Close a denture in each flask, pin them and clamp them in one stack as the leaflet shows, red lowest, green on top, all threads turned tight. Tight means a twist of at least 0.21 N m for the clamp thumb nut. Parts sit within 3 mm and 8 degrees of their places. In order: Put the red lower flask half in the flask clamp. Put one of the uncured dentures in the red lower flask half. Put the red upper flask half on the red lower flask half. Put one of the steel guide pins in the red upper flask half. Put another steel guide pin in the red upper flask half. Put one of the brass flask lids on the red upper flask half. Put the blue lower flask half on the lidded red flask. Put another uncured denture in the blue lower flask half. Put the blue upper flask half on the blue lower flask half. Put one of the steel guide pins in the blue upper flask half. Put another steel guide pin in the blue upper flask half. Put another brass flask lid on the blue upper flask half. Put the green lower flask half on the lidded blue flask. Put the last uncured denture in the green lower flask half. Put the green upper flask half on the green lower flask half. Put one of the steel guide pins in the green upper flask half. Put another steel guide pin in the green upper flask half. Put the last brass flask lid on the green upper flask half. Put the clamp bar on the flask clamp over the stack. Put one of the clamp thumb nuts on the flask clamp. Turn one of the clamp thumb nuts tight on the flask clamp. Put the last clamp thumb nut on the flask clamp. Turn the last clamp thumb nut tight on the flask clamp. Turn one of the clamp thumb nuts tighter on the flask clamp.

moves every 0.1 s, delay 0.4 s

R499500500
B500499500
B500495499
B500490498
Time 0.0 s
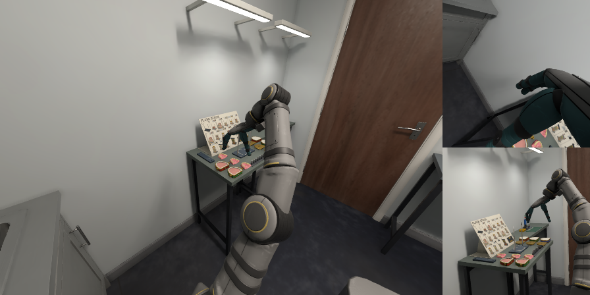C527 R513564369500600500413500550080t513490603i518589604m503590605e523569303 E440527

B500484497
B500479496
B500474495
B499469495
B499464494
B499459493
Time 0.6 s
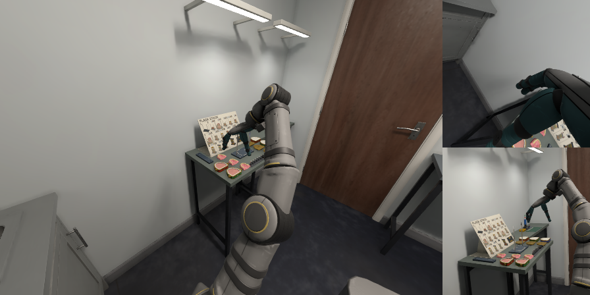C526 R515566373500600500413500550080t513490603i518589604m503590605e525571307 E440527

B500455492
B499450491
B499446490
B499442489
B499439489
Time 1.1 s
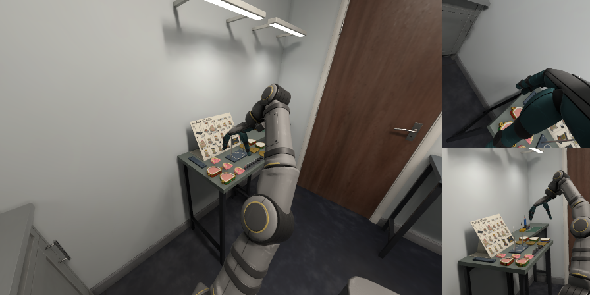C527 R513566373500600500413500549080t513490603i518589604m503590605e525572309 E440527

B499436488
B498432488
B498429487
B498427487
B499425487
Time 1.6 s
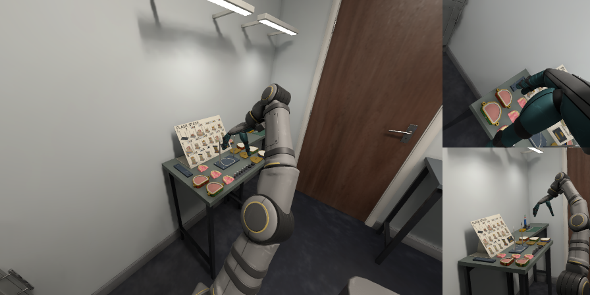C527 R519562375500600500413500549080t513490603i518589604m503590605e529568308 E440527

B499423487
B499422486
B498421485
B498420485
B498419485
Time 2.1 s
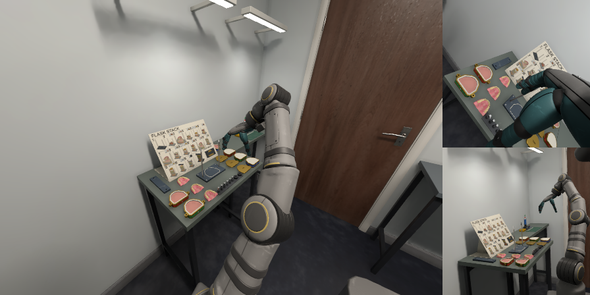C527 R515566371500600500414500551080t513490603i518589604m503590605e526571308 E440527

B498419486
B498419486
B498420486
B499421485
B499423486
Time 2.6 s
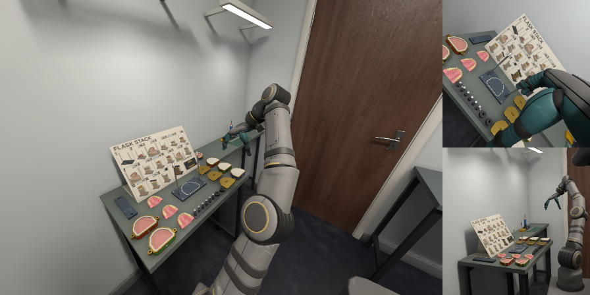C527 R521565376500600500414500551080t513490603i518589604m503590605e532570313 E440527

B498424486
B498426487
B498429487
B499432488
R498499500 B499435488
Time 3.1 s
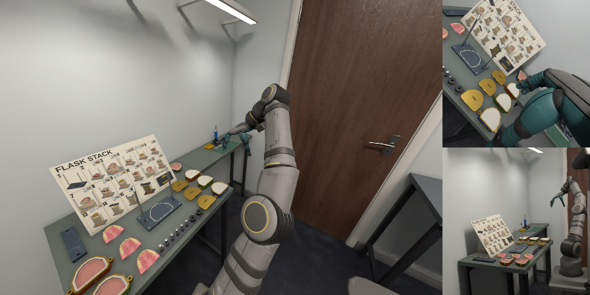C527 R514563368500600500413500550080t513490603i518589604m503590605e524568302 E440527

B499438489
B499441489
B499445490
B499449491
B499454492
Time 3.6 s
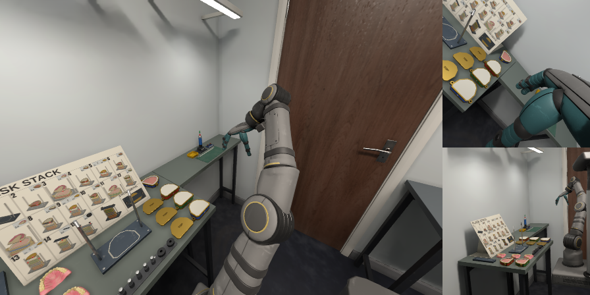C527 R516564371500600500413500550080t513490603i518589604m503590605e525569304 E440527

B499458493
B500463493
B500467494
B500472495
B499477496
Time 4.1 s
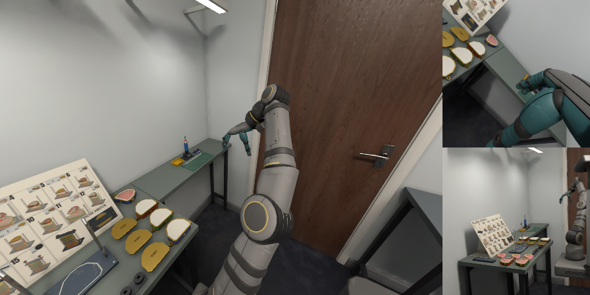C527 R516565372500600500414500551080t513490603i518589604m503590605e526571307 E440527

B500483497
B500489498
B500494499
hold
hold
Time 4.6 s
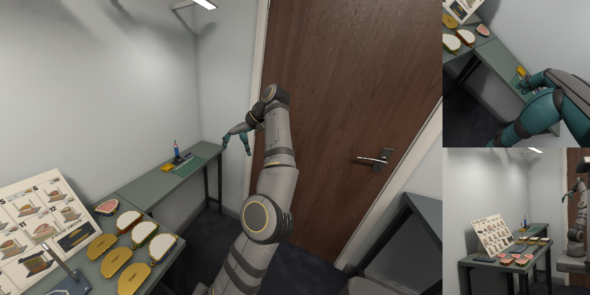C527 R518569368500600500413500549080t513490603i518589604m503590605e528574302 E440527

hold
hold
hold
E508501
E530505
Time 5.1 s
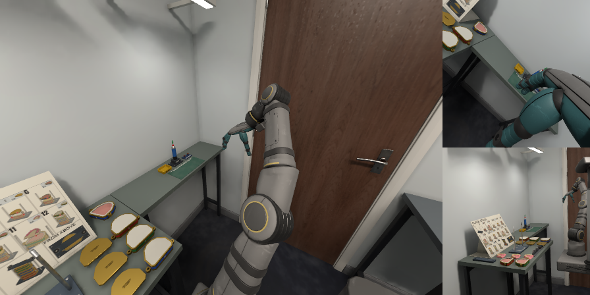C526 R513563370500600500413500549080t513490603i518589604m503590605e523568304 E440527

E563510
E598515
E625519
E639522
E636521
E617519
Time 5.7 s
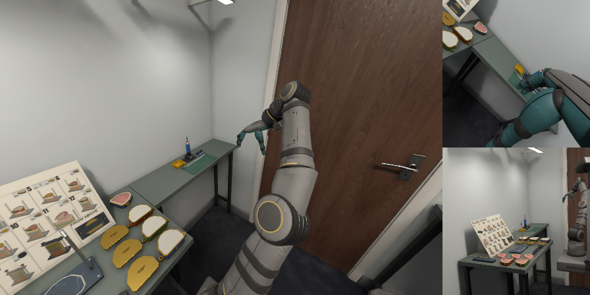C528 R526563367500600500418500558080t513490603i518589604m503590605e529568300 E451529

E585513
hold
hold
hold
hold
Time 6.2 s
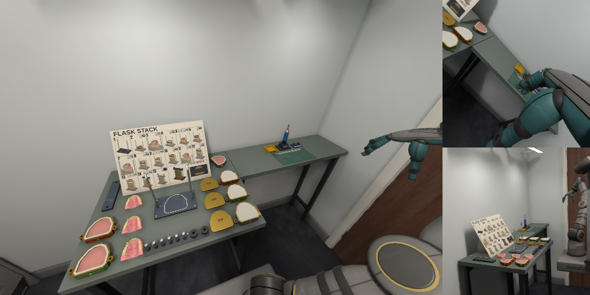C534 R605563324500600500468500595080t513490603i518589604m503590605e569568268 E485534

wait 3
R499499502
R494493506501501499500
R484481513502502497500
R468466524504504495500
R448451536505506493500e473482507
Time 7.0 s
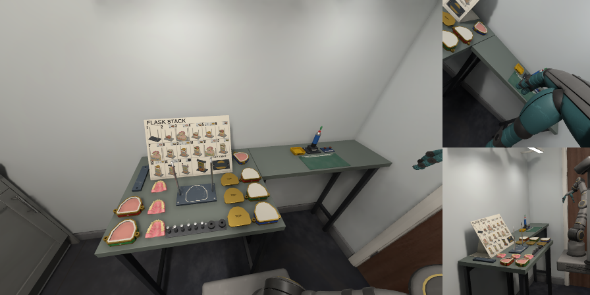C536 R622561301500600500487500599080t513490603i518589604m503590605e575567253 E492535

R425440548507507491500e464478509
R401434560510507490500e455476513
R375436570511506490500e446476517
R350446577512504492500e438478521
R328463581511502494500e433483525
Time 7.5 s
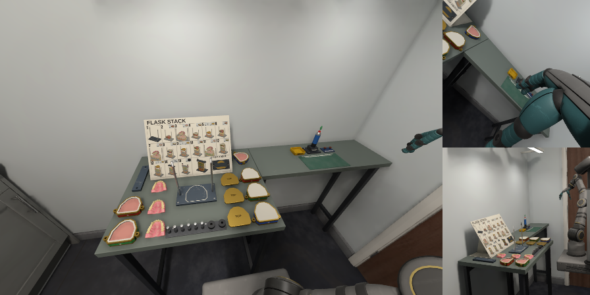C536 R609548311507600505492496600080t513490603i518589604m503590605e568562255 E492535

R311487581510499498500e431489528
R302514576507496501500
R302540567504493504500
R310562554500492507500e437508530
R325578539496492510500e444512529
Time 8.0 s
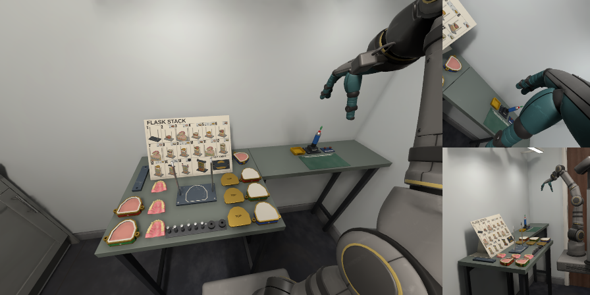C536 R554529339519597518497482598080t513490603i518589604m503590605e545554264 E492535

R347586525493493511500e453515527
R373586514491494511500e461516523
R399576505491496511500e469515519
R426561500492497509500e478512514
R453541498494498507500
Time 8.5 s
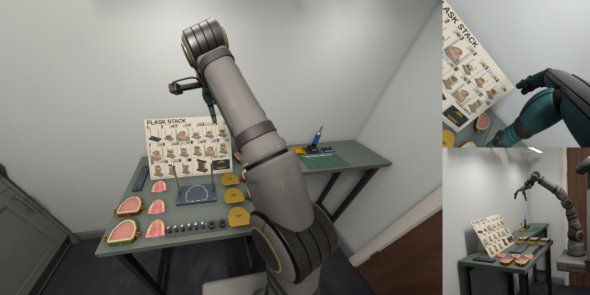C536 R489546359512597520491481598080t513490603i518589604m503590605e524555274 E492535

R476522498
R491509499
hold
hold
hold
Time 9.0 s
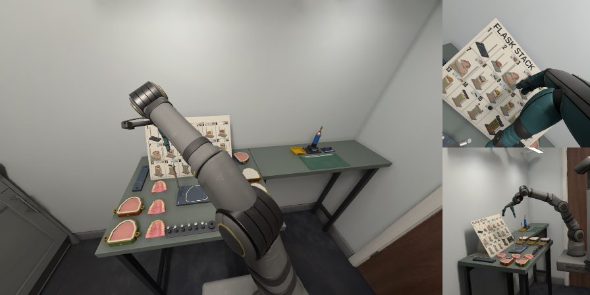C536 R454573361500600510488490599080t513490603i518589604m503590605e512561281 E492535

hold
hold
R502499501
R503498501
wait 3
R501500501
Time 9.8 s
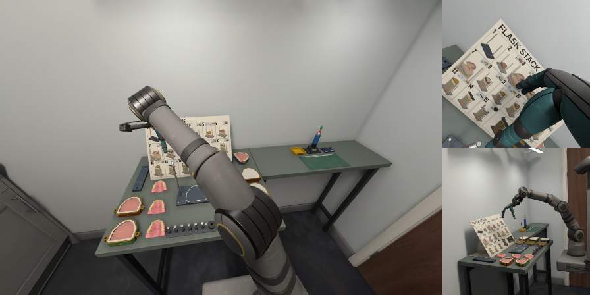C536 R453574361499600509487491599080t513490603i518589604m503590605e512561281 E492535

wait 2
R495507498
R488514494
R478526490
R470534486
R463542483
R458547481500500500500
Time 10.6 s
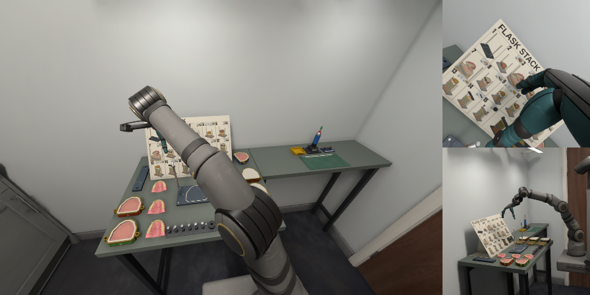C536 R452575360499600509487491599080t513490603i518589604m503590605e512561281 E492535

R456550480
R456551480
R456551479
R456551479
R455552479
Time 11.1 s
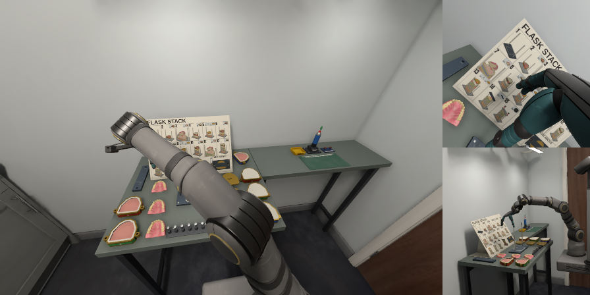C536 R440588355499600509488490599080t513490603i518589604m503590605e508562279 E492535

R456551480
R458548481
R463543483
R470535486
R477527489
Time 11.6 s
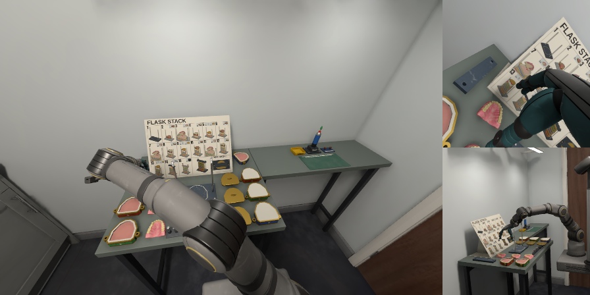C536 R422608347499600509488491599080t513490603i518589604m503590605e499567279 E492535

R486516494
R493508497
hold
hold
hold
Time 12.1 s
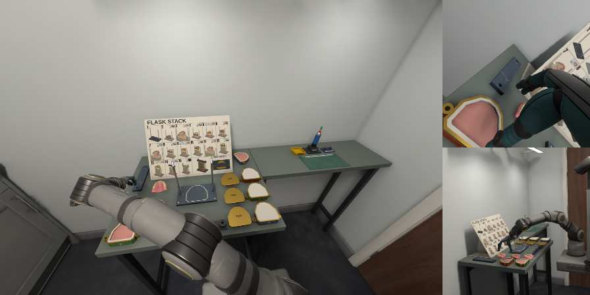C536 R409623341499600509488491599080t513490603i518589604m503590605e488577279 E492535

hold
Rt500497499i500504498m500501499
Rt500490495i500511494m500507496
Rt500484491i500514491m500514492
Rt499483488i500519487m500514491
Rt499488490m500515489
Ri500508492
Rt499497497
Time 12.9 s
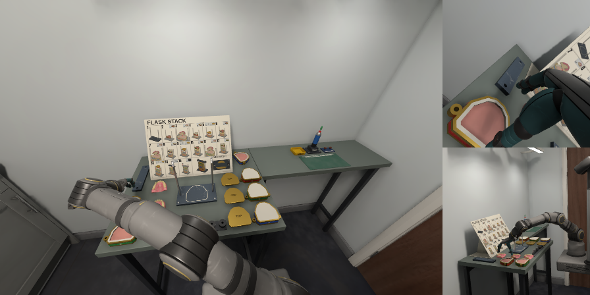C536 R408625341499600509487491599080t513487602i518591603m503591604e487579279 E492535

Rt501499498
Rt501502502i500497503m500497503
Rt501508506i500492507m500491507
Rt500511509i500489509m500488509
Rt500510508i500488509m500487509
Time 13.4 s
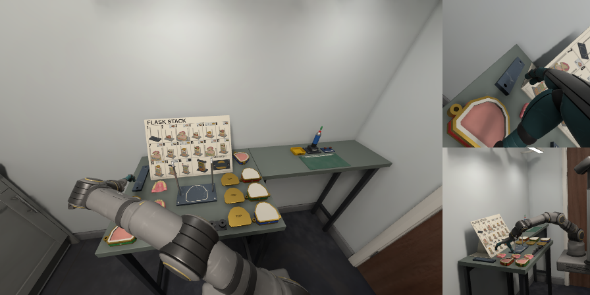C536 R408625341499600509487491599080t512469590i518609590m503610591e487579279 E492535

Ri500493505m500495504
Rt500504502i500493504m500494503
Rt500504502i500496502
Ri500495502
Rt501510503i500488504m500492502
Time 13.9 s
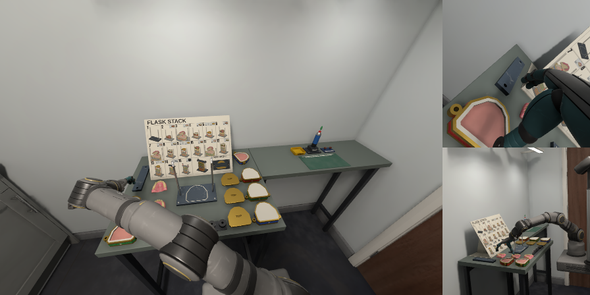C536 R408625341499600509487491599080t512478597i518600598m503600600e487579279 E492535

Rt500498499i500501500m500500501
R501500500t500499500i500503499m500501500
R501505500t500497499
R501510499
R501517499
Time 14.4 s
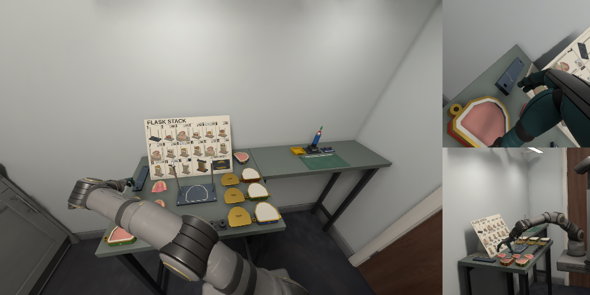C536 R408625341499600509487491599080t513486601i518590603m503593603e487579279 E492535

R501521499
R501524500
R501524500
R501522500
R501518500
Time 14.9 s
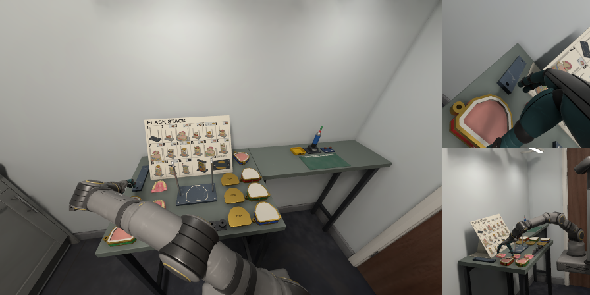C536 R408628340499600509487490599080t513485601i518593602m503594603e486579279 E492535

R500512500
hold
hold
R501500500
hold
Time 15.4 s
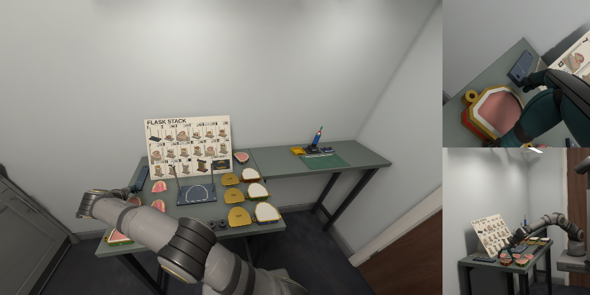C536 R408637340499600509488491599080t513485601i518593602m503594603e485580278 E492535

hold
Rt500502502i500497502m500498502
Rt500508503i500492503m500492502
Rt500512503i500487503m500488502
Rt500514503i500488502m500488501
Rt500503501i500498501m500489501
Rt500512502i500490502m500496500
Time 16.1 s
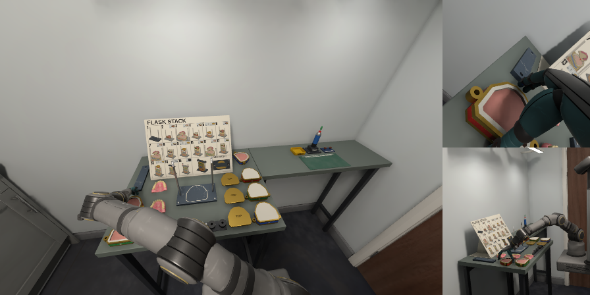C536 R408638340499600509487490599080t513485602i518592603m503593604e485580278 E492535

Rt501530502i499478502m500492500
Rt501545499i499469500m500488500
Rm500487500
Rt501547498i499467498m500483499
Rt502546498
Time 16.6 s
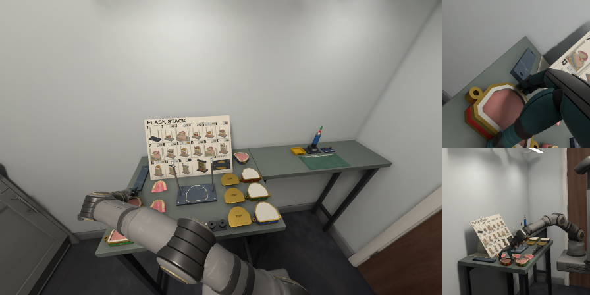C536 R408638340499600510487490599078t513492604i518583606m503583605e485580278 E492535

R501500501
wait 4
R500500500
hold
hold
hold
R501490500
R505480500
R518470500
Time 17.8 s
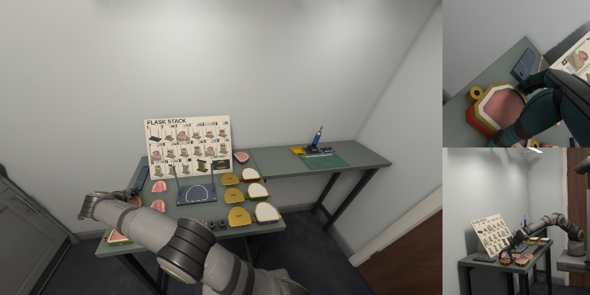C536 R408638340499600509487491599076t512494604i517582605m503583605e485581279 E492535

R534466500
R552472499500501500500
R565482497
R572491495
R575497492
R575501488
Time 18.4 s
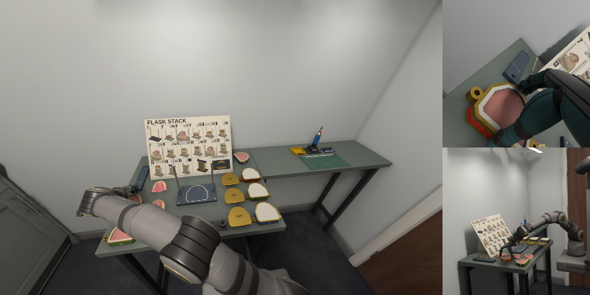C535 R408628343499600509487490599076t513494604i517582605m503583605e487570280 E492535

R575502487
R574502493500499500500
R572501504
R565499522
R556497538499500499500
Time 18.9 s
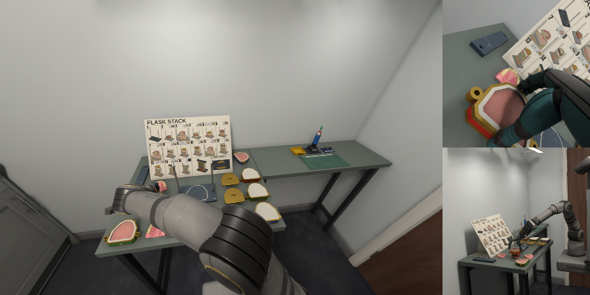C536 R437628338499600510488490599076t512494604i517582605m503583605e509559271 E492535

R545496549
R536497552
R526501544
R519506533
R511506520
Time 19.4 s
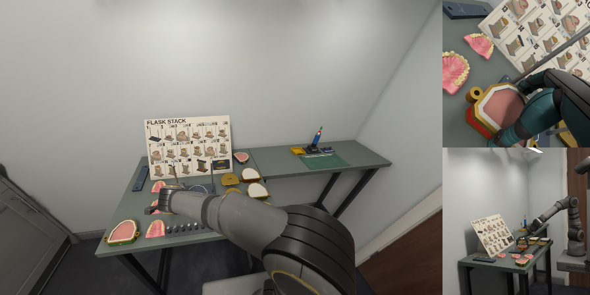C536 R465628342498600510487490599076t512494604i517582605m503583605e528554267 E492535

hold
hold
hold
hold
R500504499
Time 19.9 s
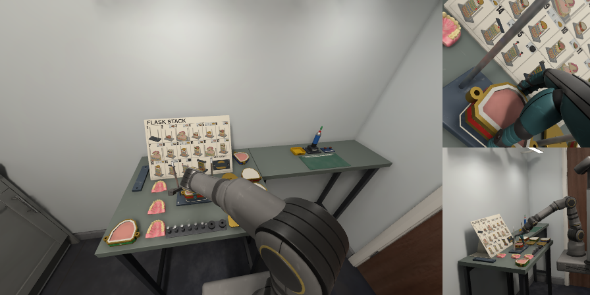C536 R473630356499600509487491599076t512494604i517582605m503583605e526554270 E492535

R499509498500501499500
R499513498
R500513499t501546498
R501509500
R501504500499500500500
hold
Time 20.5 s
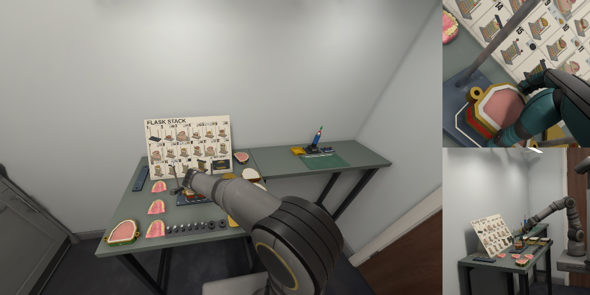C536 R473632357500600509488491599076t512494604i517582605m503583605e524555271 E492535

hold
hold
hold
R501501501500500500500t500523502i500483501m500491500
Rt500501500i500500501m500500501
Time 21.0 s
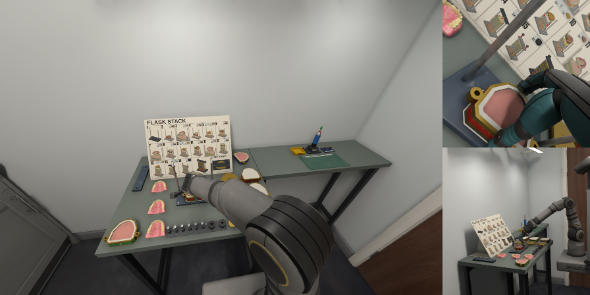C536 R473635356500600509488491599076t512494604i517582605m503583605e523555272 E492535

Rt500499500i500501500m500501500
Rt500499500i500501500m500502500
Rt500499500i500501500m500502500
Ri500502500m500503500
Rt501494497i500508497m500508498
Rt501493496i500508496
Rt501494497i500506497
Rt500499499i500504498
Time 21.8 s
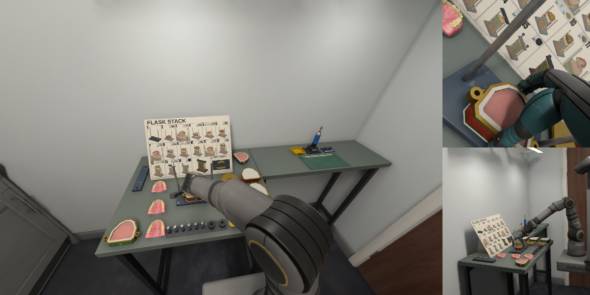C536 R473635356500600509488491599080t512489603i517586605m503585606e523555272 E492535

Rt500501501i501502499
Rt500502501
R500494500
R501485500i500503498m501501500
R499473501500498500500
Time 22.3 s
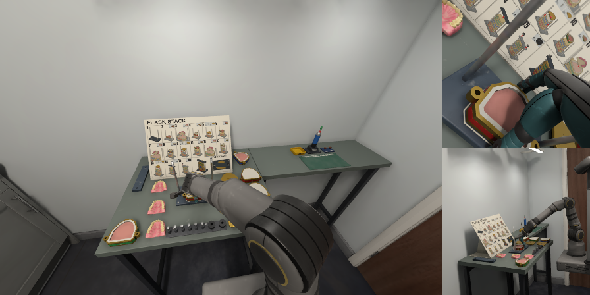C536 R473635356500600509488491599080t513485601i518590604m503593604e523555272 E492535

R497462502500494498500
R493455503500488497500
R489450504500482495500
R486450505501478494500
R484452505501476493500
R484455504502475493500
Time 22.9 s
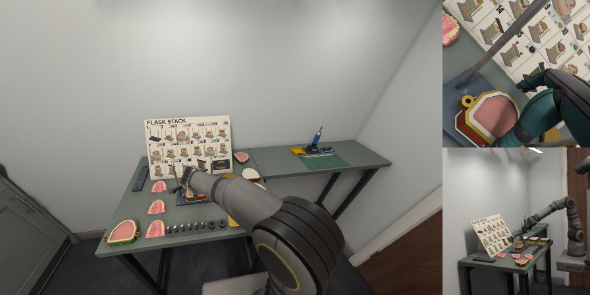C536 R472625357501600509483491598080t513486601i518589604m504594604e526554270 E492535

R484459503502474493500
R485463501503474494500
R485469498503474494500
R485475495504474494500
R486481491504475493500
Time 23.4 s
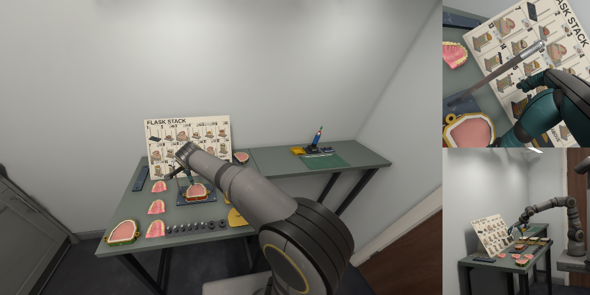C536 R467609358506599511457493590080t513486601i518589604m504594604e527554270 E492535

R487488488505475494500
R488495484505475494500
R488502481506475494500
R487509478506475495500
R484517477507475495500
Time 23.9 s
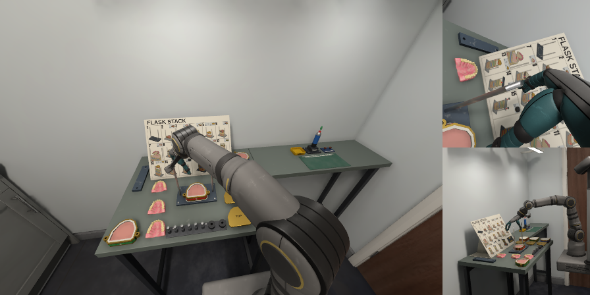C536 R461598356510598519426494567080t513486601i518590604m504594604e526554271 E492535

R481524477507475495500i500503498
R479530478507475496500
R476535479508475496500
R474540480508475497500
R471543481509475497500
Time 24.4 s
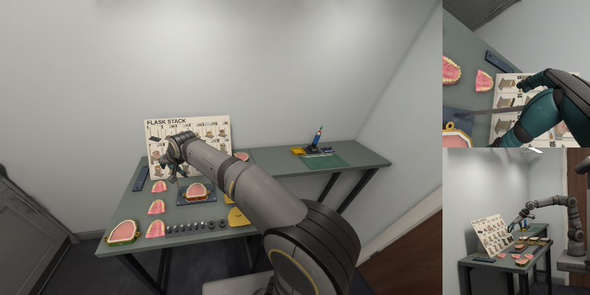C536 R456600349509595530409496542080t513486601i518590604m504594604e528554269 E492535

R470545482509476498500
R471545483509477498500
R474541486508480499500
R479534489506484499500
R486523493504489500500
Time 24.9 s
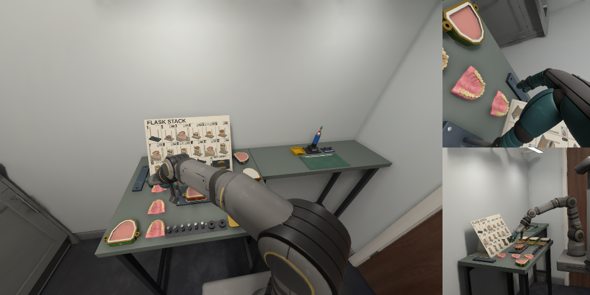C536 R445615342502591542400498509080t513486601i517590604m504594604e526554269 E492535

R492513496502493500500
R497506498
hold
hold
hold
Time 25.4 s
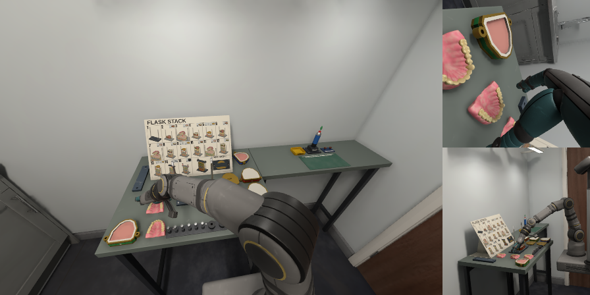C536 R436628337493587549401500486080t513486601i517590604m504594604e521556274 E492535

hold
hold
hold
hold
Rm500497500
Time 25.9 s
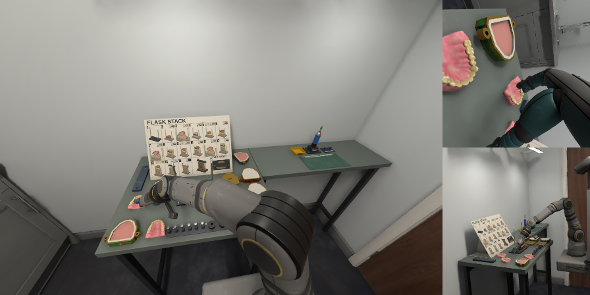C536 R435629337492587549401500484080t513486601i517590604m504594604e520556275 E492535

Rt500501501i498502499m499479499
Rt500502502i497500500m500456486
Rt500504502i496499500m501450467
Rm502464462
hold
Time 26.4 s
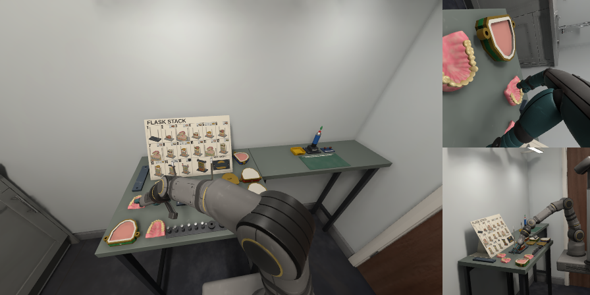C536 R435629337492587549401500484080t513486601i517590604m504592604e520556275 E492535

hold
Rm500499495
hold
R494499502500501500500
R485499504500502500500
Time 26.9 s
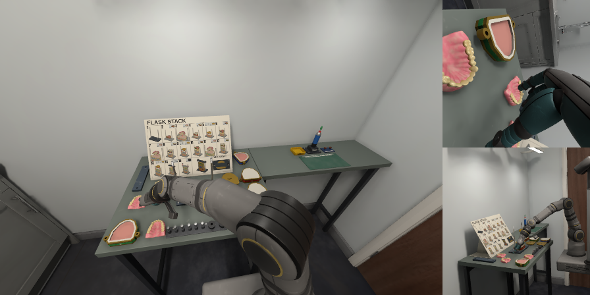C536 R435629337492587549401500484061t513489603i513589604m505537566e520556275 E492535

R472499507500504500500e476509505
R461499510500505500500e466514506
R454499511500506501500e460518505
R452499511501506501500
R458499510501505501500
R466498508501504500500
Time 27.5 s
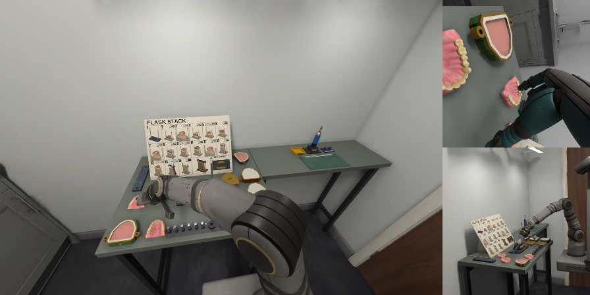C536 R430629338493587549401500486060t513490603i513589604m505537562e514558276 E492535

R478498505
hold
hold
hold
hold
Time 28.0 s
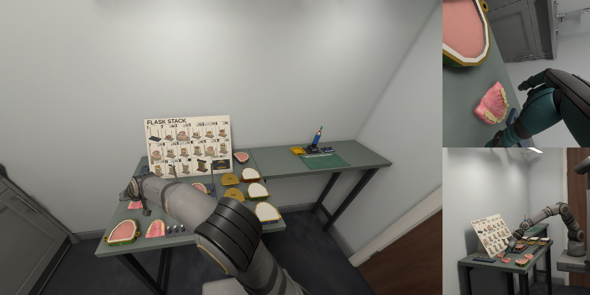C536 R415629342497587550400500493060t513490603i513589604m505537562e503564277 E492535

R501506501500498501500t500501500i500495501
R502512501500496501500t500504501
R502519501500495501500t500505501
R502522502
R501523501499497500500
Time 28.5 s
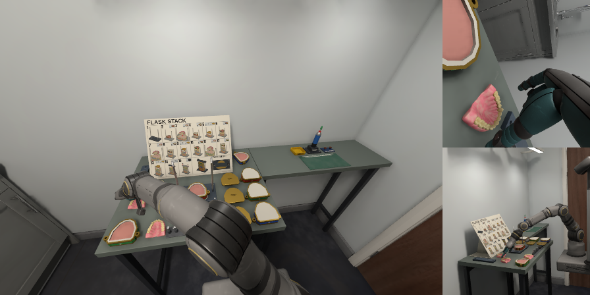C536 R412629342497586550400500494060t513490603i513589604m505537562e500566278 E492535

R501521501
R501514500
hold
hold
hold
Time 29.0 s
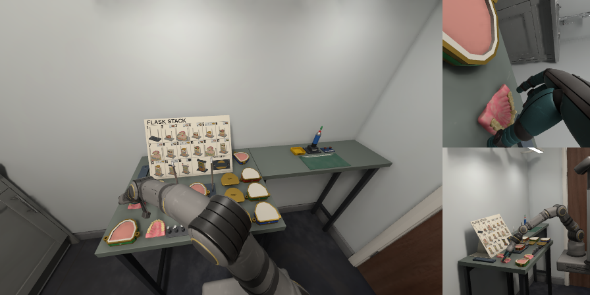C536 R412637343494587550401500489053t513495604i513584605m505537562e500567282 E492535

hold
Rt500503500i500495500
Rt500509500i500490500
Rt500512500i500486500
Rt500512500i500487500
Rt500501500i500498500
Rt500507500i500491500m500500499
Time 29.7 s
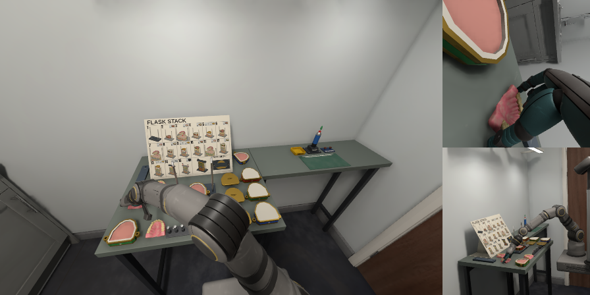C536 R412639342494587549401500488050t513496604i513581605m505537562e500568282 E492535

Rt501515500i501484500m500500497
Rt501522499i501479498
Rm500500497
R501500501t501522499i502480498m500500497
hold
Ri502480498m500500497
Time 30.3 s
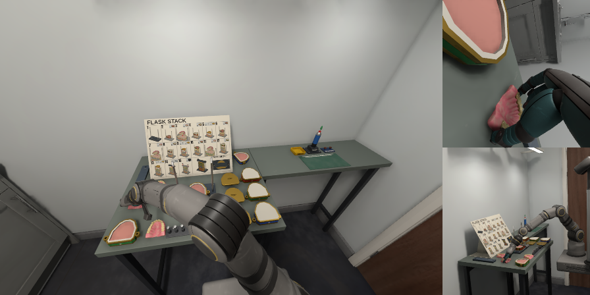C536 R412639342494587549401500488039t513502604i513573605m505537561e500568282 E492535

hold
hold
R502490501m501500498
R506480501
R519472501
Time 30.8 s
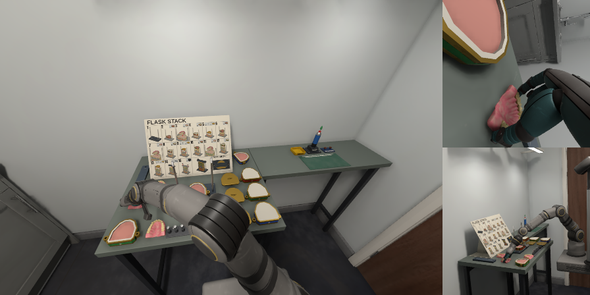C536 R412639343494587549401500488039t512503605i513572605m505537556e500568283 E492535

R536472501m500501498
R554481501
R566491501500499500500
R572498499
R575500497
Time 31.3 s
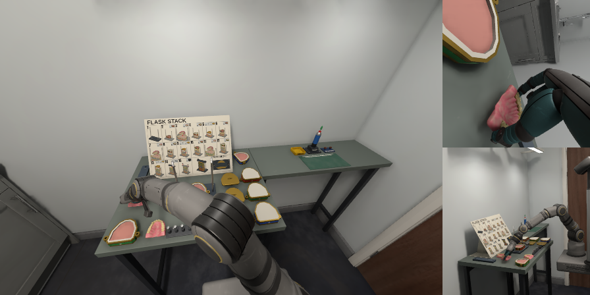C536 R415633343494587549401500488038t513503605i513572605m506537554e502566281 E492535

R574496492
R573491491
R570486500
R566483515
R558484529
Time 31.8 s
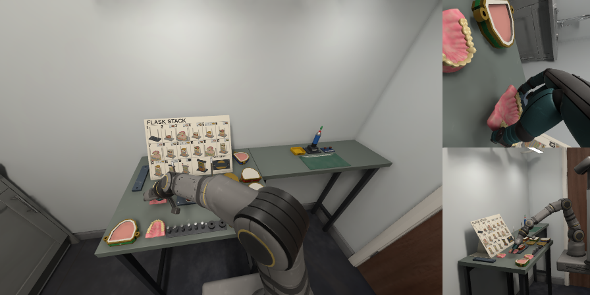C536 R440630342493587550401499488039t513503605i513572605m506538553e519557277 E492535

R550488537
R538496534
R527504526
R516506516500500500500
hold
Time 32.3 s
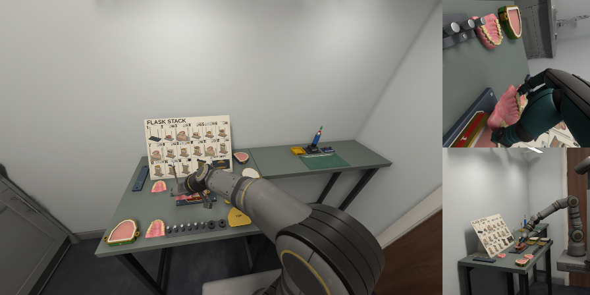C536 R467624347493587549401499487039t513503605i513572605m506538553e532553267 E492535

hold
hold
hold
R500506500
R500511500
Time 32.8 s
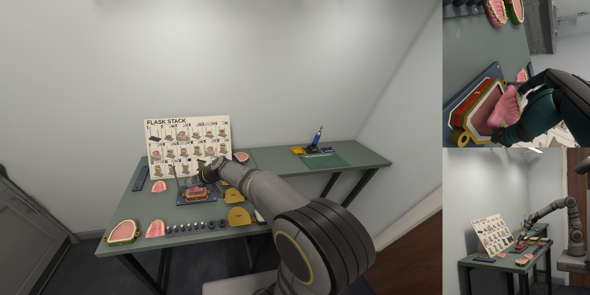C536 R473626353493587549401499487039t513503605i513572605m506538553e532554270 E492535

R500515500
R500514500
R500510500
hold
hold
hold
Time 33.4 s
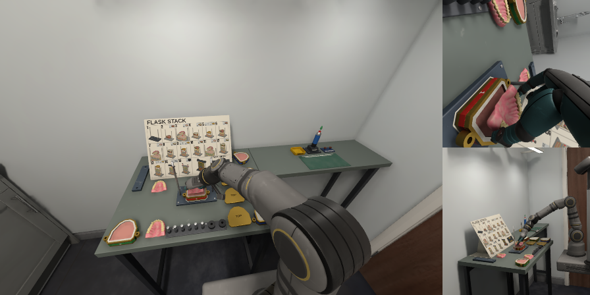C536 R473629353493587549401499487039t513503605i513572605m506538553e531554272 E492535

hold
Rt501511500i501490500
Rt500501500i500499500
Rt500499500i500501500
Rt500498500i500501500
Rt500498500i500502500
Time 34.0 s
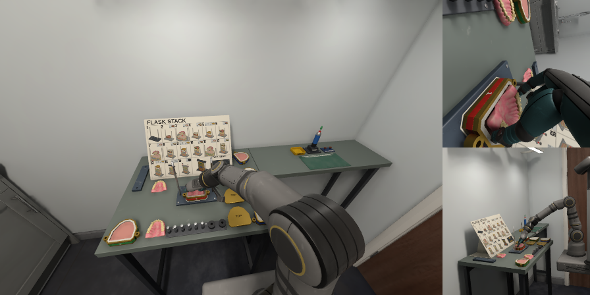C536 R473631353493587549401499487039t513503605i513572605m506538553e531554272 E492535

Rt500497500i500502500
Ri500504500m500500501
Rt500499500i500504500m500499505
Rt500501500
Rt500501500m500500505
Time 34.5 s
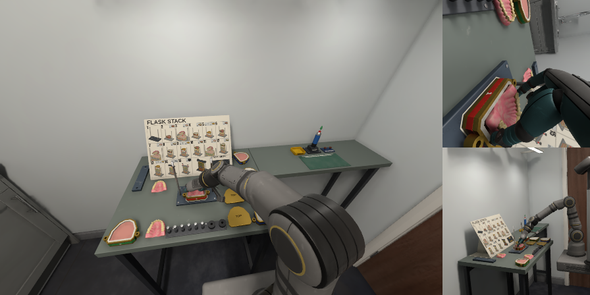C536 R473631353493587549401499487043t513500605i513575605m506538553e531554272 E492535

R501494501m500500505
R502484500500499500500
R510479496500496500500m500500503
R525483489500490500500
R544491485500485500500
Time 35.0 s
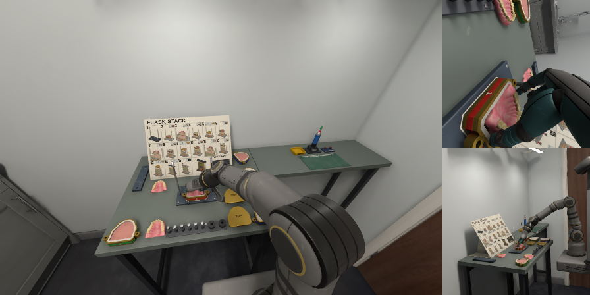C536 R473631353493587549401499487046t513499604i513579605m506537559e531554272 E492535

R560500484500482500500
R569502491500484500500
R573498502499488500500
R572493513498496500500
R569489523497505499500
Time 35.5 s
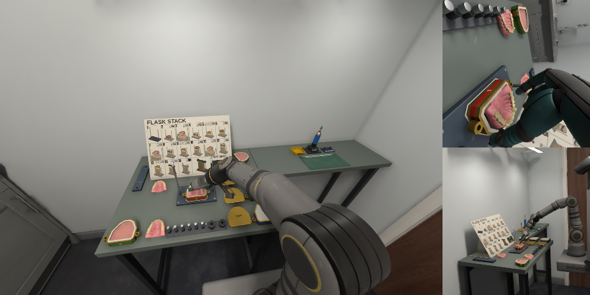C536 R483625349487586549403500475046t513499604i513579605m506537562e534553267 E492535

R560490527495514499500
R547492526494520499500
R534495524493524499500
R524498521492525500500
R518499519492526500500
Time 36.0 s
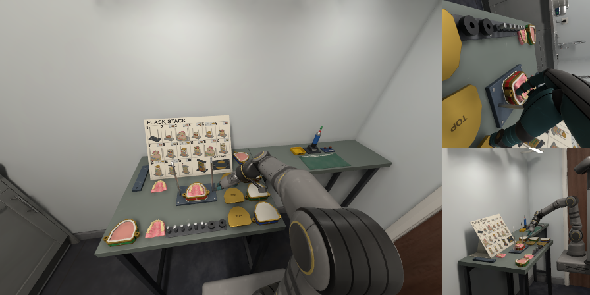C536 R510623353485588546404499471046t513499604i513579605m506537562e536553269 E492535

R514500517493526501500
R512501516493526502500
R511501516493526503500
R511501516493525503500
R511501517493525503500
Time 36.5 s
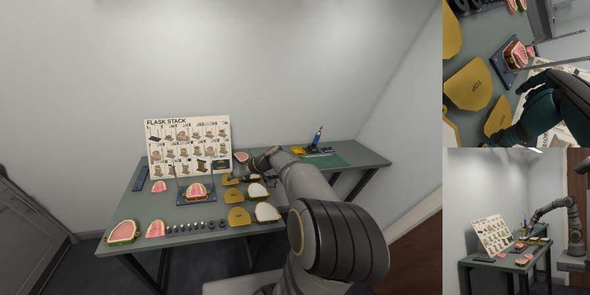C536 R520622360498592540400498500046t513499604i513579605m506537562e536554272 E492535

R511502516494525503500
R510502516494526504500
R510502516494526505500
R511501516495526505500
R511502516495525505500
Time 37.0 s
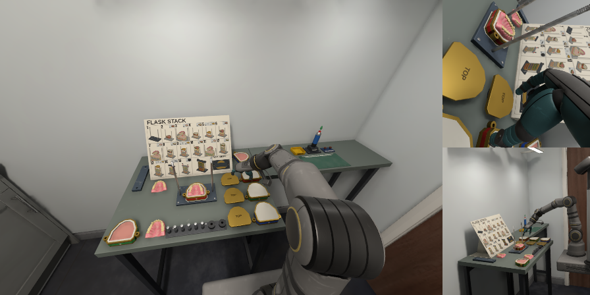C536 R525623366507595530406496533046t513499604i513579605m506537562e536554273 E492535

R512502516495525506500
R511502516496525506500
R512502516496525506500
R512501516497525507500
R512501516497525507500e494502508
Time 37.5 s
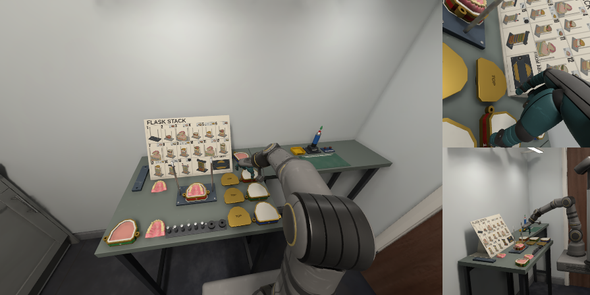C536 R529624372509598520423494564046t513499604i513579605m506537562e536554275 E492535

R512502516498526507500
R511502515498525507500
R512502515499525507500
R512501514499523507500
R510501512499520506500
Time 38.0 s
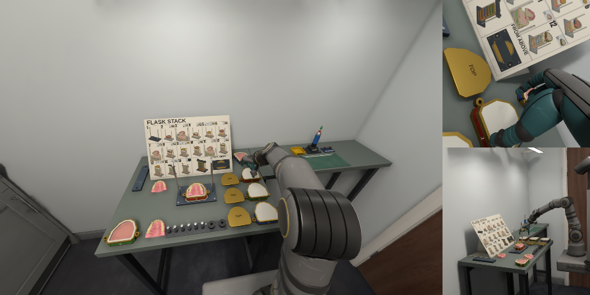C536 R533625378506599512449492586046t513499604i513579605m506537562e535555278 E492535

R508501510500516505500
R505501507500511503500
R503500504
hold
hold
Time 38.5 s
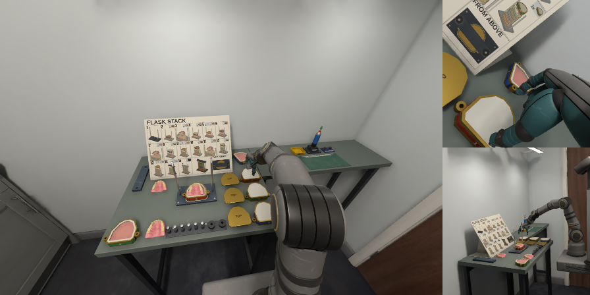C536 R537625383500600509478491597046t513499604i513579605m506537562e533556280 E492535

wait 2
Rt500499500i500502499m500500501
Rt500492499i501510497m499502511
Rt500481495i503521492m498522530
Rt498475489i504526488m498555533
Rt500477486i504522487m499568518
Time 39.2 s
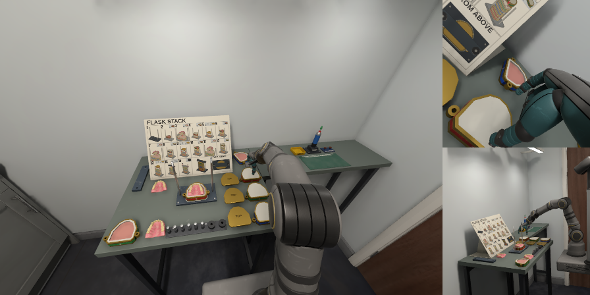C536 R538625384499600509486491599046t513499604i513579605m506537562e532556281 E492535

Rt499486489m500552502
Rt501494493m500526494
Rt501498497m500511495
hold
Rt500505504i500494505m500495504
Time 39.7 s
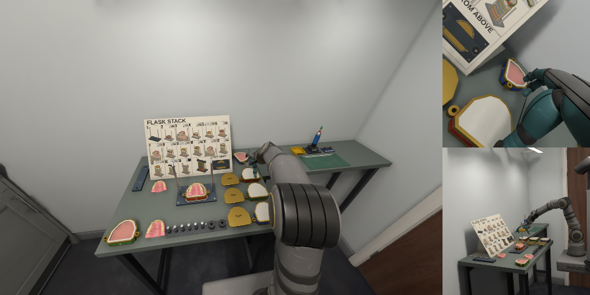C536 R538625384499600509486491599080t512473594i517607593m503592598e532556281 E492535

Rt500510508i500488509m500489509
Rt500511509i500488509m500488509
Rt500509506i500487508m500489507
Rt500505503i500495503m500495503
Rt500504502i500495503m500496502
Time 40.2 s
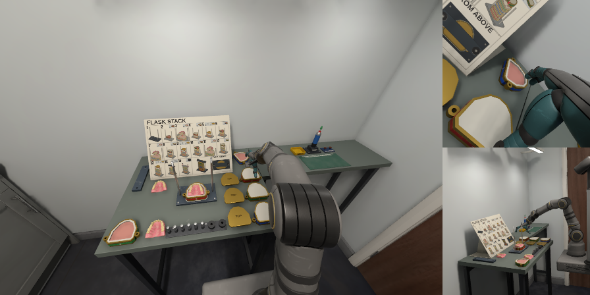C536 R538625384499600509486491599080t513473593i518605594m503604596e532556281 E492535

Rt500505503
Rt500500501i500498501
Rt500502500i500493502m500496501
Rt500497498i500499500m500500501
Rt500502500i500501500
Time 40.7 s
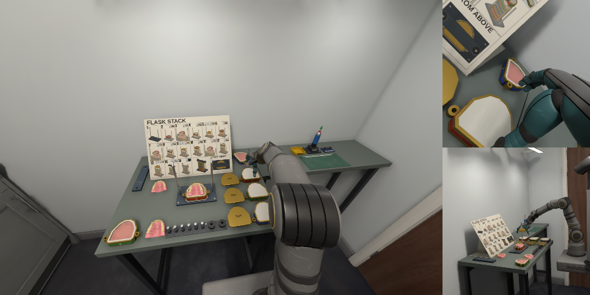C536 R538625384499600509486491599080t513483600i518594601m503594602e532556281 E492535

Rt500501501
R500504500500501500500
R500510500t500501501
R500518500
R500524499500501500500
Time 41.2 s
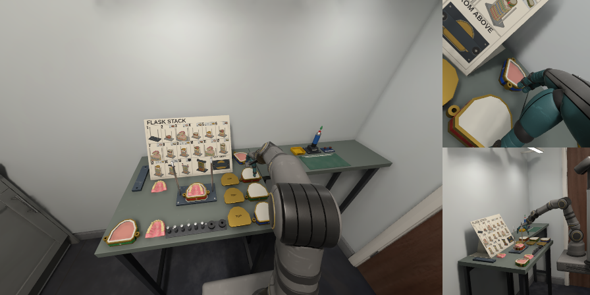C536 R538625384499600509486491599080t513485600i518593602m503594604e532556281 E492535

R500526499
R500525499
R501520500
hold
hold
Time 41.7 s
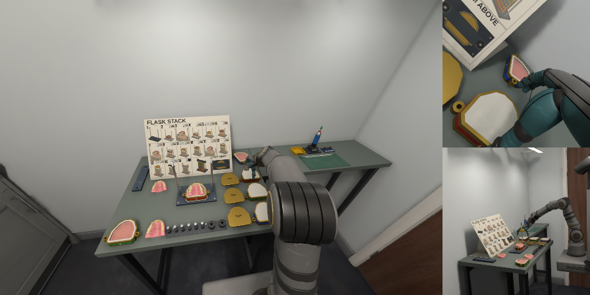C536 R538632384499600509487490599080t513486601i518593602m503594604e532557283 E492535

hold
hold
Rt500503502i500497502m500496502
Rt500508503i500492503m500490501
Rt500513503i500488503m500487501
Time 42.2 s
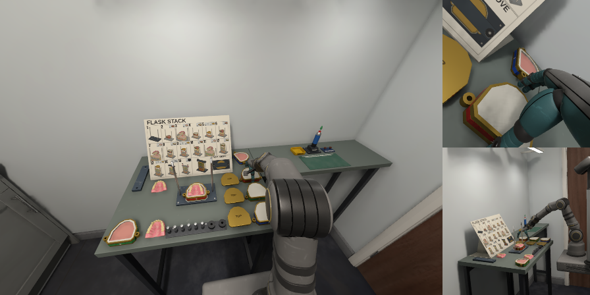C536 R538637384499600509487490599080t513486601i518593602m503594604e532557285 E492535

Rt500512502i500489502m500488500
Rt500497499i500497500m500499500
Rt500511502i500490502m500495500
Rt501529503i500480503m500490501
Rt502545499i499471501m500485500
hold
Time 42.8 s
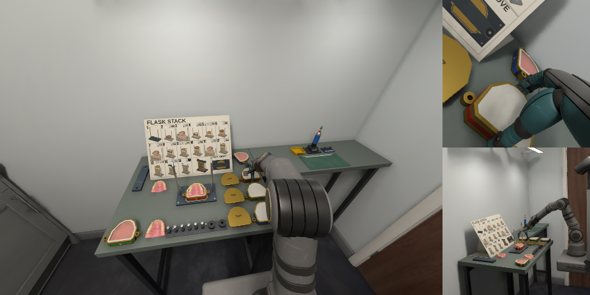C536 R538637384499600509487490599078t513493604i518584605m504584605e532557285 E492535

Rt502547498i499468497m500481498
hold
Rt501546498
hold
R500500500
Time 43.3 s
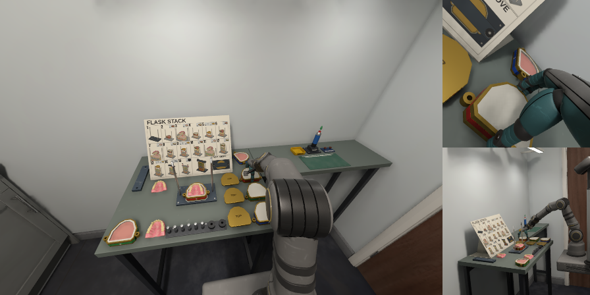C536 R538637384499600510487490599076t513494604i517582606m503582605e532557285 E492535

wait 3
R500489500
R498477500
R491460498501501500500
R483448495500502500500
R474439492500503500500
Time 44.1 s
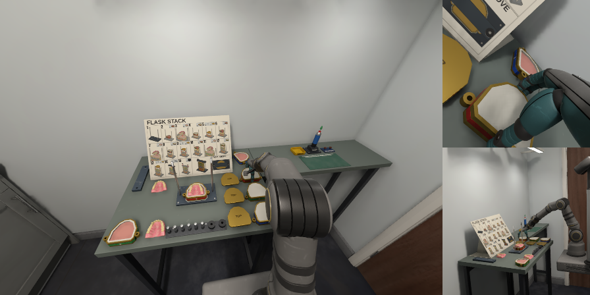C536 R538637384499600509487491599076t513493604i517581605m503582605e532557285 E492535

R467436489500503500500
R462435488500504500500
R459435487500504500500
R457437487500505500500
R455438487500505500500
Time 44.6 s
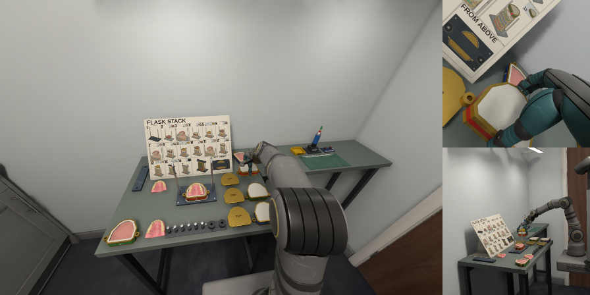C536 R531619382499600509489491599076t513493604i517581605m503582605e532555276 E492535

R452441488500505500500
R448444489500505501500
R443450492500506501500
R438457494500507500500
R432469498500508500500
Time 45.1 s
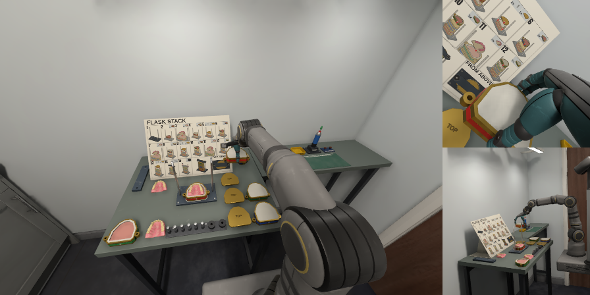C536 R514595377500600509495491599076t513493604i517581605m503582605e534553270 E492535

R429483499500508500500
R432505495
R441525488501502501500
R457543479501497501500
R474555473501493500500
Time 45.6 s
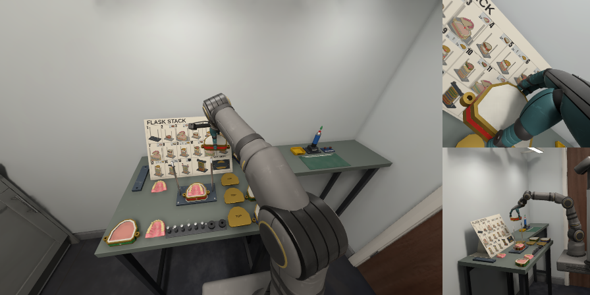C536 R490580375501600509504491599076t513493604i517581605m503582605e524556276 E492535

R488563468500490500500
R496566466500489500500
R500564467499489500500
R502559471499490500500
R502549477499492501500
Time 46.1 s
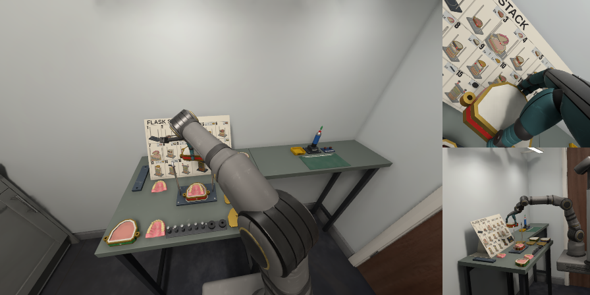C536 R473595368500599510501490599076t513493604i517581605m503582605e522555274 E492535

R502538484
R502523491500497501500
hold
R501503499
R501500500
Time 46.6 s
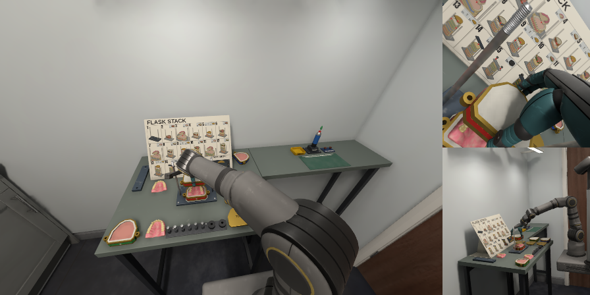C536 R473616358499599510490490599076t513493604i517581605m503582605e528554269 E492535

hold
hold
R502503501499500498500
R502508501498499496500
R502515501
R501519501
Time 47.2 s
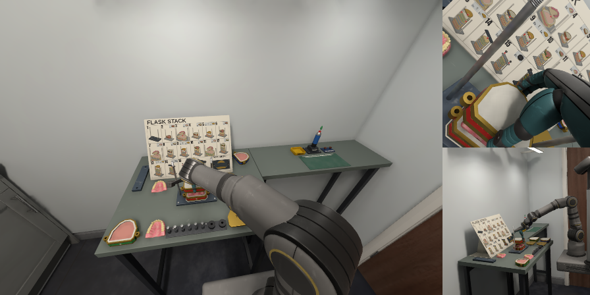C536 R473620356498599510488490599076t513493604i517581605m503582605e528554269 E492535

R501518500499500499500
R501515500
R501509500
hold
R501501500
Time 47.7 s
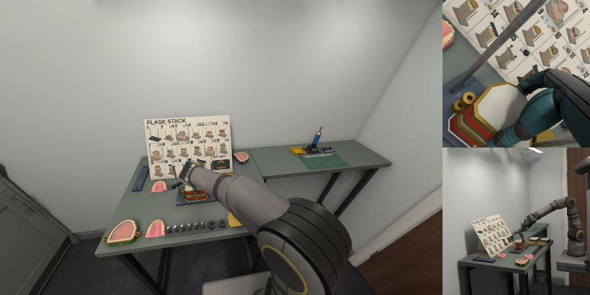C536 R474626357502600509487492599076t513493604i517581605m503582605e526554270 E492535

hold
hold
hold
R501499501
hold
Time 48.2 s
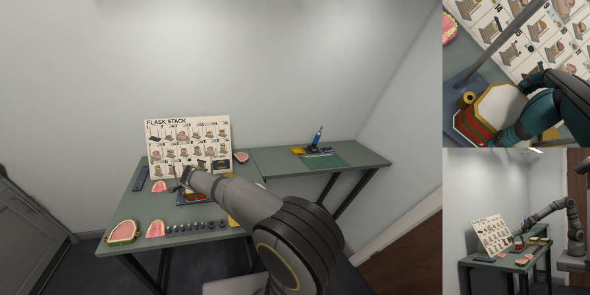C536 R474628357502600509487492599076t513493604i517581605m503582605e525554271 E492535

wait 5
Rt501546499
R501500500t500532502i500478501m501487500
R501501500t500509502i500494501m500496500
Rt500499500i500501500m500501500
Rt500499500i500501500m500501500
Rt500499500i500501500m500502500
Ri500502500m500502500
Rt500497499i500506499m500507500
Rt500492496i500511497m500509498
Rt500491495i500508497
Rt500497498i500503498
Rt500502501
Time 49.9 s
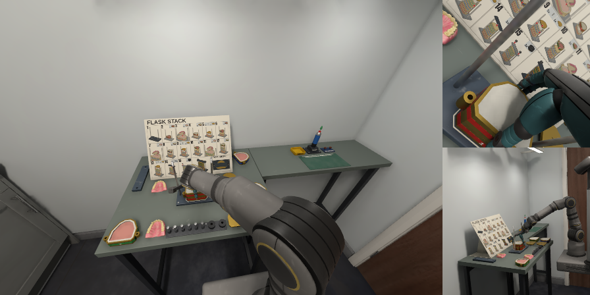C536 R474629357502600508487492599080t512489603i518586604m503585605e525554271 E492535

Ri500499500
hold
Rt500501500
hold
hold
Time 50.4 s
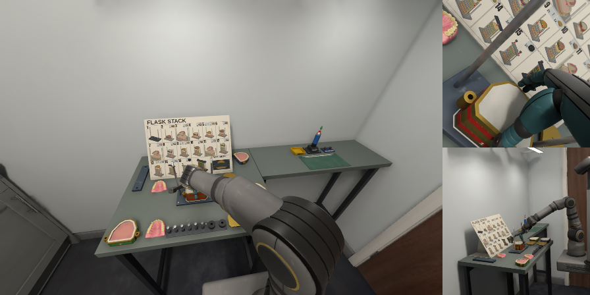C536 R474629357502600508487492599080t512483601i518593602m503594603e525554271 E492535

R501498500
R501490500
R500482499
R497476493500500501500
R495477488500500502500
R496483488
hold
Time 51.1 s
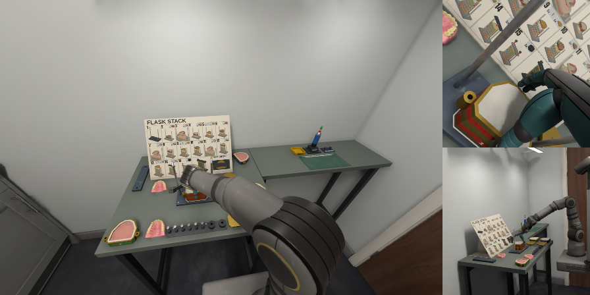C536 R474627356502600508487492599080t512485601i518593602m503594603e526554270 E492535

hold
hold
hold
hold
Rt500501500i499499500m500492501
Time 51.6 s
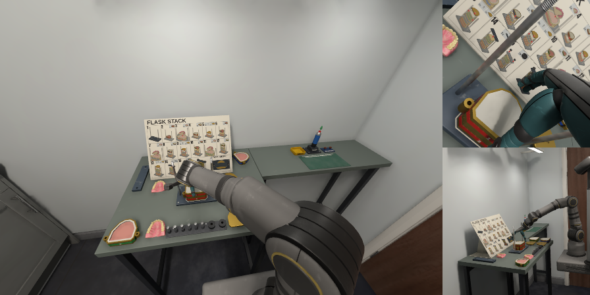C536 R472621353500600508487492599080t512485601i518593602m503594603e529553268 E492535

Rt500502501i497498501m500469496
Rt500503502i496497502m501450480
Rt500503502i496497502m501455464
Rm500472465
Rm500490481
Rm501498494
Rm501499495
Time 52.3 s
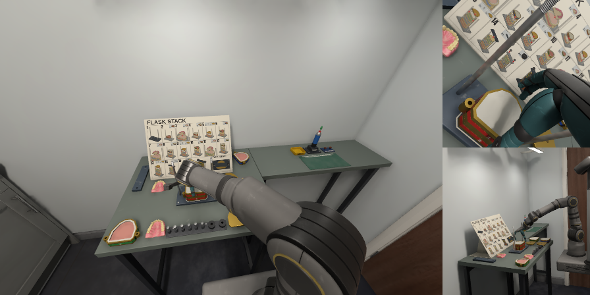C536 R472620353500600508487492599073t512487602i515591603m505554593e529553268 E492535

R499499498t500504501i500497501
R495496491t500509502i500491502
R489492480t500511501i500489501
R482488467500501500500t500514500i500488500
R475487455500503501500t500511500i500489500
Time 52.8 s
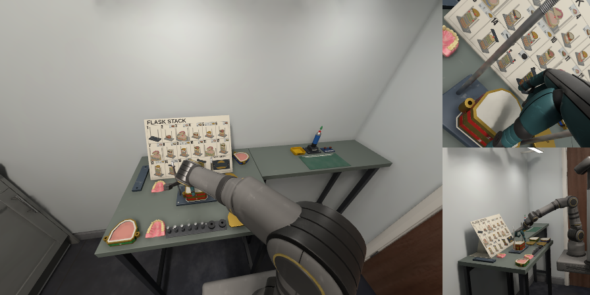C536 R472620353500600508487492599062t512489603i513589604m505537566e529553268 E492535

R468491447499506502500t500511500i500488500
R463497442499507503500t500512500i500487500
R460504441498504507500t500512500i500488500
R458508442498500511500t500510500i500490500
R459509445498496513500t500508500i500495500
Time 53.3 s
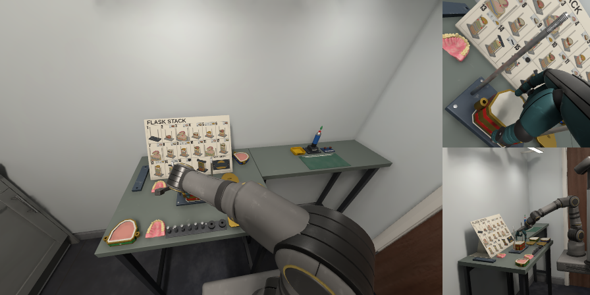C536 R466617343500600508488492599036t513506605i513573605m505537562e531553265 E492535

R462508451498494514500t500502500i500497500
R469506460498494512500t500499500
R477505470498494510500t501507498i501490498m500500499
R487503483t500502500i500499500m500500501
R493501491t501508498i501494498m500500499
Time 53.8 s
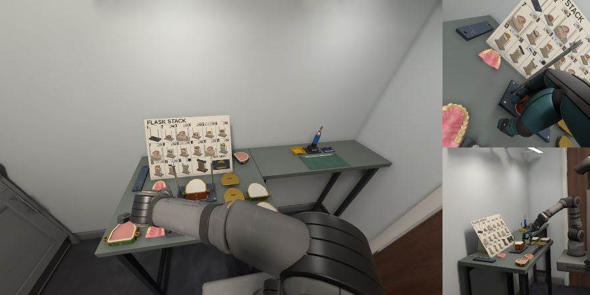C536 R450619321489599507492492599014t513520605i513558605m505536562e530553263 E492535

Rt499499501i499504501m500500501
hold
hold
hold
B500498500
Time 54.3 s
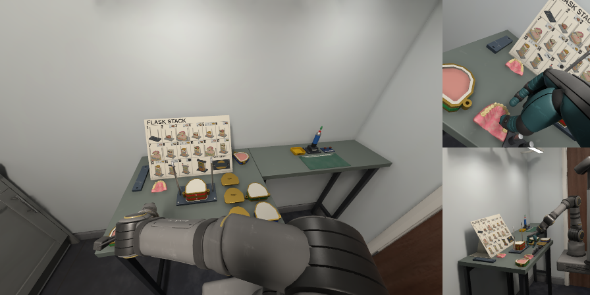C536 R442620311479598504487493599007t513525604i514553604m505536562e530553263 E492535

B499489499
B498476498
B497466498
B498467498
B499480499
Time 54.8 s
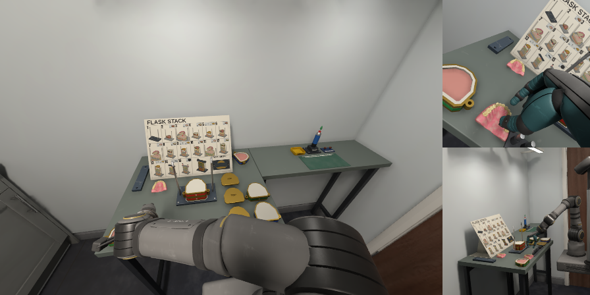C536 R442620311479598504487493599011t512522605i513556606m505536563e530553263 E492535

R498501501
hold
hold
hold
hold
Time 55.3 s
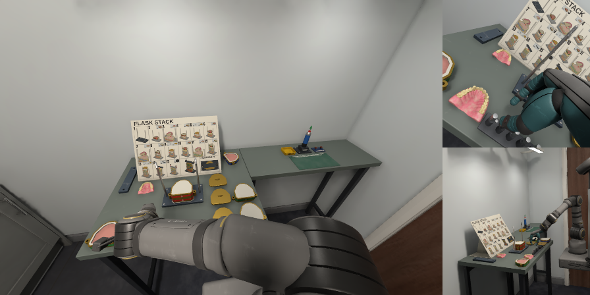C535 R442614312478598504486493599011t512522605i513556606m505536563e530547265 E492535

hold
R500507500
R500513500
R500519499
R501519499
R501514499
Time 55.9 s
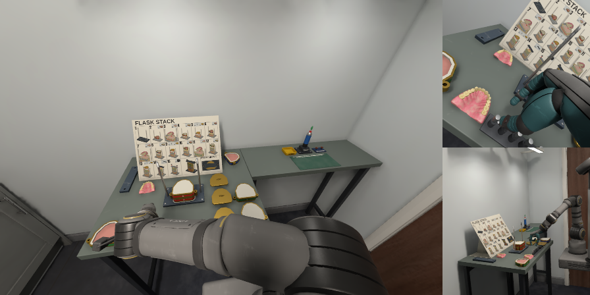C535 R442614313478598504486493599011t512522605i513556606m505536563e531547265 E492535

hold
hold
hold
hold
R499503506
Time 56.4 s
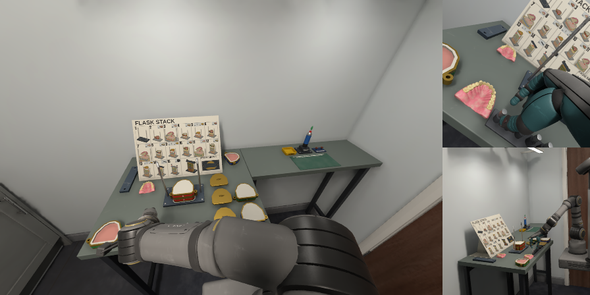C535 R442620312479598504486493599011t512522605i513556606m505536563e529547266 E492535

R498508511
R498513512
R500516509
R501513504
R501508502
hold
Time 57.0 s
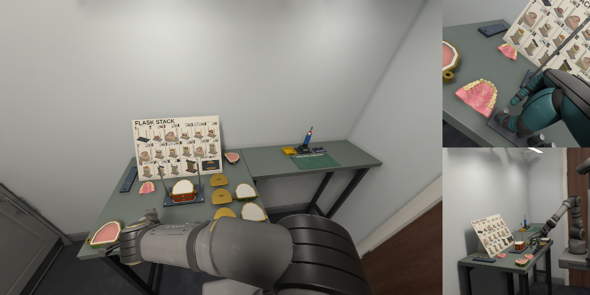C535 R442622313478598504486493599011t512522605i513556606m505536563e528547266 E492535

hold
hold
hold
Rt500507500i500494500
hold
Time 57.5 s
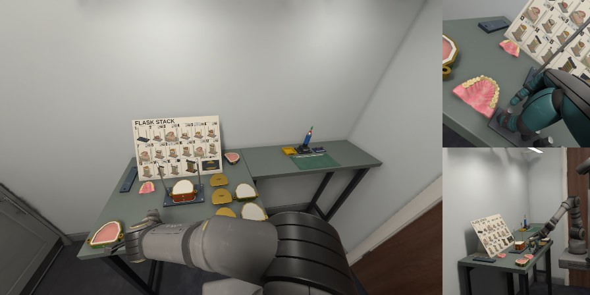C535 R442626315479598504486493599011t512522605i513556606m505536563e525547267 E492535

Rt500507500i500494500
Rt500506500i501493500
Rt500506500i501494500
Rt500502499i500496499
Rt501506497i501494497m500500499
Rt501510496i502490496m500500497
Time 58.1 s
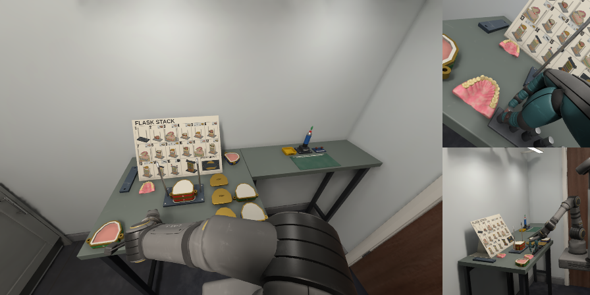C535 R442626315478598504486493599001t512529605i513550606m505536563e525547267 E492535

Rt502513496i502489496
Rm500500497
Rm500500497
hold
Rt501511496m500500497
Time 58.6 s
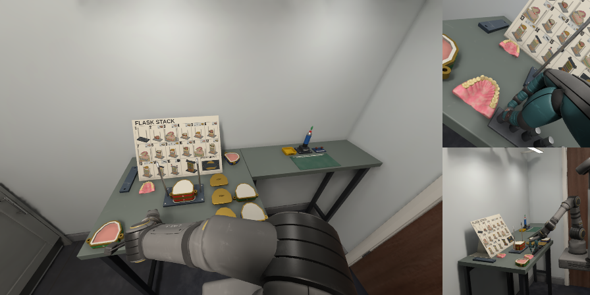C535 R442626315478598504486493599000t513530605i514548605m505537560e525547267 E492535

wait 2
R501490501m500500498
R501480501
R502470503
R504467508m500500498
R509471523500502500500
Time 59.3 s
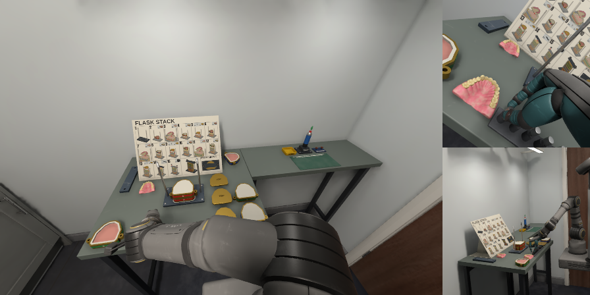C535 R442626315478598504486493599000t513531605i514548606m506537556e525547267 E492535

R514477540500504500500
R519483555500507500500
R521485564500509500500
R522486565500509500500
R522485562500508500500
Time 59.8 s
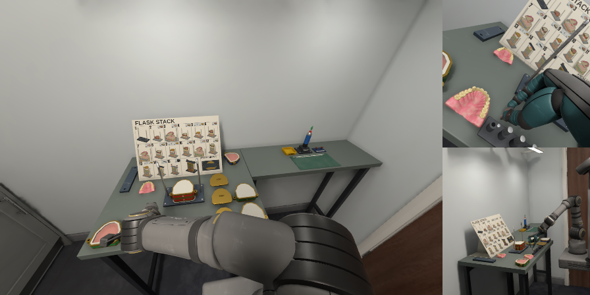C535 R443616318479598504487493599000t512531604i514548606m506537553e529547266 E492535

R519487551
R515489539500503500500
R510493524
hold
R503498505
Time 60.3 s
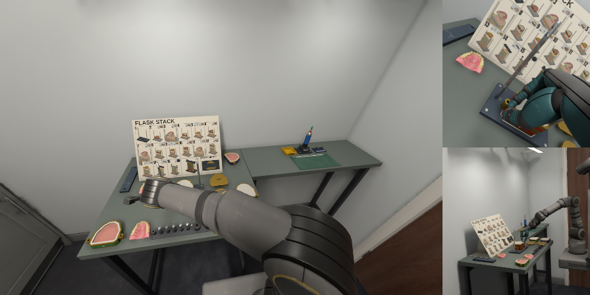C535 R450610341479598506497493600000t512531604i514548606m506537553e526548270 E492535

R501499502
hold
hold
R496502501
R491506502
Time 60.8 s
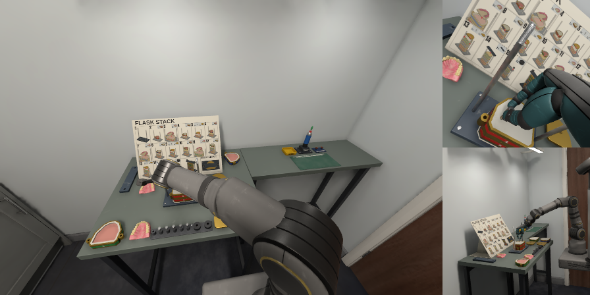C535 R453608349479598506499493600000t512531604i514548606m506537553e526548271 E492535

R488511503t503511496m500501499
R488516503
R492518502
R496518502
R499513501
hold
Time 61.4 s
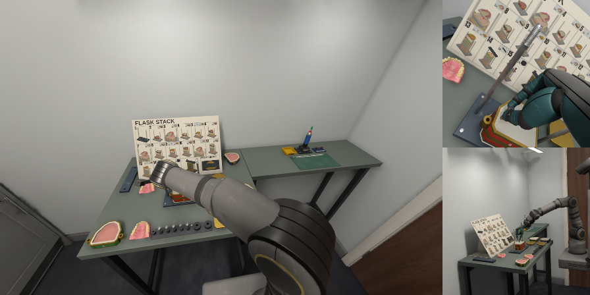C535 R451609350479598506499493600000t513531604i514548606m506537553e524548273 E492535

hold
hold
hold
hold
R502501501
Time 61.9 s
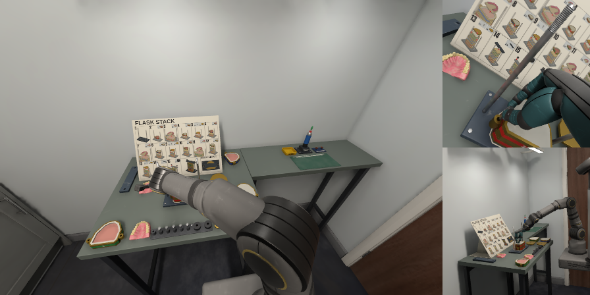C535 R449615350480598506499493600000t514531604i514548606m506538552e521549274 E492535

R502502501
R502504501
R501505501t501511497
R500505501
R499505502
R501500501
R500499501
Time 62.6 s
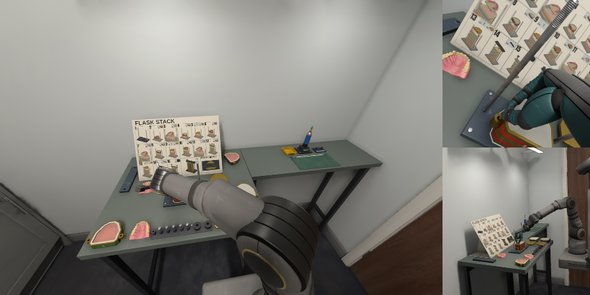C535 R449616350479598506499493600000t514531604i514548606m506538552e520549274 E492535

hold
hold
hold
hold
hold
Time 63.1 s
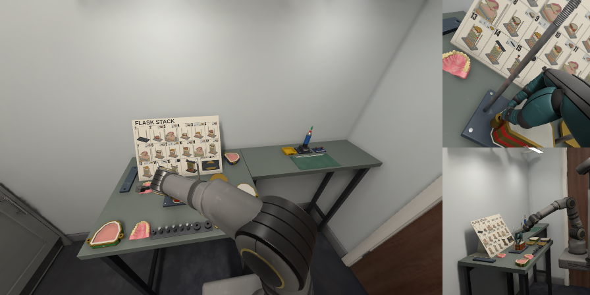C535 R449617350479598506499493600000t514531605i514548606m506538552e520549274 E492535

R501500501
R502500501
R503500502
R502500502
R501500502t500511496i502489496
R499500502
R498500502
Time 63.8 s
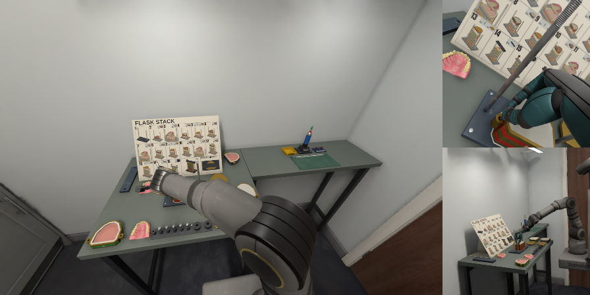C535 R449617350479598506499493600000t514531605i514548606m506538552e520549274 E492535

R498500501
R498501501
R498501500
R499501499
hold
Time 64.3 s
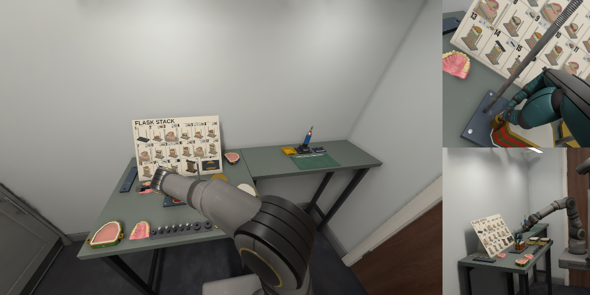C535 R449617351480598506499493600000t513531605i514548606m506538552e520550275 E492535

R501501498
R502501498
hold
R503501499
R504501500t503510496
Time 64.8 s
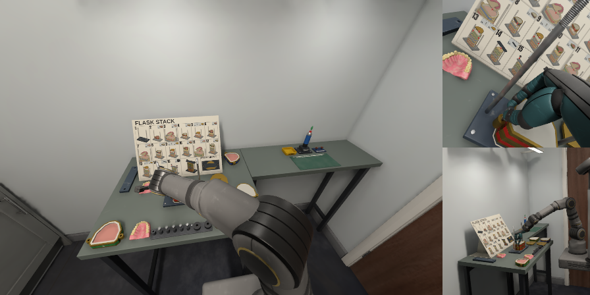C535 R448617351480598506499493600000t512531605i514548606m506538552e519550275 E492535

R504501501
R504501502
hold
R501501502
R499501502
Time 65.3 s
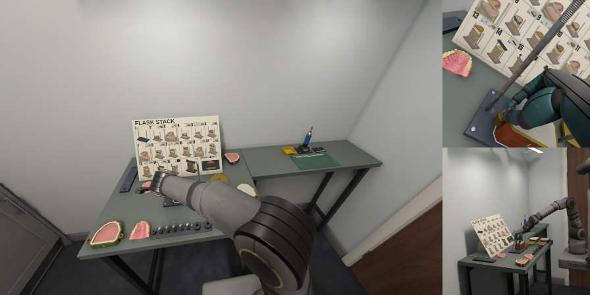C535 R449618350479598506499493600000t513531604i514548606m506538552e520549274 E492535

hold
hold
hold
hold
Rt501507498i500493497
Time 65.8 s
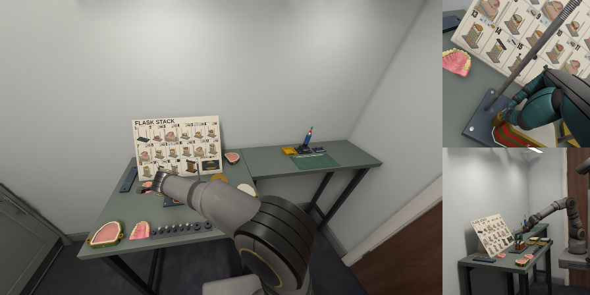C535 R449618350479598506499493600000t513531604i514548606m506538552e520550275 E492535

Rt500502500i500498500
Rt500499500i500501500
Rt500499500i500501500
Rt500498500i500502500
Rt500498500i500502500
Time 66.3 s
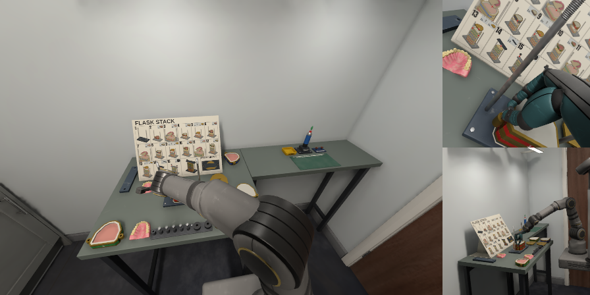C535 R449618351480598506499493600000t513530604i514548605m506538552e519550275 E492535

Rt500493500i500507500m500500502
Rt500494500m500497504
Ri499505500m500498506
Rm500499506
Rm500500505
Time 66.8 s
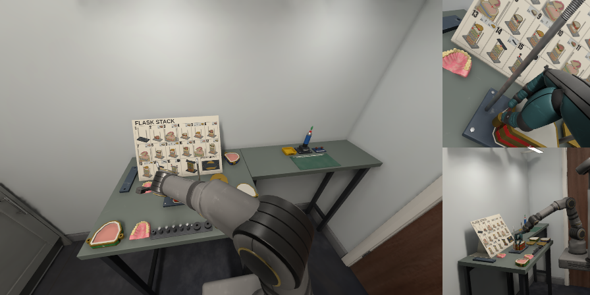C535 R449618351479598506499493600005t513527605i514552606m506538553e519550275 E492535

Rm500500502
Rm500500502
hold
R501498500
R501493500m500501501
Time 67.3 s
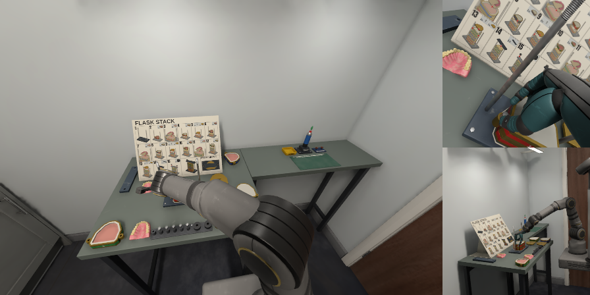C535 R449618351479598506499493600011t513522605i513557606m506535561e519550275 E492535

R501488498
R500488494
R500491490
R500498487
R500502488
R500503492
hold
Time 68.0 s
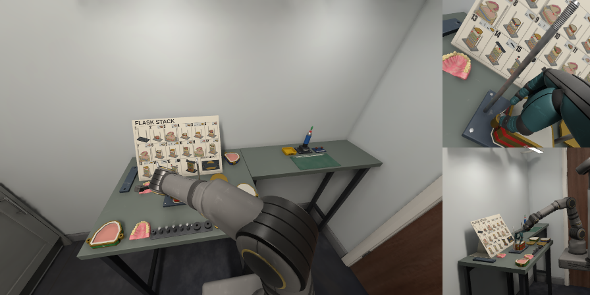C535 R449615349479598506499493600012t513522605i513557606m506536562e521549274 E492535

hold
hold
hold
R501502500
R501504500
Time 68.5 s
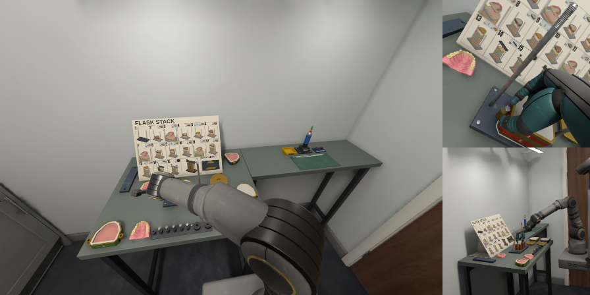C535 R448616346479598506499493600012t513522605i513557606m506536562e522549273 E492535

R501506500
R501507501
R501507501
R501506501
R501506501
R500505501
hold
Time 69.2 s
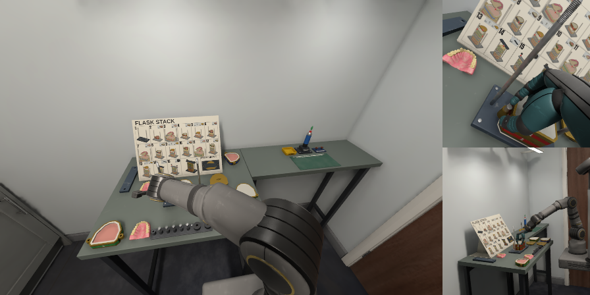C535 R448617346479598506499493600012t513522605i513557606m506536562e521549273 E492535

hold
R501502500
hold
Ri500500499
Ri499500499
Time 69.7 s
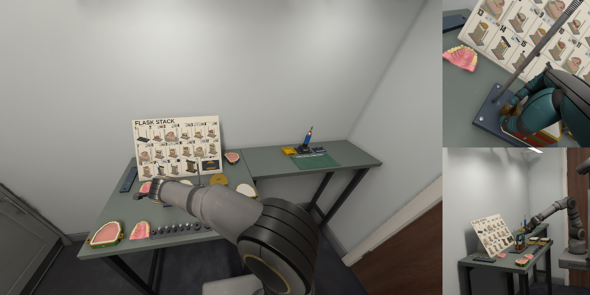C535 R448620346479598507499493600012t513522605i513557606m506536562e521549273 E492535

R501499500
R501490499
R504483494500500497500
R509481483500499491500
R515488471500498485500
R520497462501496480500i500500501
R522505457501496477500
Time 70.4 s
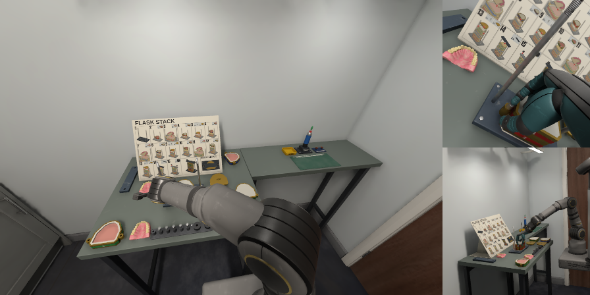C535 R449618345480598506499493600012t513522605i512557605m506536562e522549273 E492535

R524510454501496475500
R524512454502496475500
R523513456502496476500
R520512461502497479500
R516510468502497483500
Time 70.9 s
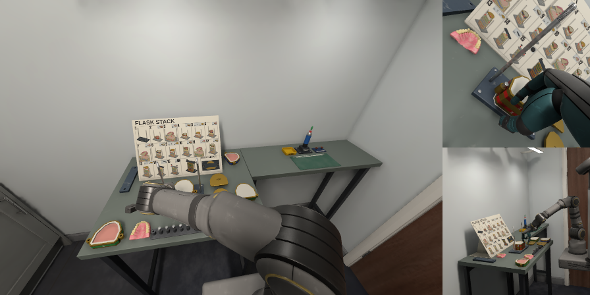C535 R455616334500600507494493600012t513522605i512557606m506536562e525548269 E492535

R512507477501498487500
R508504486
hold
hold
hold
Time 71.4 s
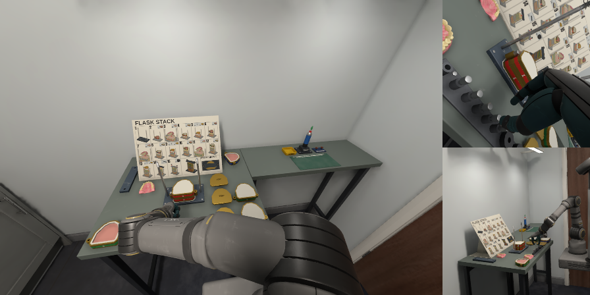C535 R464621317530595511487492599012t513522605i512557606m506536562e526547267 E492535

hold
R500504506
R499508511
R499513511
R500515508
R501512504
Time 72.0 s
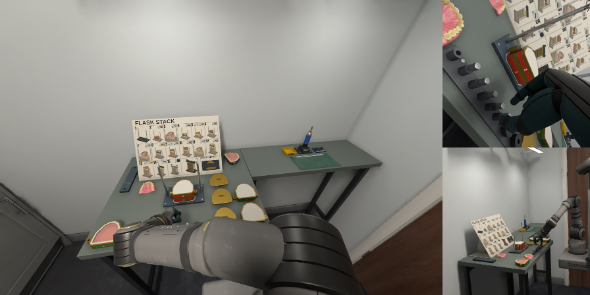C535 R465621315533594511486493599012t513522605i512557606m506536562e526547266 E492535

hold
hold
hold
hold
Rt500503500i501495500
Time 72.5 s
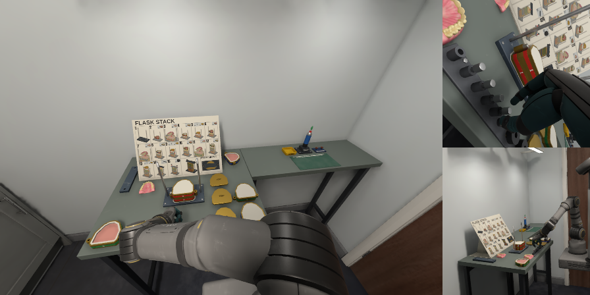C535 R465626318533594511486493599012t513522605i512557606m506536562e523548268 E492535

Rt500505500i501493500
Rt500505500i501493500
Rt500505500i501493500
Rt500505500i501493500
Rt500505500i501493499
Rt500502499i500496498
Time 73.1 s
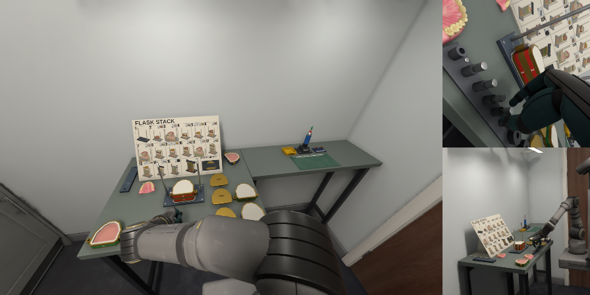C535 R465626318533594511486493599005t513526605i513551606m506536562e523548268 E492535

Rt501506498i501493497
Rt501511496i501490496m500500497
Rt501512496i502489496
Rt501512496
Ri502488496m500500497
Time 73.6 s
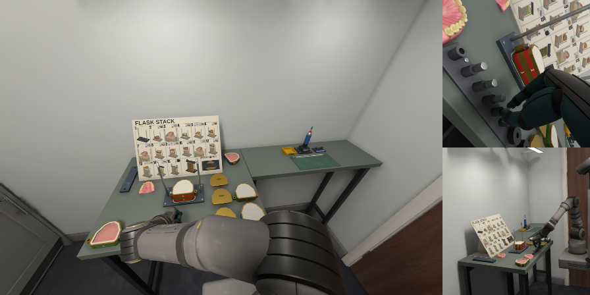C535 R465626318533594511486493599001t513528605i514547606m506536562e523548268 E492535

hold
Rm500500497
hold
Rm500500497
hold
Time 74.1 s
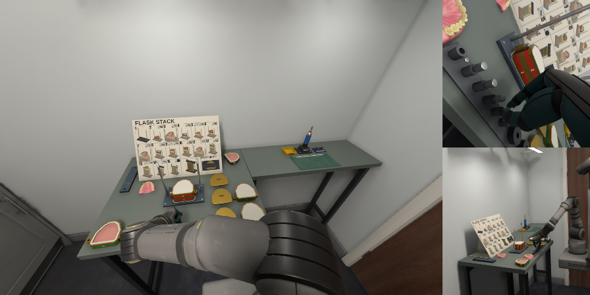C535 R465626318533594511486493599000t512529604i514547606m506537558e523548268 E492535

R501498501
R501491501m500501498
R501482501
R500474501
R500470505500499500500
R499472518500498500500
R497476533500497500500
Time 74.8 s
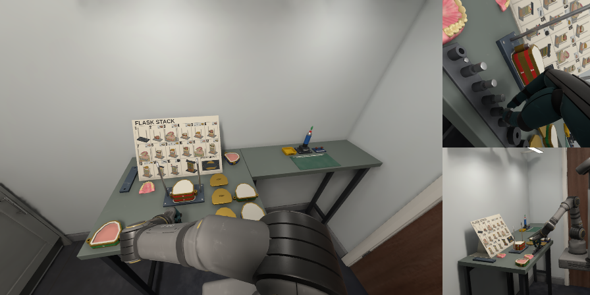C535 R465626318533594511486493599000t512529604i513546606m506537554e524548268 E492535

R496481549500496500500
R495483559500494500500
R496484560500493500500
R497483557501492500500
R498486546501492500500
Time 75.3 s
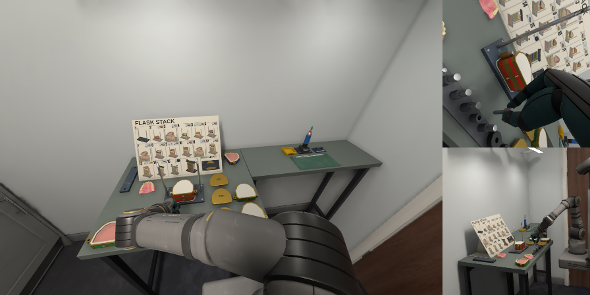C535 R464616322533594512485493599000t512529604i513546606m506538553e526547267 E492535

R499489536501493500500
R500493523
hold
hold
hold
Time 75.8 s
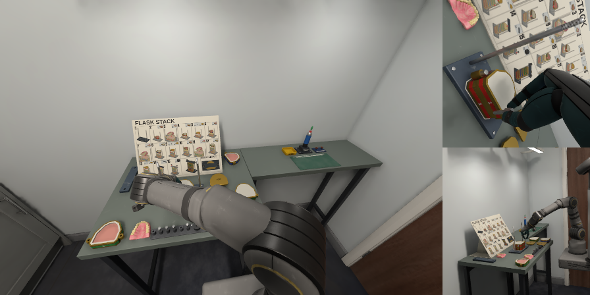C535 R462610343532594514476494597000t512529604i513546606m506538553e522549272 E492535

hold
R506502503
R512504505
R520506509
R524508511
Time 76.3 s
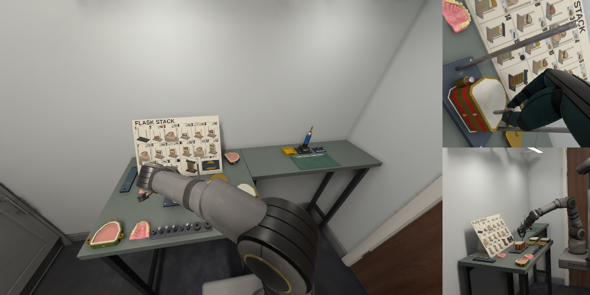C535 R462608349531594516473493596000t512529604i513546606m506538553e521549273 E492535

R526510513
R526511513
R519514509
R512516505
R505513502
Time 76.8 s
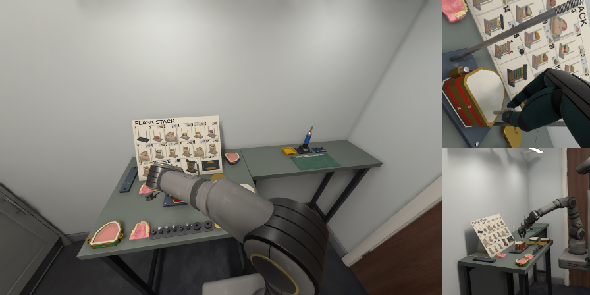C535 R468610352531594516473493596000t512529604i513546606m506538553e524548273 E492535

hold
hold
hold
hold
hold
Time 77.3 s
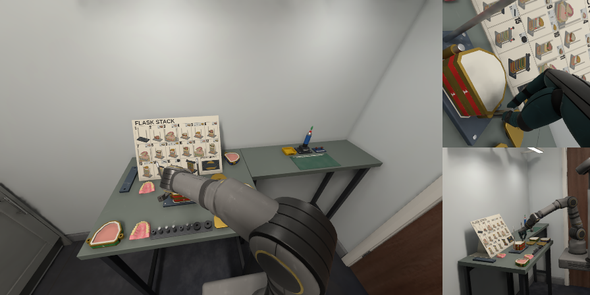C535 R473615354531594516473493596000t512529604i513546606m506538553e525548273 E492535

R501501501t503511497
R501502502
R501504502
R501505501
R501505500
R502505500
R501500501
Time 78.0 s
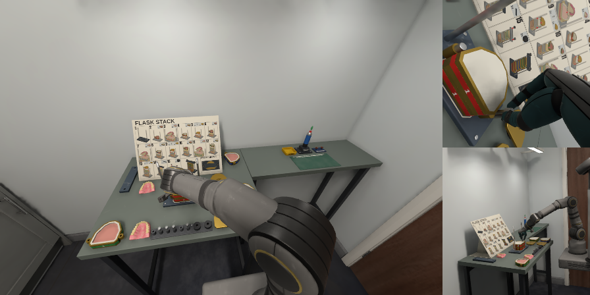C535 R473616354531594516473493596000t513529605i514546606m506538553e524548273 E492535

R501499501
hold
hold
Rt500511496
hold
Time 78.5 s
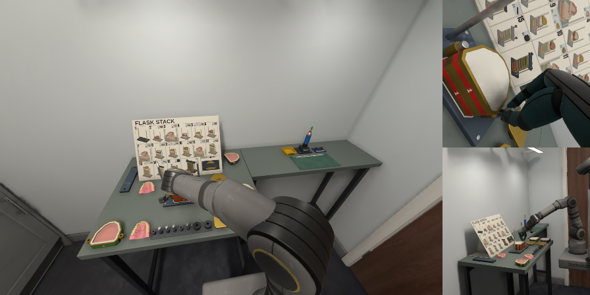C535 R473617354531594516472493596000t514529605i514546606m506538553e524548273 E492535

hold
R503500501
R504500501
hold
R502500502
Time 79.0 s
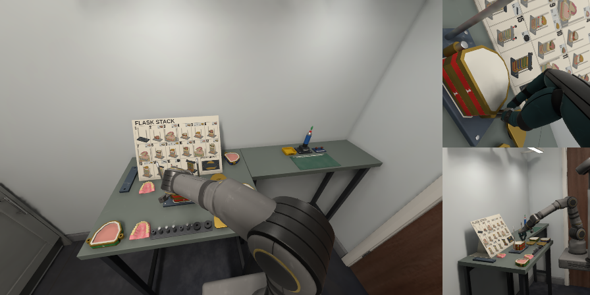C535 R473617354531594516473493596000t513529604i514546606m506538553e524548273 E492535

R500500502
R499500502
R498500501
R498500500
R498500499
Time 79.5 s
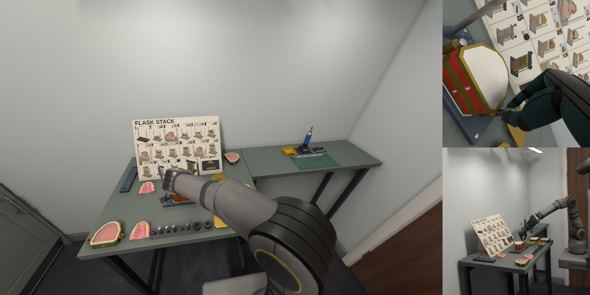C535 R474617354531594516473493596000t513529604i514546606m506538553e525548273 E492535

R498500499
R499500498
hold
R502500498
R503500499
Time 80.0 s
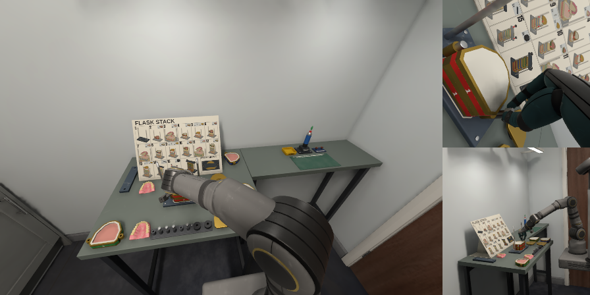C535 R473617354531594516473493596000t513529604i514546606m506538553e524548273 E492535

hold
R504500501
R504501501
R504501502
R503500502
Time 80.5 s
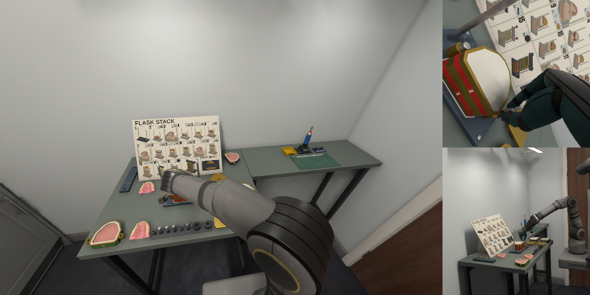C535 R473617354531594516472493596000t513529604i514546606m506538553e524548273 E492535

hold
R500500502
R499500501
hold
R499500500
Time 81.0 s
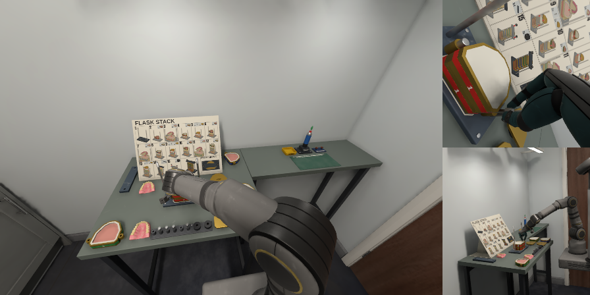C535 R474617354531594516473493596000t513529604i514546606m506538553e525548273 E492535

hold
hold
hold
hold
R501500501
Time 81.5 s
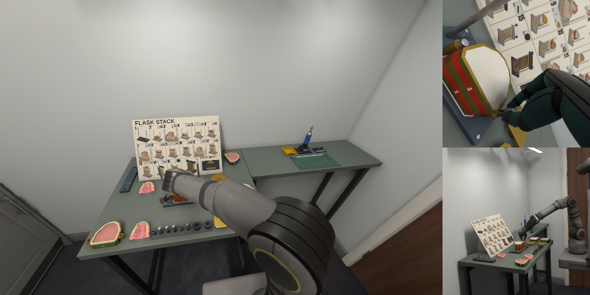C535 R474618354531594516473493596000t513529604i514546606m506538553e524548273 E492535

R501502501
R501503501
R501504500
R501503500
hold
hold
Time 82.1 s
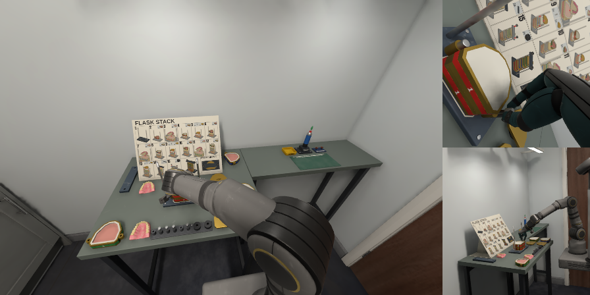C535 R473618354531594516473493596000t513529604i514546606m506538553e524548273 E492535

hold
Rt502510497i502490496
Rt501504499i501496499
Rt500499500i500501500
hold
Rt500498500i500501500
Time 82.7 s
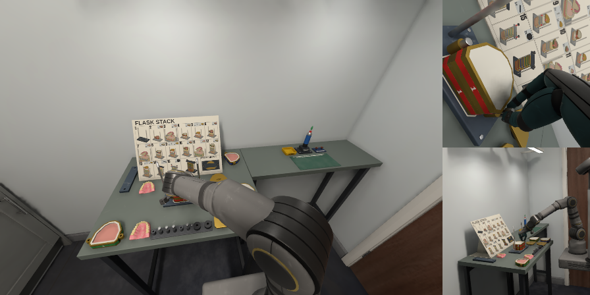C535 R473619354531594516473493596000t513529604i514546606m506538553e524548273 E492535

Rt500498500i500502500
Rt500496500i499505500m500500501
Rt500493500i499509499m500500502
Rt500495500m500499506
Rt500498500m500499504
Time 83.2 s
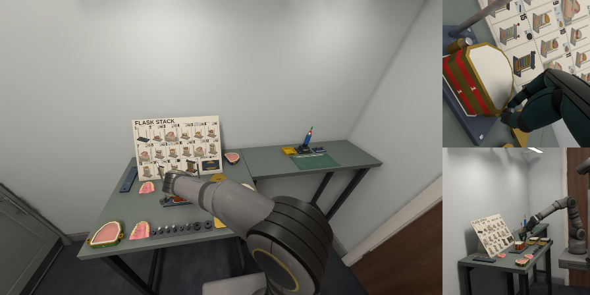C535 R473619354531594516473493596003t513527605i514548606m506538553e524548273 E492535

Ri500502500m500498504
Rm500499503
hold
R501495501
R501490500m499500502
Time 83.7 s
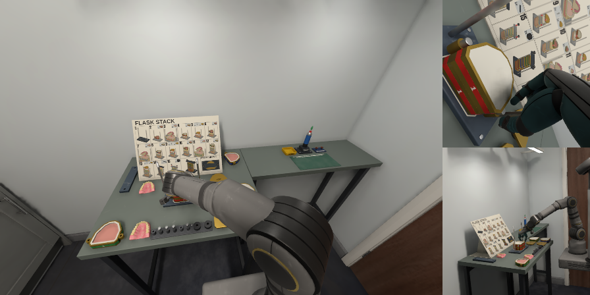C535 R473619354531594516473493596012t513521605i513557605m506536558e524548273 E492535

R502487497
R503489493
R504495490m500501501
R505500489
R504503491m500501501
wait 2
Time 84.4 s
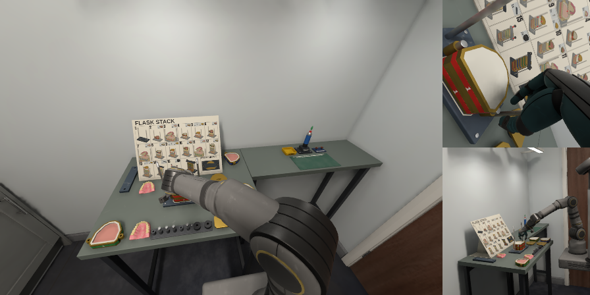C535 R474616353531594516473493596012t513522605i513557605m505535561e525548272 E492535

hold
hold
hold
R501502501
R501504501
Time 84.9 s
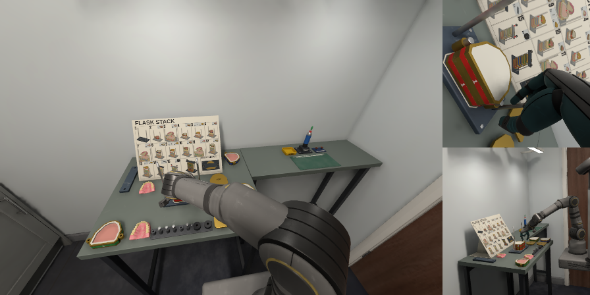C535 R475616350531594516473493596012t513522605i513557605m505536562e527547271 E492535

R501506501
R501506500
R501506500
R501506500
R501506500
R501505500
hold
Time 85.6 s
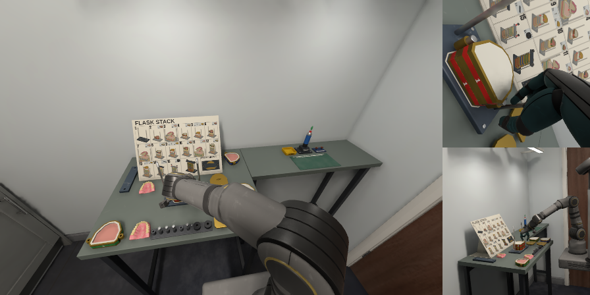C535 R475618350531594516473493596012t513522605i513557605m505536562e527548271 E492535

hold
Ri500499500
R500500501
Ri500498500
hold
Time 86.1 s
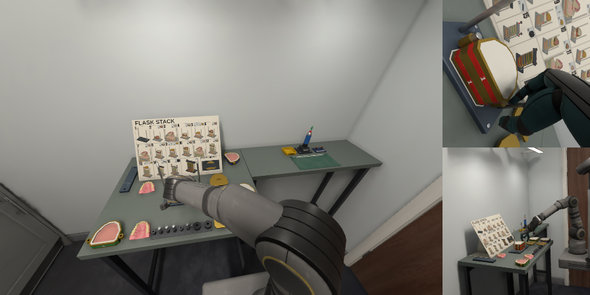C535 R475620350531594516473493596013t513522605i513558605m505536562e526548271 E492535

R501498501
R501492500
R500484501
R499477501500501500500
R499476502
R499482502i500501500
hold
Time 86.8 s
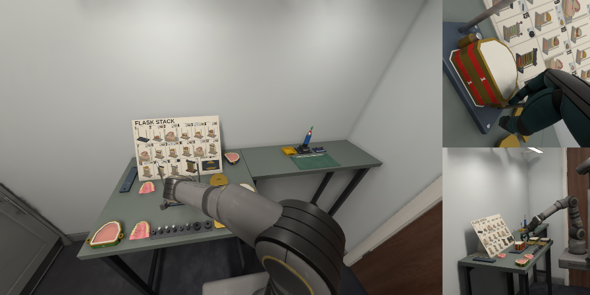C535 R475619350531594516473493596012t513522605i513556606m505536562e527548271 E492535

hold
hold
hold
hold
Rt500496501i499506500m500500502
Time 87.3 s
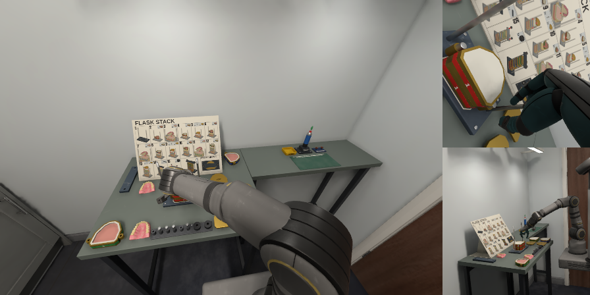C535 R474612350531594516473493596012t513522605i513557606m505536562e528547271 E492535

Rt500481502i500522499m499506516
Rt498463496i500536494m498533533
Rt500455486i502544485m499559530
Rt499465483i503530487m499568512
Rt501479487i503519489
Ri503508494m500522492
Rt501497496i502504497m500507496
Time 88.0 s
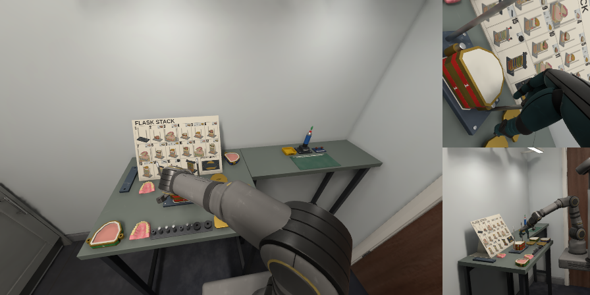C535 R474612350531594516473493596057t512498605i513584603m504550588e528547271 E492535

Rt501500500i502499501m500499501
R500492502t500507506i501492507m500493507
R500482504500499500500t500511509i500489509m500489509
R501466506500497500500t500511508i500488509m500489509
R502453509499495500500i500487508m500488508
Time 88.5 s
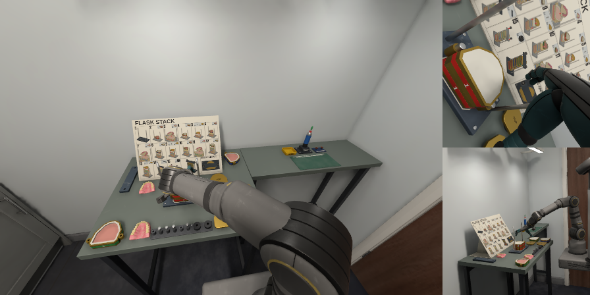C535 R474612350531594516473493596080t513469590i517610590m503609591e528547271 E492535

R504441511500494500500t500504502i500490506m500489506
R506435513500494500500t500504502m500494503
R515440515500496501500t500505502i500496502m500496501
R525452518499499503500t500507503
R533481523497502507500t500498499i500497501m500498501
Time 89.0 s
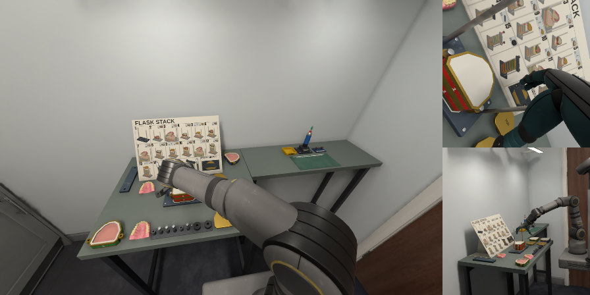C535 R474602352531594516470493595080t513481599i518594601m503595603e529547270 E492535

R537513528495505511500t500498499i500499500m500500501
R535539531493507515500t500502501m500499500
R533554532492508517500t500505502i500498501m500498500
R530559531492508519500t500501500i500501500m500499500
R528562531493508519500t500502501i500501500
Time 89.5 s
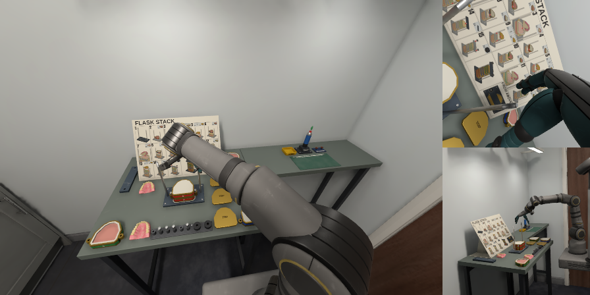C535 R480584358528595516467493594080t513487602i518589604m503590605e532547269 E492535

R526559529494507519500t500501501m500501500
R523556527495507518500
R520546523496506515500t500502501
R516536518497505512500
R511522512
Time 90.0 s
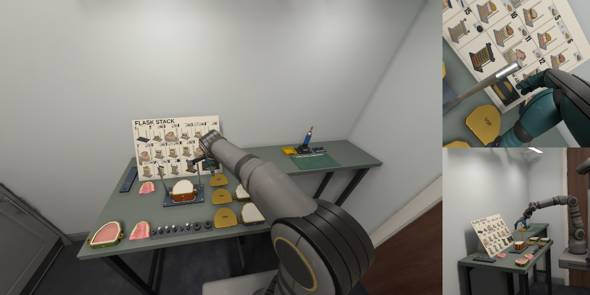C535 R492605370506600504478498598080t513488602i518589604m503588605e531547274 E492535

R506512506
hold
hold
hold
hold
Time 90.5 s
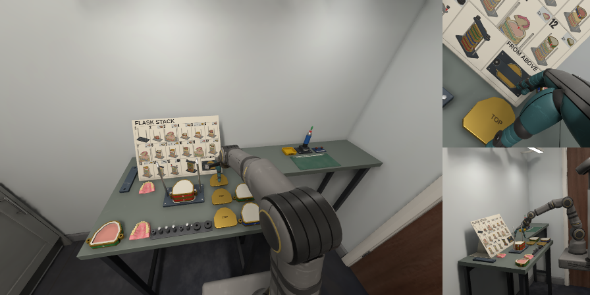C535 R498620377489599499485499599080t513490603i518589604m503589605e529549280 E492535

hold
R500506500
R500512500
R500519500
R500523501501501501500
R500523501
R501520500
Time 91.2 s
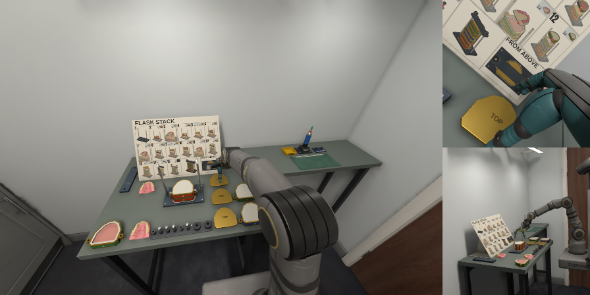C535 R498622377488599499485499599080t513490603i518589604m503589605e528549281 E492535

R501513500500500500500
R501507500
hold
hold
hold
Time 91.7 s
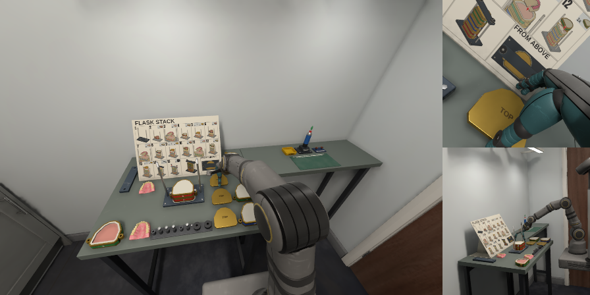C535 R498629378487599500486498599080t513490603i518589604m503589605e527550283 E492535

Rt500502501i500497501m500498500
Rt500507501i500492501m500492500
Rt500512501i500488501m500488500
Rt500511501i500489500m500488500
Rt500503502i500500501m500501500
Rt500510503i500496502m500499500
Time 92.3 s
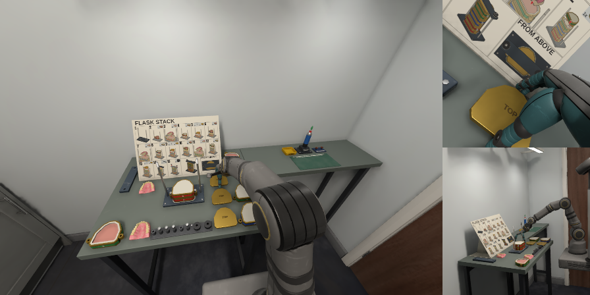C535 R498631378487599500486498599080t513491604i518587605m503588605e527550284 E492535

Rt500518503i500490502m500497500
Rt500520502i500486501m500494500
Rt500520502m500493500
Ri499486501
Rm500492500
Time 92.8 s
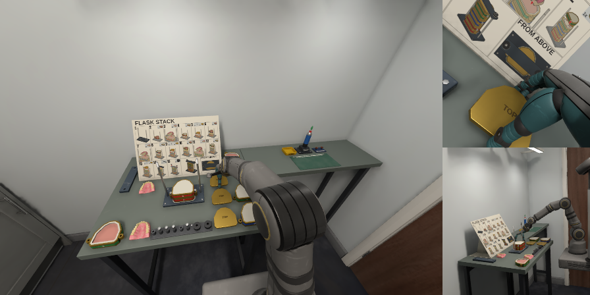C535 R498631378487599500486499599074t513495605i518582606m503583605e527550284 E492535

Rt501519502
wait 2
R500489500
R499478500
R496460500
R492447499
R487436498
R482430496
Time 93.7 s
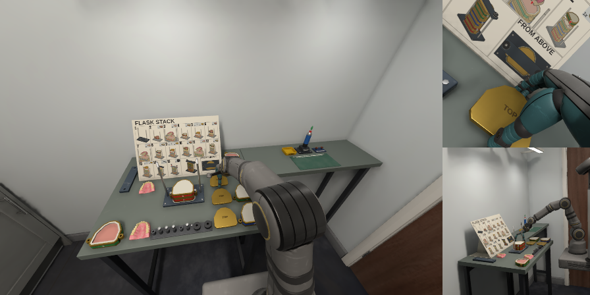C535 R498631377488599499486499599074t513495605i517582606m503582605e527550284 E492535

R479427495
R477427495
R475428494500499500500
R474429492
R470432487
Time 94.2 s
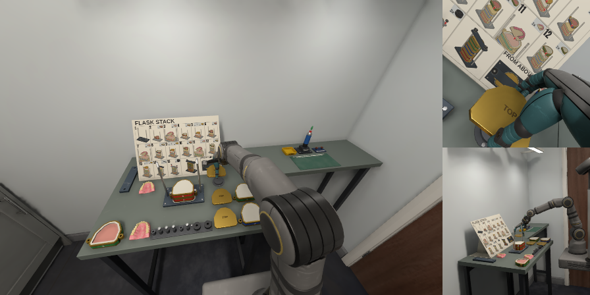C535 R495612377487599500486498599073t513495605i517581606m503582605e529549278 E492535

R466437481
R460449472
R456465463
R455491458
R458515458
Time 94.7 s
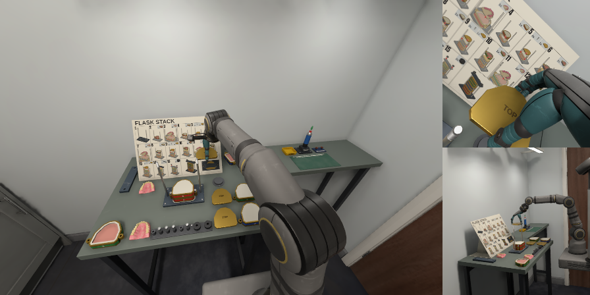C535 R485585374488599500485498599073t513495605i517581606m503582605e528548277 E492535

R466540466
R474557477
R483567489
R490572498500500500500
R495570503t499519502
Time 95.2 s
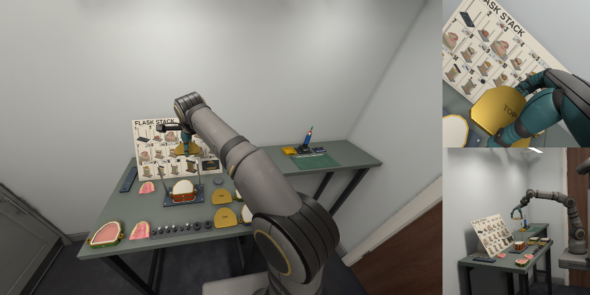C535 R468574361488599500485498599073t513495605i517581606m503582605e526548275 E492535

R498564504500501500500
R499553504
R500539502
R500524501
R501512501
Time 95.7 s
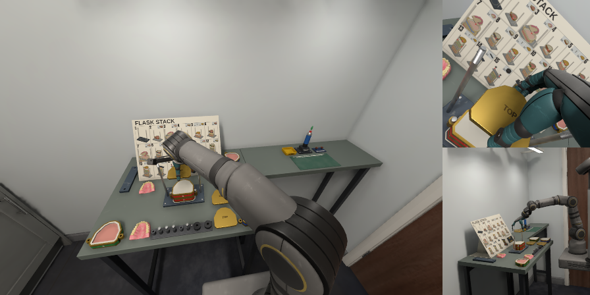C535 R461601356488599500485498599073t513495605i517581606m503582605e526548274 E492535

hold
hold
Rt501518502
hold
R501499500
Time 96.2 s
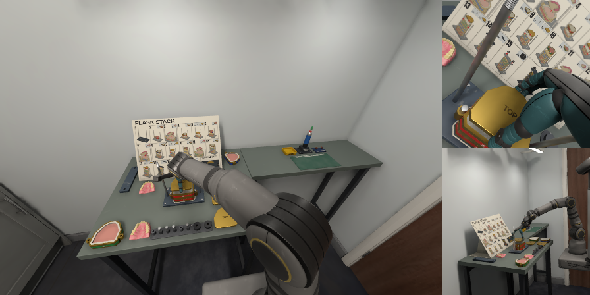C535 R460613357488599500486498599073t512495605i517581606m503582605e524549275 E492535

R501503501499501499500
R500508501498502499500
R500512501
R500513501499501499500
R501509500
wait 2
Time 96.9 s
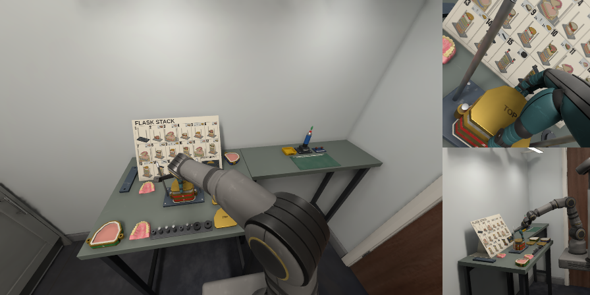C535 R460615357489599499487499599074t512495605i517581606m503582605e523549276 E492535

hold
R501500501t501514502i500490501m500495500
Rt500505501i500497500m500498500
Rt500499500i500501500m500501500
Rt500499500i500501500m500501500
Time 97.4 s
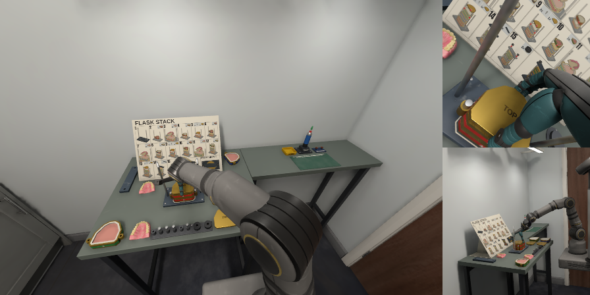C535 R460618357489599499487500599074t512495605i517581606m503582605e522549277 E492535

Rt500499499i500502500m500502500
Rt500499499i500502500m500503500
Rt500495498i500506499m500508500
Rt500491496i500508497m500509498
Rt500494498i500507497
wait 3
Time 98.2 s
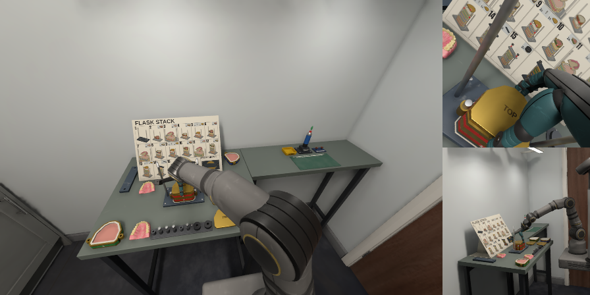C535 R460619357489599499488500599080t512492603i518586605m503587605e522549277 E492535

R501498500
R501489500
R502477501
R506460502499500499500
R511446504498500498500
R516435506497500496500
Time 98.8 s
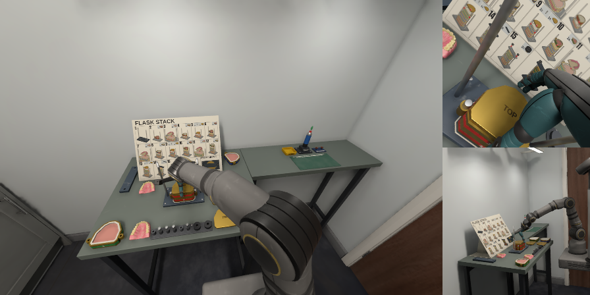C535 R460618357489599499488500599080t512486602i518593602m503593603e522549277 E492535

R519430507497500495500t501500500
R522427508497500495500
R525427509497501495500
R530429512496501495500
R535434515496501495500e488506516
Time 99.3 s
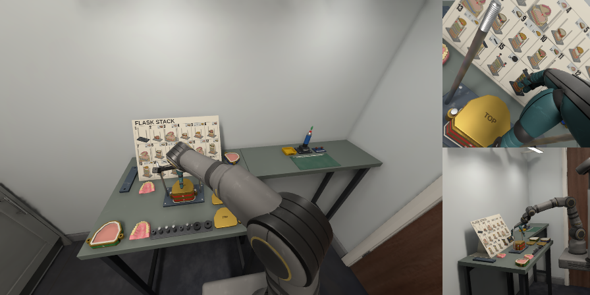C535 R463601358492600497488502599080t512486601i518593602m503593603e525549275 E492535

R544444521497501496500
R551456527498502497500
R557475534499502498500
R559495540
R554516544500501499500
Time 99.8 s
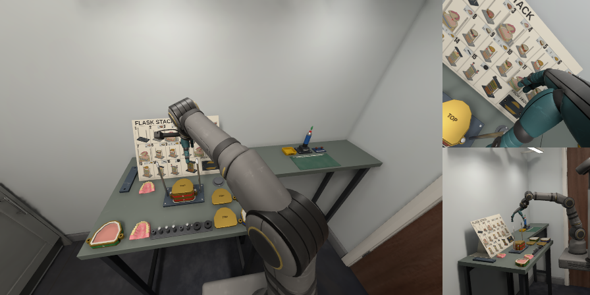C535 R473577362498600493489507599080t513486601i518593602m503593603e524549278 E492535

R548531547
R540543548
R535550549500500500500
R529555548500499500500
R526558547500498500500
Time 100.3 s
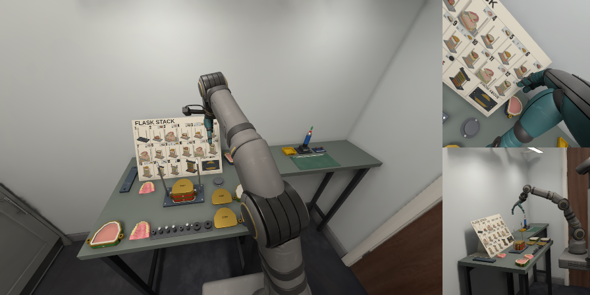C535 R495569376500600491491509599080t513486601i518593602m503593603e523553288 E492535

R523559546
R521560545501498500500
R520560545501498500500
R519560545501498500500
R518557543501498500500
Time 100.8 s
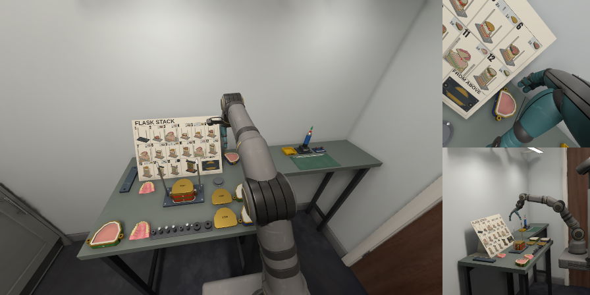C535 R506586393501600490490510599080t513486601i518593602m503593603e524557297 E492535

R517553539501498500500
R514544532
R511534524
R506521515500499500500
R504511508
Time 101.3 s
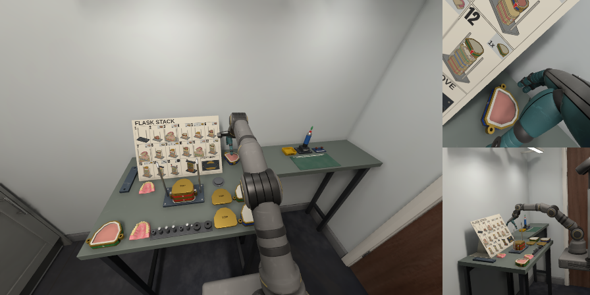C535 R513609410501600491488509599080t513486601i518593602m503593603e525568311 E492535

hold
hold
hold
hold
Rt504502501i500502499m500501500
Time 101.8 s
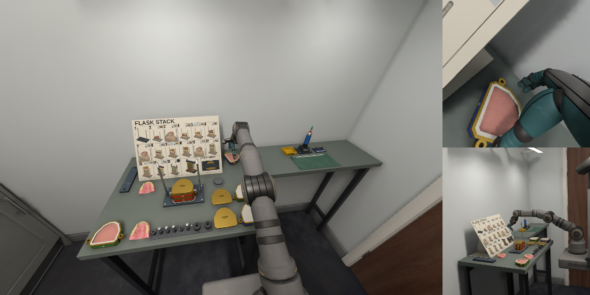C535 R517622419502600491486509599080t513486601i518593602m503593603e528580320 E492535

Rt528520502i501507497m500506499
Rt548547493i503516491m500518495
Rt546571476i504523483m500526490
Rt516580462m501525487
Rt490562466m501517488
Rm500510491
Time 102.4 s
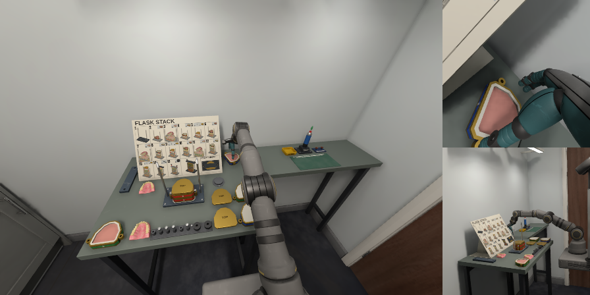C535 R517622419502600491486509599080t539502604i519600599m503600602e528580320 E492535

Rt488512494i501500500m500504496
Rt493500504i501493506m500480514
Rt492492511i502485512m500432516
Rt486486513i502481514m501409484
Rt481485510i502485510m501429452
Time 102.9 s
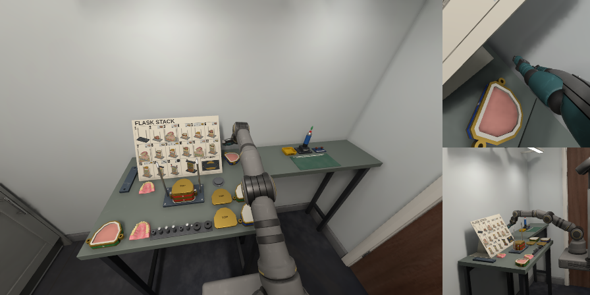C535 R517622419502600491486509599026t552584564i522618585m504628587e528580320 E492535

hold
Rt491494501i500492503
Rt496498500
Rt499498501m500501497
R500502500t500498501i500499501
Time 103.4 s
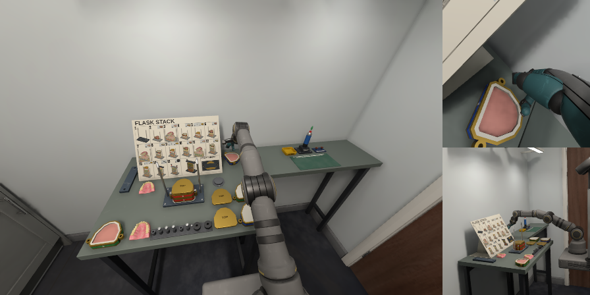C535 R517622419502600491486509599000t534570579i524599599m505534569e528580320 E492535

R500507499500500501500
R500513499t499499500
R500517499501500501500
R500519500
R500518500
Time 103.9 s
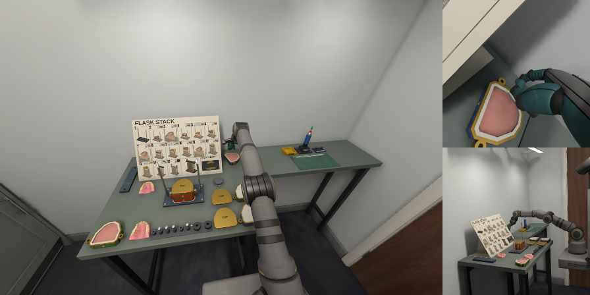C535 R517623419502600491486509599000t528566579i524593602m505534553e528580320 E492535

R499514498
R497509494
R494504490
R492501486
R490500484
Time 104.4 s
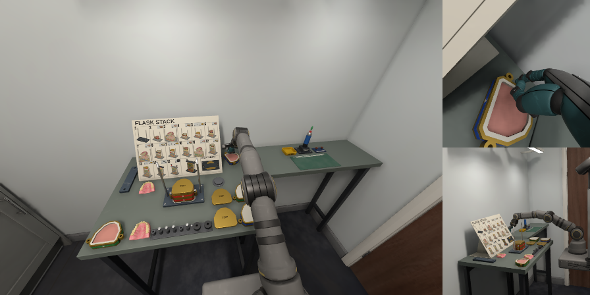C535 R517629419501600492486508599000t527565579i524593602m505534553e528579319 E492535

R490499482
R490499481
R491499481i500497501
R492500480
R494500480i500496501
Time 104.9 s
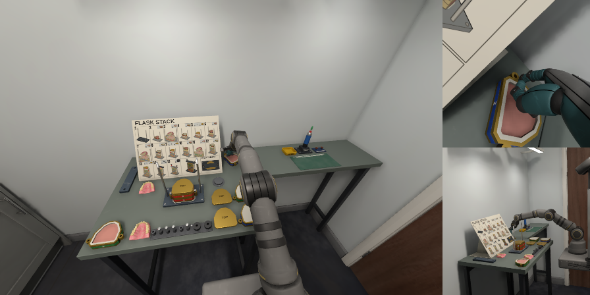C535 R514631414501600492486508599000t527565579i524594601m505534553e525573315 E492535

R495500479
R497500479
R499499482i500497501
R500499487
R500499492
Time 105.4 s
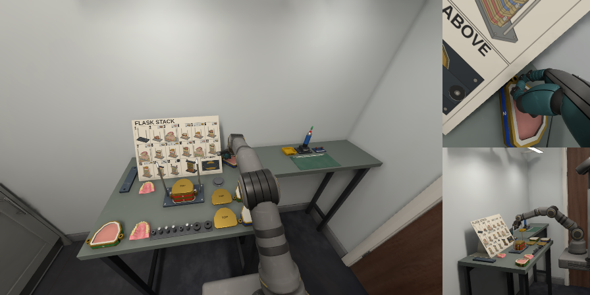C535 R511631408501600492486508599000t527565579i524593602m505534553e524568310 E492535

hold
hold
hold
hold
hold
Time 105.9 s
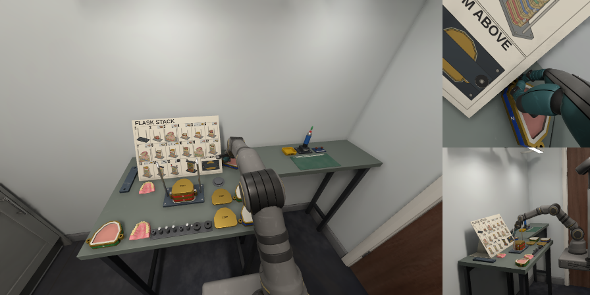C535 R510631402501600492486508599000t527565579i524591602m505534553e524563305 E492535

R501490501500501500500
R502481502500502500500
R505475505502507500500
R507476508504513500500i500501500
R510482511506518500500i500502500
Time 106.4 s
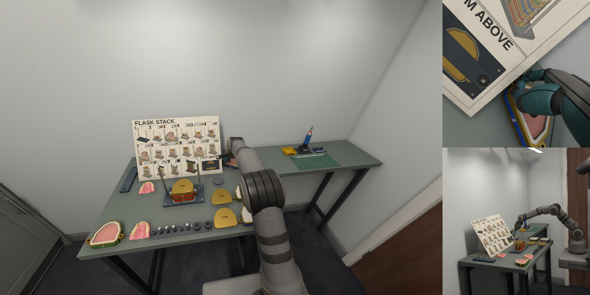C535 R510630402501600492486508599000t527565579i524590602m505534553e524563305 E492535

R511487513508521500500
R512491514508523499500
R512494514508523499500
R511495513508522499500
R510496512507520498500
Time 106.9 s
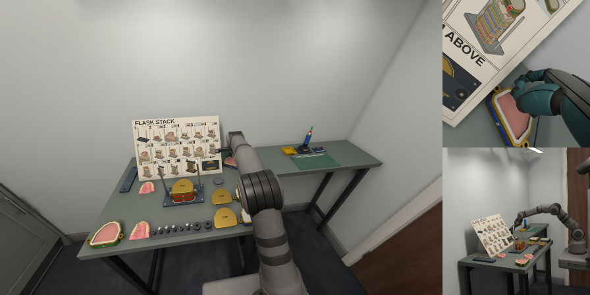C535 R513622405500600497502503600000t527565579i524592602m505534553e522562303 E492535

R508497510506516498500
R507497508505512498500
R504498505503507499500
hold
hold
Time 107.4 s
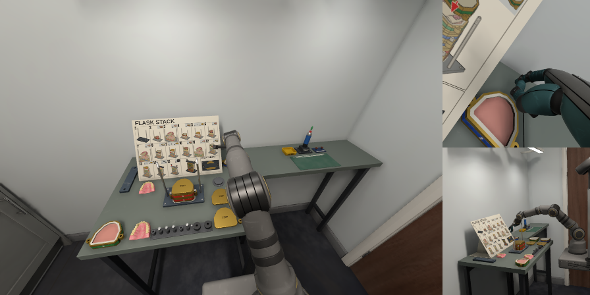C535 R517621410502600506530493595000t527565579i524592602m505534553e515565304 E492535

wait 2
Rt500498502i500501499m500500501
Rt501483517i498506496m500501512
Rt495449528i496512492m499517535
Rt489418515i494516489m499551542
Rt488421497i495513491m499573526
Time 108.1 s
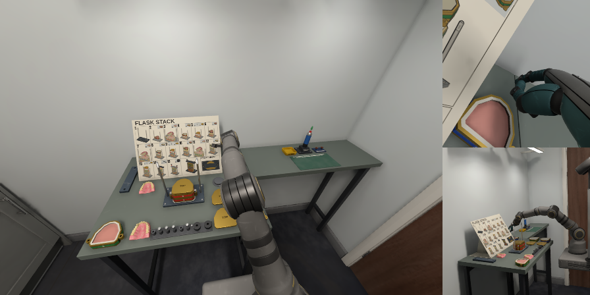C535 R518620412503600509536491593000t527565580i524592602m505534553e514566304 E492535

Rt493445484m500560506
Rt494473485
Ri500501499m500513494
hold
Rt499499498
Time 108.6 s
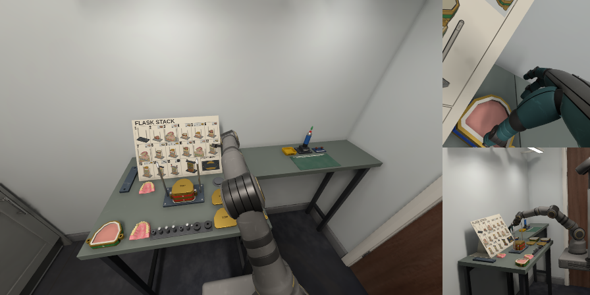C535 R518620411503600509536491593080t517479598i518609591m504597597e514566304 E492535

Rt500500499
R502504500t500505504i500494505m500495505
R502510500t500510508i500488509m500489509
R502518499t500511508i500487509m500488509
R502524500500499500500t500509506i500488508m500488508
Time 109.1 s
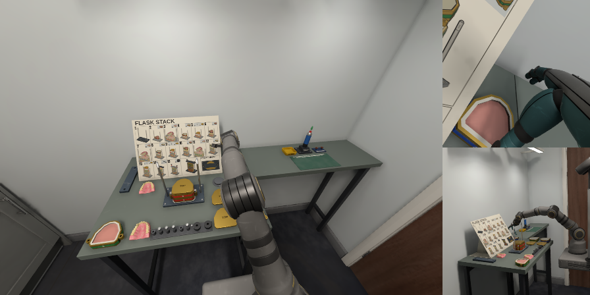C535 R518620411503600509536491593080t513469589i518610590m504610591e514566304 E492535

R501526499i500495503m500494503
R501525500t500504502i500496502m500495502
R501519500t500504502i500498501m500498501
R501512500t500500501i500498501
Rt500501500i500493503m500496502
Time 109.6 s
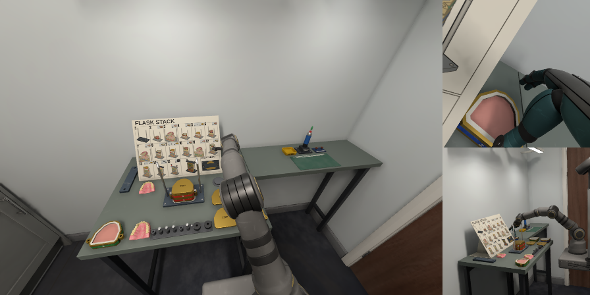C535 R518627411503600509535491593080t513481599i518595601m504596602e513567305 E492535

Rt500497499i500500501m500500501
Rt500502501i500501500
hold
Rm500500499
Rt500506503i500493503m500493502
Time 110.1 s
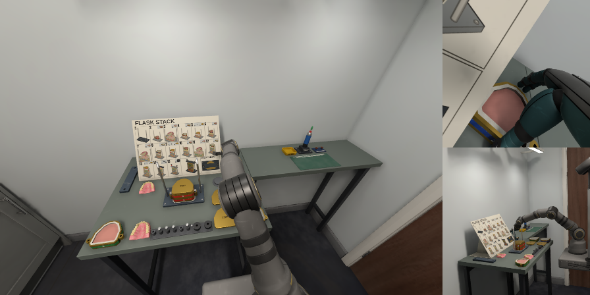C535 R519632411503600509535491593080t513484600i518590603m504592604e512568306 E492535

Rt500511504i500488503m500487502
Rt500513503i500488503
Rt500511501m500489500
Rt500506501i500495501m500499500
Rt500521503i499484502m500494500
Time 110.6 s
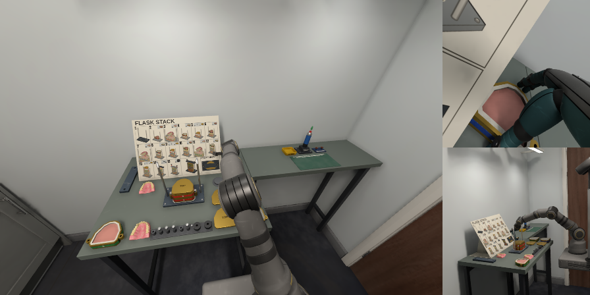C535 R519632411503600509535491593080t513487602i518590604m504590604e512568306 E492535

Rt501538501i499473501m500488500
Rt501544500i499470501m500486500
Rt502547498i500468499m500482499
Ri500467498
hold
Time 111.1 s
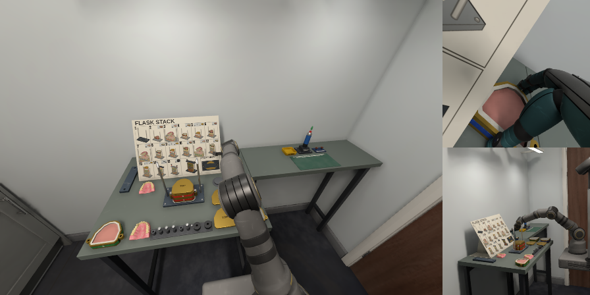C535 R519632411503600509535491593077t513493604i517582605m504583605e512568306 E492535

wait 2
R501489499
R502477498
R508460493501498500500
R516447486501496500500
R526440477500494500500
R531438470500492500500
R523438463500489500500
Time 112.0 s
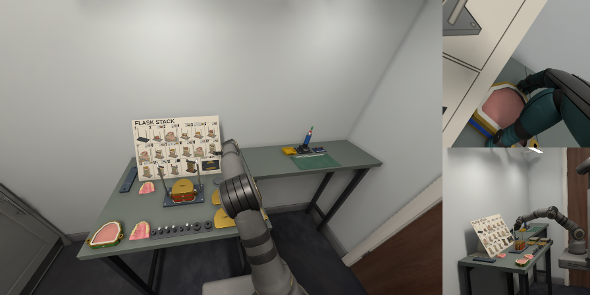C535 R519629411503600508535491593076t513494604i518582605m504583605e513566304 E492535

R509439459500487500500
R487443458500486500500
R468448459500486500500
R452454463500487500500
R443459466499488500500
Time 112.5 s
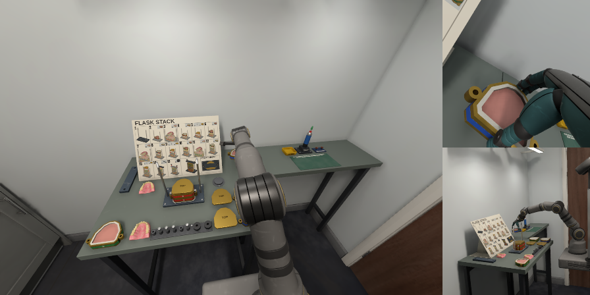C535 R527609403503600509527490596076t513494604i518582605m504583605e521556295 E492535

R437464468499489500500
R435467468499489500500
R434470468500490500500
R434472467500491500500
R434475466500492500500
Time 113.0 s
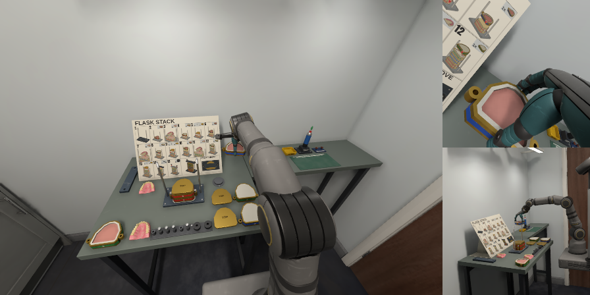C535 R516590388501599510510490599076t513494604i518582605m504583605e528549280 E492535

R433479465500494500500
R433485462500495500500
R434492461
R439508462500497501500
R447526466500497501500
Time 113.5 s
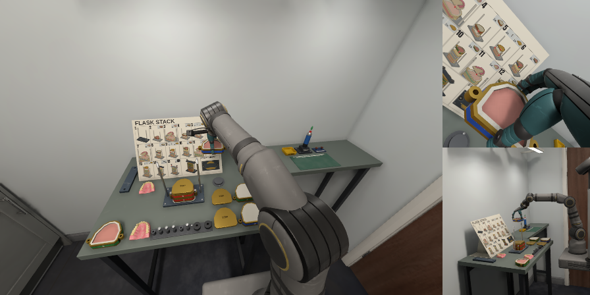C535 R488578374500600510496490599076t513494604i518582605m504583605e527548275 E492535

R463547475500496500500t503546498i498467497
R478561484499496500500
R492567492499496500500
R499566496499496501500
R502555498
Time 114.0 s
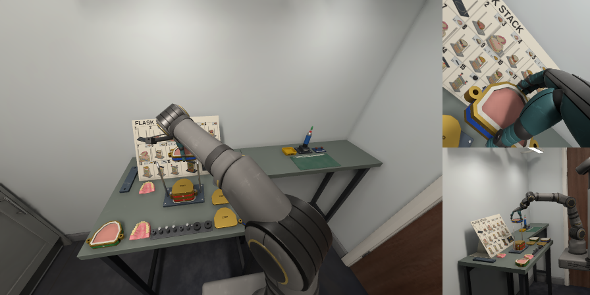C535 R466578361500599510492490599076t513494604i518582605m504583605e523549274 E492535

R502542499
R502525499500499500500
hold
Rt500546498
hold
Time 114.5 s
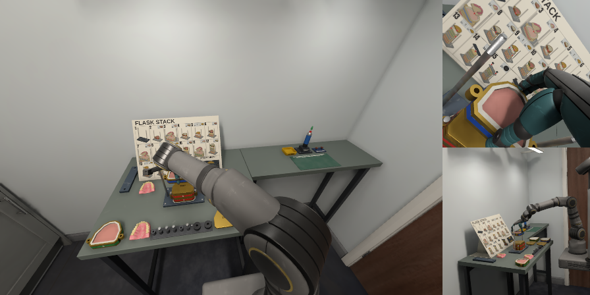C535 R460604357499600510487490599076t514494604i517582605m503582605e523549273 E492535

hold
R501502501499499499500
R501507501498498499500e494502499
R501511501e493502500
R501513501498498499500
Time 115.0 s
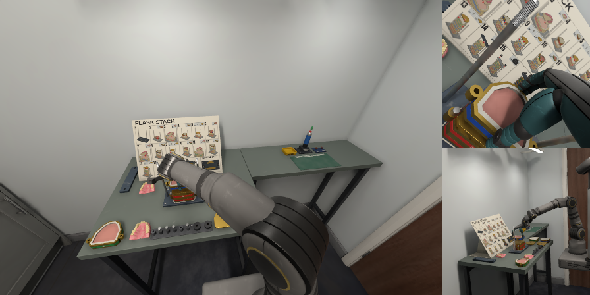C535 R460609357499600510486490599076t514494604i517582605m503582605e522549273 E492535

R502512501t500545498i500467498
R502510501
R501506500
R501502500
hold
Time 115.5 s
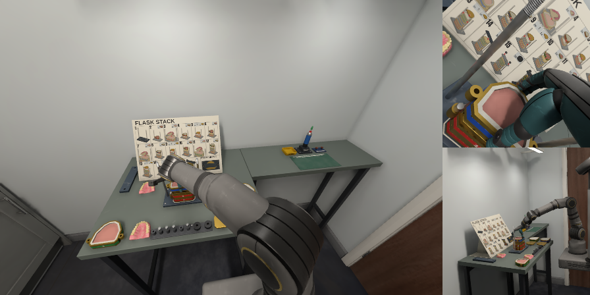C535 R460613357500600508484492598076t514494604i517582605m503582605e520549274 E492535

hold
R501499500
R501498500
R501498500500501500500
R501497500
R501498500500502500500
hold
R501500500
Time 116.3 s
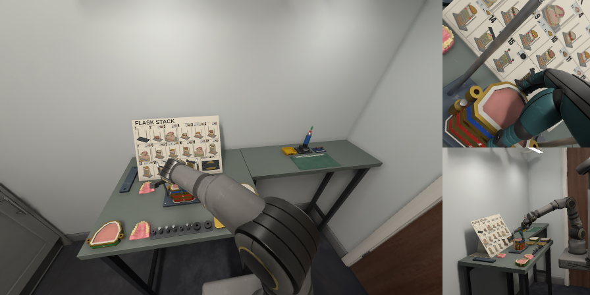C535 R460615357500600508484492598076t513494604i517582605m503582605e520549274 E492535

R501501500500501500500
hold
R501501500
hold
hold
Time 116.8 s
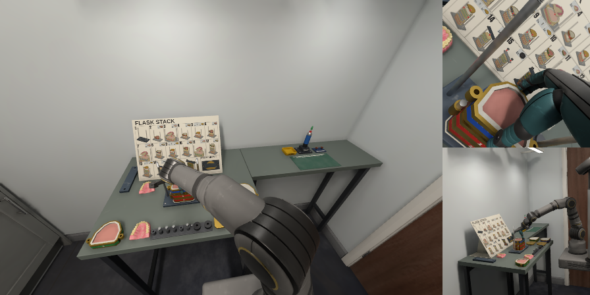C535 R460615357501600508486492599076t513494604i517582605m503582605e520549274 E492535

R501498501
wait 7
Rt500542499i500468498
R501501500t500520502i500485501m500492500
R501502500t500499500i499500500m500500501
Ri499501500m500501500
R501502500t500499500i500502500m500502500
Ri500501500m500502499
Rt501499500i500502500m500503500
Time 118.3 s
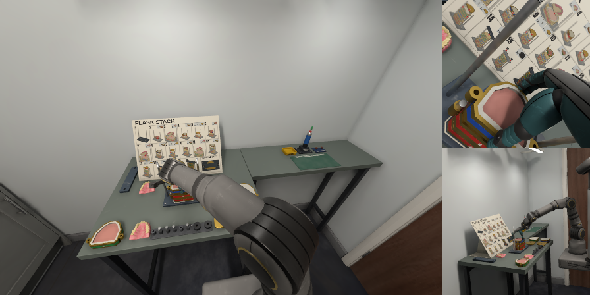C535 R460615357501600508486492599077t512493604i518582605m504582605e520549274 E492535

Rt501494497i500509497m500509498
Rt501493496i500510496m500508498
Rt500494496i500507498
Rt500497497i500501500
Rt500497498
Rt500501500
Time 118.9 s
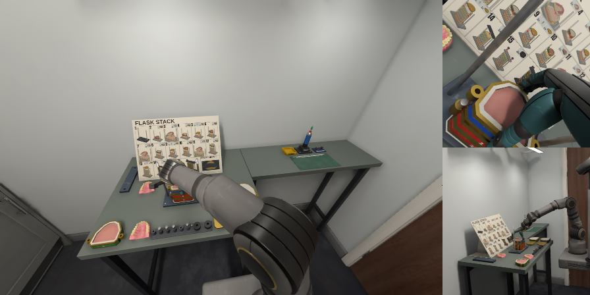C535 R460615357501600508486492599080t513486602i517590603m504590605e519550274 E492535

Rt500503502
hold
Rt500503502
hold
hold
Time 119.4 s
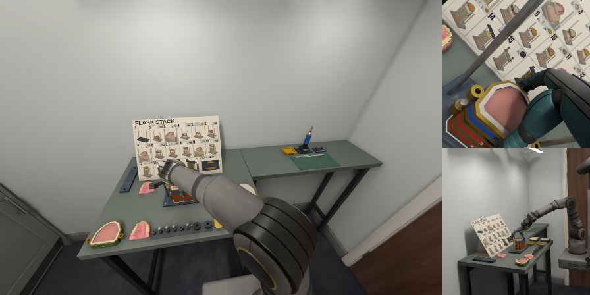C535 R460616357501600508486492599080t513482599i517593602m504594603e519550274 E492535

hold
R501494500
R501486500
R501475502500501500500
R502467504499503501500
R504458509499506503500
R506450515499511505500
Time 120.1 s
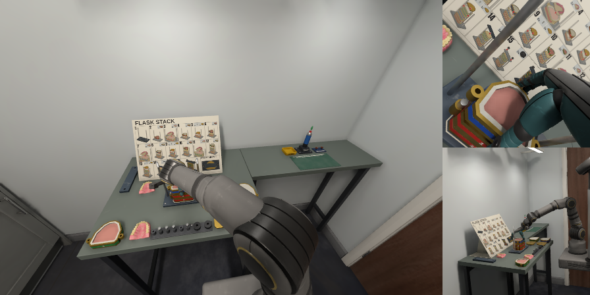C535 R461615357501600508486492599080t513485601i517593602m504594603e520549274 E492535

R508443521499515507500
R509440524499518508500
R510442525499518508500
R510446523500518508500
R508455520500515507500
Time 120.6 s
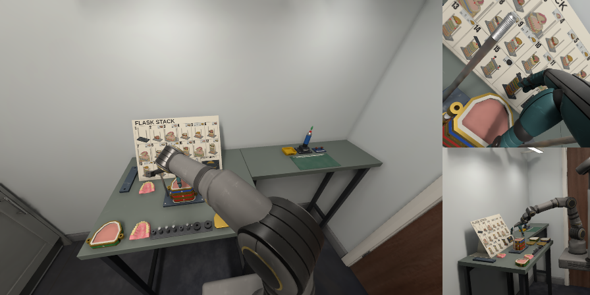C535 R461603359499600507492493599080t513485601i517593602m504594603e521549274 E492535

R506465516500512506500
R504476511500508504500
hold
hold
hold
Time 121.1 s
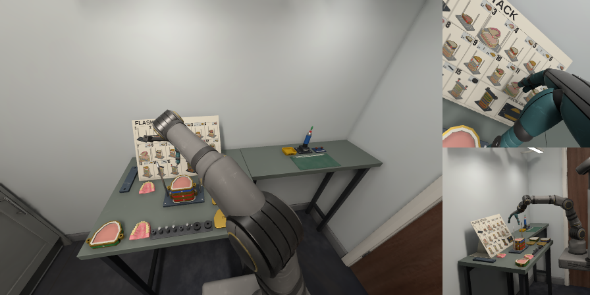C535 R464581368490599508515494599080t513485601i517593602m504594603e516551278 E492535

hold
hold
B498503500
B494510500
B489521500
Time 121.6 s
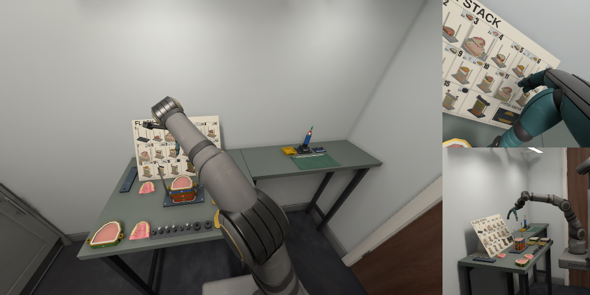C535 R465575370488599508523495597080t513485601i517593602m504594603e514553281 E492535

B483532500
B478541500
B473549500
B470555500
B467560500
B466562500
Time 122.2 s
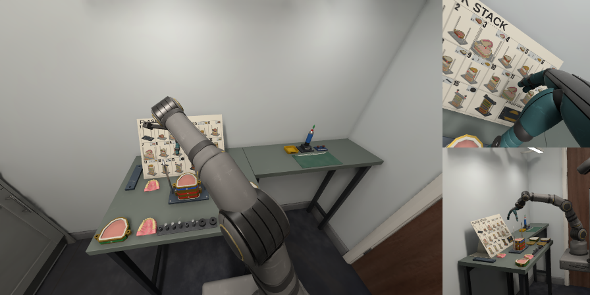C535 R461580369487599508523495597080t513485601i517593602m504594603e510557279 E492535

B466562500
B467560500
B470556500
B473550500
B477542500
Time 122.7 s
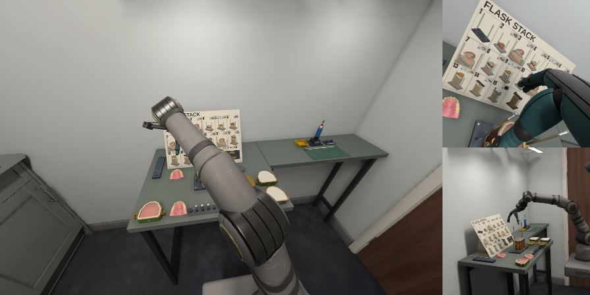C534 R456581365488599508523495597080t513485601i517593602m504594603e502559274 E492535

B481533500
B487523500
B493513500
hold
hold
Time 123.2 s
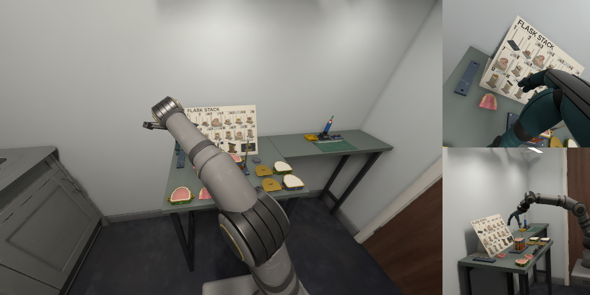C535 R461580368488599508522494597080t513485601i517593602m504594603e510558278 E492535

hold
hold
R500500501
R503504505500503502500
R505510509500507503500
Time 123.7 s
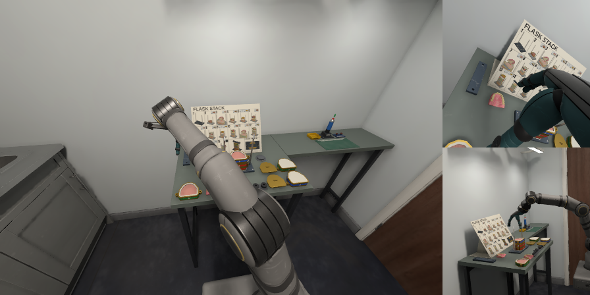C535 R463580375487599508522495597080t513485601i517593602m504594603e512558286 E492535

R507518516501512506500
R509525521502517507500
R510530526503520509500
R511533528503522509500
R511535529504523510500
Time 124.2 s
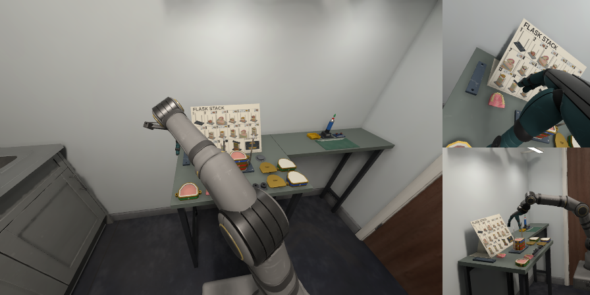C535 R463581376486599509524495597080t513485601i517593602m504594603e512558286 E492535

R511536529504524510500
R511536529505524510500
R511536529506524509500
R511536529507524508500
R510536529507524508500
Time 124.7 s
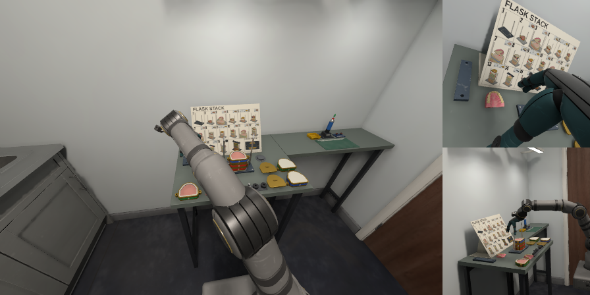C535 R466592385479596516548496587080t513485601i517593602m504594603e509561289 E492535

R510536529508524508500
R510536529508524507500
R510536529509524507500
R510535529509524506500
R509533527509522505500
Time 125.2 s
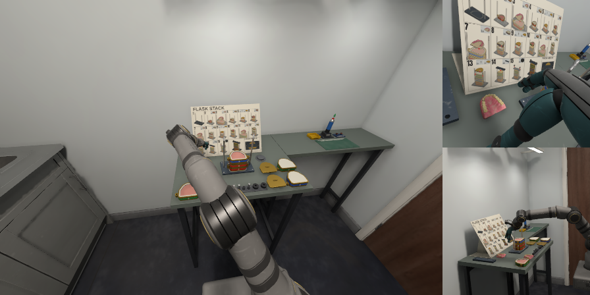C535 R470606397475592531574498567080t513485601i517593602m504594603e502567294 E492535

R509531525508521504500
R507526521507517503500
R506520516506513503500
R503512510504508502500
R502506505
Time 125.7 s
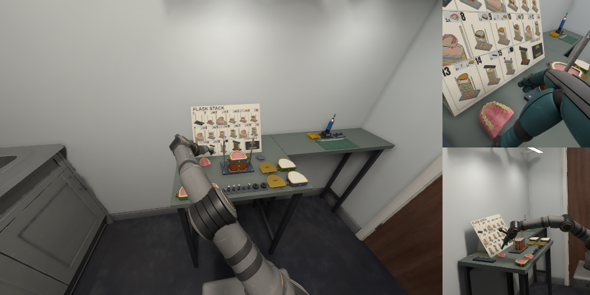C535 R473620408480585548592499540080t513485601i517593602m504594603e495579303 E492535

hold
hold
hold
hold
Ri500499500m500494501
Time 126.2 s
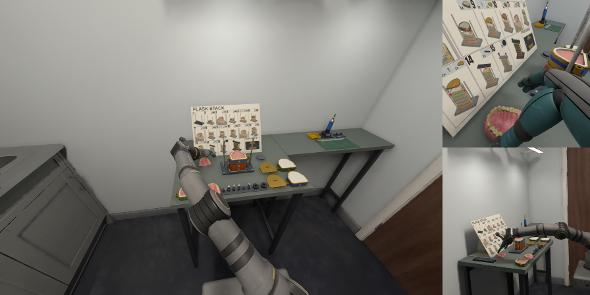C535 R475627415486581557597500524080t513485601i517593602m504594603e492590310 E492535

Rt500502501i498498501m500474498
Rt500503501i497497501m500452482
Rt500504501i496497501m501451463
Rt500503501i497497501m502469465
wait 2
Rm500499495
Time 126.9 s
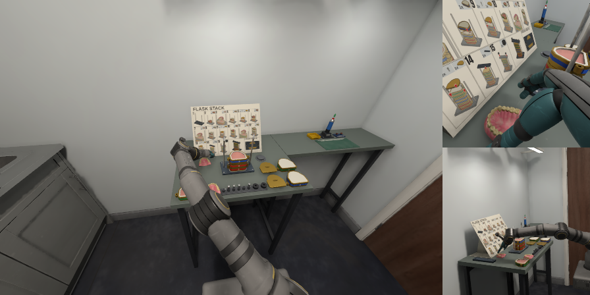C535 R475627415486581557597500524080t513486602i516592603m503568601e492590310 E492535

R501500500t500506502i500497501
R502505500i500496501
R503512499500499500500t500505501i500496501
R503519499t500503501i500497501
R502522500t500501500
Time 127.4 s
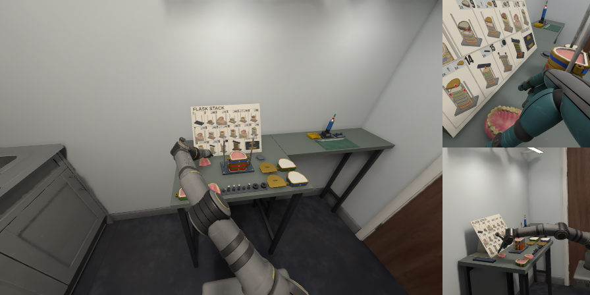C535 R475627415486581557597500524061t513489603i513589604m505537564e492589310 E492535

R502522500500499500500
R502520500
R501513500
hold
hold
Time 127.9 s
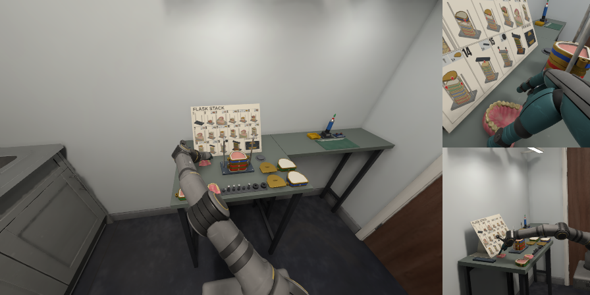C535 R475632414486581557597500524053t513495605i513584605m505536563e492590309 E492535

R501501500
hold
hold
Rt500502500i500499500
R501499500t500508500i500494500
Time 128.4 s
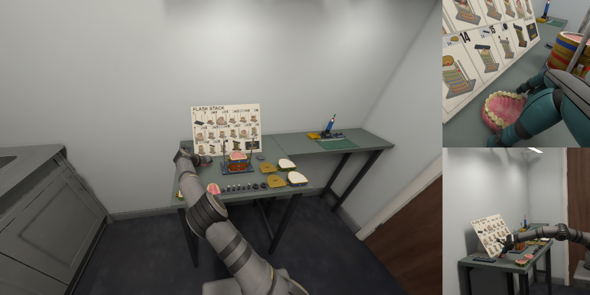C535 R476637414486581557597500525052t513495605i513584606m505536563e491591309 E492535

Rt500511500i500490500
Rt500511500i500490500
Rt500510499i500491499
Rt500502500i500498500
Rt500509500i500491500m500500498
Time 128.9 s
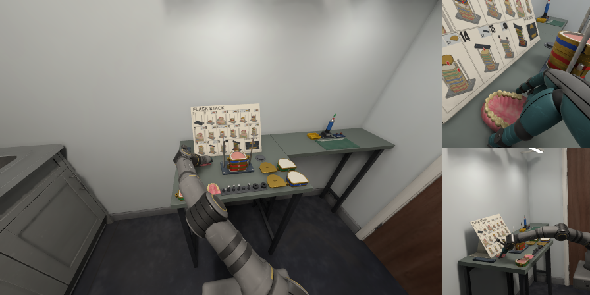C535 R476637414485581557597500525045t513500605i513579606m505536563e491591309 E492535

Rt501517499i501483500m500500497
Rt501518499i501482500
Rt501521498i501480498m501500497
hold
Ri501480498m500500497
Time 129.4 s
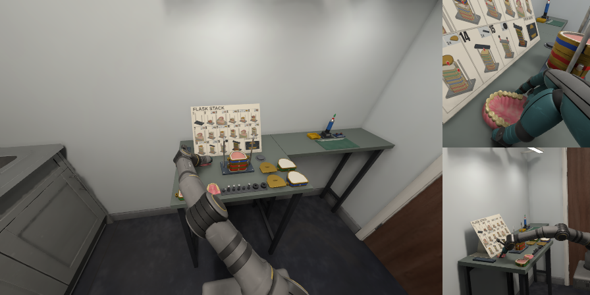C535 R476637414485581557597500525038t513505605i513575605m505537561e491591309 E492535

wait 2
R501490500m500500497
R503479498
R509466490
R518458481m500501498
R527456469
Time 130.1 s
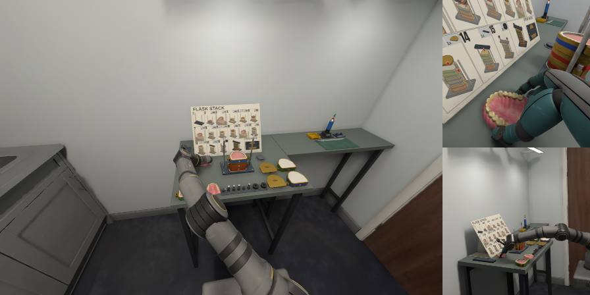C535 R476637414485581557597500525037t513505605i513574605m505537557e491591309 E492535

R536457461
R542462455
R547467454
R553473458499501500500
R559479467499503500500
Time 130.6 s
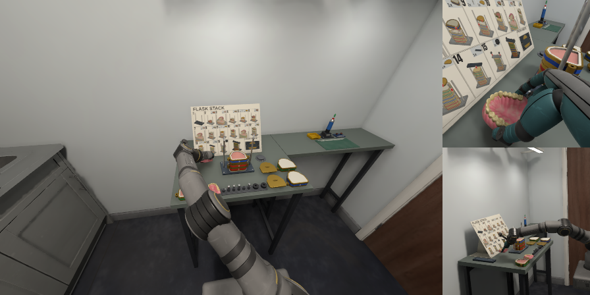C535 R479626410485581557597500525037t513505605i512574605m505537553e493581303 E492535

R563485487499505500500
R563490508499506500500
R556490526500507500500
R548490535500507499500
R535495533500506500500
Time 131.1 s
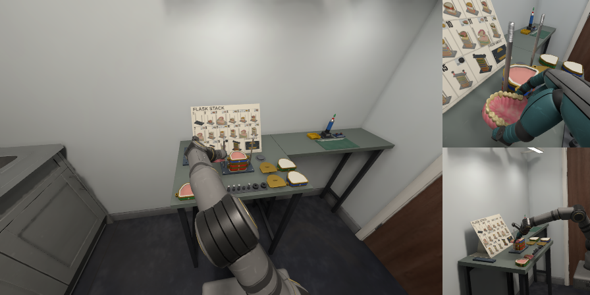C535 R500612393486581557597500524037t513505605i512574605m505538553e506560284 E492535

R524502526500505500500
R513505516
R507504508
hold
hold
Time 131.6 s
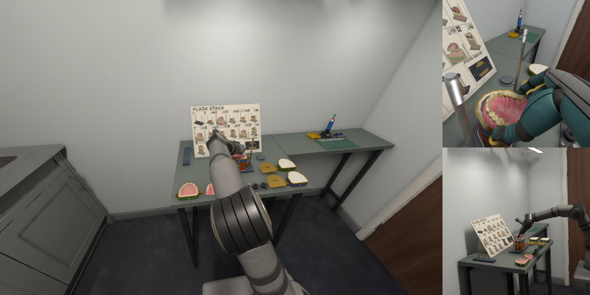C535 R519609402491581558599500516037t513505605i512574605m505538553e507563292 E492535

hold
R500506500500499500500
R500512500501498499500
R501516500
R501515500t500520498
R501510500
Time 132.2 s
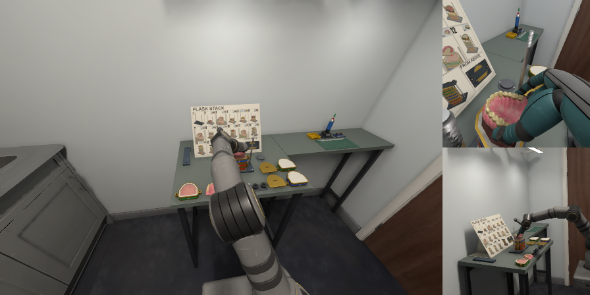C535 R521610405492581558599500514037t513505605i512574605m505538553e507564294 E492535

R501506500
hold
hold
hold
Rt500510500i501490500
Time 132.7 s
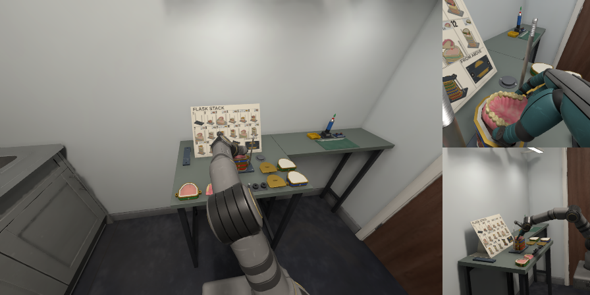C535 R521615405492581559599499516037t513506605i512574605m505538553e506564294 E492535

Rt499500500i500500501
Rt500499500i500501500
Rt500498500i500501500
Rt500498500i500501500
Rt500497500i500502500
Rt500496500i500503500
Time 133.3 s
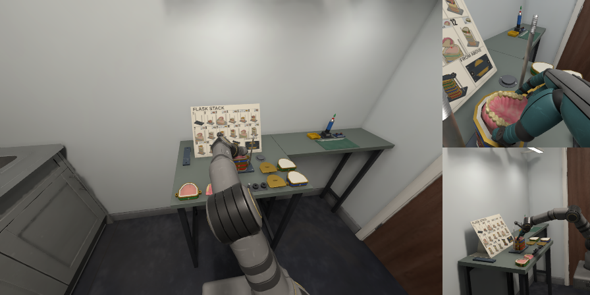C535 R521616405491581559599499516040t513504605i513576606m505538553e506565294 E492535

Ri500502500
R501494501t499497500
R501485500t499500500
R508479497498496500500m500499502
R518481492496491499500t500501500m500500505
R531489487494485498500m500500505
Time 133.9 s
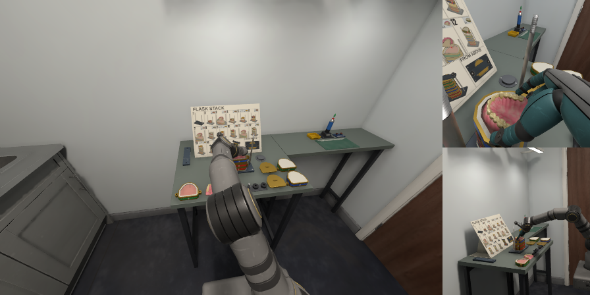C535 R521616405492581559599499516046t513500605i512579605m505538553e506565294 E492535

R540499483493480497500m500500505
R545507480492477496500m500500504
R547513479492476496500m500499504
R547514480492476495500
R546515482492476495500
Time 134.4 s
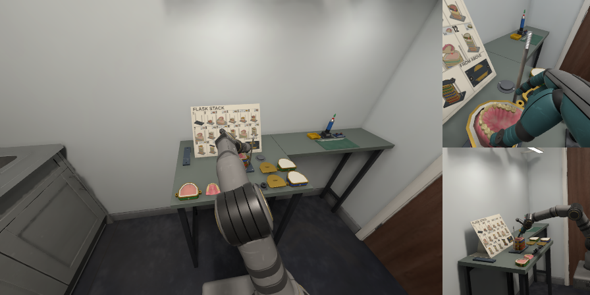C535 R526610402487583554597499525046t512500605i512579605m505537558e514559290 E492535

R546513484493476494500
R546511485493476493500
R546509487494476493500
R545507489494476492500
R545505492495475492500
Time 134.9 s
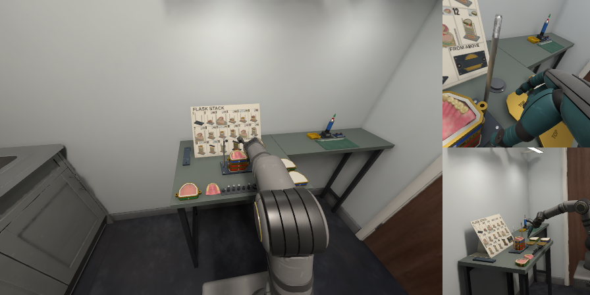C535 R542615395478589541586497551045t512500605i512579605m505536562e526554285 E492535

R544504494496475492500
R543503495496475492500
R541503495497475491500
R538503496497476490500
R536504496498476490500
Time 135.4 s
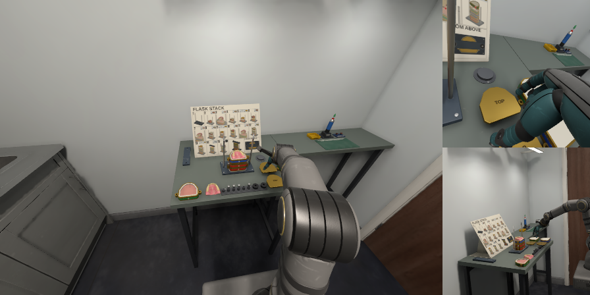C535 R561619389476594524563496578045t512500605i512579606m505536562e535554285 E492535

R533505496498476490500
R531505496499476490500
R529506496499476489500
R528506496500477489500
R525507496501478489500
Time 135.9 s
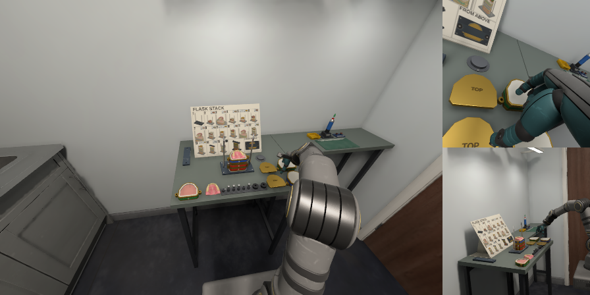C535 R574620387481597514537494593045t512500605i512579606m505536562e539555290 E492535

R523507496501479490500
R519506497501482491500
R515505497501485493500
R510503498501490495500
R505502499501494497500
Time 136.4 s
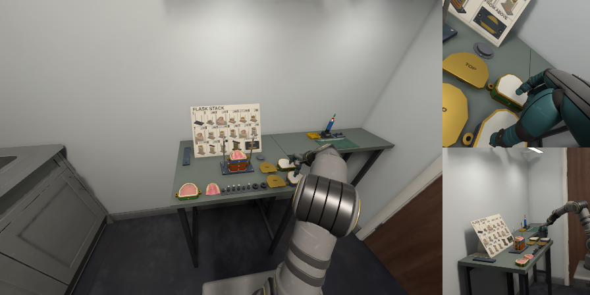C535 R586622386491599508506492600045t512500605i512579606m505536562e546558295 E492535

hold
hold
hold
hold
hold
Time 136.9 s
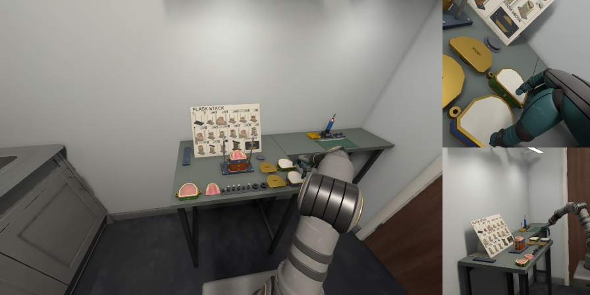C535 R592624385499600509486491599045t512500605i512579606m505536562e550561298 E492535

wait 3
Rt500499500i500502499m500501501
Rt500491499i501510497m499504511
Rt501481494i503521491m498522529
Rt500475488i505524488m498555532
Rt499478487i504522487m499567518
Rt500486489i503513491m500552502
hold
Rm500511495
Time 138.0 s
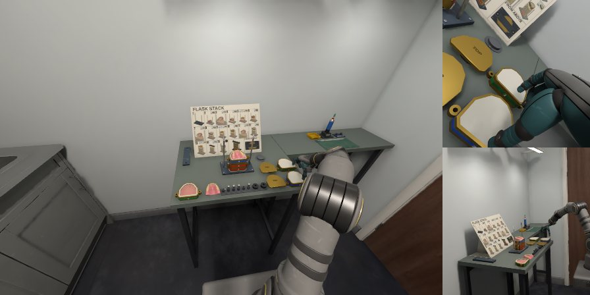C535 R592624384499600509485491599060t512492604i513589603m504540574e550561298 E492535

hold
Rt500504504i500494505m500496505
Rt500509508i500489509m500489509
Rt500511509i500488509m500488509
Rt500509506i500488508m500488508
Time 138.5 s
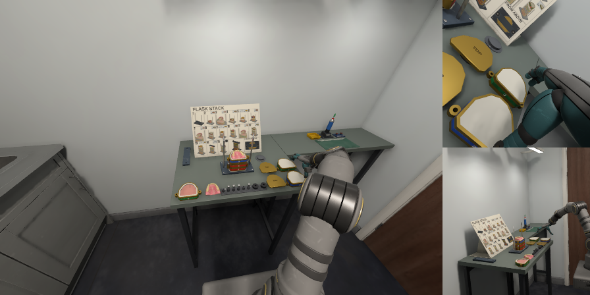C535 R592624384499600509485491599080t513470590i518610590m503607592e550561298 E492535

Rt500506503i500494504m500495503
Rt500504502i500495503m500495503
Rt500505502i500496502
Rt500501501i500497501m500498501
Rt500502500i500493503m500496501
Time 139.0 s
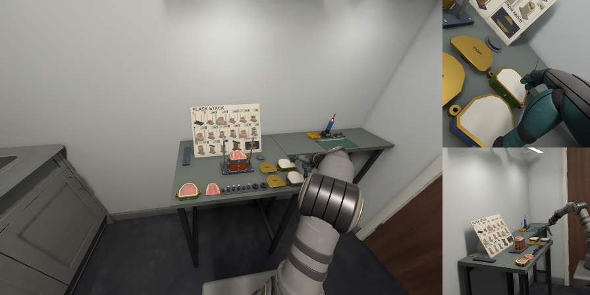C535 R592624384499600509485491599080t513479598i518598599m503598601e550561298 E492535

Rt500498499i500500501m500499500
Rt500504501m500499500
Rt500510503i500497500m500498500
Rt500501501i500499500m500501500
Rt500499500i500501499
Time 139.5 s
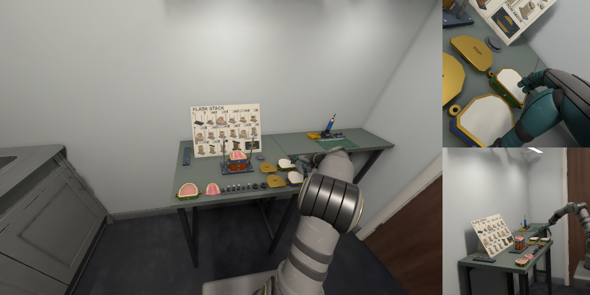C535 R592624384499600509485491599080t513485601i518591603m503592604e550561298 E492535

R499503500
R499510500
R499517499t500499500
R500523499
R500525499
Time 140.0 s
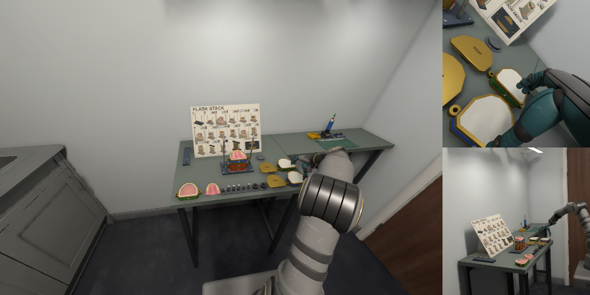C535 R592624384499600509485491599080t513488602i518591603m503592604e550561298 E492535

R500525500
R500519500
R501512500
hold
hold
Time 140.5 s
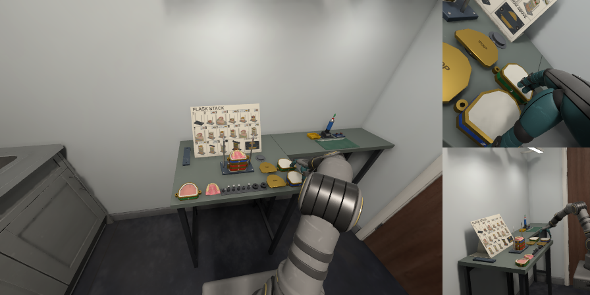C535 R592631384499600509485491599080t513487602i518592602m503592604e551562299 E492535

hold
hold
Rt500506502i500496502m500495501
Rt500511503i500490503m500489501
Rt500511502i500489502m500489501
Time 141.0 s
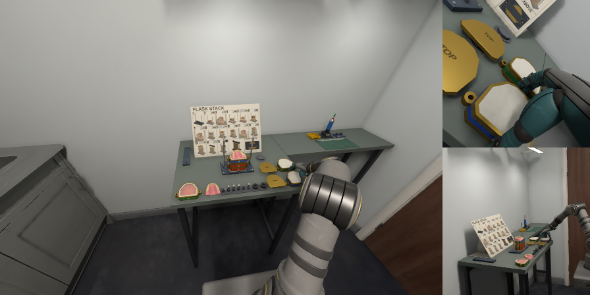C535 R592635384499600509485491599080t513487602i518592602m503592604e551562300 E492535

Rt500508501i500492501m500489500
Rt500502501i500494502m500498501
Rt501520503i499484503m500493501
Rt501538501i499474502m500488501
Rt502543498i499471500m500486499
Rt502545498i499469498m500482498
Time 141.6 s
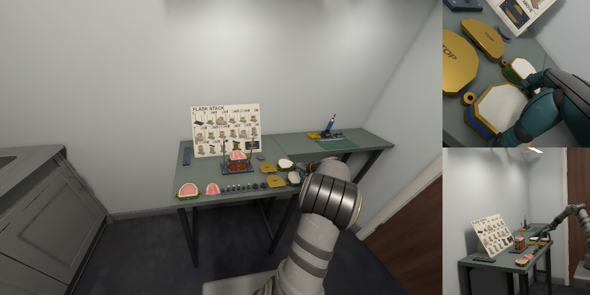C535 R592636384499600509485491599078t513492603i518584605m503583605e551562300 E492535

Rt502546498i500468497
hold
Ri500469498
hold
hold
R498489500
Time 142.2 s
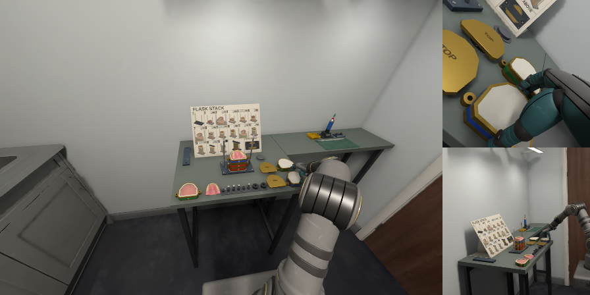C535 R592635384499600509485491599076t513493604i518582605m503582605e551562300 E492535

R495478500
R480468501
R463464501501500500500
R444468502
R432474502
R426477502500499500500
R424477502
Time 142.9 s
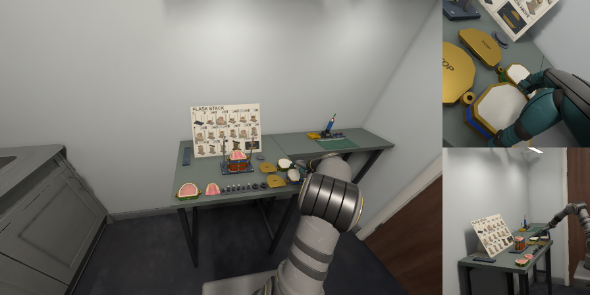C534 R590627381499600509484491598076t513493604i518582605m503582605e551558293 E492535

R425473503
R427468505
R430465510
R432463517500500501500
R436466528
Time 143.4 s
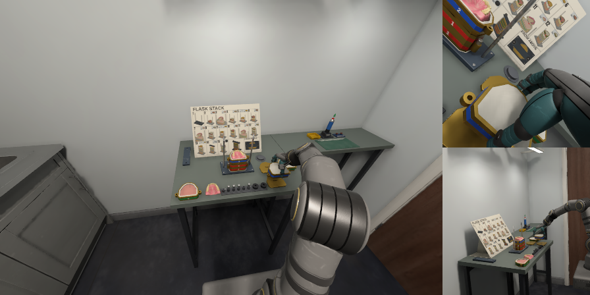C535 R560619385499600509485491598076t513493604i518582605m503582605e539554285 E492535

R440471538
R447479546
R454486549
R465496542
R475503532
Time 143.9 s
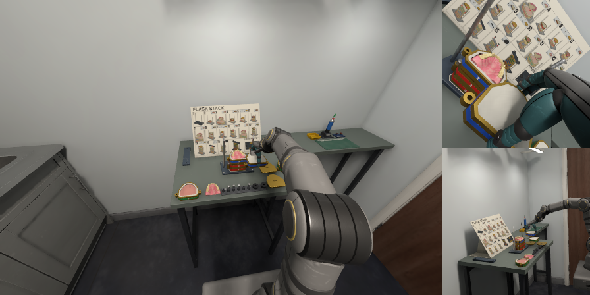C535 R537607391499600509485491598076t513493604i518582605m503582605e535553283 E492535

R486505519
hold
hold
R500499501
hold
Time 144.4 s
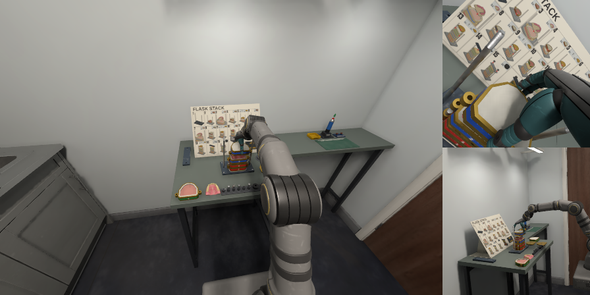C535 R521604406499600509485491598076t513493604i518582605m503582605e531559298 E492535

hold
R501504500500500498500
R501509499499500497500
R501516499
R501519500499500498500
R501519500
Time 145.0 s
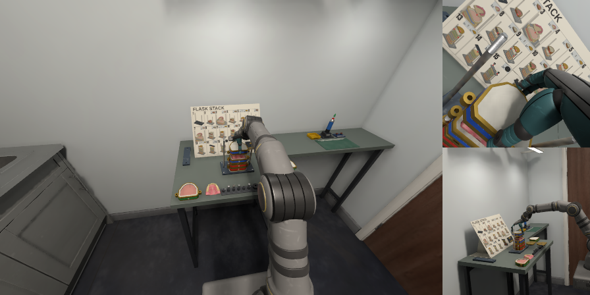C535 R520605408499600509485491598076t513493604i518582605m503582605e530560300 E492535

R501515500
R501509499
R501504499
hold
R500501500
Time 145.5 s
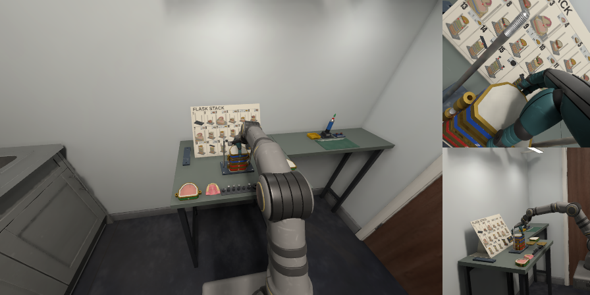C535 R521612408502600508485492598076t513493604i518582605m503582605e529561301 E492535

hold
hold
R501499500
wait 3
R500500500t500528502i499481501m500489500
R500501500t500505501i500497500m500498500
R500502500t500499500i500501500m500501500
Rt500499500i500501500m500501500
Rt500499500i500501500m500502500
Rt501500500i500502500m500502500
Rt501496498i500508498m500508499
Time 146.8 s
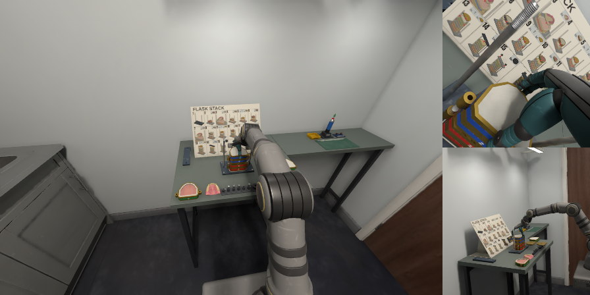C535 R521613408502600508485492598078t513492604i518583605m503583605e529561301 E492535

Rt500492496i500511497m500509498
Rt500493496i500507498m500507498
Rt500498499i500502499
Ri500498500
Rt500503501
R500496500
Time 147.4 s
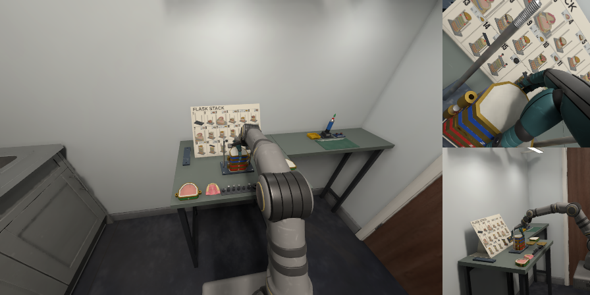C535 R521614408502600508485492598080t513486602i518592603m503591604e529561301 E492535

R500488500
R501479498
R503474494500501501500
R505474491500501502500
R504482492
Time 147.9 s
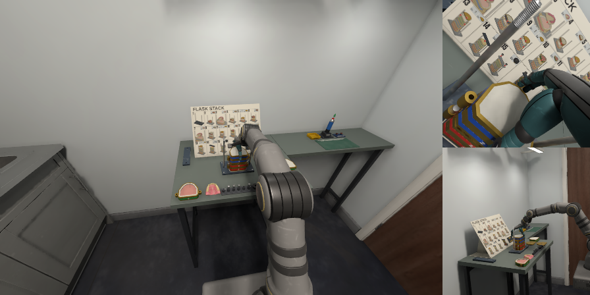C535 R521614408502600508485492598080t513485601i518593602m503594603e529561301 E492535

R503490495
hold
hold
hold
hold
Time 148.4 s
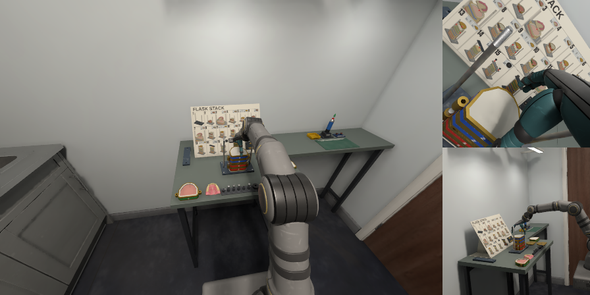C535 R521605406500600509485492599080t513486601i518593602m503594603e530559298 E492535

Rt500500501i499499501m500489501
Rt500502502i497498502m500468495
Rt500503502i496497502m501447473
Rt500504502i496496502m502455461
Ri497497501m502475466
hold
Rm500499494
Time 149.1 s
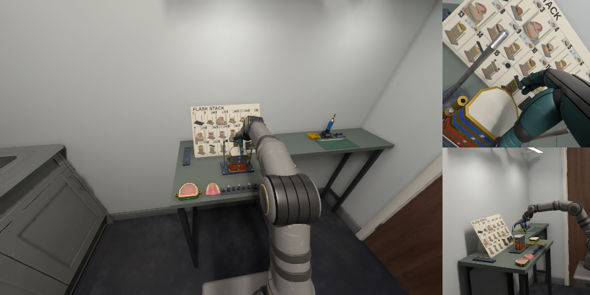C535 R522605405500600508485492599080t513485602i517593602m503582604e530559298 E492535

Rm500500497
R502500498500500501500t500509501i500496501
R505500491499499502500t500514501i500491501
R509499483499499503500t500515501i500490501
R514499473499499505500t500512500i500487500
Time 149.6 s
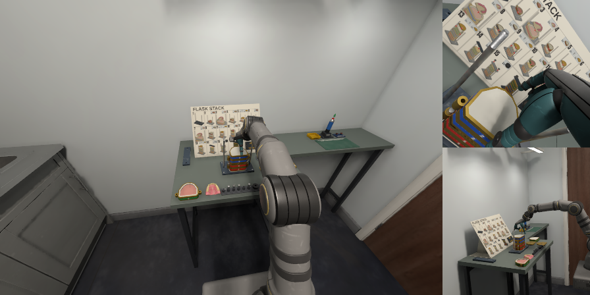C535 R522605405500600508485492599061t513489603i513589604m505537564e530559298 E492535

R517500466499500506500t500513500i500487500
R518500463499500506500t500514500i500487500
R518500464498500506500t500513500i500487500
R515500470498499505500t500510500i500488500
R511500478t500505499i501493499
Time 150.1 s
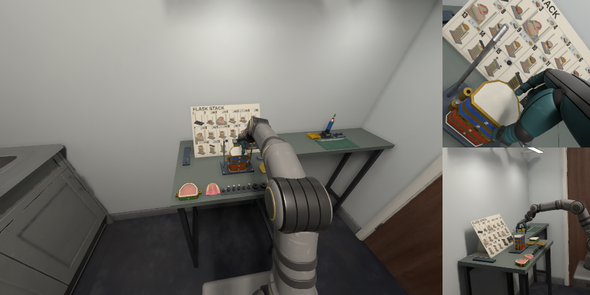C535 R524605400496600508485492599037t513506605i513575605m505537562e532557294 E492535

R507500487499500502500t500498500i500499500
Rt500501500i500498500
R501500498500500501500t501513497i501486497m500500499
R501500500t499500500i499500500m500500501
Rt500505499i500496499m500499500
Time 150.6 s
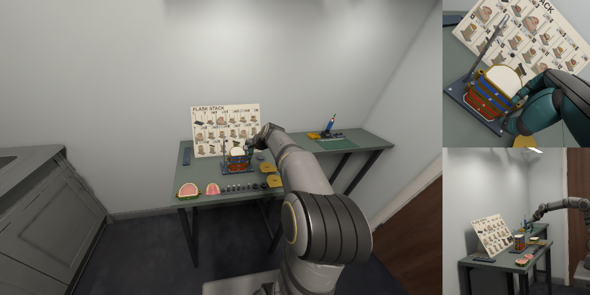C535 R530605388490599506485492599014t513521604i513558605m505537562e535553282 E492535

Rt499495501i499505501m500500501
Ri500502501
Rt500497501
hold
B500506500
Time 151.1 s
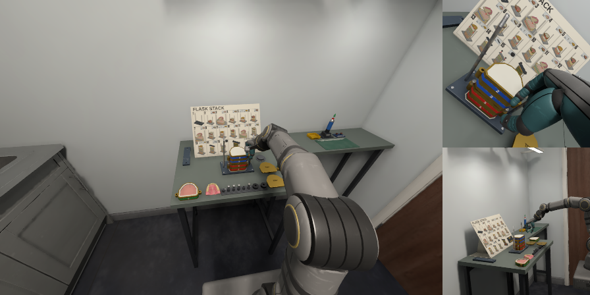C535 R530605387489599506485492599010t513523604i513555605m505537563e535553281 E492535

B500515500
B499521500
B499517500
hold
hold
hold
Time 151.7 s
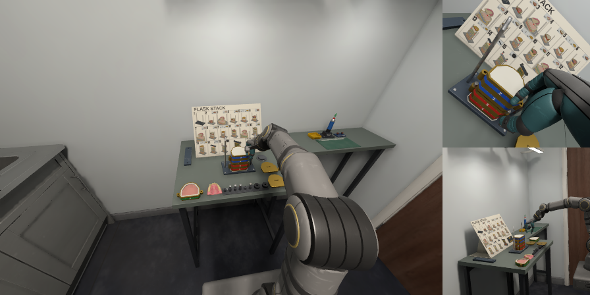C535 R527605386489599506485492599012t513522605i513556605m505537563e532553281 E492535

hold
hold
hold
R501501499
R504507494500500501500
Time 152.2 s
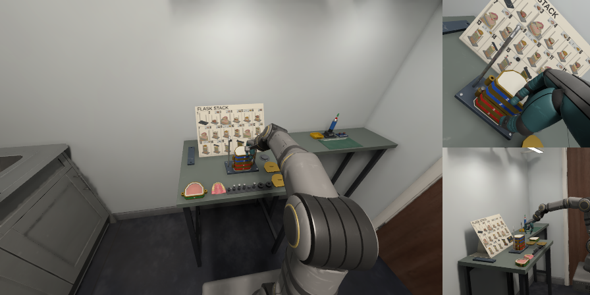C535 R529606383489599506485492599012t513522605i513556605m505537563e534554277 E492535

R507516487499500502500
R512527477499500504500
R516537468499500505500
R519542464499500506500
R518543463498500506500
R516537468498500506500
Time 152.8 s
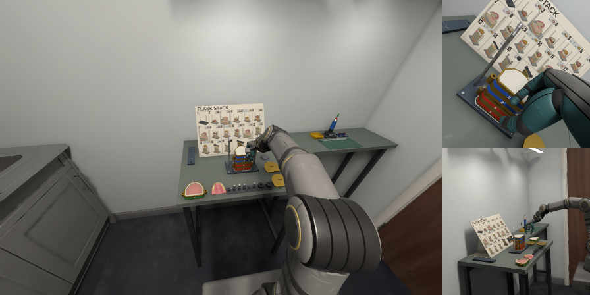C535 R530608380488599506485492599012t513522605i513556605m505537563e534553275 E492535

R512529475
R508518484
hold
hold
R501501500
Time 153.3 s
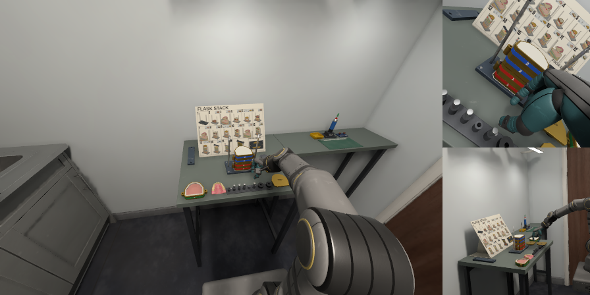C535 R536622368481598505486493599012t513522605i513556605m505537563e535553269 E492535

hold
hold
hold
hold
R499505505500500501500
R499509509
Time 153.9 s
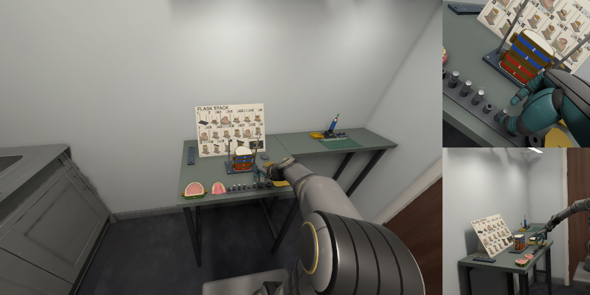C535 R538627364479598504486493599012t513522605i513556605m505537563e535553268 E492535

R499515510
R500517507
R500513503
R500508501
hold
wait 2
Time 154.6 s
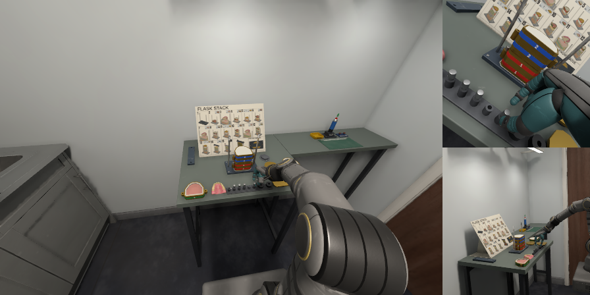C535 R537631367478598504486493599012t513522605i513556605m505537563e535553272 E492535

hold
Rt500506500i500495500
hold
Rt500506500i500495500
Rt500505500i501495500
Rt500505500i501495500
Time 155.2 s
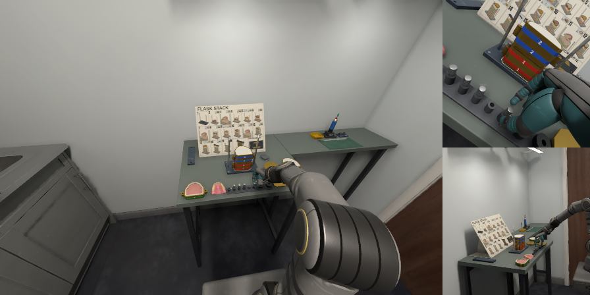C535 R537632367478598504486493599011t513523605i513556605m505537563e535553273 E492535

Rt500505500i501495500
Rt500502499i500498499
Rt500505498i500494498m500500499
Rt501509496i501490496m500500497
Rt501511496i502489496
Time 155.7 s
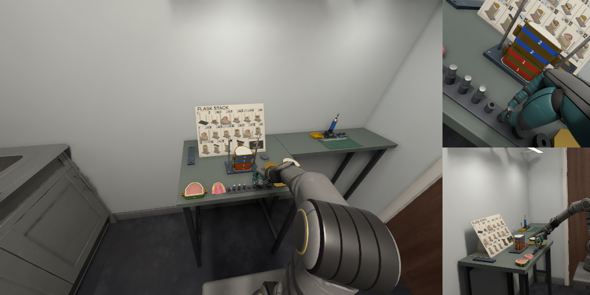C535 R537632367478598504486493599001t513529605i514549606m505537563e535553273 E492535

Rt501511496i502489496m500500497
Rm500500497
hold
Rm500500497
hold
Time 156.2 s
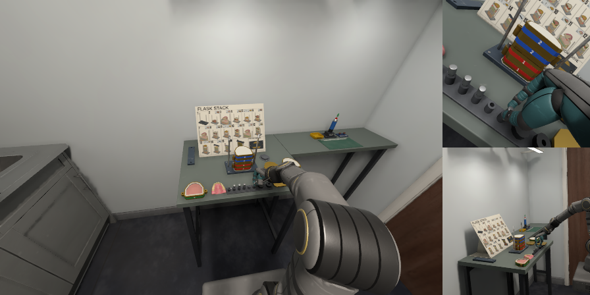C535 R537632367478598504486493599000t513530604i514548605m505537560e535553273 E492535

hold
R500491501m500500498
R500482501
R500473501
R499469502m500500498
R494467511500501500500
R487466521500502500500
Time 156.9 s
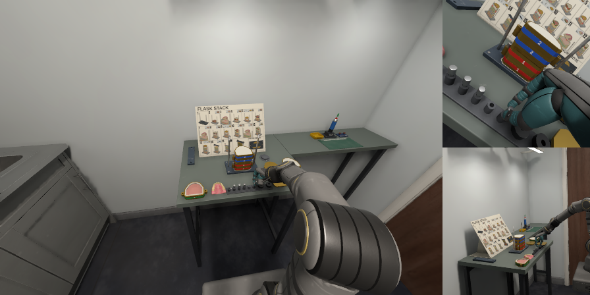C535 R537631367478598504486493599000t513531604i514548605m505537555e535553272 E492535

R480464534500504500500
R474463542500505500500
R472462547500506500500
R470462548500505500500
R472465546500505501500
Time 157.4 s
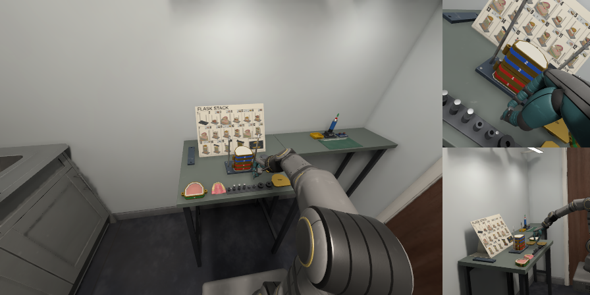C535 R535620370478598504487493599000t513531604i514548605m506537553e535553270 E492535

R475470543501505501500
R479478536501506501500
R484485528501506500500
R490492518
hold
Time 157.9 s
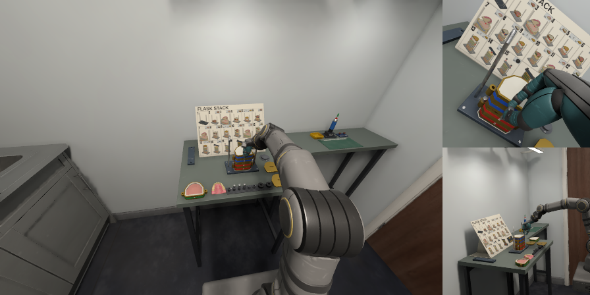C535 R523604389478598505494494600000t513531604i514548605m506537553e533556283 E492535

hold
hold
hold
R496502501
R491506502
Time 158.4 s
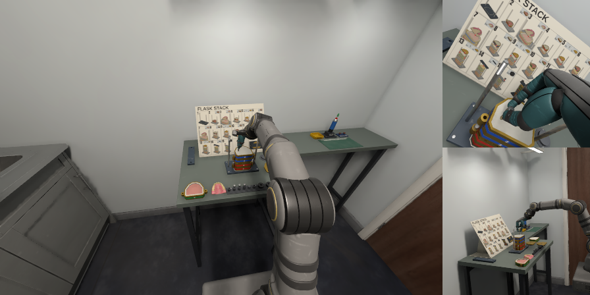C535 R519601397479598506499493600000t513531604i514548605m506537553e531558289 E492535

R487511503
R487515503
R490518502
R495518501
R498513500
R500508500
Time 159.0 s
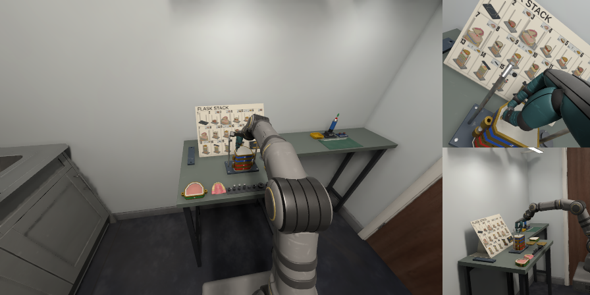C535 R517602397479597507500493600000t513531604i514548605m506537553e530558290 E492535

hold
hold
hold
hold
hold
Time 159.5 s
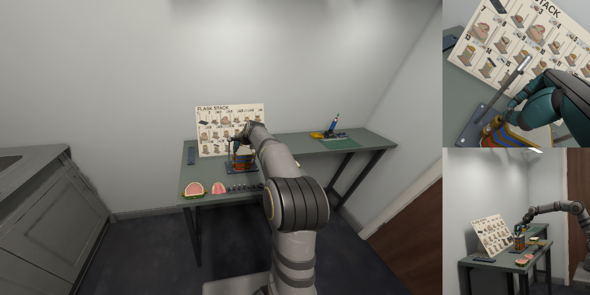C535 R515608398479597507499493600000t513531604i514548605m506537553e530558290 E492535

R501501501
R501503501
R501504501
R501505501t502510497m500501499
R500505500
R500506500
R499506500
R500505500
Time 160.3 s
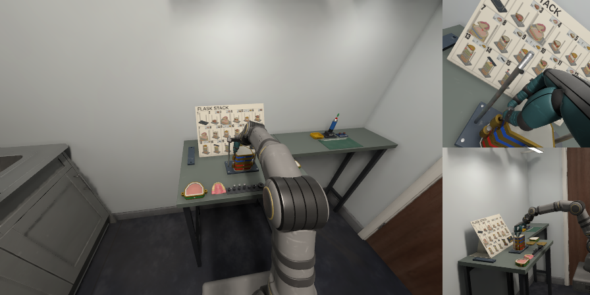C535 R515609398479597507500493600000t513531604i514548605m506537553e530558290 E492535

hold
hold
hold
hold
Rt501505498i501495498
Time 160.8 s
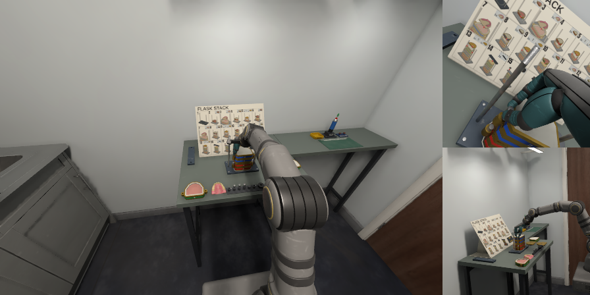C535 R515611398479597507500493600000t513530604i514548605m506538552e530559291 E492535

Rt500499500i500499500
Ri500501500
Rt500499500i500502500
Rt500498500i500502500
Rt500497500i499503500
Rt500494500i499506500m500499504
Rm500500504
Rm500499504
Ri500502500m500499505
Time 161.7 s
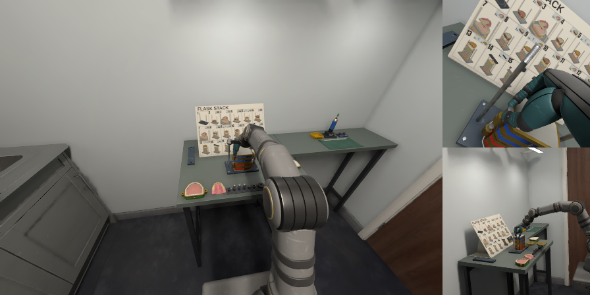C535 R515611398479597507500493600003t513528604i514550605m506538552e530559291 E492535

Rm500500504
hold
Rm500500502
hold
R500496501
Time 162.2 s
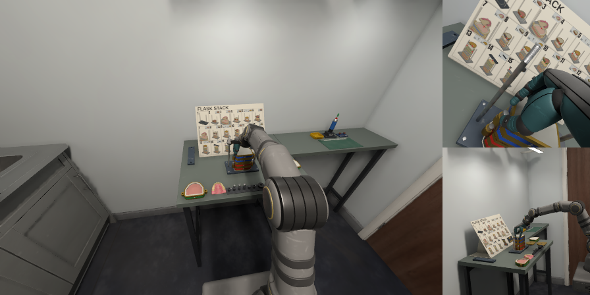C535 R515611398479597507500493600011t513523604i513556605m506537557e530559291 E492535

R500491500m500500502
R500488498
R500488493
R500492489
R500498488
R500502490
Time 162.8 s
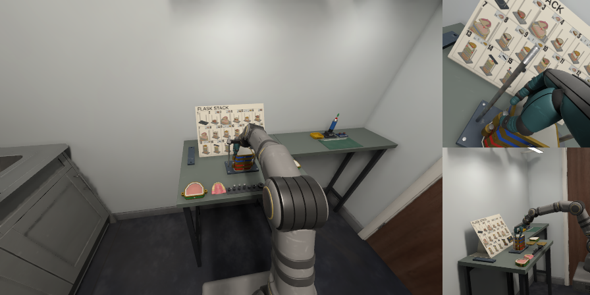C535 R515611398479597507499493600012t513522604i513557605m506537561e530559291 E492535

hold
R500502497
hold
hold
hold
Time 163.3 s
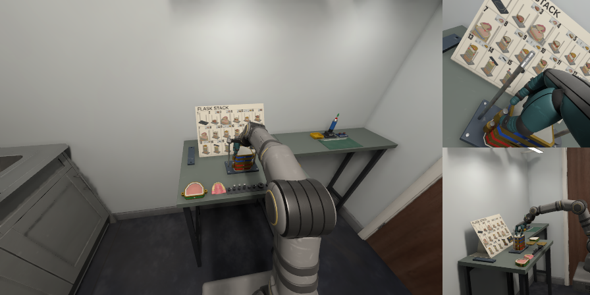C535 R514608394479597507500493600012t513522604i513557605m506537562e530557287 E492535

R500500500
R500502500
R500504500
R500506500
R500506500
R501506500
R501506500
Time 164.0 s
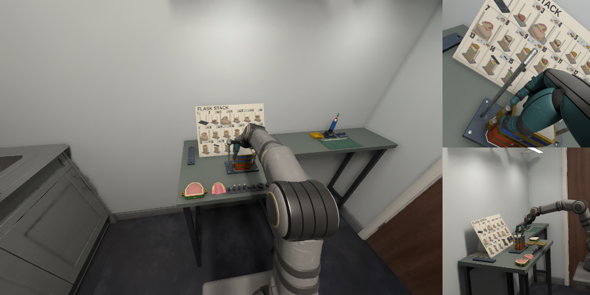C535 R514609393479597507500493600012t513522604i513557605m506537563e530557286 E492535

R501506500
R500505500
hold
R500502500
hold
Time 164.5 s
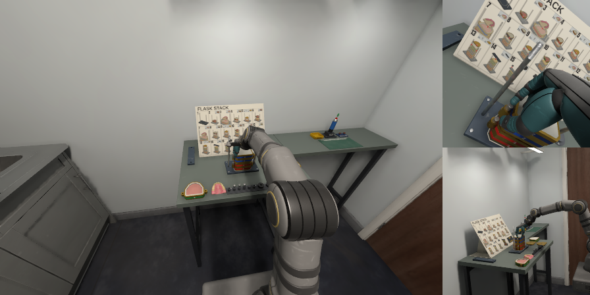C535 R514611393479597507500493600012t513522604i513557605m506537563e530557287 E492535

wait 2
R500493500
R501484499
R503478491500499497500
R504475483500498494500
R500470480500498492500
R494466483500498491500
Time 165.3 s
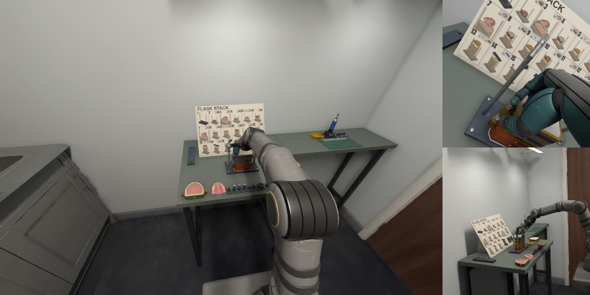C535 R514612393479597507500493600012t513522604i513557605m506537563e530557287 E492535

R489470486500499492500
R486479488500499492500
R489489491
hold
hold
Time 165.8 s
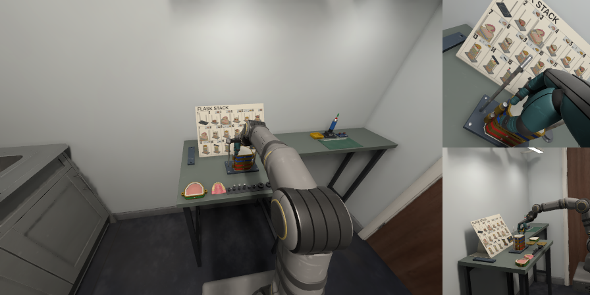C535 R515602388485599507497493600012t513522604i513557605m506537563e530555281 E492535

hold
hold
B500499500
B500491500
B500477500
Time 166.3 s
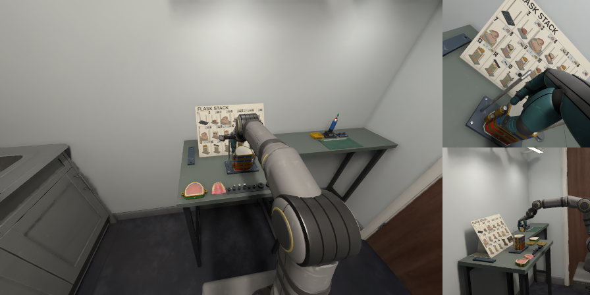C535 R511597385492599507496493600012t513522604i513557605m506537563e530554278 E492535

B500466500
B500467500
B500480500
hold
hold
hold
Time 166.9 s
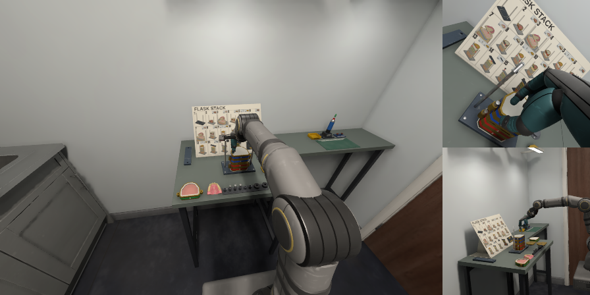C535 R517596390492599507496493600012t513522604i513557605m506537563e538553284 E492535

hold
hold
hold
R498507494500500497500
R495516487500500493500
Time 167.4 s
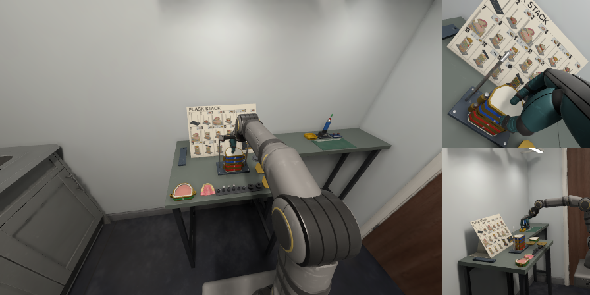C536 R514599383492599507494493600012t513522604i513557605m506537563e535556276 E492535

R489529476501500488500
R485539468501500485500
R481547461501498482500
R479551457501496480500
R480551456501495480500
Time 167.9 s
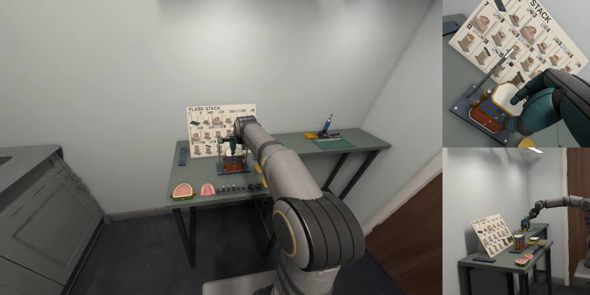C536 R513603379498600507494493600012t513522604i513557605m506537563e535556274 E492535

R482547458502495481500
R486538465502495484500
R490529473502496487500
R495517484
R498509492
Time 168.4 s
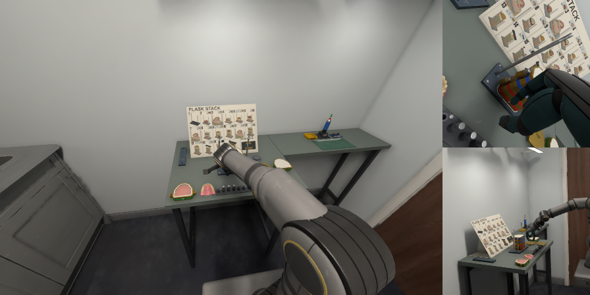C536 R507621364522597509488493599012t513522604i513557605m506537563e536555266 E492535

hold
hold
hold
hold
R499504506
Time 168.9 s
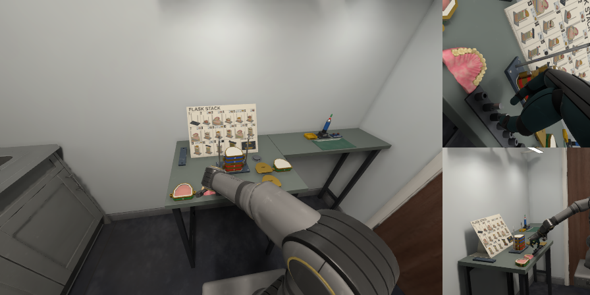C536 R504629357532594512484492598012t513522604i513557605m506537563e536554265 E492535

R498509510499501500500
R498514511
R499517507
R500513504
hold
hold
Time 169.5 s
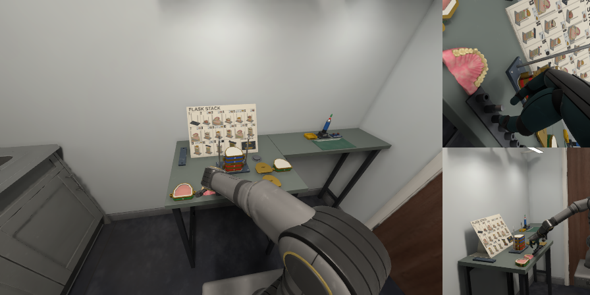C536 R504630358533594512485493599012t513522604i513557605m506537563e535555267 E492535

hold
hold
Rt500502500i500497500
Rt500505500i500495500
Ri500495500
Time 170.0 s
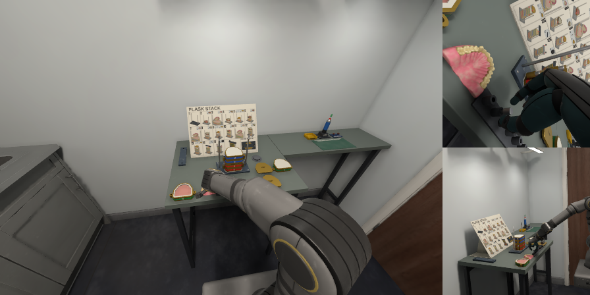C536 R504634359533594511485493599012t513522604i513557605m506537563e533555270 E492535

Rt500504500i501494500
Rt500504500i501494500
Rt500504500i501494500
Rt499504500i500494500
Rt500501499i500497499
Rt501505498i501493497m500500498
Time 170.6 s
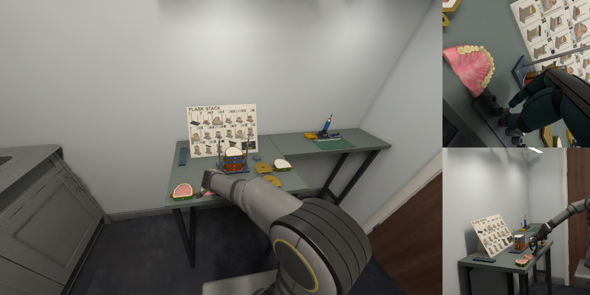C536 R504634359533594511485493599003t513528604i514550606m506537563e533555270 E492535

Rt501509497i502489495m500500497
Rt501511497i501492496
Rm500500497
R501500500m500500497
Ri502491496
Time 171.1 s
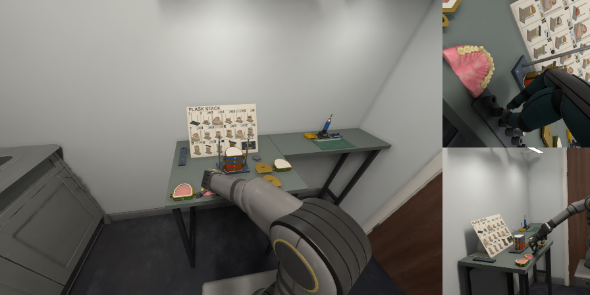C536 R504634359533594511485493599001t513528604i514545606m506537562e533555270 E492535

Rm500500497
Ri502490496
Rm500500497
R500498500t502510497
R500491500
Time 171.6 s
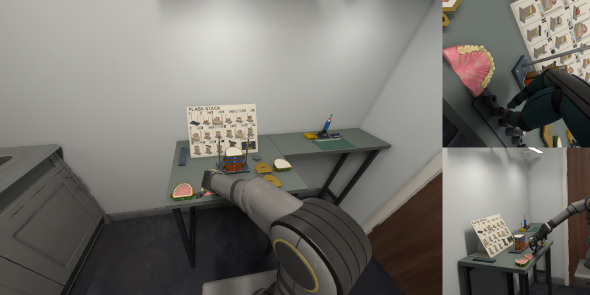C536 R504634359533594511485493599000t513529604i514546605m506537557e533555270 E492535

R500482501m500501498
R501474501
R502469504
R507467513500499500500
R512466526
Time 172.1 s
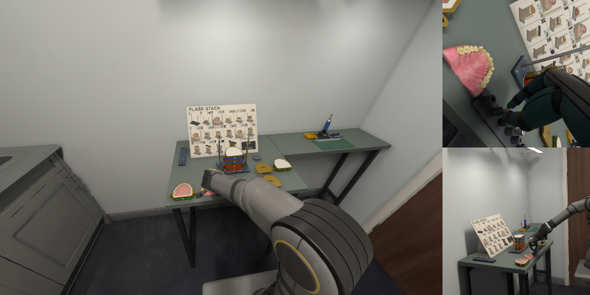C536 R504632359533594511485493599000t512529604i514546605m506537554e533555269 E492535

R518465538
R523464547500499499500
R525463551500497499500
R526462553500495500500
R524465551501492500500
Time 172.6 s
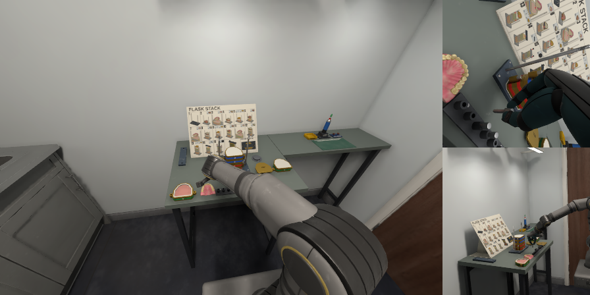C536 R505621364533594511484493599000t513529604i514546605m506538553e535555268 E492535

R522470547501491500500
R518478539501491500500
R514484530501492500500t503510497i501491497
R509490519
hold
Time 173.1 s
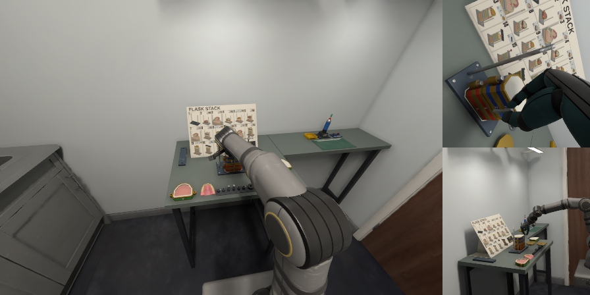C536 R514607383532594512479494598000t513529604i514546605m506538553e532556277 E492535

hold
R501500501
hold
hold
hold
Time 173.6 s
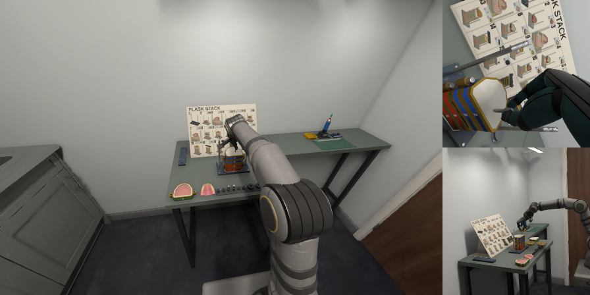C536 R518602392531594516471493596000t514530604i514547605m506538553e532559284 E492535

R506501503
R513503505
R521506508
R526508510
R528509511
R527510511
R520514508
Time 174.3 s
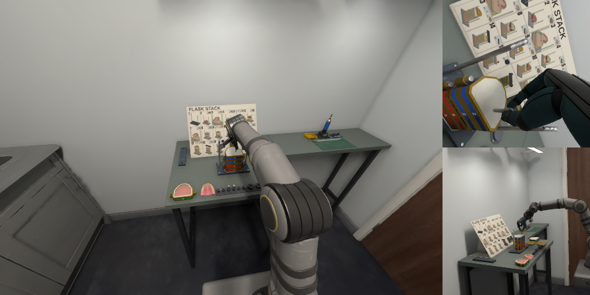C536 R519603393531594516471493595000t514530604i514547605m506538553e532559285 E492535

R512516505
R505513502
R502508500
R501503500t500510496
hold
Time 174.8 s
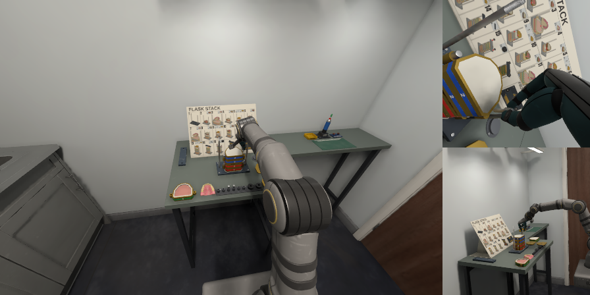C536 R529606397531594516471493596000t514530604i514547605m506538553e534560287 E492535

hold
hold
hold
R500501500
R500503500
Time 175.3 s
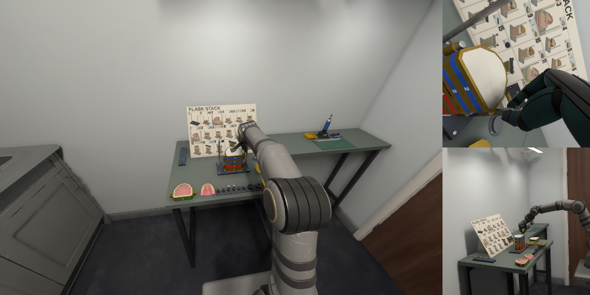C536 R530610397531594516471493595000t513530604i514547606m506538553e534560288 E492535

R500505500
R500505500
R500505501
R499505502
R499506502
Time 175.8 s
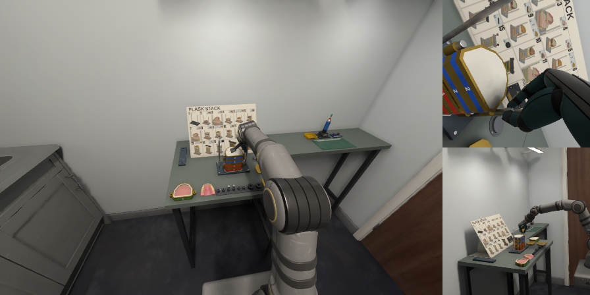C536 R530610397531594516471493595000t513530604i514547606m506538553e534560288 E492535

R500499501t502508498i501489496
hold
hold
hold
hold
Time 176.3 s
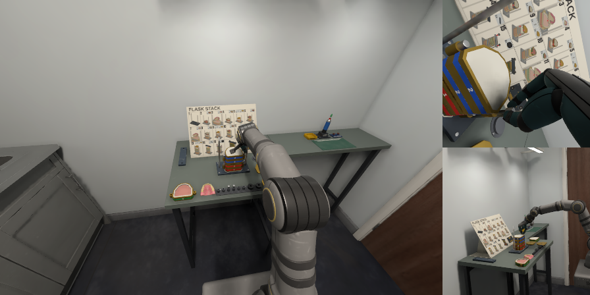C536 R529611398531594517471493595000t512531603i514547606m506538553e534560288 E492535

hold
R501500501
R502500502
R503501502
R502500502
R501500502
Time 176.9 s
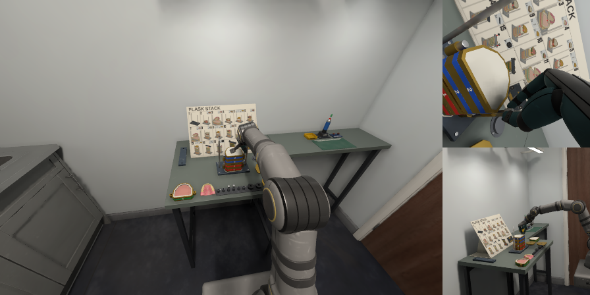C536 R530611397531594516471493595000t513529604i513547605m506538553e534560288 E492535

R499500501
R498500501
R497501500
hold
R498500499
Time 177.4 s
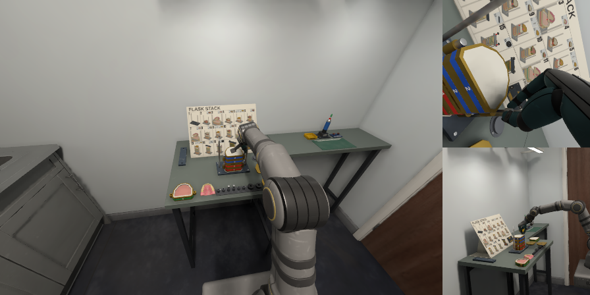C536 R530611398531594516471493596000t513529604i513546605m506538553e534560289 E492535

R499499498
hold
R500500498
R501501498
R502501499
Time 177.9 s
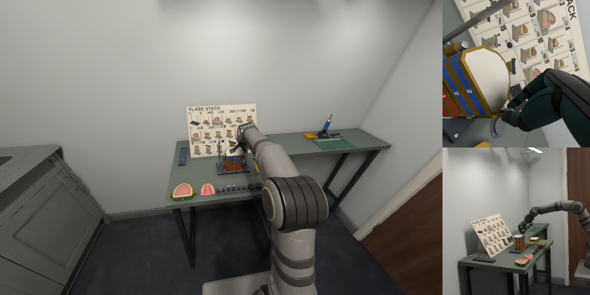C536 R529611398531594516471493595000t513529604i513546605m506538553e534560289 E492535

R503500499
R504500500
R504500501
R503500502
R502501502
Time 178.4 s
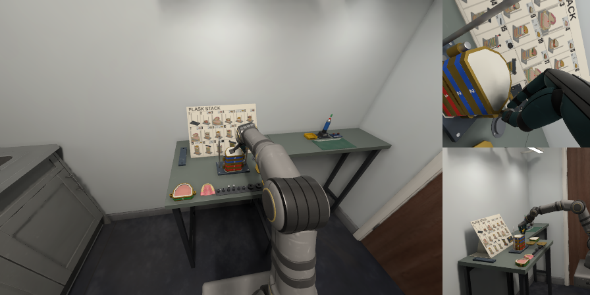C536 R529611397531594516471493595000t513529604i513546605m506538553e534560288 E492535

R501501502
R499501501
hold
R498500500
hold
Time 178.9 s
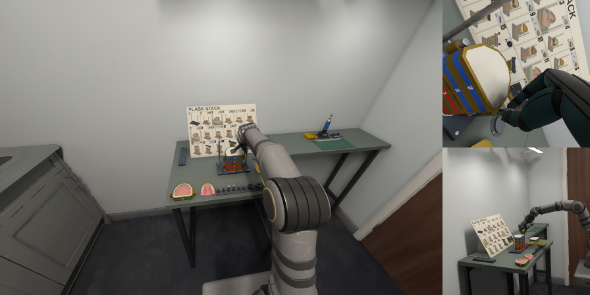C536 R530612398531594516471493595000t513529604i513546605m506538553e534560288 E492535

hold
hold
hold
R501501500
R501502500
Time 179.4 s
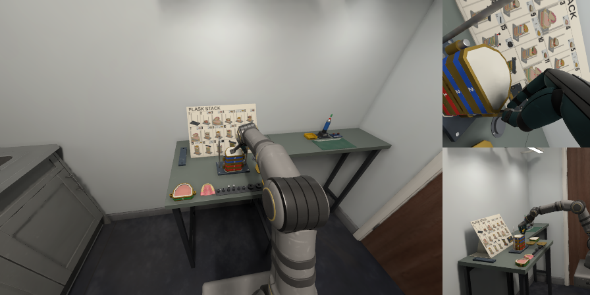C536 R530612398531594516471493595000t513529604i513546605m506538553e534560288 E492535

R501503500
R501503500
hold
hold
R500501501
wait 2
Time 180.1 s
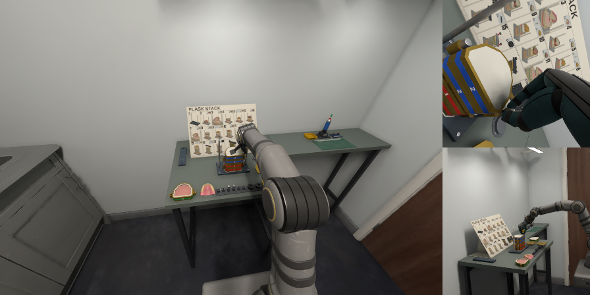C536 R530613398531594516471493595000t513529604i513546605m506538553e534560288 E492535

hold
Rt501509497i501492497
Rt500504499i500497499
Rt500499500i500501500
Ri500501500
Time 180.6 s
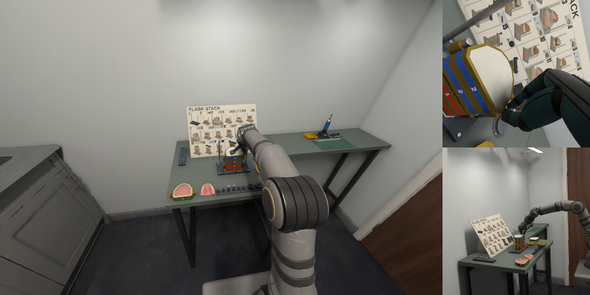C536 R530613398531594516471493596000t513529604i514546605m506538553e534560289 E492535

Rt500498500i500501500
Rt501498500i500502500
Rt500495500i499505500
Rt500494500i499508500m500501503
Rt499496500m500500504
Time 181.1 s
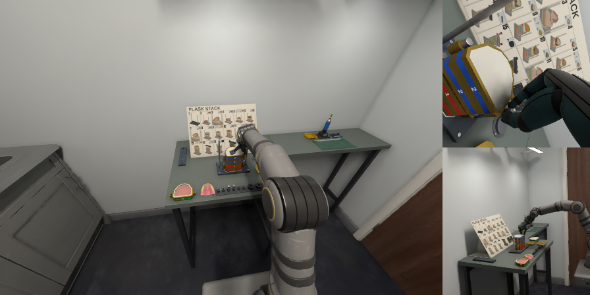C536 R530613398531594516471493595003t513527604i513548606m506538553e534560289 E492535

Rt500498500m500499507
Rm499499504
Rm499500503
Rm500500502
Rm500500502
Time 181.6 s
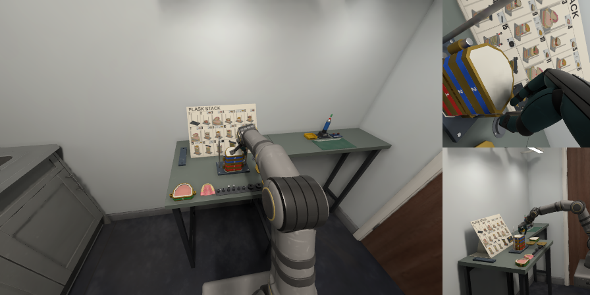C536 R530613398531594516471493595012t513522604i513556606m506538556e534560289 E492535

R501499500
R501495500m500500502
R501489499
R502487496
R503489492
R505495489
R505500489
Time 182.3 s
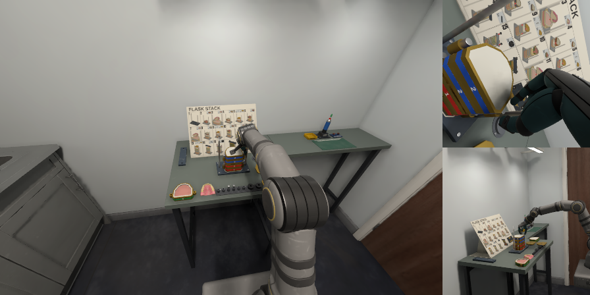C536 R530613398531594516471493595012t513522604i512557606m505537561e534560289 E492535

R504503491
hold
R501501498499500500500
hold
hold
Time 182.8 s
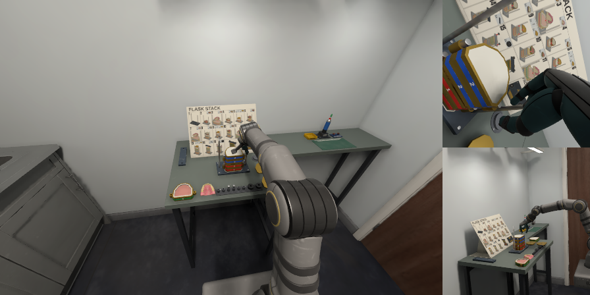C536 R531610395531594516471493595012t513522604i512557606m505537562e535559286 E492535

R501500500
hold
R501502500
R500503501
R500505501
R500506501
R501507500
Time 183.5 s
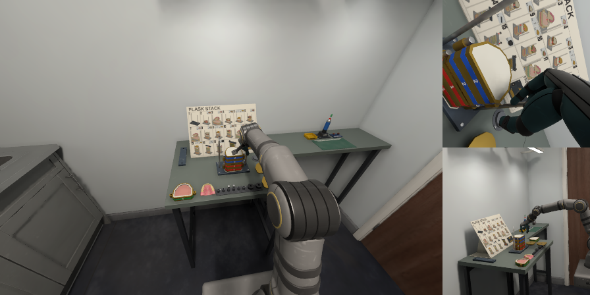C536 R531610394531594515471494596012t513522604i512557606m505537562e535559285 E492535

R501507500501500500500
R501506500
R500506500
hold
hold
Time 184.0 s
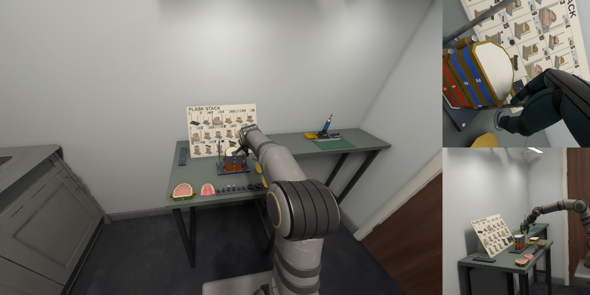C536 R531612394531594516471494596012t513522604i512557606m505537562e535559285 E492535

R501502501
hold
hold
hold
R501491499t500496500i501504499
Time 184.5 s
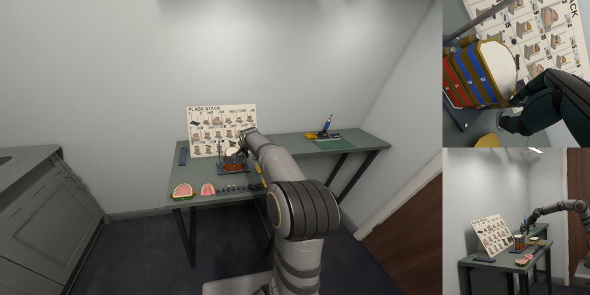C536 R531614394531594517471493595012t513522604i512557606m505537562e535559285 E492535

R501483496499500502500t500491500i501511499
R503482484497499507500t500485500i501518499m500499500
R508490473494500513500t500482500i500518500
R523506473492501517500t500481500i500517500
R541521482492504519500t500481499i500514500
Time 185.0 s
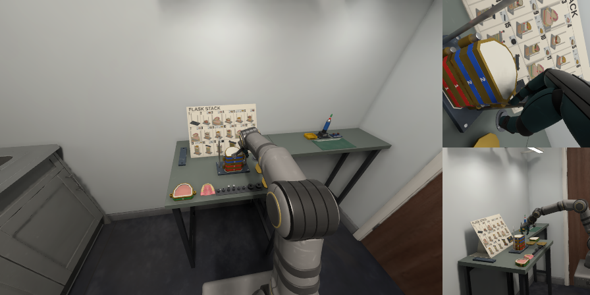C536 R531613394531594516471493595015t513520604i513558605m505537562e535558284 E492535

R554531499493506519500i500511499
R559537514493508519500
R555538526494508518500
R547537532495508517500
R535531531496506515500
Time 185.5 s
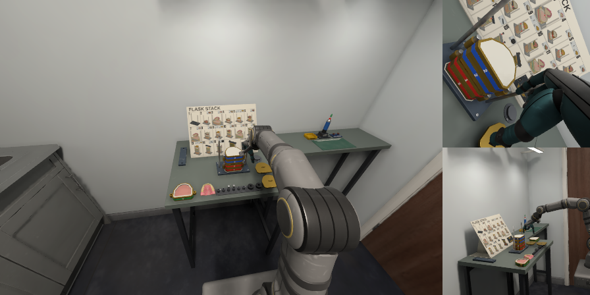C536 R536612386517598510473495596050t513497605i513583605m505536562e538557280 E492535

R525524526497505511500
R514515517499503507500
hold
hold
hold
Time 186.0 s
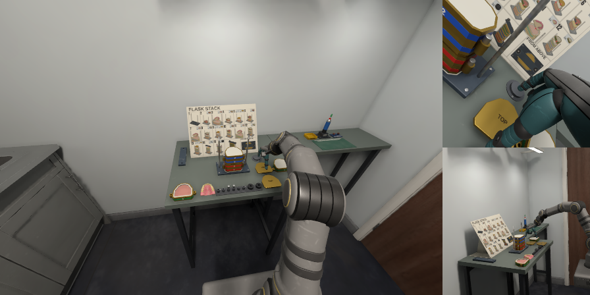C536 R555626394494600500483499599059t513490603i513588604m505536562e546564294 E492535

hold
hold
hold
hold
hold
Rt500499499i500502499m500501501
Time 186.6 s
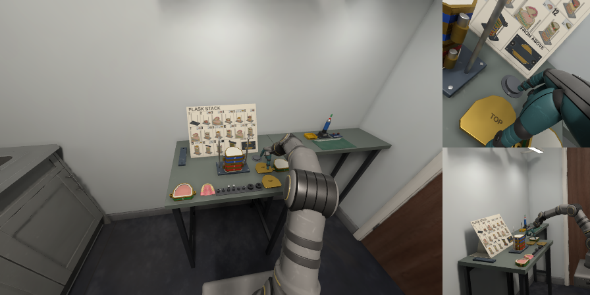C536 R558630398488599500486499599059t513490603i513588604m505536562e549568300 E492535

Rt500493497i501508496m499502511
Rt498486492i503516491m498525530
Rt499483490i504518489m498551533
Rt498485488i504515489m499564519
Rt501491492m500555500
Rt501495495
hold
Rt501500500i500499501m500502500
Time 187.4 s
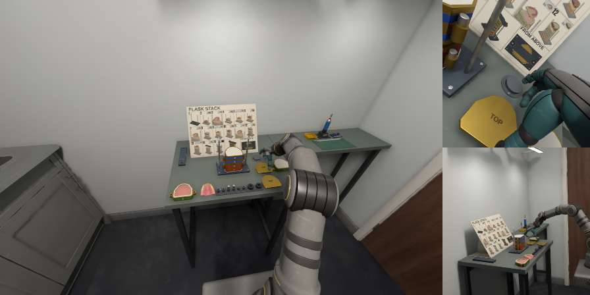C536 R558630398488599500486499599080t512476596i516604595m503567596e549568299 E492535

Rt500506505i500493506m500494506
Rt500511508i500488509m500489509
Rt500511508i500487509m500488509
Rt500508506i500486509m500487508
Ri500489507m500489506
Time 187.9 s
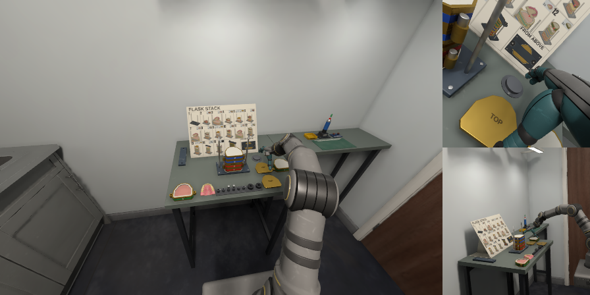C536 R558630398488599500486499599080t513470590i518608591m504608593e549568299 E492535

Rt500503502i500494504m500494503
Rt500504502i500495502m500496502
Rt500506503
Rt500502501i500498501m500499500
Rt500504501i500495502m500497501
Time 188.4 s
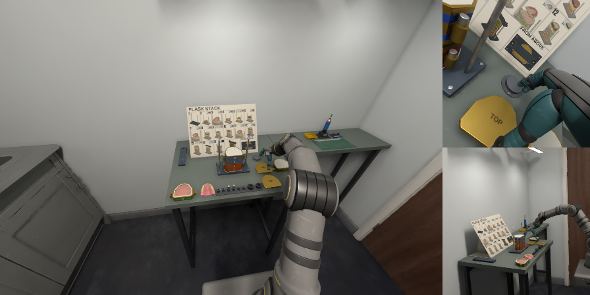C536 R558630398488599500486499599080t513482600i518591604m504591605e549568299 E492535

Rt500504502i500501500m500499500
Rt500505502i500499500m500498500
Rt500501501i500502499m500501500
Rt500501501m500501500
hold
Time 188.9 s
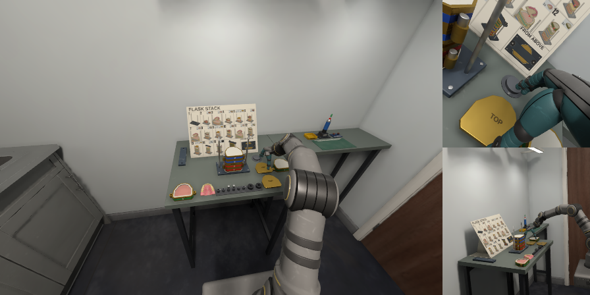C536 R558630398488599500486499599080t513487602i518586605m504589606e549568299 E492535

hold
R500503500
R500509500
R500515499500499500500
R500521499
R500522499
R499520499500499500500
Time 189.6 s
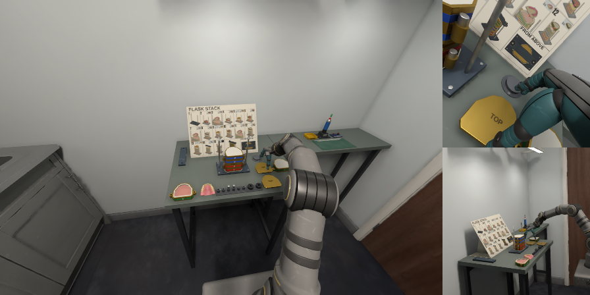C536 R558630398488599500486499599080t513490603i518585606m504589606e549568299 E492535

R499515500
R500509500
hold
hold
hold
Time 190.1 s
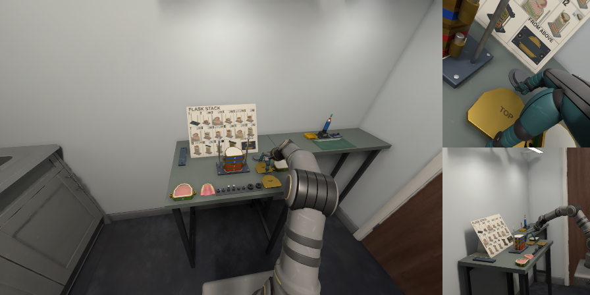C536 R558638398488599499485499599080t513490603i518585606m504589606e550569301 E492535

Rt500502501i500502500
Rt500510501i500496500m500495500
Rt500514501i500490500m500489500
Rt500511501i500489500m500489500
Rt500499500i500500501m500494500
Rt500506502i500495502m499500500
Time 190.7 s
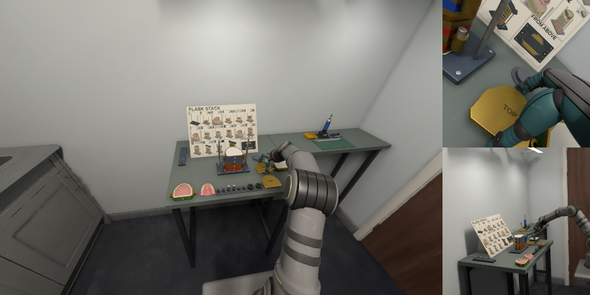C536 R558639398488599500485499599080t513491604i518586605m504589606e550569301 E492535

Rt501516503i500491501m500499500
Rt501524503i500486501m500497500
Rt501522503m500495500
Rt500521502i499486501m500494500
hold
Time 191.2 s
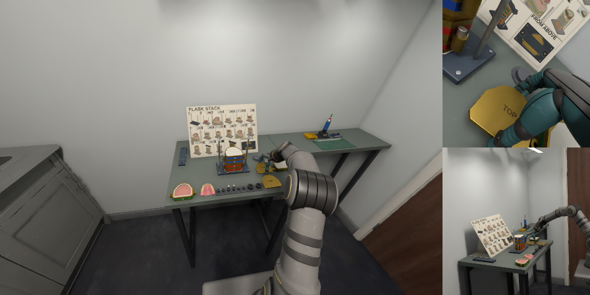C536 R558639398488599500485499599077t512493604i518582606m503582605e550569301 E492535

hold
R500490500
R499479499
R493465496
R484455491
R471452483
R461454476
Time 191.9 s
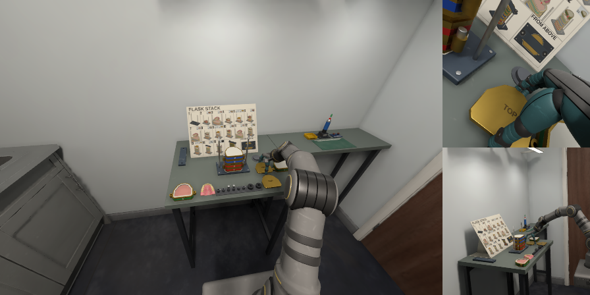C536 R558638398488599499485499599074t512496605i517582605m503583605e550569301 E492535

R455457469
R452459466
R449460471
R447462482
R448468505
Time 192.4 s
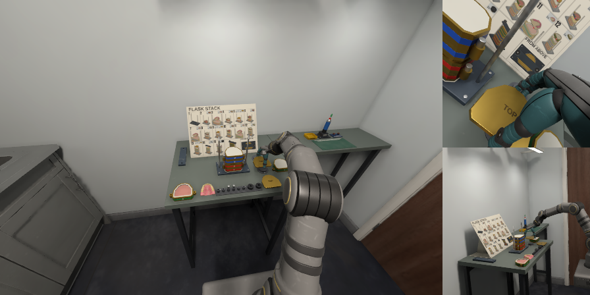C536 R549622393488599500485498599074t512496605i517582605m503583605e544561291 E492535

R451476526
R457485541
R464492545
R473500538
R481506528
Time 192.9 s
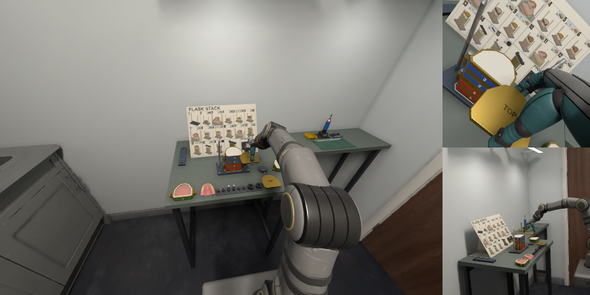C536 R530608385488599500485498599074t512496605i517582605m503583605e539558283 E492535

R490507517
hold
R499501503
hold
R500499500t502520502
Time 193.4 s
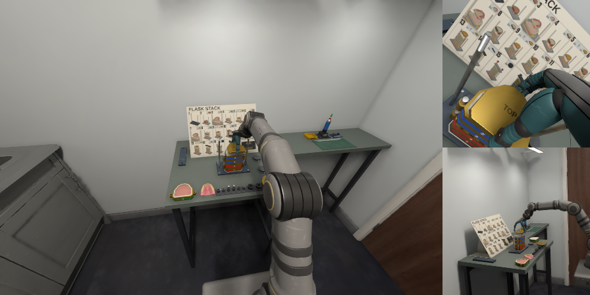C536 R518607399488599499485499599073t512496605i517582605m503583605e536565297 E492535

hold
R500500500
R500504500500500499500
R500509500499501497500
R501513500
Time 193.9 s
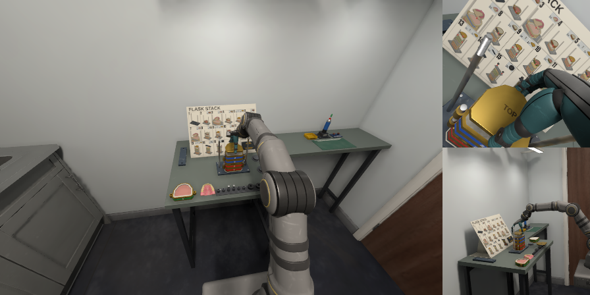C536 R517608401488599499485499599074t513496605i517582605m503583605e535565298 E492535

R501514500
R501510500
R500505500500500499500
hold
hold
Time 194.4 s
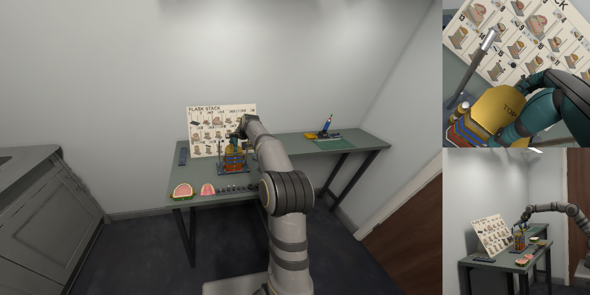C536 R517611401490600499485500599074t513496605i517582605m503583605e535565298 E492535

Rt500520502
hold
R501500500t500515502i500489501m500495500
Rt500505501i500496501m500498500
Rt500499500i500501500m500501500
Rt500499500i500501500
Rt500499500i500502500m500502500
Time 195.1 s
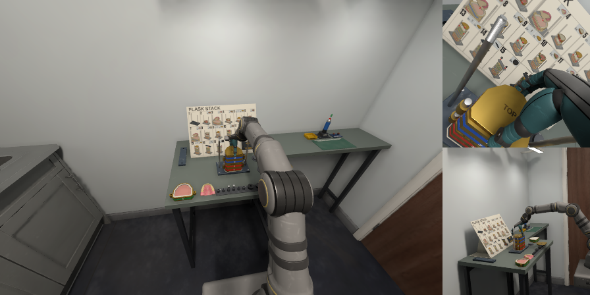C536 R517613401491600499485500599075t513495605i518582605m503583605e535565298 E492535

Rt500499500i500502500m500503500
Rt500495498i500506498m500507499
Rt500492496i500508497m500509498
Rt500493497m500507498
Rt500496498
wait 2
R500498500
R499490500
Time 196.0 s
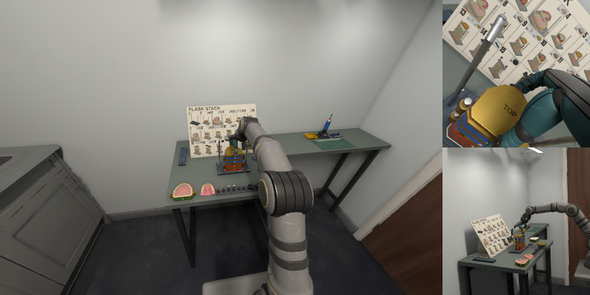C536 R517613401491600499485500599080t513487602i518592603m503592604e535565298 E492535

R496480499
R486469495502500499500
R473462490503499498500
R458460484505499496500
R448461479506499496500
R444466473507500495500
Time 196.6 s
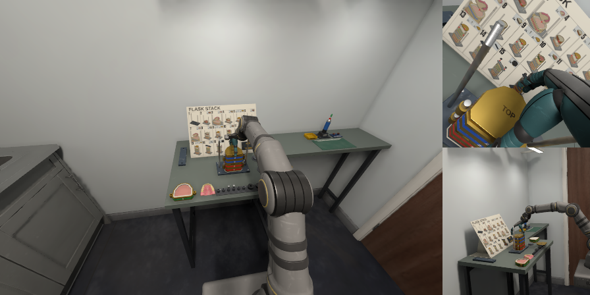C536 R516610401491600499485500599080t513486601i518593602m503594603e534565298 E492535

R444473467507501496500
R450492461
R455512457503502499500
R458530457
R459540458
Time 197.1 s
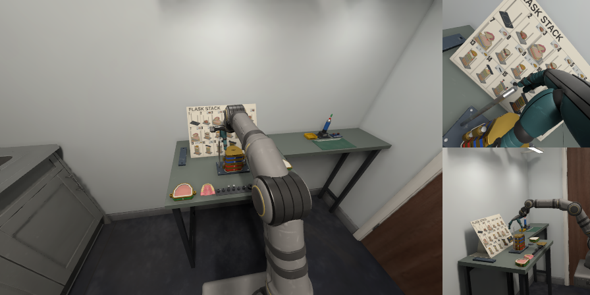C536 R502597395496600505484495599080t513486601i518593602m503594603e530562292 E492535

R458545461
R458547462499499500500
R457547464
R458547464
R460545467500499500500
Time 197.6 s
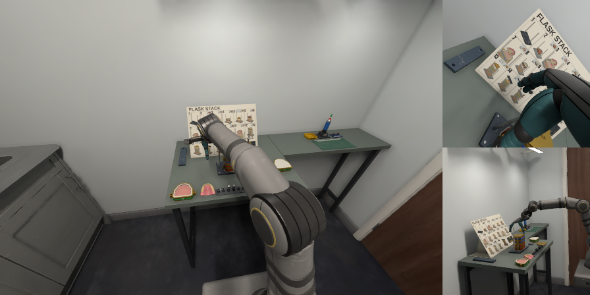C536 R482602378498600510486490599080t513486601i518593602m503594603e527557279 E492535

R464541470500499500500
R470533475
R477525481
R486515488
hold
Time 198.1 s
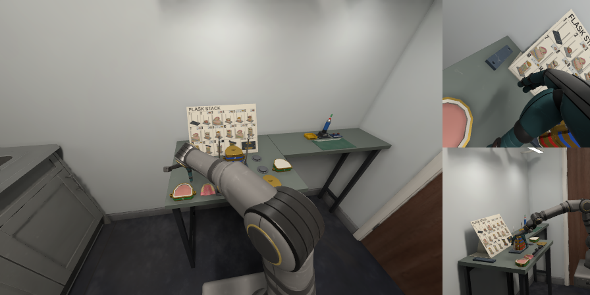C536 R467618365498600509486491599080t513486601i518593602m503594603e525558277 E492535

R498503498
hold
hold
hold
hold
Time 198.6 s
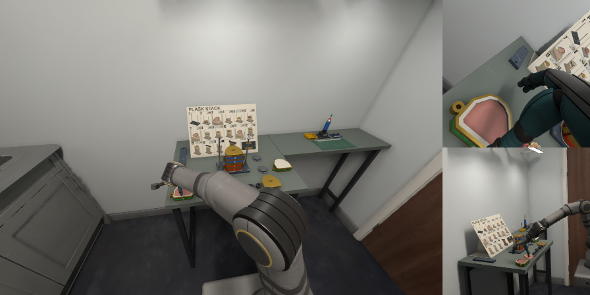C536 R459628358498600509485491598080t513486601i518593602m503594603e521559277 E492535

hold
R502499501
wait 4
R501506501
R501513501
R500521501500499500500
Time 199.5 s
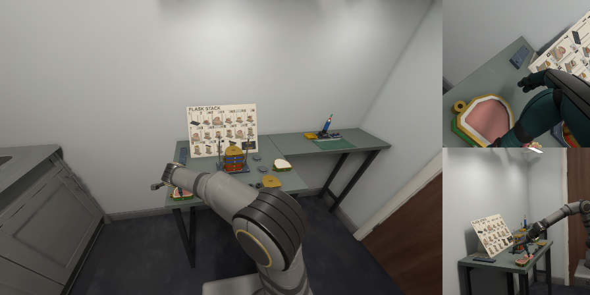C536 R459628358498600509485491598080t513486601i518593602m503594603e521559277 E492535

R500525501
R501525500
R501523500
hold
R501508500
hold
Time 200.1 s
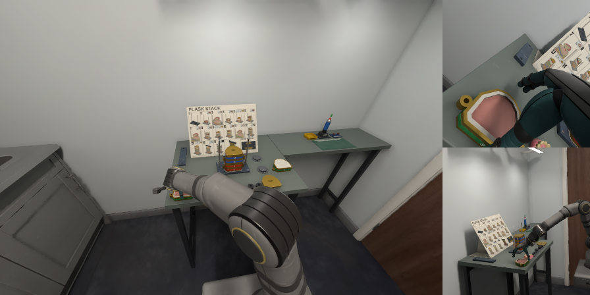C536 R459634358498600509484491598080t513486601i518593602m503594603e519559278 E492535

hold
hold
Rt500502502i500496502m500497502
Rt500507503i500491503m500491502
Rt500512503i500487503m500487502
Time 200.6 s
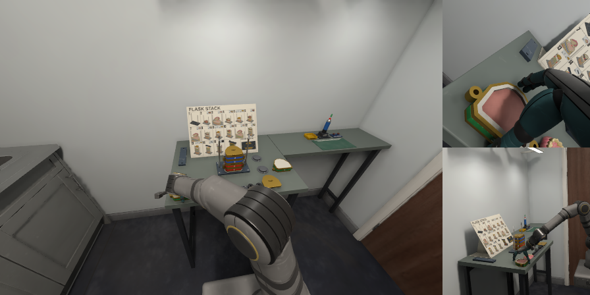C536 R459639358498600509484491598080t513486601i518593602m503594603e518560279 E492535

Rt500513502i500489501m500488500
Rt500501500i500499500m500499500
Rt500512503i500490503m500497501
Rt501530503i499479503m500492501
Rt502544499i499469500m500486500
Ri499470500
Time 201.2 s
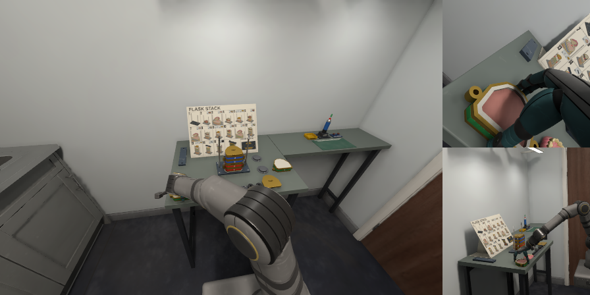C536 R459639358498600509484491598078t513492603i518583605m503583605e518560279 E492535

Rt502545499i499467498m500483499
Rt502545498
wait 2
R501489501
R504478502
R516465506
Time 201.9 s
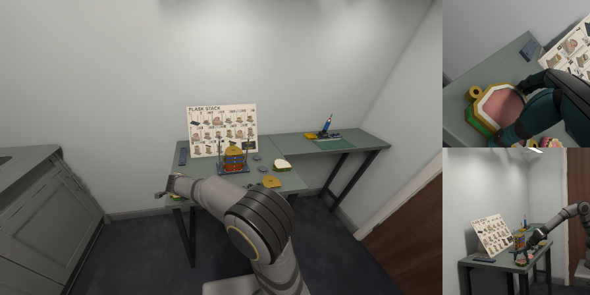C536 R459639358498600509484491598076t513494605i517583605m503583606e518560280 E492535

R531457509
R547457514
R559461518
R566465521t501545498i500467498m501483499
R568467523
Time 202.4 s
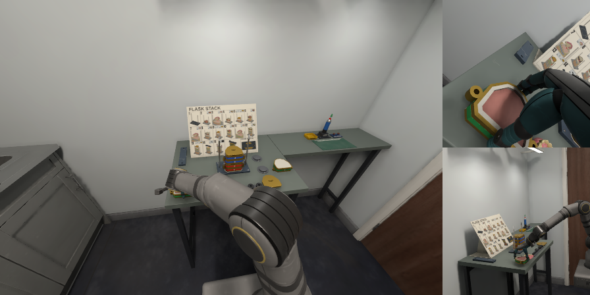C536 R462632359498600509484491598076t513494604i517583605m503583606e522558277 E492535

R567466524
R566464527
R561463533
R557464540
R550467549
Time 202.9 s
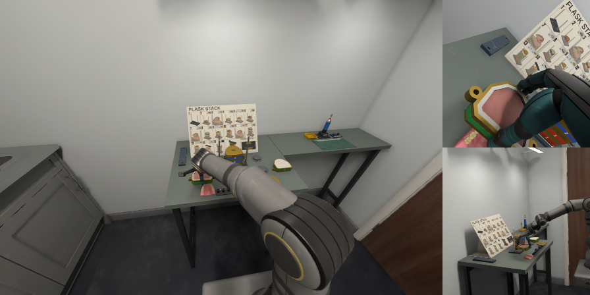C536 R483619366498600509484491598076t513494604i518582605m504583606e531556272 E492535

R545471556
R539477559
R534483557
R526492547501500499500
R519499535
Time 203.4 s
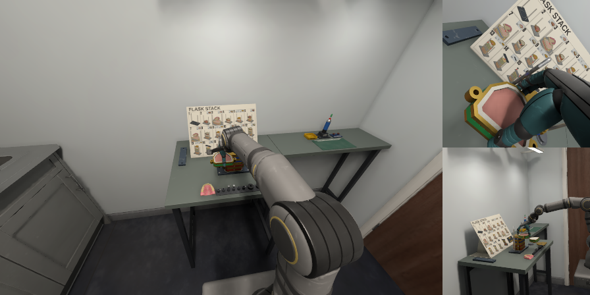C536 R506605383498600509484491598076t512494604i518582605m504583606e533556277 E492535

R511502521
R506502510
hold
R501499501t503544499
hold
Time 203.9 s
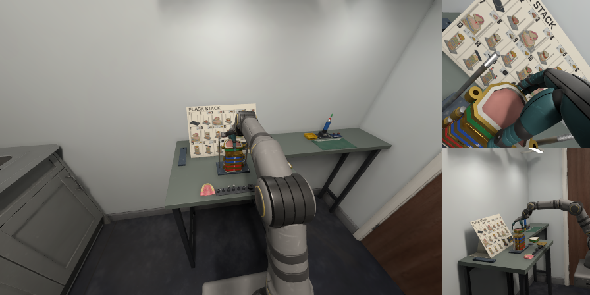C536 R516602399499600509484491598076t512494604i518582605m504583606e531562291 E492535

hold
R501505499499501500500
R501512498498501499500
R501516498
R501515499499501499500
R501510499
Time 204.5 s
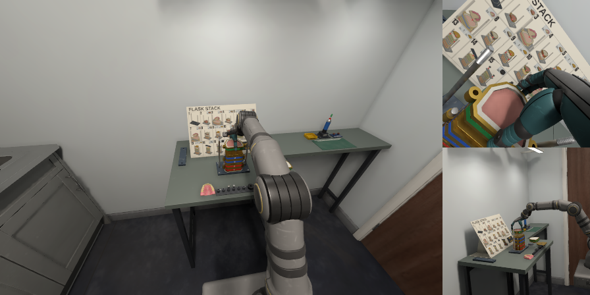C536 R516603401499600509484491598076t513493604i518582605m504583606e531563294 E492535

R500505500
hold
hold
R501502500t502534501i499476500m500488499
Rt501511502i500492501m500496500
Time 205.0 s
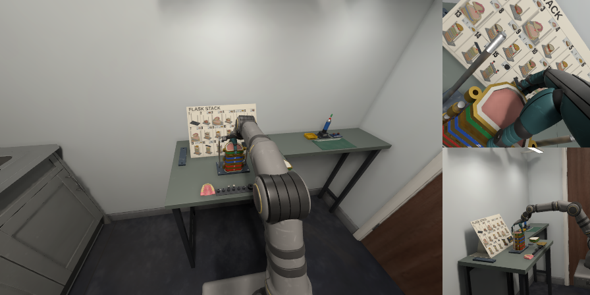C536 R517608401500600508485492599076t513493604i518582605m504583606e531563294 E492535

R501501500t500499500i500501500m500501500
Ri500501500m500501500
Rt500499500i500501501m500502501
Rt500499500i500501501
Rt500496499i500505499m500506500
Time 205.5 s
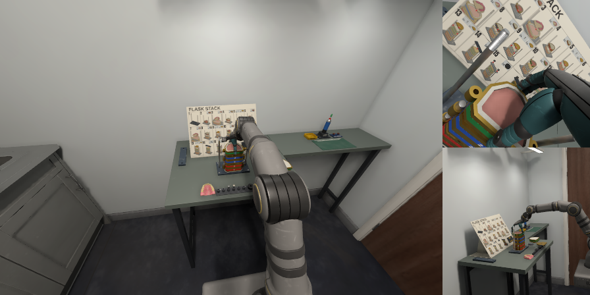C536 R517609401500600508485492599079t513492604i518584605m504584605e531563294 E492535

Rt500492496i500508496m500508497
Ri499508496
Rt500497499i499504498
Rt500501500
Rt500502501i500502499
Rt500502500
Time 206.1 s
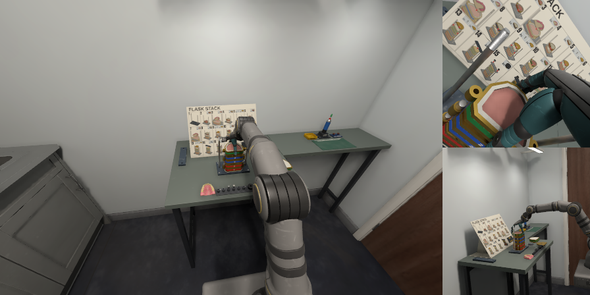C536 R517609401500600508485492599080t513485601i518591604m504591605e531563294 E492535

hold
hold
hold
R500498500
R500491500
R500482500
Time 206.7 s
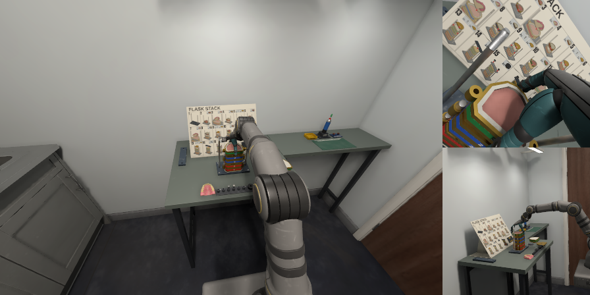C536 R517609401500600508485492599080t513486601i517591604m504594603e531563294 E492535

R501472498500502500500
R501464494499504500500
R501454488499509500500
R502447481499514500500
R502442476499518500500
R502440472499521500500
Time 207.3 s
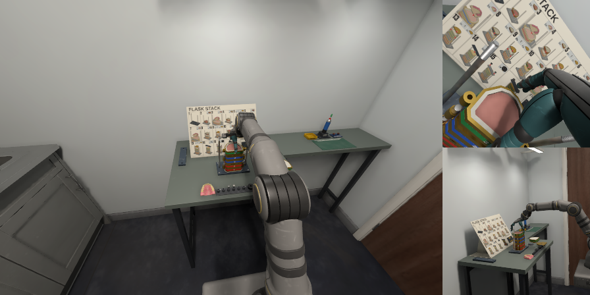C536 R517602400500600508487492599080t513486601i517591604m504594603e531563293 E492535

R502443473499521500500
R502448475499519500500
R501459479499516500500
R501469484499512500500
R501481490
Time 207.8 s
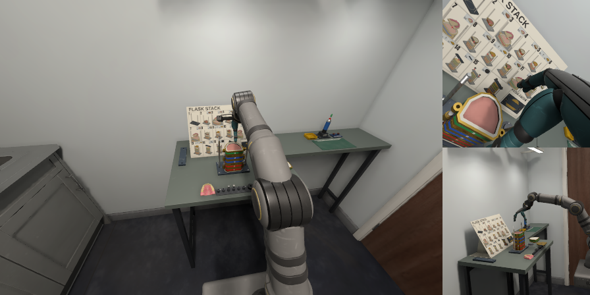C536 R517583393501600506506494600080t513486601i517591603m504594603e529561290 E492535

R501490495
hold
hold
hold
hold
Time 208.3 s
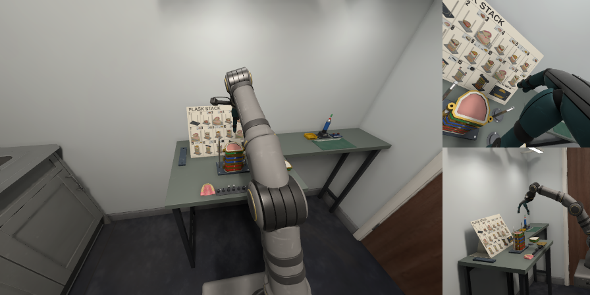C536 R518569386502600505524494597080t513486601i517591603m504594603e527562290 E492535

B505507500
B514518500
B525530500
B532539500
B537545500
B538547500
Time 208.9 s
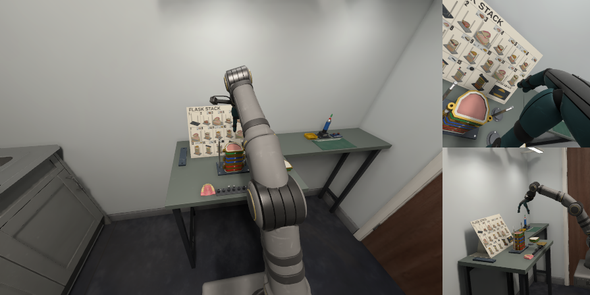C535 R515569387502600505524494597080t513486601i517592603m504594603e524562292 E492535

B535544500
B529537500
B521526500
B511513500
hold
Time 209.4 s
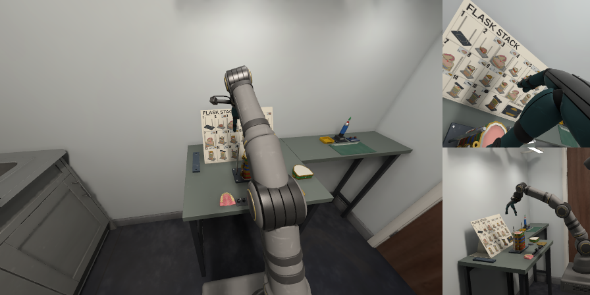C536 R509568388503600505525495597080t513486601i517592603m504594603e519561293 E492535

hold
hold
hold
hold
hold
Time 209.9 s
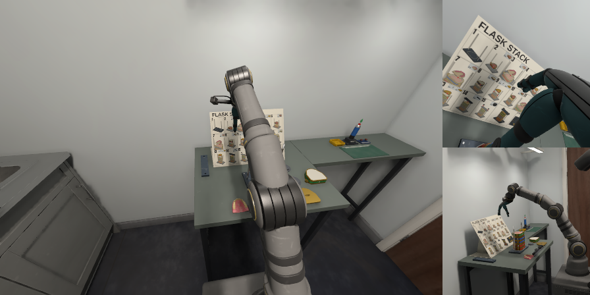C535 R518564387503600505527495596080t513486601i517592603m504594603e525557291 E492535

R501505496500504500500
R500511491500508500500
R500520484499513500500
R500527478499518501500
R500534473499522501500
R500539469499524501500
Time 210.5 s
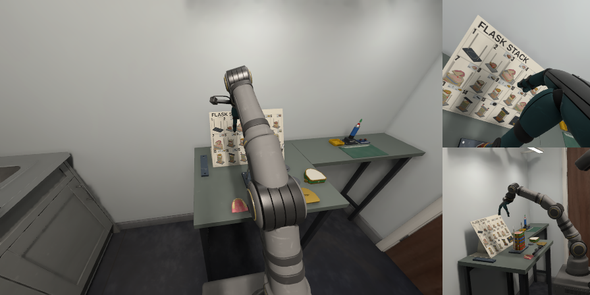C535 R517565386503600505528495596080t513486601i517592603m504594603e524556290 E492535

R500544465499525501500
R499548462499526501500
R499550460499526501500
R500551460499526501500
R502550461499526501500
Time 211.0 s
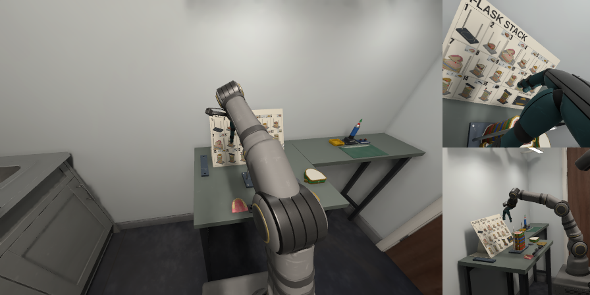C535 R517576377503600503552496586080t513486601i517592603m504594603e526552278 E492535

R503550463499526501500
R504548464499526501500
R504548465499527501500
R505547466499527501500
R506546468499526501500
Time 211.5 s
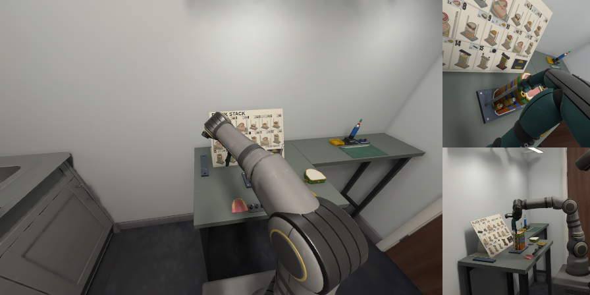C535 R516596362502600502577498563080t513486601i517592603m504594603e530550271 E492535

R506543470499525501500
R506539473500523501500
R505532478500519500500
R504525483500514500500
R503515490499509500500
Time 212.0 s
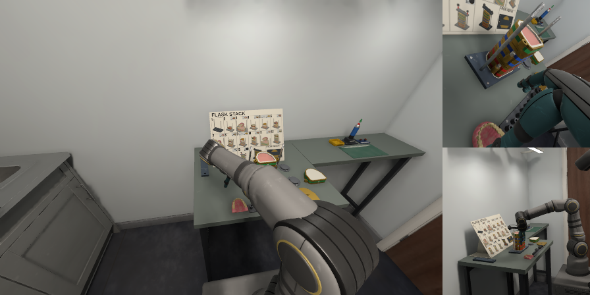C535 R517612350501600500593499536080t513486601i517592603m504594603e530550270 E492535

hold
hold
hold
R501500500
hold
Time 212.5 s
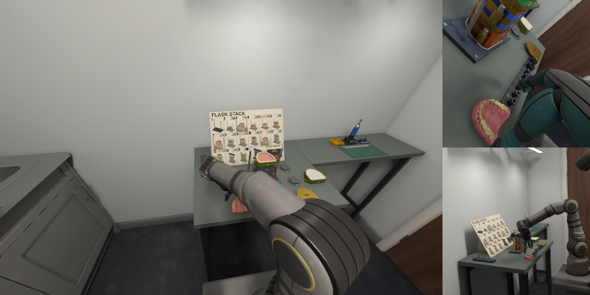C535 R519625341500600500599499512080t513486601i517592603m504594603e529550271 E492535

hold
Ri500500499m500494501
Rt500501501i498499500m500473498
Rt500503502i497498501m500452482
Rt500504502i496499500m501451463
Rm502470466
Rm501489479
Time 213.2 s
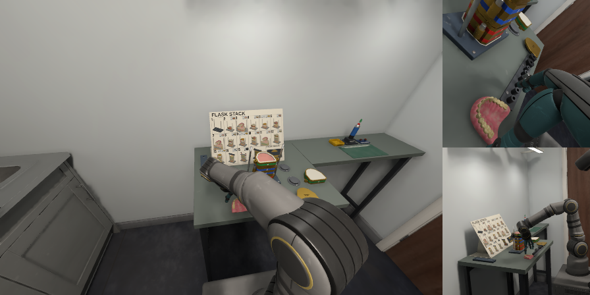C535 R519625341500600500599500510080t513486601i517591603m504590604e529550271 E492535

hold
Rm500499495
Rm500500495
hold
hold
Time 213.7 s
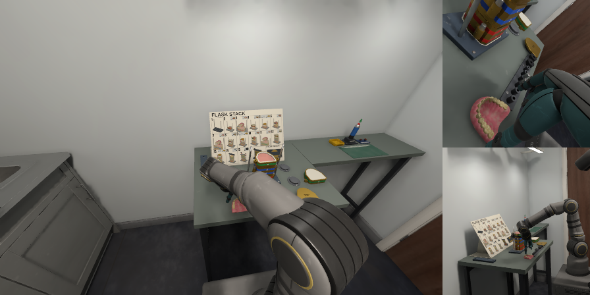C535 R519625341500600500599500510061t513490603i513589604m505538568e529550271 E492535

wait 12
R500501501t500502501i500498501
R499506501t500508502i500491502
R499512501t500515503i500485503
R499519501t500504501i500496501
R500523501t500503500i500497500
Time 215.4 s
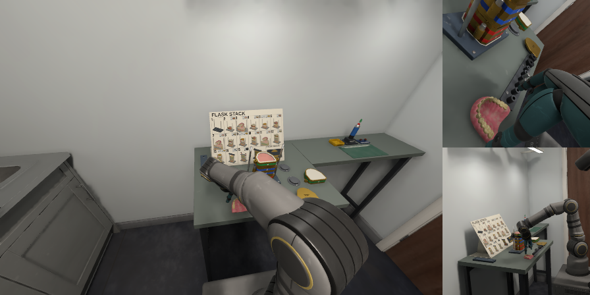C535 R519625341500600500599500510060t513490603i513589604m505537562e529550271 E492535

R500522501t500517500i500483500m500499498
R500519500501500501500t500498499i500501499m500499500
R500512500t500503500i500497500
Rt500493499i500509499m500500501
R501503501500500500500i500505499
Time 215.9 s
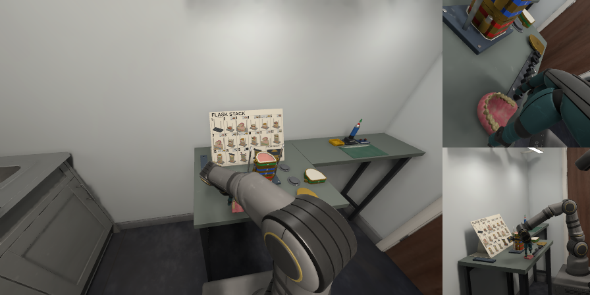C535 R519632341500600500599500510042t513502606i513575606m505537562e526551274 E492535

Ri500506499
Ri500502499
hold
Ri500499500
hold
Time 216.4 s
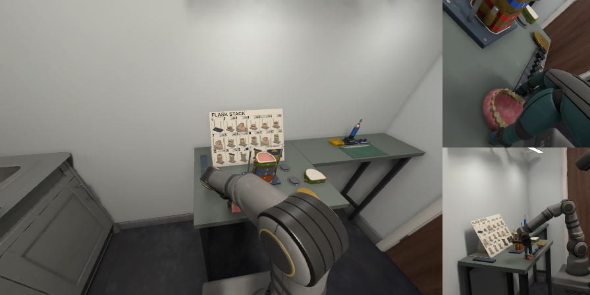C535 R518635341500600500599500511045t513500605i513579606m505536562e526551274 E492535

hold
hold
Rt500502500i500496500
Rt500507500i500491500
Rt500511500i500487500
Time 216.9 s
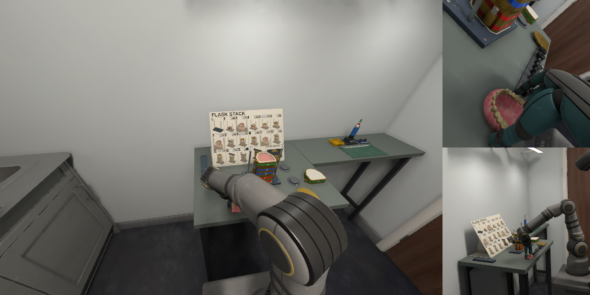C535 R519635341500600500599500511047t513499605i513580605m505536562e526551275 E492535

Rt500510500i500489500
Rt500501500i500497500
Rt500508500i501490500m500500498
Rt501516500i502482499m500500497
Rt501519499i502480498
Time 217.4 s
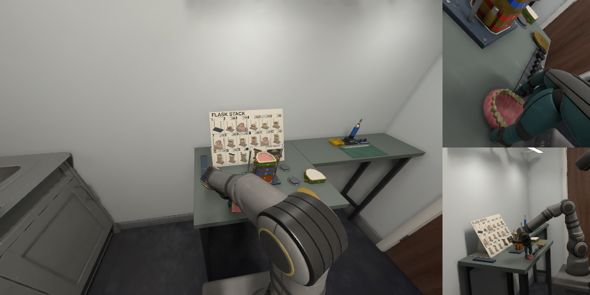C535 R519635341500600500599500511039t513503605i512573605m505536562e526551275 E492535

Rt501521499i502480498m501500497
hold
Rm500500497
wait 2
R501490501m500500498
R502479502
R506464507
R512454513t502520498i500480497m500501498
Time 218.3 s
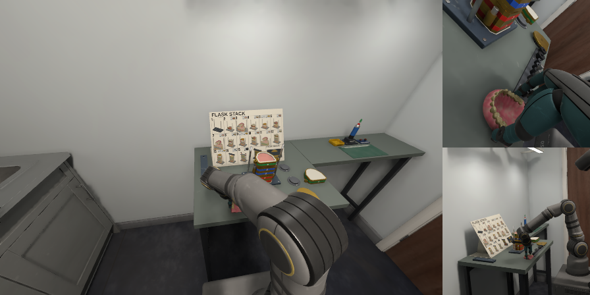C535 R519635341500600500599500511037t513504605i514571605m505536556e526551275 E492535

R519447522
R525444529500499500500
R530445534
R534446537
R537449538
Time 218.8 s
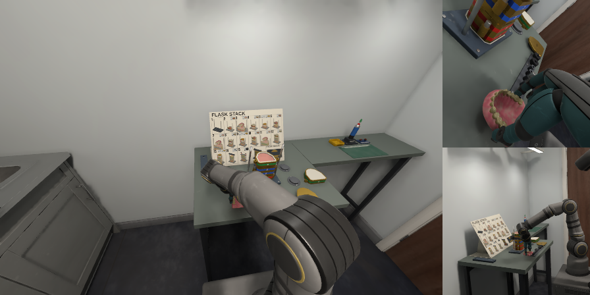C535 R520624343500600500599500511037t513504605i513571605m505537554e529550272 E492535

R539452540
R540459545500499500500
R541467549500498499500
R539477551501497499500
R535486549501497499500
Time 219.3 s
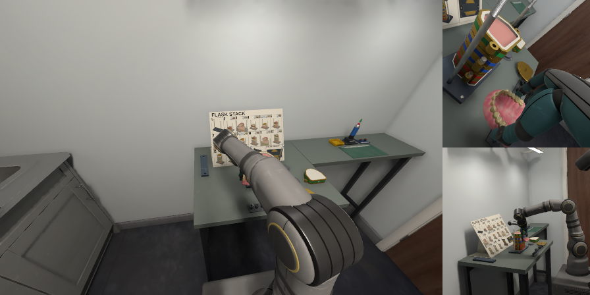C535 R531606355499600500599501511037t514504605i512571605m505537553e529551275 E492535

R528496540501497500500t500520499i503481498
R520504530
R512507518
hold
hold
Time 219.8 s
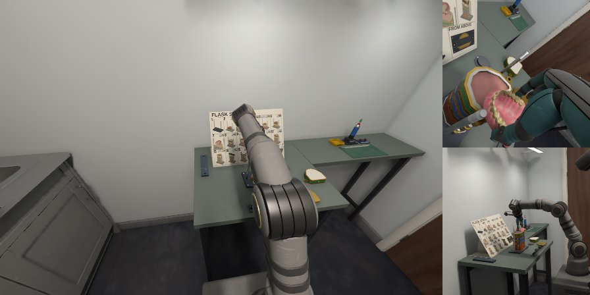C535 R546593372500600500599500513037t514504605i512571605m505537553e525556288 E492535

hold
hold
hold
R500505500
R500511500500500499500
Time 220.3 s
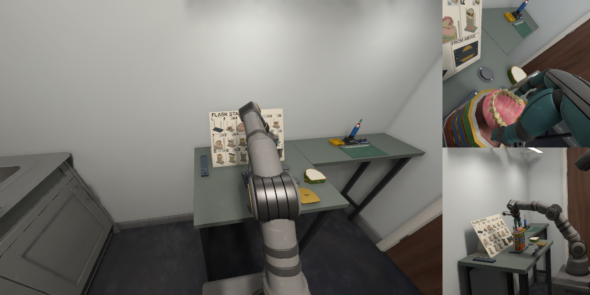C535 R551595380500600500599500515037t513504605i513571605m505537553e525559296 E492535

R500515500
R501514500
R501510500
hold
hold
hold
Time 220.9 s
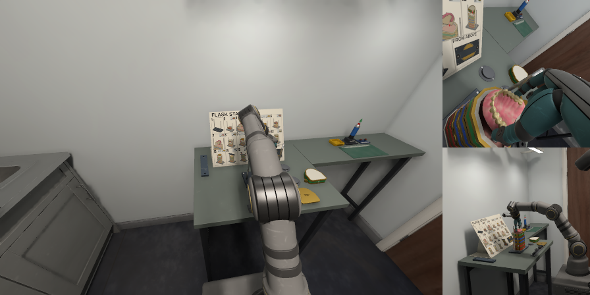C535 R551598380501600500599499515037t513504605i513571605m505537553e524559295 E492535

hold
Rt500510500i500490500
Rt499500500i500499500
Rt500499500i500501500
Rt500498500i500501500
Rt500498500i500502500
Rt500498500i500503500
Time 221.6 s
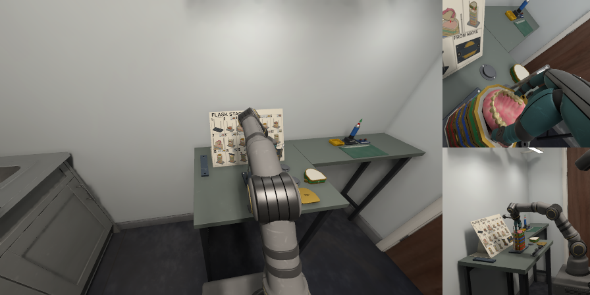C535 R551600380501600500599499515038t513504605i513571605m505537553e524559295 E492535

Rt500498500i500505500m500500502
Rt500499500i500505500m500500505
hold
Rm500500505
R500495500m500500504
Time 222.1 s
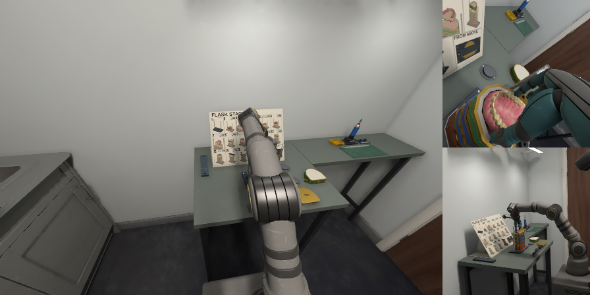C535 R551600380501600500599499515042t513501605i513574605m505537553e524559295 E492535

R501485500m500499504
R505474496500497500500
R513466489500491500500
R522463481500485499500
R530464474501479499500
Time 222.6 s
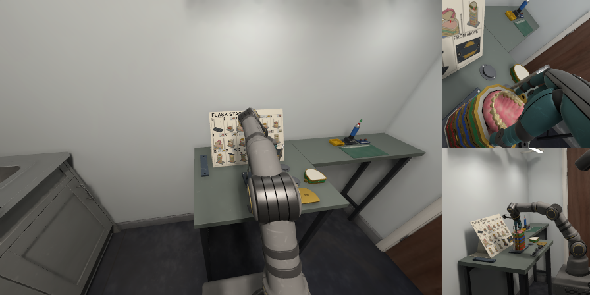C535 R551599380501600500599499515046t513500605i513579605m505537560e524559295 E492535

R535468471501476499500
R538473471501474499500
R539478475500474498500
R540482482501474498500
R542488493501474498500
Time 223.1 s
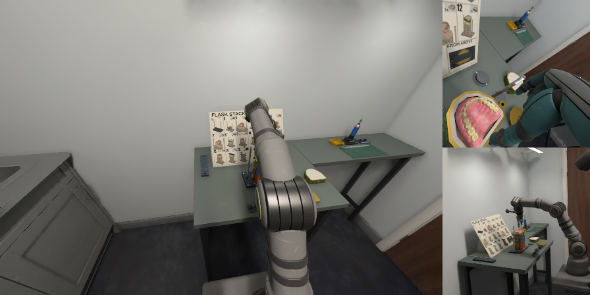C535 R556588375501600501596499527045t513500605i513579605m505536562e528555288 E492535

R543494506501474499500
R545503517501474498500
R546514525502474498500
R546524527502474498500
R546532525502474499500
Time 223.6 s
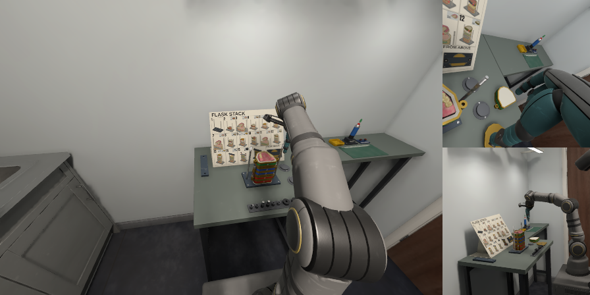C535 R571579367502600502581497559045t513500605i513579605m505536562e535550273 E492535

R544539521502473499500
R542543518502473499500
R541546514502473499500
R540548512502474499500
R539549510502474499500
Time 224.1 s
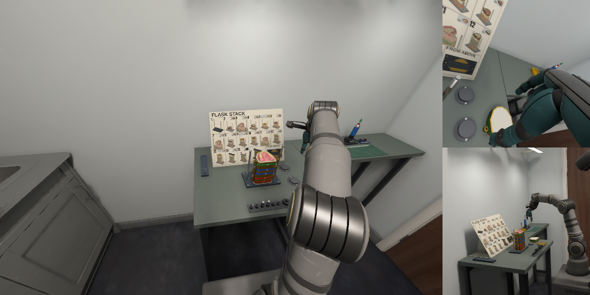C535 R589586375502600505553495584045t513500605i513579605m505536562e539553283 E492535

R538550508502474500500
R537549507502474500500
R535547506502475500500
R530541505502478500500
R524533504502483500500
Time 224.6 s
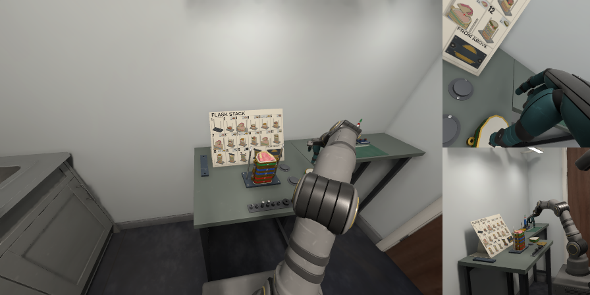C535 R603602380501600507524493597045t513500605i513579605m505536562e548558292 E492535

R516523503501488500500
hold
hold
hold
hold
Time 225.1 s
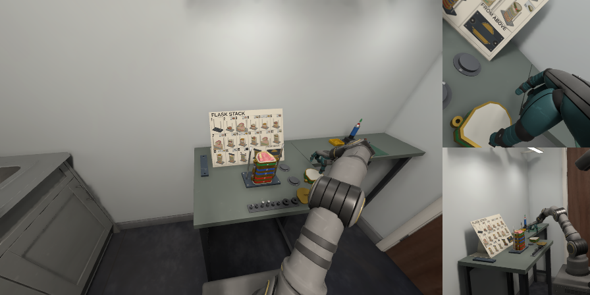C535 R617620382499600509491491599045t513500605i513579605m505536562e565572301 E492535

hold
hold
hold
hold
R499500500
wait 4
Rt500496499i500505498m500501504
Rt500486497i501516494m499509519
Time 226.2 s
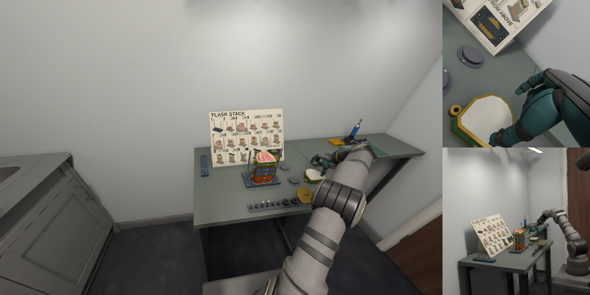C535 R618623382498600509487491599045t513500605i513579605m505536562e566573301 E492535

Rt499477492i503525489m498539535
Rt499475487i504525487m498566526
Rt499482488i504517489m499566509
Rt500490492m500543494
Rt501495495
Rt501498497
Rt501502501i500498502m500498502
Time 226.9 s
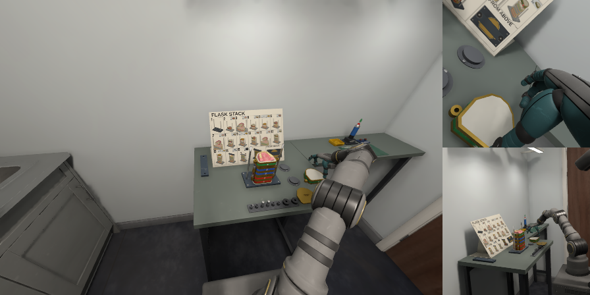C535 R618623382498600509487491599080t512476596i516605594m503582599e566573301 E492535

Rt500509507i500492507m500491507
Rt500512509i500489509m500488509
Ri500487509m500488508
Rt500506504i500493504m500495503
Rt500503502i500493504m500495503
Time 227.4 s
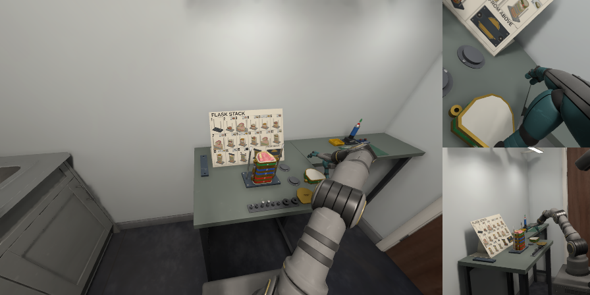C535 R618623382498600509487491599080t513470590i518609591m503609592e566573301 E492535

Rt500503502
Ri500501500m500501500
Rt500500499i500496502m500497501
Rt500496497i500499500m500498501
Rt500501500m500500501
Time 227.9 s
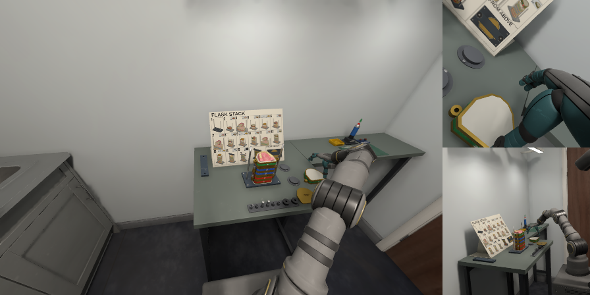C535 R618623382498600509487491599080t513483600i518594601m503595602e566573301 E492535

Rt500506502i500496501m500499500
Rt500514505i500492503m500497500
Rt500517505i500488504m500494501
Rt500497500i500504499m500500501
Rt500492498
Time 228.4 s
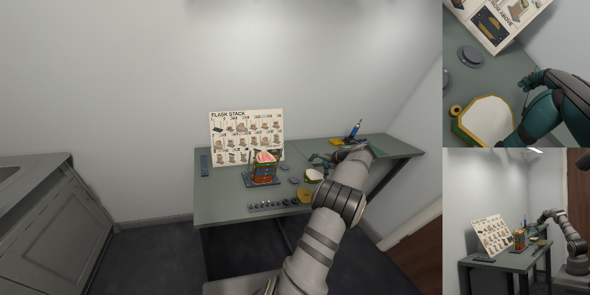C535 R618623382498600509487491599080t513484600i518592602m503595603e566573301 E492535

Rm500503500
hold
hold
hold
hold
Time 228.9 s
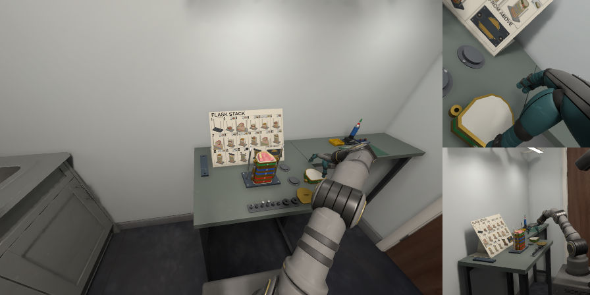C535 R618623382498600509487491599080t513488602i518592603m503593604e566573301 E492535

R500506501
R500513501
R500521501501500500500
R500525501
R500525500
R500522500
R500515500
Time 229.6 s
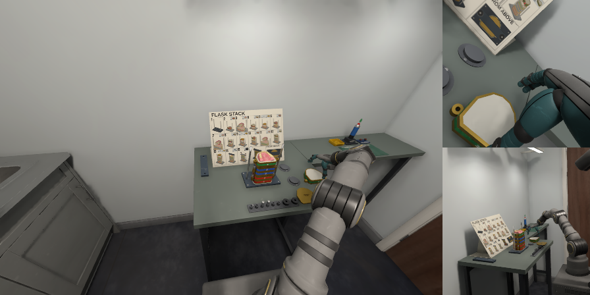C535 R618626383498600509487491599080t513485601i518593602m503593603e567574301 E492535

hold
hold
hold
hold
Rt500503502i500496502m500497502
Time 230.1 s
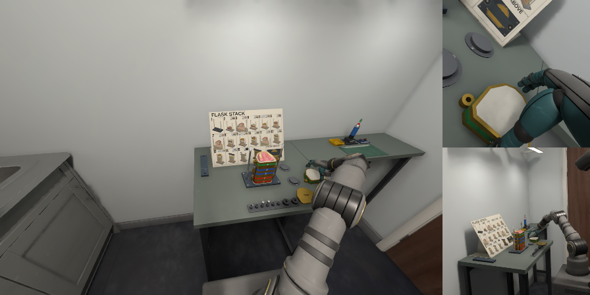C535 R618633383498600510487490599080t513485601i518593602m503593603e567575302 E492535

Rt500508503i500491503m500492502
Rt500512503i500488503m500488502
Rt500512502i500490502m500488501
Rt500501500i500493500m500490500
Rt500510502i500489502m500497500
Rt501528502i499480502m500493500
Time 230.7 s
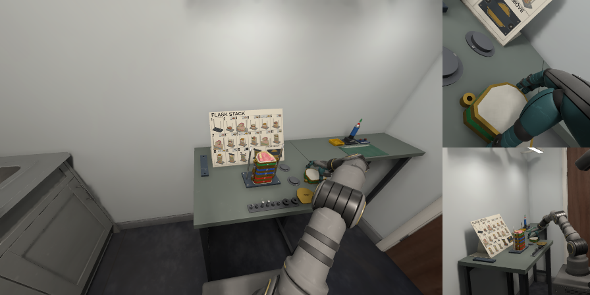C535 R618633383498600510487490599080t513491603i518585605m503586605e568575302 E492535

Rt502545499i499472500m500489500
hold
Rt502548498i500467496m500482498
hold
hold
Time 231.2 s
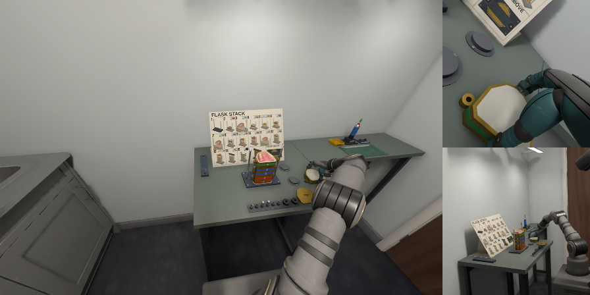C535 R618633383498600510487490599076t513493604i517582605m503582605e568575302 E492535

R499490500
R497478499e493494499
R488463496500499499500
R478452493500498499500
R465445489500497500500
R455445485500497500500
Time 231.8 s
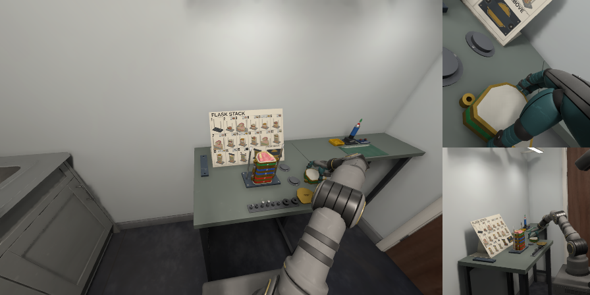C535 R618632382498600509487490599076t512493604i518581605m503582605e567574302 E492535

R448447482500497500500
R444450479500497500500
R443452477
R443454473500498501500
R444456470
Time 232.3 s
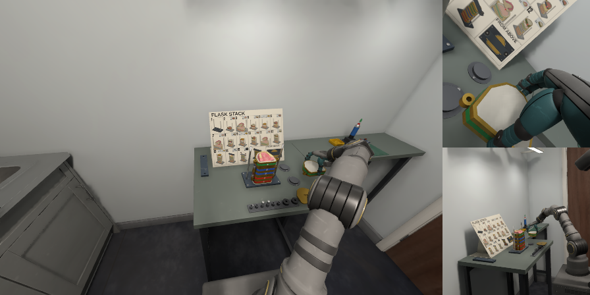C535 R607615379499600510485490598076t512493604i518581605m503582605e560566297 E492535

R444458468t503547498i498467497
R442462474499500500500
R438466485499501500500
R437474506499502500500
R439482524500503500500
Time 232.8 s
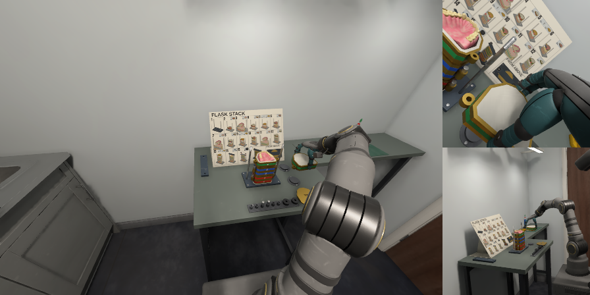C535 R584596369498599510482490598076t512493604i518581605m503582605e543552278 E492535

R445491538500504500500
R452498542
R462505536500503501500
R473509527
R484508516
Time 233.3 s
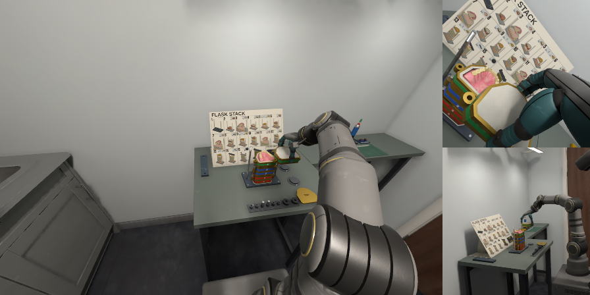C535 R561586371499600510485490598076t513493604i517581605m503582605e537550270 E492535

R493505508
Rt500547498m501483499
hold
hold
hold
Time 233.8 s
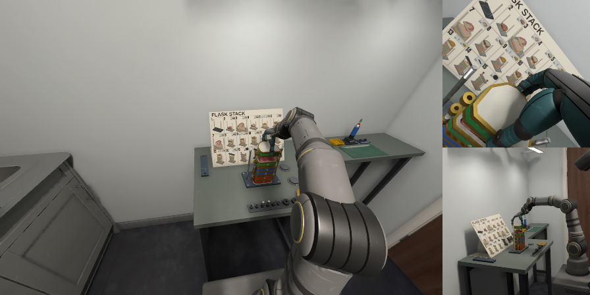C535 R550589381499600509488491599076t514493604i517581605m503582605e537551275 E492535

hold
hold
R501499500
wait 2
R501504500499501498500
R501509500498501497500
R501515501
R500519500
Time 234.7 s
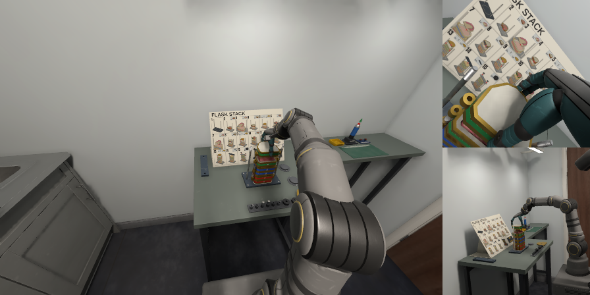C535 R550590381498600510488490599076t512493604i517581605m503582605e537551276 E492535

R500518500
R500515500
R500509500
hold
hold
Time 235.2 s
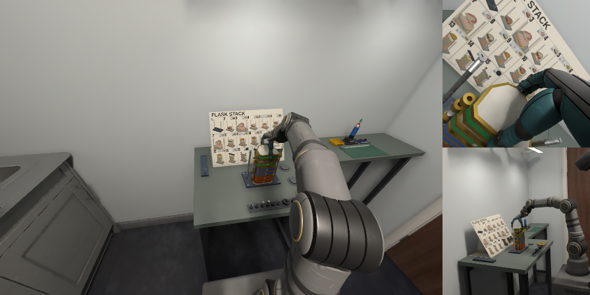C535 R551594381501600508488492599076t512493604i517581605m503582605e537551276 E492535

hold
hold
R500499501
R500498501
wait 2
R500499501
R500500501
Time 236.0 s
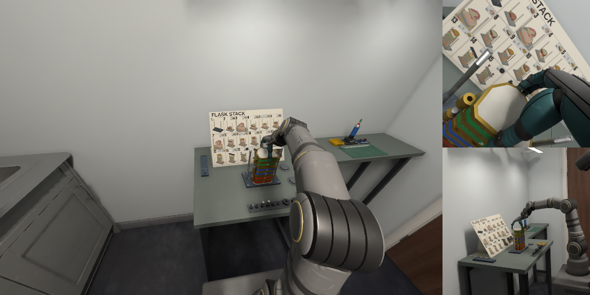C535 R550597381501600508488492599076t512493604i517581605m503582605e537551276 E492535

R500501500
R500502500
hold
hold
hold
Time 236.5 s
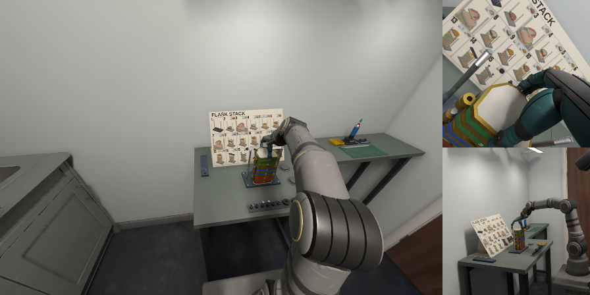C535 R550597381501600508488492599076t512493604i517581605m503582605e537551276 E492535

R500499501
hold
hold
hold
R500499500
hold
Rt501546499i501467498
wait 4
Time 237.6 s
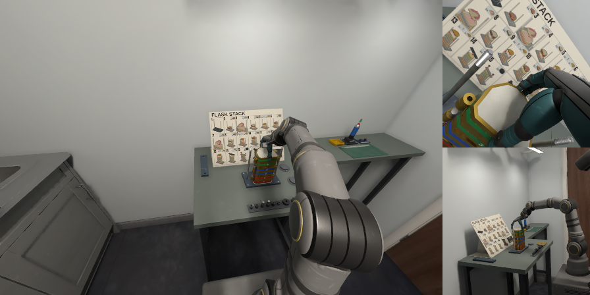C535 R550597382501600508488492599076t512493604i517581605m503582605e537551276 E492535

Rt504546499i498467497m499482499
hold
R501501500t502528503i499480501m499489500
R501502500t500505501i501497501m500498500
Rt499499500i501501500m501501500
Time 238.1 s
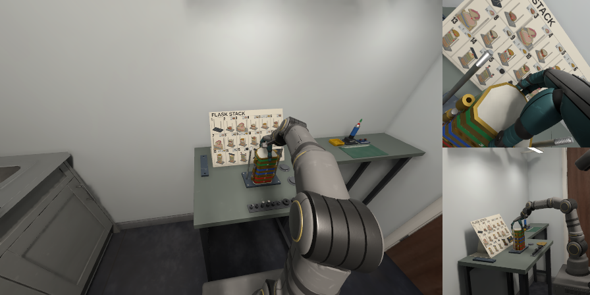C535 R550597381501600508488492599076t511493604i519581605m504582605e537551276 E492535

R500502501t499499500i501501500m501501500
R500502501t499499500i500501500m500502500
Rt499499499i500501500m500502500
Rt500494497i500508498m500508499
Rt501492496i499511497m500509498
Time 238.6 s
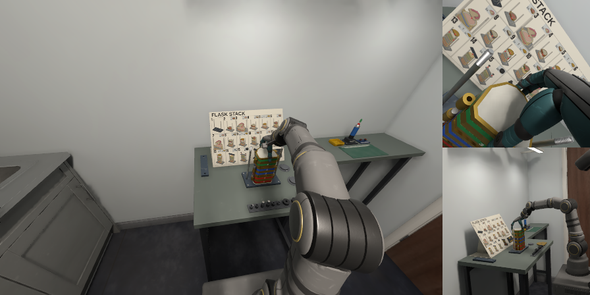C535 R550598381501600508488492599080t511490603i519583605m504584605e537551276 E492535

Rt502495497i499508497
Rt502500500i499502499
Rm499501499
hold
R500496500t500501501
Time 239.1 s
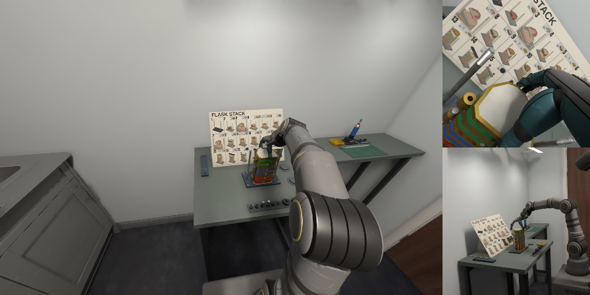C535 R550598382501600508488492599080t511483600i519593602m504592604e537551276 E492535

R500488500
R501480497
R501476491
R501477487
R501484488
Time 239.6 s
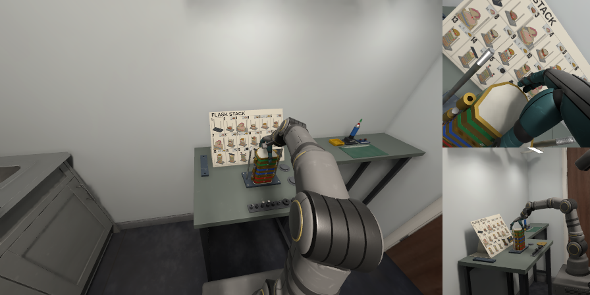C535 R550598381501600508488492599080t513485601i518593602m503594603e537551276 E492535

hold
hold
hold
hold
hold
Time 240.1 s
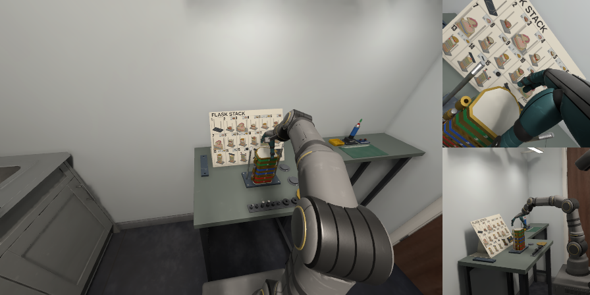C535 R550590378501600508488492599080t513485601i518593602m503594603e537550273 E492535

Rt500501500i498499500m500489501
R500500501t500502501i497498501m500467495
Rt500503502i496497502m501450477
Rt500503502i496497502m502456465
Rm501475469
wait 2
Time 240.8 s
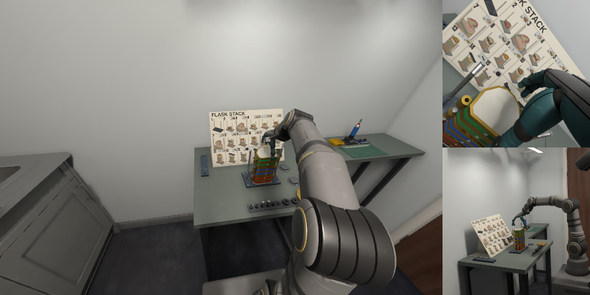C535 R550590378501600508488492599078t513487602i515592603m504562598e537550273 E492535

Rm501499494
hold
hold
Rm500500499
hold
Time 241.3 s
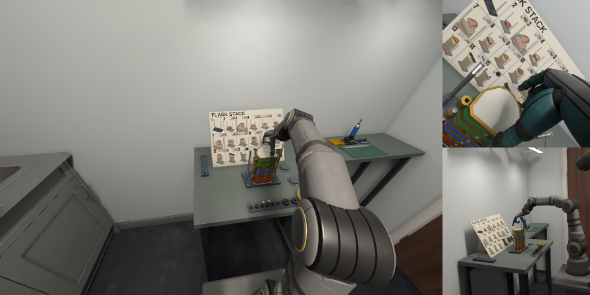C535 R550590378501600508488492599061t513489603i513589604m505537566e537550273 E492535

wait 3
R500490500t500511502i500489502
R500479500t500516502i500484502
R500465500t500516501i500484501
R500457501t500511500i500489500
R500458501t500510500i500490500
R500465501t500512500i500488500
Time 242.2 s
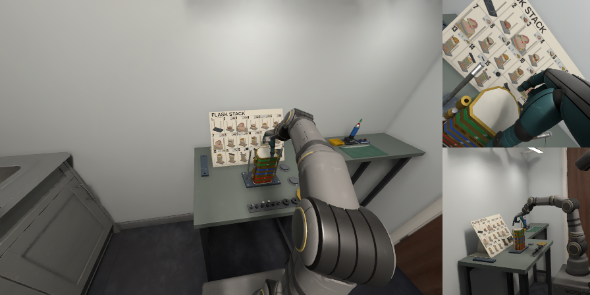C535 R550587378501600508488492599049t513497605i513580605m505537563e537550273 E492535

R501477500t500512500i500488500
R501488500t500510500i500494500
Rt500499500
Rt500509498i501488497m500500499
Rt500502500i500497500m500499500
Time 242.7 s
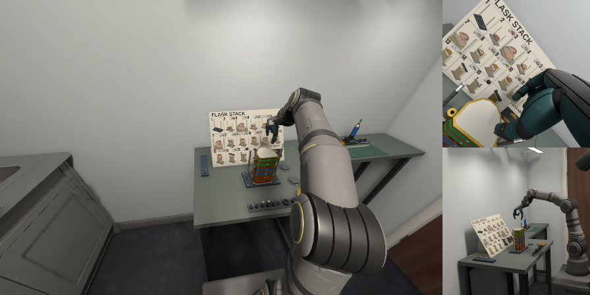C535 R550573378501600508488492599021t513515605i513561606m505537563e537551276 E492535

Rt500508498i501493498m500500499
Rt499500500i500504501m500500501 B500501500
B502508500
Rt500498501i499504501 B506520500
B510536500
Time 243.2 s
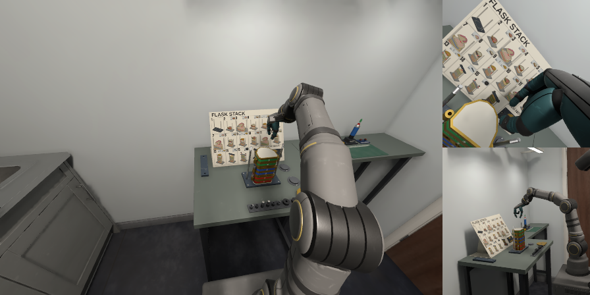C535 R550572378501600508488492599010t513522604i513554605m505536562e537551276 E492535

Rm500500499 B514548500
B516557500
B517560500
B516559499
B515553499
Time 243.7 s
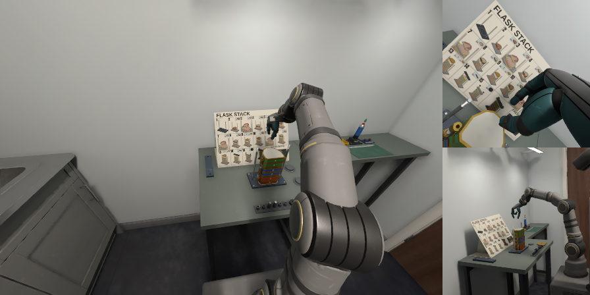C535 R544574380501600508488492599012t513522605i513556605m505537563e532553278 E492535

B512543500
B509530500
B504515500
hold
hold
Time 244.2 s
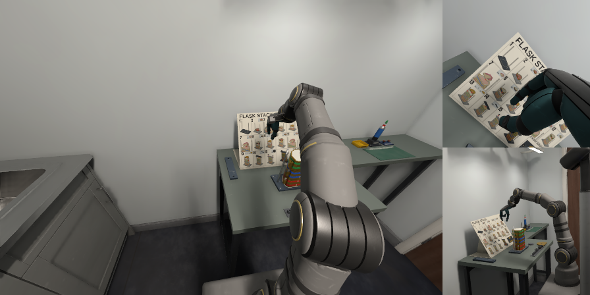C535 R545573382501600508487492599012t513522605i513556605m505537562e533552280 E492535

hold
hold
hold
hold
R505506495
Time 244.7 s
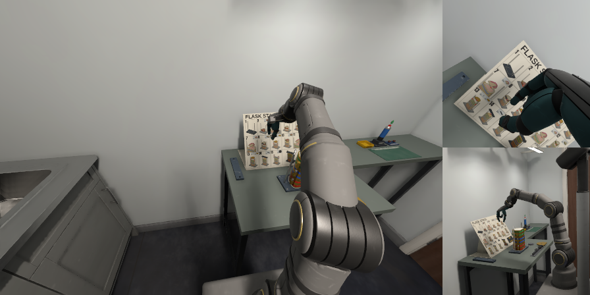C535 R551576379501600508487492599012t513522605i513556605m505537562e540555277 E492535

R511513488500500501500
R520522480499499501500
R529529473499497501500
R537535470499494501500
R543539468499492501500
R546540468499491501500
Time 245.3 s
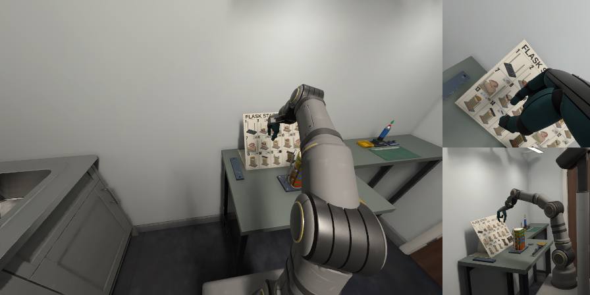C535 R552577377501600508487492599012t513522605i513556605m505537562e540555275 E492535

R548541468499491501500
R547542467500493500500
R544544465500495500500
R541545463500498500500
R538546461500501500500
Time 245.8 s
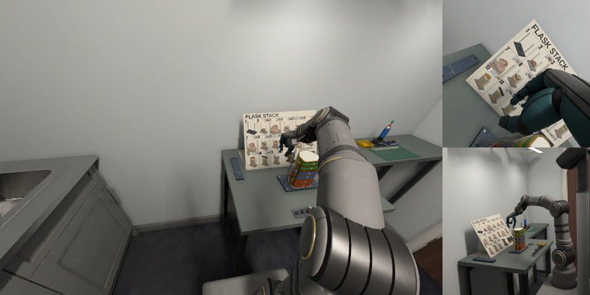C535 R566590366499600507480493598012t513522605i513556605m505537562e540554269 E492535

R535547459499504500500
R533547458499506500500
R530544459499508500500
R526540463500508500500
R520532470500507499500
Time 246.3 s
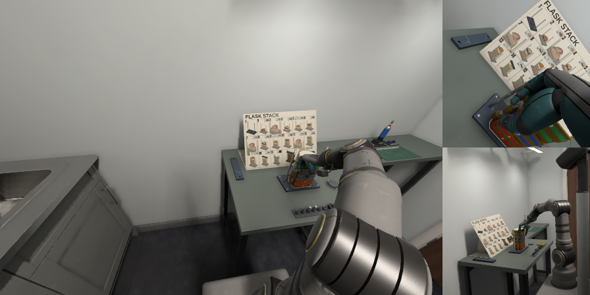C535 R582607353498600507474493596012t513522605i513556605m505537562e542554267 E492535

R515525477499505499500
R509516486
R505508493499502500500
hold
hold
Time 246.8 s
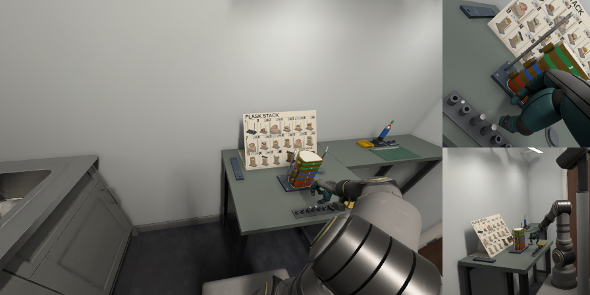C535 R594624338498600507482492598012t513522605i513556605m505537562e542554266 E492535

hold
hold
hold
R499500501
R499500502
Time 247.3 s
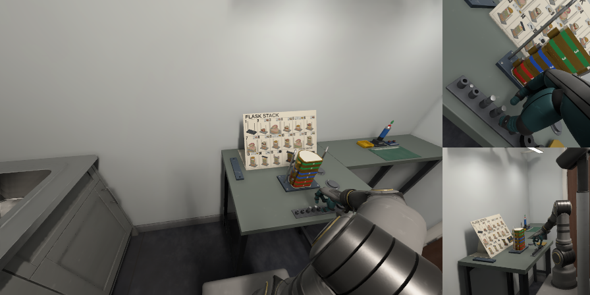C535 R596627334499600507486493599012t513522605i513556605m505537562e543554266 E492535

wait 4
R499504505
R498509509
R498515510501500500500
R499517507
R500514503
hold
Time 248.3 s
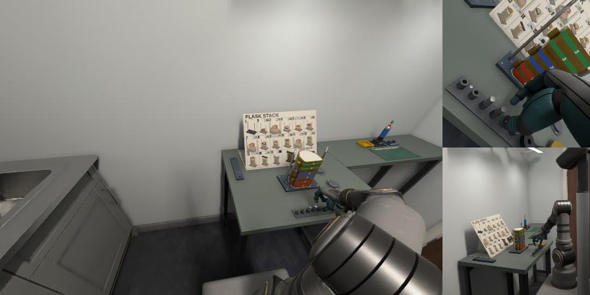C535 R596628335499600507486493599012t513522605i513556605m505537562e543554266 E492535

hold
hold
hold
Rt500504500i500498500
Rt500506500i500496500
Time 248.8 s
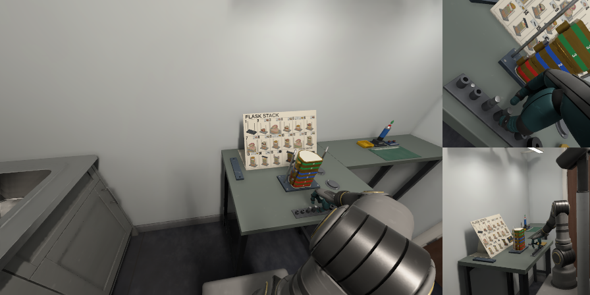C535 R595633337499600508486492599012t513522605i513556605m505537562e544554269 E492535

Ri500496500
Rt500505500i500495500
Rt500505500i501495500
Rt500505500i501495500
Rt500505500i501495500
Rt500503499i500497499
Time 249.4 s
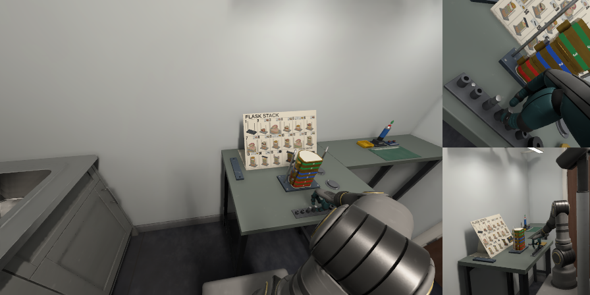C535 R595633337499600508486492599004t513528605i513552605m505537562e544554269 E492535

Rt501507497i501493497m500500499
Rt501511496i501490496m500500497
Rt501511496
Rt501511496i502490497m500500497
Rm500500497
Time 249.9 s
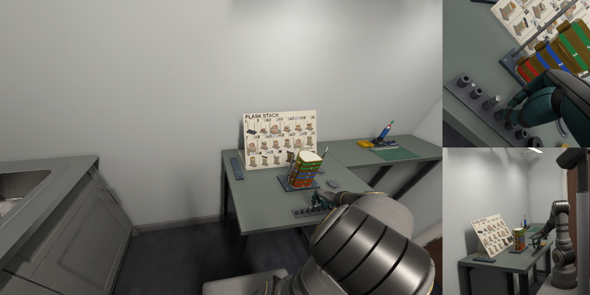C535 R595633337499600508486492599000t513530605i513549606m505537562e544554269 E492535

Ri502490496
Rm500500497
hold
hold
R500490501m500500498
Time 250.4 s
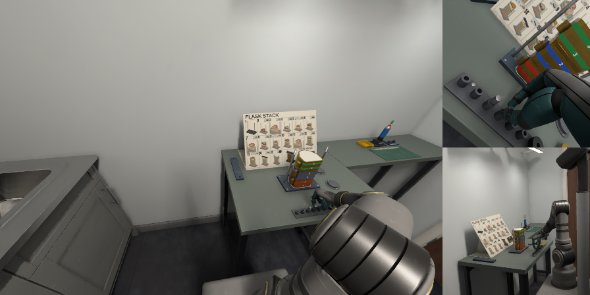C535 R595633337499600508486492599000t513531604i514549605m505537557e544554269 E492535

R500480501
R499470502
R499465506m500501498
R496460517500501500500
R494455529500502500500
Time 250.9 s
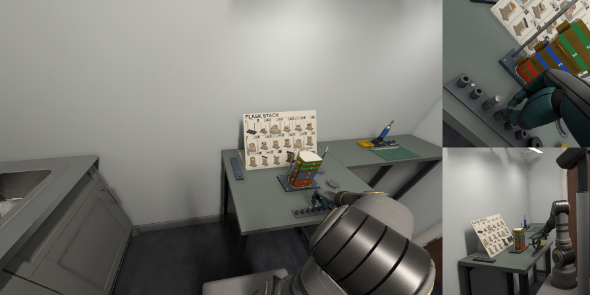C535 R595632337499600508486492599000t513531604i514549605m506537555e544554269 E492535

R491450539499504500500
R490446545500505500500
R490442546500506500500
R489440545500507500500
R490442542500507500500
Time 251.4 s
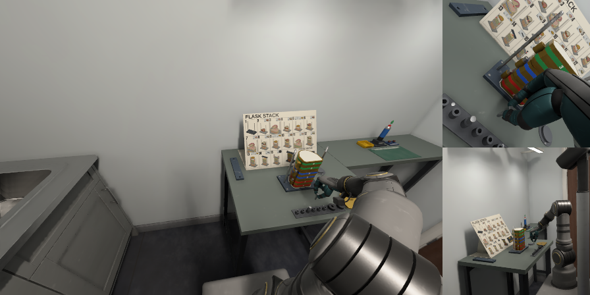C535 R594618342499600507487493599000t513531604i514549605m506538553e542554266 E492535

R490448540500507500500
R491462536501506500500
R493476531
R495488521
hold
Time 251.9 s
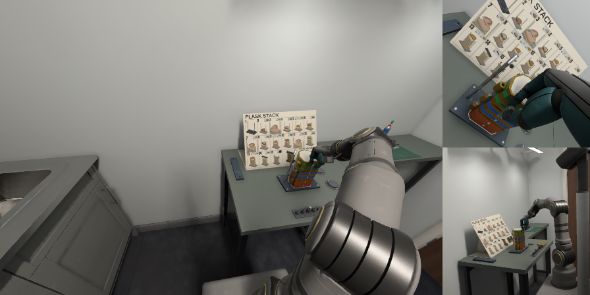C535 R590594360500600506496494600000t513531604i514549605m506538553e543554272 E492535

hold
hold
hold
R496503502
R492506503
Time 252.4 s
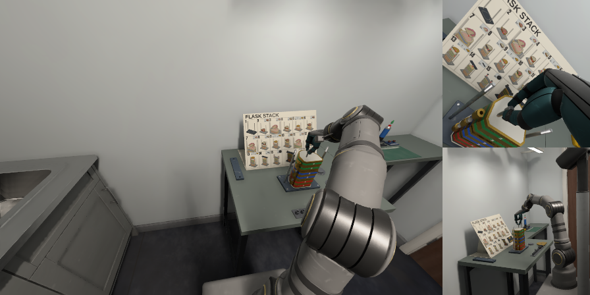C535 R588587368500600507499493600000t513531604i514549605m506538553e544555277 E492535

R489512504
R489516504t502511497
R492518503
R496517501
R498513500
hold
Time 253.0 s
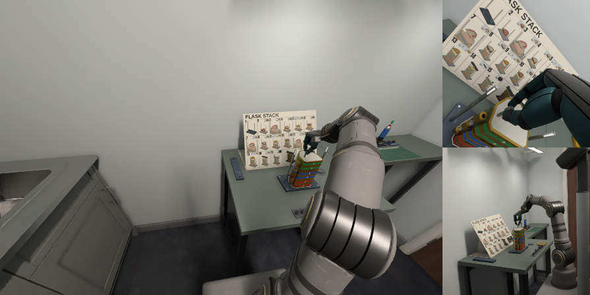C535 R586589369500600507499493600000t513531604i514549605m506538553e544555277 E492535

hold
hold
hold
hold
R501501501
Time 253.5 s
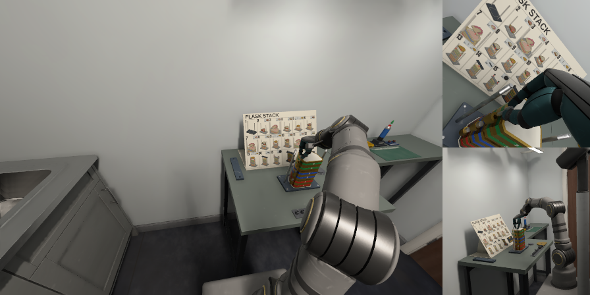C535 R584595369500600507499493600000t513531605i514549605m506538553e543555275 E492535

R501503501
R501504501
R500505501
R500505501
R500505501
R500506501
R500506501
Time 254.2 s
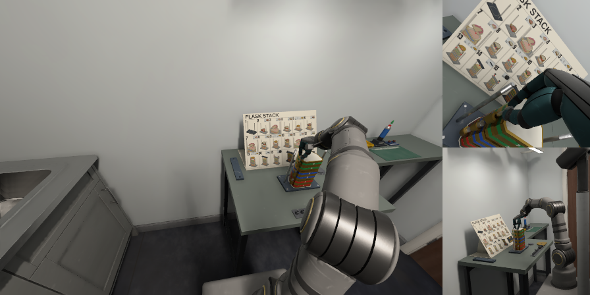C535 R584596369500600507499493600000t513531605i514549605m506538553e543555275 E492535

hold
hold
hold
hold
Rt502508497i501493498
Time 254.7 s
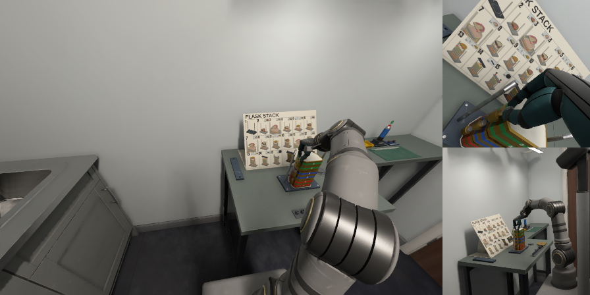C535 R584598369500600507499493600000t513531605i514549605m506538553e543555276 E492535

Rt501503499i500498499
Rt500499500i500501500
Rt500499500i500501500
Rt500498500i500501500
Rt500498500i500502500
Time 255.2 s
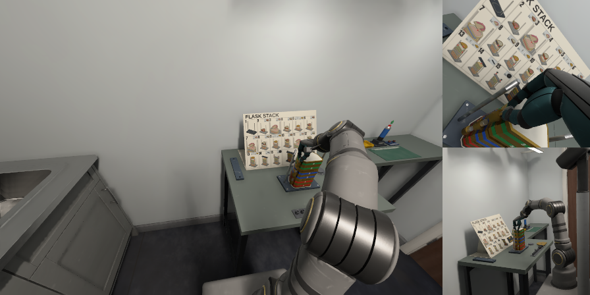C535 R584598369500600507499493600000t514531605i514549605m506538553e543555276 E492535

Rt500493500i500506500m500500501
Rt499493500i499506500m500500502
Ri499504500m500498506
Rm500499507
Rm500499506
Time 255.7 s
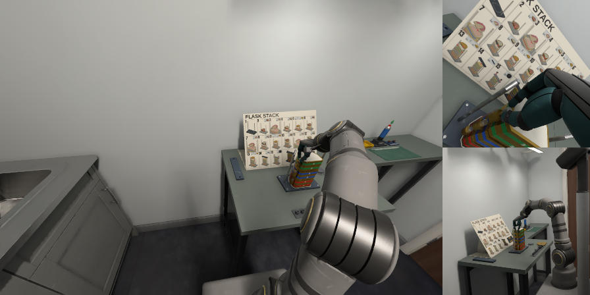C535 R584598369500600507499493600004t514528605i514551605m506538553e543555276 E492535

Ri499502500m500499503
R500499501m500500502
R500494501m500500502
R500489500
R500488495
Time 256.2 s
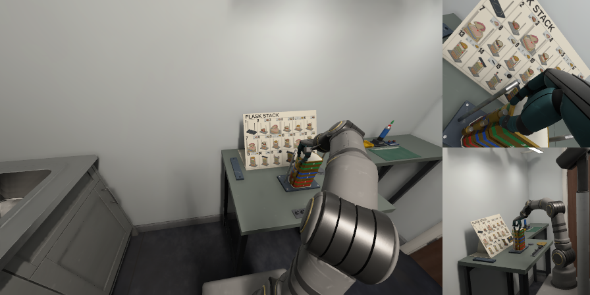C535 R584598369500600507499493600011t513522605i513556605m506536560e543555275 E492535

R499490491
R498496488i500499500
R498501488
hold
hold
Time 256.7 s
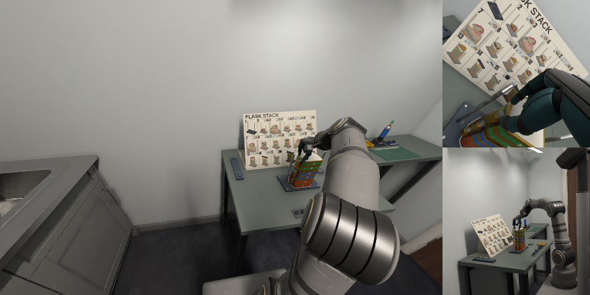C535 R584595368500600507499493600012t513522605i512557605m506536562e543555275 E492535

R500501499
hold
hold
R500501500
R500503500
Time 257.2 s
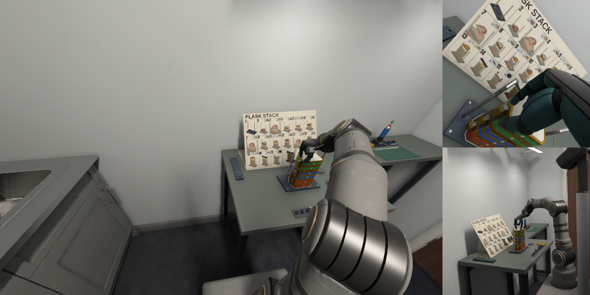C535 R584596365500600507499493600012t513522605i513557605m506536562e542554272 E492535

R500505500
R501506500
R501506500
R501506500
R500506501
R500506501
R500505501
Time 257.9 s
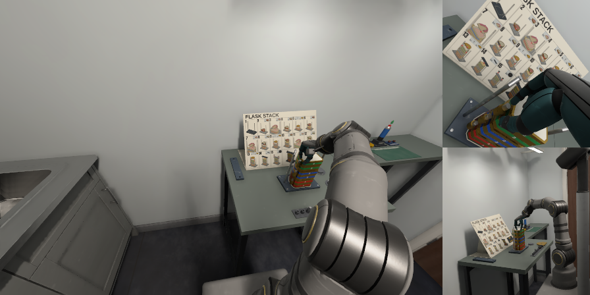C535 R584597365500600507499493600012t513522605i513557605m506536562e542554271 E492535

hold
hold
hold
R500495500
R501488499
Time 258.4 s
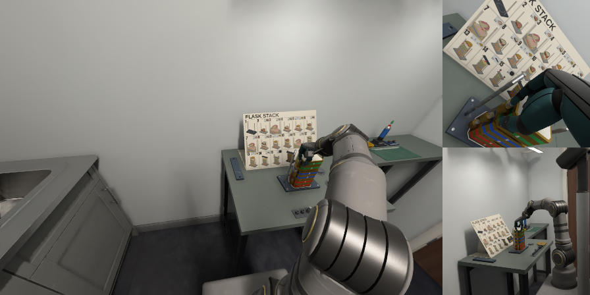C535 R584599365500600508499492600012t513522605i513557605m506536562e542554272 E492535

R503480496499499499500
R505477492499498498500
R507481488
R507487487500497497500
R506493490
R503497494
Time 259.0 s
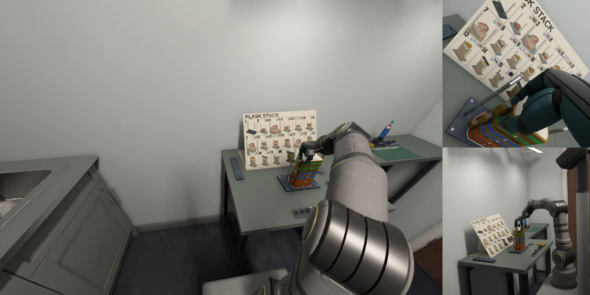C535 R584596364501600507499493600012t513522605i513557605m506536562e542554271 E492535

hold
hold
hold
B499500500
B491504500
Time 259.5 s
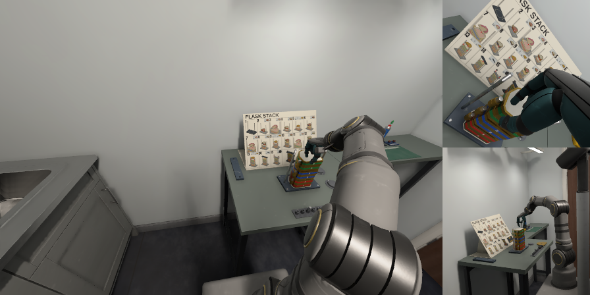C535 R586591360503600507496493600012t513522605i513557605m506536562e542554269 E492535

B479511500
B469516501
B468516501
B478511500
hold
hold
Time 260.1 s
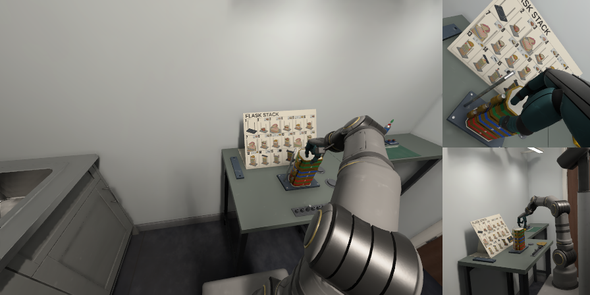C535 R584590358503600507496494600012t513522605i513557605m506536562e538552266 E492535

hold
hold
hold
hold
hold
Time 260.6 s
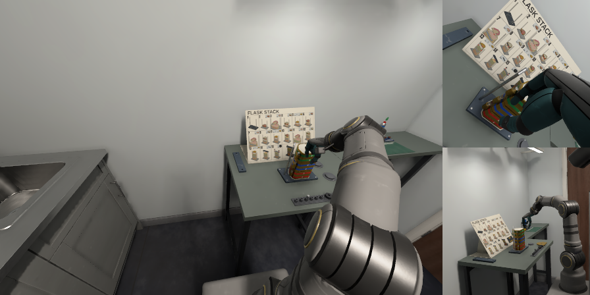C534 R586587362503600507496493600012t513522605i513557605m506536562e542549270 E492535

R502509497
R504520493
R508535487
R510546483
R513556479500499499500
R513561477500498498500
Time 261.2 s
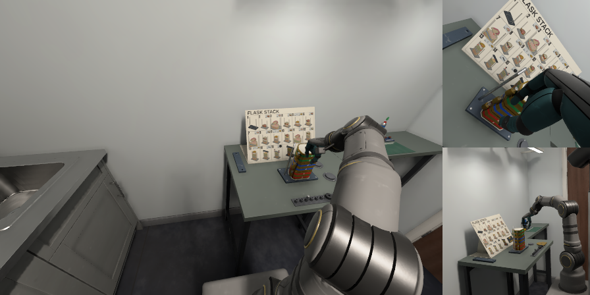C535 R585590360503600507496493600012t513522605i513557605m506536562e539552270 E492535

R513561476500496495500
R512557478500494493500
R509547482500493492500
R507536486500494493500
R504522491500496495500
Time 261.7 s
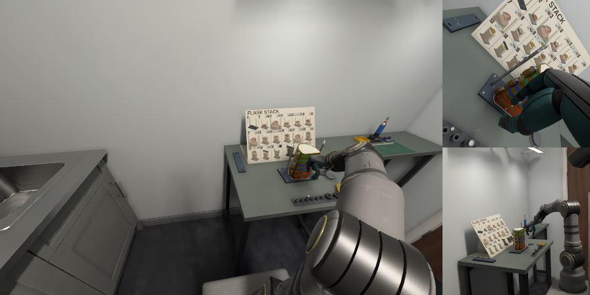C535 R589609353504600507495493600012t513522605i513557605m506536562e539552267 E492535

hold
R501504499
hold
hold
R500500501
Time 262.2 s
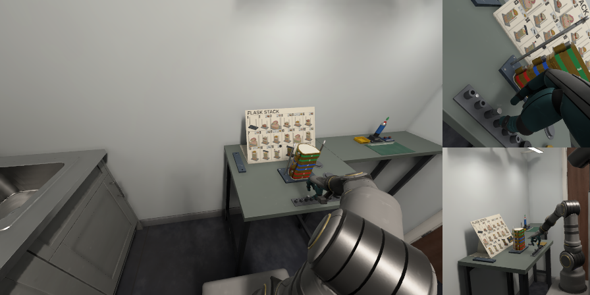C535 R593625347512599508487493599012t513522605i513557605m506536562e540552268 E492535

R500501501
R499504506
R498509510501499500500
R498514511
R498517507
R499513503
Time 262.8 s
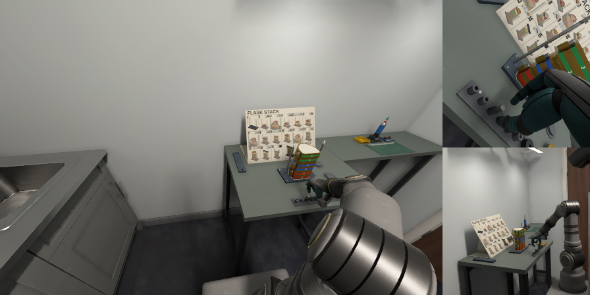C535 R593626347513599508487493599012t513522605i513557605m506536562e540552268 E492535

R500508501
hold
hold
hold
hold
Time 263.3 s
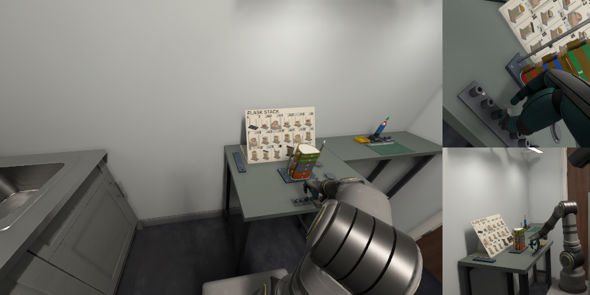C535 R592631349513599509486492599012t513522605i513557605m506536562e541552272 E492535

Rt500506500i500496500
hold
Rt500506500i500496500
Rt500506499i501495500
Rt500506499
Rt500505500i501495500
Rt500499500i500498500
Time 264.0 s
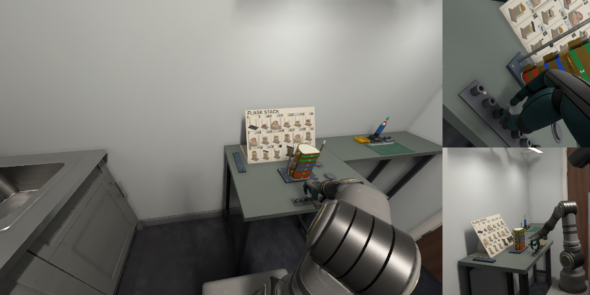C535 R592631349513599509486492599007t513525605i513554605m506536562e541552272 E492535

Rt500503499i500496499
Rt501507497i501492497m500500498
Rt501511496i501490496m500500497
hold
Rt501511497i502491497m500500497
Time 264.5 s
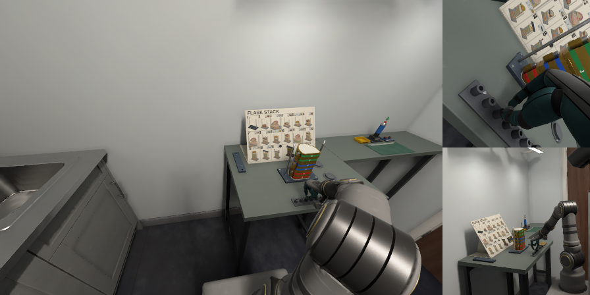C535 R592631349513599509486492599001t513530605i513550606m506536562e541552272 E492535

Rm500500497
hold
Ri501490497m500500497
hold
hold
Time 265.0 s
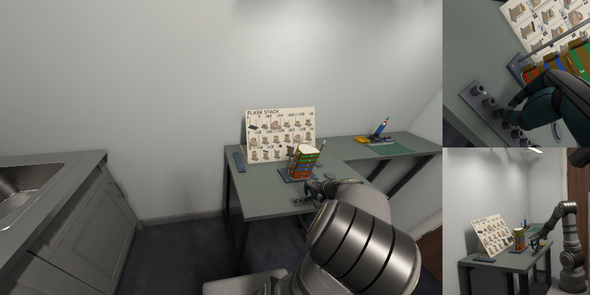C535 R592631349513599509486492599000t513531604i514549605m506536559e541552272 E492535

R500490501m500500498
R500480501
R500469502
R501462504m500501499
R502454510
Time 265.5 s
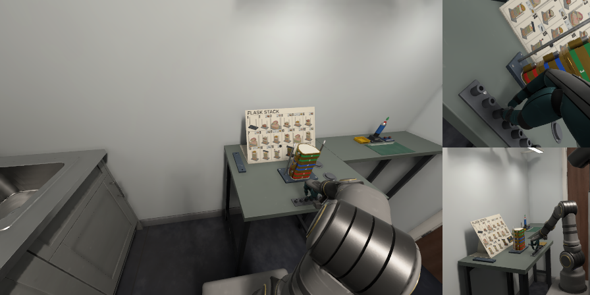C535 R592631349513599509486492599000t513531604i513549605m506536555e541552272 E492535

R504446517
R506438524
R507433528
R507433528
R507438527
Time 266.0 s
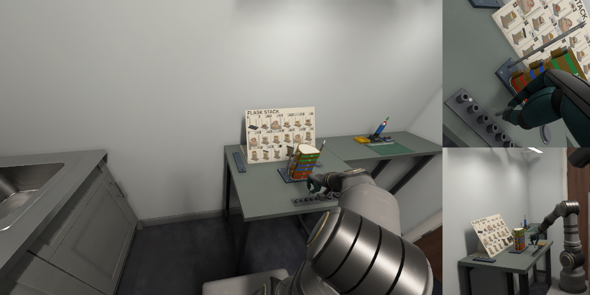C535 R592620350513599509486492599000t513531604i513549605m506537553e540552268 E492535

R506449522
R504461517
R503475511
hold
hold
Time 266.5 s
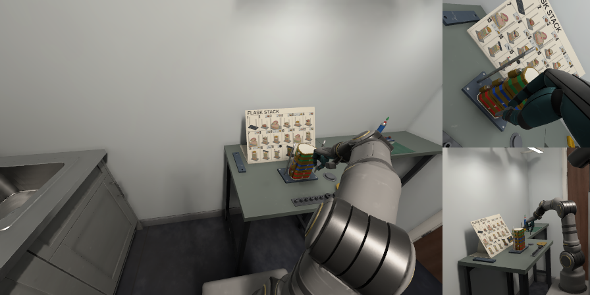C535 R595594361513599509486493599000t513531604i513549605m506537553e542553276 E492535

hold
hold
hold
B504498500
B515493500
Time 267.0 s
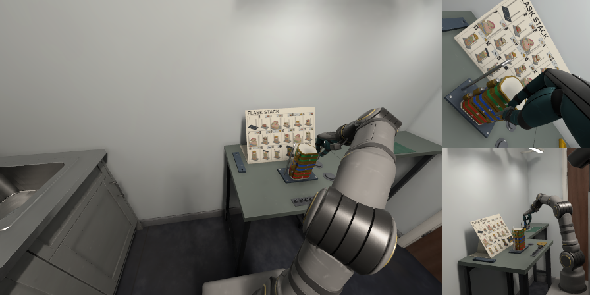C535 R596585364513599509486493599000t513531604i513549605m506537553e544554279 E492535

B527486500
B534483500
B529486500
B515493500
hold
R499498496
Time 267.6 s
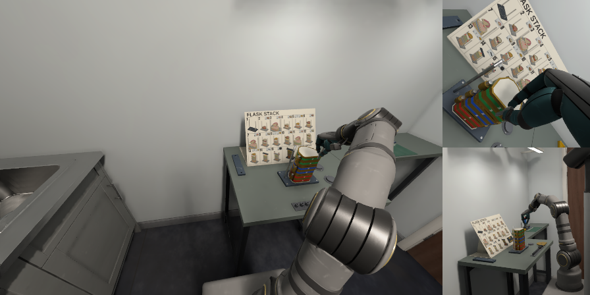C535 R598585362513599510485492599000t513531604i513549605m506537553e546553274 E492535

hold
hold
hold
hold
R501500506
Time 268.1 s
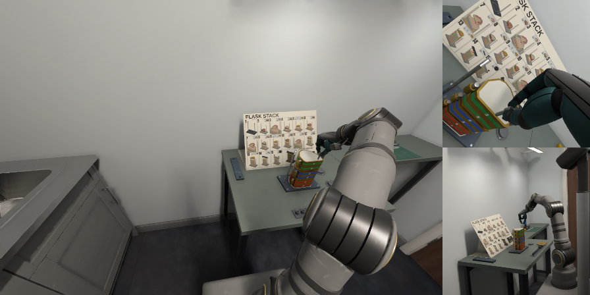C535 R597587364513599510485492599000t513531604i513549605m506537553e546556278 E492535

R503500511
R504500515
R504500515
R503500511
hold
hold
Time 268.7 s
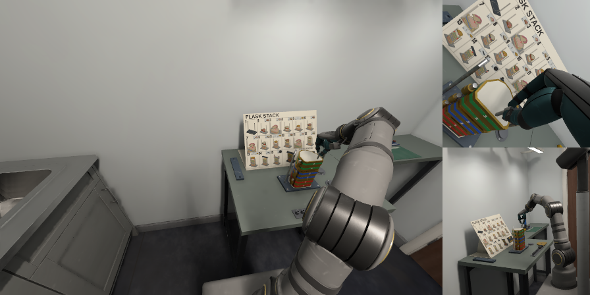C535 R598588366513599509485493599000t513531604i513549605m506537553e546556279 E492535

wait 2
R505501502
R511503504
R519506507
R523508509
R526510510
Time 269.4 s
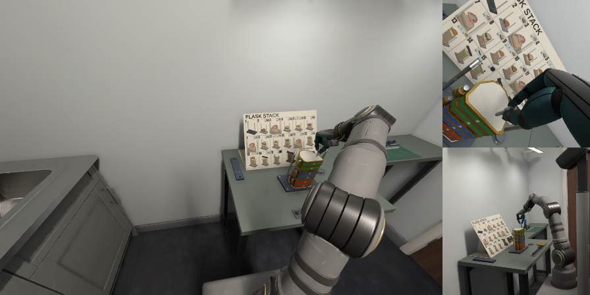C535 R599588369513599509485492599000t513531604i513549605m506537553e548557283 E492535

R524511510
R518514507
R510516504
R504513501
hold
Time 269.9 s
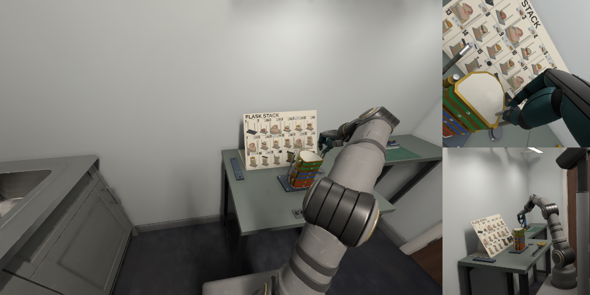C535 R606590371513599509485493599000t513531604i513549605m506537553e553561289 E492535

hold
hold
hold
hold
R500501501
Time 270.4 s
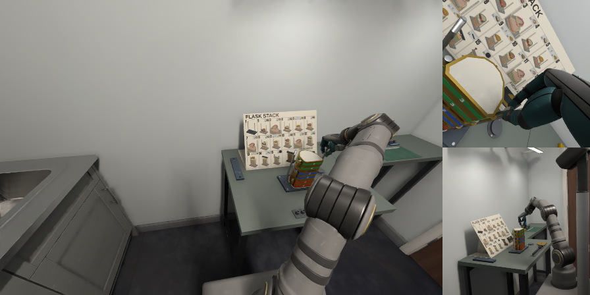C535 R610595373513599509485492599000t513531604i513549605m506537553e554562290 E492535

R500503501
R500504501
R500505501
R500505501
R500505501
R500505501
R500505501
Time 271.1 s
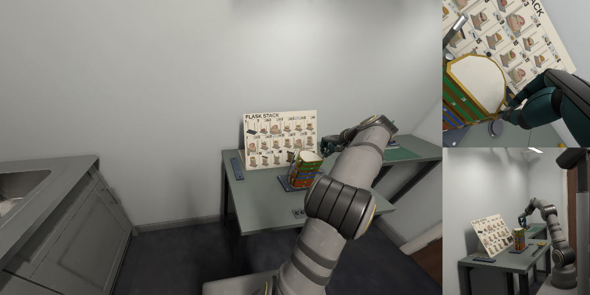C535 R610596373513599509485492599000t513531604i513549605m506537553e554562290 E492535

R500504501
hold
hold
hold
Rt501508497i501493497
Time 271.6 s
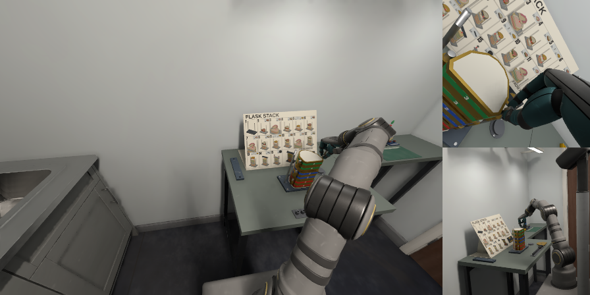C535 R610598373513599509485492599000t513531604i513549605m506537553e554562290 E492535

Rt500503499i500497499
Rt500499500i500501500
Rt500499500i500501500
Rt500498500i500502500
Rt500498500i500502500
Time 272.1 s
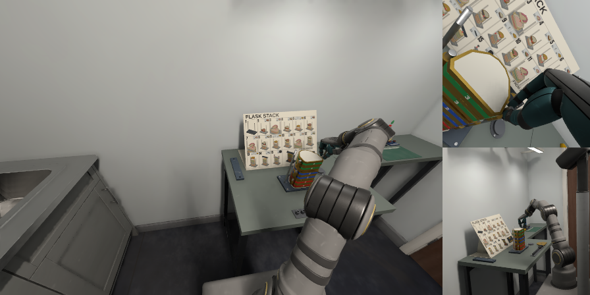C535 R610598373513599509485492599000t513531604i513549605m506537553e554562290 E492535

Rt500494500i499506500m500500501
Rt500493500m500499504
Rm500499503
Ri500502500m499500506
hold
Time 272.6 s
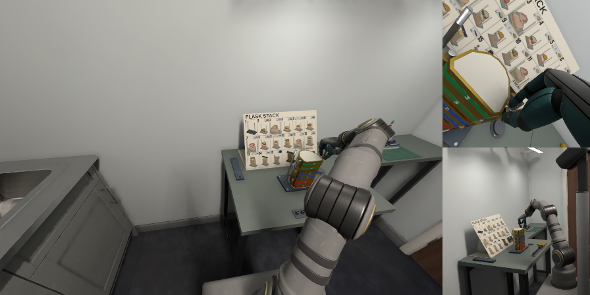C535 R610598373513599509485492599005t512527605i513552605m506537553e554562290 E492535

Rm500500504
Rm500500503
hold
R500499500
R500494500
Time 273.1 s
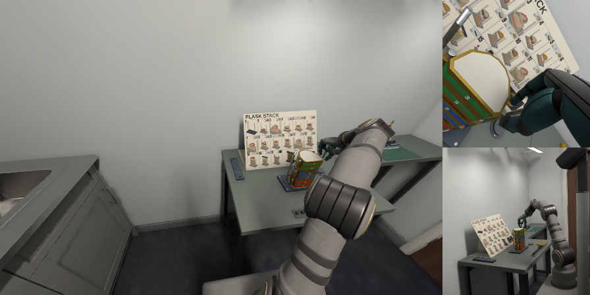C535 R610598373513599509485492599012t512522605i513557605m505537560e554562290 E492535

R500489499
R501488495
R502490491
R503496489
R503501489
R502503492
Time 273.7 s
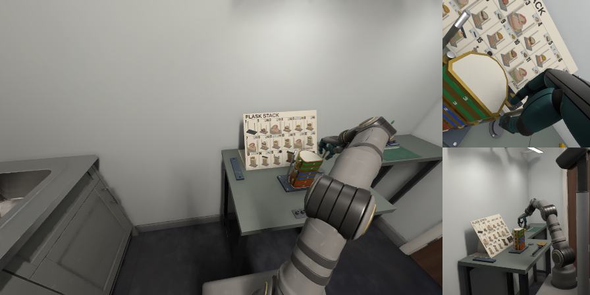C535 R610596373513599509485493599012t512522605i513557605m505536562e554562290 E492535

hold
hold
hold
R500500500
hold
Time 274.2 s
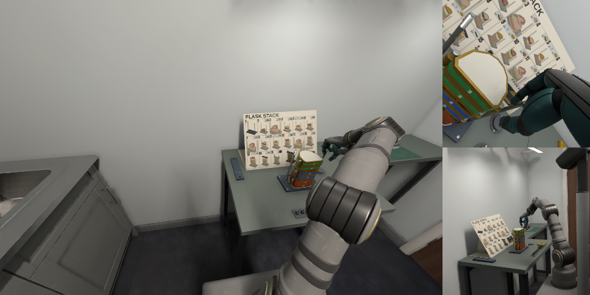C535 R611595369513599510485492599012t512522605i513557605m505536562e553561288 E492535

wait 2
R500501500
R500502500
R500504501
R500505501
R500506501
R500506500
R500506500
R500506500
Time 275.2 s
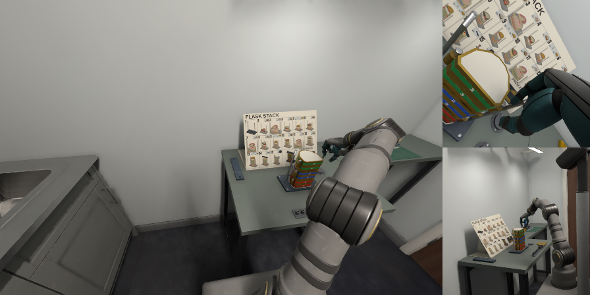C535 R611596369513599509485492599012t512522605i513557605m505536562e553560288 E492535

R500505501
hold
hold
hold
R500491499t500495500i500506500
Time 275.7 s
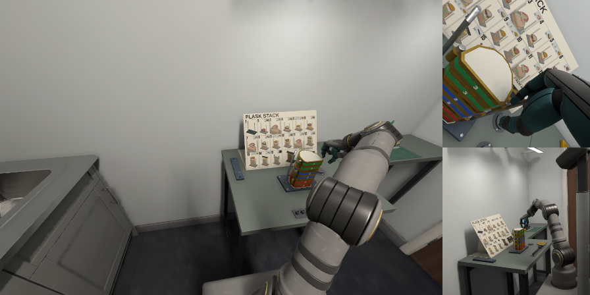C535 R611599369513599510485492599012t512522605i513557605m505536562e553560288 E492535

R501483496t500489500i500513500
R506485483t500484500i500518499
R513497470500499500500t500482500i500518500
R528516465t500481500i500517500
R542530468t500482499i500515499
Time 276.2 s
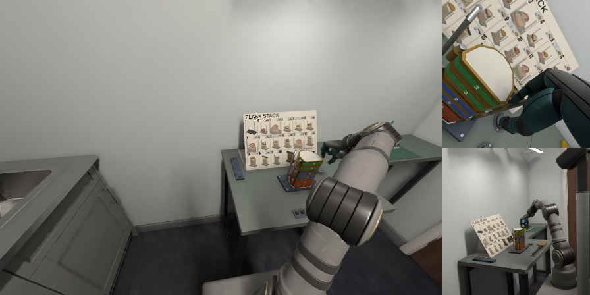C535 R611597369513599510485492599019t512518605i513562606m505537562e553560288 E492535

R554539476499500501500t501488498
R559543480499500502500
R558548482498500505500
R553552482496500509500
R540552483494500514500
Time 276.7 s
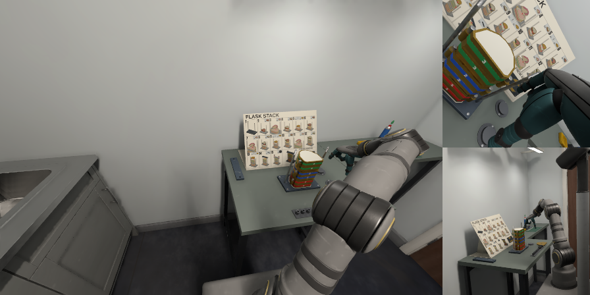C535 R622602358512599510484492598057t512492604i513587604m505537562e557561286 E492535

R528549485493500517500
R515539489494500516500
R507528492495500513500
R502516496497500508500
R500508498
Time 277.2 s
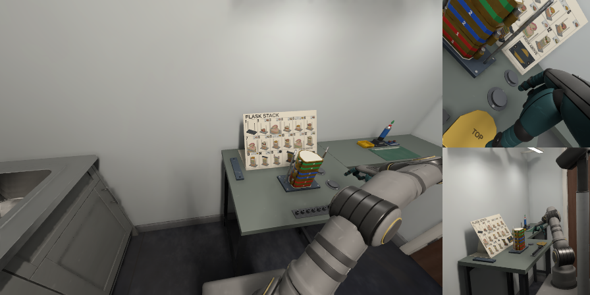C535 R640621351500600504485496599060t513490603i513589604m505537562e575575293 E492535

R499503499
hold
hold
hold
hold
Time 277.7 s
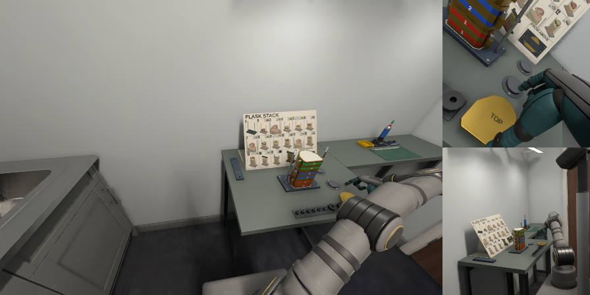C535 R641629348488599500485499599060t513490603i513589604m505537562e582582293 E492535

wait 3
Rt500497499i501505498m500502507
Rt500489495i503513494m499515525
Rt500483490i504518489m498546535
Rt499483487i504516488m498565523
Rm500561504
Rt500494494m500537493
hold
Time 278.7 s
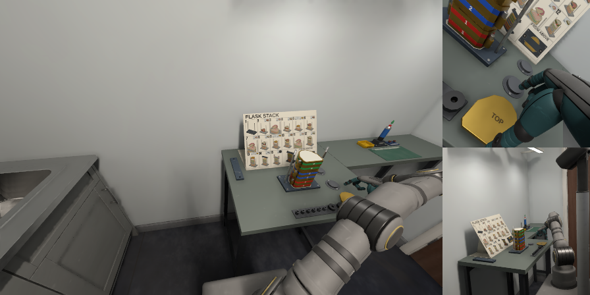C535 R641629348488599500485499599073t513484601i514597601m504542578e581582293 E492535

hold
Rt500503503i500496503m500496503
Rt500509508i500491508m500490508
R500500501t500511509i500489509m500488509
Rt500510506i500488508m500488508
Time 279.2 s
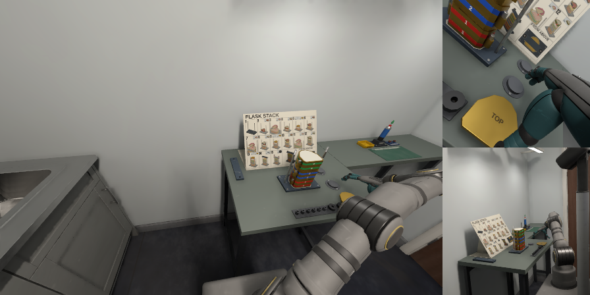C535 R641629348488599500485499599080t513469589i517609590m503610592e581582293 E492535

Rt500507503i500486508m500487507
Rt500504502i500493504m500495503
Rt500504503i500494504m500495503
Rt500505503m500497502
Rt500506503
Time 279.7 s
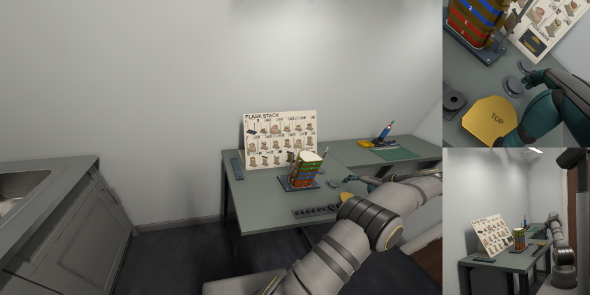C535 R641629348488599500485499599080t513480598i517597600m503597601e582582293 E492535

Rt500503501i500496501m500497501
Rt500498499i501500500m500499500
Rt500502501
Rt500505502i501500500m500499500
Rt500510503i500497501m500497500
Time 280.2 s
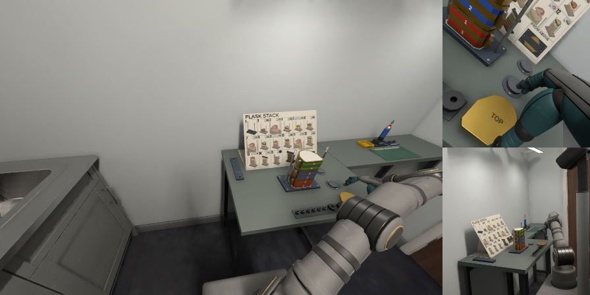C535 R641629349488599500485499599080t513487602i517588605m503590605e582582293 E492535

R500501500t500502501i500503499m500501500
R500506500m500501500
R499512500
R499518500
R499521501
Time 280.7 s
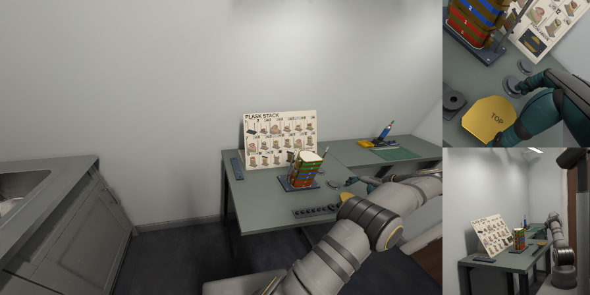C535 R641629349488599500485499599080t513491604i518584606m504588605e582582293 E492535

R500521501
R500518501
R500512500
hold
hold
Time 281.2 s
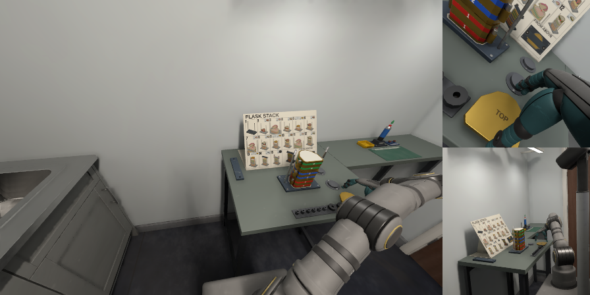C535 R641634348488599500485499599080t513490603i518589604m504589606e582582294 E492535

hold
hold
hold
hold
hold
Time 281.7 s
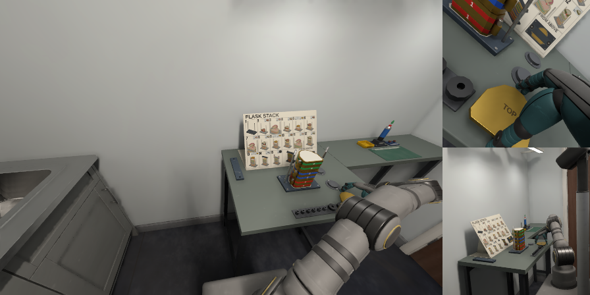C535 R641638348488599500485499599080t513490603i518589604m504589606e582583294 E492535

R499500500
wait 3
Rt500503501i500496501m500497500
Rt500508501i500491501m500491500
Rt500510501i500488501m500489500
Rt500512500i499500500m500489500
Rt500506502i500501500m500501500
Rt500515503i499496502m500500501
Rt500521502i500487502m500495500
hold
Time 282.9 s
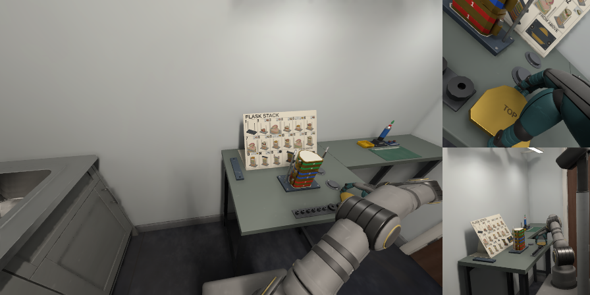C535 R641638348488599500485499599075t513494604i518582606m504581605e582583294 E492535

Ri500486502m500492500
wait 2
R499488501
R497476502
R490459504500501500500
R481447507
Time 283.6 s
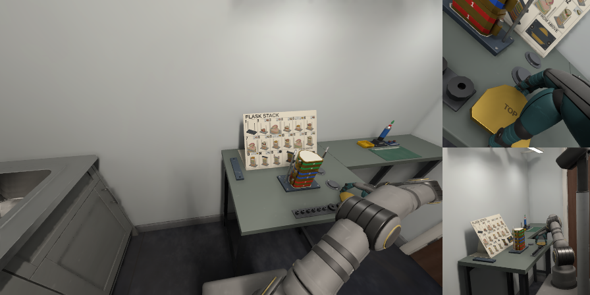C535 R641638348488599500485499599073t512497605i518583606m503584605e582583294 E492535

R470439512
R461436516
R456437517
R452438517
R449440515e465474495
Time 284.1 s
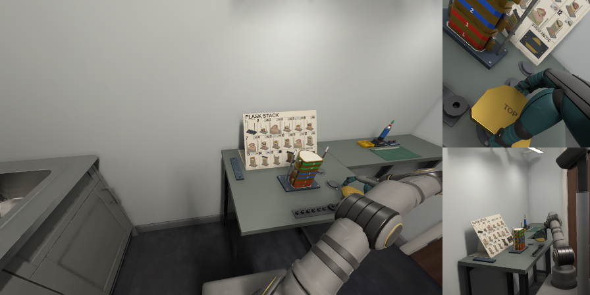C535 R638627349488599500486499599073t512497605i518583606m503584605e579580293 E492535

R447443516e465477494
R446453525
R446463536
R449476545
R454485548
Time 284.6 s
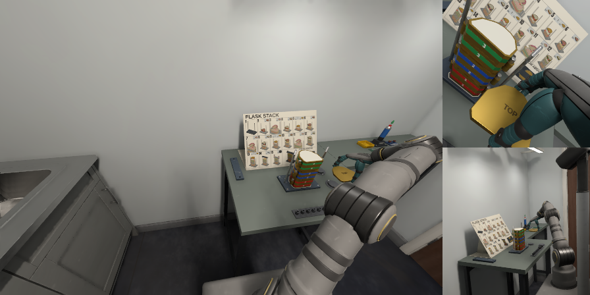C535 R619601356488599500486499599073t512497605i518583606m503584605e565567291 E492535

R464496541
R474503531
R485506518
R492504509
hold
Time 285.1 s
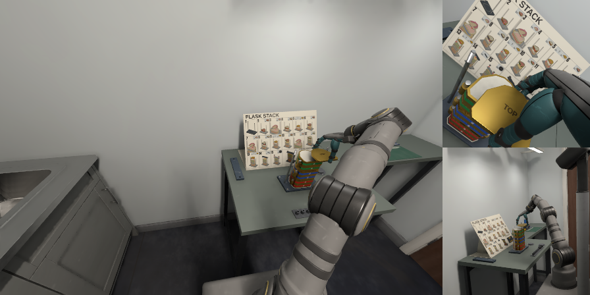C535 R602591370488599499486499599073t512497605i518583606m503584605e558565293 E492535

hold
hold
R500505500500500501500
R500511500
R500514500
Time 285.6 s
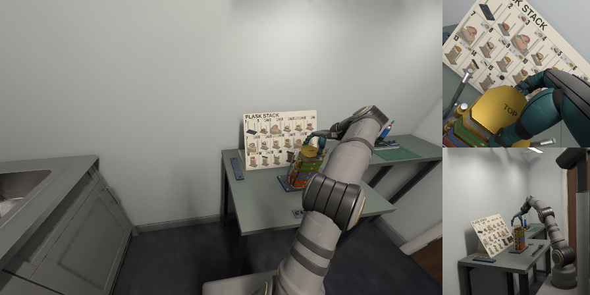C535 R596593376488599500486499599073t512497605i518583606m503584605e556565296 E492535

R499514500
Rt501518501i499487502
R499505499
hold
hold
hold
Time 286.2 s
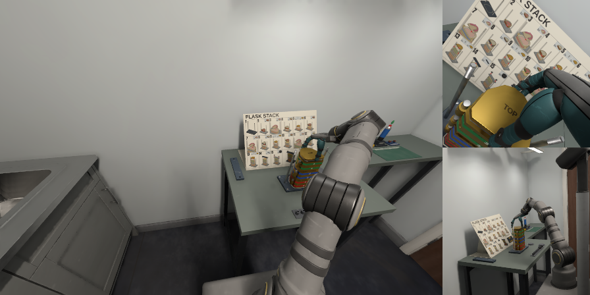C535 R596597376487599500486498599073t512497605i518583606m503584605e556565295 E492535

R500500500t501514502i500490502m500495500
Rt500505501i500497501m500498500
Rt500499500i500501500m500501500
Rt500499500i500501500m500501500
Rt500498500i500501500m500502500
Ri500501499m500502500
Rt500498499i500503499m500504500
Rm500503500
Ri500504498
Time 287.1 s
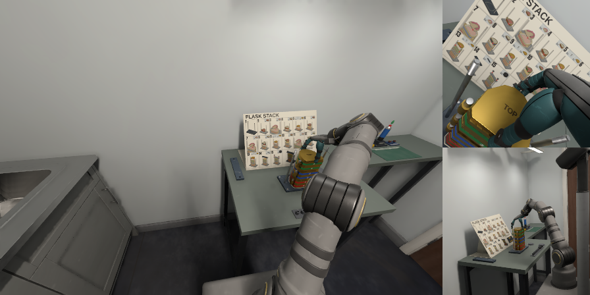C535 R596598376487599500486498599079t512494605i518586605m503586605e555564295 E492535

Rt500498500i500501500
Rt500498500i500501500
Rt501498500
hold
hold
hold
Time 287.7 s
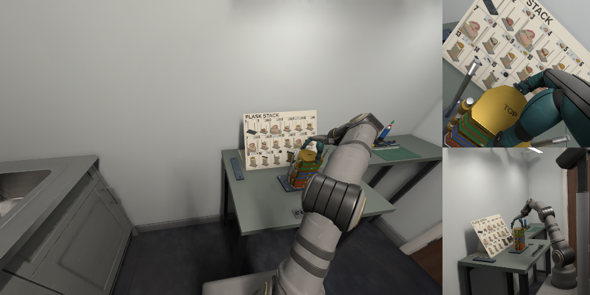C535 R596598376487599500486499599080t512492604i518587605m503589605e555564295 E492535

hold
R501499501
R500493501
R500487500500501500500
R496483500500503500500
R494483500500505500500
R493488500500505501500
R496493500
hold
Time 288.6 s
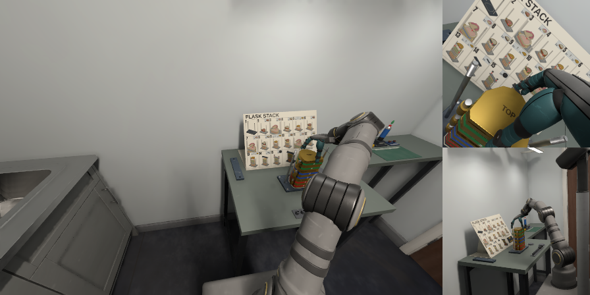C535 R596597376487599500486499599080t513490604i518587605m503589605e556565295 E492535

hold
hold
R493500500500504500500t500502501i500497501m500498500
R485500499500508499500t500508501i500492501m500492500
R473499499500514499500t500511501i500489500m500488500
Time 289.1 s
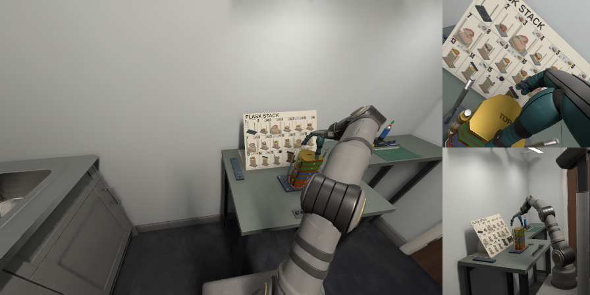C535 R595592376486599500491498600080t513490604i518587605m503589605e554564294 E492535

R464499498500519499500t499513500i500491499m500488500
R456500498500523500500t499510500i500492499m500490500
R450501499500525500500t500505500i500499500m500498500
R446503500500526500500t500502500i500498500m500499500
R443504502500526500500t500504500i500497500m500499500
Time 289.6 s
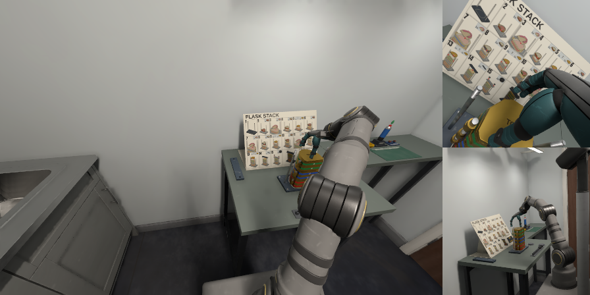C535 R590592375487599502500498600067t513499605i518577606m503580605e550561291 E492535

R440505505500526500500t500511499i500491500m500496499
R437506507500526500500t500501500i500498500m500499500
R434509510500527499500i500501500m500499500
R432512512500527499500t500495500
R433516515500527499500t500497500m500499500
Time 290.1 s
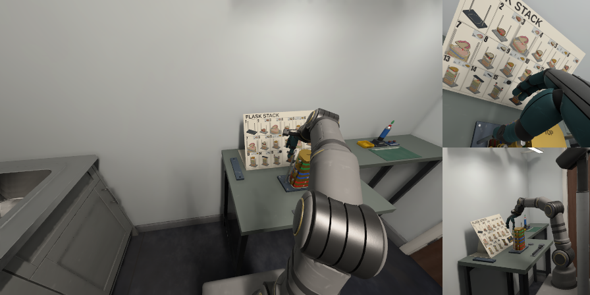C535 R568593375488599506536499593049t513509605i518570605m503573605e540554274 E492535

R436520518501527500500
R444525520501528500500
R451530522501528500500
R460535525500528500500
R467539527500527500500
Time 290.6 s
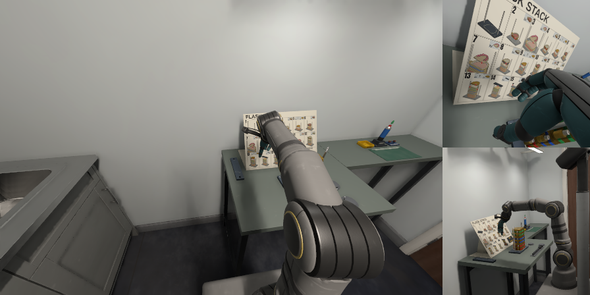C535 R545598379491599508563499577051t513508605i518571605m503572605e536554274 E492535

R474543528500527500500
R480545529500526500500
R486545528500525500500
R490543527500523500500
R494537522500519500500
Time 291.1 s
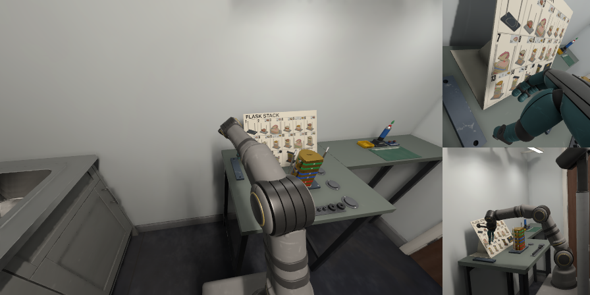C535 R527612389496599511589499546051t513507605i518571605m503572605e525562294 E492535

R497529517501515500500
R499518511501509500500
hold
hold
hold
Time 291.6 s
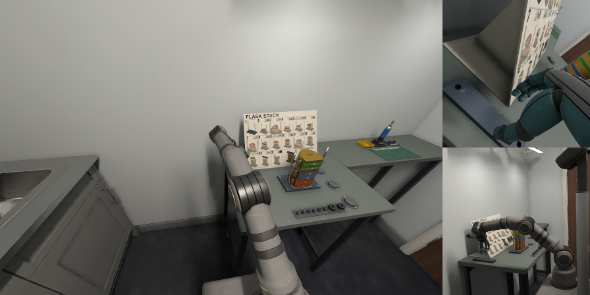C535 R523626398499599511598499520051t513507605i518571605m503572605e519575308 E492535

R501500500
hold
R501501500
R501505500
R502511499
R502518499
R502522499
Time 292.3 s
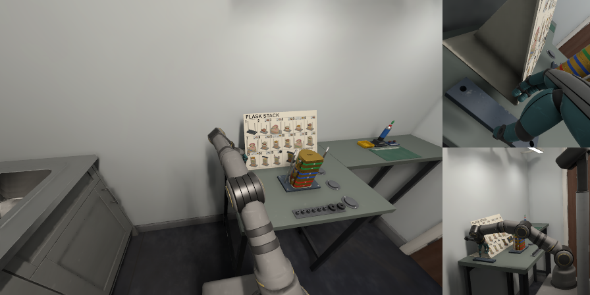C535 R522630400500599512599499514051t513507605i518571605m503572605e517580312 E492535

R502523499
R501520499
R501513500
R501507500
hold
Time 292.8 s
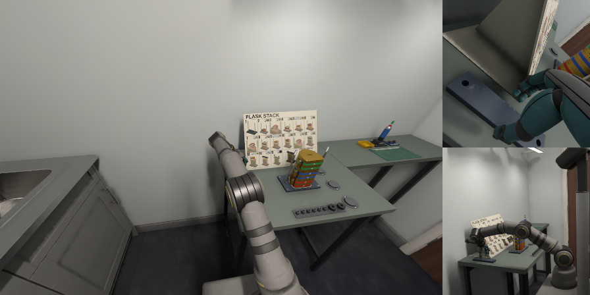C535 R523635400500599512599499514051t513507605i518571605m503572605e517580312 E492535

R501501500m500501500
hold
hold
hold
hold
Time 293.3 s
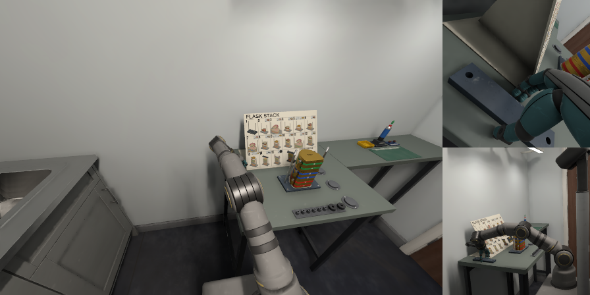C535 R523640400500599512599499514051t513507605i518571605m503572605e516581313 E492535

R502500500
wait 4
Rt500502500i500497500m500497500
Rt500508500i500491500m500492500
Rt500511500i500488500m500488500
Rt500511500i500488500m500488500
Rt500498500i500495500m500493500
Rt500504499m500499499
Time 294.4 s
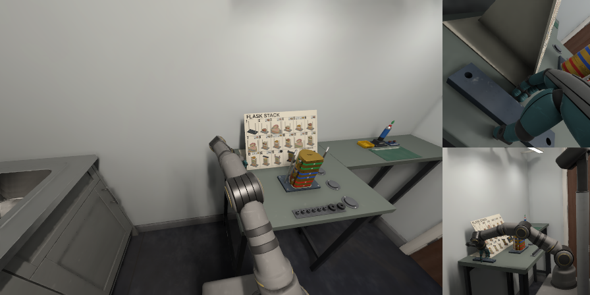C535 R523640400500599512599498514050t513508605i518570605m503571605e517581313 E492535

Rt501515497i500492498m500497499
Rt502526494i500486496m500495498
Rt502527493i499484495m500492498
Rt502527493i499482495m500490498
hold
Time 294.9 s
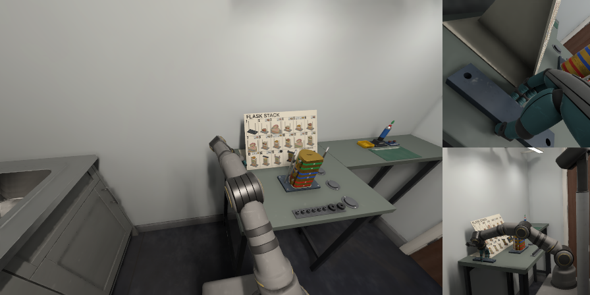C535 R523640400500599512599498514037t513512605i518561606m503562605e516581313 E492535

hold
Rm501491497
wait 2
R500490499
R500478498500499501500
R501461493500496500500
R502447487501491500500
R504437478500486500500
R505433471500482500500
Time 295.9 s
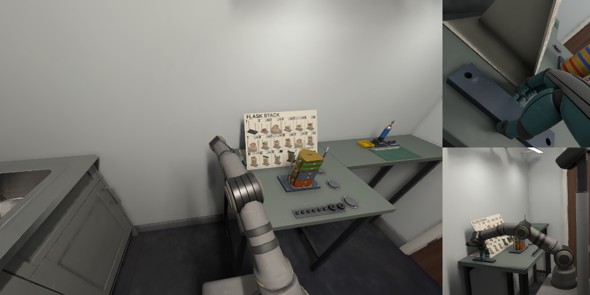C535 R523639400500599512599499515034t512514605i517561605m504561605e517581313 E492535

R505431466500478500500
R505432463500476500500
R507435463500475500500
R510437464500475500500
R515440468500475500500
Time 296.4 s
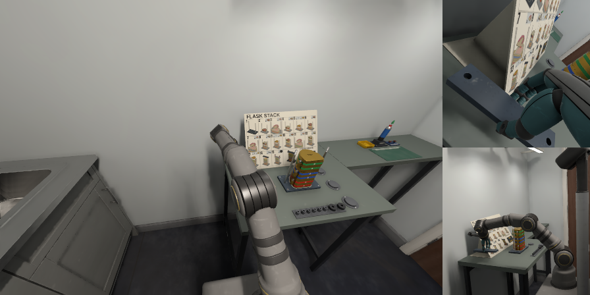C535 R524617392497599512595499532034t512514605i517561605m504561605e521567299 E492535

R519442471500474500500
R526446476500474500500
R533451480500474500500
R542456487500475500500
R551461492500475500500
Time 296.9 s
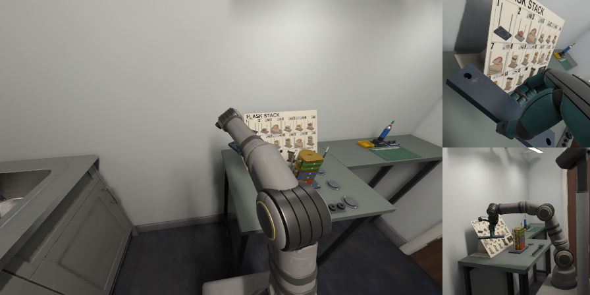C535 R528593379494599511579499562034t512514605i517561605m504561605e531556280 E492535

R559467499500475500500
R566473503500474500500
R570479506500474500500
R572485507500474499500t504528492
R571492506501474499500
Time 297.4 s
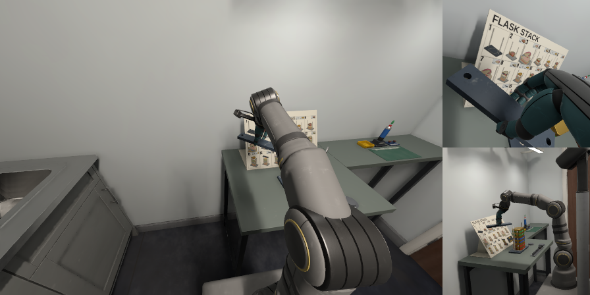C535 R543577374490599507554499584034t512514605i517561605m504561605e537554272 E492535

R570499504501474499500
R568508502501474500500
R566516500501474500500
R560523498501475500500
R554526497501478500500
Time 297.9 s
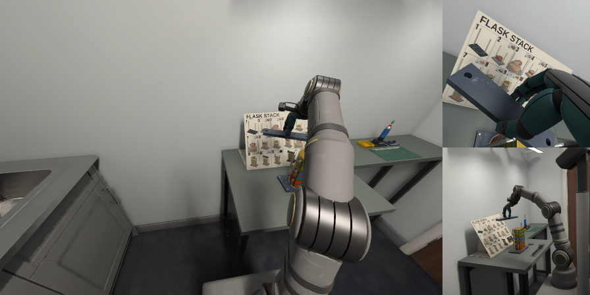C535 R567572376488599503526500597034t513514605i517561605m504561605e540556280 E492535

R541526497501483500500
R528523498500488500500
R515515499500493500500t502527492
R507507499
hold
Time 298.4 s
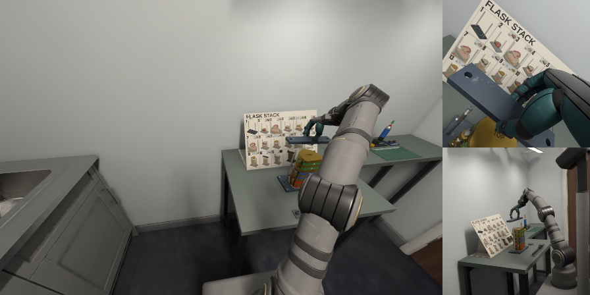C535 R591580375488599500494499600034t513514605i517561605m504561605e553563294 E492535

hold
hold
hold
R499498500
hold
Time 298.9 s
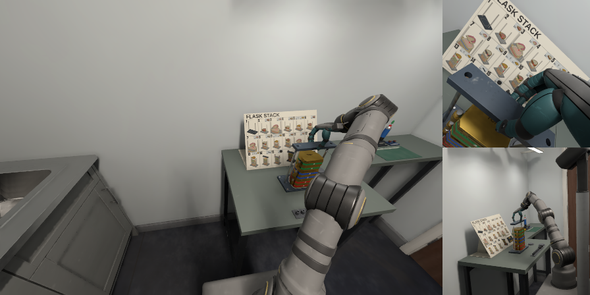C535 R597585375488599499486499599034t513514605i517561605m504561605e559567297 E492535

R498498500
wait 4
R499498500
R500499501500499500500
R500500501501498500500
R500502501t501527493i500482495
R500504500
R500505500
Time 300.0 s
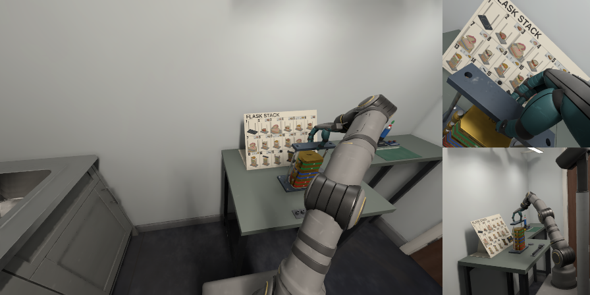C535 R596585375488599499486499599034t513514605i517561605m504561605e559567297 E492535

R500505500
R500505500
R500506500
R500497500
R500497500
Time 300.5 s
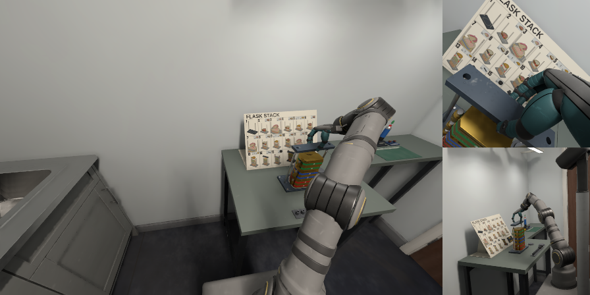C535 R596587376487599500484498599034t512514605i518561605m504561605e558567297 E492535

hold
hold
hold
hold
R500495500
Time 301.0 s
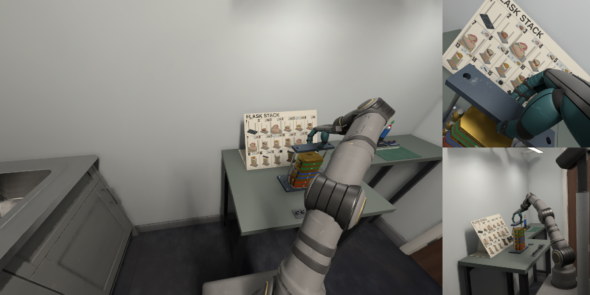C535 R596587376488599500484498599034t512514605i518561605m504562605e558567297 E492535

R500492500499499501500t504527492
hold
hold
R500497499500500500500
hold
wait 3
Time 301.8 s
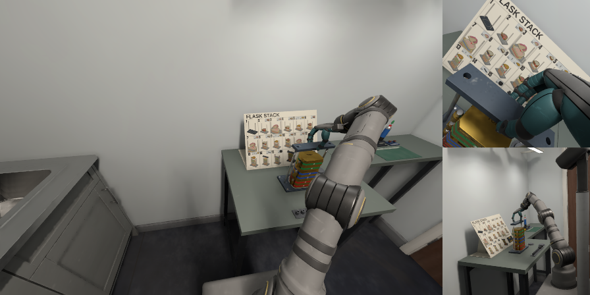C535 R596586376487599499483499599034t513514605i518561605m504561605e560568298 E492535

R499497500500501500500
hold
R499497500500502500500
R500498500500502500500
R500500500
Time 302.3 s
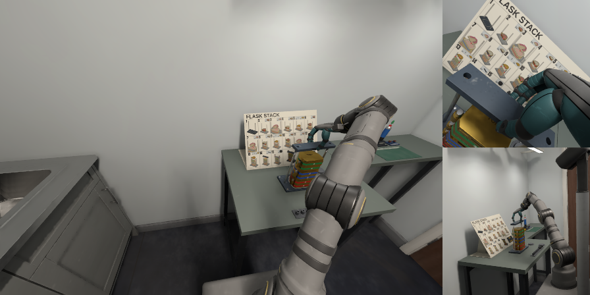C535 R596586376487599499484499599034t513514604i518561605m504561605e560568298 E492535

R500503500
R500504500500501501500
R500505500
R500505500
R499505499
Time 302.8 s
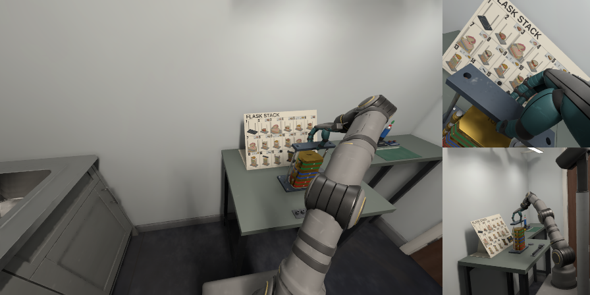C535 R596586376487599500486499599034t513514604i518561605m504561605e559567297 E492535

R499505499
R499505499
R500505500
R500505500
R500503500
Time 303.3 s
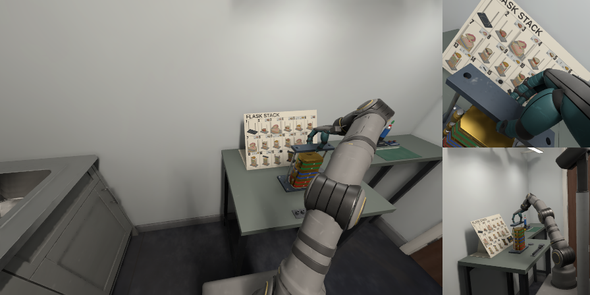C535 R596588376486599500486498599034t513514604i518561605m504561605e558567297 E492535

hold
hold
hold
hold
hold
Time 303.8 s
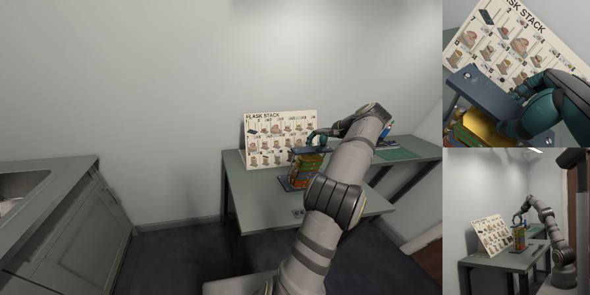C535 R596591376486599500486498599034t513514604i518561605m504561605e557566296 E492535

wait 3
R500500499500500499500
R500503499499500498500
R500507499
R500509500
R500509500
R500508500
R500505500
hold
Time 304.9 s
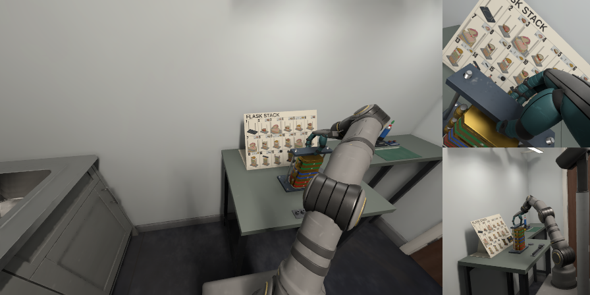C535 R596592376487599499486499599034t513514604i518561605m504561605e557566295 E492535

hold
hold
Rt503521495i499486496m499493498
R500499500t501507499i500495499m500498499
R500498500t500499500i500501500m500501500
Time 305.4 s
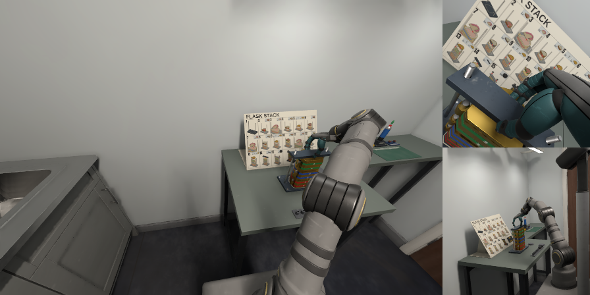C535 R597596376488599499486499599034t513514604i518561605m503562605e556565295 E492535

R500497500t500499500i500501500m501501500
R500492500t500499500i500502500m500502500
R500487499500499500500t500498500i500502500m500502500
R502484496500497500500t500495500i500506500m500506500
R504484493500495500500t500493500i500508500m500508500
R504488493t500496500
R502493496500497500500
hold
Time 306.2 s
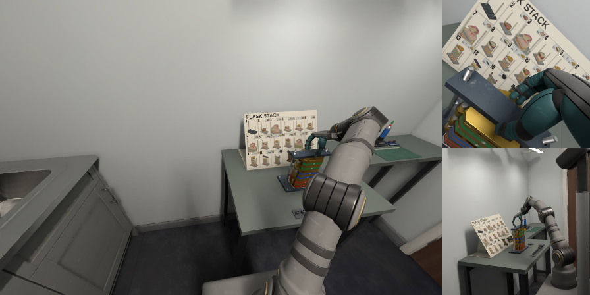C535 R597593376488599499486499599040t513511605i518564606m504564605e557565296 E492535

R500500500500499500500
R500500500
hold
hold
Rt500499500i499503500m500496499
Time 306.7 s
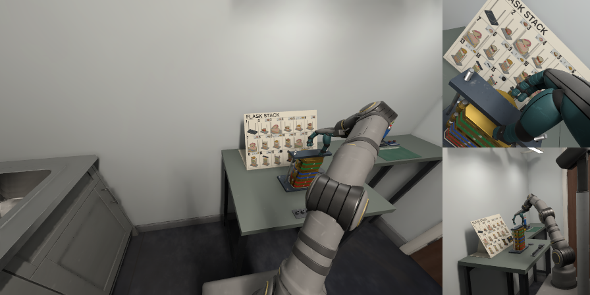C535 R598590374488599498481499598052t513506605i518571606m504572605e559567296 E492535

Rt500493500i497509500m500482492
Rt500487500i496514500m500470477
Rt500485499i496514498m501471464
Rt500489498i498509498m500483469
Rm501493480
Ri498502499m501498492
Ri499501500m500499496
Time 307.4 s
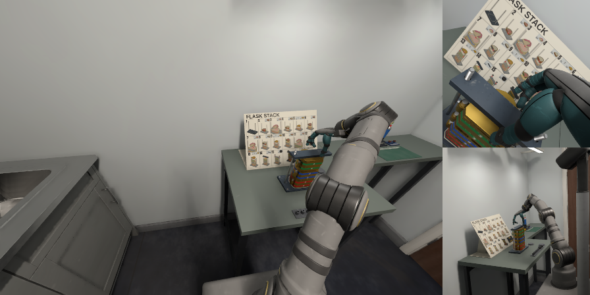C535 R598590374488599498481499598055t513497605i516582606m505548591e559567296 E492535

hold
hold
Rm500500499
R499499500t500508502i500497501
R495497498500497500500t500514502i500492502
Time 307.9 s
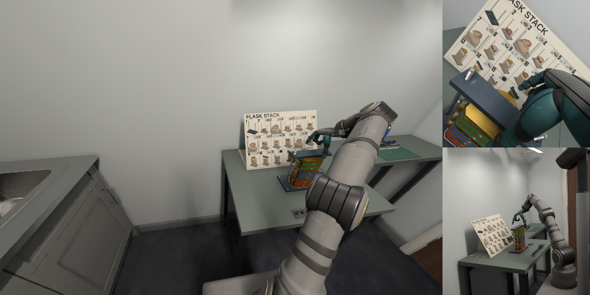C535 R598590374488599498481499598061t513490603i513590604m505537564e559567296 E492535

R489494495500494499500t500516501i500489501
R480490490500489499500t500512500i500488501
R474487486501485498500t500510500i500489500
R470484484501483498500i500488500
R470485484501482498500t500506500i500498500
R474487486500485499500t500513499i500492500m500500498
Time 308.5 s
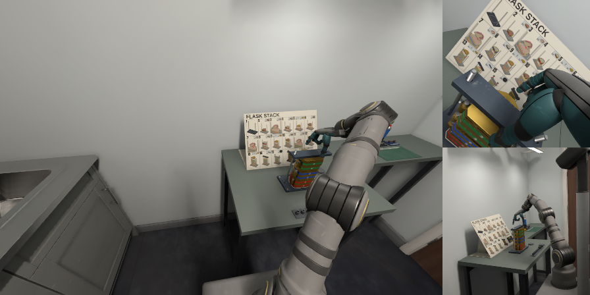C535 R596589373488599498478499598042t513503605i513580606m505537562e558566295 E492535

R480490489500488499500t500502500i500497500m501500500
R488493493t500504499i500492499
R494496497500496500500t500496500i500499500m500500501
hold
hold
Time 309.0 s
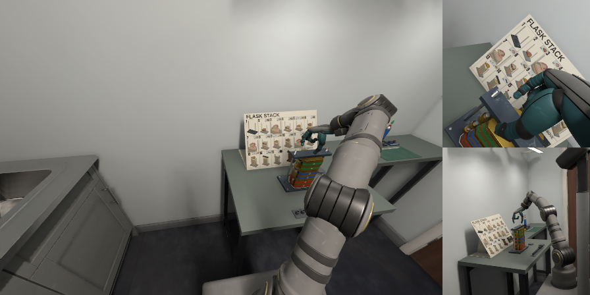C535 R586583367491600497458499591023t513516605i513568606m505537561e554562290 E492535

hold
hold
hold
R500500501
hold
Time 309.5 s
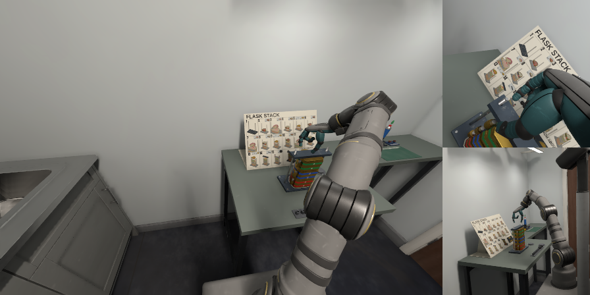C535 R583582366492600497454499589025t513513604i513565606m505537562e553561290 E492535

hold
R500500501 B500497500
B498489500
B496478500
B494465500
B492454500
B491445500
B489438499
B489433499
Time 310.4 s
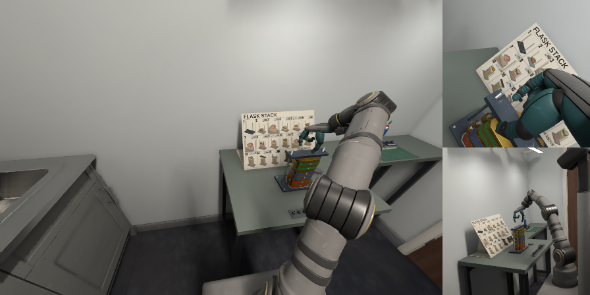C535 R585580364492600497455499589025t513513604i513565606m505537562e553559289 E492535

B488431500
B488431500
B488433500
B490438500
B491445500
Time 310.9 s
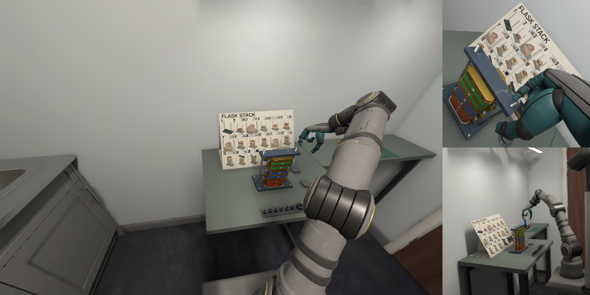C535 R588581365492600497455499589025t513513604i513565606m505537562e553561290 E492535

B493455499
B494465499
B496477500
B498489500
hold
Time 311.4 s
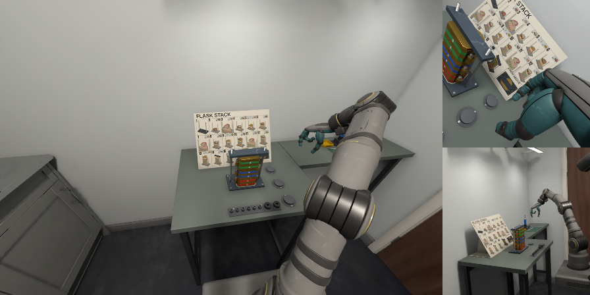C534 R583582369491600497454499589025t513513604i513565606m505537562e550561293 E492535

hold
hold
hold
R494507497500497500500
R487514493500493499500
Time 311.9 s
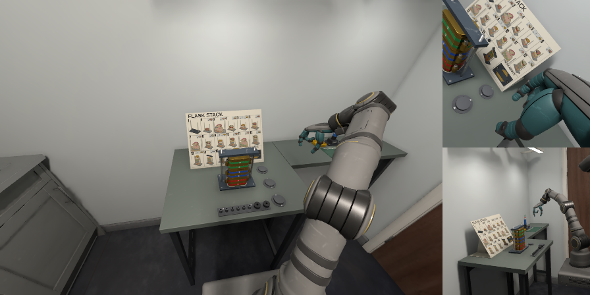C534 R580579366492600497454499589025t513513604i513565606m505537562e550558291 E492535

R477525488501487499500
R469533484501482498500
R463540480501478498500
R459545478501476498500
R456547477501475498500
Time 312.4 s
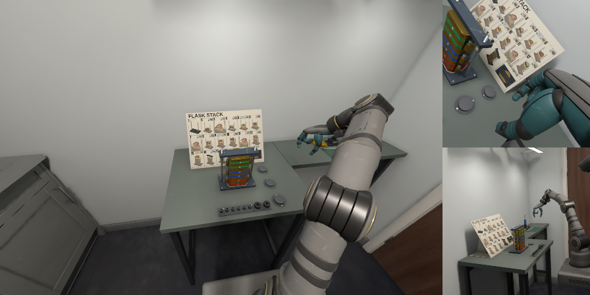C534 R578581365492600497451499587025t513513604i513565606m505537562e549557290 E492535

R456548476501475498500
R455548476501474498500
R456548476501474498500
R456549476502474499500
R457548476502475499500
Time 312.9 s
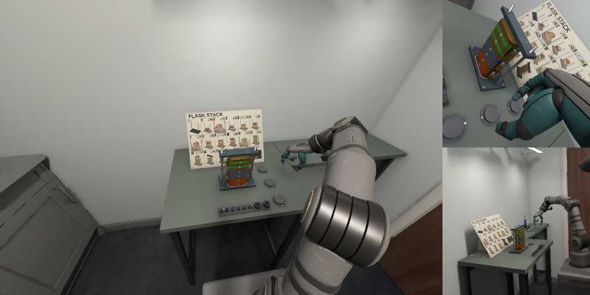C534 R564597358496600497428499569025t513513604i513565606m505537562e542553281 E492535

R459545477502476499500
R462541479501478499500
R469534483501482499500
R477526487501486500500
R486516492
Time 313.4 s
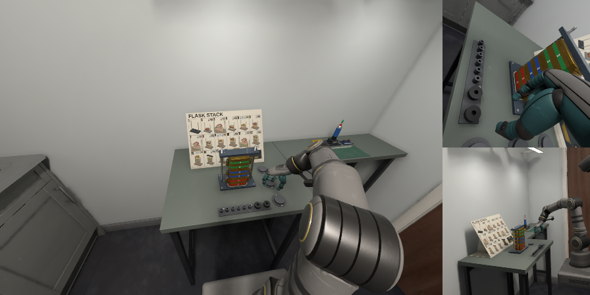C534 R547616348499600499409500541025t513513604i513565606m505537562e538551274 E492535

hold
hold
hold
hold
R500507500
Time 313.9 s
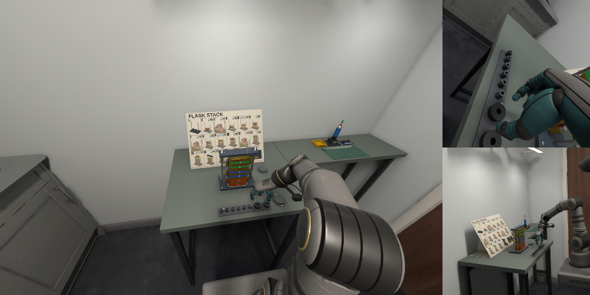C534 R537628342500600500402500521025t513513604i513565606m505537562e537551273 E492535

R500514500
R500520500
R500521500
R500515500
hold
Rt497495501
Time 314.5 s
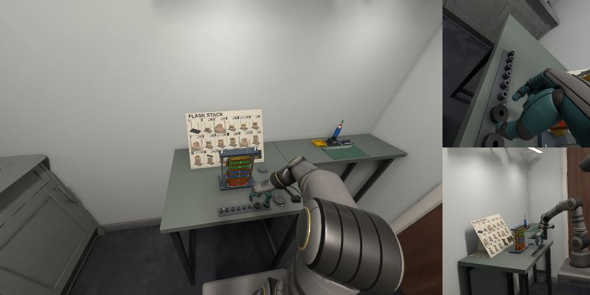C534 R536630342500600500402500521025t513513604i513565606m505537562e537551274 E492535

R502503501t496493501
Rt495492501
Rt494491500i500501499
Rt494489500
R502501501t493488500
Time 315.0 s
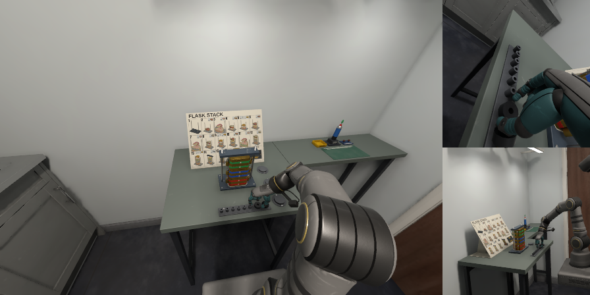C534 R536634342500600500402500521020t516518604i513565606m505537562e537551275 E492535

R503494501t492487500
R506486502t492486500
R516482504500499500500t492486500i500502501
R527483506t493487500
R531488507t498496500i500500501
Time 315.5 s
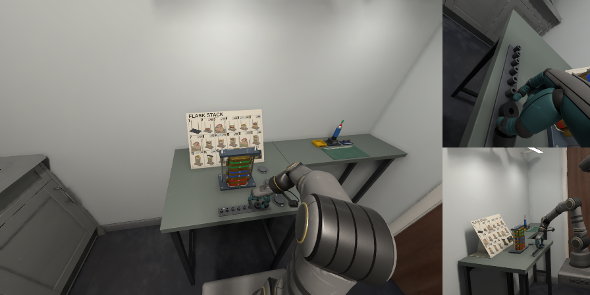C534 R536634342500600500402500521020t515518604i513565605m505537562e537551275 E492535

R528493506t503505500i500499500
R519497504t505508501
R510499502t504507500
R505500501500500499500
Rt501502500
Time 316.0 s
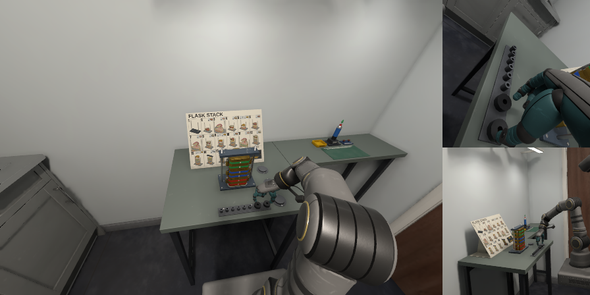C534 R543629343500600500402500520034t508505604i512567606m505537562e539552277 E492535

hold
hold
R499506500
R498512499500500501500
R498517499
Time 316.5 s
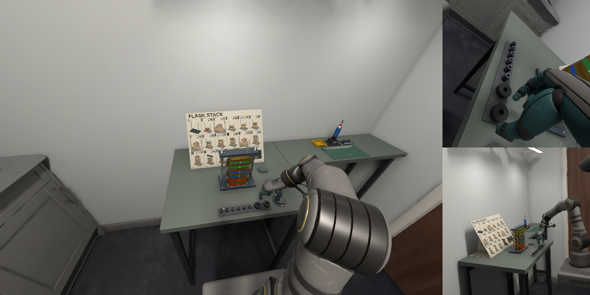C534 R547628344500600500402500520026t512513604i513566605m505537562e539552278 E492535

R499518499
R499514500
R500508500
hold
hold
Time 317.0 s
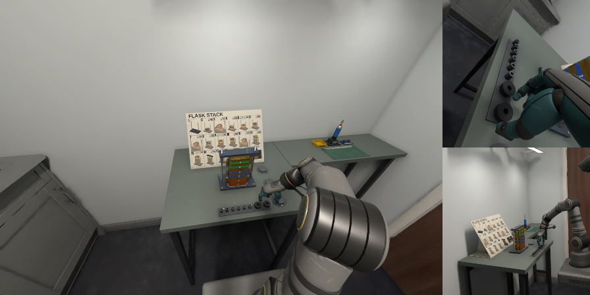C534 R546633344500600500402500520025t512513605i513566605m505537562e540552279 E492535

hold
Rt500503500i500497500
Rt500508500i500492500
Rt501512500i501488500
Rt500512500i501488500
Rt500504500i500498500
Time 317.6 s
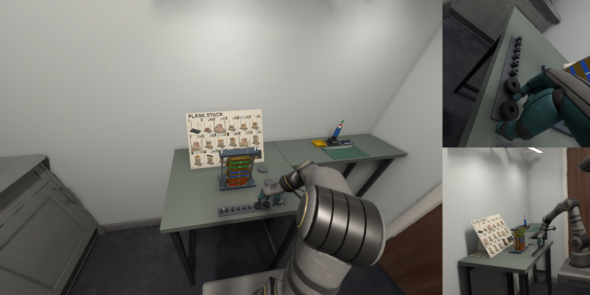C534 R546634344499600500402499521025t512513605i512565605m505537562e540552280 E492535

Rt500505498i501494498m500500499
Rt501511496i502488496m500500497
Rt501514495i502485495
Rm500500497
Rt502515496i502485496m500500497
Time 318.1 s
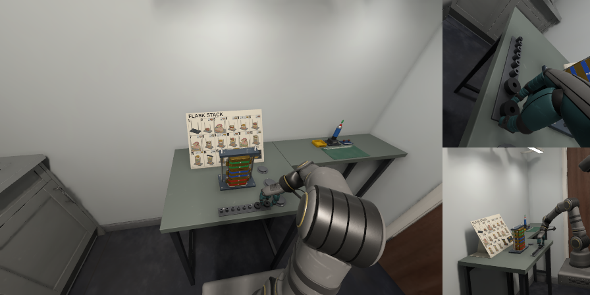C534 R546635344500600500402500520012t513522605i513557606m505537562e540552280 E492535

hold
Rm500500497
hold
hold
R500490501m500500498
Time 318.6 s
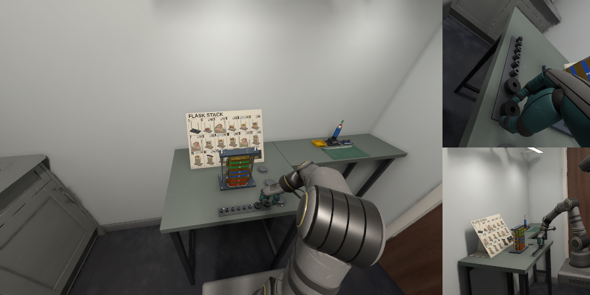C534 R546635344500600500402500520011t513522604i513555605m505537558e540552280 E492535

R499479502500501500500
R494465508500504500500
R487456514500508500500m500501498
R478449522500512500500
R472445528500516500500
R468443530500518500500
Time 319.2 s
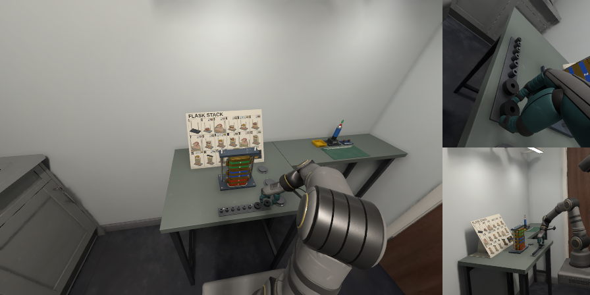C534 R546633344500600500402500521011t513522604i513555605m505537555e540552279 E492535

R467442530500520500500
R465441528500521501500
R463441526500522501500
R458445526501523501500
R453451527501523500500
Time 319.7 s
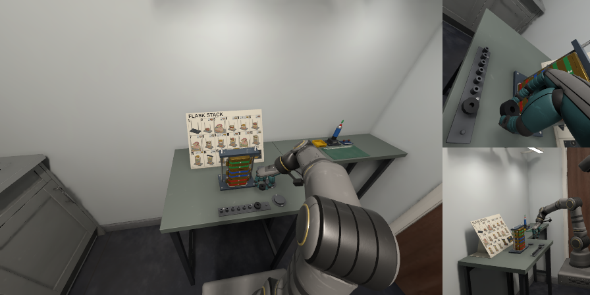C534 R537612353500600500407500538011t513522604i513555605m505538553e536551273 E492535

R448457529501523501500
R445462531500523501500
R446467531500522501500
R450473529501520501500
R459483524501516501500
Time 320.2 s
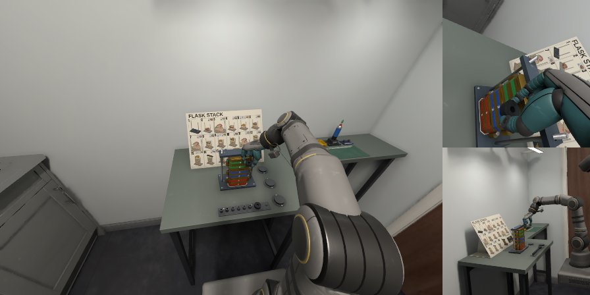C534 R522591363501600500422501563011t513522604i513555605m505538553e534551272 E492535

R469493518501512501500
R481499511
hold
R497500502500502500500
hold
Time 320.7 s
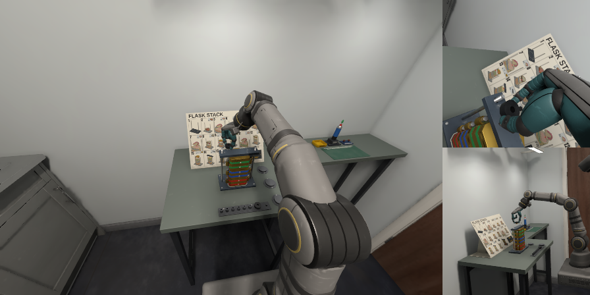C534 R503580374500600500441500581011t513522604i513555605m505538553e532552280 E492535

hold
hold
R501501500
R501502500
R501504500
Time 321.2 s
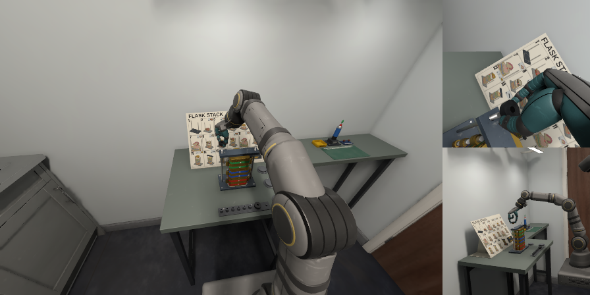C534 R499580376500600500446500584011t513522604i513555605m505538553e531552281 E492535

R501506499
R500507499
R500507499
R500507500
R501507500
R501507501
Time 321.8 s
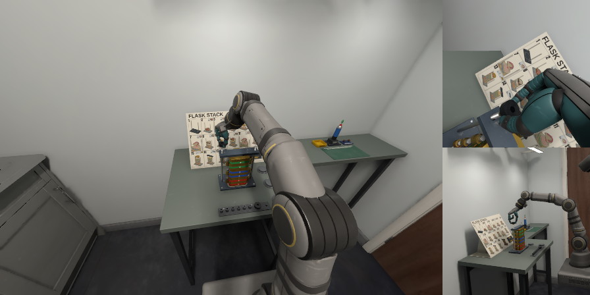C534 R500581376500600500446500584011t513522604i513555605m505538553e531552280 E492535

R501507500
R501507500
R500499501
hold
hold
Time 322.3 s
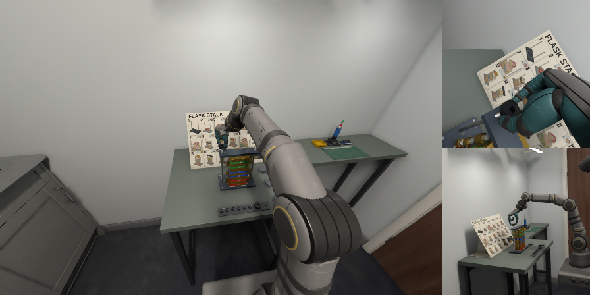C534 R499584375500600500446500584011t513522604i513555605m505538553e531552280 E492535

hold
R501500500
hold
R501496500
R501489500
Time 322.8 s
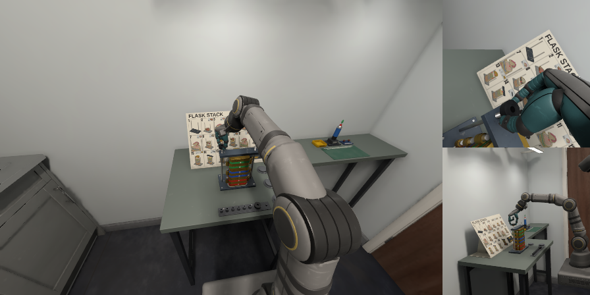C534 R499584376500600500446500584011t513522604i513555605m505538553e531552280 E492535

R501486500
hold
hold
hold
hold
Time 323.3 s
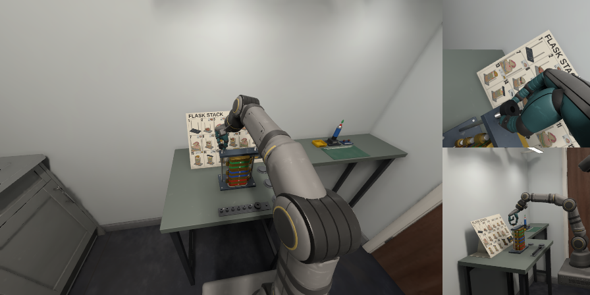C534 R500582375500600500446500584011t513522604i513555606m505538553e531552280 E492535

hold
R500500501
R500502501
R500504501t501514497i502485495
R500506501
R500507501
R501507501
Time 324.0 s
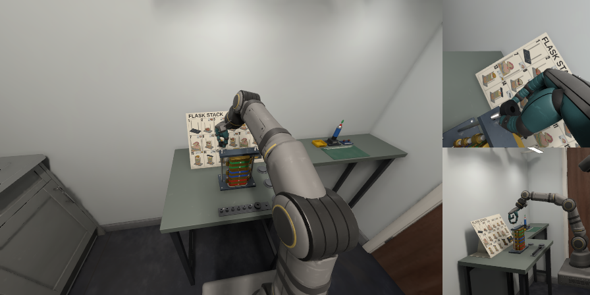C534 R499580375500600500446500584011t513522604i513555606m505538553e531552281 E492535

R501507501
R501506500
R501506500
R500507500
R500507500
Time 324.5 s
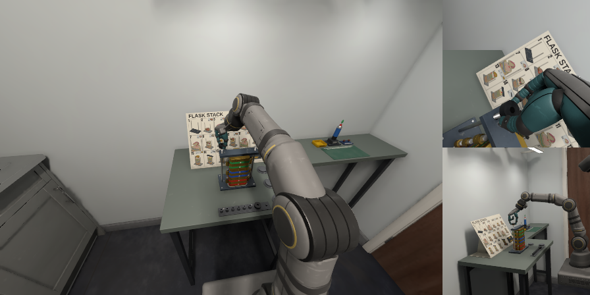C534 R499583376500600500446500584012t513522605i513555605m505538553e531552280 E492535

R501498500
R501495500
hold
hold
hold
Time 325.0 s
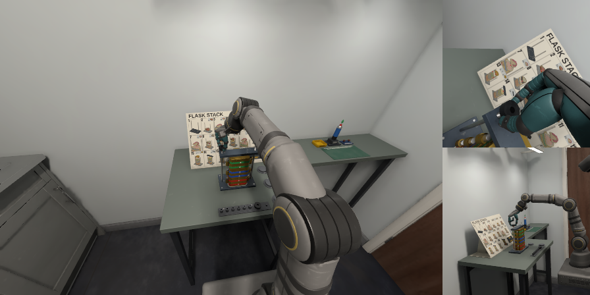C534 R499585376500600500446500584012t513522605i513555605m505538553e531552280 E492535

hold
R500492500
R500486500
R500486500
hold
R501496500
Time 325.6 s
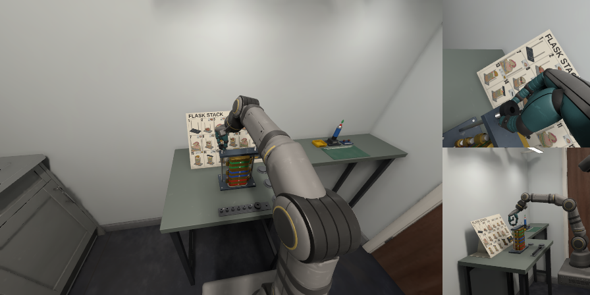C534 R499584376500600500446500584012t513522605i513555605m505538553e531552280 E492535

hold
hold
hold
hold
R500502501
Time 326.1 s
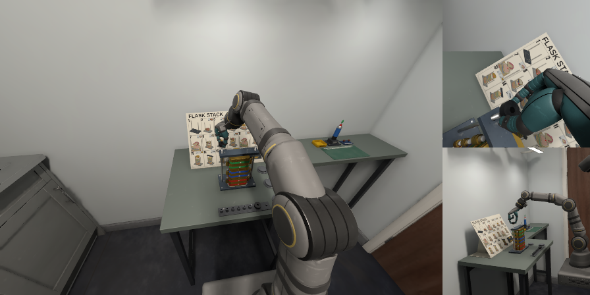C534 R499580376500600500446500584012t513522605i513555605m505538553e531552281 E492535

R500504501
R500506501
R500506501
R501507501
R501507501
R501507501
R501507500
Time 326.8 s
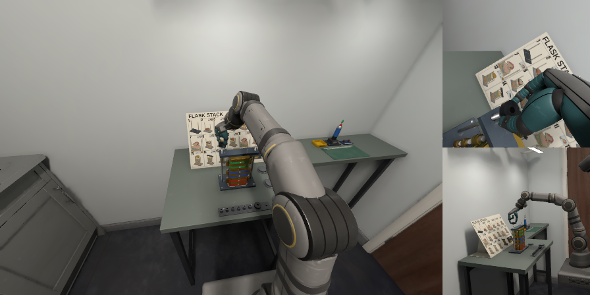C534 R499581376500600500446500584012t513522605i513555605m505538553e531552281 E492535

R501507500
R500507500
R500506500
R500507500
R501507500
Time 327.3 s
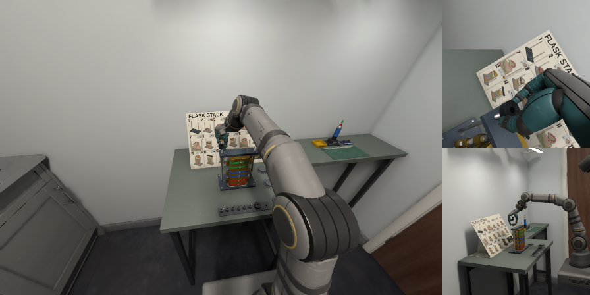C534 R499584376500600500446500584012t513522605i513555605m505538553e531552280 E492535

R501506501
R501505501
hold
hold
hold
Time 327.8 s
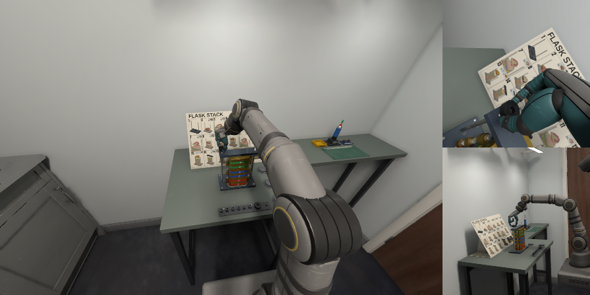C534 R499586376500600500446500584012t513522605i513555605m505538553e531552280 E492535

Rt500511497i502489497
Rt500504499i501496499
R501500499t500499500i500501500
Rt500499500i500501500
Rt500498500i500501500
Rt500497500i500502500
Rt500494500i500505500m500500501
Rt500493500i500509500m500499505
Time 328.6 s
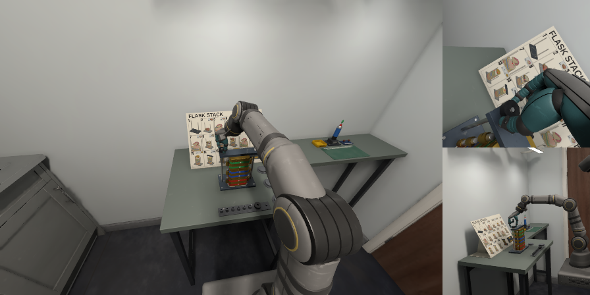C534 R499588376500600500446500584014t513521605i513557605m505538553e531552280 E492535

Ri500507500m500498506
Ri500504500m500499506
Rm500500505
hold
Rm500500503
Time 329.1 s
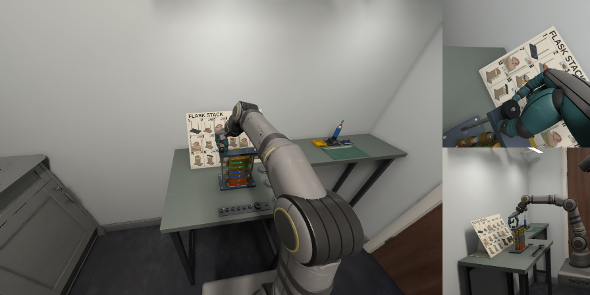C534 R499588375500600500446500584024t513514605i512565606m505537556e531552279 E492535

R502499499
R503499498m500500501
R504499496
R506500496
R513500498
R521500499
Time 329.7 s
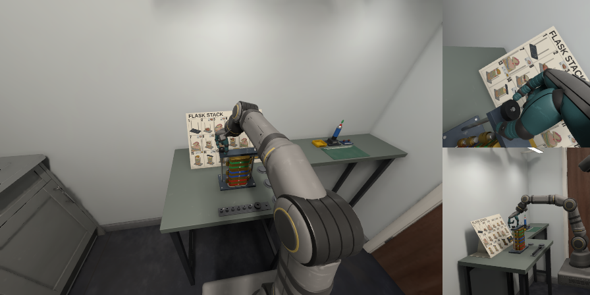C534 R500588375500600500446500584026t513513605i512566606m505536562e531552279 E492535

R524500493i500499500
R522500485
R510500477
R497500474i501496500
R484500479
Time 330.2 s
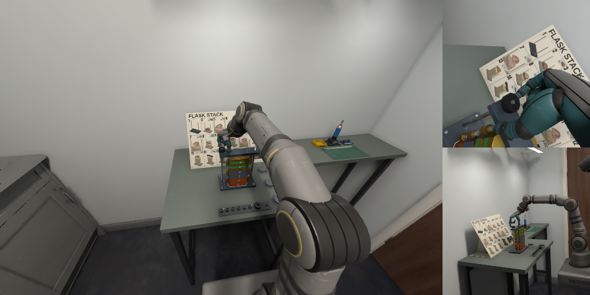C534 R504588374500600500446500584027t513513605i512568606m505536562e532551277 E492535

R475500487
R472501501i502500500
R477501514i501503500
R489501524
R503500527i499504500
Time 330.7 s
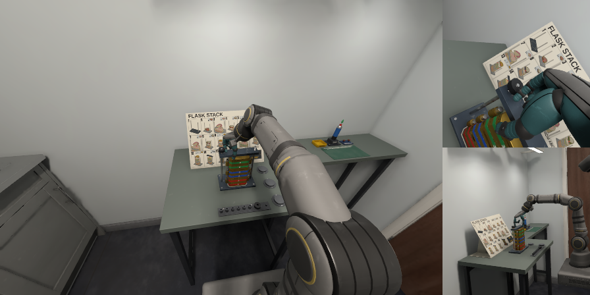C534 R506588367500600500446500584024t513513605i512564605m505536562e532550269 E492535

R516500522i499503500
R526500514i499504500
R529500500500500500500
R524500487i499498500
R512500478i499496500
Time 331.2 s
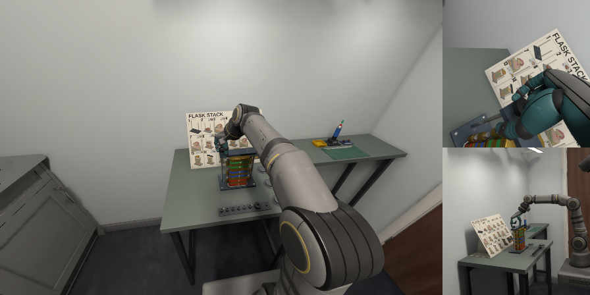C534 R499588371500600500445500584024t513513605i514563605m505536562e532551275 E492535

R498500474i500495500
R485499478i501493500
R474499486i502494500
R471500501i502498500
R476501514
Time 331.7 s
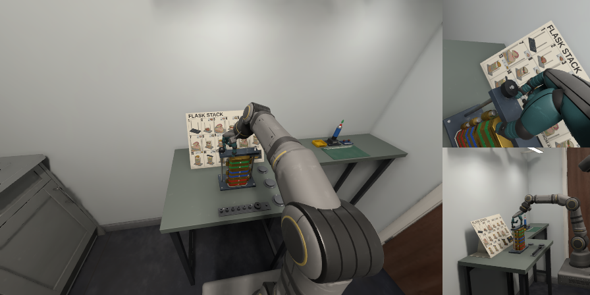C534 R507588370500600500446500584028t513513605i511570605m505536562e532551271 E492535

R490502523i500503500
R503500526i499505500
R516500522
R526500515i498506501
R529500501i498502500
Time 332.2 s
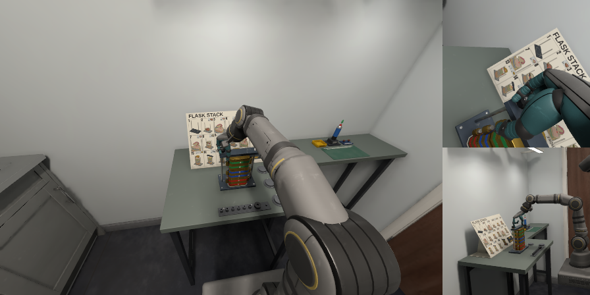C534 R499588368500600500445500584023t513513605i514560605m505536562e532551273 E492535

R525500488
R511500478i500497500
R498500474i501496500
R485500479i501496500
R475500486i502495500
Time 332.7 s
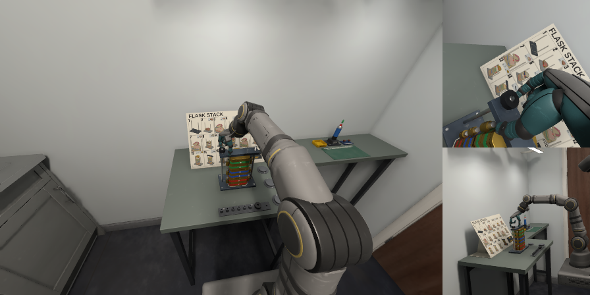C534 R505588374500600499445500584027t513513605i512569606m505536562e532551277 E492535

R472500501i502499500
R476501514
R489501524i501504501
R502500527
R516500522i499505501
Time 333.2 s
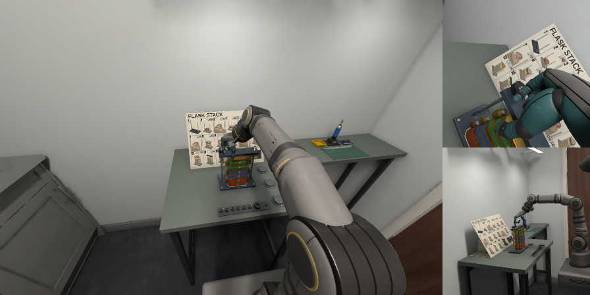C534 R503588366500600500446500584023t513513605i512562605m505536562e531550269 E492535

R526500514i498505500
R529501500
R524500488
R512500478i499496500
R500500475i500495500
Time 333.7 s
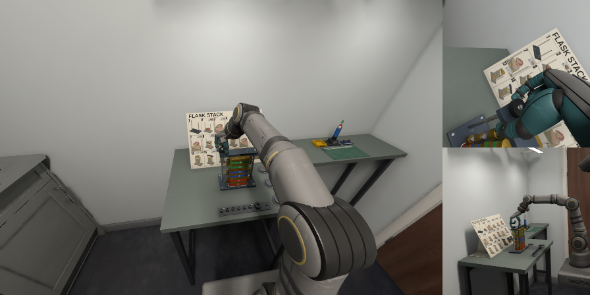C534 R501588373500600499445500584026t513513605i514568606m505536562e532551277 E492535

R494500480i501495500
R494500487
Ri502498500
hold
Ri501500500
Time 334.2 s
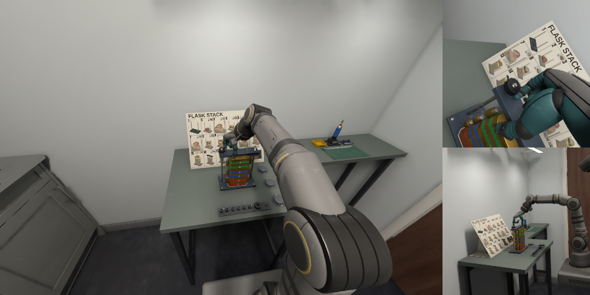C534 R507588369500600500446500584027t513513605i511569605m505536562e532551271 E492535

Ri500501500
R498500501
R490499500
R481499500i500501500
R477499507
R480500516i500504500
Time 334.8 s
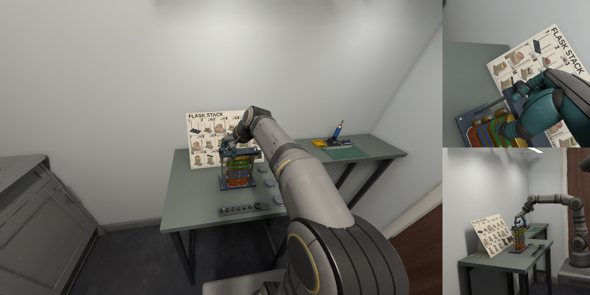C534 R506588366500600500445500584025t513513605i513564605m505536562e532550269 E492535

R491501524
R503501527i499503500
R516501521i499502500
R526500513
R528500500
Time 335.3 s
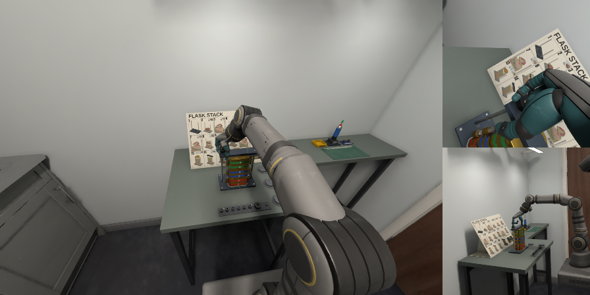C534 R499588369500600500445500584025t513513605i513565605m505536562e532551273 E492535

R524500487i499497500
R512500478i499496500
R499499474i500495500
R485499478i501495500
R475500487i502496500
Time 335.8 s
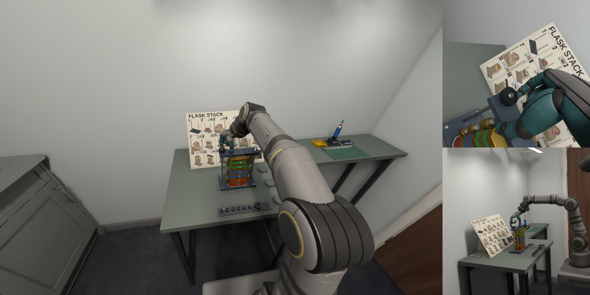C534 R505588373500600500445500584027t513513605i512569605m505536562e532551277 E492535

R472501501
R477501514
R489501523i501504501
R503500526i500504500
R516500522i499505500
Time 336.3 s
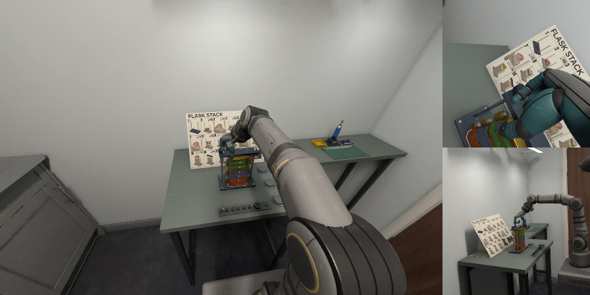C534 R502588366500600500446500584023t513513605i513561605m505536562e532550269 E492535

R526500515i498505500
R529500501i498502500
R525500488
R511500478i499497500
R498500474i500495500
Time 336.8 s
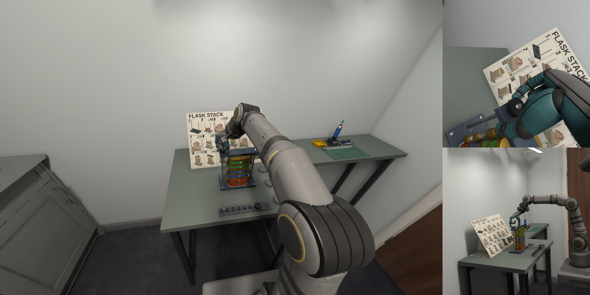C534 R502588374500600499445500584027t513513605i514569605m505536562e532551277 E492535

R485500479
R475500486i502495500
R472500500
R476501514
R489501524i501503500
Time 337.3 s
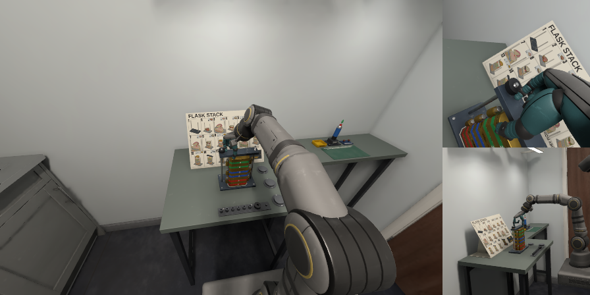C534 R507588368500600500446500584026t513513605i511567605m505536562e532551271 E492535

R503501527i500504500
R516500523i500505500
R526500514i499505500
R529500501i498502500
R524500487
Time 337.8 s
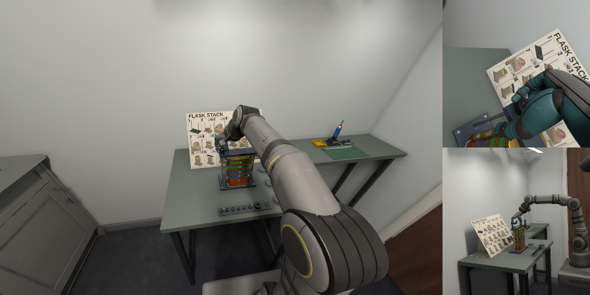C534 R499588371500600499445500584024t513513605i514562605m505536562e532551275 E492535

R513500478i499496500
R501499474i500494500
R495500480i501494500
R493500487i502494500
Ri502497500
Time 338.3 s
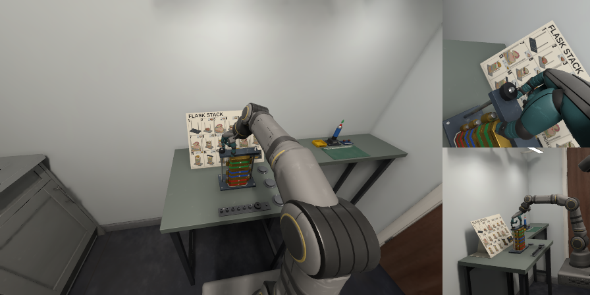C534 R507589371500600500446500584028t513513605i511571605m505536562e532551273 E492535

R498500499
Ri500501501
Ri500502500
R501498500
R501492501
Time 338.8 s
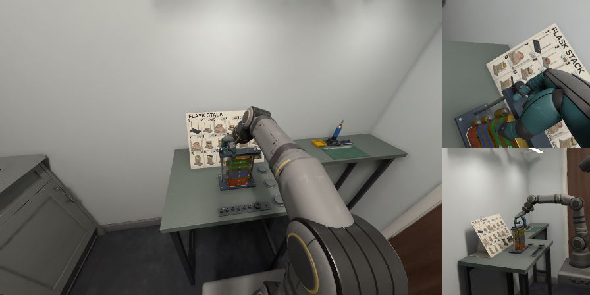C534 R506589366500600500446500584025t513513605i513564605m505536562e532550269 E492535

R501484501
R501478501
R500478500
R500483500
hold
hold
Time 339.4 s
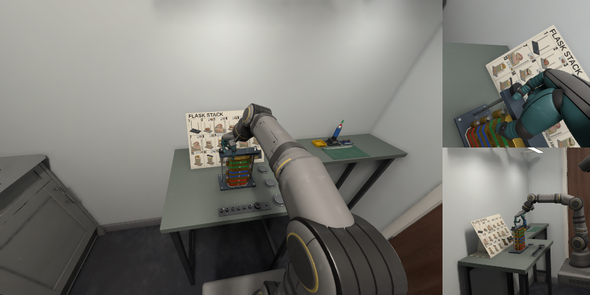C534 R506585366500600500445500584025t513513605i513565605m505536562e532550269 E492535

hold
hold
R501500501 B499500500
B491500500
B477499501
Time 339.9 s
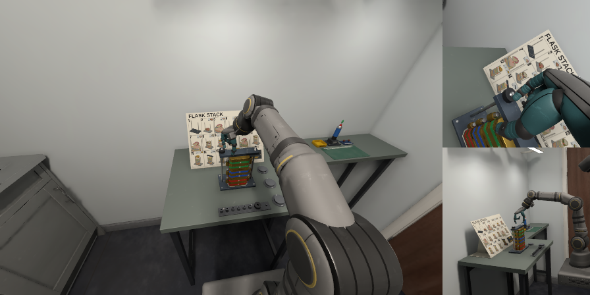C534 R506581366500600500445500584025t513513605i513565605m505536562e532550270 E492535

B466499502
B467499502
B481500501
hold
hold
hold
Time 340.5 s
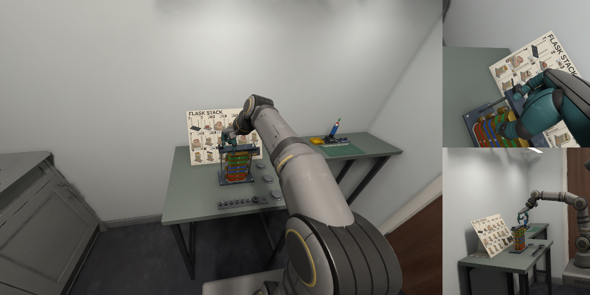C535 R509582362500600500446500584025t513513605i513565605m505536562e534552268 E492535

hold
hold
hold
R506507500500497500500
R512516500500495500500
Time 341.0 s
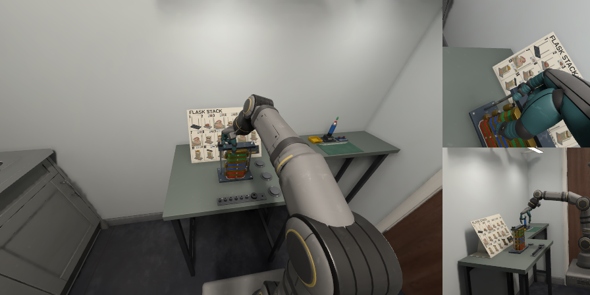C535 R506583367500600500445500583025t513513605i513565605m505536562e532553271 E492535

R520528499500491500500
R527537499500487500500
R533545497500484500500
R536551496500483500500
R536555491500483500500
R534557488500485500500
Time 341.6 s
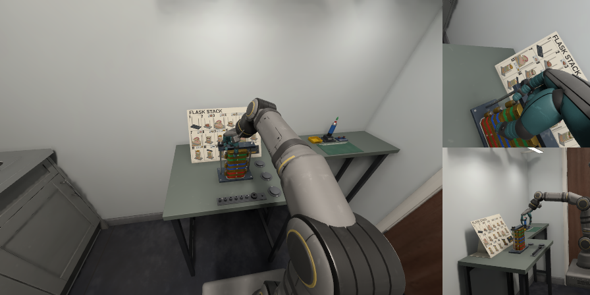C535 R508587367500600500441500581025t513513605i513565605m505536562e533553271 E492535

R533557483500488500500
R532556480500491500500
R530552480
R528546482500497500500
R523537486
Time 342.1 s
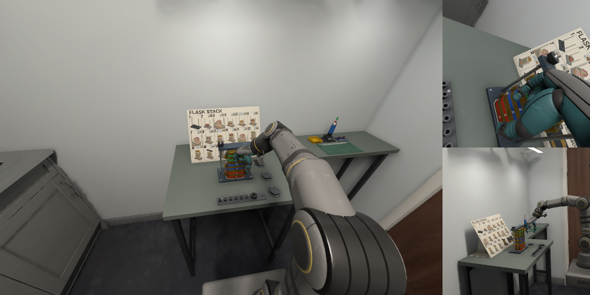C535 R521606365500600500426500567025t513513605i513565605m505536562e534553272 E492535

R518529489
R511518493
hold
hold
hold
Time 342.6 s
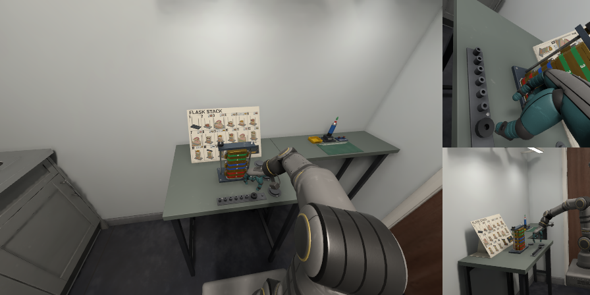C535 R533627357499600500420499560025t513513605i513565605m505536562e536553273 E492535

hold
R500507500500499500500
R500514500
R500520500
R500520500
R500515500500500499500
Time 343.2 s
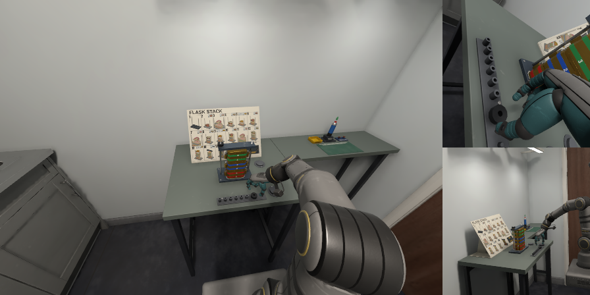C535 R535630356500600500420500560025t513513605i513565605m505536562e536553274 E492535

hold
hold
hold
hold
Rt500503500i500498500
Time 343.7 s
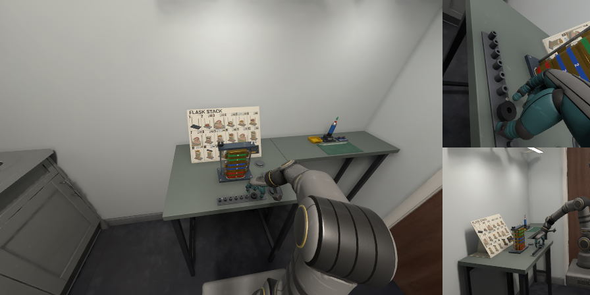C535 R535636355500600500420500560025t513513605i513565605m505536562e537554276 E492535

Rt500509500i500492500
Rt500513500i500488500
Rt500512499i500489500
Rt500504499i500496500
Rt501505498i501495498m500500499
Rt501511497i502489497m500500497
Rt502514496i502486496
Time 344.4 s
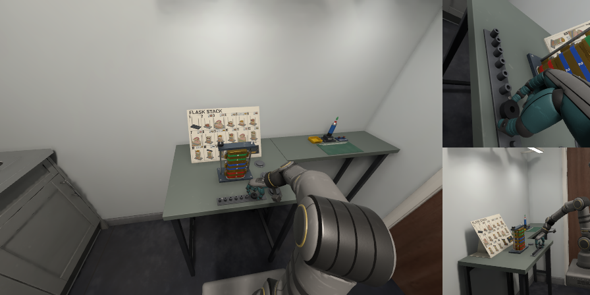C535 R535637355501600500420500560013t513521605i513558605m505536562e537554276 E492535

Rm500500497
Rt502515496i502486496m500500497
hold
Rm500500497
Ri501486496
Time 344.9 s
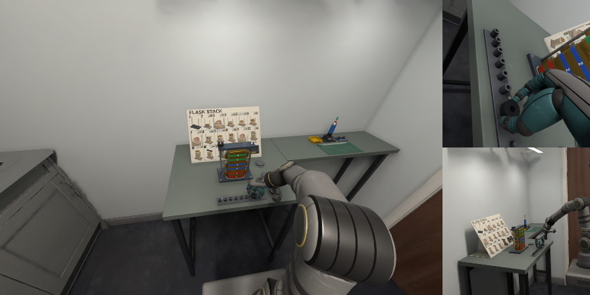C535 R535637355501600500420500560011t513522604i513556605m505536560e537554276 E492535

hold
Rm500500498
R501498501
R501490501
R501479502m500501498
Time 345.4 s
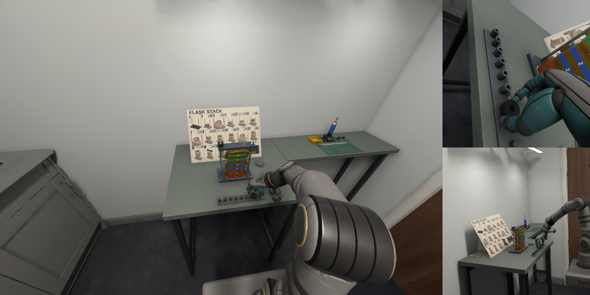C535 R535637355501600500420500560011t513522604i514556605m505536556e537554276 E492535

R500464508500499500500
R500451515
R501441523500498500500
R501436529500497500500
R501433532
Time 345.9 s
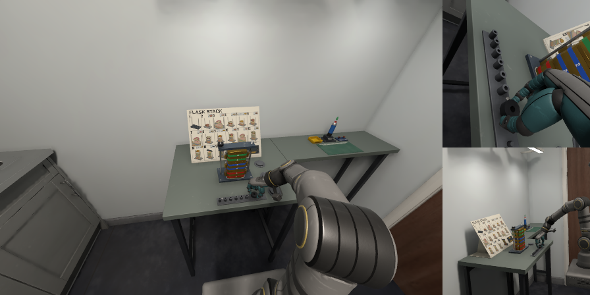C535 R535634356501600500420500560012t513522604i513556605m505537554e536554275 E492535

R501433535500497501500
R501433535500497500500
R502434536500496500500
R502437534500497500500
R502442532500497500500
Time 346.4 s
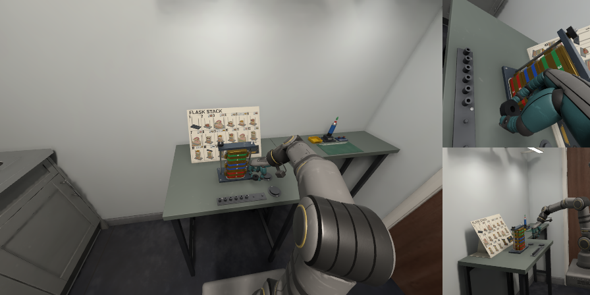C535 R535611365501600500418501557012t513522604i513556605m505537553e537554279 E492535

R501452526
R501464520500498501500
R501478512
hold
hold
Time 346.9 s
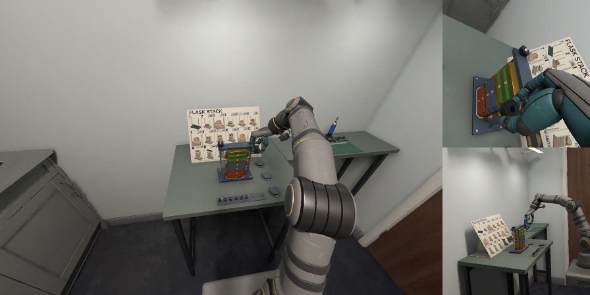C535 R535586378501600500416501554012t513522604i513556605m505537553e540561296 E492535

R500498501
hold
hold
hold
B501500500
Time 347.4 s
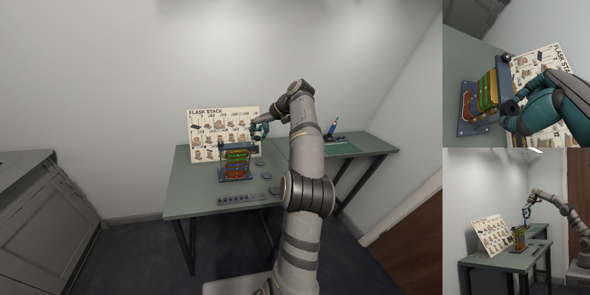C535 R536579382500600500415500552012t513522604i513556605m505537553e542565302 E492535

B509500500
B523500500
B533500500
B533500499
B520500499
hold
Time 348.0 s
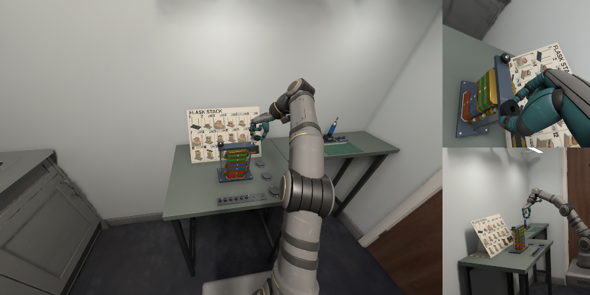C535 R535579383500600500415500552012t513522604i513556605m505537553e541565306 E492535

R501498496
hold
hold
hold
hold
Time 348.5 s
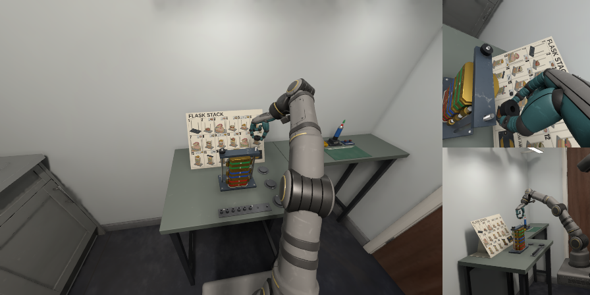C535 R536577380500600499415500553012t513522604i513556605m505537553e542562300 E492535

R500507500
R499513500500500499500
R499513500
hold
hold
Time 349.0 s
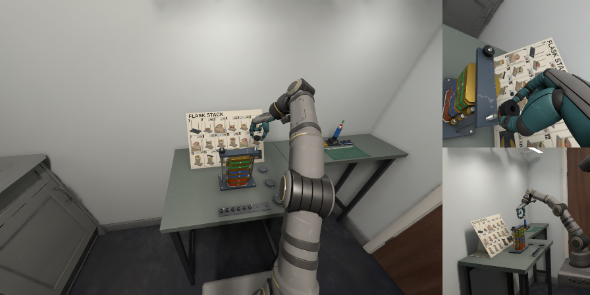C534 R536576381500600500415500553012t513522604i513556605m505537553e542562301 E492535

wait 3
R501502500
R501504500
R501506500
R501507500
R500507500
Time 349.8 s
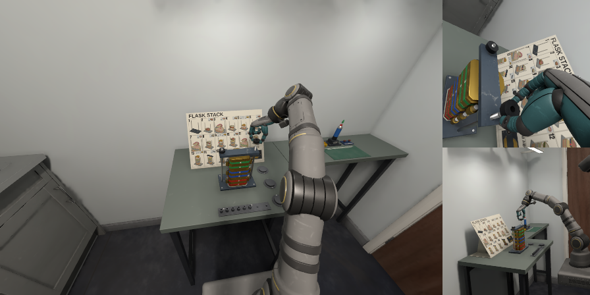C534 R536580381501600500415501553012t513522604i513556605m505537553e541560299 E492535

R500507500
R500507500
R500507500
R500507500
R500507500
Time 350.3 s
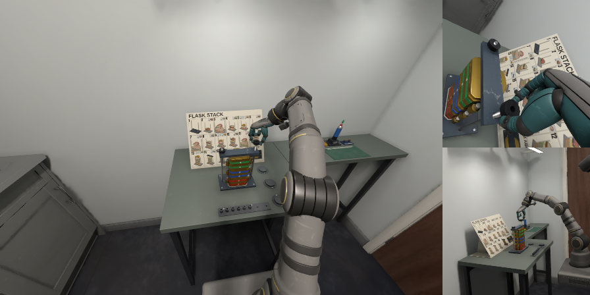C534 R536583380501600500415501553012t513522604i513556605m505537553e541560297 E492535

R501507500
R501507500
R501507500
R500506500
hold
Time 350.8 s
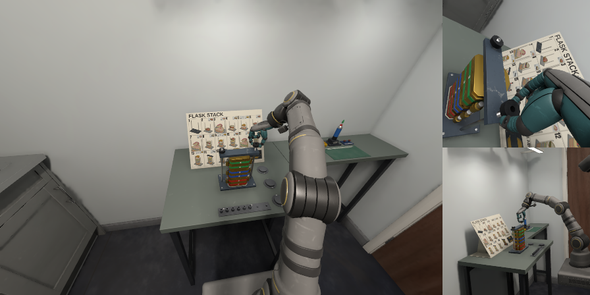C534 R536585380501600500415501553012t513522604i513556605m505537553e540559296 E492535

hold
hold
R501500500
hold
hold
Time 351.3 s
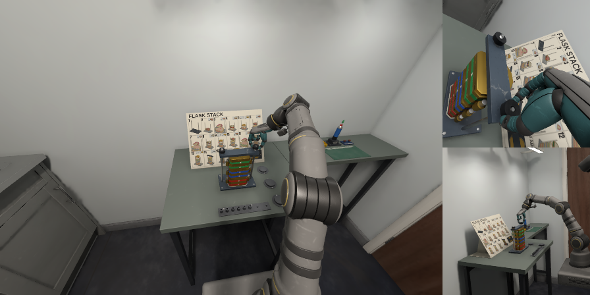C534 R536588380501600500415501553011t513523604i513556605m505537553e540559296 E492535

Rt501507498i501492498
Rt500499500i500499500
Ri500501500
Rt500498500i500502500
Rt500498500i500502500
R501500500t500497500i500502500
Rt500493500i500507500m500499504
Ri500506500m500499506
Rm500499507
Rm500500505
Rm500500504
hold
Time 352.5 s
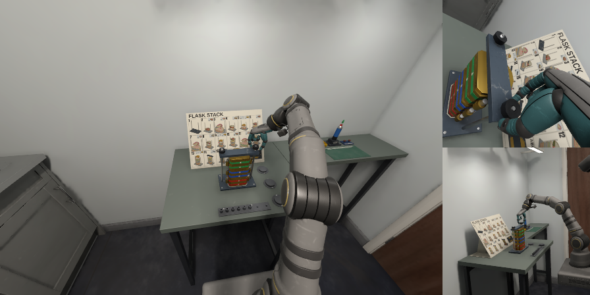C534 R536588380501600500415501553020t512517604i512563605m505537555e540559296 E492535

R501500500t500499500
R502500499
R504500499
R505499498
R509499501
R516499506
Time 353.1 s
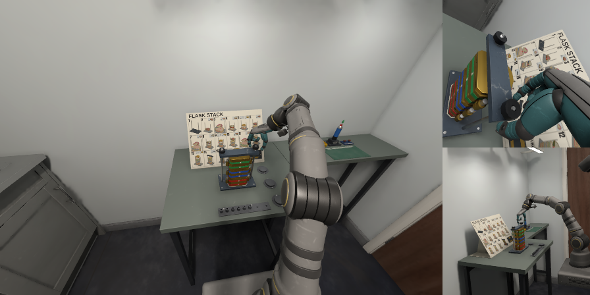C534 R536588380501600500415501553025t512513604i512566605m505536562e540559296 E492535

R522500506
R526501501
R523501489i501497500
R515500479
R502499474i501496500
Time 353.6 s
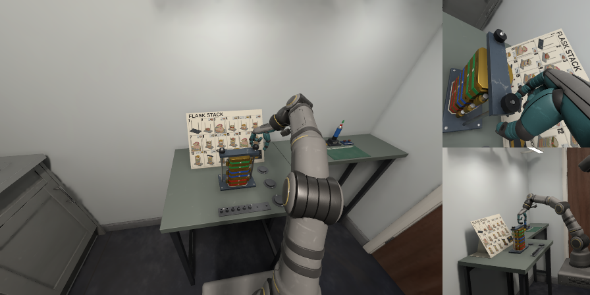C534 R540588381501600500415501553026t512513604i512568605m505536562e542560298 E492535

R489499475
R478500483
R472500496500499500500
R475501510i501504500
R484500522
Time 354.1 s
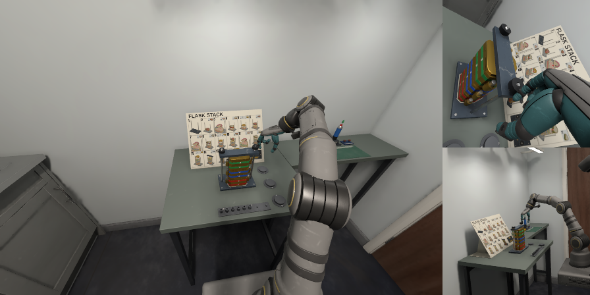C534 R545588376501600500416501554024t512513604i512564605m505536562e543558294 E492535

R497501527i500506500
R511501527i499507500
R522501518
R528500505i498500500
R523500491i498498500
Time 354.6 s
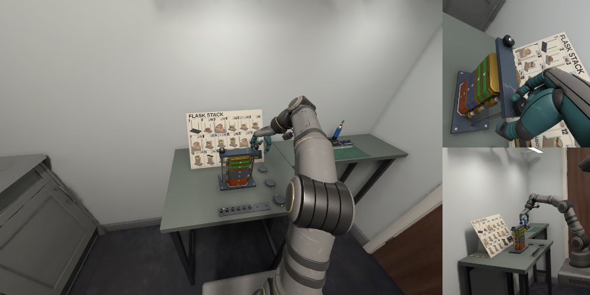C534 R537588377501600500415501552024t512513604i515564605m505536562e540557293 E492535

R515500479i499496500
R502500474i500495500
R489499474
R477500482i502496500
R471500496i501500501
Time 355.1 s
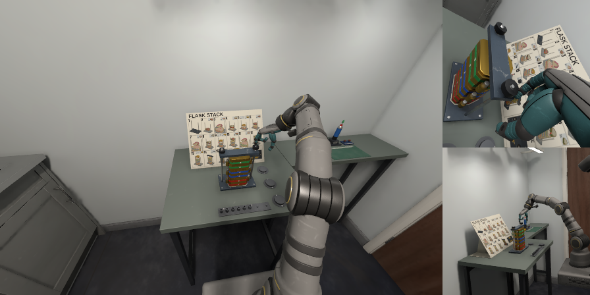C534 R545588380501600500415500553028t512513604i512571605m505536562e543560297 E492535

R475501510i501503501
R484501522
R497501527i500507500
R511501527i499507500
R522501520i498505500
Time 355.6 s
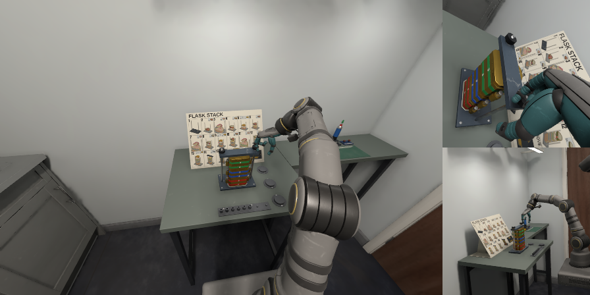C534 R540588373501600500415500553023t512513604i513560605m505536562e541555289 E492535

R527501506
R524500491i498497500
R514500479i499497500
R502500474i500495500
R488500475i501495500
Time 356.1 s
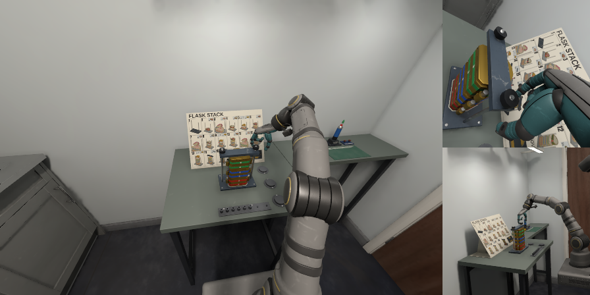C534 R542588381501600500415501553027t512513604i513570606m505536562e543560298 E492535

R477500483i502497500
R471500496
R475501510
R484501522i500505500
R497501527i500506500
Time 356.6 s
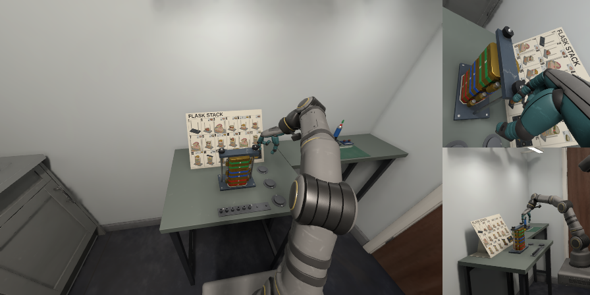C534 R543588373500600501415500553023t512513604i512562605m505536562e541556289 E492535

R511501527i499507500
R522501520i498505500
R527501506
R524500491i498497500
R514500479i499496500
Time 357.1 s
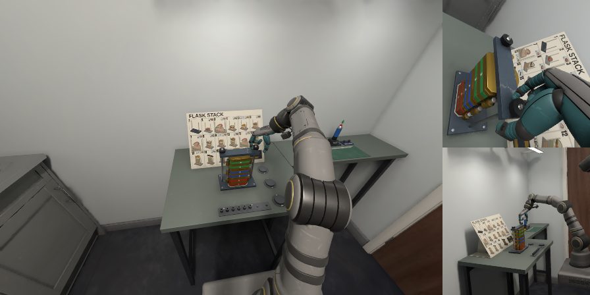C535 R538590376501600500414501552026t512513604i515566605m505536562e542559290 E492535

R506499477
R501500483i501495500
R498500490
Ri502499500
Ri502500501
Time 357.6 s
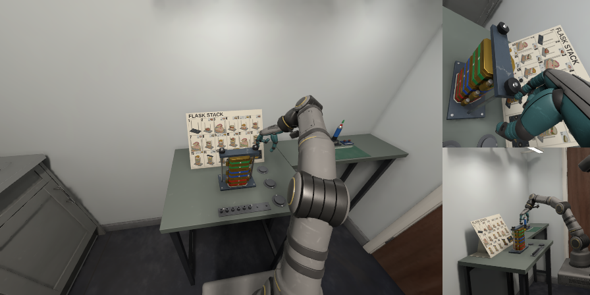C534 R546588377501600500415500553026t512513604i511567605m505536562e543558294 E492535

hold
Ri501501501
R496500498
R488500493i500502500
R479499494
R474499500
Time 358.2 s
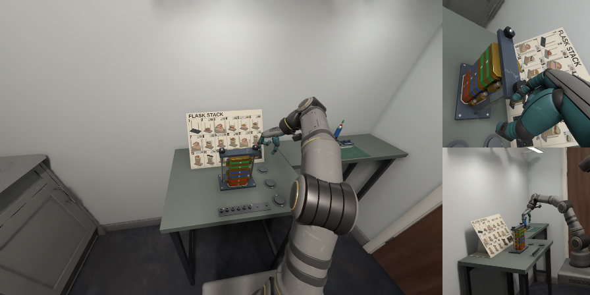C534 R545588374501600500415500553024t512513604i513564606m505536562e543557291 E492535

R476500511i499504500
R485501522i499504499
R498501526
R512501526i498505499
R523500517i498502500
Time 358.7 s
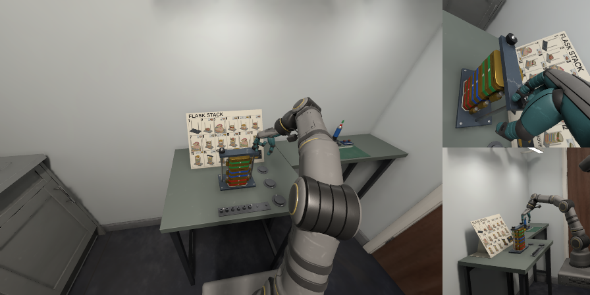C534 R539588374501600500415501553024t512513604i514563606m505536562e540555289 E492535

R528500504
R523500490i499498500
R514500479i500497500
R501500475i501496500
R488499475
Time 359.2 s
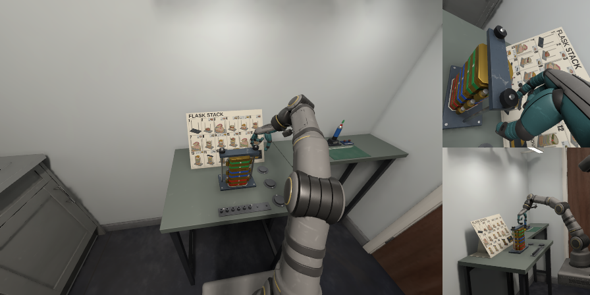C534 R541588381501600500415501553027t512513604i512569605m505536562e543560297 E492535

R477500483i502498500
R472500496i502501501
R476501510i501504501
R484501522
R497501527i500507501
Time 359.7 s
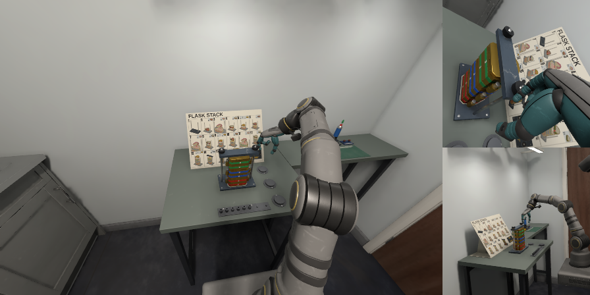C534 R544588374500600500415500553024t512513604i512562605m505536562e542557291 E492535

R511501527
R522501519i499504500
R528501505
R523500490i498498499
R515500479
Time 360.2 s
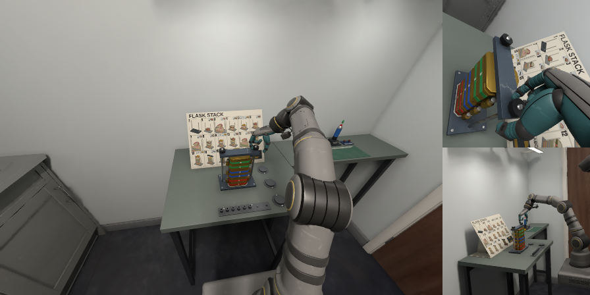C534 R538588379501600500415501552027t512513604i515568606m505536562e542558295 E492535

R502500474i499495499
R489499474i501494500
R477499482i502496500
R471500496
R475501510i501502501
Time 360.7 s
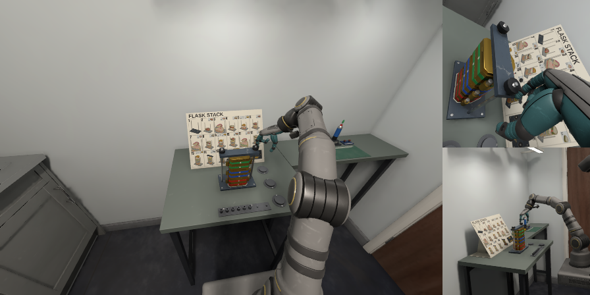C534 R546589378501600500415500553028t512513604i511570605m505536562e544559295 E492535

R484501522i500504501
R497501527i500505501
R511501527i499507501
R522501520i498505500
R528501506
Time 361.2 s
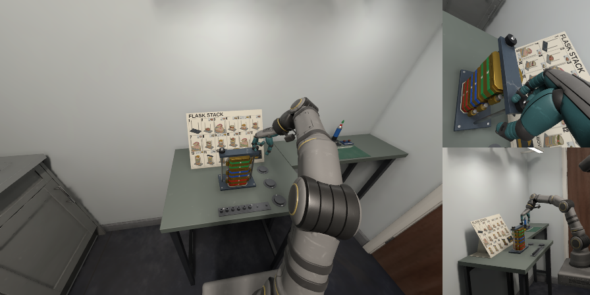C534 R538588375501600500415501553023t512513604i514560605m505536562e541556290 E492535

R523500491i498498499
R515500479i499496500
R502499474
R489499474i502494500
R477499481i502494500
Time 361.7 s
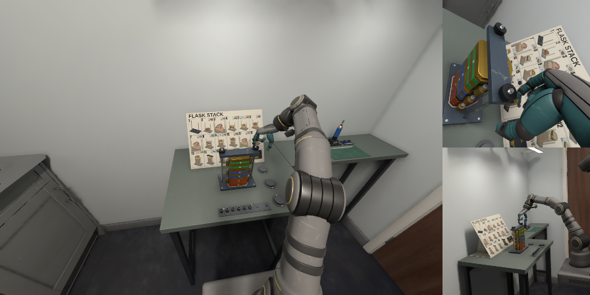C534 R543589381501600500415501553027t512513604i513570606m505536562e544560297 E492535

R470500494
R475501510
R485501522i500503500
R491501526
R493501524i498512501
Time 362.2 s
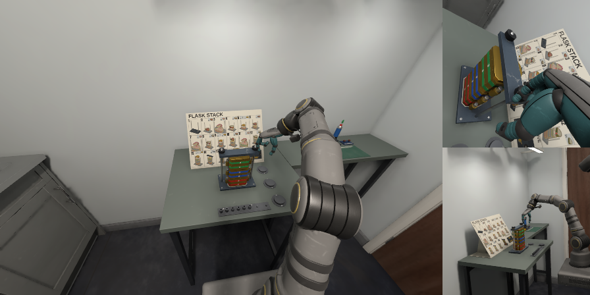C534 R542588373500600500415500553023t512513604i513562605m505536562e542556289 E492535

R495501519i497514501
Ri496510500
Ri499502500
Ri500498500
Ri501496500
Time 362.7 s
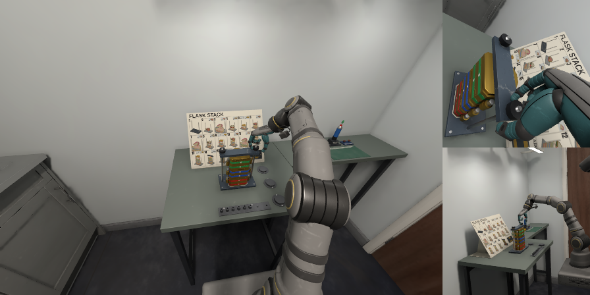C535 R537591378501600500415501552025t512513604i513566605m505536562e543561293 E492535

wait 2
Ri500501500m500500501
Rt500495501i501507501m499501510
Rt500486501i504512501m498513529
Rt501480500i505519500m499532540
Rt501482498i505517498m501549532
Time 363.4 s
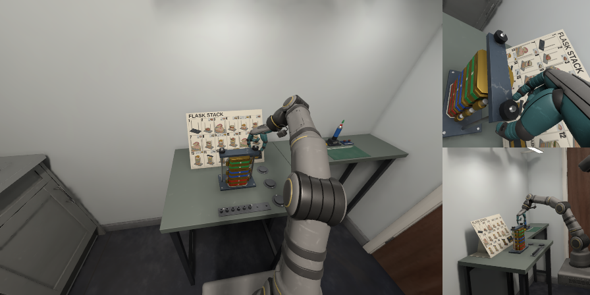C534 R536589381501600500415501553025t512513604i513566605m505536562e541559295 E492535

Ri504511498m501539516
Rm502535508
Rm501518499
Rm500507499
Rm500502499
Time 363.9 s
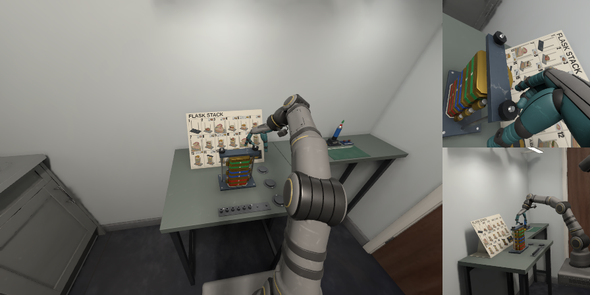C534 R536588380501600500415500553076t513492604i519587605m505574605e541559295 E492535

R500499501500495500500t500510501i500494501m500494500
R500499501500486500500t500516501i500489501m500488500
R501500501500482500500t500515501i500487500m500488500
Rt500513500i500489500m500488500
R500500500500492500500t500512500i500489500m500488500
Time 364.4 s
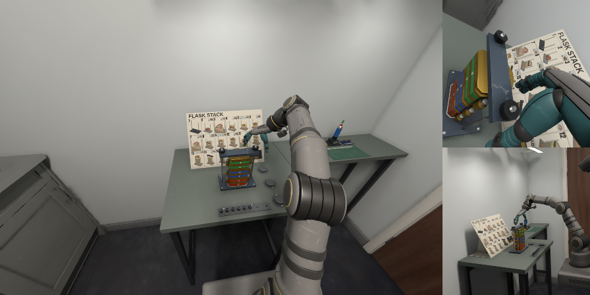C534 R536589381501600500415501553080t513490603i520589604m505590605e541559295 E492535

Rt499507500i500489500m500488500
Rt500505500i500496500m500495500
Rt500502500i500496500m500495500
Rt500503500i500499500m500499500
Rt500507499i500496499m500497499
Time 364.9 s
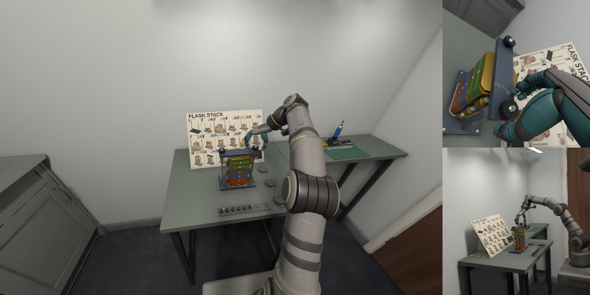C534 R536589381501600500407501538044t513512604i520568605m505570605e543562300 E492535

Rt500501500i500499500m500499500
Rt500505499i500496499m500496499
Rt500497500i500500501m500499500
hold
Rm500501501
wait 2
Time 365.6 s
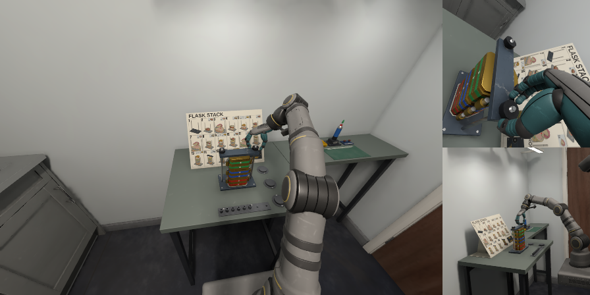C534 R536589381501600500407501538032t513518604i520563605m505563604e543562300 E492535

Ri500500499
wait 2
Rt500505500i500495500m500495500
R501501500i500496501
Ri500496501m500495500
Rt500503501i500495500m500495500
R500500500t500503501i500493500m500495500
Rt500503500i500493499m500495499
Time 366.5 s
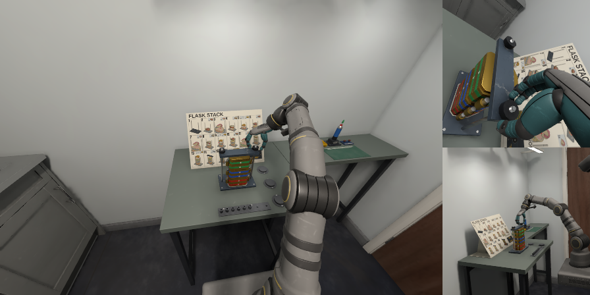C534 R536589381501600500407501538033t513517604i520562605m505562605e543562300 E492535

Rt500505500i500499500m500494500
Rt500508498i499495499m500496499
Rt502524492i498488496m500490496
Rt504535483i497480492m499484491
Rt503528488i498484494m499487493
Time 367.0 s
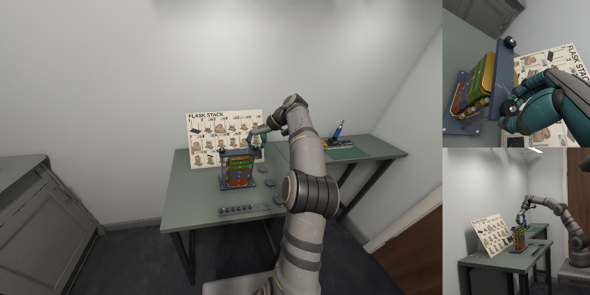C534 R536589381501600500407501538021t513522605i520556606m505555606e543562300 E492535

Rt504528488i498483494m499486494
hold
R500499499
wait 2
Rt504530487i498482494
Rt505534484i497480492m500484492
Rt506537481i496479491m500482491
Rt506538480i496478491
R500499499500507500500
R501499498500520500500t506539479
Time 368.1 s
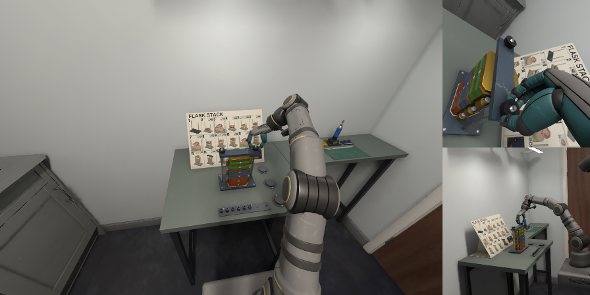C534 R536589380501600500407501538018t512523604i521554606m505554605e543562300 E492535

R500498497500533500500t509539479i493481492m494481490
R500498498500541500500
R500498498500544500500t514538479m494479489
R501498498500546500500
R501498499501546500500t518537479
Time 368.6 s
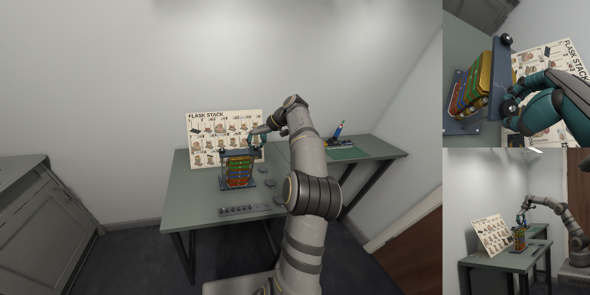C534 R536589380501600500412501547015t507524604i526550605m510554605e542561298 E492535

R500498499501546500500t519537479i490483492
R499498499501546500500i489481490
R498498499501546500500t519535479i489479489m499482490
R498498499501546500500
R497498499501546500500
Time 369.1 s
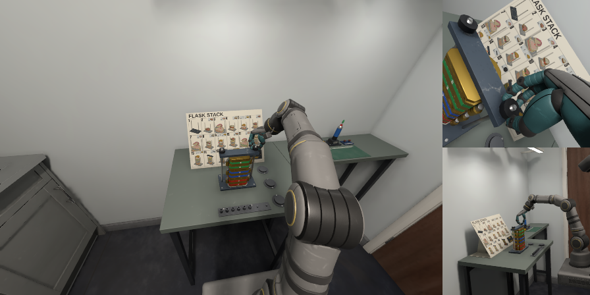C534 R536589380501600499458501591011t506527603i528550605m505553605e536553282 E492535

R495498499500546500500
R493497500501546500500t505535481i497477491m495485493
R493497501501546500500
R494497502501547500500
R494497502501546500500t512533482i491474489m500489495
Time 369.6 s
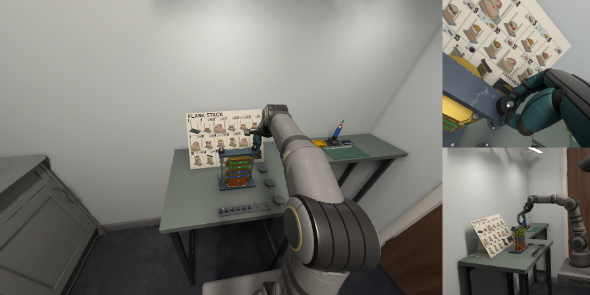C534 R537589380500600499511501599014t512526603i520556606m509551604e533551277 E492535

R494497502501546499500t513528484i490476491m501490495
R494497502501546499500
R495498502500546499500
R493499501500539500500t515524486i496475489m501486492
R493500500t513520488
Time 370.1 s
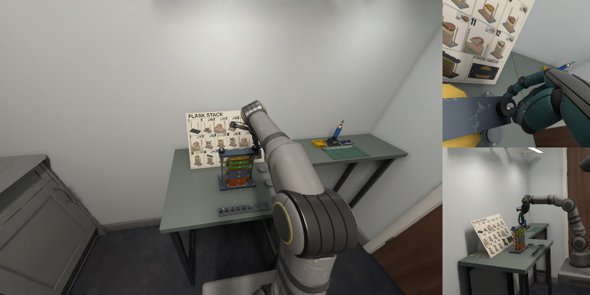C534 R536589380499600499571501571000t501538599i524553606m502543602e530553283 E492535

R492500499500513500500m500483490
Rt514520488m500482490
R492500500500501500500i495479490
Rm499481489
Rt513520487i494478489m499480489
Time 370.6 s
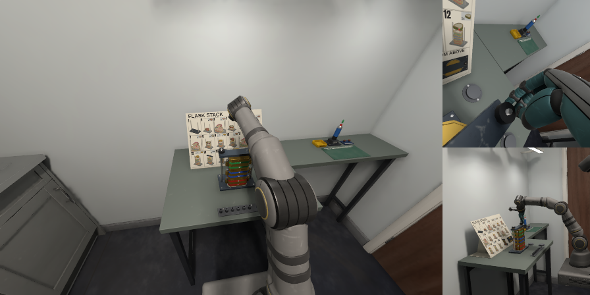C534 R537589380500600499595500532000t503545597i521547605m504547604e526558294 E492535

R493497500
R493491500
R493486500
R492482500
R493483499t512521486i493478489m498479488
hold
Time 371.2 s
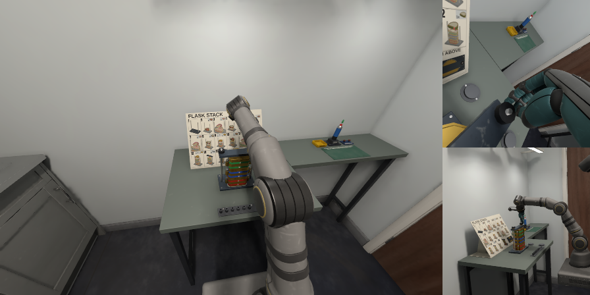C534 R537589380500600499595500530000t503546597i521547606m506547605e526558295 E492535

Ri498494497
Rm498477487
Rm498477486
Rt510521486m498478487
R500500500500497500500t509514491i501503501m498482489
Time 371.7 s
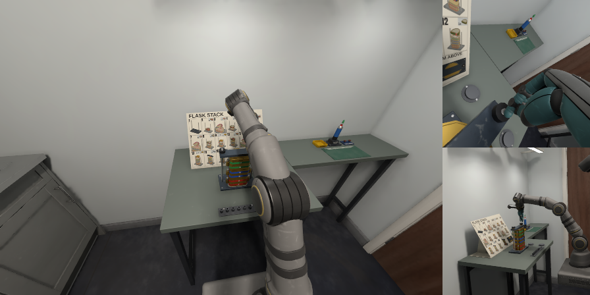C534 R535583380500600499595500531000t507546598i516528597m505549606e526559296 E492535

R500500500500494500500t506492502i503518506m499499496
R500500500500488500500t504469506i504532507m499515499
R501500500500483500500t502464506i503532506m499518500
R501499500500479500500t503470504i501522502m500517501
R501499500500476500500t502485502i500511500m500508500
R500500500500475500500t502495500m500503499
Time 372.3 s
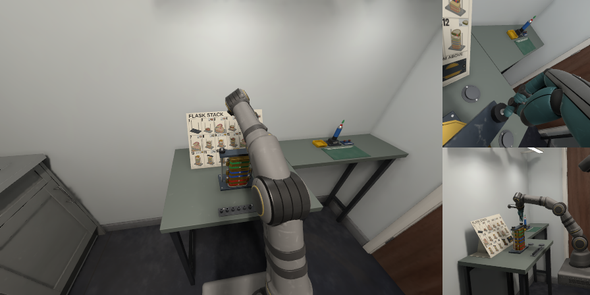C534 R536583380500600499594500534000t509544598i518538602m506550606e526558294 E492535

R501500501500474500500
R501500501500474500500i500501500
R501500501500473501500
R500499500501473501500
R500499500501473500500
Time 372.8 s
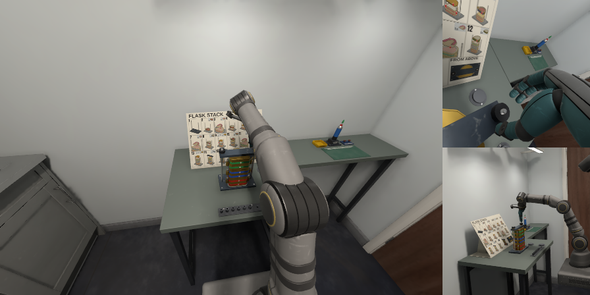C534 R536583380500600499580500559043t513511604i520567605m506567605e529554287 E492535

R501499500501474500500
R501500501500474500500
R501500501500474500500
R501500501500474500500
R501500500500474500500
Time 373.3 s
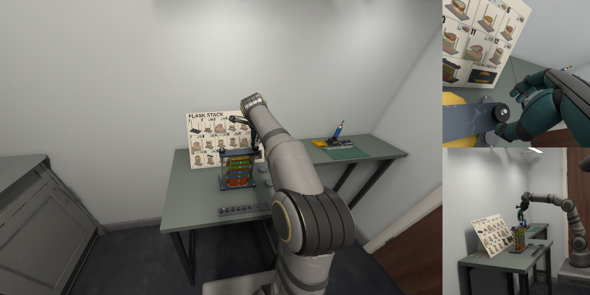C534 R536583380500600500557500582043t513511604i520567605m506568605e531552281 E492535

R501500500500474500500
R501500501500473500500
R501500501500473500500
R500500501500473501500
R501500501500474501500
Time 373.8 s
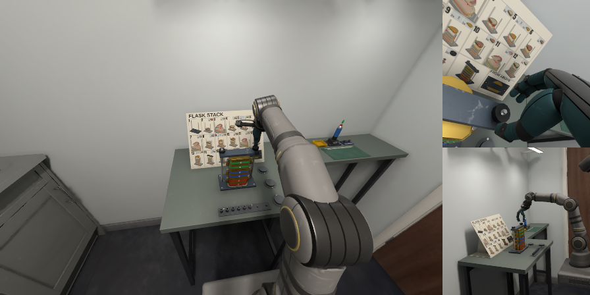C534 R536583380501600500523500597043t513511604i520567605m506568605e533551277 E492535

R501500501500474501500
R501500501500473500500
R501500501500473500500
R500500501500473500500
R500500500500475500500
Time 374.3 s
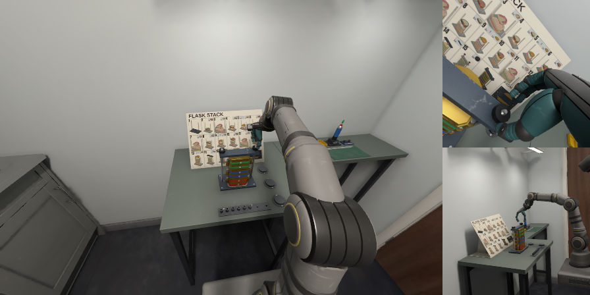C534 R536584380500600500491500600043t513511604i520567605m506568605e534552278 E492535

R500500500500476500500
R500500500500480500500
R501500501500484500500
R501500501500489500500
hold
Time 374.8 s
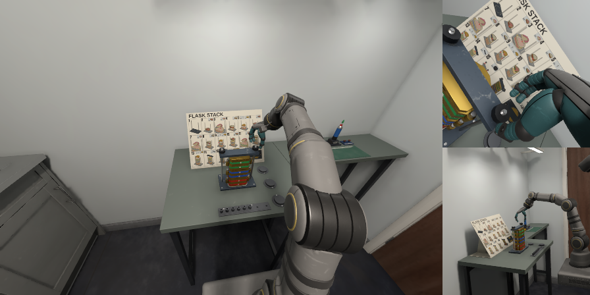C534 R536584381500600500454500589043t513511604i520567605m506568605e537553284 E492535

hold
R500500500
hold
hold
hold
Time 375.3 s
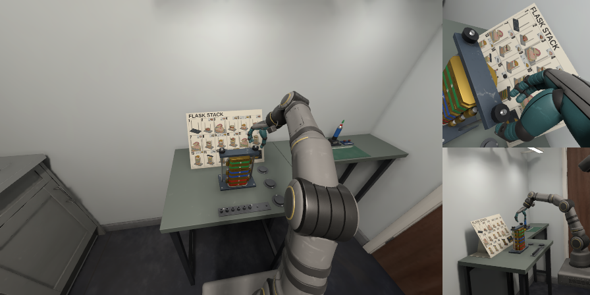C534 R536584381500600500439500579043t513511604i520567605m506568605e538555288 E492535

hold
hold
hold
R500500501
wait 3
R500505500500500501500t500501500i500499500m500499500
R500511499t500504500i500498500
R500515499t501514499i499493499m500494499
R500516499t500503500i500498500m500498500
R500512500t501513498i499493499m500493499
Rt499495501i500502501m500501501
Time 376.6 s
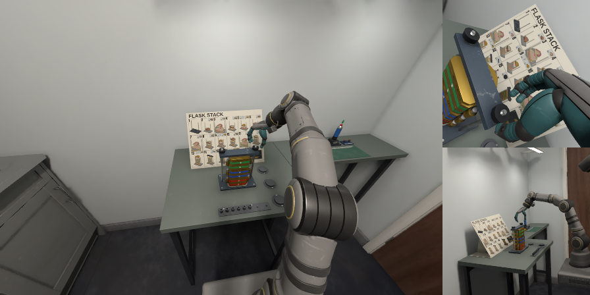C534 R536584381500600500439500579043t513512604i520567605m506567605e538555287 E492535

Ri500502500
Rt499491501
Rt500496500m500501500
hold
Rt500501500
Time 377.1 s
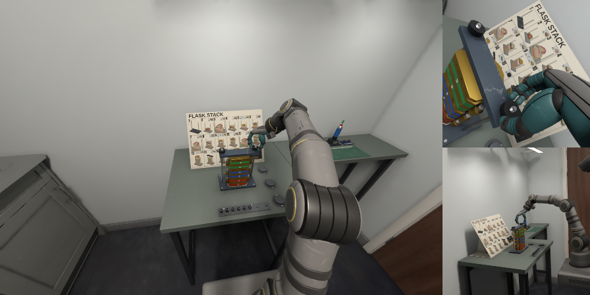C534 R536589380500600500439500579030t513520604i519562605m506563605e538554286 E492535

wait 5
R500499500500498500500
R500499501500485500500
R501499501500471500500
R501500501500459500500
R501501501500456500500
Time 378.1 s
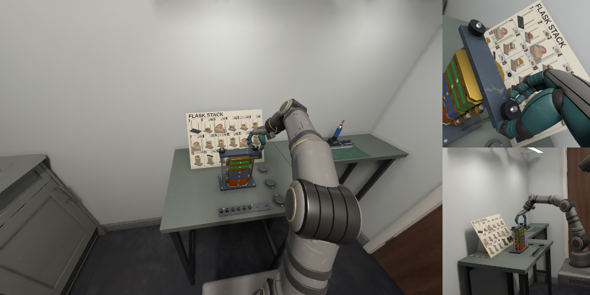C534 R535589380500600500439500579037t512515605i520564605m506565605e538554286 E492535

R501501500500466501500
R501500500500480501500
hold
hold
R500500500
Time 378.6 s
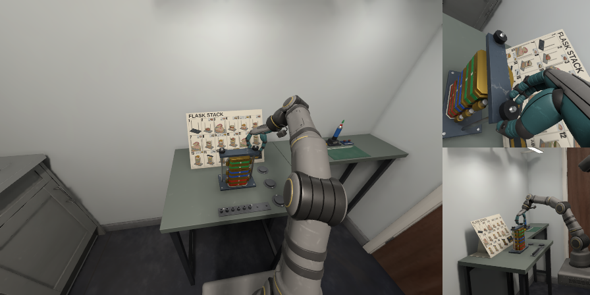C534 R535589381500600500410500544037t512515605i520564605m506565605e543560298 E492535

hold
Rt500503500i500498500m500497500
Rt500505500i500495500m500495500
R500500500t500505500m500495500
Rt500505500i500496500m500495500
Rt500505500i500496500m500495500
Rt500505500i500496500m500495500
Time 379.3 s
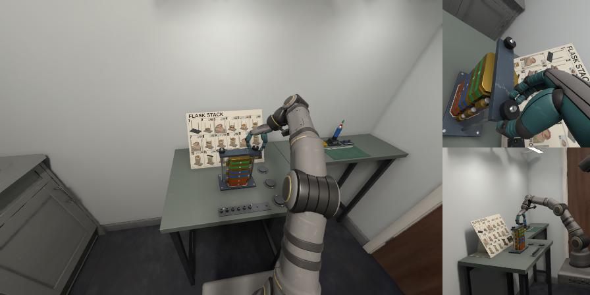C534 R536589381499600500407499538036t512515605i520564605m506564605e544562300 E492535

Rt500500499i500496500m500495500
Rt500499500i500495500m500499500
Rt501508498i500498499m500496498
Rt502525492i499491497m499490495
Rt505537483i498485494m499483492
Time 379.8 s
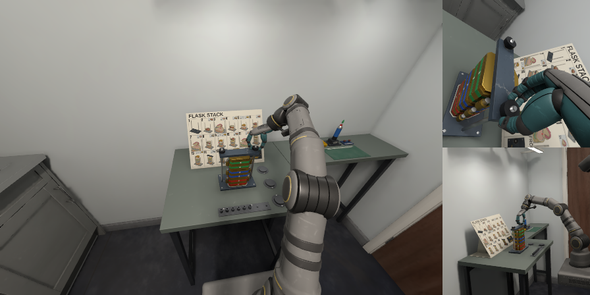C534 R535589381499600500407499538023t512520605i520556605m506556606e544562300 E492535

R500500500t505540480i497482493m499481491
Rt506538480i497481493
hold
hold
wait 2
R499500499500507500500
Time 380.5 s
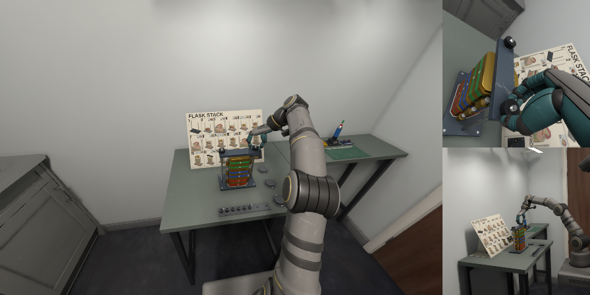C534 R536589381499600500407499538018t512524604i519555605m507554605e543562300 E492535

R499500499500515500500
R499500499500521500500
R499500500500524500500
R500500500500525500500
R500500500500526500500
R500500501500526500500
R500499501500526500500t512538480i498483493m497480490
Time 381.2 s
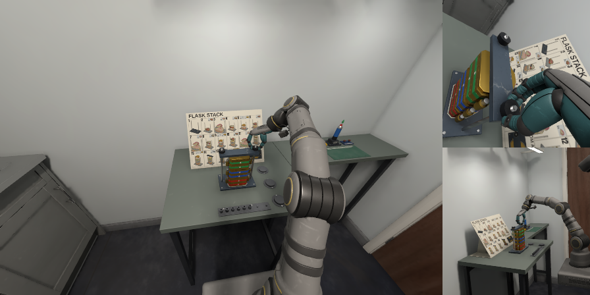C534 R535589380499600500414499550018t510524604i519554605m507555605e542560297 E492535

R500499501500526500500
R500499501500525500500
R500500500500521500500t514538479m495479489
R500499500500516500500
R500499501500511499500t516538479
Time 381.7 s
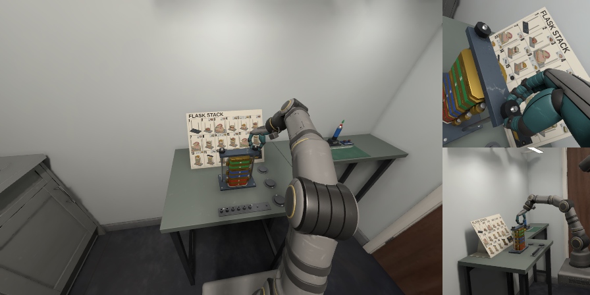C534 R536589381499600500435499576017t507524604i520553605m509555605e539555288 E492535

R500499501500509499500
R500499501500509500500
R500499501500509500500
R500500500500509500500t514539479
R500500500500509500500
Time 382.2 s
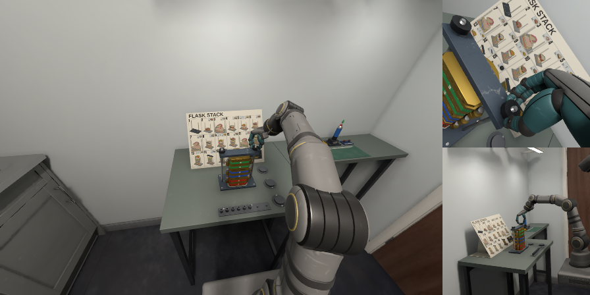C534 R536589381500600500455500589017t508524604i521553605m507555605e536553282 E492535

R499499500500509500500
R499499500500509500500t514539478i496482493
R499499500500508500500
R499500500500509500500
R498500500500513500500i497481492m498481490
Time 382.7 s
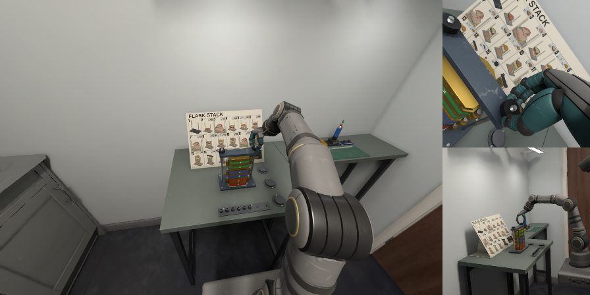C534 R536589381500600500466500594018t511524604i521554605m507554605e536552280 E492535

R498500500500519500500
R498499500500523500500t508539478m500484492
R497499500500525500500i496479491m504490495
R496500501500525500500t506537479i495477490m503494497
R494500501500525500500m501491495
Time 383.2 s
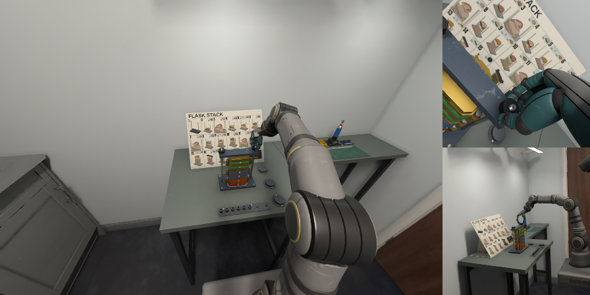C534 R536589380500600500481500598016t516524604i521555605m501550603e534552278 E492535

R494500502500526501500
R494499502500526501500
R494500502500525501500i488479491m500488495
R494500502500525500500
R494500502500525500500t512537479i488479490m499487494
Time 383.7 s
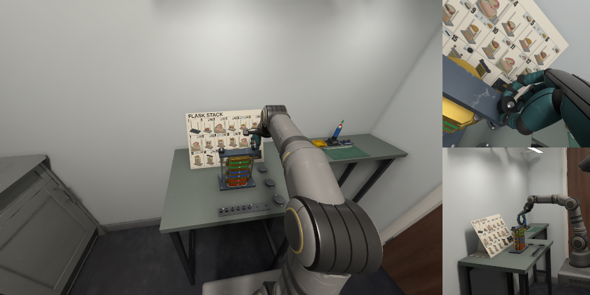C534 R537589380501600500511500599013t514525604i529553604m505550603e533551276 E492535

R495500503500526500500
R495500503500526501500
R497500503500525501500t515537478i492477489
R497500503500521501500
R497500503500516501500
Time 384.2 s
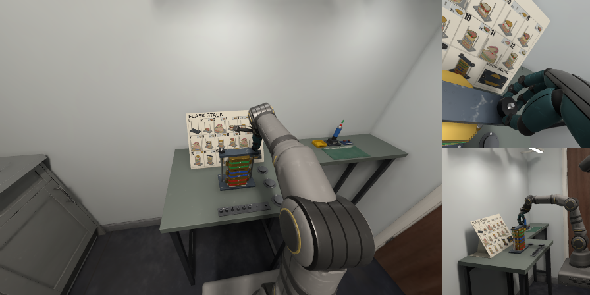C534 R536589380501600500543499590014t510526604i526554605m504551604e532551278 E492535

R497500503500512501500
R498500503500510500500
R500500501500498500500
hold
hold
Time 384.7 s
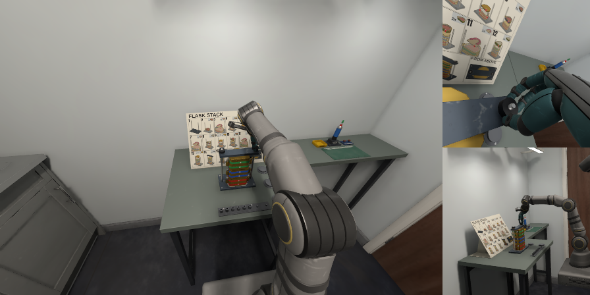C534 R536589380500600501568499574015t509525604i521556605m503551604e531553282 E492535

Rt517537478m502488495
hold
R500500501500500500500
R498500502
Ri498476490m499491496
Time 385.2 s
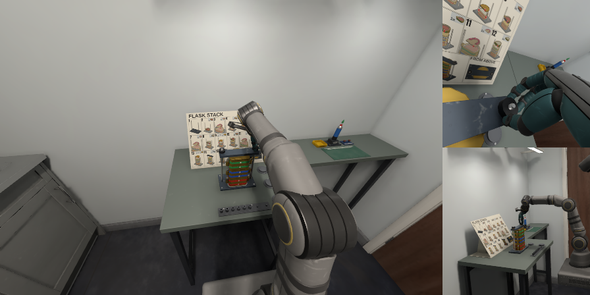C534 R536589380501600501566499575015t510525604i521556605m503550604e531552281 E492535

hold
Rt510530486i500482493m499494497
Rt504510497i503492498m500499499
R497500504499501501500t500499500i503501500m501502500
R496500505t500499500i501502500m501503501
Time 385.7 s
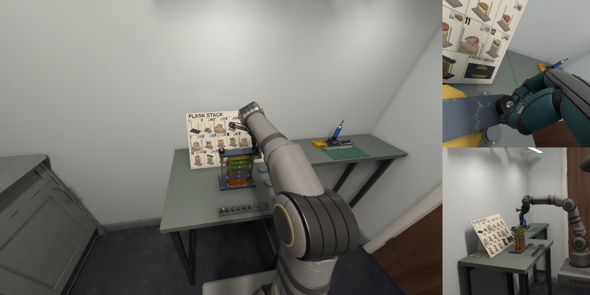C535 R537592377501600501565499576013t514526604i513555604m505547603e532555278 E492535

Rt501499500i501502500m501503501
R497500503500500500500t502499499i501502500m501503500
Rt502495499i501505500m501508500
Rt502489499i502511500m501516500
Rt501488500i502509500m501517500
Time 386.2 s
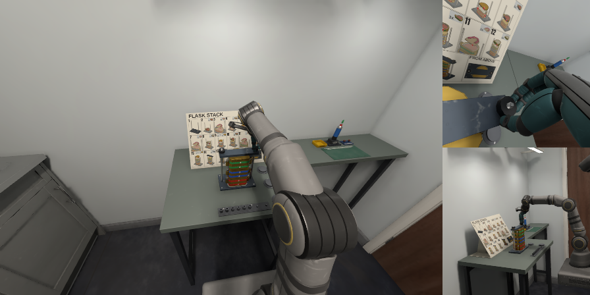C534 R536589380500600500567500575019t512522604i517558605m505550604e531552281 E492535

Rt500494501i502505501m500513501
Rt499499501i501499500m499503501
Rm499498501
Rt499502500
Ri500499500m500498500
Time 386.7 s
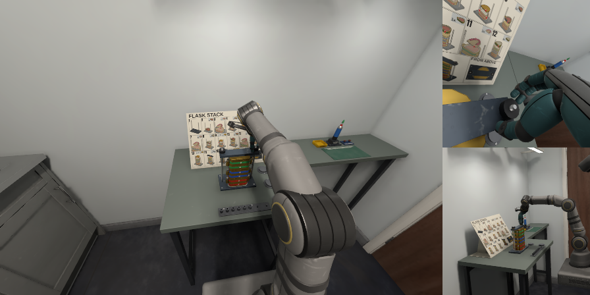C534 R536589380501600501566499575043t514512604i519568605m506566604e531552281 E492535

Rm500499500
hold
R500498500
R500490500
R499481500500498500500
R496477500500493500500
R492479500500486500500
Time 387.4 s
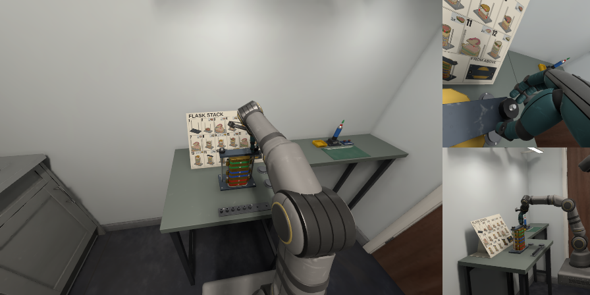C534 R536589380501600500566499575040t513513604i520566605m505566605e531552281 E492535

R488486499500480500500
R485491499500476500500
R483495499500474500500
R483497499500474500500
R483499498500473500500
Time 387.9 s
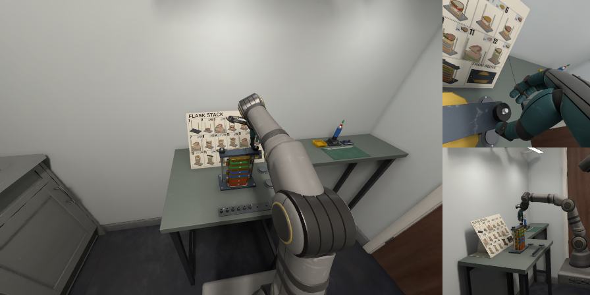C534 R534582380501600500558499582040t513513604i520566605m505566605e531552281 E492535

R483499498500473500500
R482499498500473501500
R482499498500473501500
R482498498500473501500
R481498498500473500500
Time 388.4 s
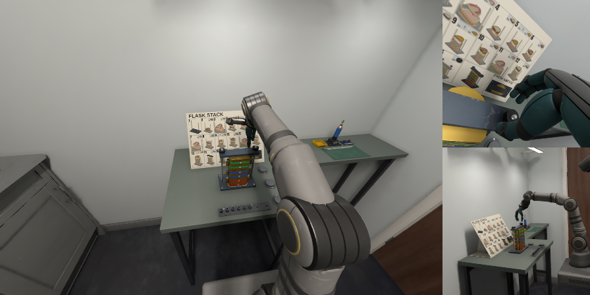C534 R527581379501600501526499597040t513513604i520566605m505566605e532551277 E492535

R481498497500473500500
R481498497500474500500
R481498497500474500500
R480498497500473500500
R480498497499473500500
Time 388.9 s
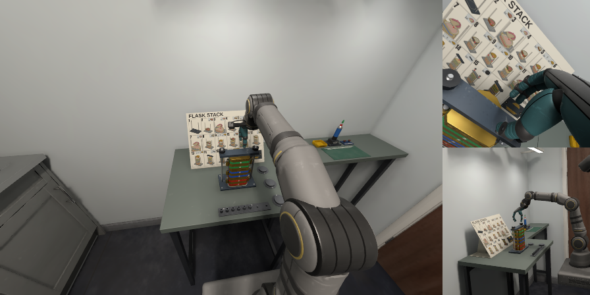C534 R520581378500600501490500600040t513513604i520566605m505566605e532551276 E492535

R480498497499473500500
R482499497499473500500
R483499497500473500500
R484501497500473500500
R484501498500473501500
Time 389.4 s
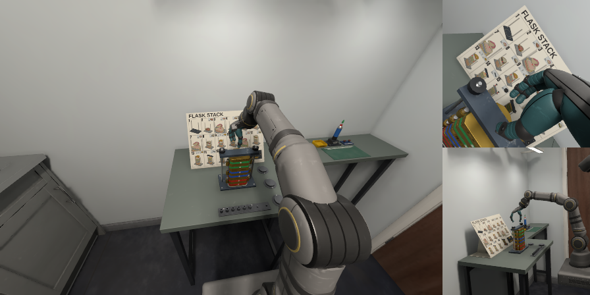C534 R513580377500600500459500591040t513513604i520566605m505566605e532552278 E492535

R486502499500473501500
R487502499500473500500
R489503499500473500500
R489504500500474500500
R491505500499474500500
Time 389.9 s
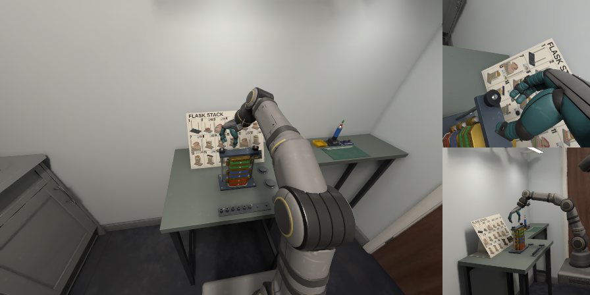C534 R506580376501600500430500571040t513513604i520566605m505566605e533553283 E492535

R492506501499474500500
R493506501500475500500
R495506501500477500500
R496504501500480500500
R497503501500485500500
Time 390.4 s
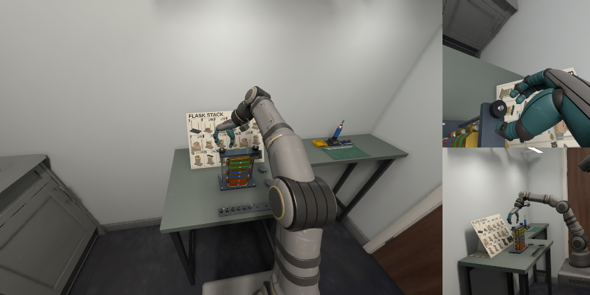C534 R501582376501600500408501539040t513513604i520566605m505566605e533557294 E492535

R498502501
R499501500500495500500
hold
hold
hold
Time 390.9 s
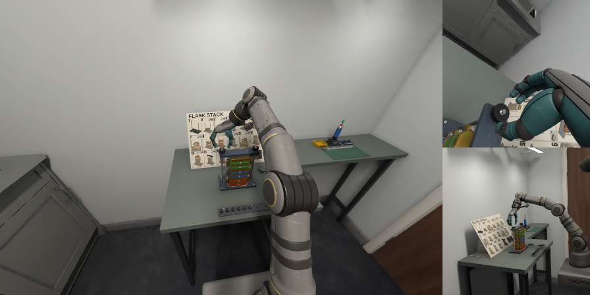C534 R499583376501600501401501515040t513513604i520566605m505566605e533562302 E492535

R501506500499500501500
R502511500
R502515500
R501516500
hold
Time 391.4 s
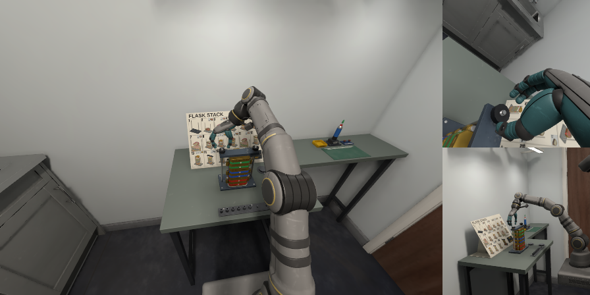C534 R499584376501600500401501513040t513513604i520566605m505566605e533562302 E492535

R500507500
R501502500
hold
hold
hold
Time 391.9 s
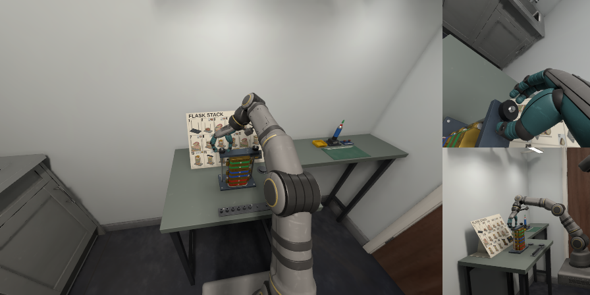C534 R500589376500600500401500513040t513513604i520566605m505566605e534561301 E492535

hold
Rt500502500i500497500m500497500
R500500500t500505500i500495500m500495500
Rm500495500
Rt500504500i500495500m500495500
R500499500t500504500i500496500m500495500
Rt500504500i500496500m500495500
Rt500504500i500496500m500495500
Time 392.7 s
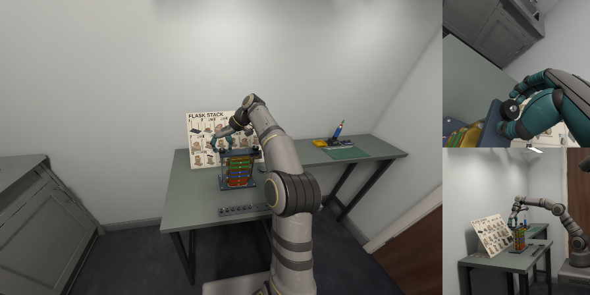C534 R500589376500600500401500513036t513514604i520563605m505564605e534561300 E492535

Rt500504500i500496500m500495500
Rt500499500i500495500m500499500
Rt500501500i500499500
Rt501516496i499494498m500492497
Rt503530488i498487495m499486493
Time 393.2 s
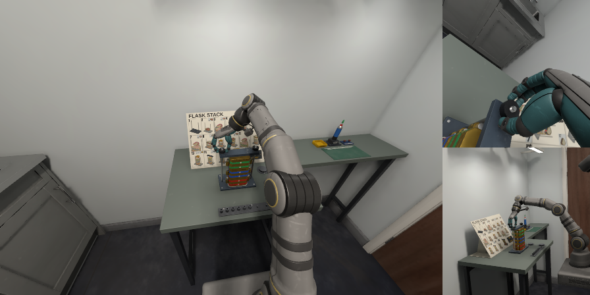C534 R499589376500600500401500513022t513520605i520555605m505556606e534561300 E492535

hold
Rt503528489i498486496m499485494
Rt503529488i498486495m500484493
Rt503532485i498484494m500483492
Rt504536482i497482493m500481491
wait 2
Rt504538480i498482492m494480490
hold
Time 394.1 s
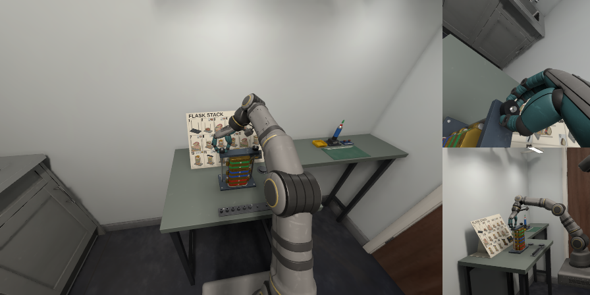C534 R500589376500600500401500513018t513523604i520554605m507554605e534561300 E492535

hold
hold
R501500500500513500500
R501500500500527500500t505538480i495484494
R501499499500539500500
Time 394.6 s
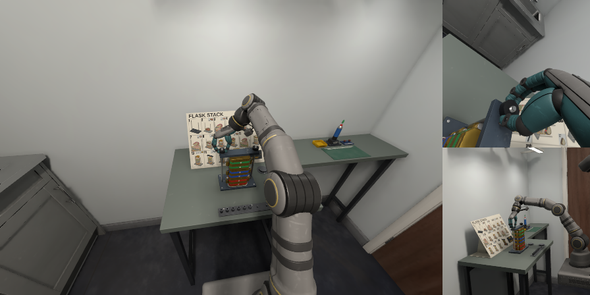C534 R499589376500600500401500513018t514523604i522552605m510554605e534561300 E492535

R501499500500544501500
R501500501500545501500
R501500501501545500500
R501500501501545500500
R501500501501546500500t509538480i498483493m495479489
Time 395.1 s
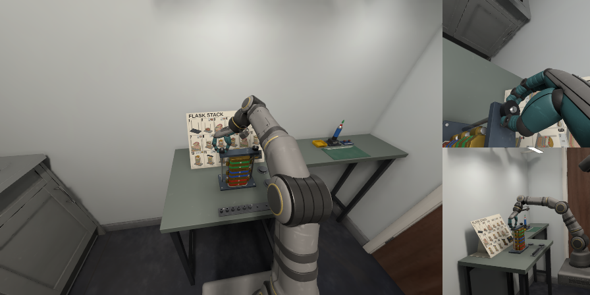C534 R499589376500600499408500538018t511523604i520553605m509555605e533557294 E492535

R501499501500546500500
R501499501500546500500
R501499501500546500500
R501499500501546501500
R501499500501546501500
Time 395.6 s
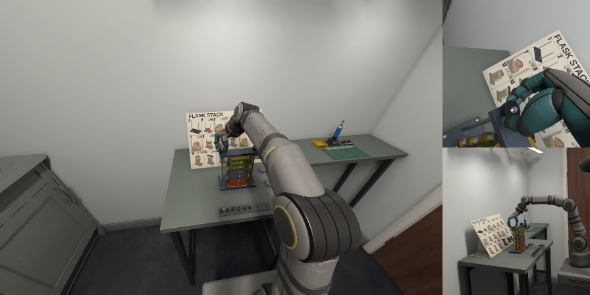C534 R499589376500600500446500584018t512523604i521553605m507555605e531552280 E492535

R501499500501546500500
R501499500500547500500
R501499500500547500500
R501499500500547500500
R501499500501547500500
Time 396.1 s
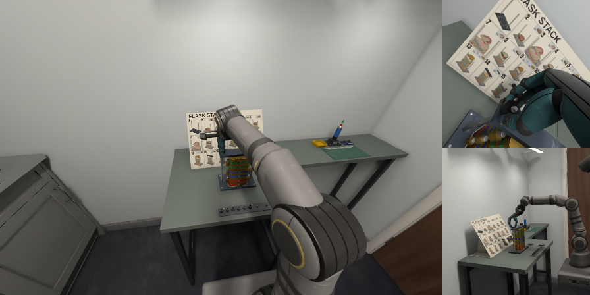C534 R499589376500600500509500600017t514524604i521552605m504555605e529551277 E492535

R501499500501547500500
R501499500501544500500
R501499500500533500500
hold
R501499499
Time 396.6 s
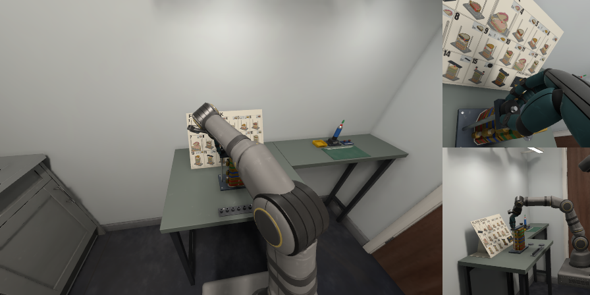C534 R499589376500600500560500580017t513524604i521552605m504555605e525554284 E492535

hold
hold
hold
Rt503520493i497491497m500489496
Rt499500500i500499500m500499500
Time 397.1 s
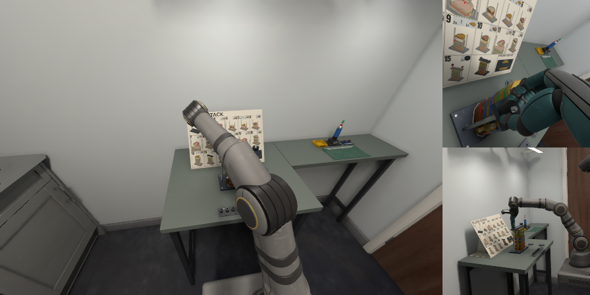C534 R500589376500600501584500555017t513524604i522552605m504555605e518559292 E492535

Rt500499500i500501500m500501500
Rt500499500i501501500m500501500
Rt501499499i500502499m500502499
Rt501498499i500502499m500502499
Rt500492500i500508500m500508500
Ri499510500m500508500
Rt500495501i498507501m500505500
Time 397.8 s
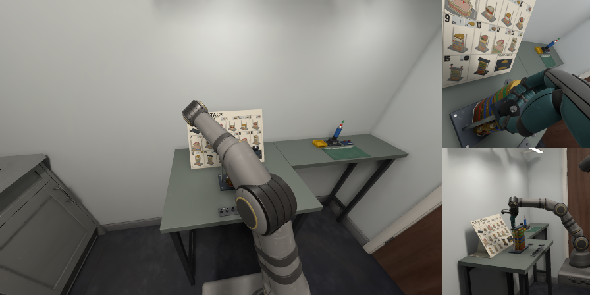C534 R500589376500600501584500555023t513521604i522555605m505558606e518559293 E492535

hold
Ri499500500m501499500
hold
hold
hold
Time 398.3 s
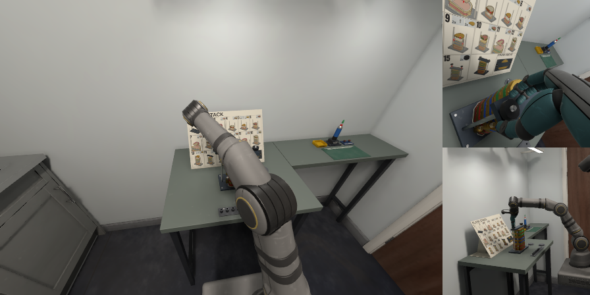C534 R500589375500600500584500555038t513514604i520565606m505565605e518559293 E492535

R501500501500488500500
R501500501500467500500
R501499500500445500500
R500499499500432500500
R500499499500426500500
R500499500501424501500
R501499501501424501500
R502498502502424501500
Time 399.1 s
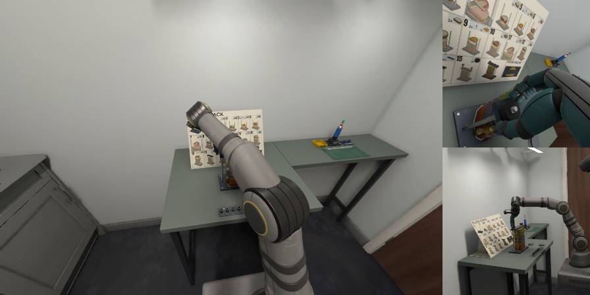C534 R500589376500600500560500580037t513514605i520564605m506564605e525554283 E492535

R502498502502424501500
R501498502502424502500
R500498502501423502500
R500498502501423502500
R501498502500434502500
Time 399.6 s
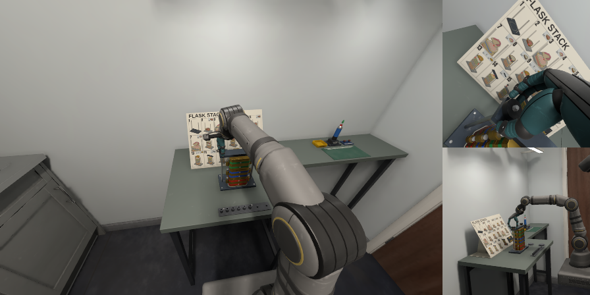C534 R499589375501600498475502597037t513514605i520564605m506564605e530551277 E492535

R502499501500456502500
hold
R501500499
hold
hold
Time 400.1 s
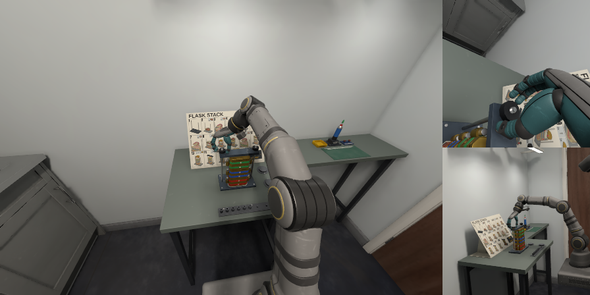C534 R499589376501600500405501532037t513514605i520564605m506564605e533557294 E492535

hold
R500500500t500505500i500495500m500495500
R500501500
Rt499505500m500495500
Rt499505500i500495500m500495500
Rt500505500m500495500
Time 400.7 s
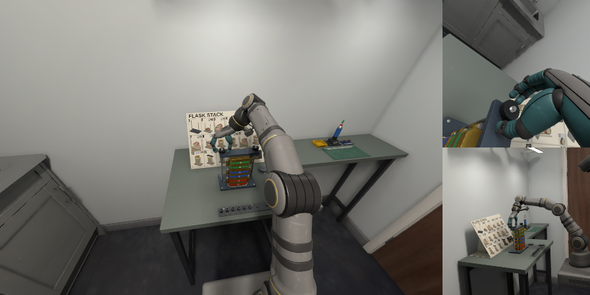C534 R500589376500600500401500513037t513514605i520564605m506564605e534561300 E492535

Rt500505500i500496500m500495500
Rt500500499i500495500m500495500
Rm500500499
Rt500503499i499500500m500498499
Rt502519495i499494498m499492496
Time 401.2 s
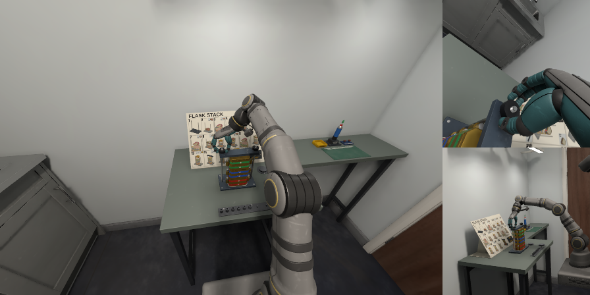C534 R499589375500600500401500513024t513520605i520557605m506557605e534561300 E492535

Rt503532488i498488495m499485494
Ri498487495
hold
R501499501
Rt503532486i498486495m499484493
Rt504535483i498484494m499482491
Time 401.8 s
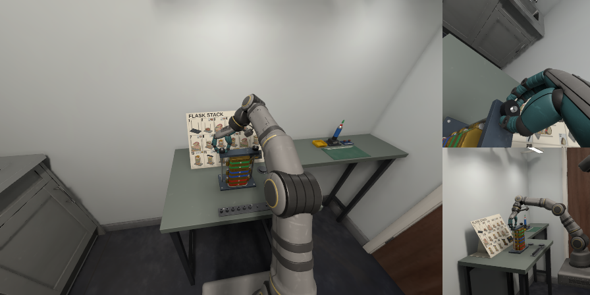C534 R500589375500600500401500513018t513523604i520554605m505555605e534561300 E492535

Rt504538481i498482493m499480490
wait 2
R500499501t504537480
R500499501500507500500
R500499501500520500500
R500499501500533500500
R500499501500541500500
R500499501500545500500
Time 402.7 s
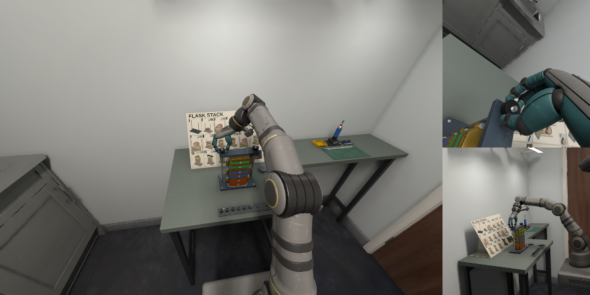C534 R500589375500600500401500513017t513524604i522553605m503555605e534561300 E492535

R500499501501546501500
R500499502501546500500
R501499502501547500500
R501499502500547500500t512536481i494484493
R501499502501547500500
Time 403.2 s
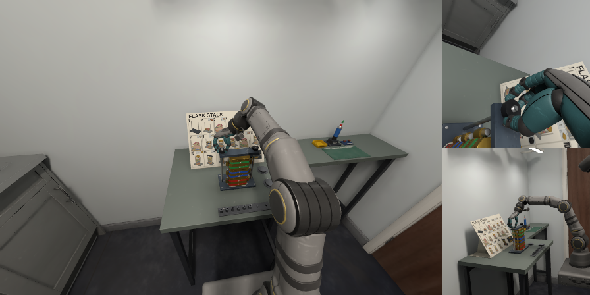C534 R499589375500600499419501559015t507525604i523551604m503554605e532554286 E492535

R502499502501546500500t513536481i495483492m501479489
R503499502501546500500
R503498502501542500500t516536481
R503498502501534500500
R504498502501526500500t520536481
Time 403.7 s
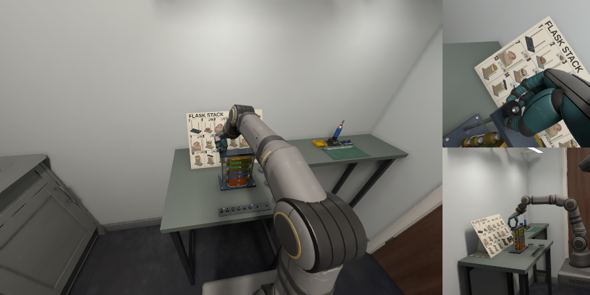C534 R499589375500600499462501592016t506525603i520552605m502555605e531552278 E492535

R505498501500520500500t523536480m496477488
R502499500500496500500
Rt527536480m496476488
hold
hold
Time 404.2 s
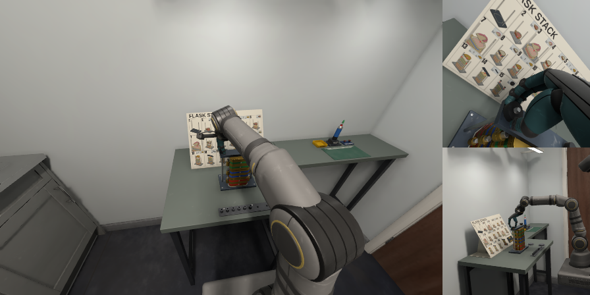C534 R499589375499600501509499600012t499527602i521547603m508557605e529551277 E492535

hold
Rt519526490i497490496m499483493
Rt505506499i499498499m500496499
Rt500499500i500501500m501500500
Rt500499500i500502500m501501500
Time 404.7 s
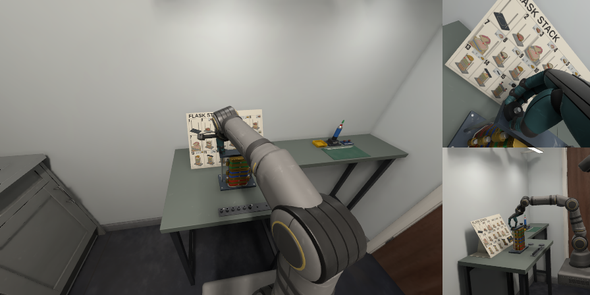C534 R498589375499600501500499600013t500527602i521548603m505557605e529551276 E492535

Rt501498500i500502500m500502500
R503500501t501498500i500503500m500502500
Rt505492501i500508501m500506500
Rt510486502i500515501m500511500
Rt510484502i499522501m500515500
Rt508485501i498519500m500514499
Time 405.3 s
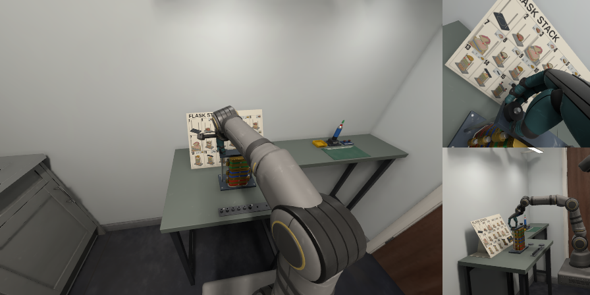C534 R498589375499600501500499600019t499524602i522551604m505560606e529551276 E492535

Rt505490500i498511500m500508499
Rt503495500m500502499
Rm500499500
hold
Rt501500500
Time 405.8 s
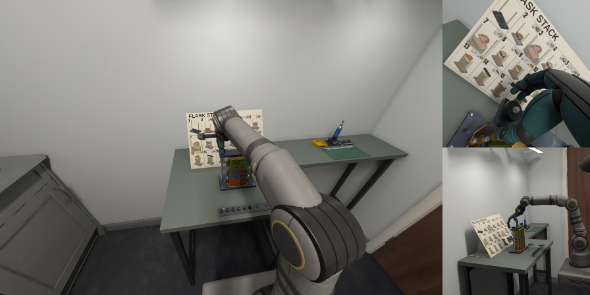C534 R499589375500600501501499600056t510506604i521574605m505576606e529551276 E492535

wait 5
R501497500
R501490500
R501481497
R502474489
R504471477
R506470463499500500500
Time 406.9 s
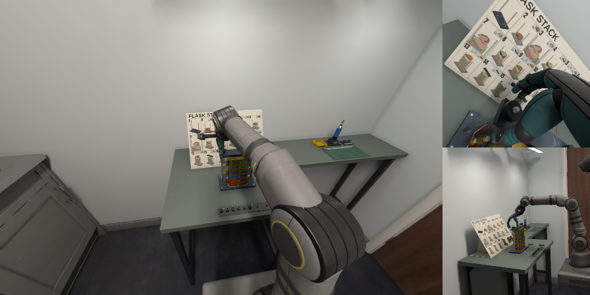C534 R499589375500600500501500600060t513503604i520576605m505576605e529551276 E492535

R507471454
R508474451
R507478455
R506484463
R504488473
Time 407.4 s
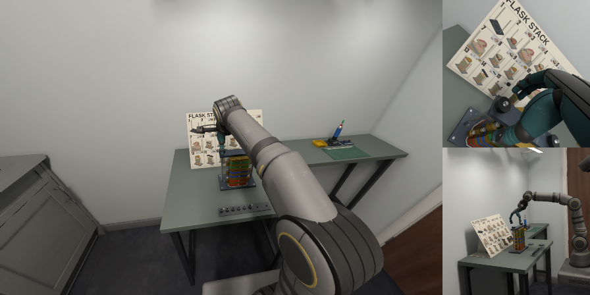C534 R500579368500600500501500600060t513503604i520576605m505576605e530551272 E492535

R503494484
hold
R501499498
hold
hold
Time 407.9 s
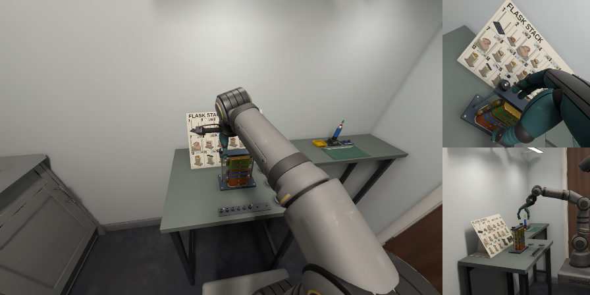C534 R502572353500600500501500600060t513503604i520576605m505576605e533550259 E492535

hold
hold
hold
hold
hold
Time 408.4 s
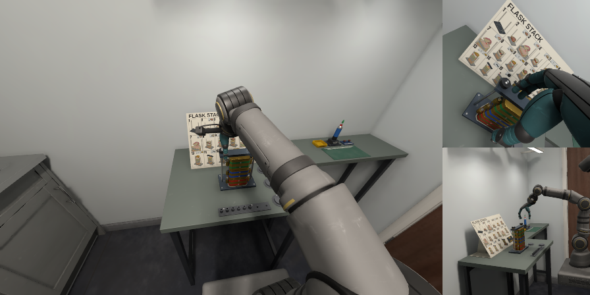C534 R502572351500600500501500600060t513503604i520576605m505576605e534550257 E492535

hold
hold
hold
hold
hold
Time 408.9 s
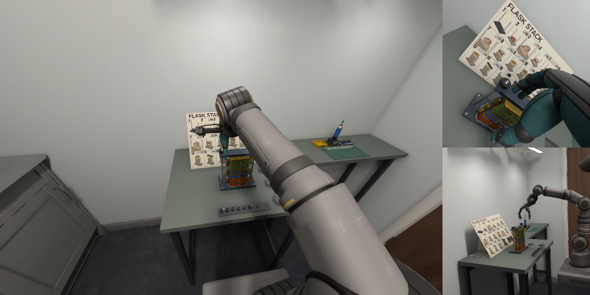C534 R502572351500600500501500600060t513503604i520576605m505576605e534550257 E492535

done
